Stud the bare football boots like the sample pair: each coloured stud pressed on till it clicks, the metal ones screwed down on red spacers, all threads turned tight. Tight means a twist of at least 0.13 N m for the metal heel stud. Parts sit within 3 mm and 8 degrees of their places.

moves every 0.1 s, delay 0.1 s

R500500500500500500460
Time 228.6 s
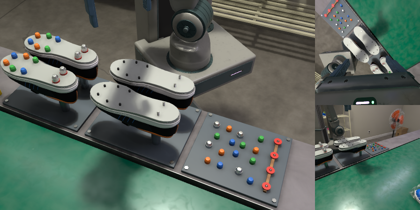C547 R481597400500600500413500450110e501560483

R503503500500500500460
R508508500500500500460
R516516500500500500460
R525526500500500500460
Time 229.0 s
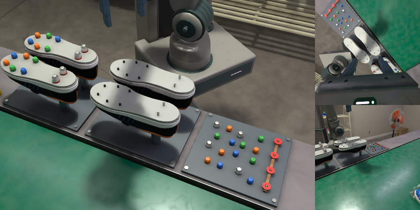C547 R483599400500600500413500450050e502560484

R532534499
R536538499
R538539499e497501506
R538540499e498501502
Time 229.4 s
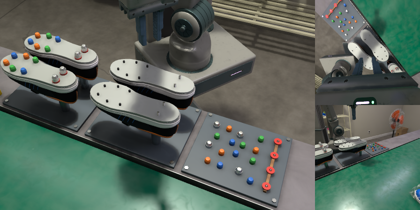C547 R497615401500600500413500450025e502560488

R538541499
R538541499
R538540500
R537541500
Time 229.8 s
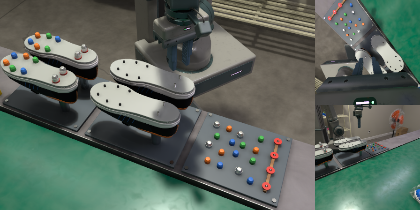C547 R514633401500600500413500450025e504559487

R537541499
R537541499
R537542499
R536542499
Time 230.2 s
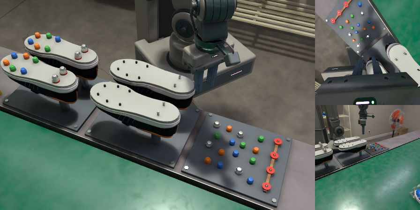C547 R529651401500600500413500450025e513558481

R535542499500499500500
R533542500
R529539500
R522533500
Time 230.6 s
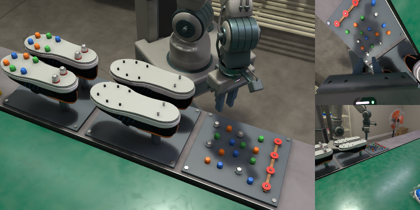C547 R544669401499600501413500450025e532558472

R514525500
R507516500
R502508500
R500503500
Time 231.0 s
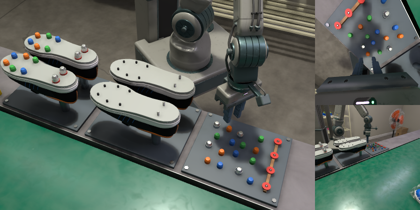C547 R549679401499600500413500450025e544560466

hold
hold
hold
R500505499e507502497
R500511498e513504492
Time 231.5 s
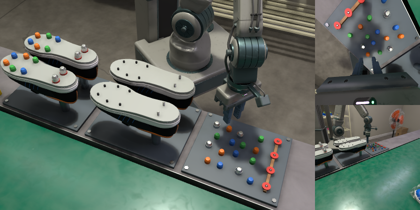C547 R549680401500600500413500450025e545560465

R500517498e514506488
R499520498e513507486
R500519499e512507487
R501515499e509505489
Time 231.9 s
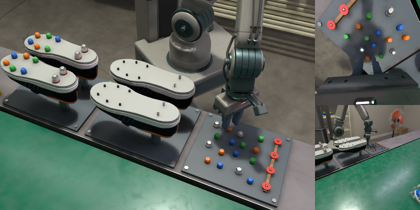C547 R549687400499600500413500450025e550563460

R500508500e504502494
R499502500500500499500e501500498
hold
hold
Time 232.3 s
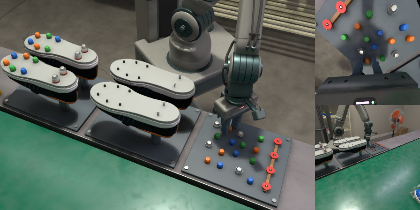C547 R549690400500600500413500450025e553564457

R500500500500500500475
hold
hold
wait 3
Re496499500
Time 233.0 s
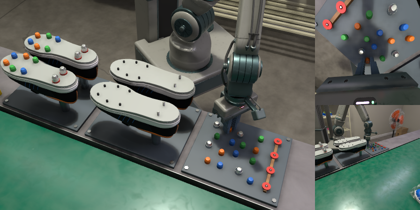C547 R549690400500600500413500450015e553564457

Re490498498
Re486497497
Re485497497
R500500500e486497497
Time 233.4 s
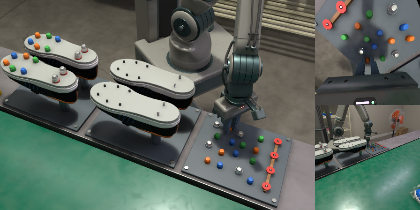C547 R549690400500600500413500450015e549564457

Re486498497
Re487498498
Re488499498
R500497500e488498500
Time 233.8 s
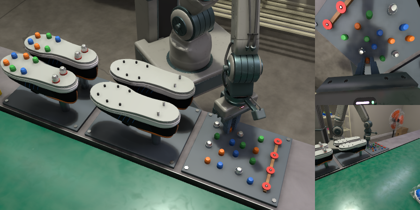C547 R549690400500600500413500450015e543563455

R499491500e489496505
R499480500499500501500e489493515
R499467501
R496456502500500500500
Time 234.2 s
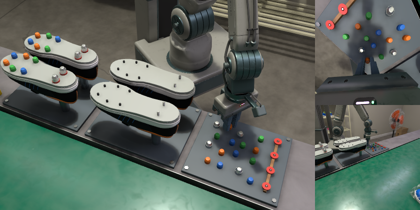C547 R549686400500600500413500450015e538561458

R492449503
R488448506
R484449508
R477452511
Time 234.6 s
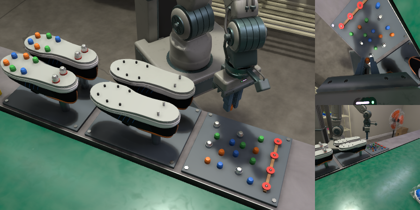C547 R546665402500600500414500450015e529557473

R469459515
R462467518
R457475520
R453482522
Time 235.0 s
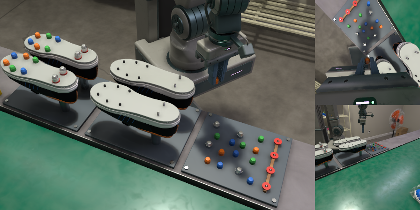C547 R533647407501600500414500450015e518557489

R451489523
R451493524
R451496524
R450499523
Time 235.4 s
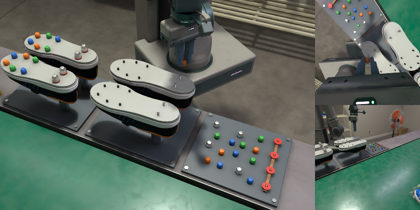C547 R512641417501600500414501450015e511560502

R450501523
R451502523e493506516
R452503523
R456505521
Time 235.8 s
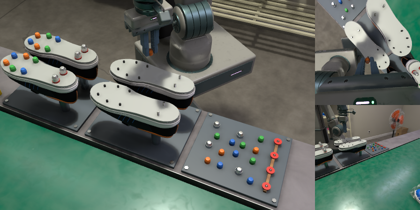C547 R491641427501600500414501450015e508562511

R464508517
R474509511
R485509506
R494508502
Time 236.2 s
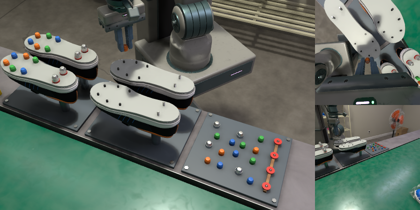C547 R475644434501600500414500450015e507563513

hold
hold
hold
hold
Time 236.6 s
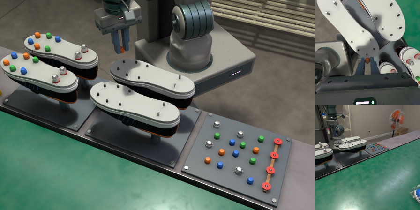C547 R473646434500600500414500450015e507563513

hold
R502508499
R503516498
R502517498
R500514500
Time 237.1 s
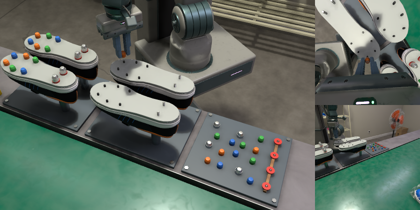C547 R474650434500600500414500450015e507563511

R500510500
R500508500
R500508500
R500508500
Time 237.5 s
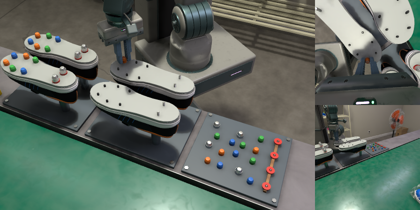C547 R474655434500600500414500450015e507562509

R500508499
R500509500
R500505500
R500500500
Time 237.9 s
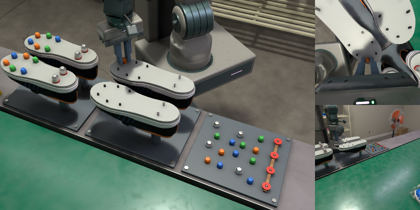C547 R474655434500600500414500450015e507561508

R500499500
hold
hold
R500499500500500500510
R500499500500500500509
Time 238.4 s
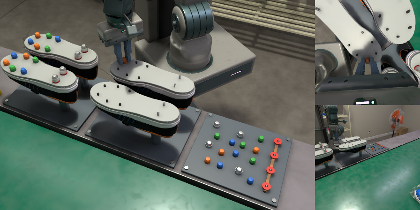C547 R474655434500600500414500450015e507562508

hold
hold
R501497499
R502490498
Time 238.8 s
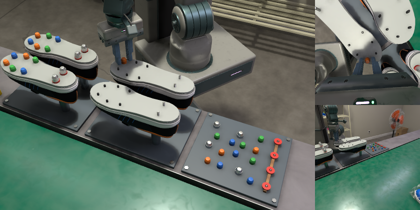C547 R474655434500600500414500450024e507562508

R507483492
R517478483
R527478472
R534483465
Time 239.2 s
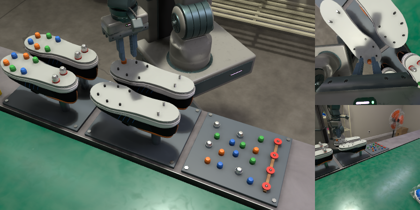C547 R479647429500600500414500450024e508562509

R537489461
R539493460
R539495460500500500500
R539498460
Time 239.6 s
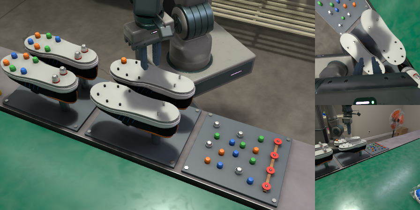C547 R496642412500600500414500450024e512559497

R539501460
R539503460
R539506460
R538511460
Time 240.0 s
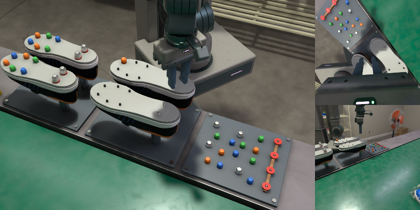C547 R513643395500600500414500450024e520557481

R537517462
R535523464
R531531468
R527539472
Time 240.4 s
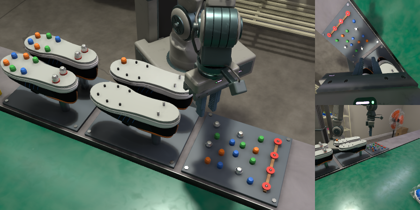C547 R529651379500600501413500450024e532559463

R521545478
R516548483
R510546489e518516472
R506540494e514514478
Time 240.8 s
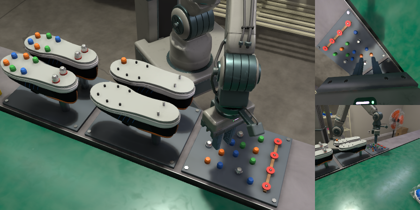C547 R538671371500600501413500450024e542565447

R503529497e508510484
R500519499
R500510500
hold
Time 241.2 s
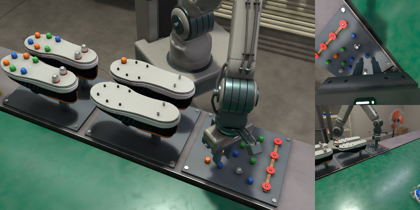C547 R539683370500600500413500450024e547570440

hold
R499500500
hold
R500500500
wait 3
R500508500
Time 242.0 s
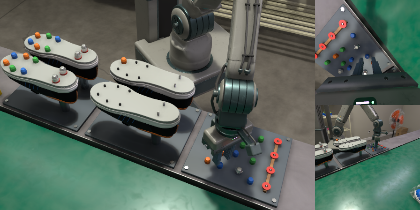C547 R539683370500600500413500450024e547570439

R501516500
R501518500
R501515500
R500509501
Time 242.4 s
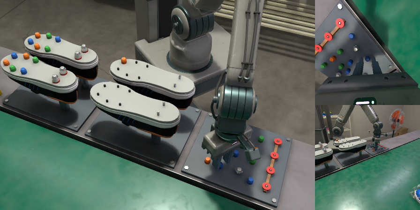C547 R539688370500600500413500450024e548572436

hold
hold
hold
R500500499500500500476
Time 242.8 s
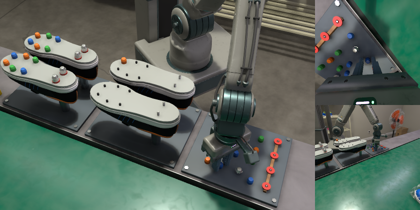C547 R539690370500600500413500450024e548573435

hold
R500500500
hold
hold
hold
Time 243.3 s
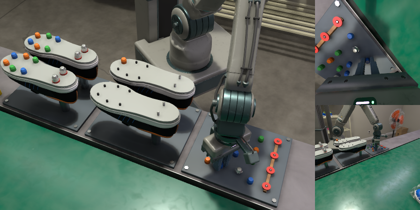C547 R539690370500600500413500450015e548573435

R499493500
R498484501
R495471504
R492461508
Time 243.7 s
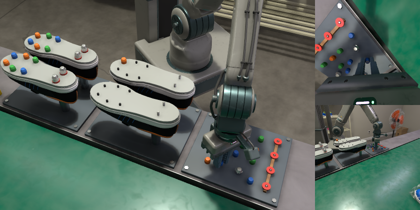C547 R538686370500600500413500450015e547572437

R488453511
R484450514
R480450517
R477452519
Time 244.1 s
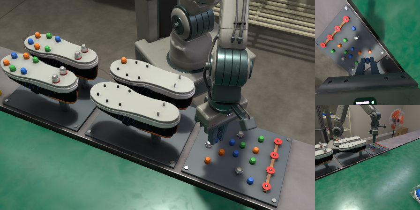C547 R533665375500600500414500450015e541564450

R474456522
R470461525
R466468529
R463474532
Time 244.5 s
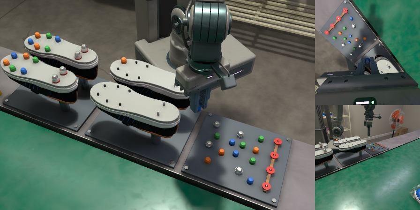C547 R521647385500600500414500450015e530559466

R460481534
R459486535
R458492535
R458497536
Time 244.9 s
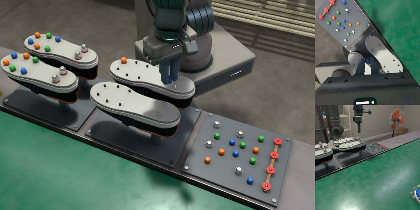C547 R503639399500600500414500450015e520557481

R457501536e483503529
R457504536
R459507535
R461510534
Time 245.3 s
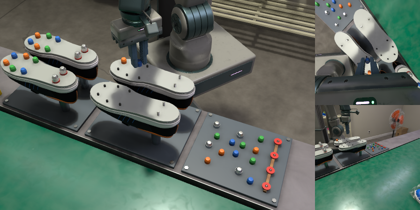C547 R484640415500600500414500450015e513558494

R467512528
R475513521
R486513512
R493510506
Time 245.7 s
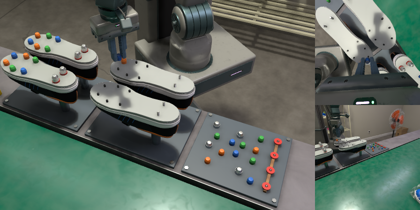C547 R472645425500600500414500450015e511559500

R498505502
hold
R500500500
hold
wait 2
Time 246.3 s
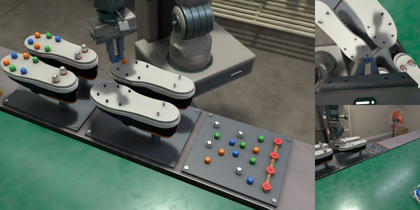C547 R470647426500600500414500450015e511559499

R500506500
R500512500
R501514499
R501512499
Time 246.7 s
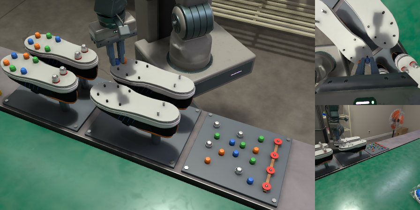C547 R470650426500600500414500450015e511559498

R500510500
R500508500
R500508499
R500508500
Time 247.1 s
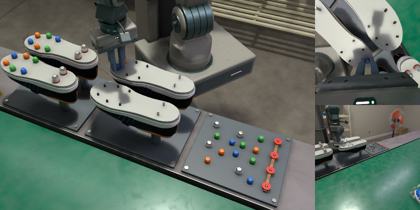C547 R471655426500600500414500450015e512558495

R500508500
R500509500
R500505500
R500500500
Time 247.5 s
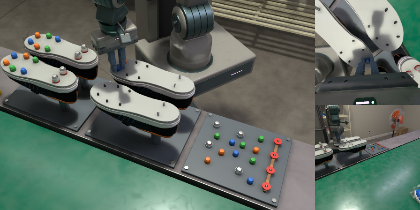C547 R471655426500600500414500450015e512558494

R500499500
hold
hold
R500499500500500499510
R500499500500500500509
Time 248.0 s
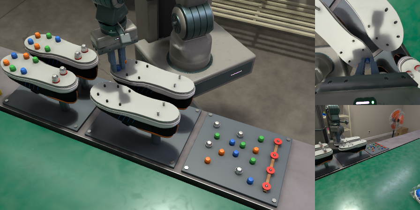C547 R471655426500600500414500450015e512558495

hold
hold
R500497500
R501492500
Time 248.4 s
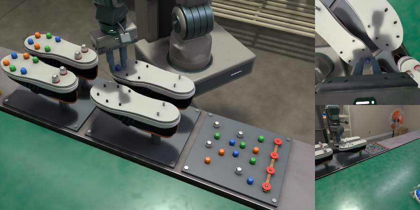C547 R471655426500600500414500450024e512558495

R507485497500501499500
R517477491
R528477485500502500500
R538482481500504500500
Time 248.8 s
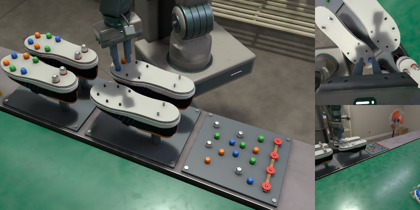C547 R476647424500600500413500451024e511559498

R544488478500505500500
R546492477500505500500
R547495477500505500500
R547497477500506499500
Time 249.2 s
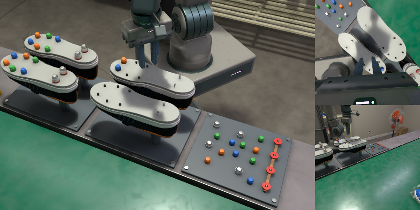C547 R495642415500600500410500457024e512559498

R547500476500506499500
R546503476500506499500
R546508477500507500500
R545512478499507500500
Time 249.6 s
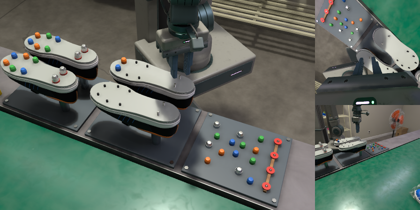C547 R515643405500600501406500466024e517557490

R543518479499506499500
R538526480500506499500
R532535484500506499500
R525543488499505500500
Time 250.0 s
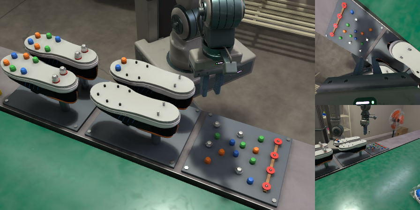C547 R533652396500600501403500475024e524557478

R516547492499505500500
R510548495500504499500
R505543497
R502535499
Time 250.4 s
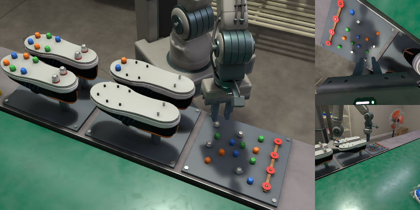C547 R540673393500600501402501482024e533559464

R501526500499501500500
R500516500
R500508500500500500500
R500503500
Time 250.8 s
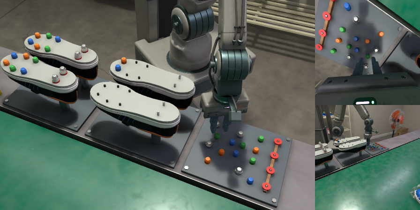C547 R540683393500600500401500483024e537561456

hold
hold
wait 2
R499508500
R499515501
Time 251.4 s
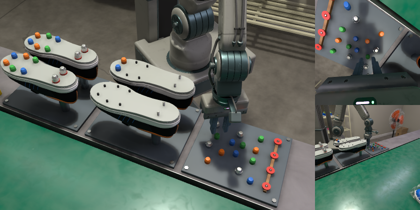C547 R540683393500600500402500483024e537562456

R500518501
R500515501
R499509500
hold
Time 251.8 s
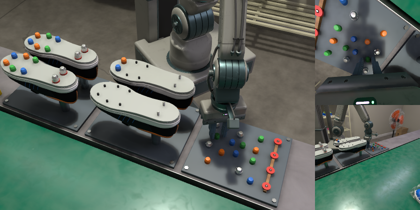C547 R540690394500600500402500483024e539563451

hold
hold
R500500500500500500476
hold
hold
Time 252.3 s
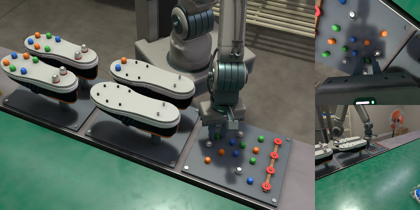C547 R539690394500600500402500483024e539564450

hold
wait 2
R500493500
R500484500
R500471500
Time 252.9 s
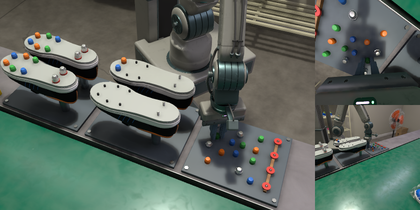C547 R540689394500600500402500483015e539563451

R500460501
R498451502
R495447503
R489447507
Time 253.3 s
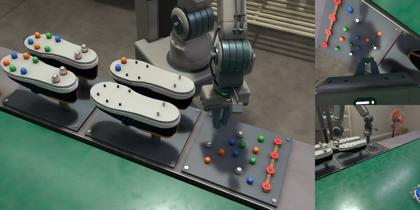C547 R540673394501600500402500483015e533559463

R484449511
R476456517
R469464523
R462474528
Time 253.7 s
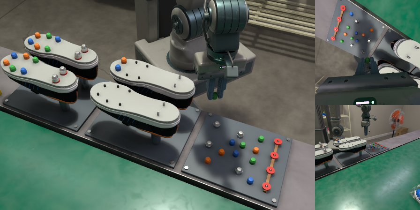C547 R533651398501600500402501482015e524557479

R458482530e476504538
R456490531
R455495532
R455498533
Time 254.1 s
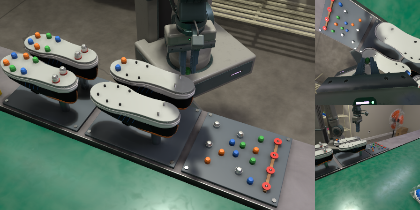C547 R515643411501600500402501482015e513558496

R455500533
R456502532
R459504530
R465507525
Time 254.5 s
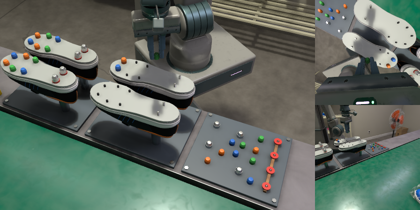C547 R495642425501600500402501482015e508562509

R473509519e507501507
R483510511e510498500
R493509505e505498498
R497506501500500501500
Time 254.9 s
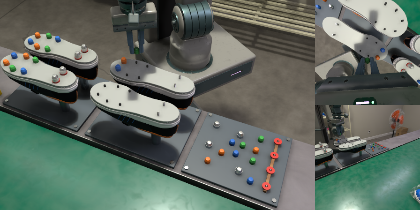C547 R483646433501600500402501482015e510563514

hold
hold
hold
hold
R501506500
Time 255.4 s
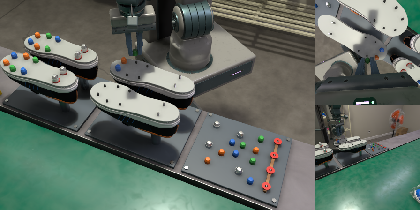C547 R483647433500600500402500482015e510563513

R502512501
R502514500
R501512500
R500510500
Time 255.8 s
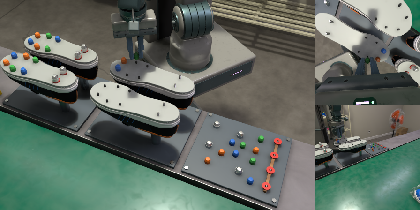C547 R483651433500600500402500482015e510562512

R499508500
R500508500
R500507500
R500508500
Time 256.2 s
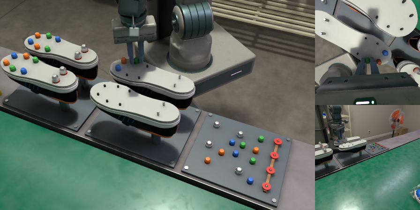C547 R483655434500600500402500482015e510562510

R500509500
R500506500
R500501500
R501500500
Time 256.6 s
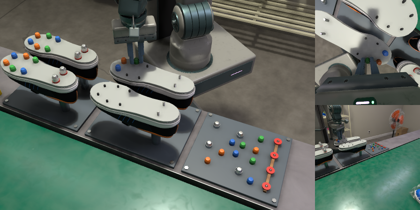C547 R483655433500600500402500482015e510562510

hold
hold
R500500500500500500510
R500500500500500500507
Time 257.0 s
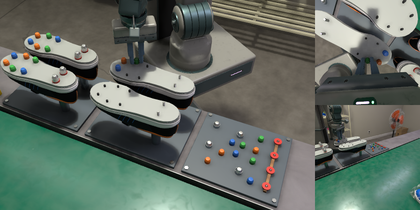C547 R483655433500600500402500482015e510562510

hold
hold
R500499500
R500495500
R500490500
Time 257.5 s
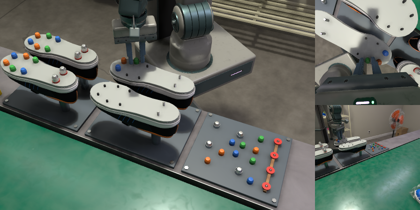C547 R483655434500600500402500482022e510562510

R500491500
R500494500500500500478
hold
R500501500
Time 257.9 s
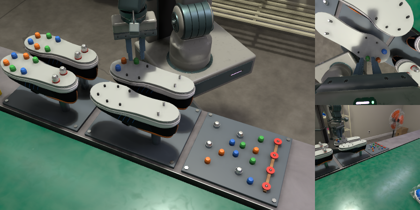C547 R483651433500600500402500482014e510562512

R500505500
R500508500
R500509500
R500512500
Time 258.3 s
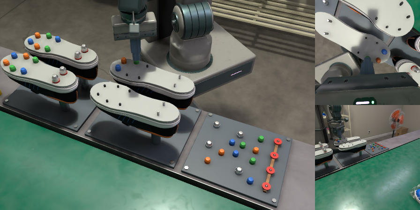C547 R483652434500600500402500482000e510562512

hold
hold
R501505499
R503498497
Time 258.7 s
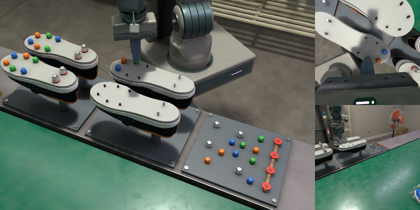C547 R483653434500600499402500482000e510562511

R512486488
R522476479500500500525
R531478471
R537485465
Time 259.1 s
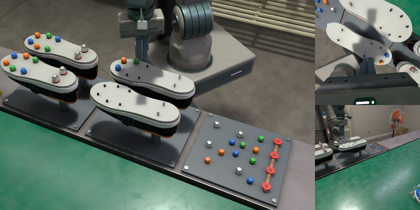C547 R490646427500600500402500482018e511562510

R540491462
R540495461
R541499461
R541503462
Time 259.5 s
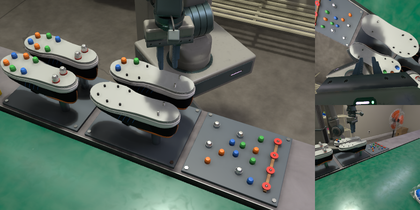C547 R507642411500600500402500482025e514558497

R540509463
R538514463
R536522464
R534529468
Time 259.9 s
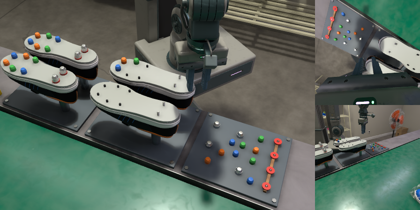C547 R525647395500600501402500482025e522557480

R530536472
R526541476
R520546480
R515547484
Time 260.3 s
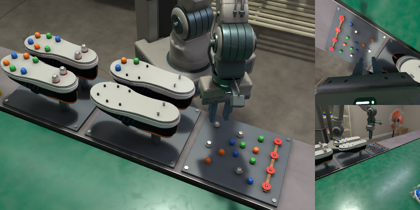C547 R537663384500600501402500483025e533559462

R510542490
R505535494
R502524498
R501514499
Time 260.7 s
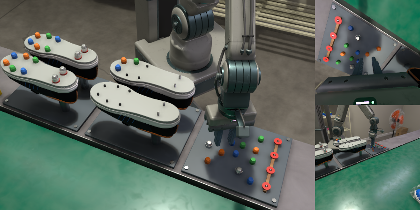C547 R541680380500600500401500483025e540565449

R500506500
hold
hold
hold
hold
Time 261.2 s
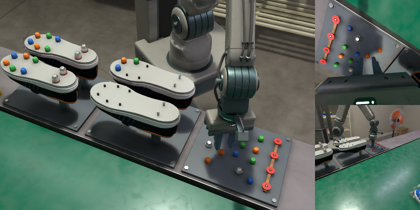C547 R541683380500600500401500483025e541566446

R499508500
R499516500e506505490
R500518500e507506489
R500515500e504505491
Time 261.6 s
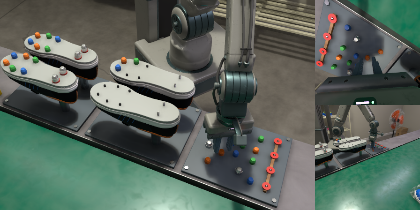C547 R541687380500600500401500483025e542567444

R500508500e501503494
R500503500e500501498
hold
hold
R500500500500500499475
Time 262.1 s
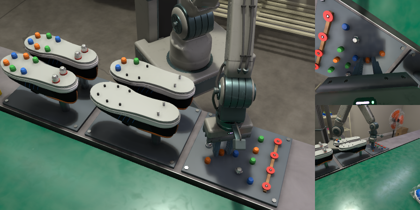C547 R541690380500600500401500483025e543568442

hold
hold
hold
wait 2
R499493500
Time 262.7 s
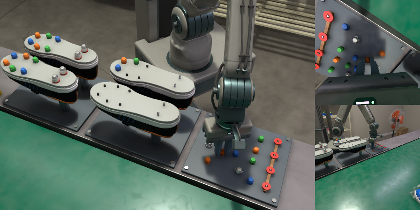C547 R541690380501600500401501483015e543568442

R499484500
R497471502
R494460504
R490451506500500501500
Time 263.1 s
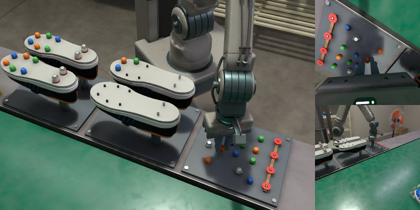C547 R541684380501600500401501483015e541566446

R487448509
R482449512
R477452514
R471458518
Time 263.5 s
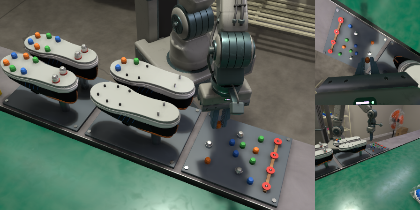C547 R535662384500600500402500482015e533560461

R466464522
R461472526
R457480528
R455488529
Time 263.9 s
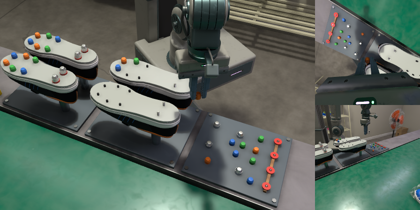C547 R521646393500600500402500483015e524557476

R453493530
R453497530
R454500531
R455502530
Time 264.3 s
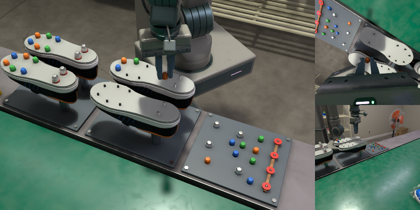C547 R500642405500600500402500482015e518557488

R456504529
R463507524e494502508
R471509518
R483510510
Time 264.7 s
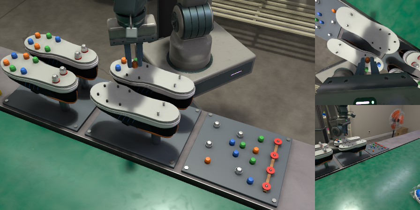C547 R482644417500600500402500482015e516558494

R492509505
R498505502
R499502500
hold
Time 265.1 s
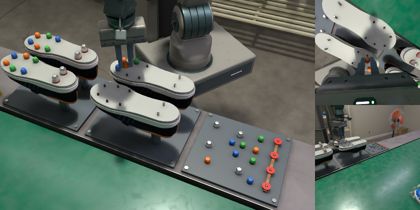C547 R477647420500600500402500482015e515558494

hold
hold
R501505500
R501511500
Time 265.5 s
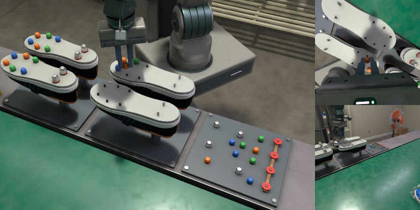C547 R477647420500600500402500482015e515558493

R500513500
R500512500
R500511500
R500509500
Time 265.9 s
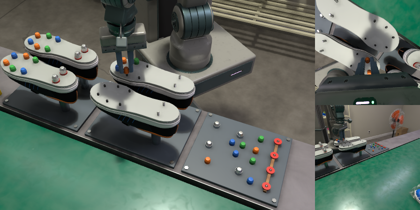C547 R477652420500600500402500482015e516557491

R500507500
R500507500
R500508499
R500509499
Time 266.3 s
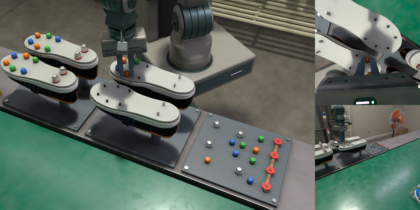C547 R477655420500600499402500483015e516557489

R500505500
R500501500
R500500500
hold
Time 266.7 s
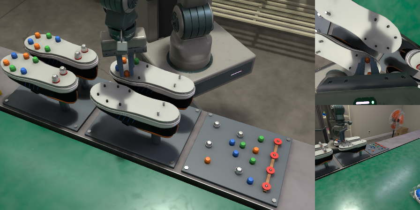C547 R477655420500600500402500483015e516557489

hold
R500500500500500500510
R500500500500500500507
hold
hold
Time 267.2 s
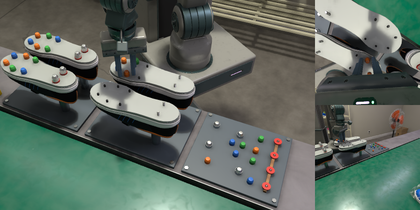C547 R477655420500600500402500483021e516557489

R500497500
R500492500
R500490500
R500492500
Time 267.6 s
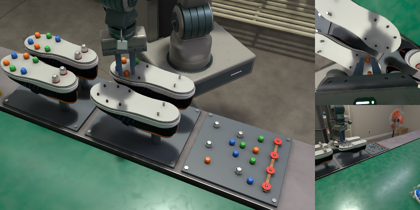C547 R477653420500600500402500482022e516557490

R500496499500500500478
R500500500
R500503500
R500506500
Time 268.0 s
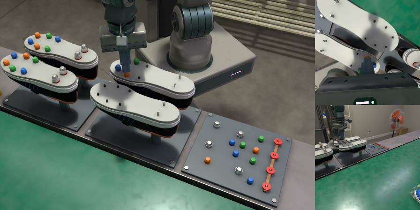C547 R477651420500600500402500482000e516557491

R500509500
R500510500
R500512500
hold
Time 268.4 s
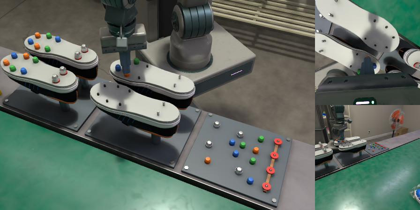C547 R477652420500600499402500482000e516557490

hold
R501505499
R505497497
R516486491
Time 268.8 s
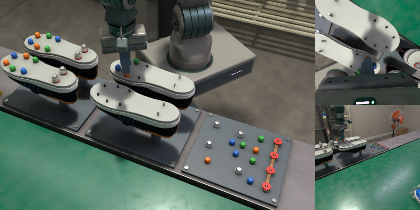C547 R477653420500600500402500482000e516557490

R527476484500500500525
R537478478
R545485474
R548491472
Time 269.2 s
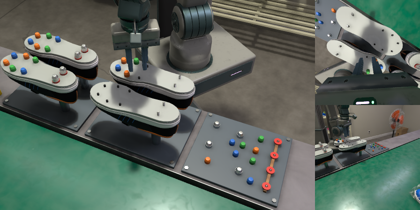C547 R488645414500600500402500482025e516558493

R549495472
R549501471
R548506472
R547511472
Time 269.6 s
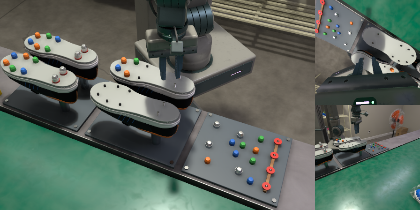C547 R509643402500600500402500482025e519557485

R546517473
R544524474
R542529476
R539535478
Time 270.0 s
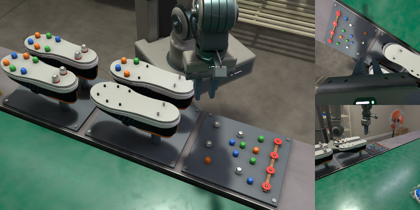C547 R529650391500600501402500483025e527557472

R535539480
R530542482
R526543484
R519539489
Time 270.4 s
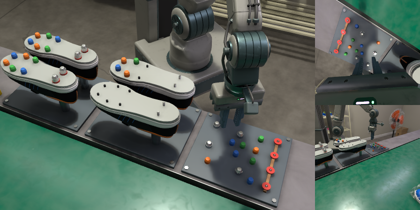C547 R545667383500600501402500483025e537561457

R512533493
R505523497
R502515498
hold
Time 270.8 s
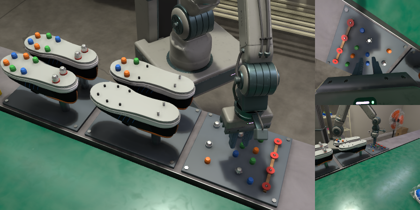C547 R551681379500600501401500483025e544566447

R500502500
hold
hold
hold
R499508500
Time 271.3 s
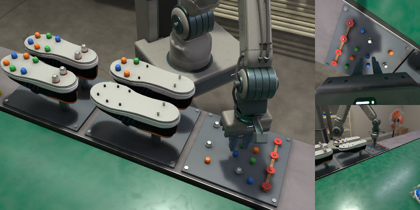C547 R551683379500600500401500483025e544567446

R498516500
R499519500
R500515500e507506491
R500509500
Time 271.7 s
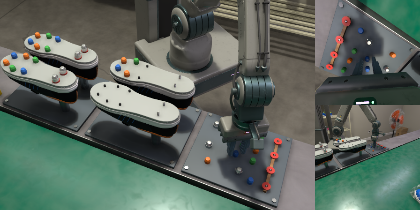C547 R550689379500600500401500483025e545568442

hold
hold
hold
R500500500500500500475
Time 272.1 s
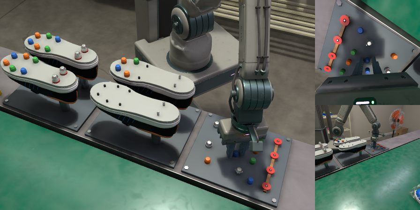C547 R550690379500600500401500483025e547569441

hold
hold
hold
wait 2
R500494500
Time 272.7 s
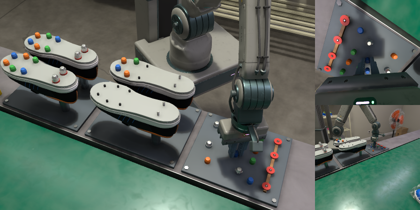C547 R550691379500600500401500483014e547569441

R498485502
R494473506
R489463509
R484456513
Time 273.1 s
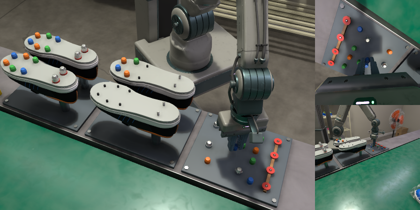C547 R549682380500600500401500483014e544566446

R480454517
R477455520
R475457521
R473460523
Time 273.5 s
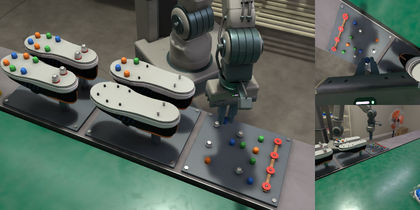C547 R540663388500600500402500483014e534560462

R470463526
R466468529
R464473531
R462481533
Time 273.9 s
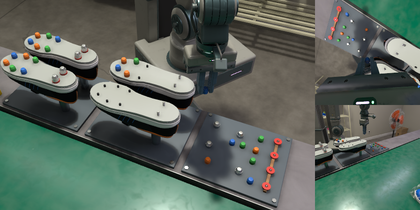C547 R526647399500600500402500483014e523557479

R460488534
R459494535
R459498535
R460501534
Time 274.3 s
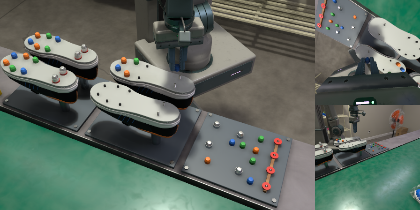C547 R509642414501600500402501482014e514558496

R462504533
R468507528e491507523
R475509521
R485510512
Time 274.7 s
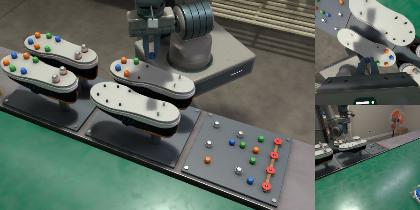C547 R493644427501600500402501482014e510561509

R493509505
R498506501
R500502500
hold
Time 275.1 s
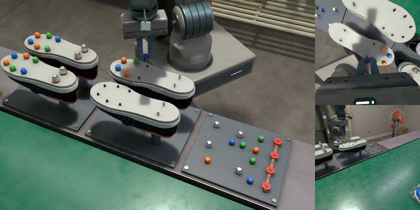C547 R490648429500600500402500482014e509562511

hold
hold
R501505501
R503510501
R502512501
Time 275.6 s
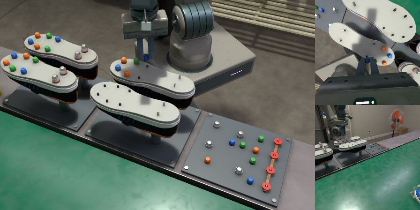C547 R491648429500600500402500482014e509562511

R501512500
R500511500
R500509500
R500507500
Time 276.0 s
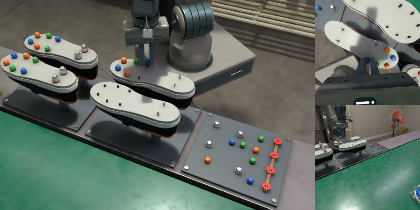C547 R491653429500600500402500482014e510561509

R500507500
R500507500
R500509500
R501504500
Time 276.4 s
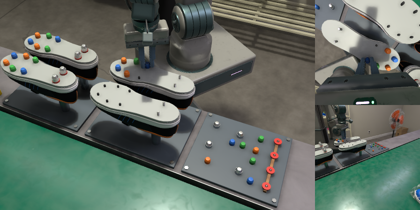C547 R491655429500600500402500482014e510561508

R501500500
R501499500
hold
hold
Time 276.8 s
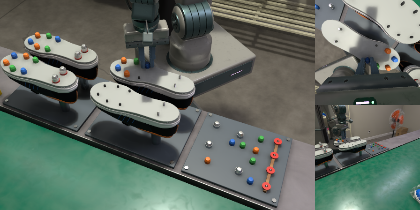C547 R491655429500600500402500483014e510561508

R500500500
hold
hold
hold
R500500500500500500510
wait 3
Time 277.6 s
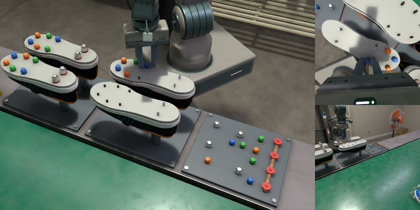C547 R491655429500600500402500482024e510561508

R501497500
R502491499
R506484496
R515477489500499500500
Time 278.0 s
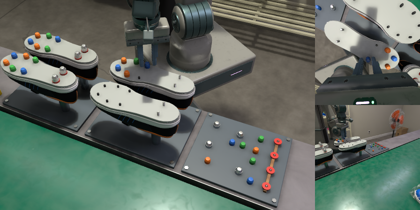C547 R492653429500600500402500483024e510561509

R526475482500498500500
R536480475500496500500
R542487471500495500500
R545492469500494499500
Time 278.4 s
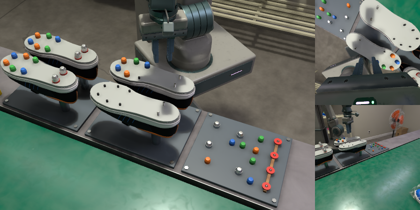C547 R504643421500600500402500478024e510561507

R545497469500493499500
R544503469500493500500
R544509469500493500500
R543515470499492499500
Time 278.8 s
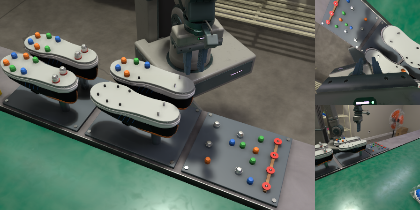C547 R524643407500600501405500469024e515558493

R541521471499492499500
R538527473500493500500
R536533475500493500500
R532538478499493499500
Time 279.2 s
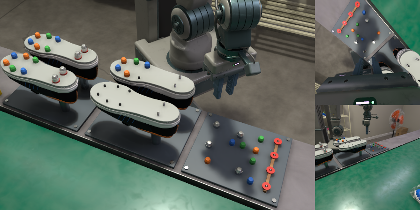C547 R541653396500600501409500458024e526557476

R528541480499494499500
R525543483500495500500
R520542486500496500500
R513537490
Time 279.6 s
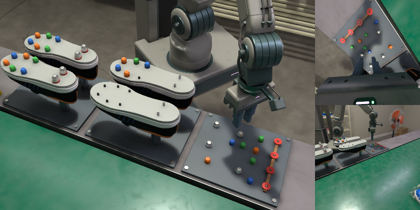C547 R554671388500600501413500451024e538560460

R507529494
R504519498
R501511500
hold
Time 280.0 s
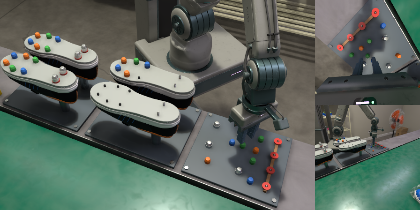C547 R557682386500600500413500450024e544564451

hold
R500500500
hold
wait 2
R500508500
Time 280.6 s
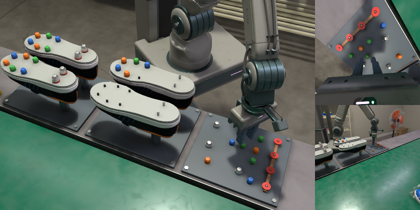C547 R556683386500600500413500450024e544565450

R500515499
R501518499
R501515500
R500509501
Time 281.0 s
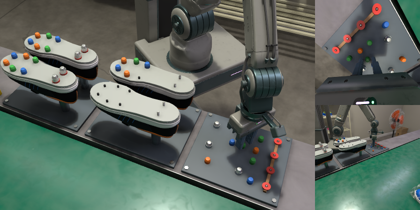C547 R557689386500600500413500450024e546566447

hold
hold
hold
R500500500500500500475
hold
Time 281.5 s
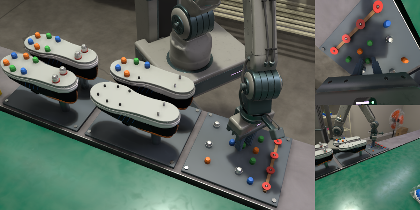C547 R557690386500600500413500450024e547567445

hold
hold
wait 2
R499494500
R497485501
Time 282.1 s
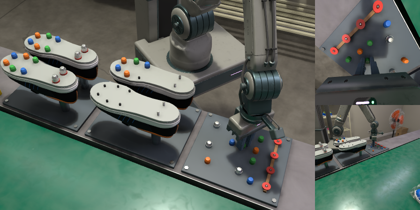C547 R557690386500600500413500450015e547567445

R492473503
R487463506
R481456509
R477454511500500500500
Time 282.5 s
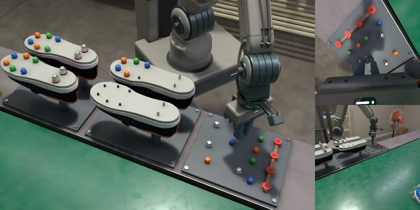C547 R552677387500600500413500450015e542563453

R473455512
R471457514
R468459515
R465462516
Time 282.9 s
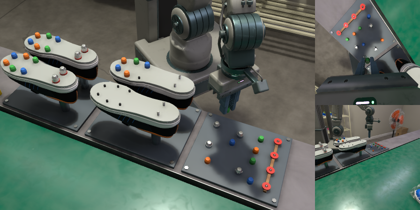C547 R541658393501600500413500450015e531558468

R461468518
R457474520
R454481522
R453488522
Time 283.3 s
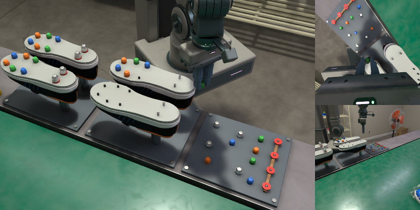C547 R523645400501600500413501450015e521557483

R452494523
R451498523e488503520
R452501523
R455504521
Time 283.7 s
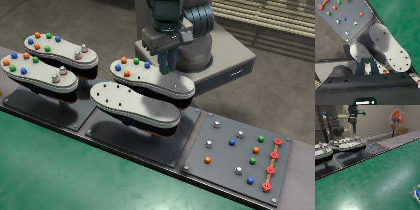C547 R502642410501600500414501450015e516558493

R462507517
R471509513
R482510508
R492509504
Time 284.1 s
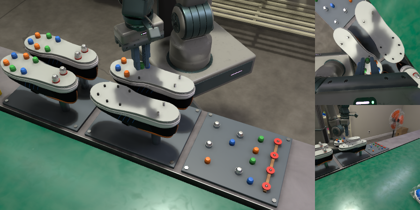C547 R487645417501600500413501450015e514558496

R498506501
hold
hold
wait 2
R500505499
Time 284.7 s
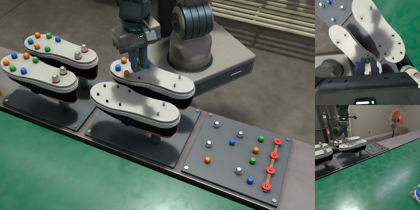C547 R486648417500600500414500450015e514558495

R499510498
R500513499
R500513500
R500510500
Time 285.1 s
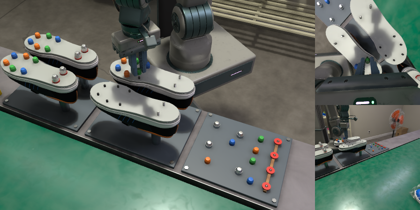C547 R486651417500600500414500450015e515558493

R500508499
R500507500
R500508500
R500507500
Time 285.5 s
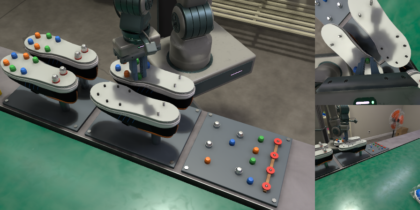C547 R486655417500600500413500450015e516557490

R500509500
R500504499
R500500500
R500499500
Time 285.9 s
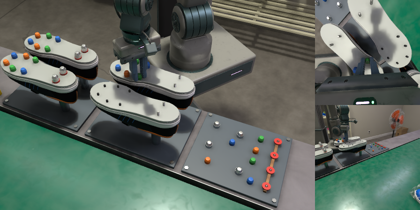C547 R486655417500600500413500450015e516557490

hold
hold
R500499500500500500510
R500499500500500500509
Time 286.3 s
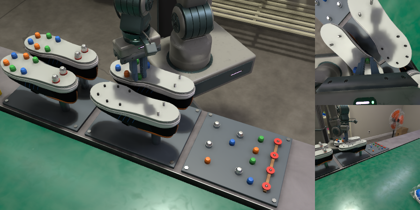C547 R486655417500600500413500450015e516557491

hold
hold
R500496499
R501491499
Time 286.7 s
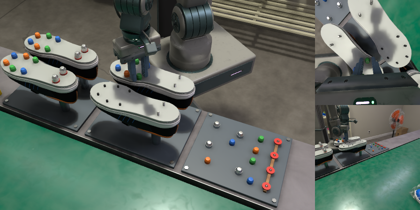C547 R486655417500600500413500450024e516557491

R507484497
R516477493
R527476487
R537481482
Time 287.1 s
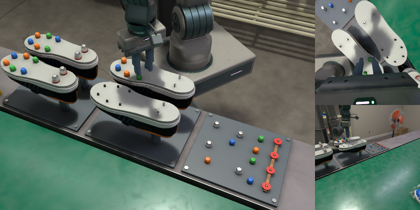C547 R491647415500600499413500450024e515558494

R543487479
R546493478
R546499478
R547505478
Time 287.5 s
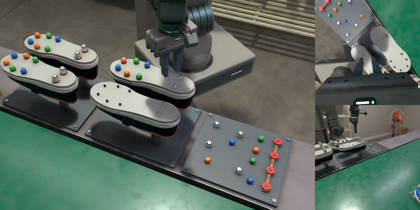C547 R509642406500600500413500450024e516557491

R545511479
R543517479
R540524480
R537531482
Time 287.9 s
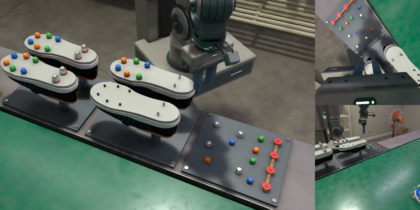C547 R529648397500600500413500450024e522557481

R534536484
R530539486
R526541488
R522542489
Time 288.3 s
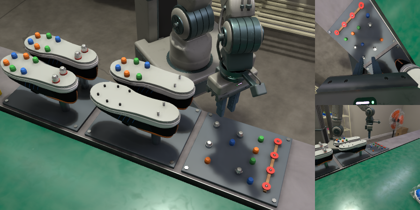C547 R543664391500600500413500450024e531558467

R517538492
R511533495
R505524498
R502516499
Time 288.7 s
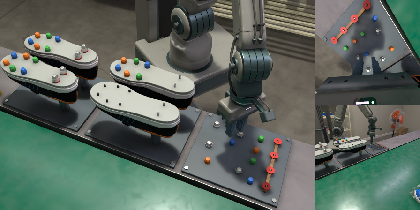C547 R549680388500600500413500450024e540562455

R501508499
R500503500
hold
hold
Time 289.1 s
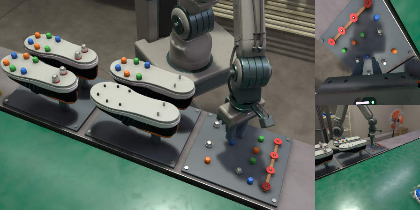C547 R550683388500600500413500450024e541563452

hold
hold
R500508500
R500515500
R500518500
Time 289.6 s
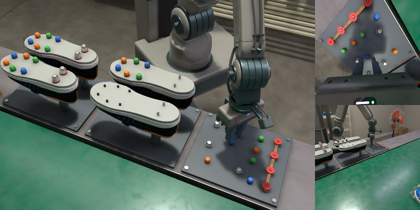C547 R549685388500600500413500450024e542564451

R500515501
R500509500
hold
hold
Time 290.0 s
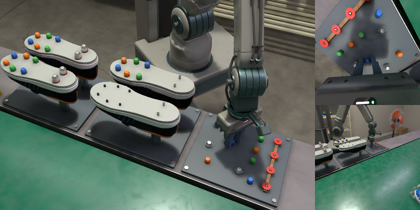C547 R549690388500600500413500450024e544566447

hold
R500500500500500500476
hold
hold
hold
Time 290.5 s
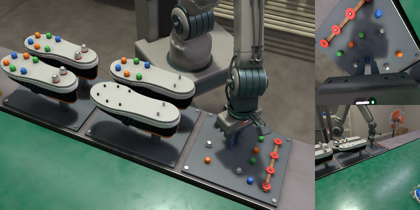C547 R549690388500600500413500450015e544566447

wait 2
R499493501
R498485501
R494473502
R489462503
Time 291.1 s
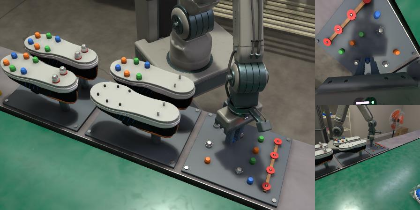C547 R549686388500600500413500450015e542565449

R483454504
R479452506
R474453507
R469455508
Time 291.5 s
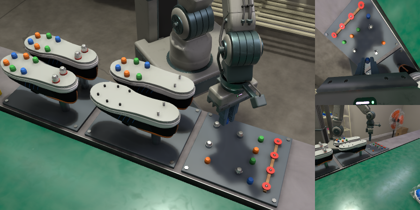C547 R541666390501600499413500450015e534559462

R465460509
R461465510
R456471512
R453477512
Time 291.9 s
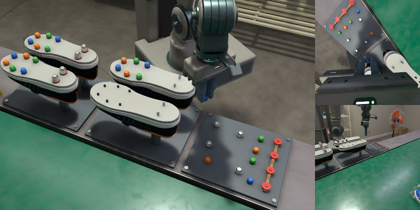C547 R525649394501600499414500450015e525557475

R451484513
R449489513
R448493514
R447496514
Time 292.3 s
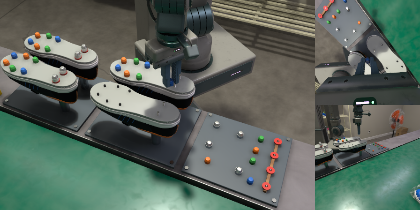C547 R504643399501600500414501450015e521557482

R447499514
R447501513
R449503513
R452504512
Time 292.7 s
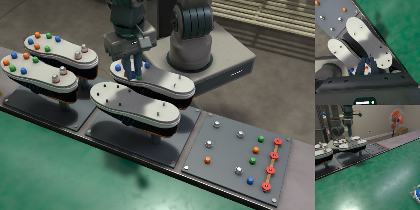C547 R481642405501600499414500450015e520557480

R459506511
R468509508
R481510505
R491509502
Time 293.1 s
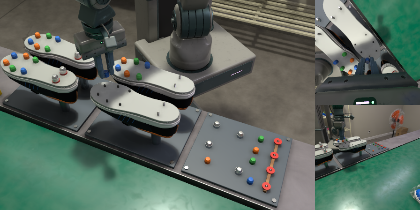C547 R464646409501600500413500450015e520557472

hold
hold
hold
hold
hold
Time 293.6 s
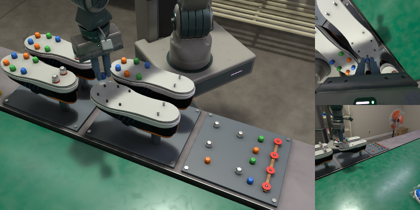C547 R463647409500600499413500450015e520558470

R500506500
R500512500
R500514500
R500512500
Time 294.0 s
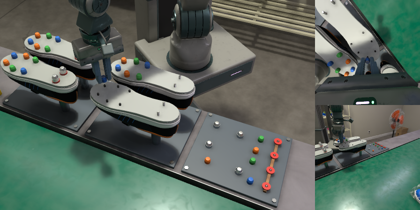C547 R463651409500600500413500450015e520558468

R500510500
R500509500
R500507500
R500507500
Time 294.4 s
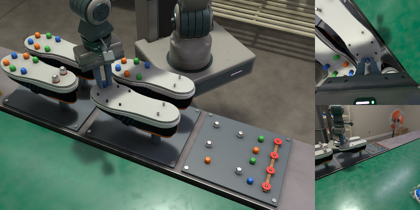C547 R463655409500600500413500450015e520558466

R500508500
R500509500501500500500
R500505500
R500500499
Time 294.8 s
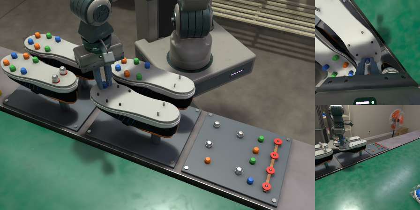C547 R463655409500600500413500450015e520558465

R500499500
hold
hold
R500499500500500500510
R500499500500500500509
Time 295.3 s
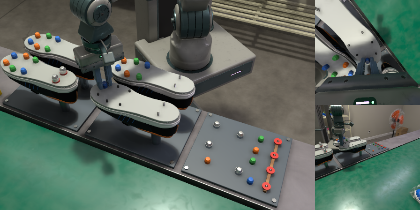C547 R463655409500600500413500450015e520559465

hold
hold
R501496499
R502491499
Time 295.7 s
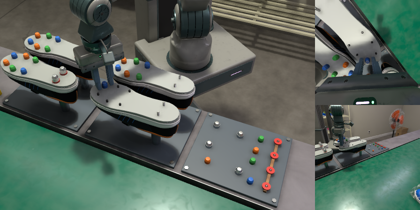C547 R463655409500600500413500450024e520559465

R509484497
R521478494
R534478491
R543482488
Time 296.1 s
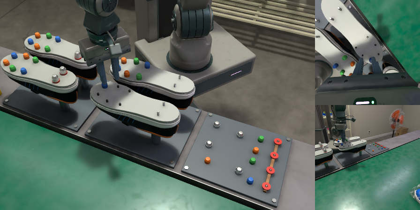C547 R469647407500600500413500450024e520558471

R548488486
R551492485
R552495485
R552499485
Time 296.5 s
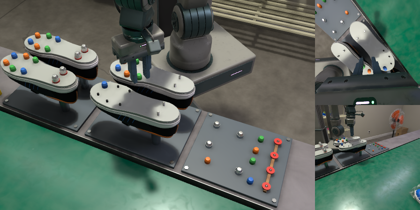C547 R491642402500600500413500450024e520557480

R551503485
R551507485
R550511485
R549515485
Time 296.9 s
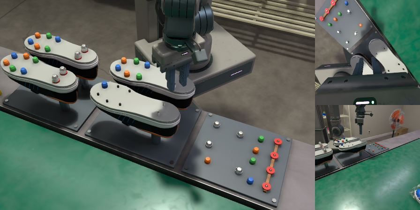C547 R513644396500600500413500450024e522557479

R548519485
R547522486
R546524487
R545526487
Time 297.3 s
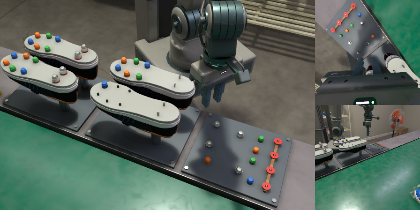C547 R534653390500600501413500450024e528557471

R544529487
R542531488e527508475
R539533488
R536534489
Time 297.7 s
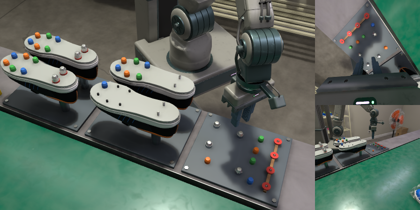C547 R552666385500600501413500450024e537560460

R529534491
R521530494
R513524497
R505516498
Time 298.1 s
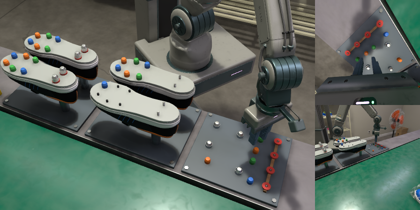C547 R564680382500600501413500450024e548566450

R501509500
hold
R500500500
hold
hold
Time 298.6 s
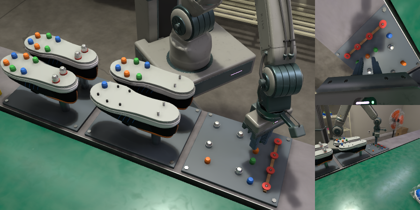C547 R565683381500600500413500450024e550567447

R500500500
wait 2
R500508500
R500516500
R500518499
R500515499
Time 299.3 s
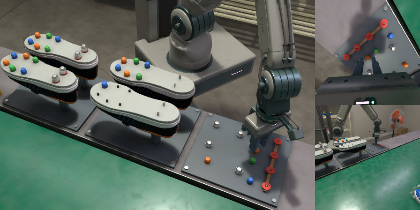C547 R565687382500600500413500450024e551568445

R500509500
hold
hold
R500499500500500500476
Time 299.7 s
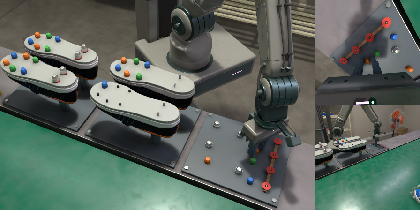C547 R565691381500600500413500450024e552570443

hold
hold
R500500500
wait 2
R499494500
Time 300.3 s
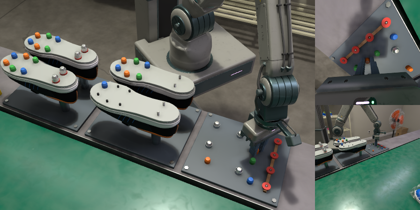C547 R565691381500600500413500450015e552570443

R496486501
R489473503
R482464504
R474459505
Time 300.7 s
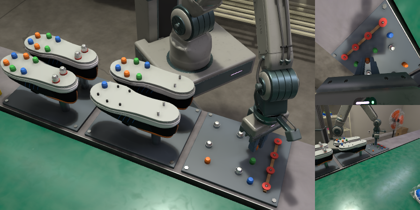C547 R563684382500600500413500450015e549567447

R469458507
R465458508
R462460508
R460463508500500501500
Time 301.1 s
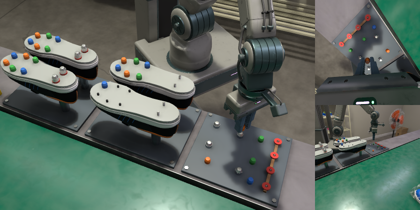C547 R550666384501600500413500450015e538561458

R458466509
R455470509
R453474509
R451479510
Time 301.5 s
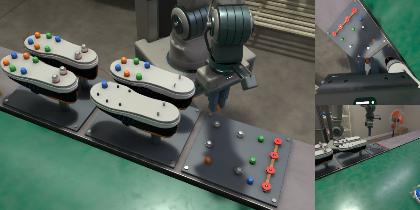C547 R532651388500600500413500450015e529558469

R449483511
R448487511
R447491511
R447495511
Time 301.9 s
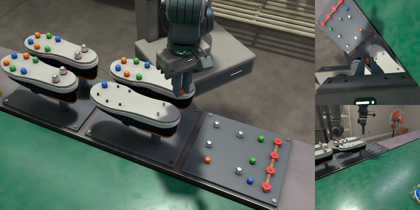C547 R510643392500600500413500450015e524557475

R446498511
R446500511
R447501511
R448503511
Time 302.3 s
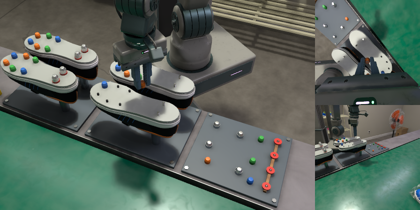C547 R486642396500600500413500450015e522557473

R450504510
R458506509
R467508507500500500500
R480509504
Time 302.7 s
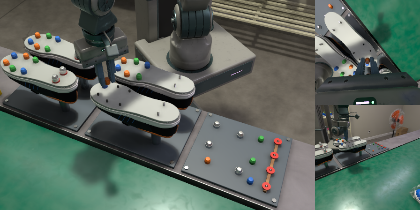C547 R465644400500600500413500450015e521559464

R490509501
R497505501
hold
hold
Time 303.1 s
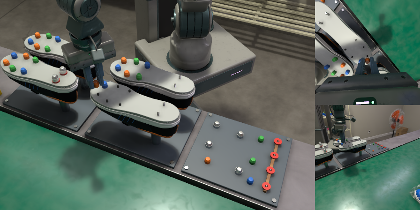C547 R459647401500600500413500450015e520560459

hold
hold
R500506500
R500512500
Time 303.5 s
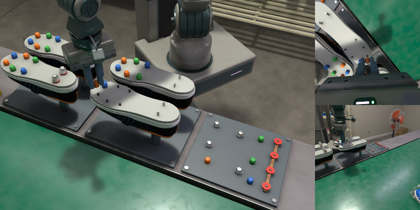C547 R459647401500600500413500450015e520560459

R501514500
R501513501
R500511500
R500509500
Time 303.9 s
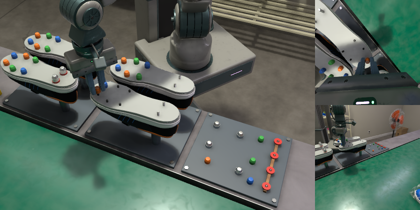C547 R460653402500600500413500450015e520560457

R500507500
R500507500
R500507500
R500508500
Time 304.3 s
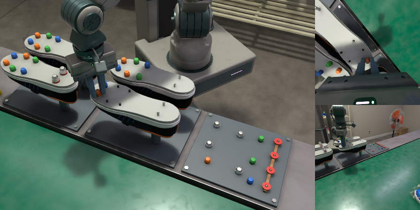C547 R460655402500600499413500450015e519561456

R500504500
R500500500
R500499500
hold
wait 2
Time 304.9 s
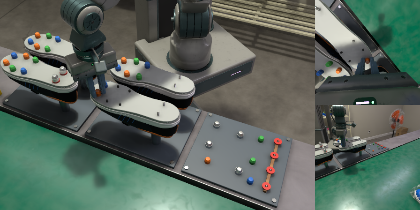C547 R459655402500600500413500450015e519561456

R500500500500500500510
R500500500500500500507
hold
hold
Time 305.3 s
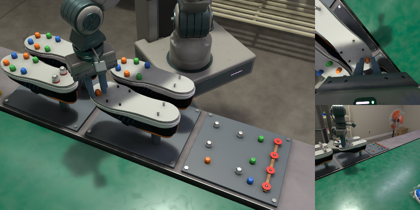C547 R459655402500600500413500450022e519561456

R500499500
R500494500
R500490500
R500490500
R500494500500500500478
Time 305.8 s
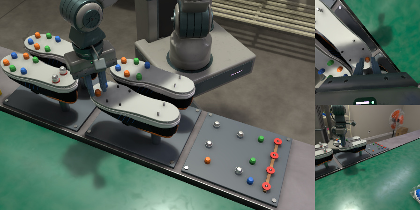C547 R459653402500600500413500450022e519560457

hold
R500501500
R500505500
R500508500
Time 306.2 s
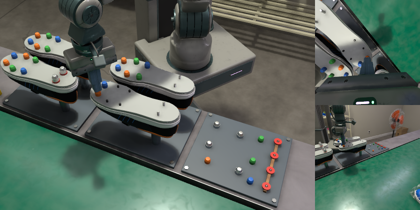C547 R459651402500600500413500450000e519560458

R500509500
R500511500
R500512500
hold
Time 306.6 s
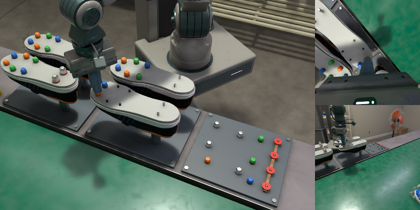C547 R459653402500600499413499450000e519560457

hold
R501505500
R504498499
R514488495
R525478490500500500525
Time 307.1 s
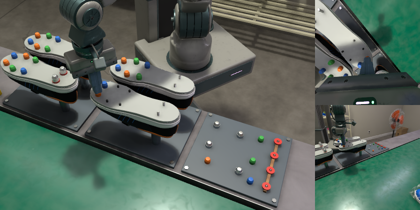C547 R460653401500600500413500450000e520560458

R536478485500501500500
R543484482
R548490480500501500500
R549494480500501500500
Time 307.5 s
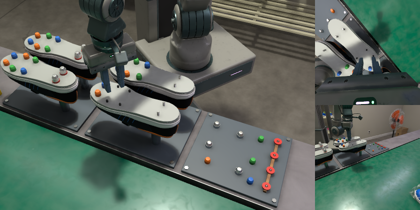C547 R474644396500600500413500451025e522558465

R549497480500501500500
R549499479500502500500
R548501479
R548504480500502499500
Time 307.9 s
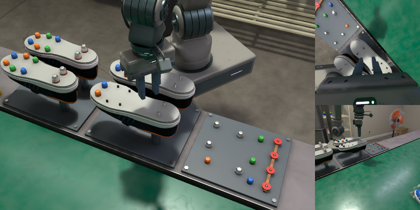C547 R496643387499600500412499453025e525558467

R548508480
R547513480500501500500
R544521481500502500500e519506482
R539529484
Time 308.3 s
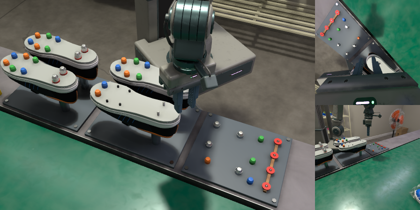C547 R517646379500600500411500455025e530559462

R530539488
R519546492499501500500
R510549495
R505547498500501499500
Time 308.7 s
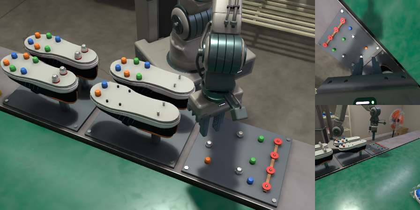C547 R530662374499600500410500457025e538563452

R501541499
R500532500
R499521501
R500513501
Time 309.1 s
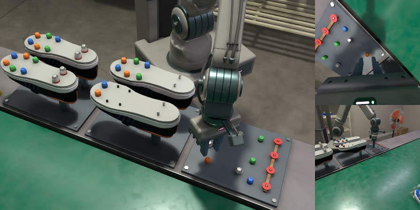C547 R531680373500600501409500458025e542567443

R500506500
hold
hold
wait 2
R499507500
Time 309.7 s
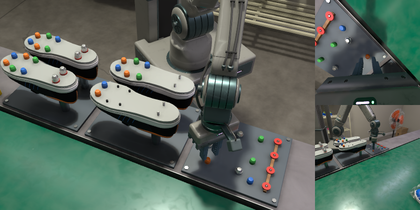C547 R531683373500600500409500458025e542569441

R499515500
R500517500
R500514500
R500508500
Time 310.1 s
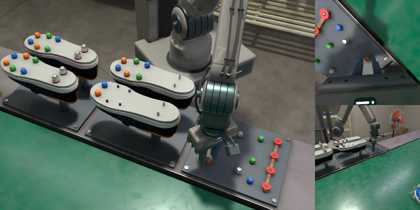C547 R531688373500600500409500458025e543570438

hold
R500500500
hold
R500500500500500500475
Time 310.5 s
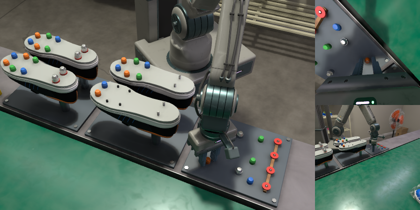C547 R531690373500600500409500458025e543571436

hold
hold
hold
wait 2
R500493500
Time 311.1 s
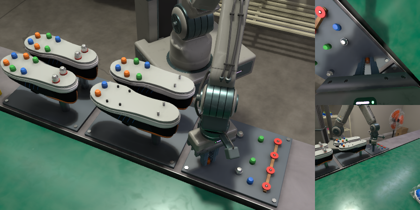C547 R531690373500600500409500458015e543571436

R500485500
R500471500
R500460501
R498451502
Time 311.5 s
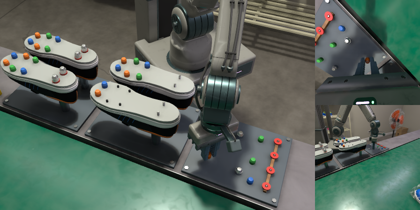C547 R531681373500600500409500458015e542569440

R495447503
R490447507500500500500
R484449511
R475456515
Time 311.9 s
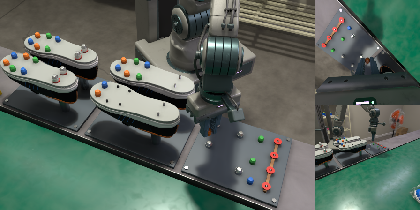C547 R528659375500600500410500457015e537562453

R467464520
R460474524
R457482528
R455489529
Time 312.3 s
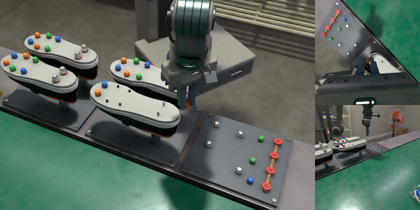C547 R513644384500600500410500457015e528558466

R453494529
R453498529
R453500529
R454502528
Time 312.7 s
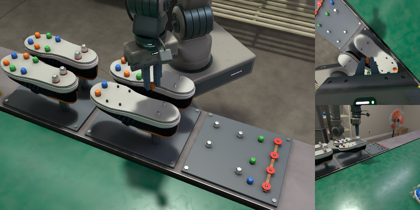C547 R493642396501600500410500457015e522557475

R457504527
R464506523
R472508518
R483510510
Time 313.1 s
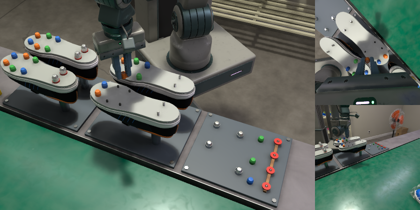C547 R475644407501600500410500457015e520557478

R492510504
R497506501
hold
hold
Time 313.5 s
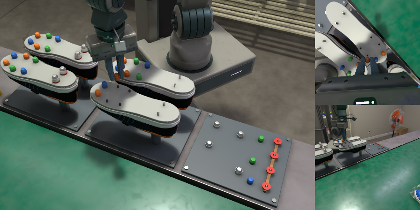C547 R472647409500600500410500457015e520557476

hold
R501500500
hold
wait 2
R500506499
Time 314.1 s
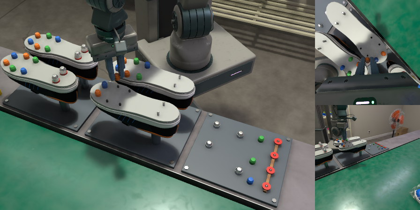C547 R472647409500600500410500457015e520557476

R501511499
R501514499
R500513500
R500510500
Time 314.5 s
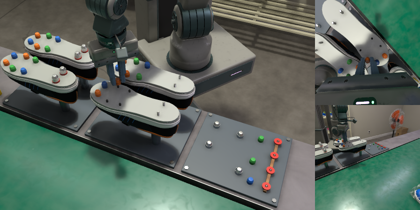C547 R472652409500600500410500457015e520557474

R500508500
R500508500
R500508499
R501508499
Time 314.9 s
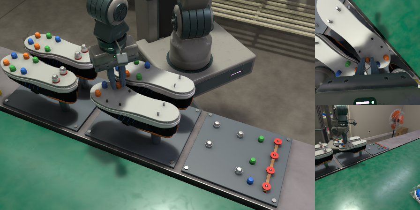C547 R472655409500600500410500457015e521558472

R501509499
R501506500
R501501500
R501500500
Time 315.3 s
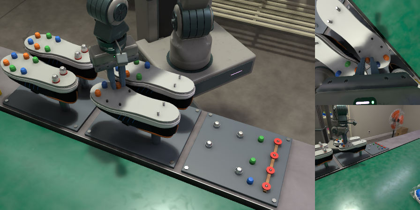C547 R472655409500600499410500457015e521558471

hold
hold
R501500500500500500510
R501500500500500500509
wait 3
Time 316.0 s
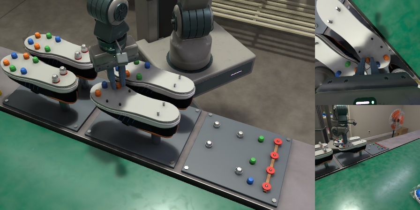C547 R472655409500600499410499457022e521558472

hold
R500497499
R501491499
R509483496
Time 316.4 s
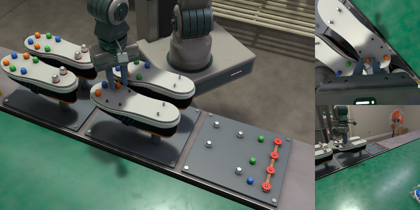C547 R472654408500600500410500457024e521558472

R521477492
R533477486
R542481482
R548488479
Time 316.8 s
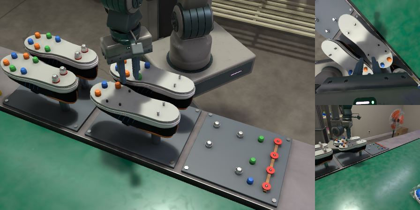C547 R483645404500600499410499457024e520557479

R550493479
R550497478
R550501479
R550507479
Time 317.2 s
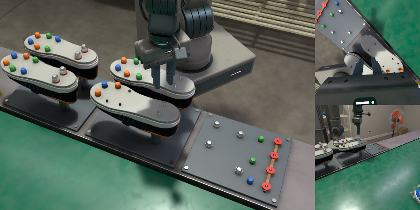C547 R505642395500600500410500457024e522557479

R550512479
R548517479
R546521480
R545525481e523505474
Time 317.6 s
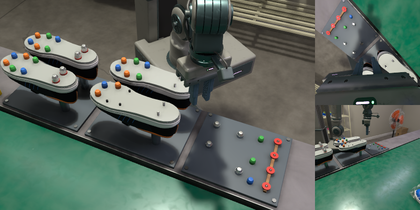C547 R526648387500600500410500457024e527558471

R544528481
R542530482
R539533483
R537535484
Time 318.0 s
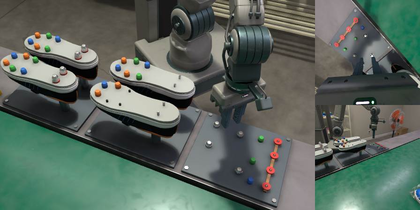C547 R545661379500600500410500457024e538561459

R535537485
R529536487
R520532491
R512525495
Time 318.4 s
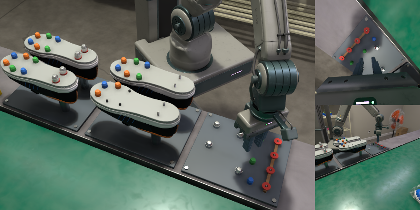C547 R559677373500600500409500458024e549567447

R505517498
R501510500
hold
hold
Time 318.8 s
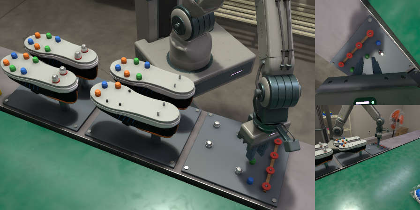C547 R561683373500600500409500458024e552570442

hold
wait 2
R500508500
R501515500
R501518500
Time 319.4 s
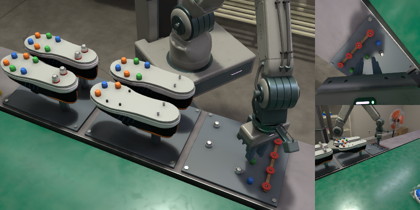C547 R561685373500600500409500457024e552571442

R500515500
R500509500
hold
hold
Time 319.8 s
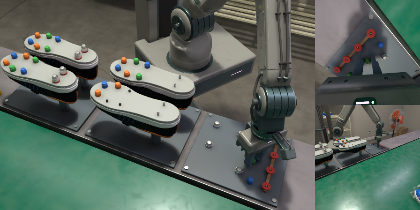C547 R561691373500600500409500458024e554573438

hold
R500500500500500500476
hold
hold
hold
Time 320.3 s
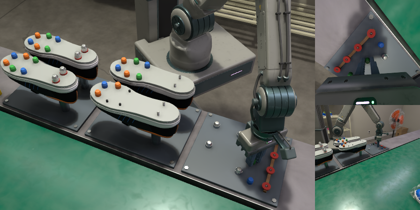C547 R561691373500600500409500458015e554573438

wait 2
R498493500
R496484501
R490472503
R483463504
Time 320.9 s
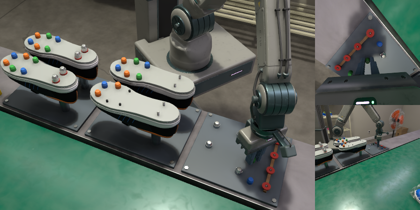C547 R560687373500600500409500458015e553571440

R474457507
R469455508
R466456509
R464458510
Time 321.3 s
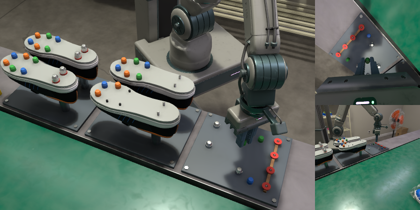C547 R550670375500600499409500458015e544564451

R460462510
R457465511
R454470511
R452474512
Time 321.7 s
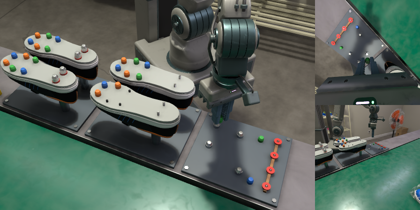C547 R533653379500600500410500457015e533560461

R450480513
R448486514
R446491514
R446495514
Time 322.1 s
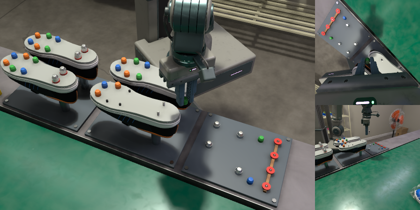C547 R512644385500600499410500457015e527558468

R446498514
R446500514
R447502513
R449504513
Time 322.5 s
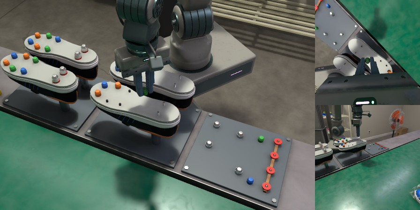C547 R488642390500600500410500457015e524558467

R457506511
R466508508
R479510505
R490509503
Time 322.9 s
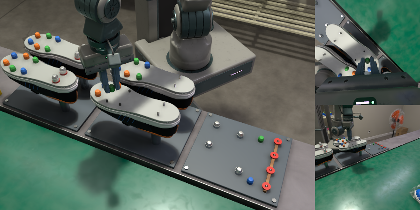C547 R469645395500600499410500457015e522559461

R497505501
R500502500
hold
hold
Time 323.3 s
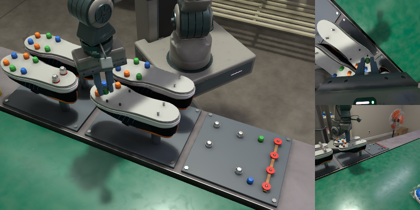C547 R466647396500600500410500457015e521560459

hold
R500506499
R499512499
R499514499
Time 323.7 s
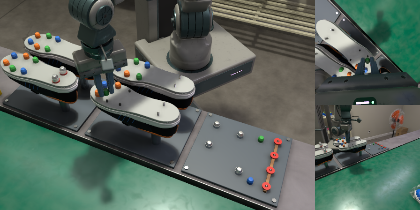C547 R466649395500600499410500457015e521560458

R500513500
R501511500
R500508500
R500507500
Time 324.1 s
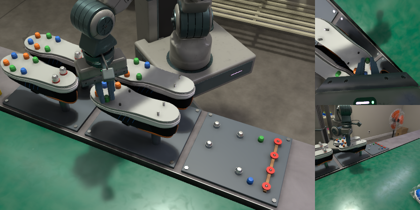C547 R466654395500600500410500457015e521561456

R500507500
R500508500
R500509500
R500505500
R500501500
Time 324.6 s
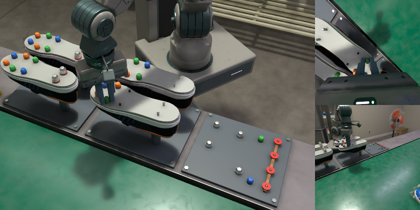C547 R466655395500600499410499457015e521561455

R501500500
hold
hold
hold
R500500500501500500510
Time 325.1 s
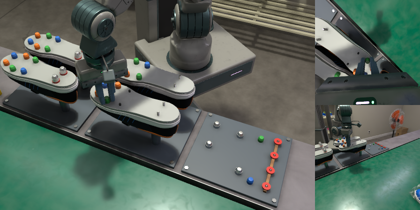C547 R466655395500600499410500457015e521561455

R500500500501500500507
hold
hold
R500497500
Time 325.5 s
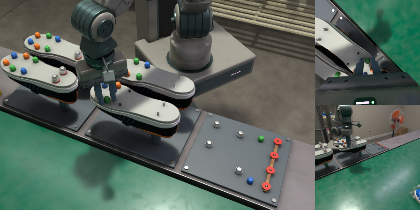C547 R466655395500600500410500457022e521561455

R500492500
R500490500
R500492500
R500496500499500500478
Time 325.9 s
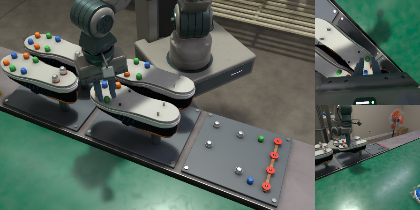C547 R466652395500600500410500457022e521561456

hold
R500503500
R500507500
R500509500
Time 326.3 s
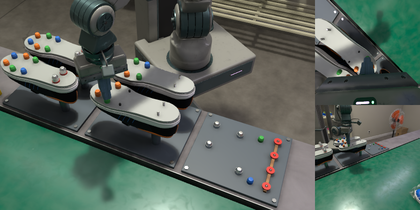C547 R466652395500600500410500457000e521560457

R500510500
R500512500
R500512500
hold
hold
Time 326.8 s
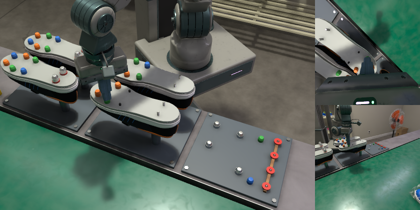C547 R466653395499600499410499457000e521561456

R501506500
R504499500
R516489499
R529479498500499500525
R540478498500497500500
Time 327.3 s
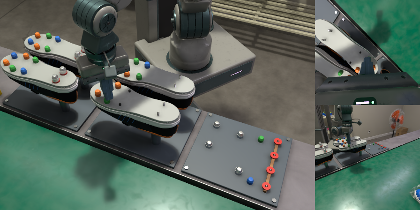C547 R469651395500600500409500457000e522560459

R547484497501496500500
R551490497501496500500
R552493497500496499500
R553497497500495499500
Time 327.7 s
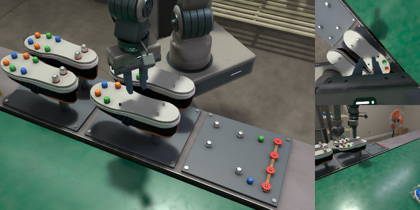C547 R488644394499600500412500453025e523557471

R553500497500494500500
R553505496500494500500
R552508497500494499500
R551513496500494499500
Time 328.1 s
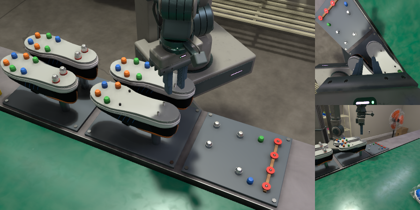C547 R511644393499600500416500446025e523557476

R550516496500494500500
R549520497500494500500
R548523497500494499500
R547525497500495499500
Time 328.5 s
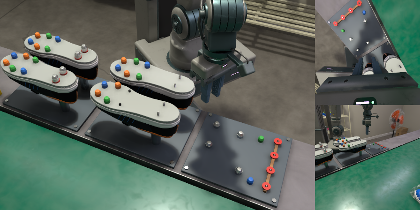C547 R533650392499600500421500439025e527557473

R546527497500495499500
R544530497500495500500
R542532497499495500500
R539534497499496499500e526508480
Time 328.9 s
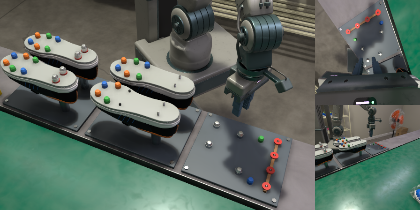C547 R553662392500600501426500433025e535559465

R534534498500497499500
R525531499
R516527499
R509519500
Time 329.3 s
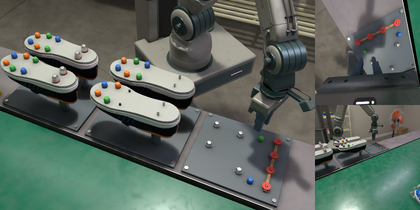C547 R568677391500600501429500429025e545563456

R504512500
R500506500
hold
hold
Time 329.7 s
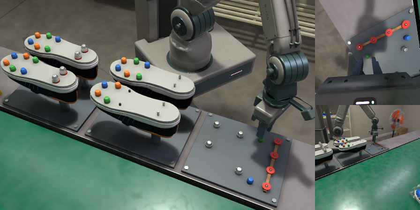C547 R570683391500600500429500430025e549565453

hold
hold
R500508500
R501516500
R501519500
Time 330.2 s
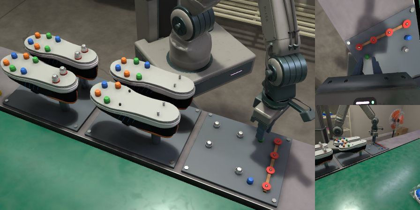C547 R570685391500600500429500430025e549565452

R500515500
R500509500
hold
hold
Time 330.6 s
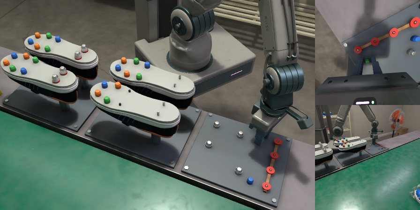C547 R570691391500600500429500430025e552567448

hold
R500499500500499500475
hold
R500500500500500500500
hold
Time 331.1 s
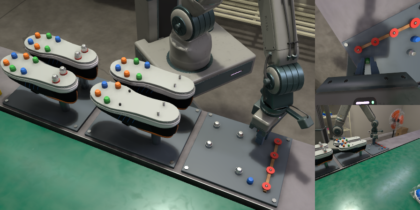C547 R570690391500600500430500429015e551567448

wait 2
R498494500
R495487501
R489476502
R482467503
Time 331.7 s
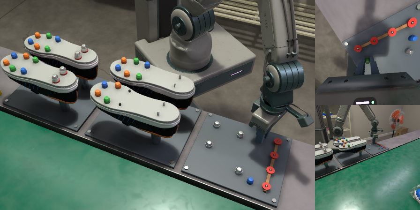C547 R569688391500600500429500429015e550566450

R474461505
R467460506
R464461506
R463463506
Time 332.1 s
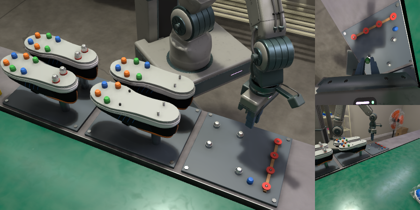C547 R559672393501600500430500429015e539560461

R461464506
R460466507500500501500
R458468507
R456471507
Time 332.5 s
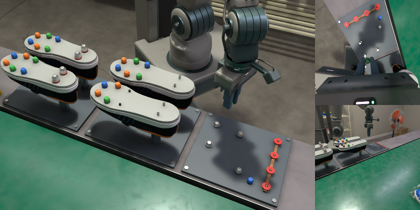C547 R542656395500600500430500429015e528557473

R454475507
R452480508
R450485508
R449490508
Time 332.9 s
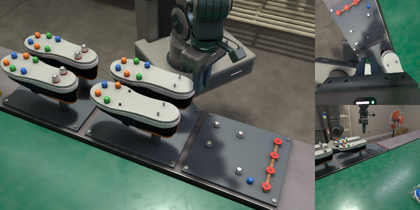C547 R522645398500600500430500429015e522557481

R448495509
R448500509
R449502508
R452504507
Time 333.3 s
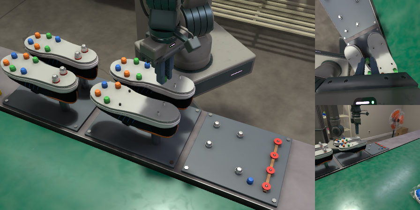C547 R500643401500600500430500429015e519557483

R460507507
R470509505
R482509502
R492508501
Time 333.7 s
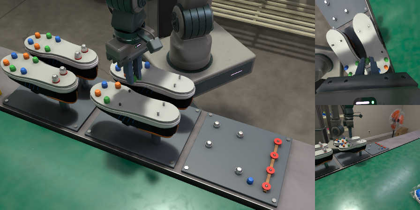C547 R482645404500600500430500429015e520557478

R497505501
hold
hold
hold
hold
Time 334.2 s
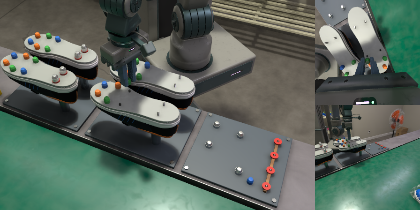C547 R480647404500600500430500429015e521557476

R501506500
R501512501
R501514500
R500512500
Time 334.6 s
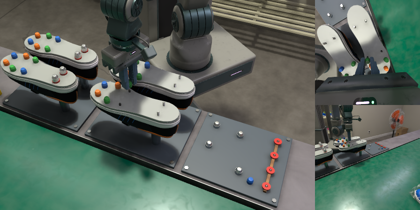C547 R480651404500600500430500429015e521557475

R500510500
R500508500
R500507500
R500507500
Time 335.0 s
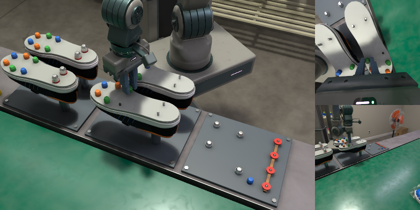C547 R480655404500600500430500429015e521557473

R500508500
R500510500
R500506500
R500501500
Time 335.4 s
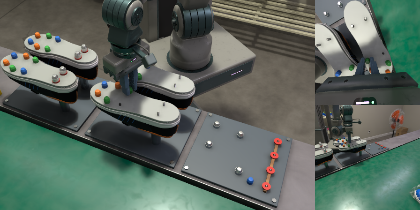C547 R480655404500600499430499429015e522557472

R500500500
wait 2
R500499500500500500510
R500499500500500500509
hold
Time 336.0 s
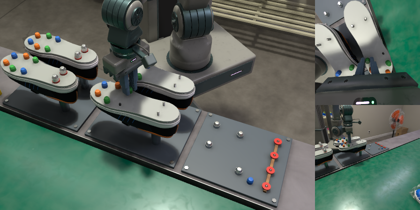C547 R480655404500600500430500429016e522557472

hold
R501497500
R502492499
R508486495
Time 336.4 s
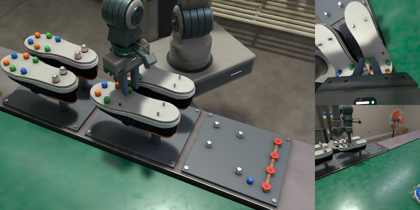C547 R480654404500600500430500429024e521557473

R518481488
R529482482501499500500
R538487476
R543493473500498499500
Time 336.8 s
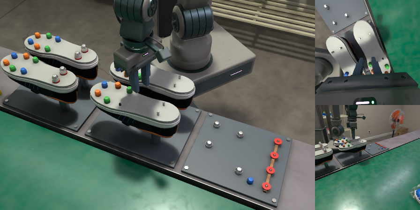C547 R490647399500600500430500428024e522557475

R545496472500497499500
R545499472500497500500
R544502472500497500500
R544504472499497500500
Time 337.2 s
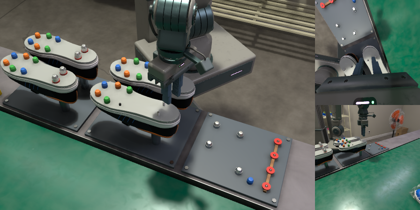C547 R509646387500600501433500426024e526558469

R544507472499497500500
R543512473500497499500e522508475
R542516474500496499500
R541520474500496500500
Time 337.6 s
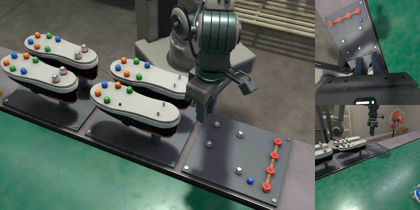C547 R528650375500600501437500423024e534560459

R538524476500497500500
R536529477499497499500
R534533479499497499500
R531536481
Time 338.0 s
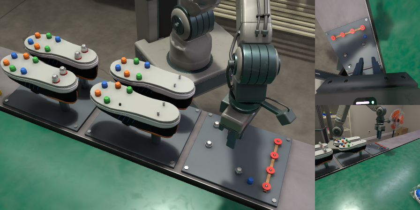C547 R545661365500600500441500420024e543566447

R527538483500498500500
R520536487
R513532492
R507525495
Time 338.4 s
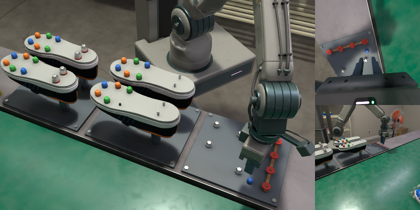C547 R555677359500600501442501418024e551573436

R504516498
R501508500
R500503500
hold
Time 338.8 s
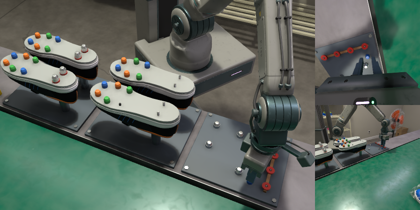C547 R557683358500600500442500418024e553577432

hold
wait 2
R499507500
R499515500
R499518500
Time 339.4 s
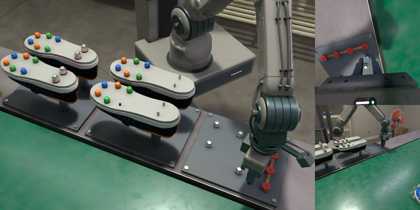C547 R557684358500600500442500418024e554577432

R500515500
R500508500
hold
R500500501
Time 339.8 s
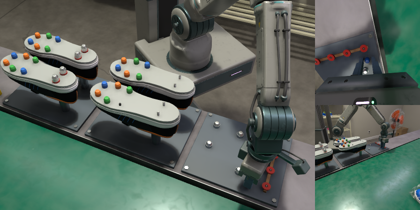C547 R556690358500600500442500418024e554579429

hold
R500500500500499500476
hold
R500500500500500500500
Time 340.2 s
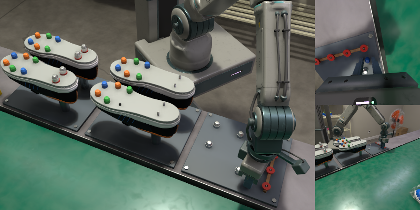C547 R556690358500600500443500418016e554579429

hold
hold
hold
R499494501
R497487502
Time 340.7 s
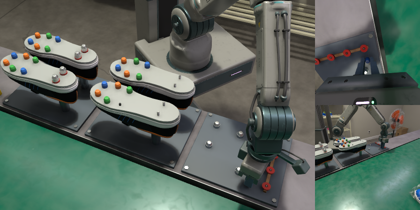C547 R556690358500600500443500418015e554579429

R490476504e496489513
R483467507
R477462511
R471460513
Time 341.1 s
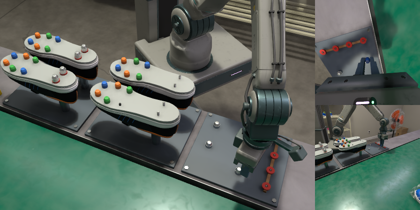C547 R551679361500600500443500418015e552575434

R468460513
R466462514
R465464515
R464465516
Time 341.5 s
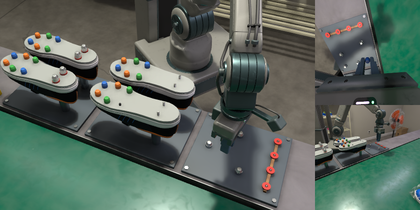C547 R537662366501600500443500418015e543567445

R462468517
R460471517
R458475518
R456479519
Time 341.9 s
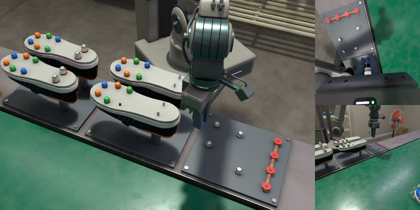C547 R521648373501600500443500418015e534562455

R454484520
R453489521
R453495521
R453499521
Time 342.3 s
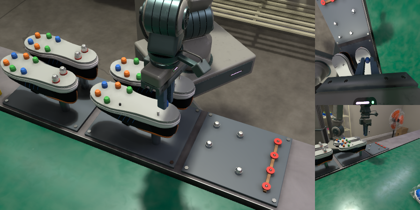C547 R500642382501600500443500418015e528559462

R454502520
R456504519
R464507516
R472510512
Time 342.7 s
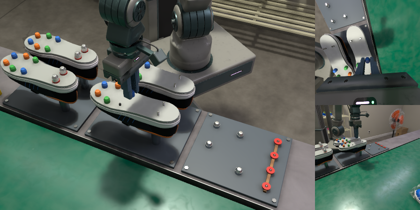C547 R481643390501600500443500418015e524559463

R483510507
R492508503
R498504501
hold
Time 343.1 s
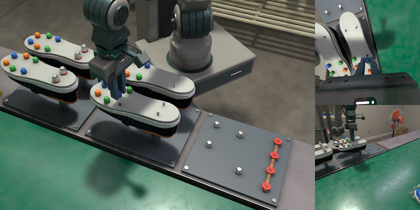C547 R474647393500600500443500418015e522559461

hold
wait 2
R500507500
R501513500
R501515500
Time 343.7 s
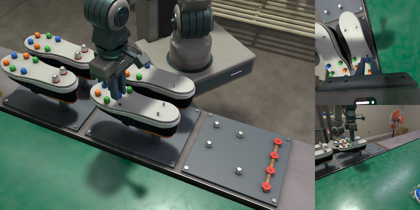C547 R474648393500600500443500418015e522560460

R500512500
R500510500
R500508500
R500507500
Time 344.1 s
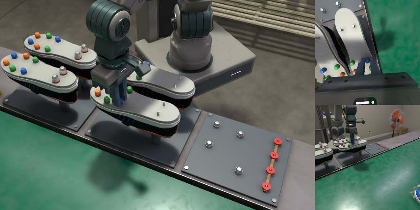C547 R475654393500600500443500418015e523560458

R500508500
R500508500
R500510500
R501505499
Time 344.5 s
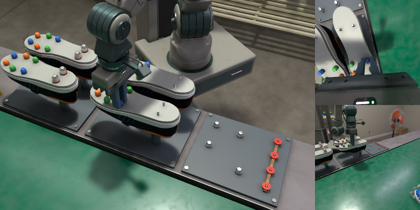C547 R475655393500600500443500418015e523560457

R501501500
R500500500
hold
hold
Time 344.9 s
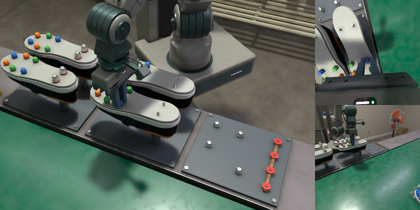C547 R475655393500600500443500418015e523560457

R500500500500500500510
R500500500500500500509
hold
hold
R501496499
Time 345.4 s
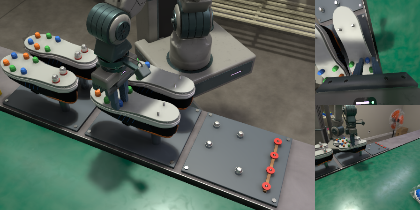C547 R475655393500600500443500418024e523560457

R502491499
R509484499500501500500
R520478497500503500500
R532477494500506500505
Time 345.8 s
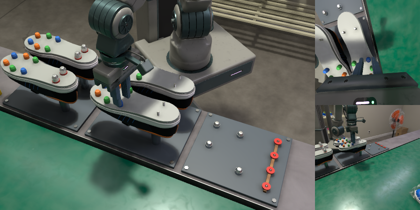C547 R477650392500600500442500419024e523560460

R542481493500510501500
R548487492500513500500
R550492491500514500500
R550498491500516500500
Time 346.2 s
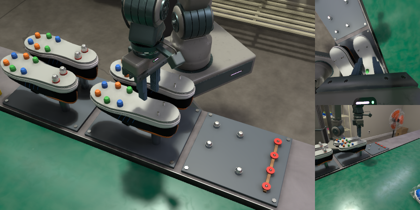C547 R496643389500600500430500429029e524558468

R551503491500517499500
R551508491500518499500
R550513491500519500500
R549517491500520500500
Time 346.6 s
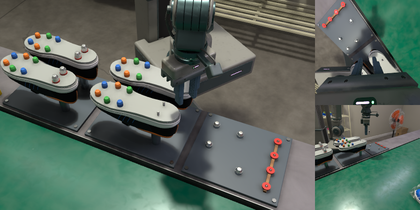C547 R518645386500600500414500449029e527558469

R548519491500520499500
R547522491500519499500
R546523492500519500500e522505485
R546523492499519500500
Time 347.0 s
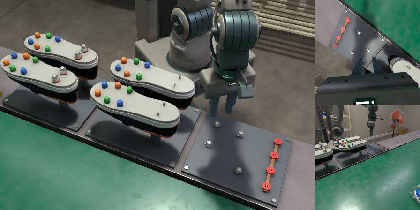C547 R539654382500600501403500476029e533559464

R546524492499518500500
R544526492500517499500
R543528492500515499500
R541529493499513499500
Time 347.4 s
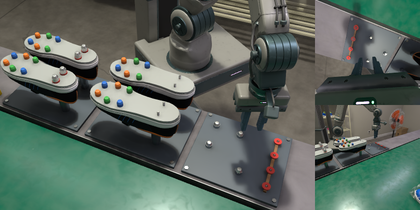C547 R558665379500600501400500502029e544563456

R538530494499511500500
R532529495500508500500
R523527495
R514521497500501499500
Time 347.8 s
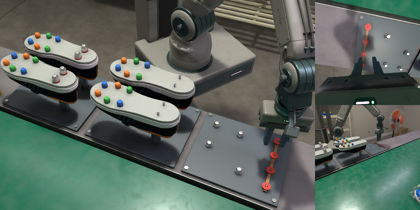C547 R573678377499600500401499517029e555568449

R506515499
R502509500
hold
hold
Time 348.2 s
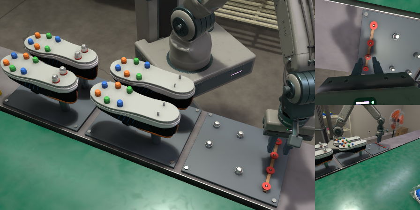C547 R576684377500600500401500517029e559572445

hold
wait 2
R499506500
R499513500
R499515499
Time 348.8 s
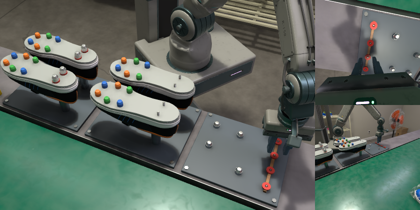C547 R576684377500600500401500517029e559572445

R499512500
R500507500
hold
hold
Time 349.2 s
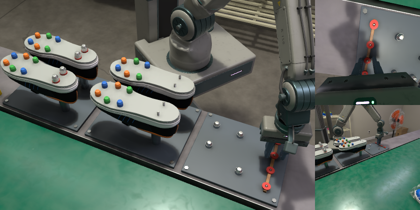C547 R575689376500600500402500517029e561574442

hold
R500500500500500500471
hold
hold
hold
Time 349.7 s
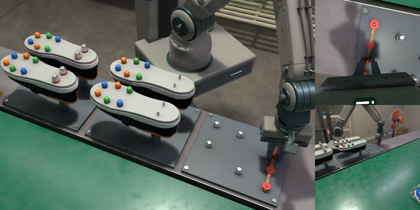C547 R576690376500600500401500517019e561574442

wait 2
R498494501
R495486504
R487476509
R479468514
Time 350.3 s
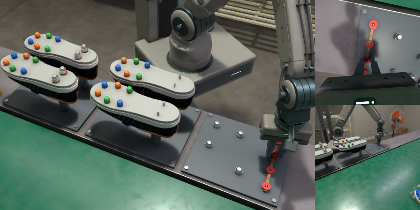C547 R575687377500600500401500517019e559572444

R471463518
R467462522
R465463524
R464465524
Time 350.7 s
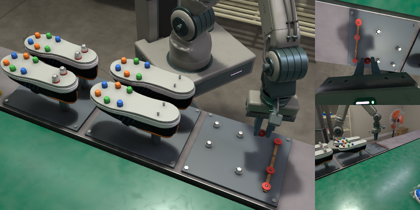C547 R563672384500600500401500517019e547563456

R463466524
R463467525
R462468525
R461469525
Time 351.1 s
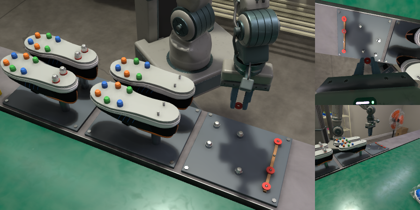C547 R548657395501600500401501517019e530558472

R460471526500501501500
R459474528e462503538
R458481528e464506536
R459490527
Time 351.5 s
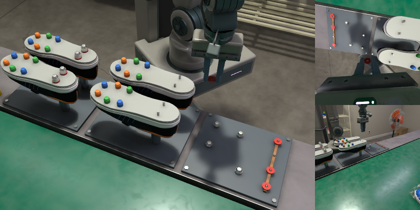C547 R530644406500600499402500518019e514557488

R465501524
R473509518
R484512510
R493510504
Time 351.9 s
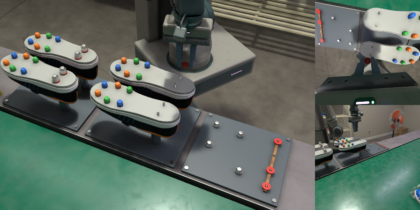C547 R515644416500600500402500518019e504561500

R499506501
hold
hold
hold
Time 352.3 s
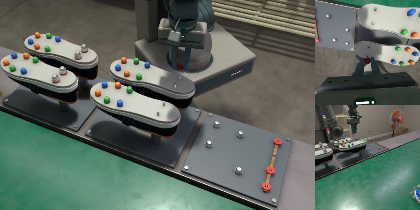C547 R513646417500600500402500518019e504561501

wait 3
R500506499
R500512499
R500514499
R500513500
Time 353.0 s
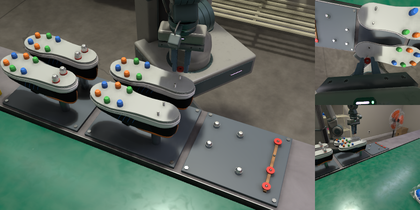C547 R513649417500600500402500518019e505560499

R500511500
R500508500
R500505500
hold
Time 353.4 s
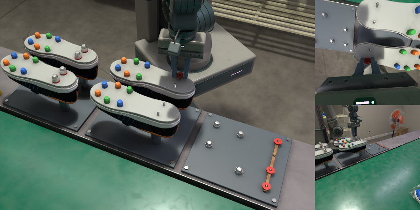C547 R513654417500600500402500518019e506560497

R500500500
hold
R500500500
R500503500
R500506500
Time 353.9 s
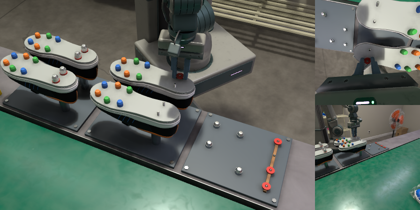C547 R513654417500600500402500518019e506560497

R500505500
R500503500500499500510
R500502500500499500508
R500500500500500500500
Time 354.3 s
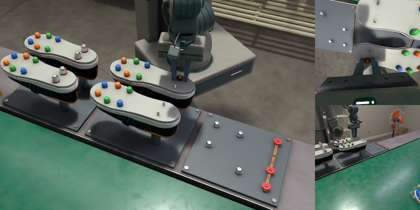C547 R513656417500600500401500517029e507559496

R501494499
R504487497
R513481488
R523479478
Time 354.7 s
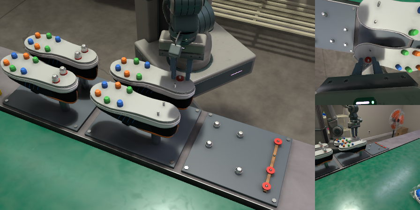C547 R514654416500600500401500517027e506559497

R533484469500500500503
R538492465
R541501462
R540509462
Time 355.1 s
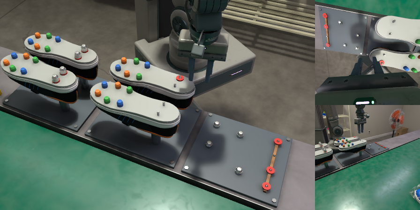C547 R527647404500600500401500517030e515557486

R539516464
R538520465
R537524465
R536527466
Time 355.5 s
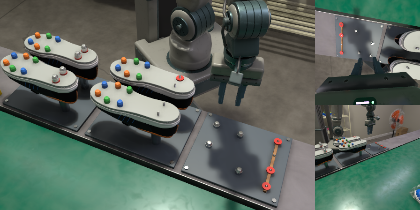C547 R544653389499600500402499517030e533558469

R535529467e540518463
R533530468
R531533471
R528535474500500499500
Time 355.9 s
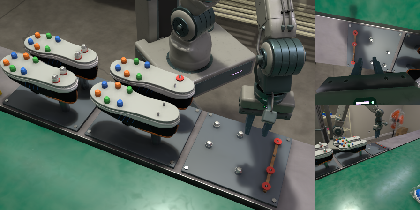C547 R560665375499600500402499517030e550566452

R522533479
R514529485
R507521493
R503513497
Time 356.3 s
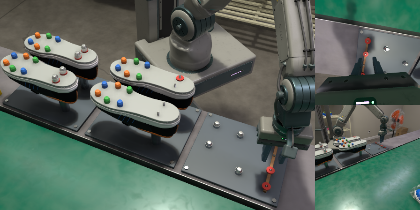C547 R570680366500600501402500517030e560575440

R500506500
hold
hold
hold
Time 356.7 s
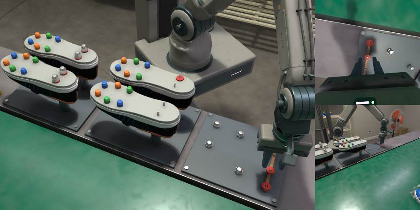C547 R570683365500600500402500517030e561576438

hold
R500507499
R500513499
R500515500
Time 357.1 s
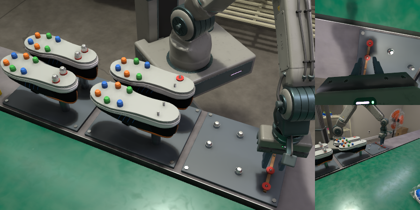C547 R570685365500600500402500517030e562576438

R500513501
R500508500
hold
hold
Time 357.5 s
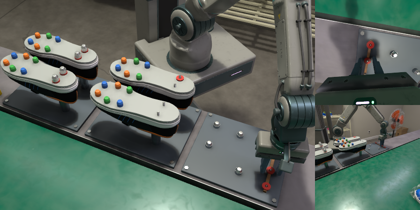C547 R570690365500600500402500517030e563578436

hold
R500500500500500500470
hold
hold
hold
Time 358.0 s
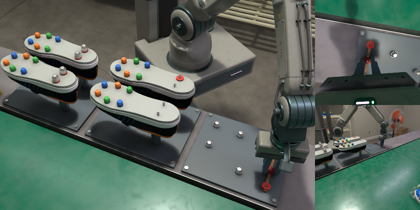C547 R570690365500600500402500517019e563578436

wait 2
R498494502
R495486504
R487475510
R479468515
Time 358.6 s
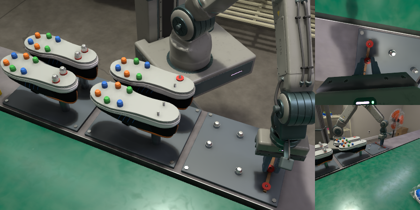C547 R570687366500600500402500517019e562577437

R473463520
R468462523
R466463525
R465465526
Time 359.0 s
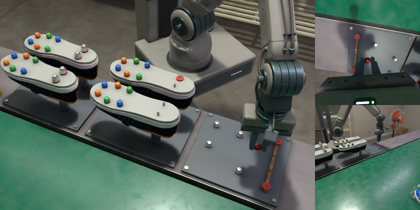C547 R559672374501600500402501517019e551567449

R464466527
R464467527
R463468527
R463469528
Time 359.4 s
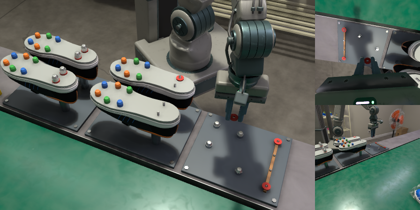C547 R543657385501600500402501517019e536559464

R461471529
R460474529
R459482530
R460490530e469503533
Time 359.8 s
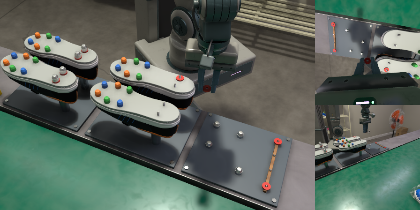C547 R526644397501600500401501517019e520557481

R466500526e475504526
R474508519
R485512510
R494511504
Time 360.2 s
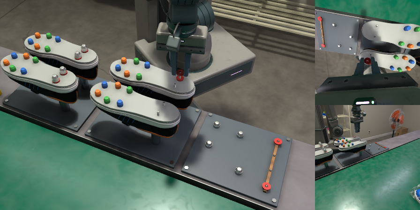C547 R512643408501600500401501517019e510558492

R499506501500500501500
hold
R500500500
hold
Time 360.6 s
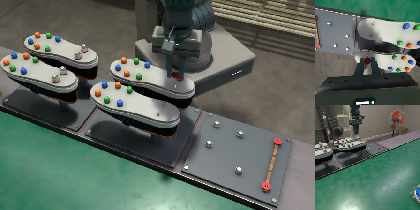C547 R510646409500600500401500517019e510558492

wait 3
R500506500
R500513500
R500515500
R500513500
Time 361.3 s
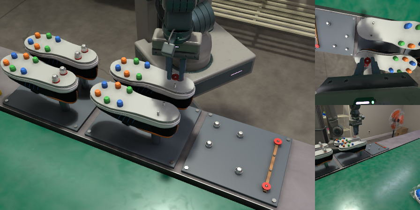C547 R510649409500600500401500517019e510558491

R500511500
R500509500
R500505499
hold
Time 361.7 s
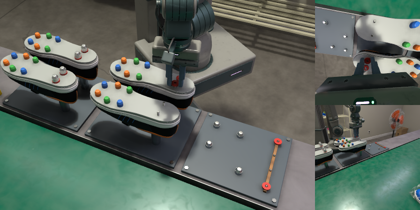C547 R510654409500600500402500517019e512558489

hold
hold
R500503500
R500506500
R500506500
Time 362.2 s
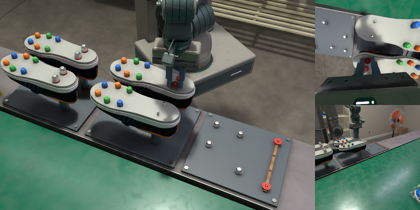C547 R510655409500600500402500517019e513558488

R500503500500500500510
R500501500500500500508
R500501500
hold
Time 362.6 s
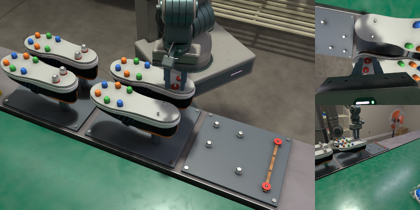C547 R510656409500600500401500517027e513557487

R500500500
R501494499
R503487497
R512481488
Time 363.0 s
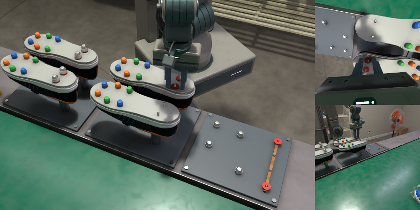C547 R510655408500600500401500517027e513558488

R523479477500500500503
R533485467500500500503
R537492462
R539501460
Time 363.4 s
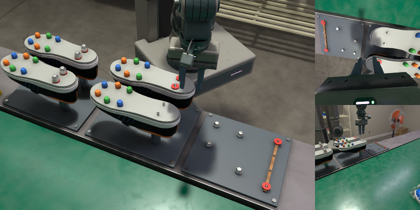C547 R521647398500600500401500517030e518557482

R539509460
R538516461500500499500
R537520463
R535523464
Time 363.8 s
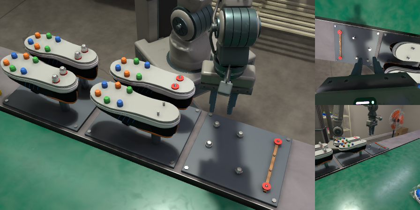C547 R538652381500600501402500517030e535559465

R534526464
R533529465e534522463
R533531466
R531532469
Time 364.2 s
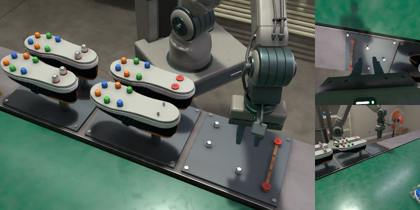C547 R553664366500600501402500517030e550567448

R527534472
R521533478
R515529485
R507521492
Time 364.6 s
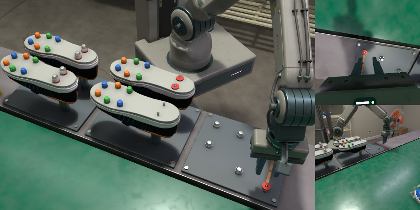C547 R564678355500600501402500517030e561578435

R503513497
R500506499
hold
hold
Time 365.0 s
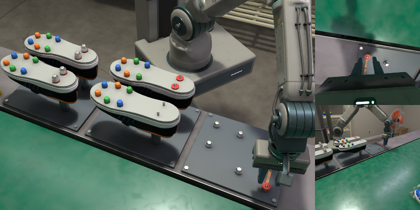C547 R565683354500600500402500517030e563582431

hold
hold
R500507500
R500513499
R500516499
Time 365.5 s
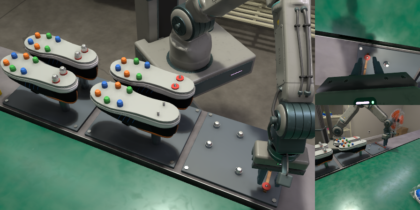C547 R565685354500600500402500517030e563582431

R500513500
R500508501
hold
hold
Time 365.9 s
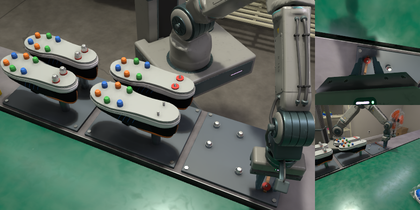C547 R565690354500600500402500518030e564584429

hold
R500499500500500500470
hold
hold
hold
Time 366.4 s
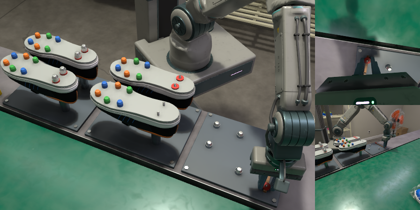C547 R565689354500600500402500518019e564584429

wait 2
R499494501
R496486503
R487476508
R478468513
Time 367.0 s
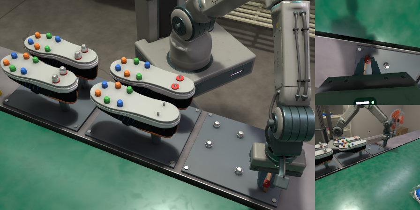C547 R564685355500600500402500517019e563582430

R471464518
R467463522
R465464523
R463464523
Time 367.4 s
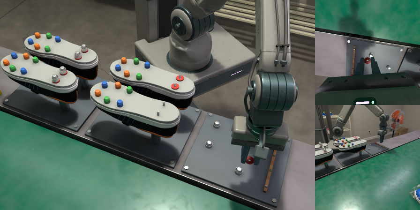C547 R551670362501600500402501517019e554572440

R463466523
R462467524
R462468524
R461469525
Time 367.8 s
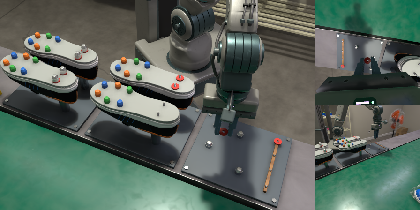C547 R535655372501600500402501517019e543564452

R460471526
R459474526
R458482527
R458491526
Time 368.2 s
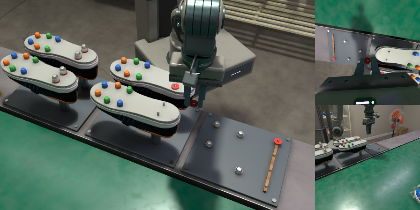C547 R517643383501600500401501517019e531559465

R464501522
R473509517
R485511510500500501500
R493510504
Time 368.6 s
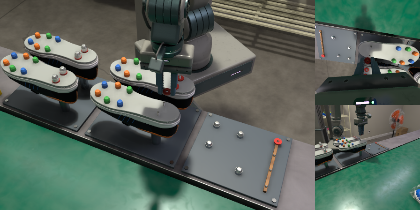C547 R503644392501600500402501517019e524557473

hold
R500502500
hold
hold
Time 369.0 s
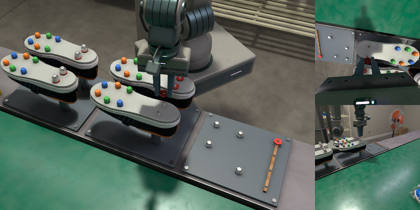C547 R502646392500600500402500517019e524557472

hold
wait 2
R501507499
R501513498
R500515498
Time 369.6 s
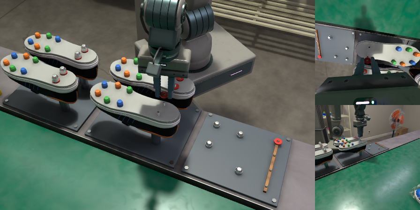C547 R503648392500600500401500517019e525557472

R500513500
R500511500
R500508500
R500505500
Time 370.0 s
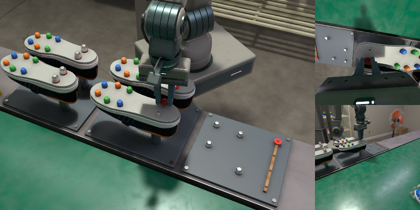C547 R503653392500600500402500517019e526558469

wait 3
R500503500
hold
R499502501
R500502501
R501501501
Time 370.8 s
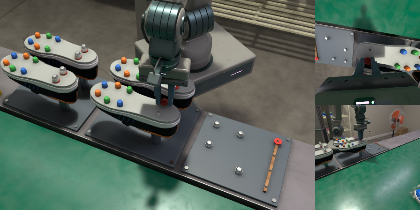C547 R502654392500600500402500517019e526558469

R501500499
R500500499
R500501499
R500502499
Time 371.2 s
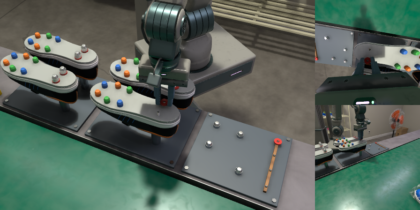C547 R502654392500600500402500517019e526558468

R500502500
R500502500
R500502500
R500502500
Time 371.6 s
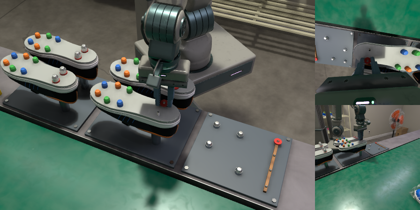C547 R502655392500600500402500517019e527558468

hold
R500502500
hold
R500502499
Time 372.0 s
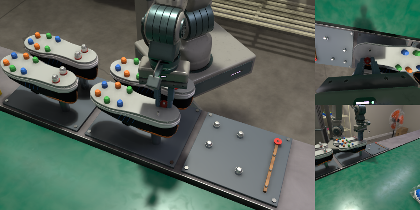C547 R502656392500600500402500517019e527558468

R500502500
R500502500499500500500
R500502500
hold
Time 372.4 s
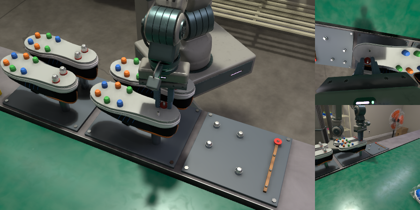C547 R502656392500600499402500517019e527558468

R500502500
R500503500
hold
hold
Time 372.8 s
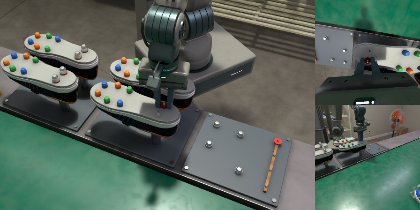C547 R502656392500600499402500517019e527558468

hold
R500502500500500500500
hold
R500500500
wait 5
R500499500
R500500500
R500501500500500500510
R500502500500500500508
hold
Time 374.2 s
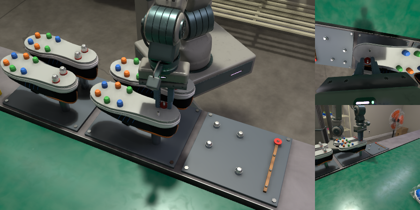C547 R502656392500600499402500517023e527558468

hold
R500500500
R501494500
R505487500
R518481499
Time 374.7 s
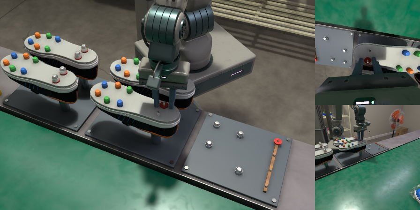C547 R502655392500600499402500517027e526558468

R532479497501500500503
R545484497
R553492496
R555501496
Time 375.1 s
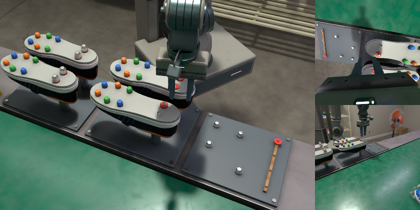C547 R515648391500600500402500517030e525557473

R555509496
R554516496
R553520496
R551524496
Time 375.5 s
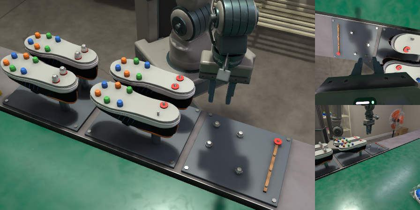C547 R539651390500600500402500517030e530558471

R550526497
R549528497
R547530497
R544533497
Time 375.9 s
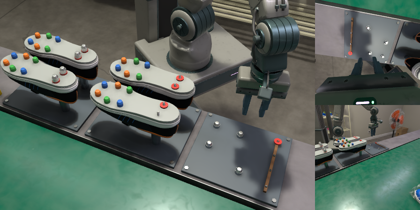C547 R561662389500600500402500517030e540560463

R540534497
R530533498
R521529499
R511521499
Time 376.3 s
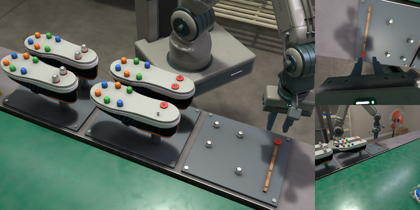C547 R578677388500600500402499518030e553565455

R505513499
R501506500
hold
hold
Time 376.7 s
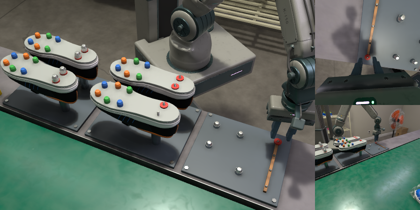C547 R581683388500600500402500518030e557568452

hold
hold
R499507500e506503498
R499513500
R500515500
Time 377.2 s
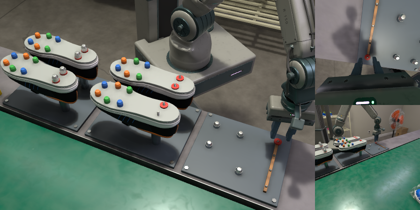C547 R580684388500600500402500518030e558568451

R500513500
R500508500
hold
hold
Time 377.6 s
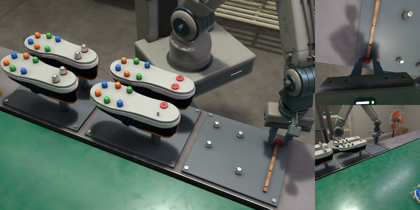C547 R581690388500600500402500518030e560570449

hold
R500500500500500500470
hold
hold
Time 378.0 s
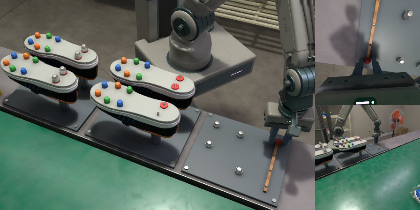C547 R581690388500600500402500518019e560570449

hold
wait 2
R498494500
R494487500
R484478500
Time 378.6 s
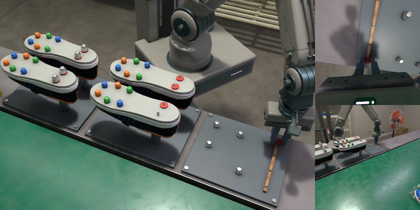C547 R580688388500600500402500518019e560570450

R476471499
R467467499
R461466499
R458466499
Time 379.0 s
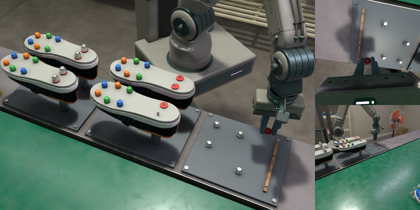C547 R569675387500600500402500517019e551565455

R458467499
R457469498
R456470498
R455471499
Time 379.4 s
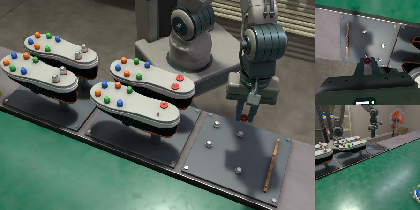C547 R550661386500600500402501517019e539560462

R455471499
R455472498
R454474498
R453476499
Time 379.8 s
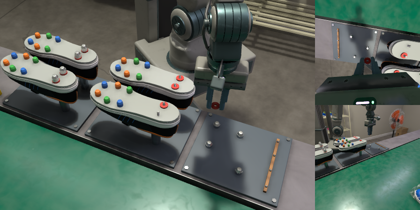C547 R531649385501600500402501517019e531558468

R451480499
R451488498
R453496498
R461504498
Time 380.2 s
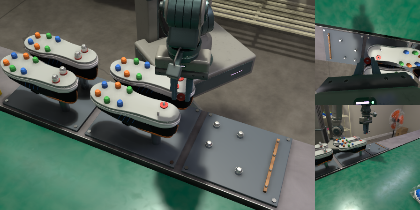C547 R510642384501600500401501517020e527558468

R471510499
R483511499
R493510500
hold
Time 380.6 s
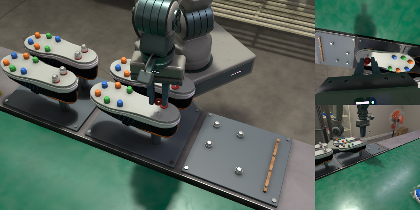C547 R499645384500600500402500517020e528559463

R500502500
hold
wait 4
R500507501
R501513501
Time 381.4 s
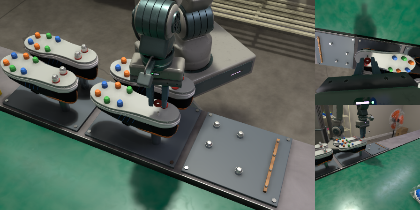C547 R499646384500600500402500517020e528559462

R501514500
R500513500
R500511501
R500508500
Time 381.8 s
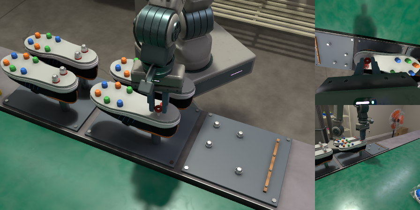C547 R499652384500600500402500517020e529559460

R500505500
hold
hold
hold
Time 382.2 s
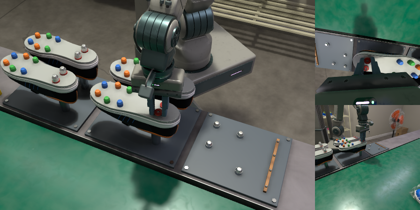C547 R499655384500600500402500517020e529560459

R500503500
R500506500
R500505500
R500503500501500500510
R500501500501500500507
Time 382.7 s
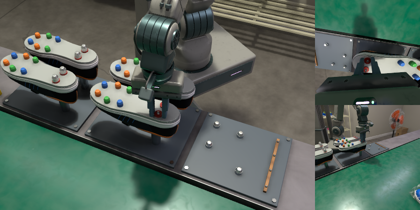C547 R499656384500600500402500517020e529560458

R500501500500500500500
hold
R500500500
R501494500
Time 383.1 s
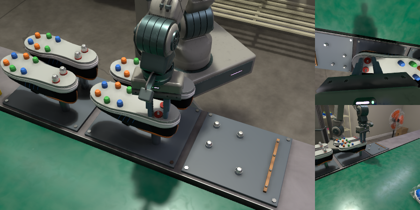C547 R499656384500600500402500517027e529560458

R504487501
R516480503500499500500
R529479505500497500500
R542484507500493500500
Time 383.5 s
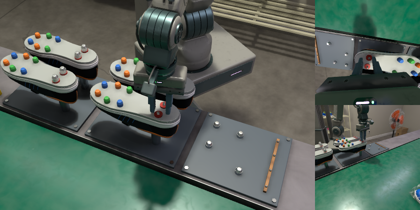C547 R502652385500600500401500517027e528559462

R550492509500491500500
R554500509500490500500
R554507509500489500500
R552516508500488500500
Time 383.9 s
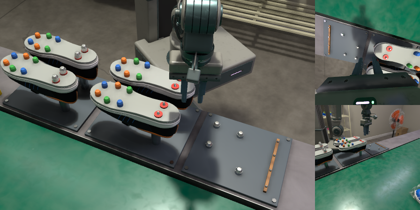C547 R522647389500600500400500505027e527557471

R549524508501487500500
R544532507501488499500
R538538506500489499500
R532543506500490499500
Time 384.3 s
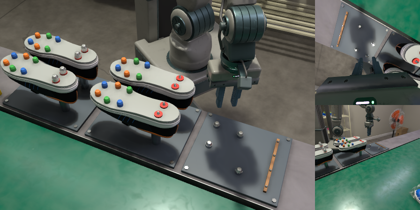C547 R543657392499600501401500486027e531558469

R526544505500492500500
R518540503500495500500e523508481
R511533502e520507483
R506523501499499499500
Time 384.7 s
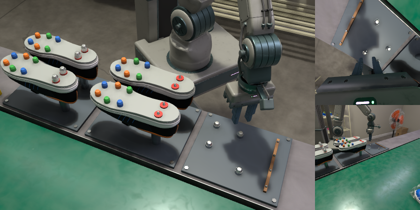C547 R554676395499600501403499475027e540561461

R502514500
R500506500
hold
hold
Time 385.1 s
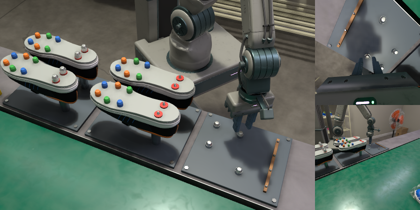C547 R556683395500600500403500474027e544562457

hold
hold
R500509500
R500518499
R500521499
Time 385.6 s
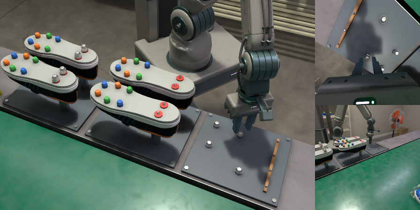C547 R556685395500600500403500474027e545563456

R500517500
R500510500
hold
R500500500
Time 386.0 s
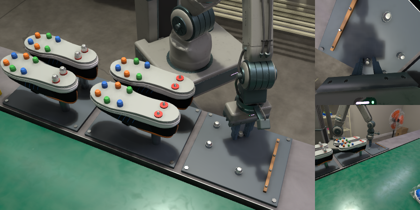C547 R556691395500600500403500474027e548565451

hold
R500500500500500500473
hold
hold
hold
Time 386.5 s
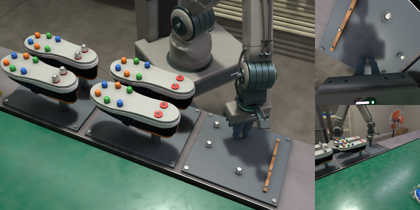C547 R556691395500600500403500474017e548565451

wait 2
R499494501
R497486502500499500500
R492474504500493500500
R487464506500485500500
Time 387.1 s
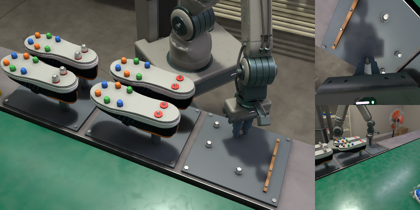C547 R555687396500600500404500472017e546564454

R483457509501474500500
R480456510501464500500
R479459511500459501500
R479463511500457501500
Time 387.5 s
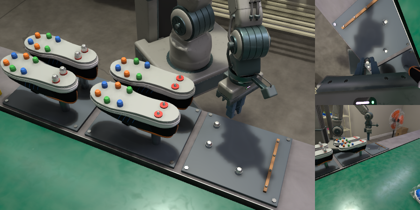C547 R548669399501600500425500434017e534558467

R481466511501457501500
R481467510501457500500
R479468510500457500500
R478468511500457500500
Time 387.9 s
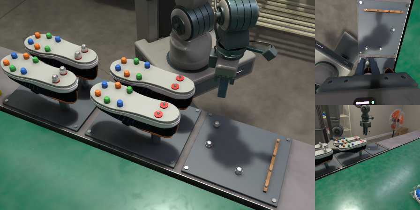C547 R539654403500600500480500402017e523557480

R475469513501457500500
R471471515501457501500e473505526
R465480519500461500500
R462491520500467500500
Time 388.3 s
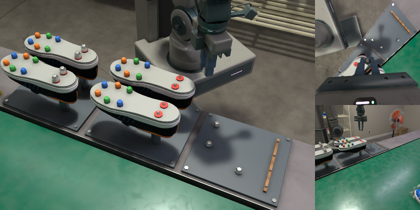C547 R527641409500600500542500409017e513558491

R466503518500479500500
R474510514501491501500
R485511508501497501500
R494509503
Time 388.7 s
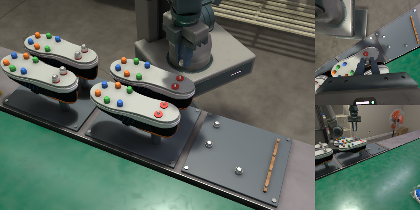C547 R514642416500600501564500423017e504561500

R498506501
hold
hold
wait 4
R501507500
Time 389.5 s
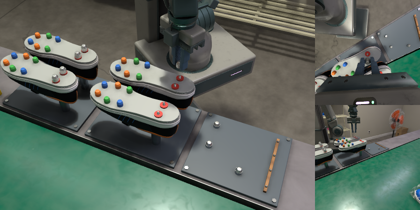C547 R513644417500600501564501423017e504561501

R502514501
R502517501
R501515501
R500511500
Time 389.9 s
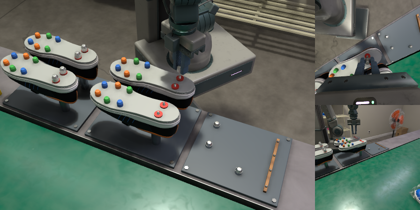C547 R514649417500600501564501423017e505560499

R500508500
R500506500
R500505500
R500503500
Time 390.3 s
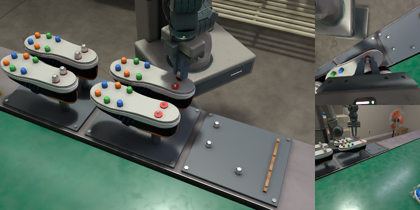C547 R514653417500600501564501423017e506560498

hold
hold
hold
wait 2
R500501500
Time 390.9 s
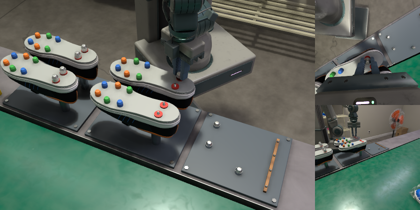C547 R514654417500600501564501423017e506560497

hold
R500500499499500500500
hold
R500502500
hold
R500503500
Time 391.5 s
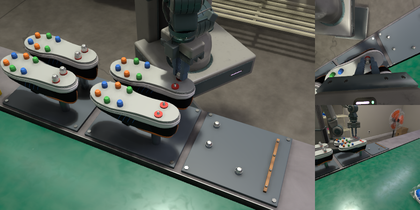C547 R514654417500600500564500424017e506560498

R500503500500500499500
R500502500
hold
R500502500500500500500
R500501500
hold
R499502500
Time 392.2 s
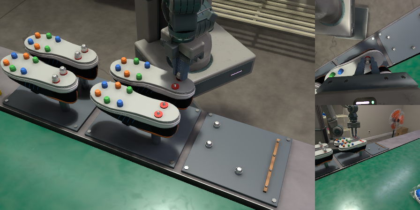C547 R514654417500600500565500424017e505560498

R500502501
R501502501
R501501500
R500502499
hold
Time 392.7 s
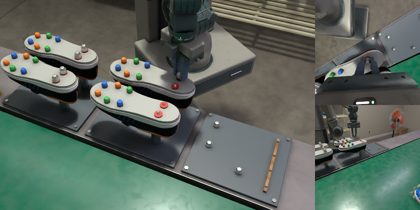C547 R514654417500600500565500424017e505560498

hold
R500501499
R499501499
R498502499
R498502500
hold
R498501501
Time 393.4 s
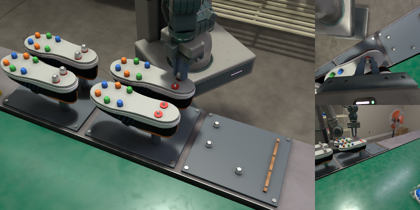C547 R514654417500600500565500424017e505560498

hold
R499502502
hold
R500502503
hold
R501502502
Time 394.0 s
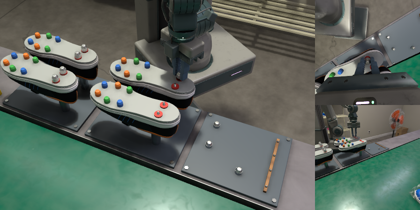C547 R514654417500600500565500424017e505560498

R500500500500500500500
hold
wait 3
R500500501500508500500
R500500501500518500500
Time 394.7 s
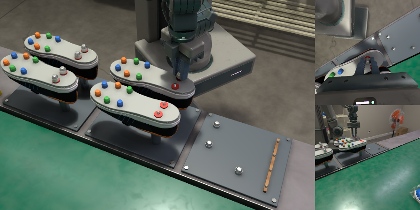C547 R514654417500600500564500423017e505560498

R500500501500534500500
R500500501500548500500
R500500501500555500500
R500499501499556500500
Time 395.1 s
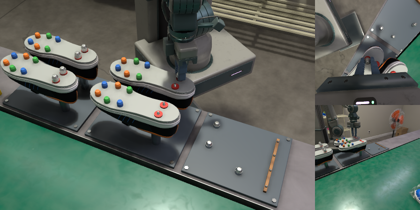C547 R514654417500600500513500401017e509559498

R500499502499557500500
R500499502500557499500
R501499502500557499500
R501499502500557500500
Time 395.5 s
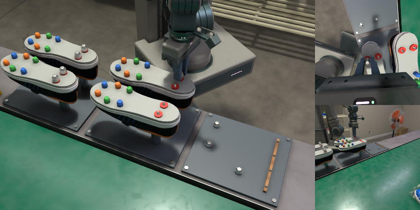C547 R514654417500600499435500424017e515558498

R501499502500556500500
R501499502500556499500
R501499502500557499500
R501499502500557499500
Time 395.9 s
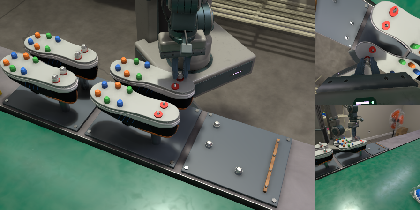C547 R513654417500600499400500498017e519558498

R501499502500556499500
R502499502500556499500
R502499502500557499500
R502499502500557499500
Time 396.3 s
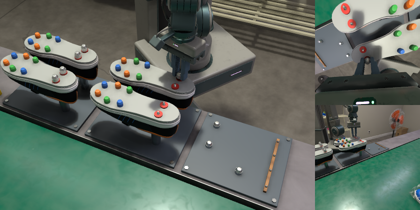C547 R513654417500600499431500573017e522558497

R502499502500557499500
R502499502499557499500
R502499502499556499500
R502499502500556499500
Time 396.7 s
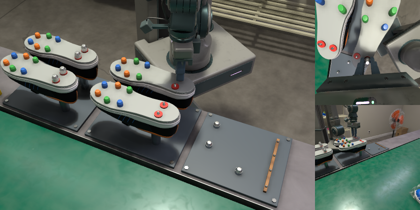C547 R513654417500600499508501600017e525558497

R502499502500557499500
R502499502499557499500
R502499501499556499500
R502499501500553499510
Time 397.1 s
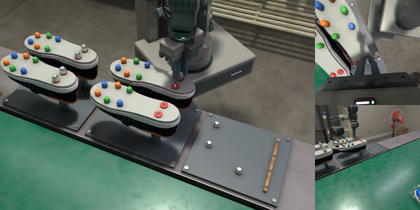C547 R513654417500600499579500561017e528558496

R502499501500534500507
R501499501500512500500
hold
R500500500500496500500
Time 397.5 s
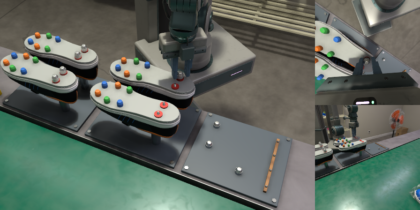C547 R514654418500600500597500525024e529558496

R500500500500477500500
R500500500500456500500
R500500499500446500500
R500500500500444500500
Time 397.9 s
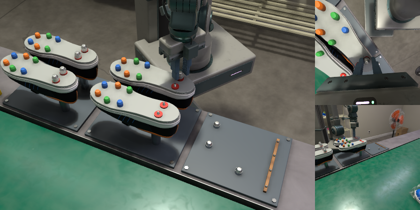C547 R514654418500600499577500564024e528558497

R500500500501444500500
R500500500501444500500
R500500500500444500500
R500499500500444500500
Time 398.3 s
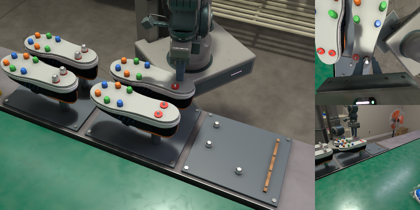C547 R514654418500600500504500600024e525558497

R500499500500444500500
R500500499500444500500
R500500500500444501500
R500500500500444501500
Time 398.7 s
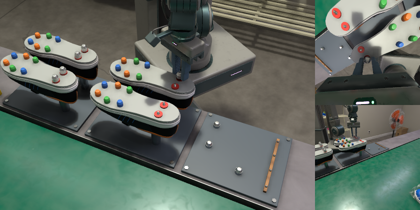C547 R514654418501600500429501570024e523558497

R500500500500444500500
R499500500500444500500
R500500500500444500500
R500500500501444501500
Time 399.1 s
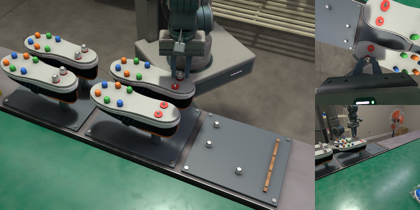C547 R514654418501600499400500494024e519558498

R500500500500444501500
R500500500500444500500
R500500500500444500500
R500500500500444501500
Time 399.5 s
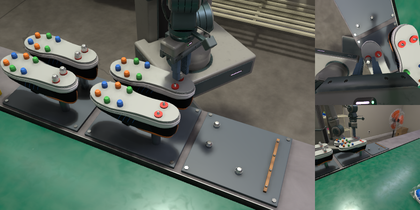C547 R514654418501600500438500422024e516558498

R500500500500444501500
R500500500500444500500
R499500500500444500500
R500500500500444500500
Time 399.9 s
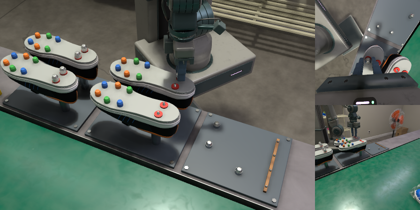C547 R514654418501600499517499401024e511559498

R500500500500444501500
R500500499500448501500
R500500500500468500500
R500500500500488500500
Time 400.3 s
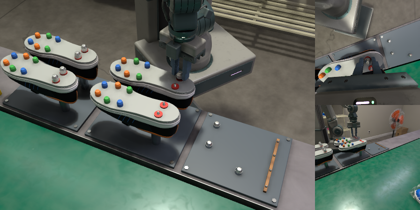C547 R514654418500600500581500441024e504560498

R500500500500498500500
hold
R500500500500501500476
hold
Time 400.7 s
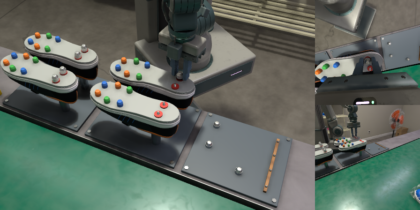C547 R514654418500600500583499445023e503561498

hold
hold
R500500500500504500500
R500500500500523500500
R500500500500544500500
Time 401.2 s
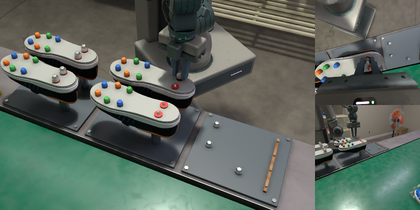C547 R514654418500600500582499442018e504560498

R500500500500554500500
R500499501500556500500
R500499501500556500500
R500499501500556499500
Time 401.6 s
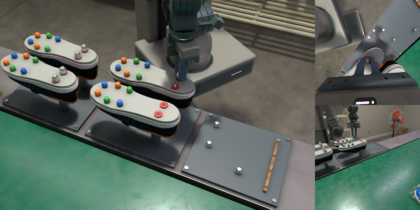C547 R514654417500600500522500403018e510559498

R500499501500556499500
R500499502500556500500
R500499502500556500500
R500499502500556500500
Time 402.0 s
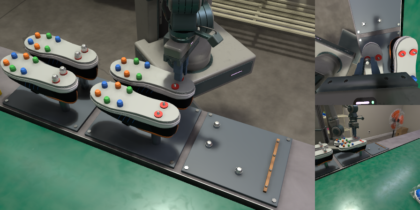C547 R514654417500600499443500418018e515558498

R500499503500556500500
R500499503500556500500
R501499503500556499500
R501499503500556499500
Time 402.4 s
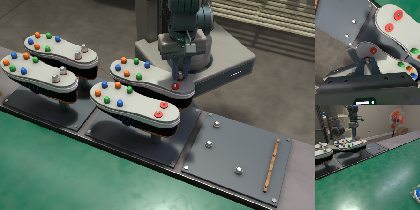C547 R513654417500600499401500488018e519558497

R501499503500556499500
R502499503501556499500
R502499503501556499500
R502499503500556499500
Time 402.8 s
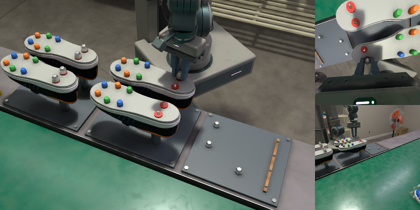C547 R513654417499600499424500566018e523558497

R503499503500556499500
R503499502500556498500
R503499502500556498500
R503499502499556499500
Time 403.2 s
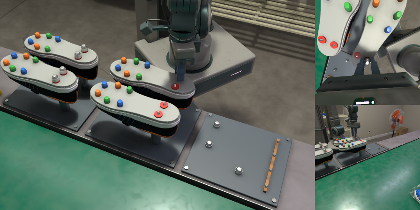C547 R513654417500600500498500600018e525558496

R503498502499556499500
R503498501499556499500
R503498501500556499500
R502498501500552499510
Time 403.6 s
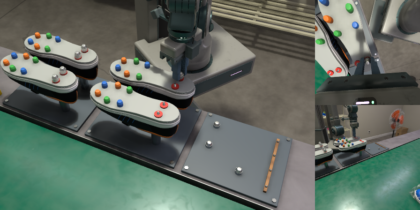C547 R513654417500600500573500568018e528558496

R502498501500532500506
R501499500500508500500
R500500499500479500500
R500500500500456500500
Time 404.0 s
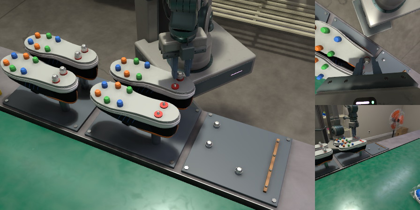C547 R514654418500600500596500527024e530558496

R500500500500445500500
R500500500500444500500
R500500500500444500500
R500500500500444500500
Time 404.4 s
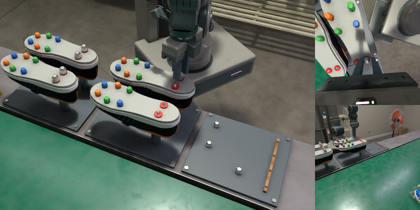C547 R514654418500600500554500584024e527558497

R500500500501444500500
R500500500501444500500
R500500500500444500500
R499500500500444500500
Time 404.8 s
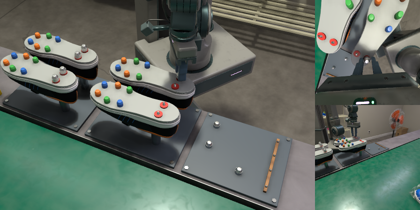C547 R514654418500600500473500596024e524558497

R499500500500444501500
R500500500500444501500
R501500500500444500500
R500500500500444500500
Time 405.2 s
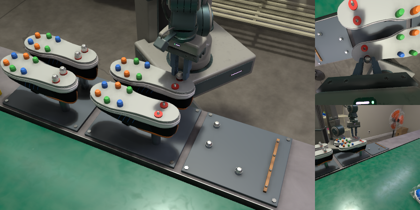C547 R514654418500600500411500545024e521558498

R500500500500444500500
R500500500500444500500
R500500500500444501500
R500500500500444501500
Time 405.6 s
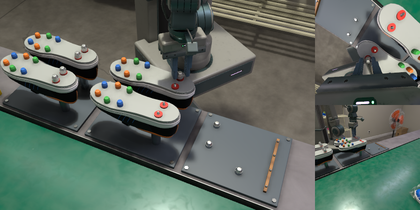C547 R514654418501600499407501463024e518558498

R500500500501444501500
R500500500501444500500
R500500500500444500500
R500500500500444500500
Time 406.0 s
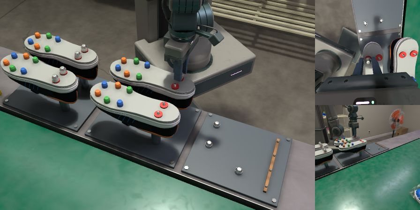C547 R514654418500600500465500406024e514559498

R500500499500444500500
R499500499500444500500e482503501
R499500500500444500500
R500500500500448500500
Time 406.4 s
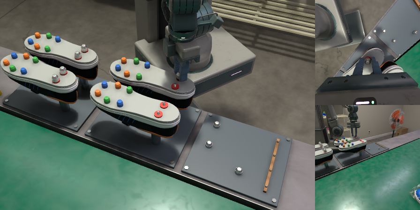C547 R514654418500600500546500411024e508559498

R500500500500468500500
R500500500499488500500
hold
hold
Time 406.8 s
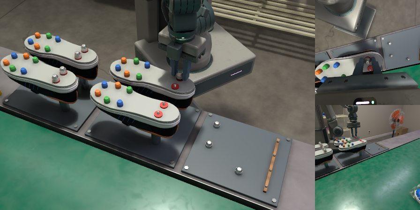C547 R514654418501600500583499445024e503561498

R500500500500501500476
hold
hold
hold
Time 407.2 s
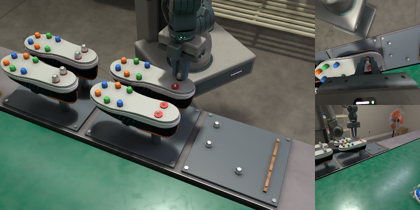C547 R514654418501600499583499444017e503561499

R500500500500504500500
R500500500500523500500
R500499500500544500500
R500499500500554500500
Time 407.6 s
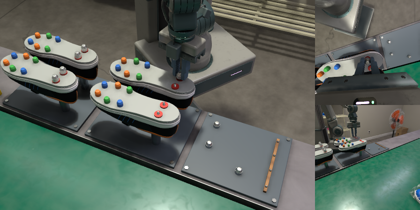C547 R514654417500600499574499433017e504560498

R500499501500556500500
R500499501500556499500
R500499501500556499500
R500499502500556500500
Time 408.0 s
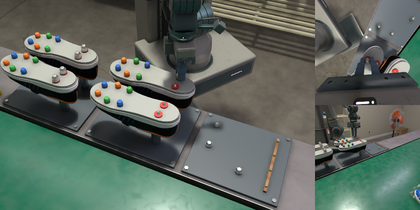C547 R514654417500600499502499400017e511559498

R500499502500556500500
R500499502500556499500
R500499502500556499500
R500499503501556499500
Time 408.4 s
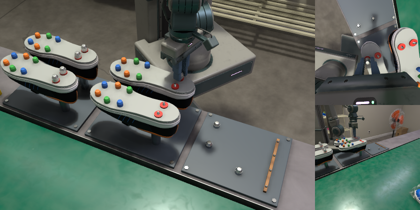C547 R514654417500600499427499432017e516558498

R501499503501556499500
R501499503501556500500
R501499503500556499500
R501499503500556499500
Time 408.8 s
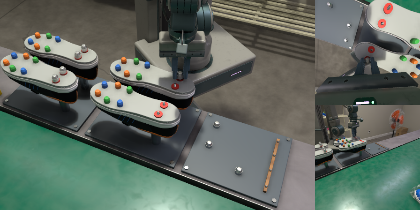C547 R513654417500600499400500509017e520558497

R502499503500556499500
R502499503501556499500
R502499503500556499500
R502499503500556499500
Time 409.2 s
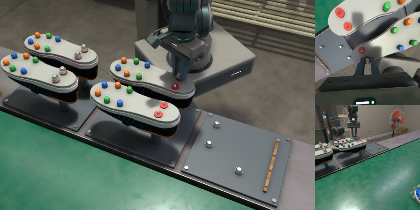C547 R513654417499600499440500580017e523558497

R502499502500556499500
R503498502500556499500
R503498502500556499500
R503498502499555499500
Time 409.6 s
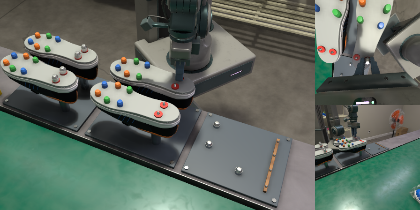C547 R513654417499600500519500598017e526558496

R503498501499555499500
R502498501499556499500
R502498501499552499510
R502498501499533499507
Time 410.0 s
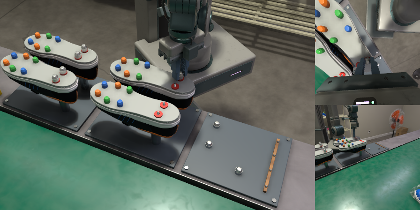C547 R513654417500600500586500552017e529558496

R501499501500512500500
R500500500
R500500499500496500500
R500500500500477500500
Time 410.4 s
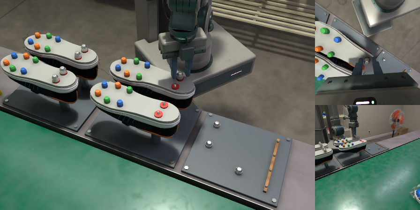C547 R514654418500600500597500525027e530558496

R500500500500456500500
R500500500500446500500
R500500500500444500500
R500500500501444500500
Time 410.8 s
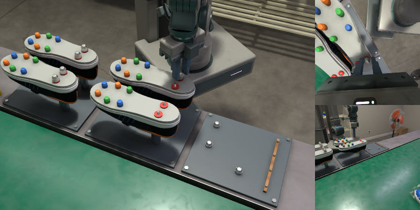C547 R514654418500600499570500571024e528558497

R500500500501444500500
R500500500500444500500
R500500500500444500500
R500500500500444500500
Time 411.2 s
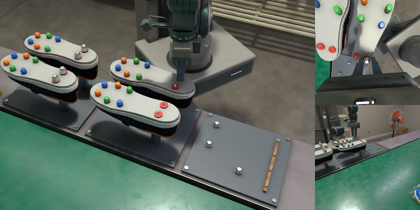C547 R514654418500600500494500600024e525558497

R500500499500444500500
R500499500500444501500
R500499500500444501500
R500500500500444500500
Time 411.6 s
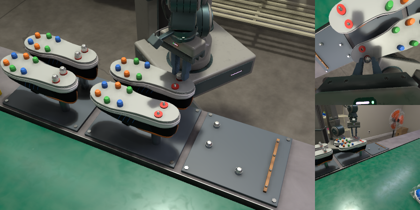C547 R514654418500600499422500563024e522558497

R499500500500444500500
R500500500500444501500
R500500500501444501500
R500500500501444500500
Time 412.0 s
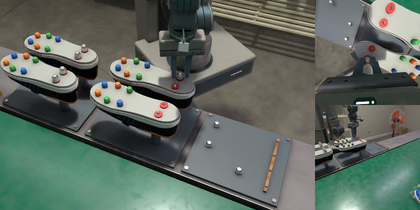C547 R514654418500600499401500484024e519558498

R500500500500444500500
R500500500500444500500
R500500500500444500500
R500500499500444501500
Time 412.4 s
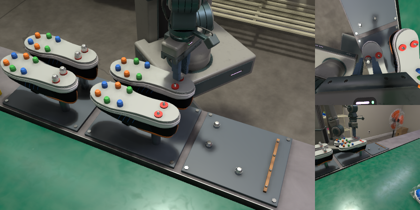C547 R514654418500600500446500416024e515558498

R500500500500444501500
R500500500500444500500
R500500500500444500500
R500500500500444500500
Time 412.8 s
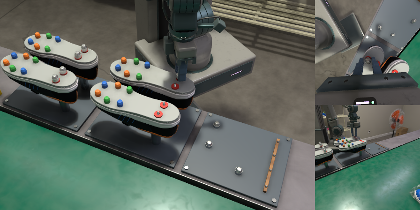C547 R514654418500600500527500404024e510559498

R500500500500448500500
R499500500500467500500
hold
hold
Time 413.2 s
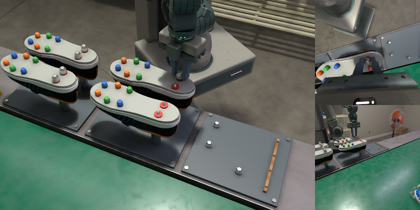C547 R514654418501600500582499443024e504560498

hold
R500500500500500500476
hold
R500500500
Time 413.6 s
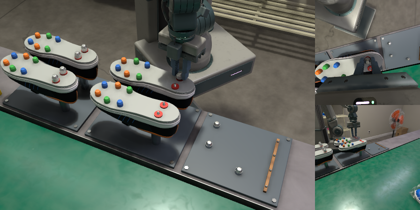C547 R514654418501600500583499444018e504560498

hold
R500500500500504500500
R500500500500523500500
R500500500500544500500
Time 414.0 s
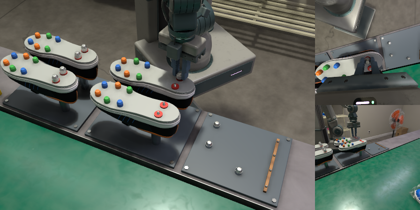C547 R514654418501600500579499439018e504560498

R500500500500554500500
R500500500500556500500
R500499501500556500500
R500499501500556500500
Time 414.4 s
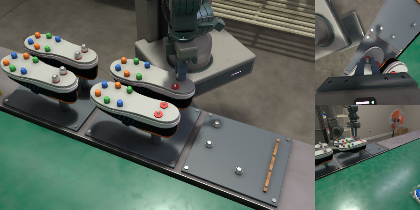C547 R514654417500600500512500401018e511559498

R500499502500556500500
R500499502500556500500
R500499502500556500500
R500499503500556500500
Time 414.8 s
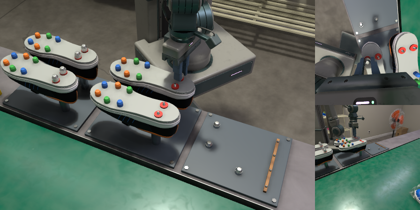C547 R514654417500600499435500424018e516558498

R500499503500556499500
R500499503500556499500
R501499503501556499500
R501499503501556499500
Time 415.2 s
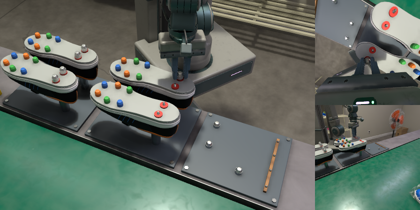C547 R513654417500600499400500498018e519558498

R501499503501556499500
R502499503501556499500
R502499503500556499500
R502499503500556499500
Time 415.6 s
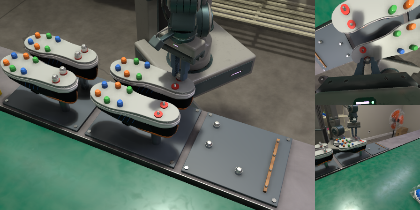C547 R513654417500600499432500573018e523558497

R503499503500556499500
R503499502500556499500
R503499502500556499500
R503499502499556499500
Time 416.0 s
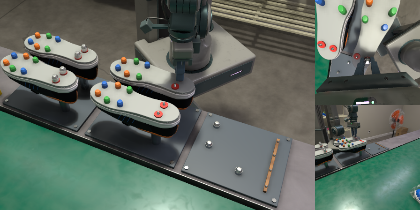C547 R513654417499600500509500600018e526558496

R503499502499556499500
R503499501499556499500
R503499501500556499500
R502499501500552499510
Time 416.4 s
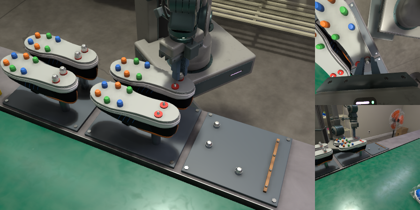C547 R513654417500600500580501560018e528558496

R502499501500532499506
R502499500500512499500
hold
R500500500500496500500
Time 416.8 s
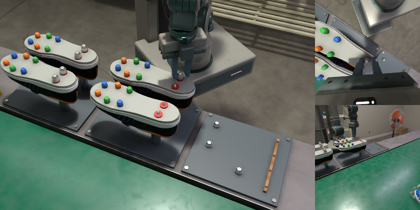C547 R514654418500600500597500524024e530558496

R500499500500476500500
R500499500500455500500
R500500500500446500500
R500500500500444500500
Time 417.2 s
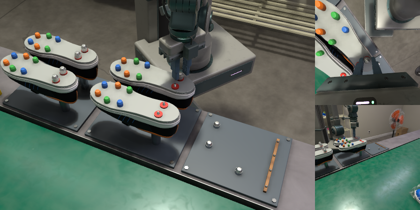C547 R514654417500600500577500564024e529558496

R500500500500444500500
R500500500500444500500
R500500500500444501500
R500500500500444501500
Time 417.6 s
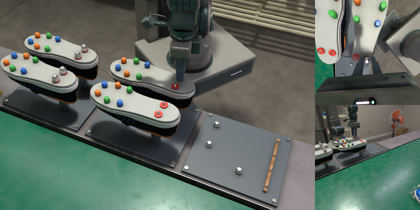C547 R514654418500600500504500600024e526558497

R500500500500444500500
R499500500501444500500
R500500500501444500500
R500500500500444500500
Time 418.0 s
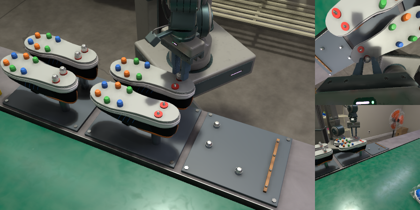C547 R514654418500600500429500570024e523558497

R500500500500444500500
R500500500500444501500
R500500500500444501500
R500500500500444500500
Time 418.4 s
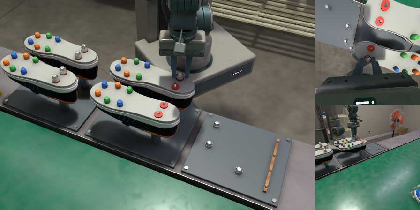C547 R514654418500600499400500494024e520558498

R500500500500444500500
R500500500500444501500
R500500500500444501500
R500500500501444500500
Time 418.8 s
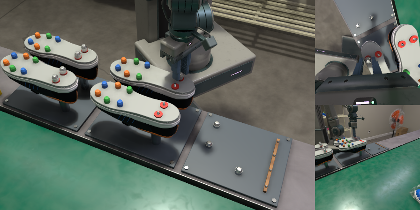C547 R514654418500600499438499422024e516558498

R500500500501444500500
R500500500500444500500
R500500500500444500500
R500500500500444501500
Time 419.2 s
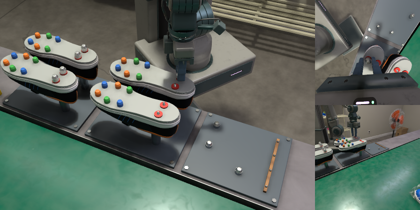C547 R514654418501600500517500401024e512559498

R500500499500444500500
R499500500500448500500
R499500500500468500500
R500500500500488500500
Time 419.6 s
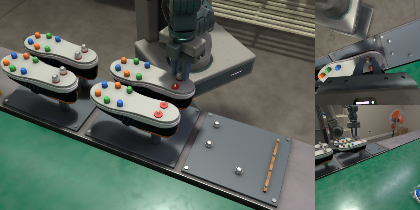C547 R513654418500600500581500441024e506560498

hold
hold
R500500500500501500476
hold
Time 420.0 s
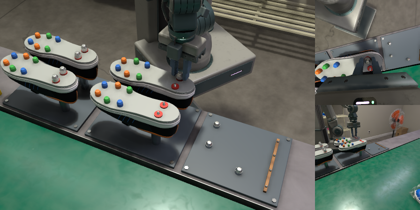C547 R514654418500600500583500445021e505560498

hold
hold
R500500500500504500500
R500500500500522500500
R500499500500542500500
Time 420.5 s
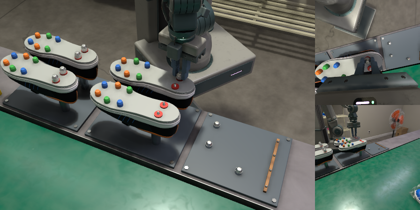C547 R514654418500600500582500443017e505560498

R500499500499552500500
R500499501499554500500
R500499501500554500500
R500499501500554499500
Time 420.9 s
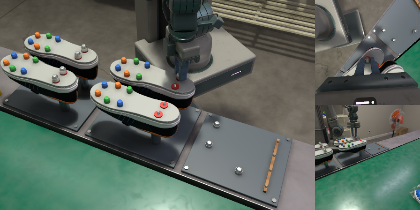C547 R514654417500600499525499403017e511559498

R500499501500554499500
R500499502500554500500
R500499502500554500500
R500499502500554500500
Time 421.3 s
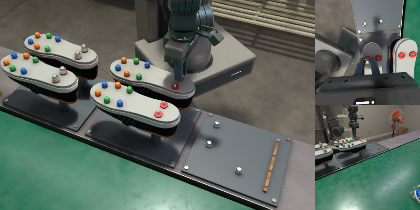C547 R514654417500600499447499415017e516558498

R500499503500554499500
R500499503500554499500
R501499503501554499500
R501499503501554499500
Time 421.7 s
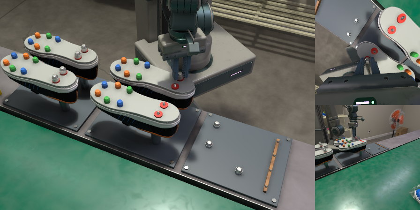C547 R513654417500600498402500479017e519558498

R501499503501554499500
R502499503501553499500
R502499503501553499500
R502499503500551499500
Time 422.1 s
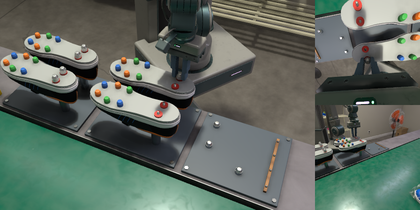C547 R513654417500600499417500556017e523558497

R502499503500539499500
R502499502500524499500
R502499502501517499500
R502499502501516499500
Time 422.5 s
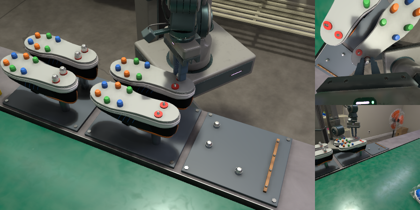C547 R513654417499600499462501592017e525558497

R502499502500516499500
R502499502500515499500
R502498502500515499500
R502498502500516499500
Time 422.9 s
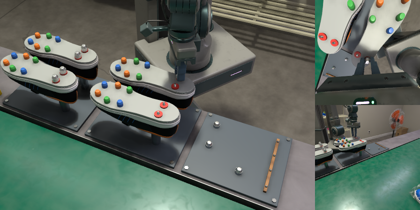C547 R513654417500600499485501599017e525558497

R502498502500516500500
R501498502500515500500
R501498502500515499500
R501498502500516499500
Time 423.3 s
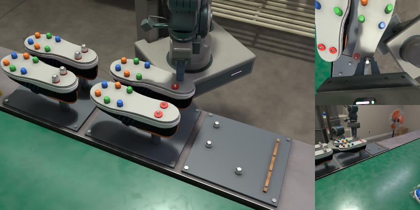C547 R513654417500600499509501600017e526558497

R501498502501516500500
R501498502501515500500
R501498502500515500500
R501498502500516500500
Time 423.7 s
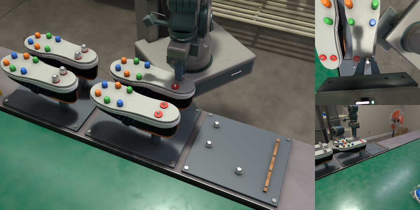C547 R513654417500600500532500595017e527558496

R501498502500516500500
R501498502500515499500
R501498502500511499500
R501498502500508500500
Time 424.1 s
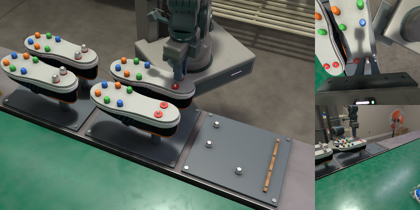C547 R513654417500600499553501585017e528558496

R501498502501506500500
R501498502501506500500
R501499502500505500500
R500500501500499500500
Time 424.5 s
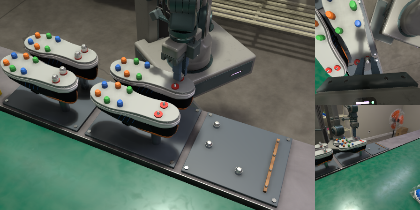C547 R513654417500600500561500579017e528558496

hold
hold
hold
hold
R500500501500499500510
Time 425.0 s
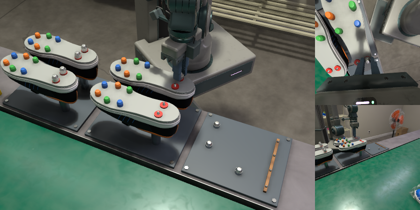C547 R513654417500600499561501579017e528558496

R500500501500499500507
R500498500
R501494499
R502488497501499500500
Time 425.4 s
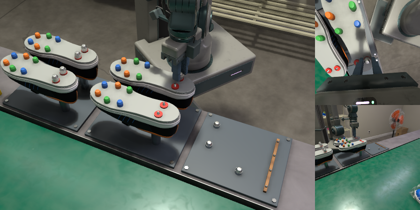C547 R513654417500600499561501579024e528558496

R508481489501494500500
R515479479500486500503
R522484469500475500500
R526492463501465500500
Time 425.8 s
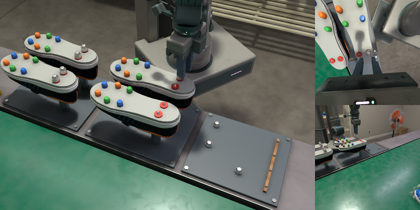C547 R517647413500600500552500585025e527557495

R526501462501459500500
R524508466500458500500
R521512470500458500500
R519515472500458500500
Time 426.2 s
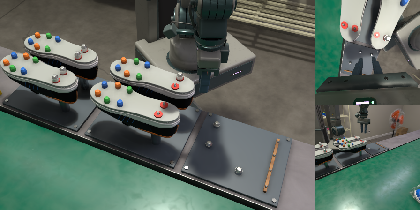C547 R528647397500600501498499600027e526557480

R518518473500458500500
R518520475500458499500
R518521475500458499500
R518523475500458500500
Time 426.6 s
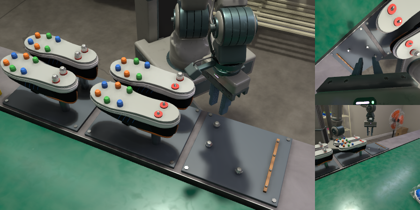C547 R536654386500600501439499579027e527559465

R518526474500458500500
R518529473500458500500
R518532473500462500500e498515461
R518534475500467499500
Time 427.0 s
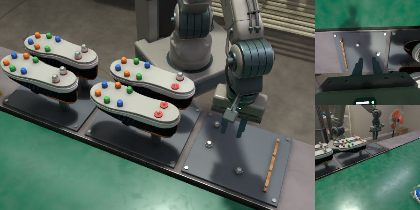C547 R544666375500600501404499528027e528563449

R513532481499479499500
R509528488499492500500
R505519494
R501513497500500500500
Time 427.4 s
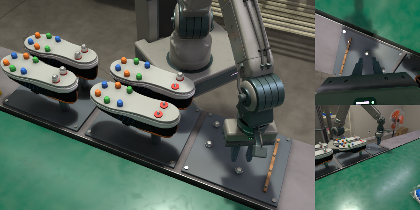C547 R551679367500600500400500495027e528570435

R500506500
hold
hold
hold
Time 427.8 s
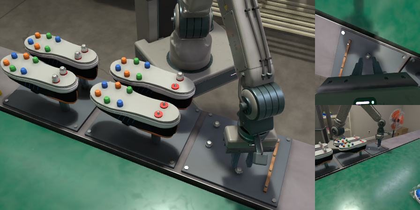C547 R551683366500600501400500495027e529571433

hold
R499509499
R499518498
R500521498
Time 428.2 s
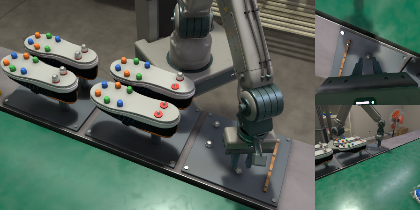C547 R551685366500600501400500495027e529572432

R500517500
R500510500
hold
hold
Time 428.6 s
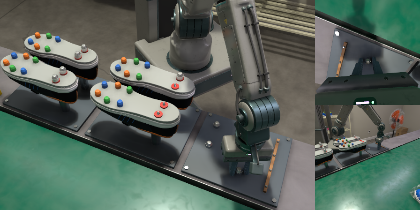C547 R551691366500600501400500496027e529574428

hold
R500500500500500500473
hold
hold
hold
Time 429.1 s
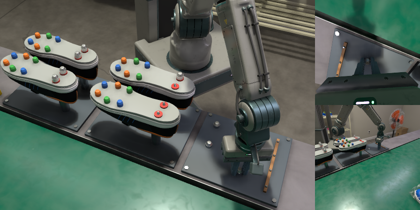C547 R551691366500600501400500496018e529574428

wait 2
R499494501
R497487503500499500500
R493477508500494500500
R488469514500488500500
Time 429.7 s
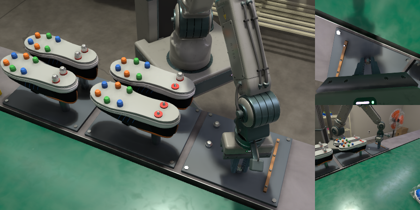C547 R550688366500600500400500494018e529573430

R483463519500477500500
R480461522500466500500
R480464522501461500500
R481467522501459501500
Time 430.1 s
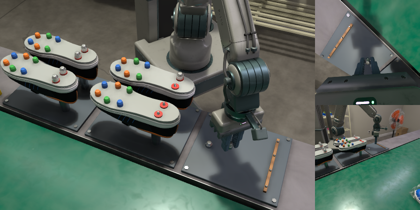C547 R542672374500600499410500456018e524565444

R481470520501459501500
R481472520501459500500
R482473520501458500500
R482473521500458500500
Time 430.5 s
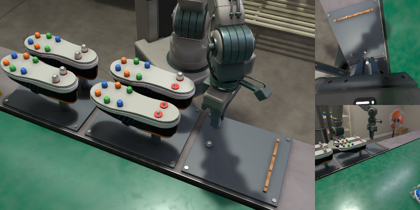C547 R534659383500600500452500412018e522560459

R481473522500458500500
R480473522501458501500
R478473524501458501500
R476474527501459500500
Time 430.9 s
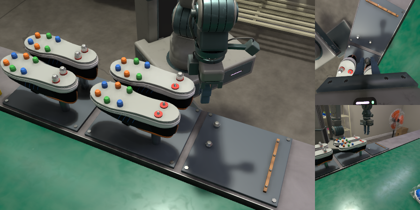C547 R526647392500600500513500401018e525557474

R473480531501464500500
R472488531501470500500
R476500526500481500500
R482509519500492500500e508501511
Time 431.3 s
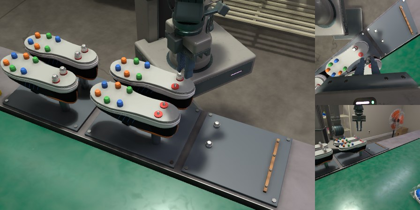C547 R514640405501600500558499419018e530557487

R490512511
R496510504
R499505501
hold
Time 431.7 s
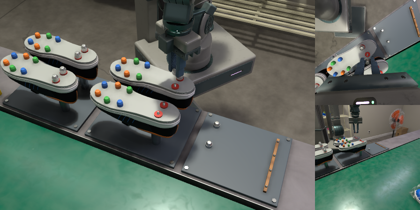C547 R510644409500600500561500421018e532557490

R500500500
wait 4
R500508499
R499515499
R499517499
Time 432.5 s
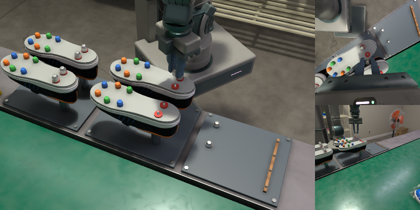C547 R510646409500600500561499421018e532557490

R500515500
R500512500
R500508500
R500506500
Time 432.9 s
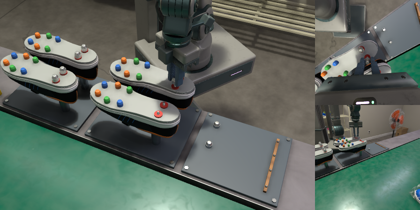C547 R510652409500600500561500421018e530557487

R500505500
R500504500
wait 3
R500503499
R499502499
R499502500
R500501500
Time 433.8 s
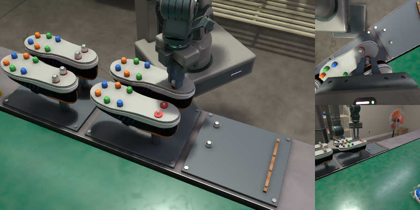C547 R510653409500600500561500421018e530557486

hold
R500501499
hold
R500501499
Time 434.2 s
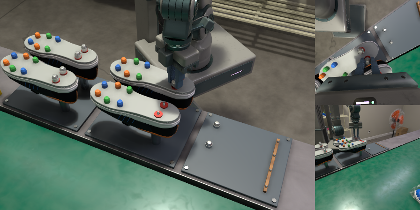C547 R510654409500600500561500421018e530557486

R500501499
R500501499
R500502499
R500503499
R500503500
hold
R500502500
hold
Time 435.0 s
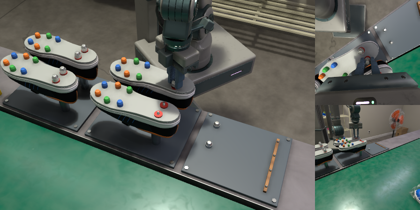C547 R510654409500600500561500421018e530557486

hold
hold
R499502500
R500501501
hold
R501502500
R501502499
R500502499
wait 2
R499501498
R498501499
R498502500
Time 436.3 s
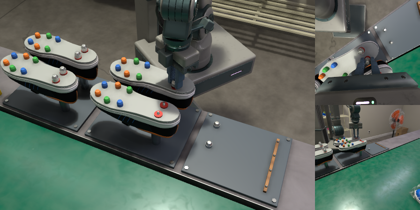C547 R510654409500600500561500421018e530557486

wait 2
R498501501
R498501502
R499502502
R500502502
hold
R501502503
R501502502
R502502501
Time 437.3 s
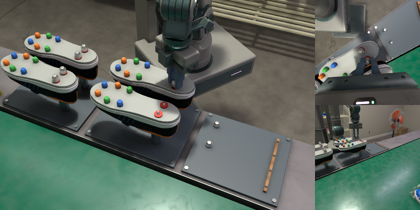C547 R510654409500600499561499421018e530557487

hold
R503502501
R502502500
R502502499
R503502498500499500500
R502502498
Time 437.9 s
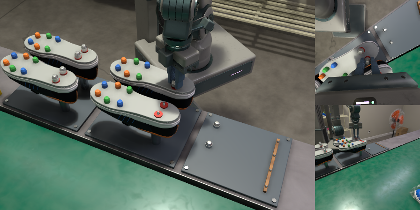C547 R510654409500600499561500421018e530557486

R500500499500500500500
hold
hold
R501500499
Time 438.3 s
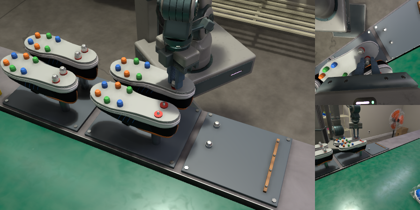C547 R510654409500600500561500421018e530557486

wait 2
R501500499500515500500
R501500499499537500500
R501500499499551500500
R501500499499556499500
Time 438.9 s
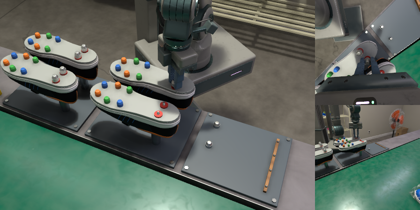C547 R510654409499600500539500408018e530557486

R500500499499557499500
R500500500499557500500
R501500500499556500500
R501500500498556500500
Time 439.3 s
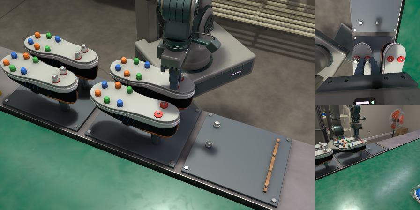C547 R510654409500600500458500409018e530557486

R501500500498556500500e506500499
R501500500499556500500
R501500500499556500500
R501500500499556500500
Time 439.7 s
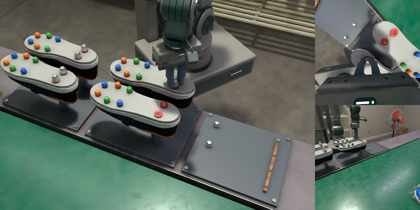C547 R510654409500600500404499470018e532557486

R501500500499556500500
R501500500499556499500
R502500500499556499500e507502499
R502500500499556500500
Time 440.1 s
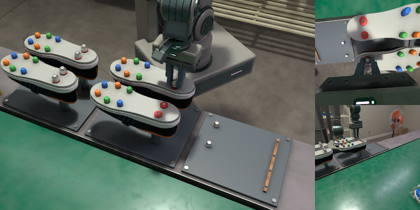C547 R510654409499600500414500551018e533557485

R502500500499556500500
R502500500499556499500
R502500500499556499500
R502500500498556499500
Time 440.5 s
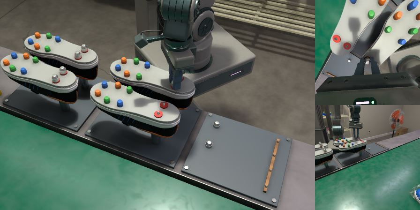C547 R510654409499600500480500598018e535557485

R502500500498556500500
R502500500499556500500e509501498
R502500499499556500500
R502500499498556500500
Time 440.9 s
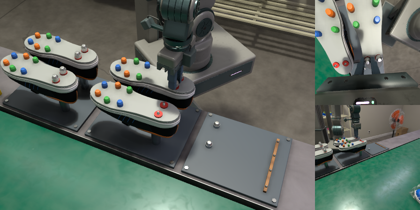C547 R510654409499600500560500580018e537557484

R502500499498556500500
R502500499499556500510
R502500499499542500506e510501497
R502500499499519500500
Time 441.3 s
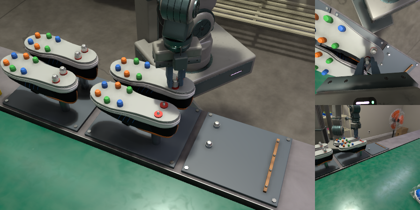C547 R510654409500600500600500510019e540558483

R500500500
R499500501
R499500500500486500500
R500500500500463500500
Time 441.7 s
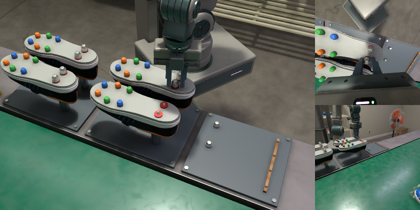C547 R510654409500600499600500493024e542558483

R499500500501448500500
R500500500501444500500
R500500500501444500500
R500499500500444500500
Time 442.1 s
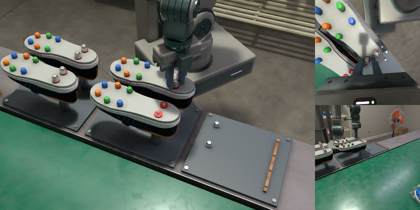C547 R510654409500600500583500556024e538557484

R500500500500444500500e498500502
R500500500501444500500
R500500500501444500500
R500500500501444500500
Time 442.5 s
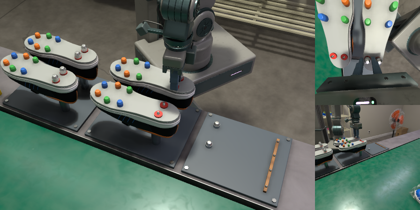C547 R510654409500600500514500599024e536557485

R500500500500444500500
R500500500500444500500
R500500500501444501500
R500500500501444501500
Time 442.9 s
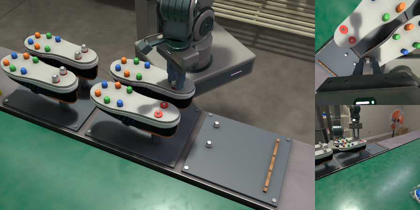C547 R510654409500600499436501576024e534557485

R500500500501444500500e500500500
R500500500501444500500
R500499500500444500500
R500500500500444500500
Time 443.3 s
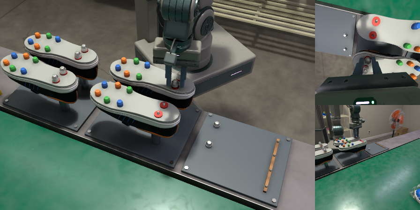C547 R510654409500600500400500503024e533557485

R500500500501444500500
R500500500501444501500
R500500500500444501500
R500500500500444500500
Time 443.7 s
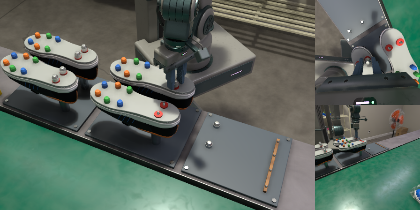C547 R510654409500600500431500428024e531557486

R500500500501444500500
R500500500501444501500
R500500500501444501500e501500500
R500500500501444500500
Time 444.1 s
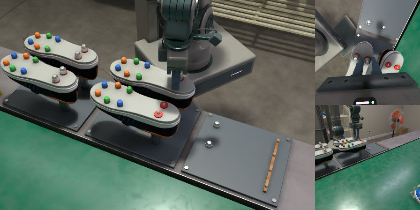C547 R510654409500600499507500400024e530557486

R500500500500459500500
R500500500500481500500
hold
hold
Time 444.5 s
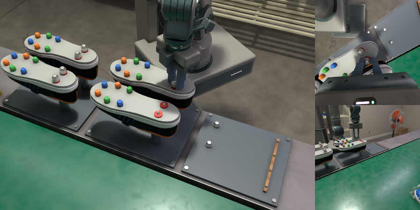C547 R510654409499600499561500421024e530557487

hold
R500500500500500500476
hold
hold
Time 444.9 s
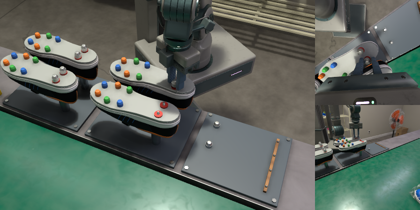C547 R510654409499600500561500421018e529557486

hold
hold
R501500499499515500500
R501500499499537500500
R500500499499552499500
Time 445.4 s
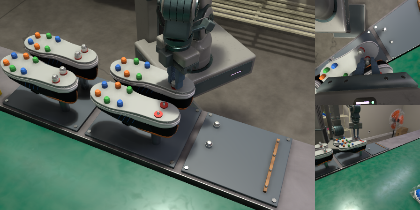C547 R510654409499600500554500416017e530557486

R500500499499556499500
R500500499499556500500
R500500500499556500500
R501500500499556500500
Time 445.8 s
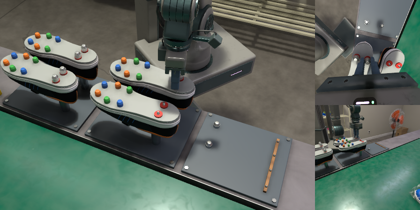C547 R510654409500600500478500402017e530557486

R500500500499556500500e506500499
R500500500499556500500
R500500500499557500500
R501499500499556500500
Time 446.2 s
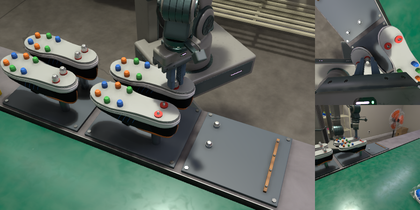C547 R510654409500600500413500451017e532557485

R501499500499556500500
R501499501499556500500
R502499501499556500500
R502499501499556500500
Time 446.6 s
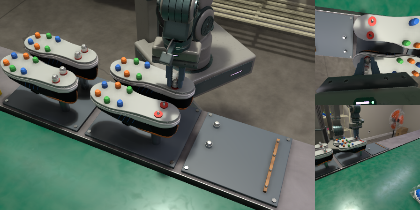C547 R510654409500600500405500532017e532557485

R502499500499556500500e507500499
R502499500499556499500
R502499500499556499500
R502499500499556499500
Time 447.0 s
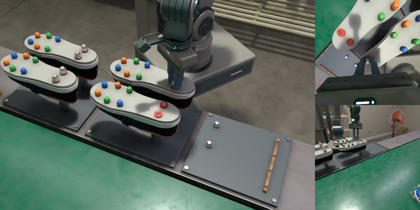C547 R509654409499600500461500592017e535557485

R502499500499556499500
R502499500499556500500e508501498
R502499500499556500500
R502499499499556500500
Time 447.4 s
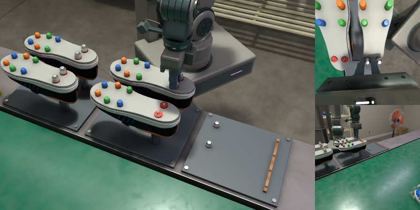C547 R510654409499600500542500591017e536557484

R502499499499556499500
R502499500498556499500
R502499500499556500510e513502498
R502499500499542500507
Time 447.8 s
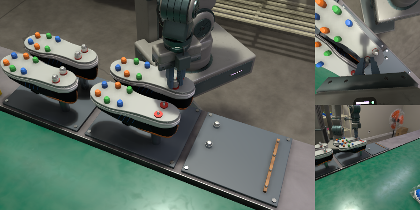C547 R510654409500600500595500530017e539557483

R501499500499519500500
R499500500500490500500
R499500500501463500500
R499500500501448500500
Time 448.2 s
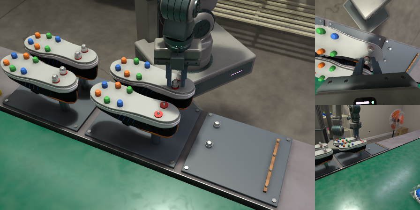C547 R510654409500600499600500500024e541558483

R500500500500444500500
R500500500500444500500
R500500500501444501500
R500500500501444501500
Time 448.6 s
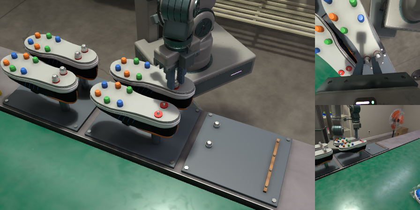C547 R510654409500600499569500572024e537557484

R500500499501444500500e498500501
R500500500501444500500
R500500500501444500500
R500500500501444500500
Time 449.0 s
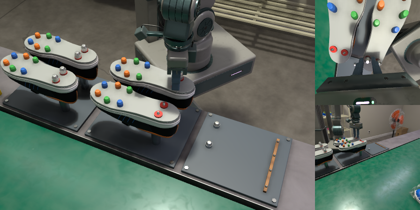C547 R510654409499600500493500600024e536557485

R500500500501444500500
R500500500501444500500
R500500500500444500500
R500500500500444500500
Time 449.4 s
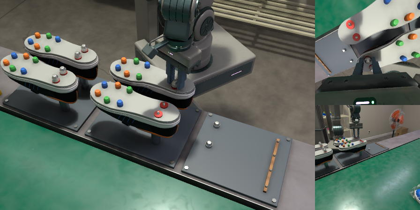C547 R510654409499600500421500561024e533557485

R500499500501444500500
R500500500501444500500e499499499
R500500500501444500500
R500500500501444501500
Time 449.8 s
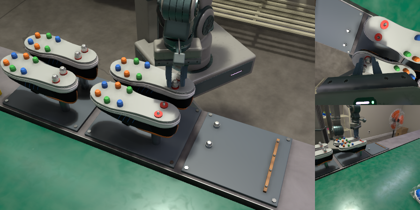C547 R510654409500600499402500482024e532557486

R500500500500444501500
R500500500500444500500
R500500500501444500500
R499500500501444500500
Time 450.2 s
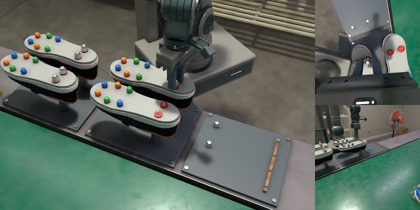C547 R510654409500600499447499415024e531557486

R500500500501444500500
R500500500500444501500
R500500500500444501500e501500501
R500500500500459500500
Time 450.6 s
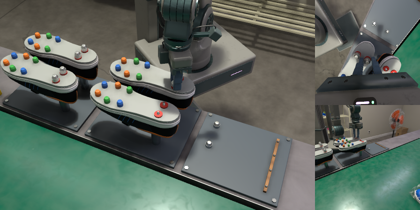C547 R510654409500600500528500404024e529557486

R500500500501481500500
hold
R500500500500500500500
R500499500499500500476
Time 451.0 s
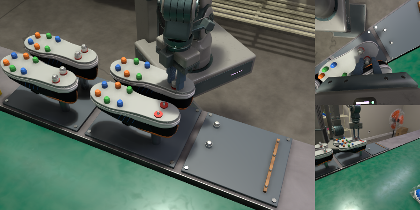C547 R510654409499600500561500421024e529557486

hold
hold
R501500499
R501500499500501500500
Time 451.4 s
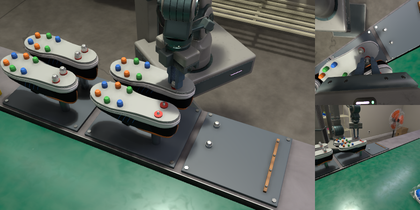C547 R510654409499600499561500421017e529557487

R501500499500515500500
R501500499499537499500
R501500499499552499500
R501500499499556499500
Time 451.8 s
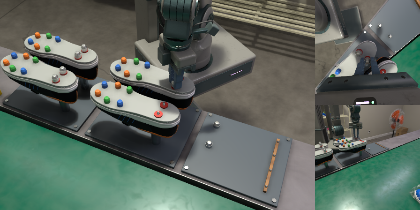C547 R510654409499600500530500405017e530557486

R501500499499556500500
R501500500499556500500
R501500500499557500500
R501500500499557500500e506501499
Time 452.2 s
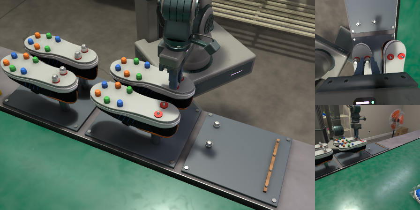C547 R510654409499600500449500414017e530557486

R501500500499556499500
R501500500499556500500
R501500500499556500500
R501500500499556500500
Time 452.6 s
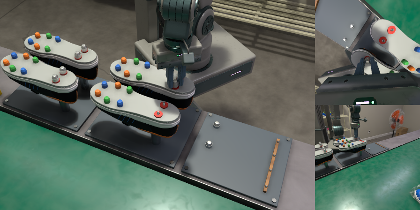C547 R510654409500600500402500480017e532557486

R501500500499556500500
R502500500499557499500
R502500500499557499500
R502500500499556499500e507501499
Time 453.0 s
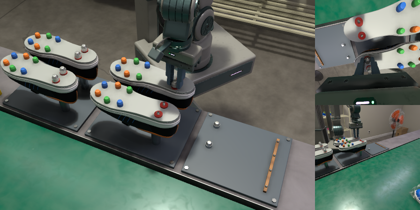C547 R510654409499600500420500560017e533557485

R502500500499556499500
R502500500499556500500
R502500500499556500500
R502500500499556500500
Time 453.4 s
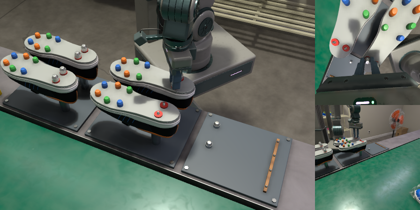C547 R510654409499600500490500600017e535557485

R502500500499556499500
R502500500498557499500e509501498
R502500499498557500500
R502500499499556500500
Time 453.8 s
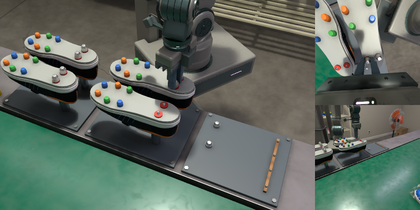C547 R510654409500600500568500573017e537557484

R502500499499556500500
R502500499499556500510
R502500499499542500506e510502497
R500500500499519500500
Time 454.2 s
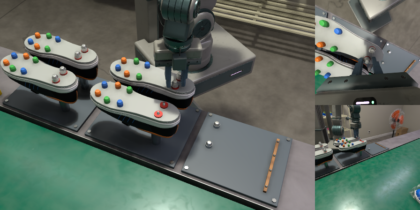C547 R510654409500600500600500501027e540558483

R499500500500490500500
R499500500501463500500
R499500500501448500500
R500500500500444500500
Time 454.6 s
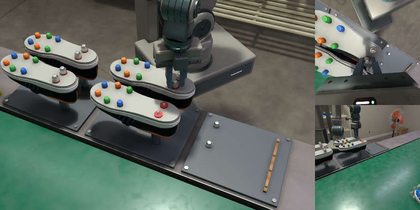C547 R510654409500600500596500528023e540558483

R500500500500444500500
R500500500501444500500
R500500500501444500500
R500500500501444500500e498500501
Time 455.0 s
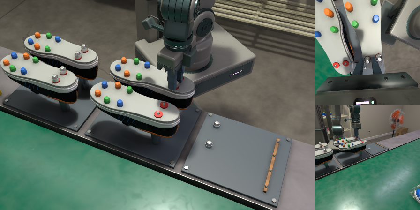C547 R510654409500600500544500590023e536557484

R500500500501444500500
R500500500500444500500
R500500500500444500500
R500499500501444500500
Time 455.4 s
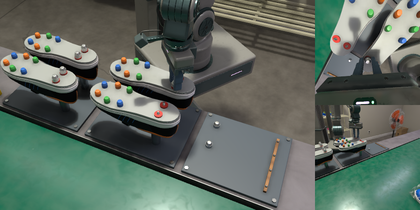C547 R510654409500600499462501593023e535557485

R500500500501444501500
R500500500501444501500
R501500500501444500500
R500500500501444500500
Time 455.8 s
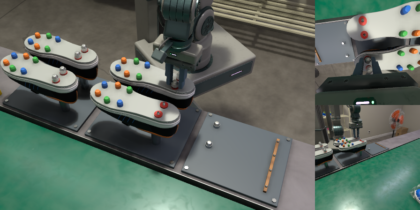C547 R510654409499600500406499534023e533557486

R500500500500444500500e500499500
R500500500500444500500
R500500500501444500500
R500500500501444500500
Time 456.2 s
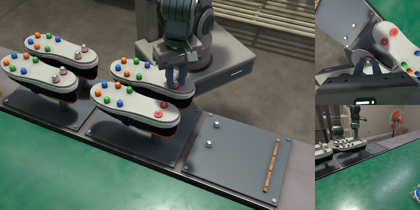C547 R510654409500600499412500453023e532557486

R500500500501444501500
R500500500500444501500
R500500500500444500500
R500500500501444500500
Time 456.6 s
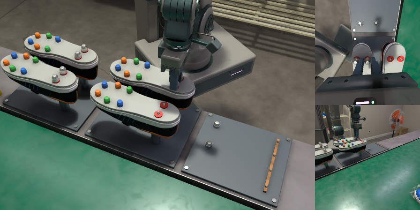C547 R510654409500600499476499403023e530557486

R500500500501444500500
R500500500501444500500e501501500
R500499500500458500500
R500499500500481500500
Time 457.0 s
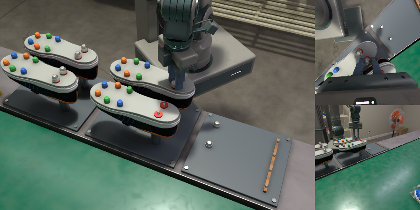C547 R510654409500600500554500416023e529557486

hold
hold
R500501500500500500477
hold
hold
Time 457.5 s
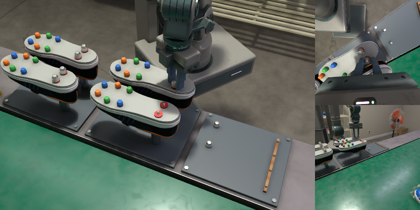C547 R510654409500600500561500421023e529557486

hold
hold
R500500499499515500500
R500500499499537500500
R500500499499552500500
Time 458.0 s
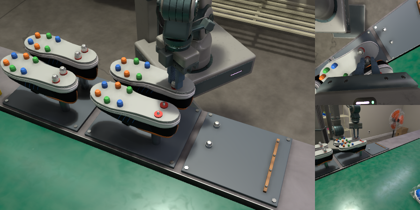C547 R510654409500600500555500416018e530557486

R500500499499556500500
R500500499499556500500
R500500500499556500500
R500500500499556500500
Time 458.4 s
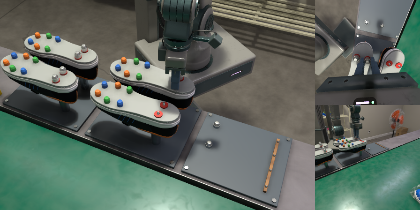C547 R510654409500600500478500402018e530557486

R500500500499556500500
R500500500499556500500e506500500
R500500500499556500500
R501500501499556500500
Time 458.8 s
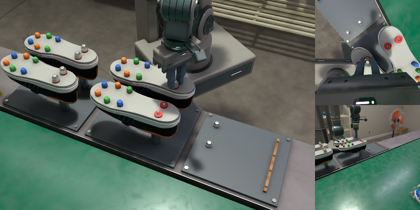C547 R510654409500600500413500451018e531557486

R501500501499556500500
R501500501499556500500
R502500501499556500500
R502500501500556500500
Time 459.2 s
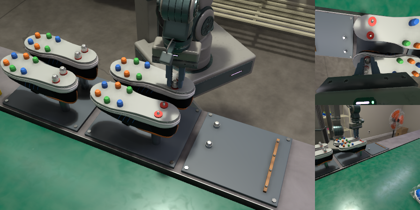C547 R510654409500600499405500532018e533557486

R502500501500556499500
R502499500499556499500e507500498
R502499500499556499500
R502499500499556500500
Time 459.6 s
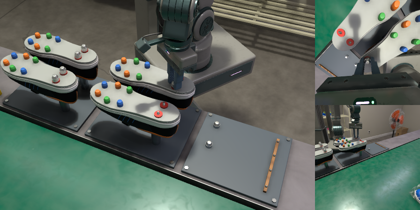C547 R509654409499600500460500592018e534557485

R502499500499556500500
R503499500498556500500
R503499499498556499500
R502499499498556499500e509501498
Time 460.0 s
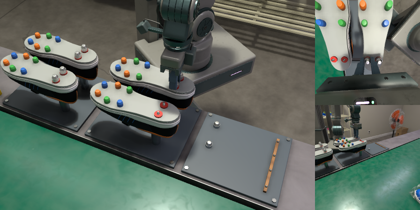C547 R509654409499600500542500591018e536557484

R502499499499556499500
R502499499499556500500
R502499499499556500510
R502499499499542500506
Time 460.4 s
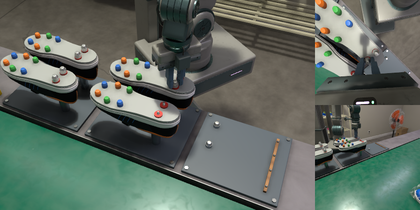C547 R510654409500600500595500530018e539558483

R501500499499519500500
hold
hold
R500500500500485500500
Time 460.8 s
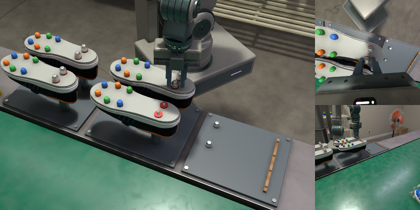C547 R510654409500600500600500492024e540558483

R500500500500463500500
R499500500501449500500e496500502
R499499500501445501500
R500499500500444501500
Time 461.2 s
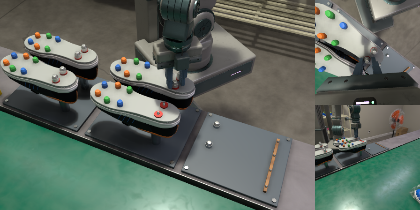C547 R510654409500600500593500537024e539558484

R500500500500443500500
R500500500501444500500
R500500500501444500500
R500500500501444500500
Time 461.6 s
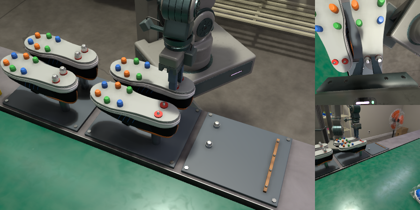C547 R510654409500600499534501594024e536557485

R500500500501444500500
R500500500501444500500
R501500500501444500500e499499500
R500500500501444500500
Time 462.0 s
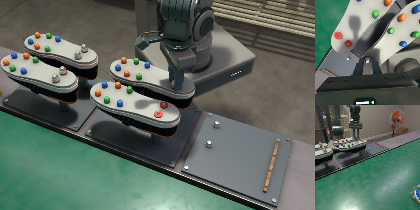C547 R510654409500600500453500588024e533557485

R500500500500444500500
R500500500500444500500
R500500500501444501500
R500500500501444501500
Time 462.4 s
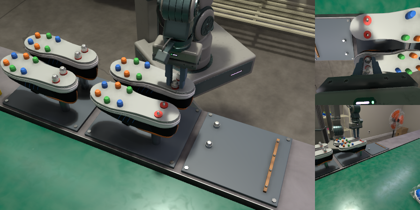C547 R510654409500600499403500524024e532557486

R500500500501444500500
R500500500501444500500
R500500500500444500500
R500500500500444500500e501500501
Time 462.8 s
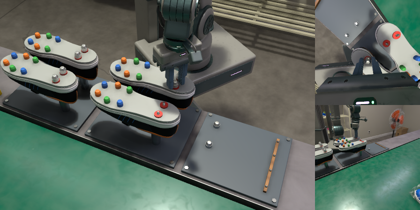C547 R510654409500600500417500444024e531557486

R500499500501444500500
R500500500501458500500
R500500500500481500500
hold
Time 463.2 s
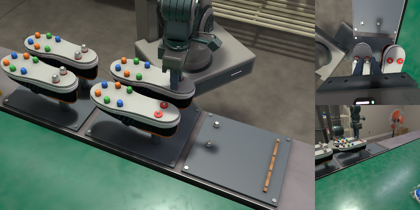C547 R510654409500600500478500402024e530557486

hold
R500500500500500500476
hold
hold
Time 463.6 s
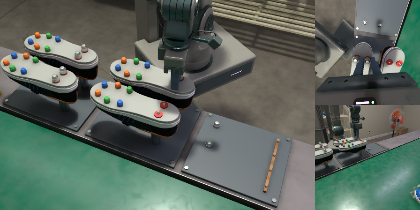C547 R510654409500600500482500402017e530557486

hold
hold
R500500500500514500500
R500500500500535500500
R500500500499548500500
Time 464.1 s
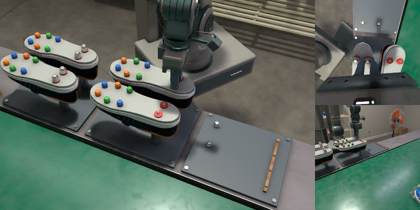C547 R510654409500600500467500405017e530557486

R500500500499552500500
R500500501499553500500
R500500501500553500500
R501500501500553500500
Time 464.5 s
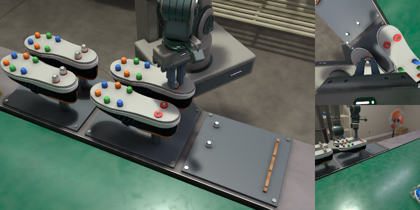C547 R510654409500600499411499455017e531557486

R501500501500553500500e506500499
R501500501499553500500
R501500501499553500500
R502500501499553499500
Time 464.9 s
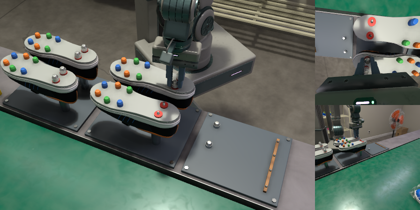C547 R510654409499600499405499532017e533557485

R502500501499553499500
R502500501499553499500
R503500501499553499500
R503500500499553499500
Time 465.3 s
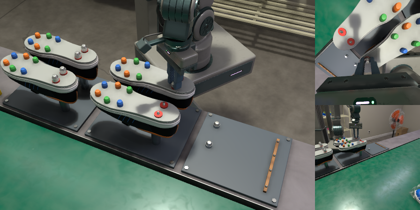C547 R509654409499600500457500590017e534557485

R503500500499552499500e507500498
R503500500499543499500
R503500500499529499500
R503500499499519499500
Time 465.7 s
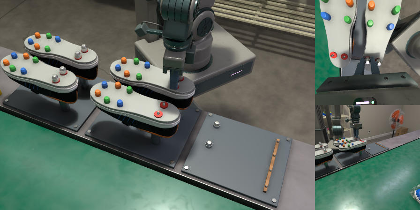C547 R509654409499600500523500597017e536557484

R503500499499516499500
R503500499499516499500
R503500499499516500500
R503500499499515500500
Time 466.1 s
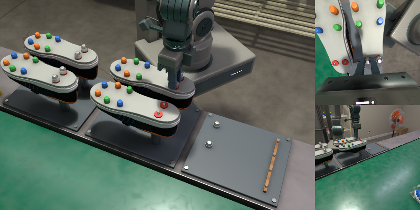C547 R509654409499600500547500588017e536557484

R503500499499515499500
R503500499499515499500
R503500499499516500500
R503500499499516500500
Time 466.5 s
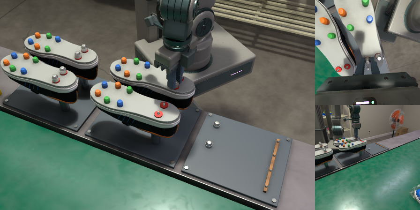C547 R509654409499600500566500575017e537557484

R503500499499515500500
R503500498499515499500
R503500498499516499500
R503500498499516500500
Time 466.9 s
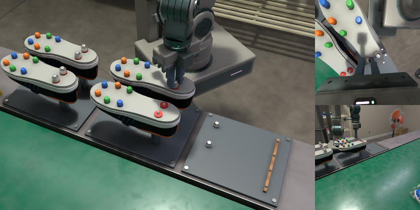C547 R509654409499600500582501557017e537557484

R502500498499516500500
R502500498499513499500
R502500498499509499500e505501499
R502500498499506500500
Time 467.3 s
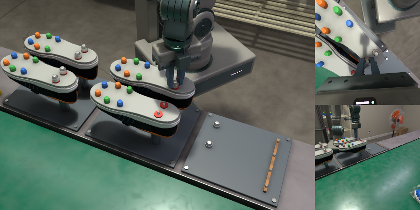C547 R510654409500600500592500539017e538557484

R500500500500499500500
hold
hold
hold
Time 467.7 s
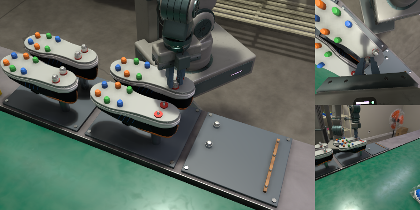C547 R510654409500600500592500538017e539558484

hold
R501500500500499500510
R501500500500499500507
hold
hold
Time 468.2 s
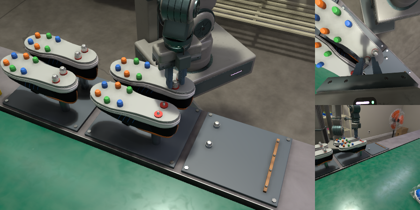C547 R510654409500600500592500539024e539558484

R499499499
R500493499
R502486498500499500500
R508477493500490500500
R515472486500479500503
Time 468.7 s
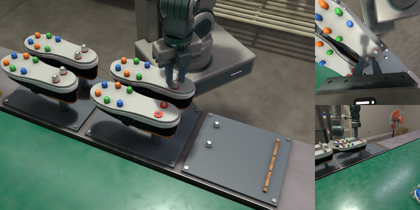C547 R510651409499600500592500540024e540558485

R521477480501467500500
R524486477501459500500
R524495475501456499500
R523501477500455499500
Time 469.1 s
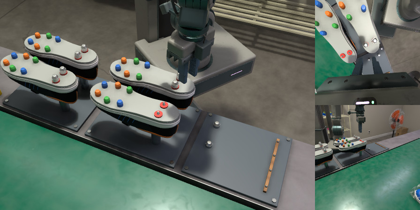C547 R518642401499600500565500576027e536557484

R521508479500455499500
R519513482500455500500
R515518485500455500500
R512522488500455500500
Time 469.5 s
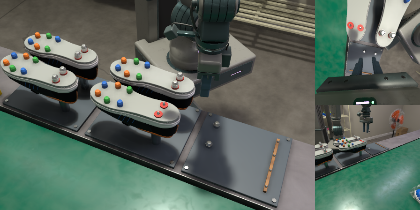C547 R528645392500600500503500600027e527557476

R509525491501455500500
R507528493501455500500
R505530494500455500500e479505479
R504533496500455500500
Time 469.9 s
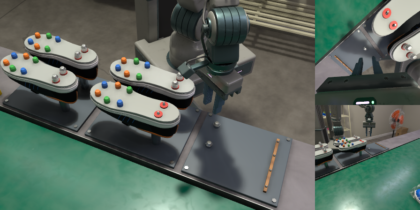C547 R532655388500600501439499580027e520558467

R501536497500455499500
R502540498500458500500
R501539498500472500500
R501534499500486500500
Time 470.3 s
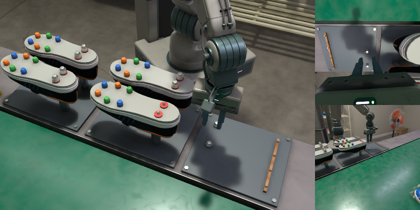C547 R533671387500600500403500525027e510562456

R500524500500494500500
R500515500
R500507501
hold
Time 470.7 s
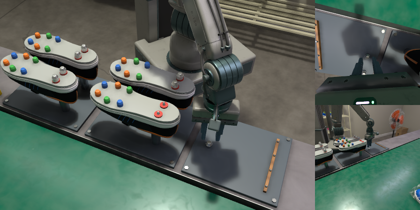C547 R534682387500600500401500512027e506566447

hold
hold
hold
R499508499e494504493
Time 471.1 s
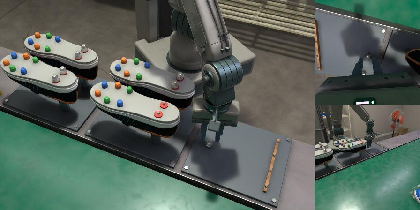C547 R534683387500600500401500512027e506566447

R499517499
R499520499
R500516500
R500510500
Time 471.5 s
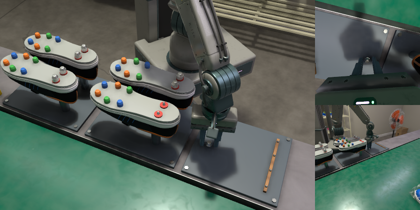C547 R533689387500600500401500512027e504568443

hold
hold
hold
R500500500500500500473
hold
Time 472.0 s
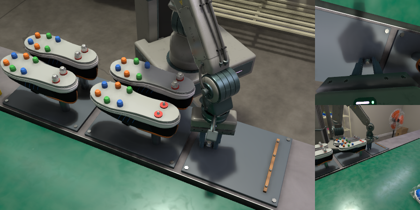C547 R533691387500600500401500512027e504569441

hold
hold
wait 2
R500494501
R500486501500499500500
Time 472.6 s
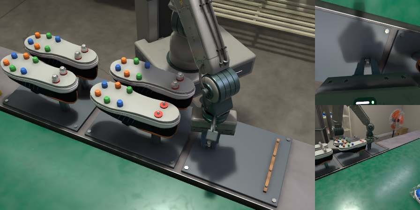C547 R533691387500600500401500512018e504569441

R501473500500492500500
R502463499500484500500
R501457500500473500500e499490527
R500457501501463500500e496492525
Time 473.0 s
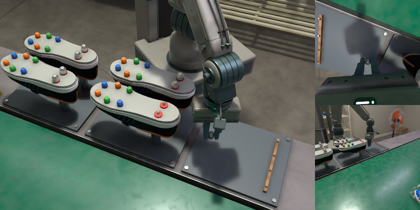C547 R534678387500600500400500495018e505565449

R499460500501458500500e496494521
R499463500501457500500e496496518
R498466501501457501500e493498516
R496467501501458501500e489500513
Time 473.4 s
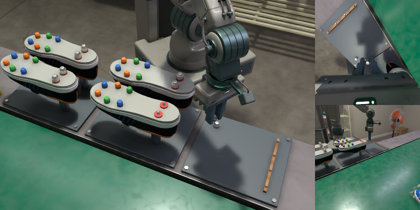C547 R534661387500600500422500438018e504562459

R493469501501458500500e483502511
R490470502501457500500e476505509
R485472503501457500500
R480475503501458500500
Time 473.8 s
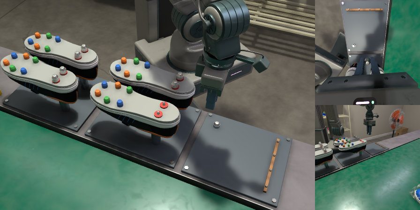C547 R530647387500600500474500403018e497563464

R473481505501458500500
R466486506501458500500
R460493508501460500500
R458500508500464500500
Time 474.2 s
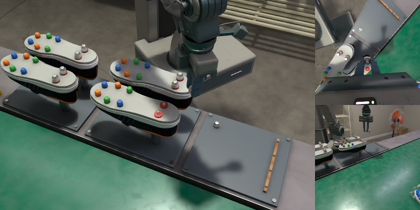C547 R517639389500600500536500407018e479570466

R463506507500477500500
R472510506501490501500
R485512503501497501500
R494510501
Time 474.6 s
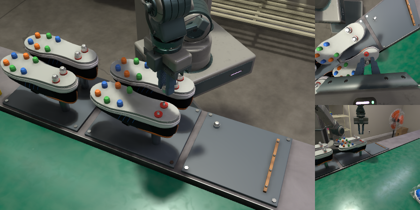C547 R503642392500600500561500421018e465580470

R499506500
R500502500
hold
hold
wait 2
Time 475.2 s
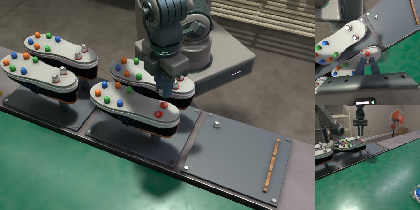C547 R502644392500600500561500421018e464581471

hold
R501507502
R502513503
R501515502
R501515501
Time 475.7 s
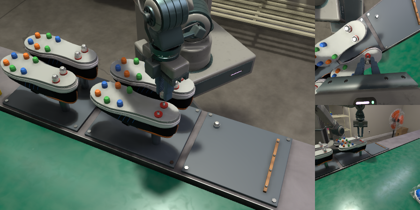C547 R503648393500600500561500421018e463581471

R500512500
R500508500
R500506500
R500505500
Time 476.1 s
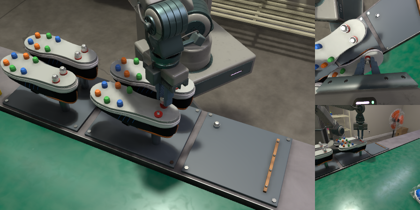C547 R503653393500600500561500421018e462582470

R500503500
hold
hold
R500500500500508500500
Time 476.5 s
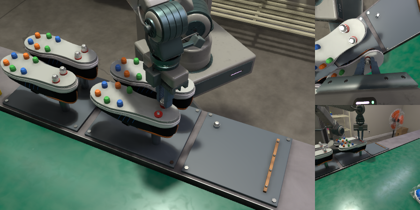C547 R503654393500600500561500421018e462582470

R499500500499518500500
R499500500499534500500
R499500500499548500500
R499500500500555501500
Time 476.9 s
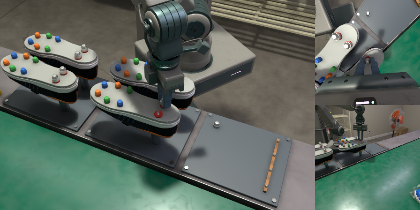C547 R503654393501600500529500404018e466578471

R499500501500556501500
R499500501499556501500
R500500502499557501500
R500500502500557500500
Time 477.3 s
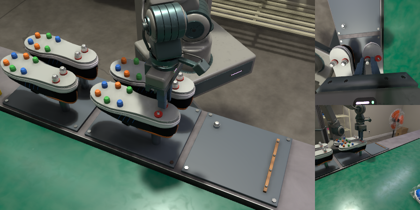C547 R503654392500600500449500414018e483567474

R500499502500556500500
R500499503500556501500
R501499503500557501500e537491497
R501499503500557500500
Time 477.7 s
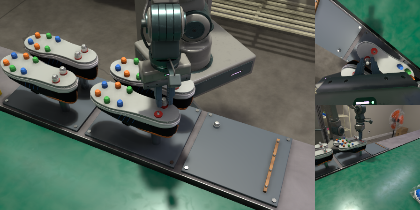C547 R503654392500600499402500481018e502560474

R501499503500556500500
R501499503500556500500
R502499503500557500500
R502499503500557500500
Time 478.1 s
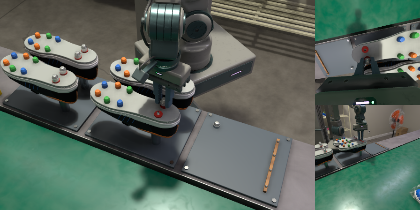C547 R502654392500600499420500560018e512558472

R502499503500556499500
R502499503500556499500
R503499502500557499500e502499500
R503498502500557500500
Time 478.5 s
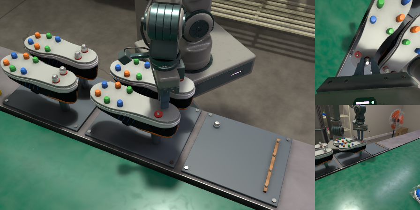C547 R502654392500600500491500600018e516558472

R503498502499556500500
R503498502499556500500
R503498501499552500510
R502498501500533499506
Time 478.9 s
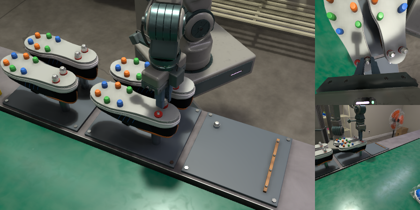C547 R502654393499600500568500574018e517558471

R501499501500513500500
hold
R501500500500496500500
R501500500500476499500
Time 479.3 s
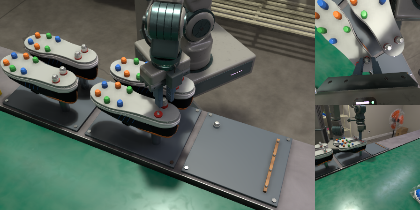C547 R503654393500600500581500559024e517558471

R500500500500455499500e496501501
R500500500500446500500
R500500500501444500500
R501500500501444500500
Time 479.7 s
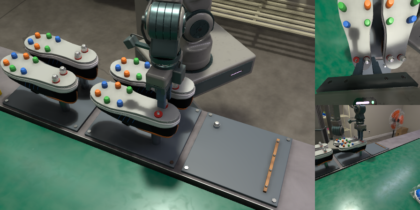C547 R503654393500600500529500596024e517558472

R500500500501444500500e494500501
R500500500501444500500
R499500500501444500500
R500500500501444500500e494501501
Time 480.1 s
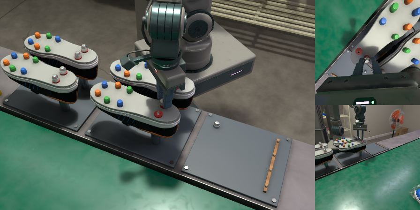C547 R503654393500600500448500586024e514558472

R500500500501444499500
R499500500501444499500e487502502
R500500499500444500500e484502503
R500500500500444500500
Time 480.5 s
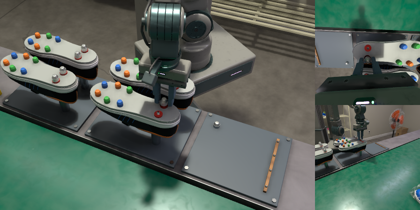C547 R503654393500600500402500519024e511558472

R500500500501444500500e471506504
R500500500501444500500
R499500500501444500500
R500500500501445500500
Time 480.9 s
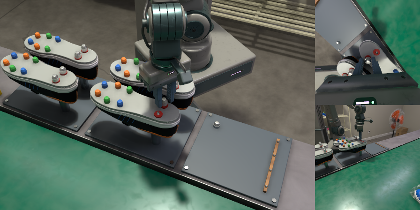C547 R503654393500600500421500439024e499561474

R500500500501445500500e454519500
R500500500500444500500
R499501499500444499500
R500501499501445500500
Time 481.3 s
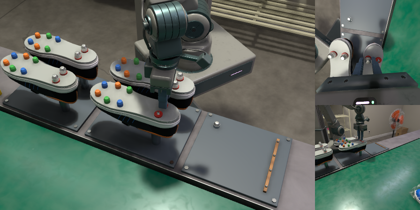C547 R503654393500600500492500400024e480569474

R500500500501445500500
R501500500501445500500
R500500500501444500500
R500500499501444500500
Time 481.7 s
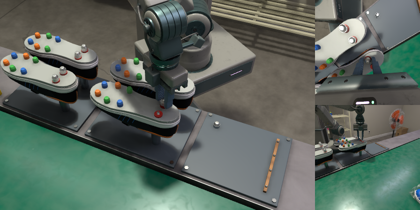C547 R503654393500600500568500427024e463581470

R500500500500448500500
R500501500500468500500
R500500500500489500500
hold
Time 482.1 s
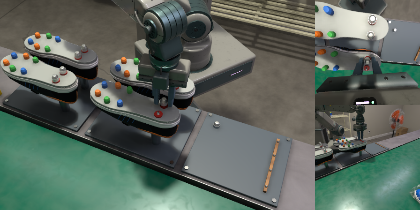C547 R503654393500600500598500479024e453592466

R500500500500500500500
hold
R501500500500500500476
hold
hold
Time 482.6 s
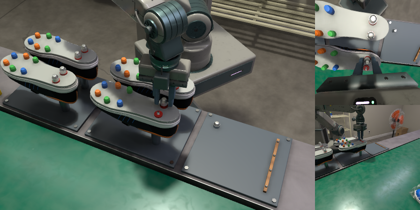C547 R503654393500600500598500479022e453592465

hold
R500500500500504500500
R500500501500523500500
R500500501500544500500
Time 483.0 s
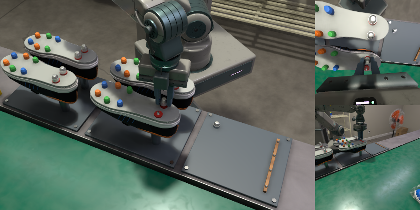C547 R503654393500600500597500477017e453592466

R500500501499554500500
R500500501499556500500
R500500501500556500500
R501500501500556500500
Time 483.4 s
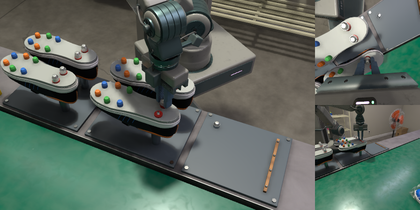C547 R503654393501600499557499418017e464580471

R501500501500557501500
R501500501500557501500
R501500501500556500500
R500500501500556500500
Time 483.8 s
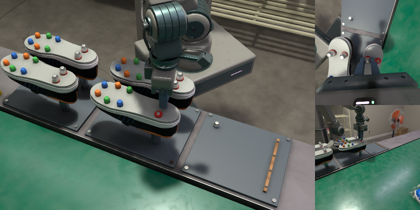C547 R503654393500600500477500403017e481568474

R500500502500556500500
R501499502500556500500
R501499502500556500500
R501499502500556501500e534492497
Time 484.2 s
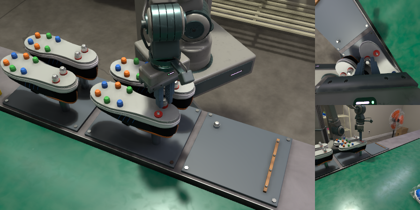C547 R503654392501600500412500452017e499561474

R501499502500556501500
R501499502500556500500
R502499502500556500500
R502499502500556500500
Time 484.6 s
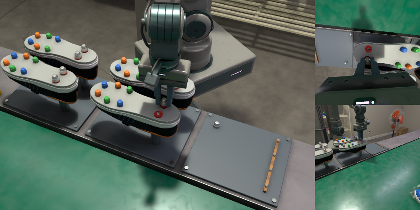C547 R502654392500600500406500533017e511558472

R502499502500556500500e508499500
R502499502500556500500
R502499502499556500500
R502499502499556500500
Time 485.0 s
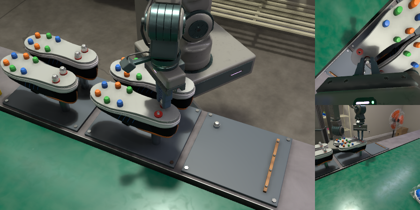C547 R502654392500600500461500592017e515558472

R502498502500556500500
R502498502500552499510
R502498502500533499507
R502498501500512500500
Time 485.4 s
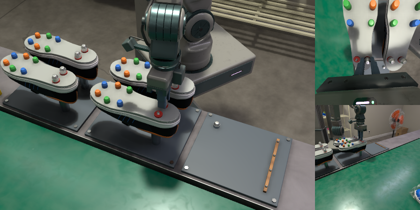C547 R502654393500600500541500591018e517558471

R500500500
R500501500500496500500
R500500500500477500500e495500501
R500500500501455500500
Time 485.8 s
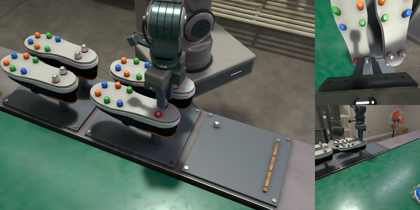C547 R503654393500600500548500587024e517558472

R499500500501446499500
R500500500501444499500
R500500500501444500500
R501500500500444500500e494501502
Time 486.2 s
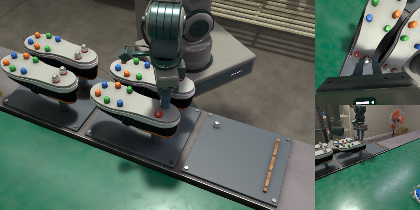C547 R503654393500600500477500597024e515558472

R500500500500444500500
R499500501501444500500
R501500500501444500500e489501501
R500500500501444500500
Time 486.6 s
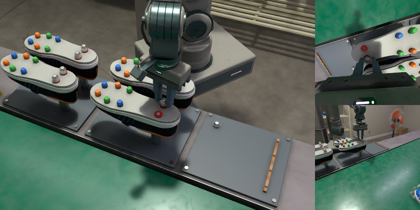C547 R503654393500600500412500548024e513558472

R499500500501444500500e479503503
R500501500501444500500
R500500500501444500500e466508504
R500500500501444500500
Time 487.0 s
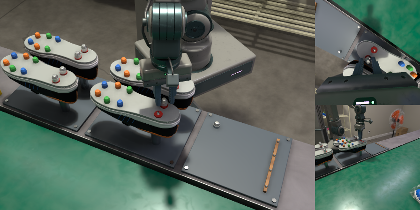C547 R503654393500600500406500467024e504559473

R499500499500444499500
R500500499501445499500
R500500500501445500500
R500501500500444500500
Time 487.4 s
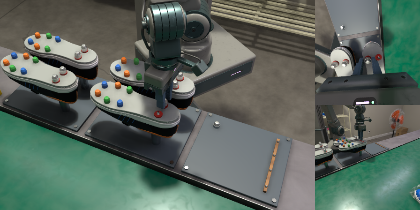C547 R503654393500600500461500408024e486566474

R500500500500444500500
R500500500501445500500
R500500499501445500500
R500501499501444500500
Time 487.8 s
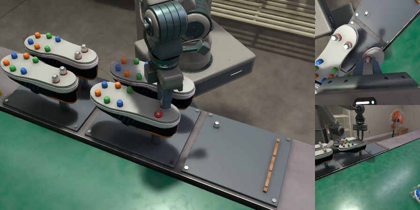C547 R503654393500600500543500410024e469576472

R500500500500444500500
R500500500500445500500
R500500500501445500500
R500501500501448500500
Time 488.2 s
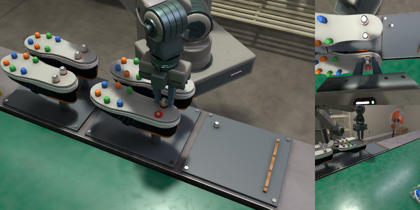C547 R503654393500600500596500471024e455590467

R500501500501467500500
hold
hold
hold
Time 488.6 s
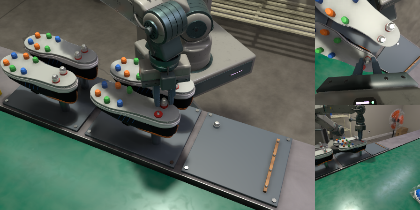C547 R503654393500600500598500521024e450598463

R500499500500500500476
hold
hold
hold
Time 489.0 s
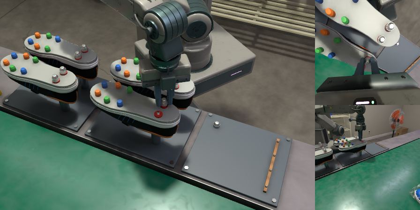C547 R503654393500600500598500521017e450598463

R500500500499504500500
R500500500499523500500
R500500500499544500500
R500500500500554500500
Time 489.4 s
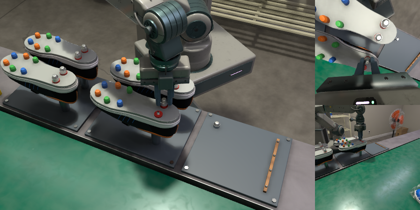C547 R503654393500600500600500498017e451596464

R500500500500556500500
R500500500499556501500
R500500501499556501500
R500499501499556500500
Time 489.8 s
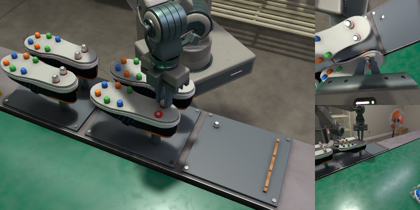C547 R503654393500600500565500424017e462582470

R500499501500556500500
R500499501500556500500
R501499501500556500500
R501499501500555501500
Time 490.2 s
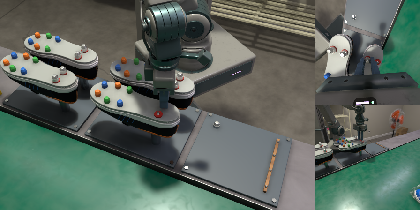C547 R503654393501600500487500401017e478570473

R501499501500555501500
R501499502500556501500
R501499502499556500500
R501499502499555500500e537490498
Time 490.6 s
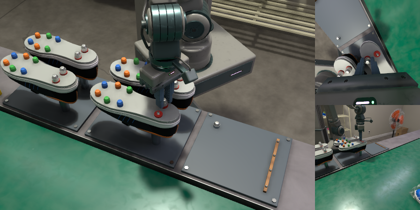C547 R503654392500600500417500443017e497562474

R501499502500555501500
R501499502501556500500
R501499502500556500500
R501499502500556500500
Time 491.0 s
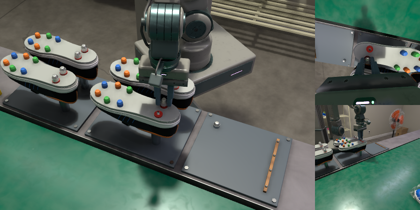C547 R502654392500600499403500523017e510558473

R502498502500556500500
R502498502500555500500
R502498502500555500500
R502498502500556500500
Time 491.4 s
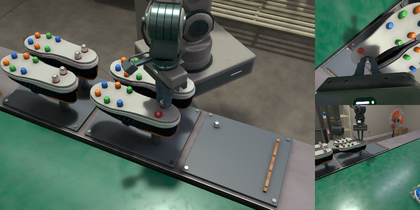C547 R502654392500600499452501588017e515558472

R502498502500556499500
R502498502500555499500e499501500
R501498502500552500510
R501498502500533500507
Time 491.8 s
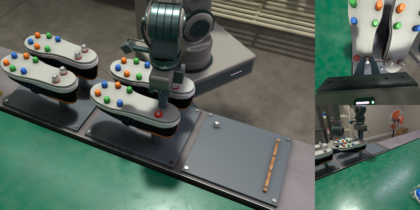C547 R502654392500600500532500595017e516558472

hold
R501500500
R501501500500496499500
R501500500501477500500
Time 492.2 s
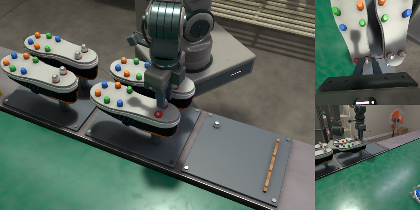C547 R503654393500600500550500587024e517558472

R500500500501456500500
R500500500501445500500
R500500500501444500500e495500501
R500500500501444500500
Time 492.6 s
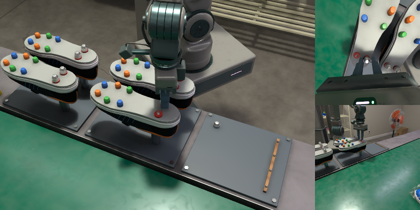C547 R503654393500600500487500599024e517558472

R499500500501444499500
R500500500501444499500e493501502
R500500500500444500500
R499500500500444500500e490501502
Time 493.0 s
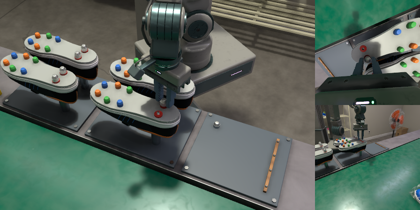C547 R503654393500600500418500557024e514558472

R501500500501444500500
R499501500501444500500e480503502
R500501500501444500500
R500500500501444500500e469507504
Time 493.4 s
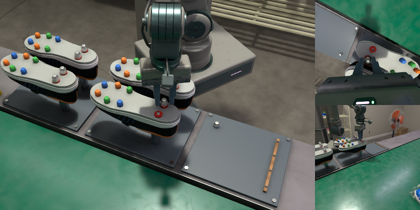C547 R503654393500600500403500477024e508559473

R500500500501444500500
R499500500501444500500
R500500500500444500500
R500500499500445499500e453520500
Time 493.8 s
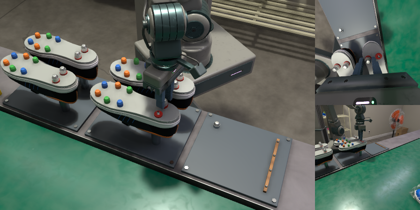C547 R503654393500600500452500412024e493563474

R499500500501445500500
R499500499501445500500
R501500500501444500500
R500500500501444500500
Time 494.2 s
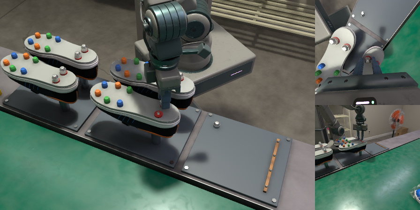C547 R503654393500600500533500406024e474572473

R500500500500445500500
R501500500500445500500
R500500500501444500500
R500501500501444500500
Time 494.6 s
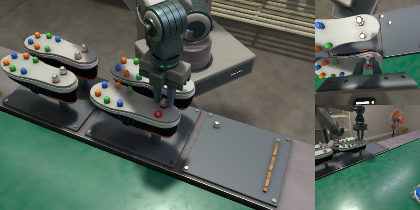C547 R503654393500600500592500461024e459585469

R500501500501448500500
R500500500501468500500
R500500499500489500500
R500500500
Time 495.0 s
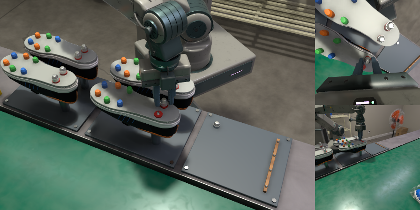C547 R503654393500600500598500520024e450597463

hold
R500500500500500500476
hold
hold
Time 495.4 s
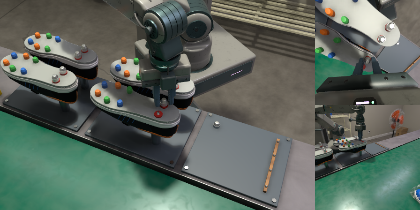C547 R503654393500600500598500521018e450597464

hold
R500500500500504500500
R500500500500523500500
R500500500500544500500
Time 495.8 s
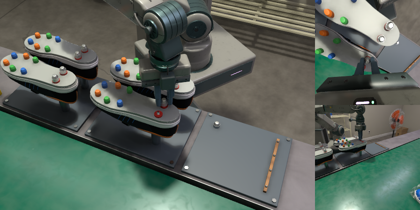C547 R503654393500600500599500515017e450597464

R500500501500554500500
R500500501499556501500
R500500501499556501500
R501500501500556500500
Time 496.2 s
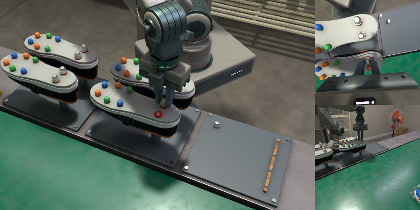C547 R503654393500600500580500439017e460585469

R501499501500556500500
R501499501500556500500
R501499501499556500500
R501499501499556500500
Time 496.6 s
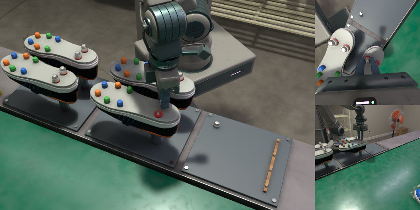C547 R503654393500600500508500400017e474572473

R501499501500555501500
R501499501500555501500
R501499502500556500500
R501499502499556500500
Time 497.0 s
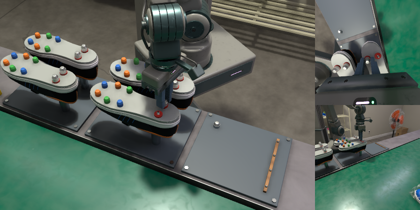C547 R503654393500600500432500427017e493563474

R501499502500556501500
R501499502500556501500
R501499502500556500500
R501499502500556500500e513498498
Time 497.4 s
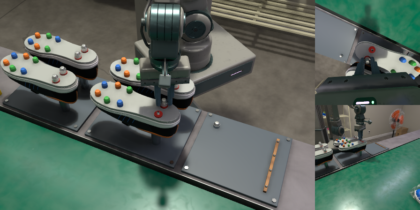C547 R502654392500600499400500503017e509559473

R501499502500555500500
R502498502500555500500
R502498502500556500500
R502498502500556500500
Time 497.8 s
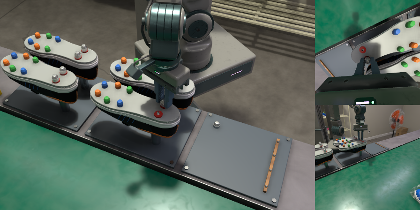C547 R502654392500600500435500576017e514558472

R502498502500556500500
R501498502499556500500
R501498502499556500500
R501498502500552500510
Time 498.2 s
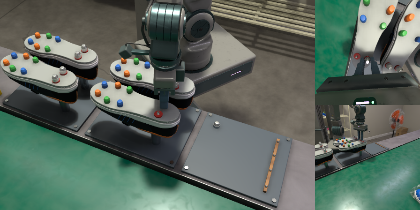C547 R502654392499600500513501599017e516558471

R501498502500532499506
R501498502500512500500
R501500500500502500500
R501501500500496500500
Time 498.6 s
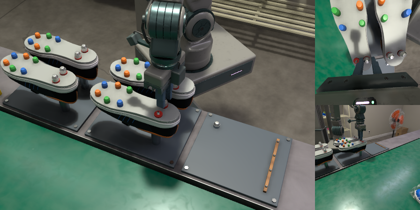C547 R503654393500600500551500586023e518558472

R500500500501476500500e495501501
R500500500501455500500
R500500500501446499500
R501500500501444500500
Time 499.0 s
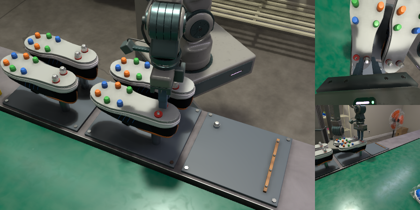C547 R503654393500600500508500600023e516558472

R500500500500444500500e494500501
R500500500501444500500
R499500500501444500500
R501500500501444499500
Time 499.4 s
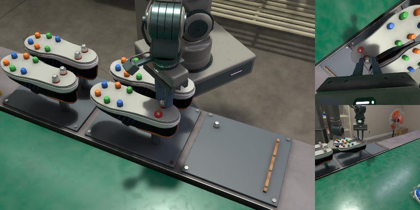C547 R503654393500600500432500573023e514558472

R500500500501444499500e492501502
R499500500501444500500e487502503
R499500500500444500500
R500500500500444500500e479503504
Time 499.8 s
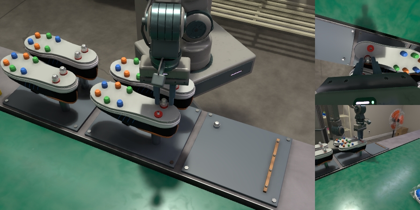C547 R503654393500600500400500498023e511558472

R500500500501444500500
R499500500501444500500
R500500500501444500500e459513503
R501500500501445500500
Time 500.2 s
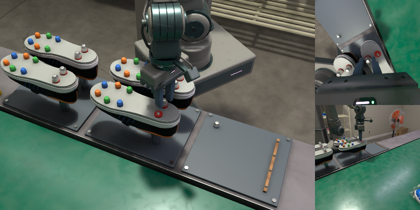C547 R503654393500600500435500424023e499561474

R499501499501445500500
R500500499500444500500
R500500500500444500500
R500500500501445500500
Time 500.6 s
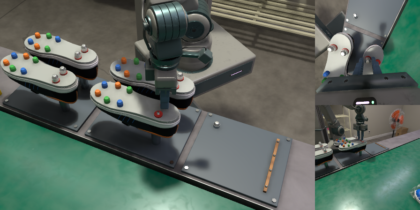C547 R503654393500600500513500401023e480569474

R500501500501445500500
R500500500501444500500
R500500500501444500500
R501500499501445500500
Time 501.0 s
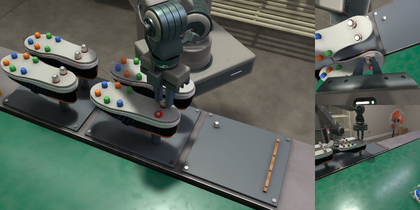C547 R503654393500600500582500443023e464581470

R500501500501445500500
R500500500501448500500
R500500500500467500500
hold
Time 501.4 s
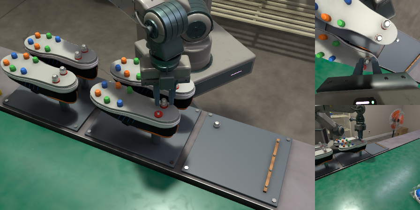C547 R503654393500600500599500517023e452594465

hold
hold
R500500500501500500477
hold
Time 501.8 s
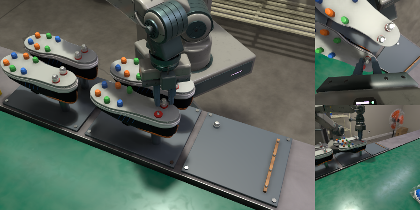C547 R503654393500600500598500520023e451596464

R500500500500500500500
hold
R500500500500504500500
R501500500500523500500
R501500500499543500500
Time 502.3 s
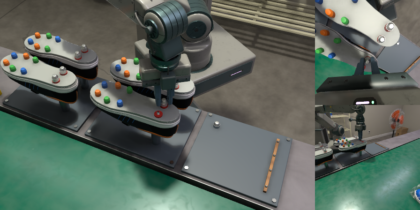C547 R503654393500600500598500519018e451595464

R500500500499552500500
R500500500499553500500
R500500500499554500500
R500500500499554500500
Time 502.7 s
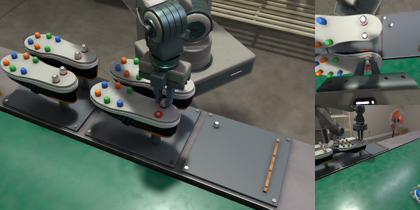C547 R503654393500600500587500450018e460584469

R500500500500554500500
R500500501500554500500
R500500501500554501500
R500500501500554501500
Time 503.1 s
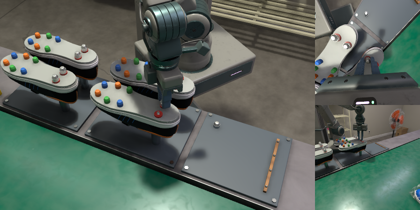C547 R503654393501600500523500403018e475572473

R500500501500554501500
R500500502500554500500
R500500502499554501500
R501499502500554501500
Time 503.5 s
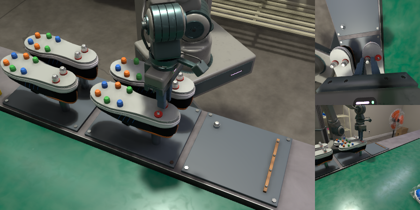C547 R503654392501600500445500416018e493563474

R501499502500554501500
R501499502500554500500
R501499502500554500500
R501499502500554500500e514498498
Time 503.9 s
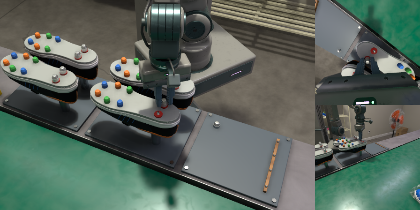C547 R502654392500600499402500482018e509559473

R501499502500554500500
R502499502500554500500
R502499502500554500500
R502499502500551500500
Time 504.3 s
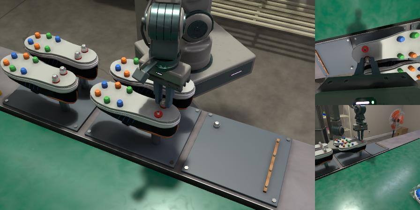C547 R502654392500600499420500559018e514558472

R502499502500538499500
R502499502500524499500
R502499502500517499500
R502499502501515500500
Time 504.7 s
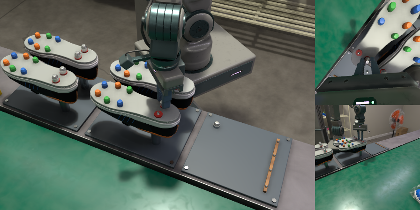C547 R502654392500600499466500594018e516558472

R502499502501515500500
R502499502500515499500
R502499502500515499500
R502499502501515500500
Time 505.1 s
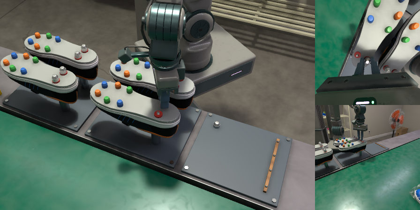C547 R502654392500600499489501599018e517558472

R502498502501516500500
R502498502500515499500
R501499502500511499500
R501499502501507500500
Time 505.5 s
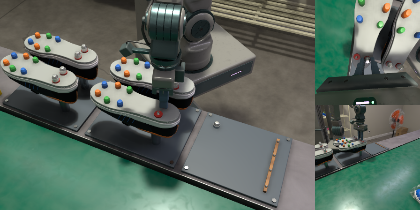C547 R503654392500600499513501599017e517558472

R501499502501505500500
R501499502501504500500
R500499502501504500500
R500499502501505500500
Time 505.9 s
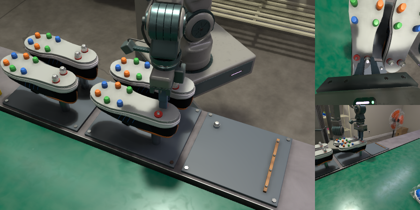C547 R503654392500600499522501598017e517558472

R500499502501505500500
R500499502501505500500
R501499502501505500500
R501499502501505500500
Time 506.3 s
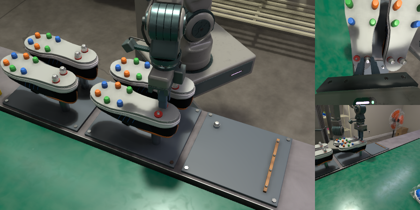C547 R503654392500600499530501595017e517558471

R500499502501505500500
R500499502500505500500
R500499502500505500500
R500499502501505500500
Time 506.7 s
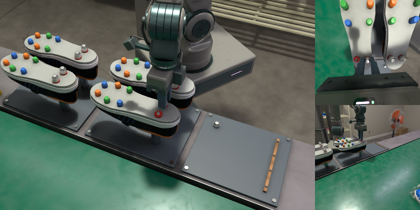C547 R503654392500600499537501593017e517558472

R501499502501505500500
R500500501500499500500
hold
R500500500500497500500
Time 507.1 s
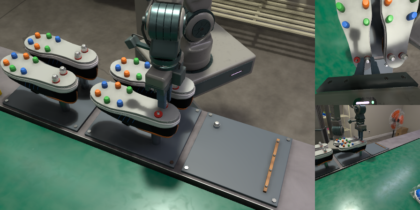C547 R503654392500600499542501591017e518558472

hold
hold
R500500501500499500510
R500500501500499500507
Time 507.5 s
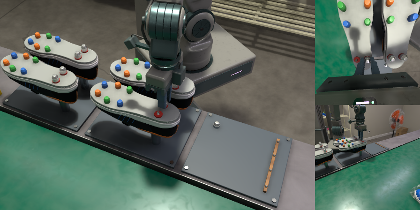C547 R503654392500600499541501591017e517558472

hold
hold
R500497499
R501491500
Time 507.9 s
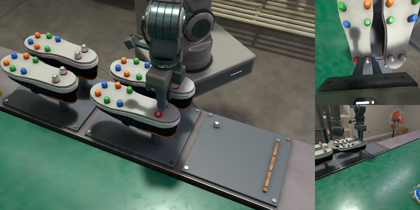C547 R503654393500600499540501592024e518558472

R503482501501498500500
R506469502501493500500
R511459504501485500503
R518453506501475500500
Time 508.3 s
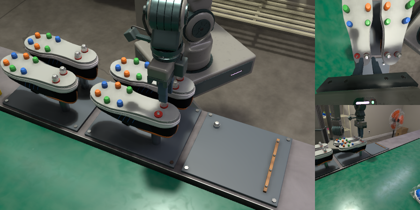C547 R504646393500600499535500593024e522557474

R526454508501467500500
R533460510501462500500
R539469513501459500500e531503518
R544482514501457500500e527504519
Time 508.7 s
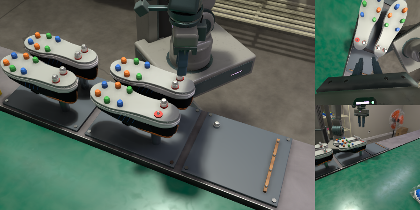C547 R514627396500600500490500600027e536557481

R544497513501456500500e519504519
R540514512501455499500e509503516
R533527510501456499500e501501512
R524538507501456500500e494499505
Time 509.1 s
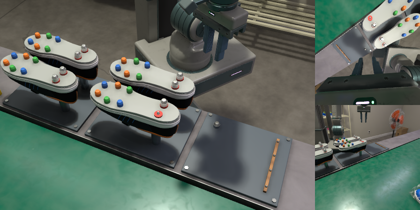C547 R532625402500600500432500573027e545559489

R516545504501456500500
R510549502501456499500
R505551501500457499500
R502553501500459500500
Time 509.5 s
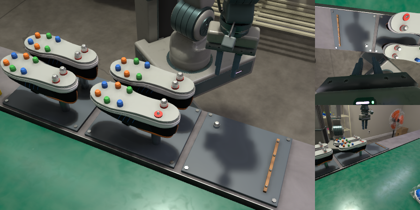C547 R541644405500600501401500516027e539558488

R501554500500462500500
R499553499500467500500
R498549499500475500500
R499541499500485500500
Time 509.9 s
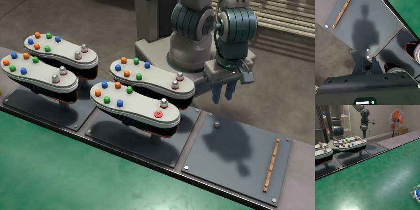C547 R541667405500600500408500460027e528557476

R499531499499494500500
R499520500
R500511500
hold
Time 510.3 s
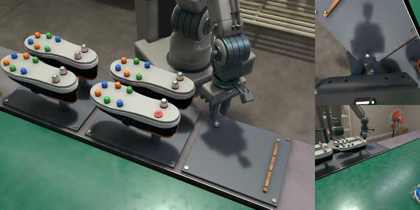C547 R541681405499600500415500448027e520559463

R500501500500500500500
hold
hold
hold
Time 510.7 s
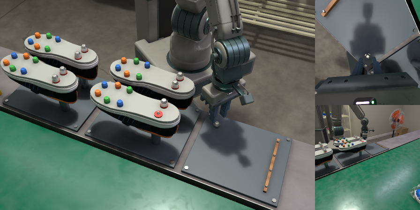C547 R541683405500600500415500448027e520560462

R499509499e491503489
R499518498
R500520497
R501517499
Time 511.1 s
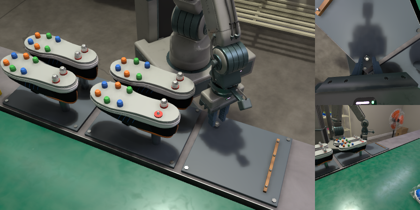C547 R540687404500600500415500448027e517561457

R500510500
hold
hold
R500500500500500500473
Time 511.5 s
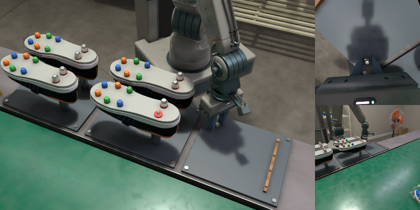C547 R541691404500600500415500448027e515563452

R500500500
hold
hold
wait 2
R500494500
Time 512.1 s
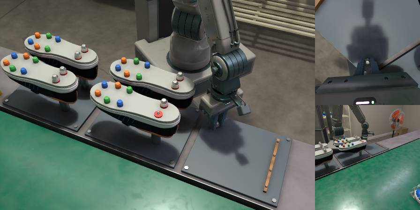C547 R541691404500600500415500448017e515563452

R500486500
R499474500
R499463500
R498454500
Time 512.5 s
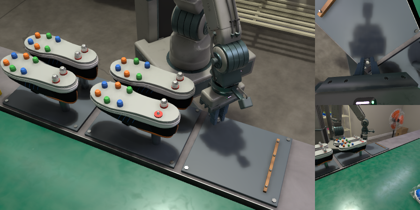C547 R540683404500600500415500448017e517560459

R497450499501499500500
R494448498501494499500
R491449496501487499500
R487453494500475500500
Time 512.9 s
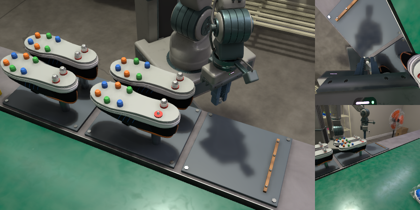C547 R538661403501600500418500442017e529557477

R483458492500464501500
R478465491501459501500
R475473489501458500500
R471481487501458500500
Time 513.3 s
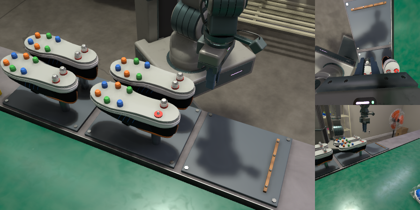C547 R531644399500600500458500409017e533557483

R469487487500458500500
R467493485500458500500
R465496484500458501500
R461500482500460501500
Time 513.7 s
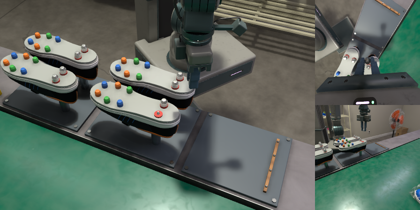C547 R517639393501600500520500402017e528557479

R460503482500465500500
R465507484500477500500
R473510488500490500500
R486510493e486503491
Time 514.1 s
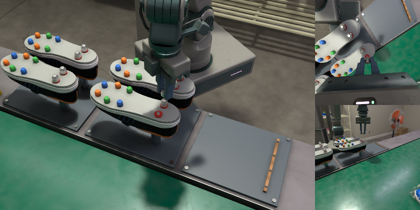C547 R502641386501600500559500419017e520558470

R494509497
R498505500
hold
hold
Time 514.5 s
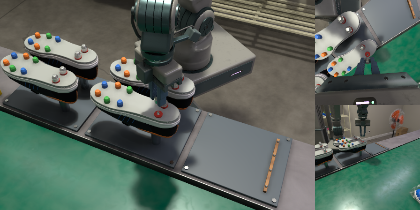C547 R499644384501600500559500420017e516559467

hold
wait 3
R500508499
R499516499
R499519500
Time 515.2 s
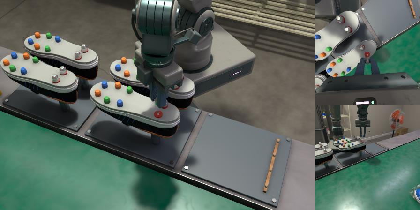C547 R499646384501600500559500419017e516559467

R500515500
R500511500
R500508500
R500506500
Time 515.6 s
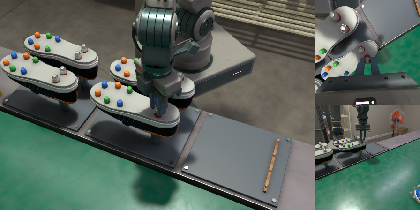C547 R499652384501600500559500419017e514560464

R500505500
R500504500
hold
hold
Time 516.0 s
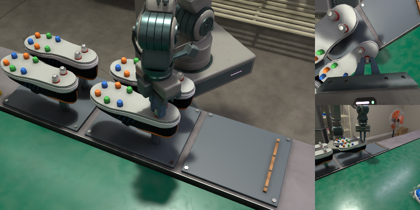C547 R499654384501600500559500419017e513560464

R500500500500523501500
R500500500499546501500
R500500500499555500500
R500500500499556500500
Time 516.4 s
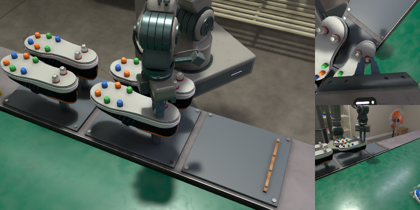C547 R499654384500600500520500402017e514560464

R500500500499556500500
R500500500499556500500
R500500500499556500500
R500500500499556500500
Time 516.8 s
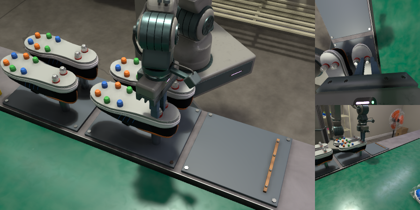C547 R499654384500600500440500420017e515560464

R500500500499556500500
R500500500499556500500
R500500500499556500500
R500500500500556500500
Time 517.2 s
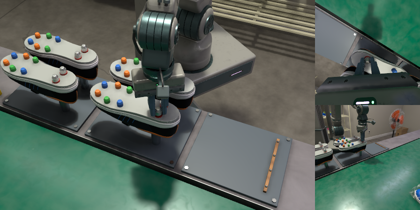C547 R499654384500600500400500490017e517559463

R500500500500556500500
R500500500499556500500
R500500500499556500500
R500500500499556500500
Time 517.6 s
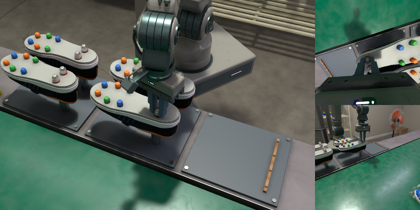C547 R499654384500600500426500567017e518559463

R500499500500556500500
R500499500499556500500
R500499500499556500500e498499501
R500499500499556500500
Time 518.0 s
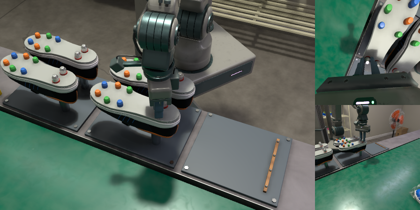C547 R499654384500600500500500600017e519559463

R500499500499557500500
R500499500499556500500
R500499500499556500500
R500499500499556500500
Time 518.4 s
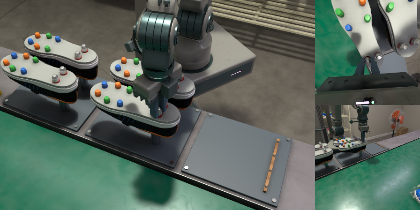C547 R499654384500600500575500567017e518559463

R500499500499556500500
R500499500500553500510
R500499500500533500507
R500500500500508500500
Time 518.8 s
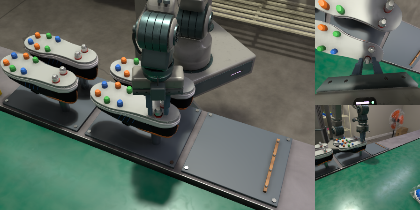C547 R499654384501600500600499495025e519559462

R501500500500479500500
R500500500500456500500
R500500500500446500500
R500500500500444500500
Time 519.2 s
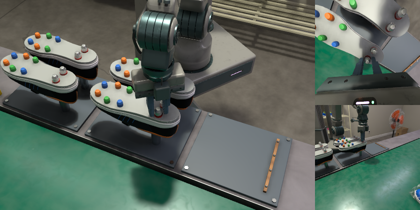C547 R499654384500600500594499534024e519559462

R500500500500444500500
R500500500500444500500
R500500500500444500500
R500500500501444500500
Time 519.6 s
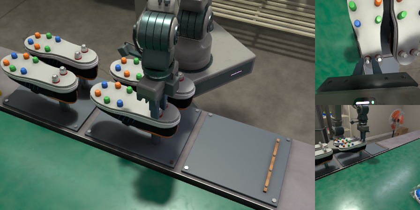C547 R499654384500600500538500592024e519559463

R500500500501443500500
R500500500500444500500e495501502
R500500500500444500500
R499500501500444500500
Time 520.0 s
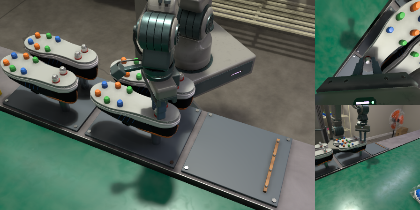C547 R499654384500600500457500590024e518559463

R500500500501444500500
R500500500501444500500
R500500500500444500500
R500500500500444500500
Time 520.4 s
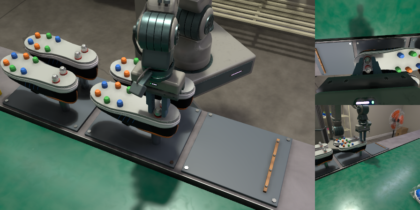C547 R499654384500600500404500528024e517560463

R500500500500444500500
R500500500501444500500
R500500500501444500500
R500500500500444500500
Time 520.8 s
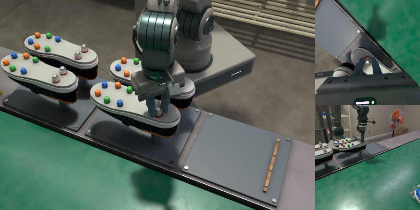C547 R499654384500600500415500447024e516560463

R500500500500444500500e495500502
R501500500500444500500
R499500500501444500500
R500500500501444500500
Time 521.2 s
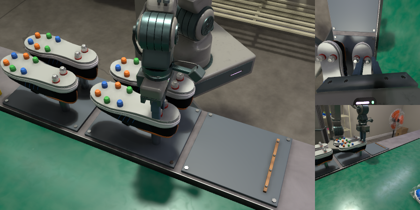C547 R499654384500600500482500402024e515560464

R500500500500444500500
R500500500500448500500
R500500500500467500500
R500500500500488500500
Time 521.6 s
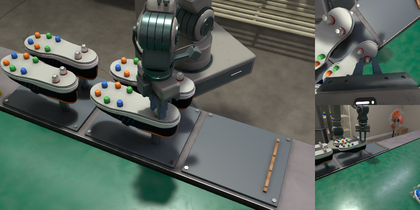C547 R499654384500600500556500417024e514560464

R500500500500498500500
hold
R500500500500500500476
hold
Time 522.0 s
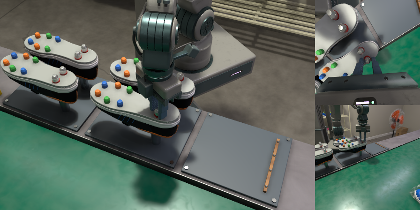C547 R499654384500600500560500420021e514560464

hold
hold
R500500500500504500500
R500500500500524500500
R500499500499544500500
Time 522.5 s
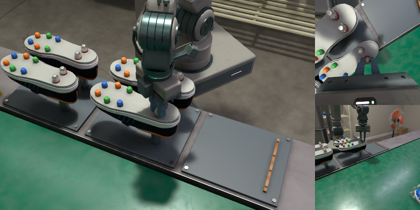C547 R499654384500600500558500419018e514560464

R500499500499554500500
R501499500499556500500
R501499500499556500500
R501499500499556500500
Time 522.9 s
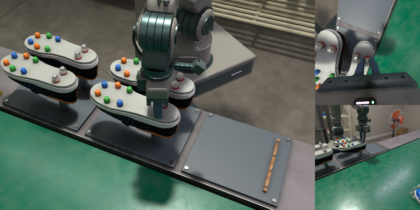C547 R499654384500600500488500401018e515560463

R500499500499556500500
R500499500499556500500
R500499500499556500500
R500499499500556500500
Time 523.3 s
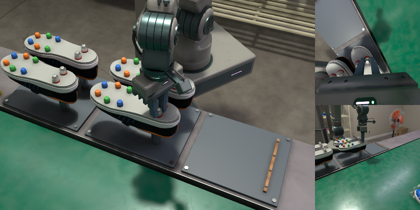C547 R499654385500600500419500442018e516559463

R500499499500556500500
R500499499499556500500e499500501
R500499499499556501500
R500499499499556501500
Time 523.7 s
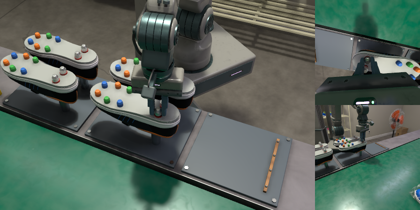C547 R499655385500600500402500522018e517560463

R500499499499556500500
R500499500499556500500
R500499500499556500500
R500499500499556500500
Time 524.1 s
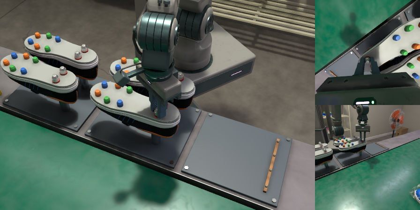C547 R499655384500600500451500587018e517559463

R500499500499557500500
R500499500499557500500
R500499500499556500500
R500499500499556500500
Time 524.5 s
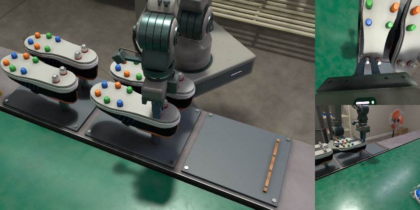C547 R499655384500600500532500595018e518559463

R500499500500556501500
R500499500500556501500
R500499500499556500500
R500499500499552500510
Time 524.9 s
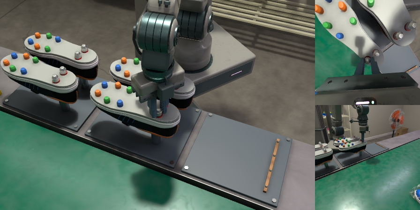C547 R499655384500600501592499540018e519560462

R500499500500533501506
R500499500500512501500
hold
R500500500500496500500
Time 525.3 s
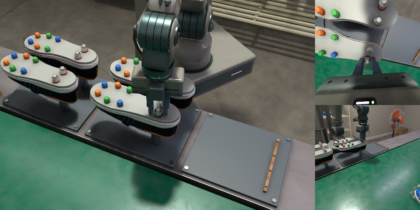C547 R499654384500600500600500490024e520559462

R500500500500477500500
R500500500500456500500
R500500501500446500500e495500502
R500500500501444500500
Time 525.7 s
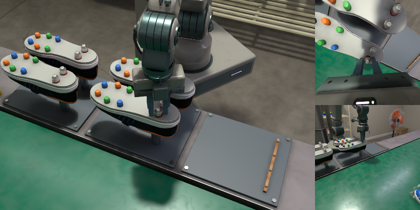C547 R499654384500600500597500524024e520559462

R499500500501444500500
R501500500501444499500
R501500500500444499500
R500500500500444500500
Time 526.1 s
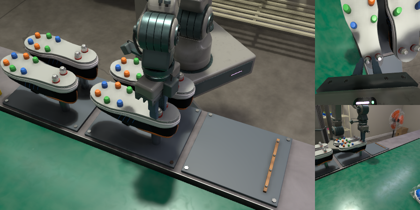C547 R499654384500600500548500588024e518559463

R500500500500444500500
R500499500501443500500
R500500500501443500500
R500500500500444500500
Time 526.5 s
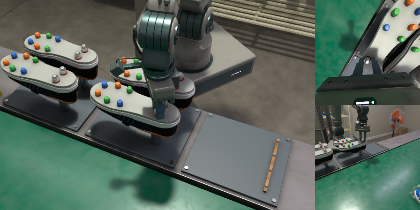C547 R499654384500600500466500594024e518559463

R500500500500444500500
R500500500500444500500
R500500500501444500500
R500500500501444500500e494500501
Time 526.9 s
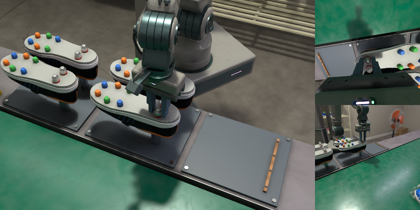C547 R499654384500600500407500538024e517559463

R500500500500444500500
R499500500500444500500
R500500500500444500500
R500500500501444500500
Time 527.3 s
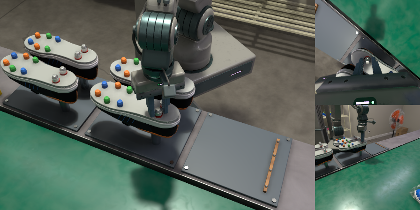C547 R499654384500600500410500456024e516559463

R500500500501444500500
R500500500500444500500
R500500500500444500500
R500500500500444500500
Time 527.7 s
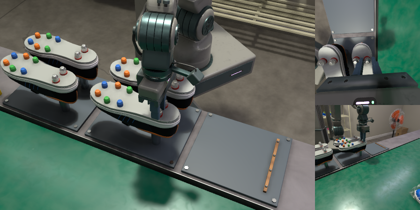C547 R499654384500600500472500404024e515560463

R500500500500444500500
R500500500500448500500
R500499500500467500500
hold
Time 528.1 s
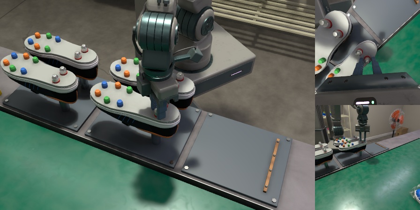C547 R499654384500600500551500414024e514560464

hold
hold
R500500500500500500476
hold
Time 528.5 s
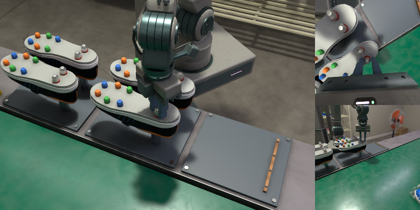C547 R499654384500600500559500420023e514560464

hold
hold
R500500500500513500500
R500500500500535500500
R500500500500550500500e499500500
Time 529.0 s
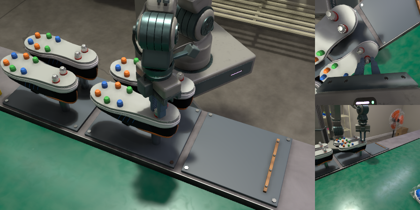C547 R499654384500600500554500416018e514560464

R500500500499555500500
R500500500499556500500
R500500500500556500500
R500500500500556500500
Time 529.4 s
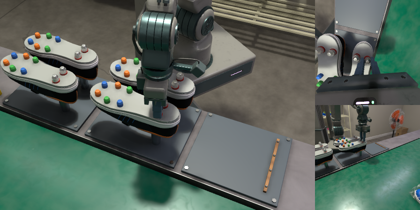C547 R499654384500600500478500402018e515559464

R500500500500556500500
R500500500499556500500
R500500500499556501500
R500500500500556501500
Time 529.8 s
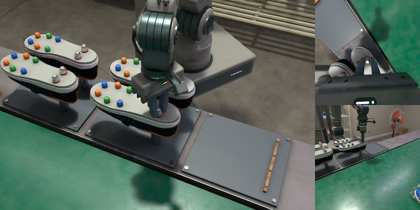C547 R499654384501600500413501451018e516559463

R500500500500556500500
R500500500499556500500
R500500500499556500500
R500500500499556500500
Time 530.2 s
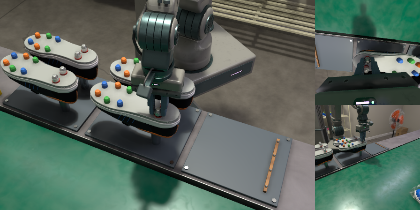C547 R499654384500600500405500532018e517559463

R500500500500556500500
R500500500500557500500
R500500500499557500500
R500500500499556500500
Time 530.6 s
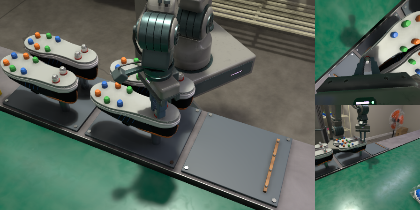C547 R499654384500600500460500592018e518559463

R500499500499556500500
R500499500499556500500e498500501
R500499500499556500500
R500499500499556500500
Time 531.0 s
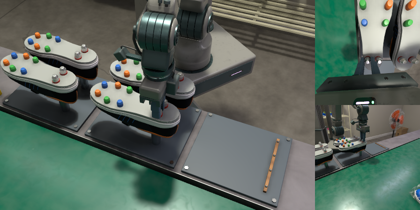C547 R499654384500600500541499591018e518559463

R500499500499556500500
R500499500499556501500
R500499500500556501500
R500499500500544500510
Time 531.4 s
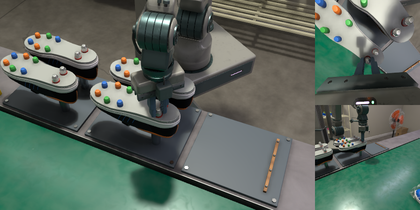C547 R499654384500600500595500530018e519559462

R500499500500521500506
hold
hold
R500500500500488500500
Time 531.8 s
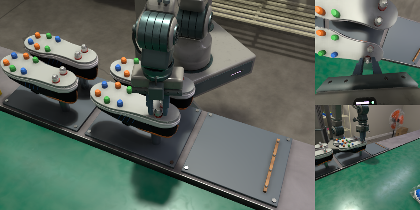C547 R499654384500600500600500491024e519559462

R500500500500466500500
R500500500500450500500
R500500500500444500500
R500500500500444500500
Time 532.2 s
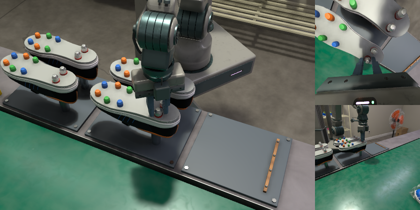C547 R499654384500600500594500534024e519559462

R500500500500444500500
R500500500500444500500
R500500500501444500500
R500500500501444500500
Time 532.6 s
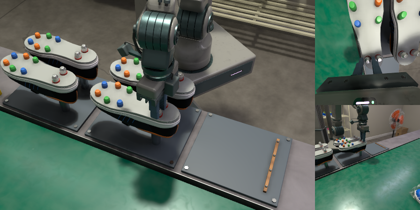C547 R499654384500600500538500592024e519559463

R500500500500444500500
R500500500500444500500e495500502
R500500500500444500500
R499500500501444500500
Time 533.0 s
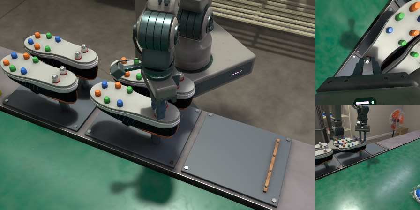C547 R499654384500600500457500590024e518559463

R501500500501444500500
R501500500500444500500
R500500500500444500500
R500500500501444500500
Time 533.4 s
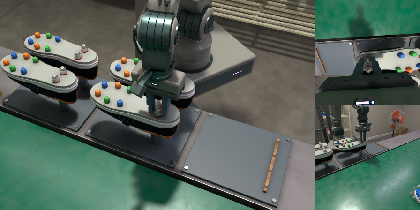C547 R499654384500600500404500528024e517559463

R499500500501444500500
R500500500500444500500
R500500500500444500500
R500500500500444500500
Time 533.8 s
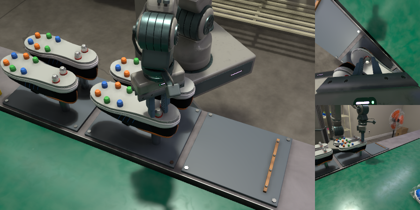C547 R499654384500600500415500448024e516559463

R500500500501444500500
R500500500501444500500e494500501
R500500500500444500500
R499500500500444500500
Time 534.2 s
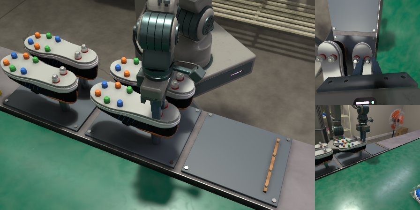C547 R499654384500600500482500402024e515560463

R501500500500443500500
R500500500500456500500
R500500500500479500500
hold
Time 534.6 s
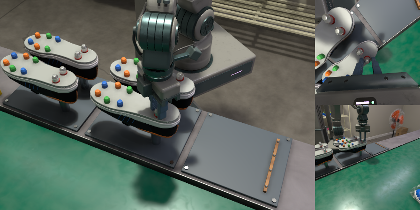C547 R499654384500600500556500417024e514559464

R500500500
R500500500500500500500
hold
R500500500500500500476
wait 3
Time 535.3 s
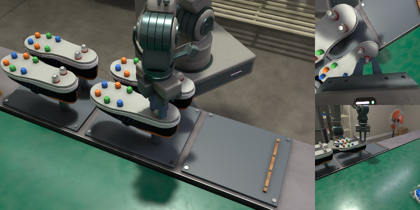C547 R499654384500600500560500420024e514559464

hold
hold
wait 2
R500500500500513500500
R500500500500535500500
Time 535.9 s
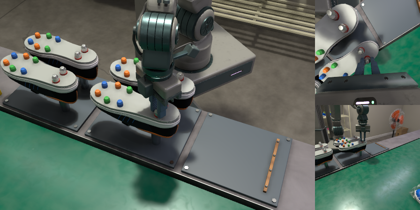C547 R499654384500600500560500420017e514559464

R500500500499550500500
R500499500499555500500
R500499500500556500500
R500499500500556500500
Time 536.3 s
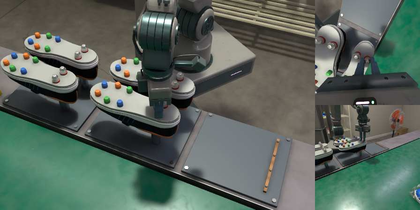C547 R499654384500600500499500400017e515559463

R500499500499556500500
R500499500499556500500
R500499500499556500500
R500499500500556500500
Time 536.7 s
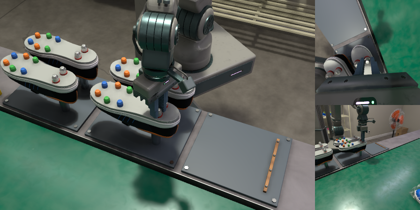C547 R499654384500600500425500434017e516559463

R500499500500556500500
R500499500499556500500
R500499500499556500500
R500499500500556500500e499500501
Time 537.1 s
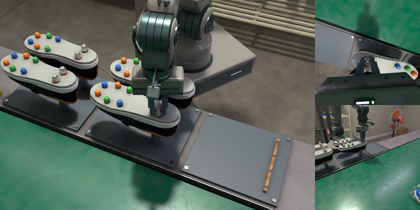C547 R499654384500600500401500511017e517559463

R500499500500556500500
R500499500500556500500
R500499500499556500500
R500499500499557501500
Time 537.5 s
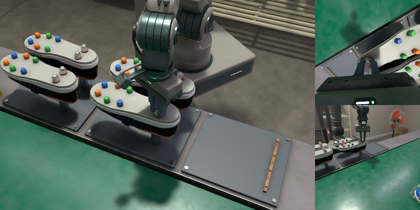C547 R499655384501600500442500581017e517559463

R500499500500557500500
R500499500500556500500
R500499500499556500500
R500499500499556500500
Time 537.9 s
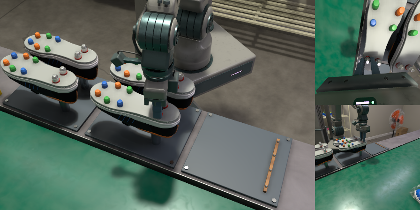C547 R499655384500600500522500598017e518559462

R500499500499556500500
R500499500500556500500
R500499500500556500500
R500499500500556500500
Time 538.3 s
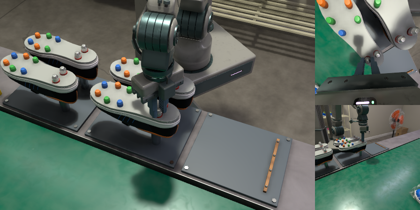C547 R499655384500600500587500549017e519559462

R500499500500544500510
R500499500500521501506
R500499500500505501500
hold
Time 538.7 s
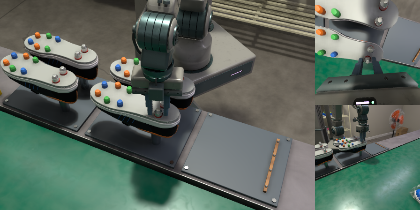C547 R499654384500600500600500491027e520559462

R500500500500488500500
R500500500500465500500
R500500500500449500500e495500502
R500500500500445500500
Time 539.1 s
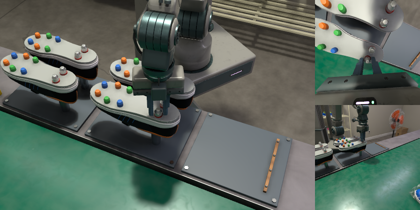C547 R499654384500600500599500514023e520559462

R500500501501444500500
R501500500501444500500
R500500500501444499500
R500500500500444499500
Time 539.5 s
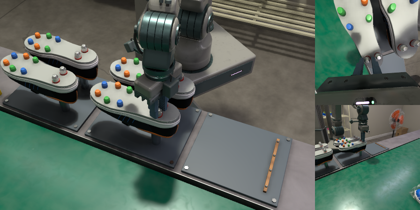C547 R499654384500600500556500583023e518559463

R500500500500444500500
R500500500500444500500
R500500500501444500500
R500500500501444500500
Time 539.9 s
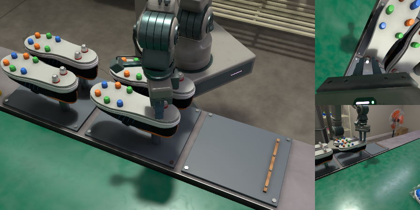C547 R499654384500600500476500597023e518559463

R500500500500444500500
R500500500500444500500
R500500500501444500500
R500500500501444500500e495500501
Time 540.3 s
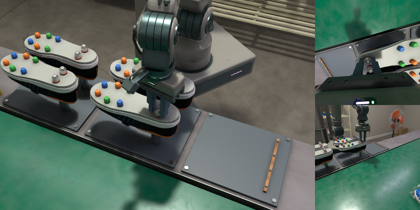C547 R499654384500600500412500548023e517559463

R500500500500444500500
R499500500500444500500
R500500500500444500500
R500500500501444500500
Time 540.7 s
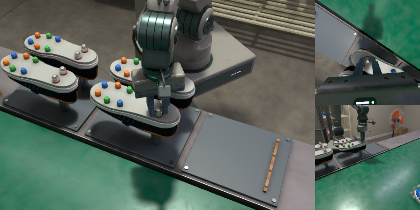C547 R499654384500600500406500466023e516559463

R500499500501444500500
R500500500500444500500
R500500500500444500500
R500500500500444500500
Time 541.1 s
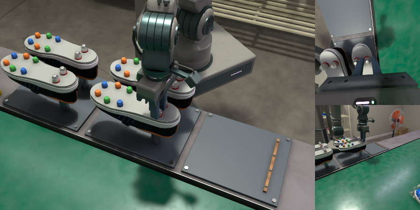C547 R499654384500600500462500408023e515559463

R500500500500444500500
R500500500501444500500e494501502
R500500500501456500500
R499500500500478500500
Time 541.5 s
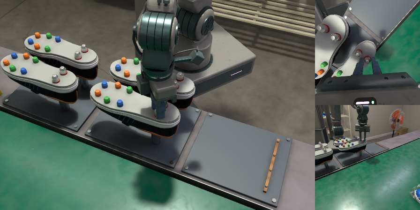C547 R499654384500600500543500410023e514560464

hold
hold
hold
R500500500500501500477
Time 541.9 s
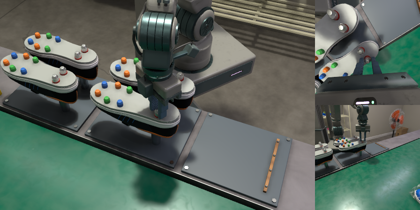C547 R499654384500600500560500420023e513560464

hold
R500500500500500500500
hold
R500500500500512500500
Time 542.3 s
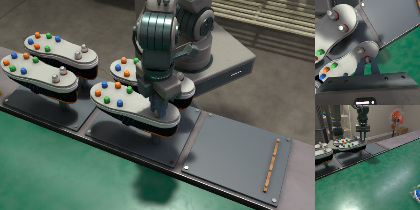C547 R499654384500600500559500420017e513560464

R500500500500533500500
R500500500500548500500
R500500500499553500500
R500500500499554500500
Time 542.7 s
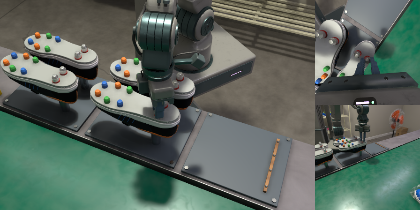C547 R499654384500600500512500401017e514560464

R500500500499554500500
R500500500499554500500
R500500500499554500500
R500500500500554500500
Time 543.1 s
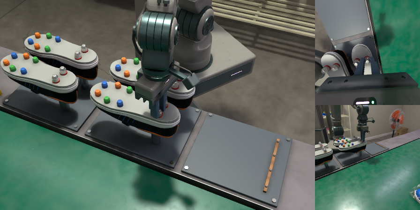C547 R499654384500600500436500423017e515560463

R500499500500553500500
R500499500500553500500
R500499500499554501500
R500499500499554501500
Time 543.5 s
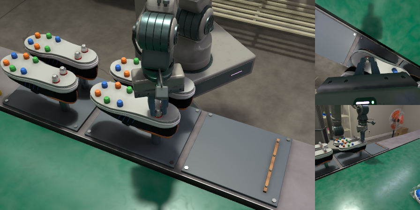C547 R499654384501600500400501492017e516560463

R500499500500554500500
R500499500500554500500
R500499500499554500500
R500499500499545500500
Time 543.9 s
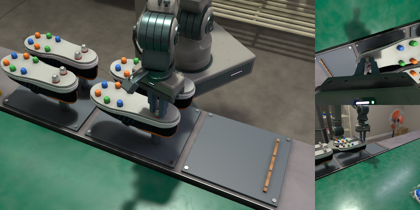C547 R499654384500600500425500566017e518560463

R500499500500530500500
R500499500500520500500
R500499500500517500500
R500499500500516500500
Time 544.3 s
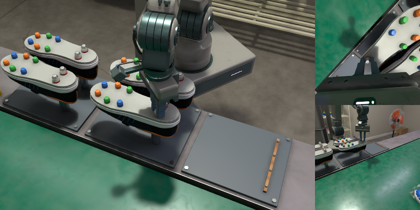C547 R499654384500600500460500592017e518560463

R500499500500516500500
R500499500500516500500
R500499500499516500500
R500499500499514500500
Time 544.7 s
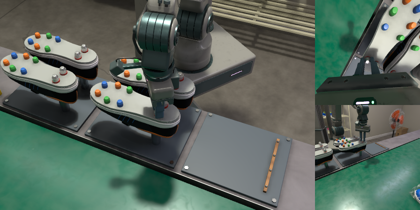C547 R499654384500600500483500599017e518560462

R500499500500510500500
R500500500500498500500
hold
hold
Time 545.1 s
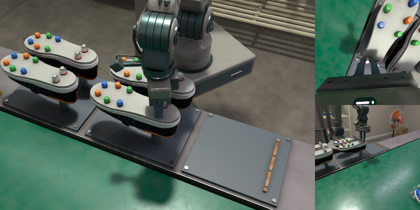C547 R499654384500600500490500599017e519559463

hold
hold
R500500500500500500510
R500500500500500500507
hold
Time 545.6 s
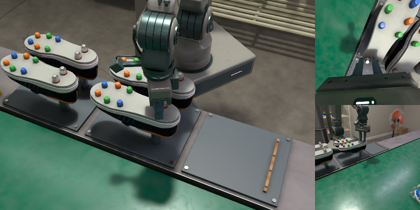C547 R499654384500600500489500599027e519559463

hold
R500499500
R500494500
R500487500500500500540
R500478501500500500540
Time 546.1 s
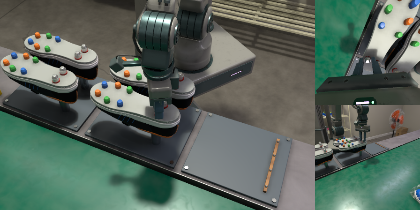C547 R499654384500600500489500599024e519559463

R500470502500500500540
R501463506500500500540
R502457511500500500540
R503456516500500500512
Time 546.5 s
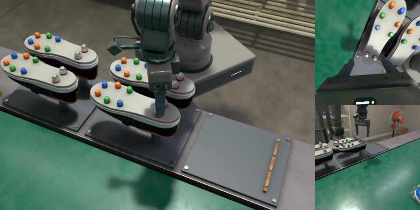C547 R499641385500600500489500599098e521558468

R504460517
R503468515
R502475512
R501484508
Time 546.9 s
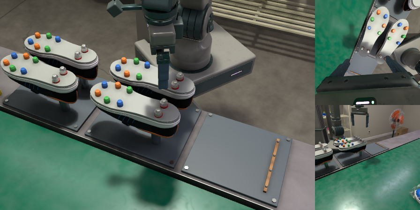C547 R500624392500600499489501599110e524557477

R501492504
R500497501
R500499500
hold
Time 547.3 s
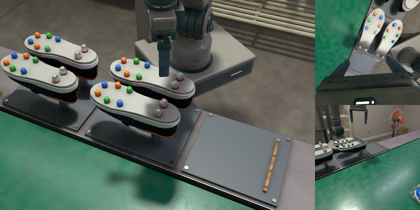C547 R500619394500600500489500599110e525557480

hold
hold
hold
hold
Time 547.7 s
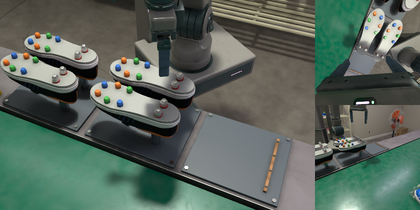C547 R500619394500600500489500599110e525557480

hold
hold
hold
hold
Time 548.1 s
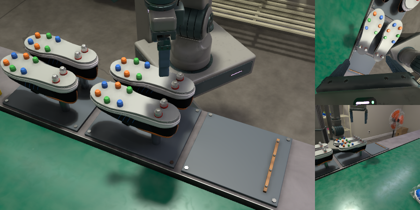C547 R500619394500600500489500599110e525557479

done
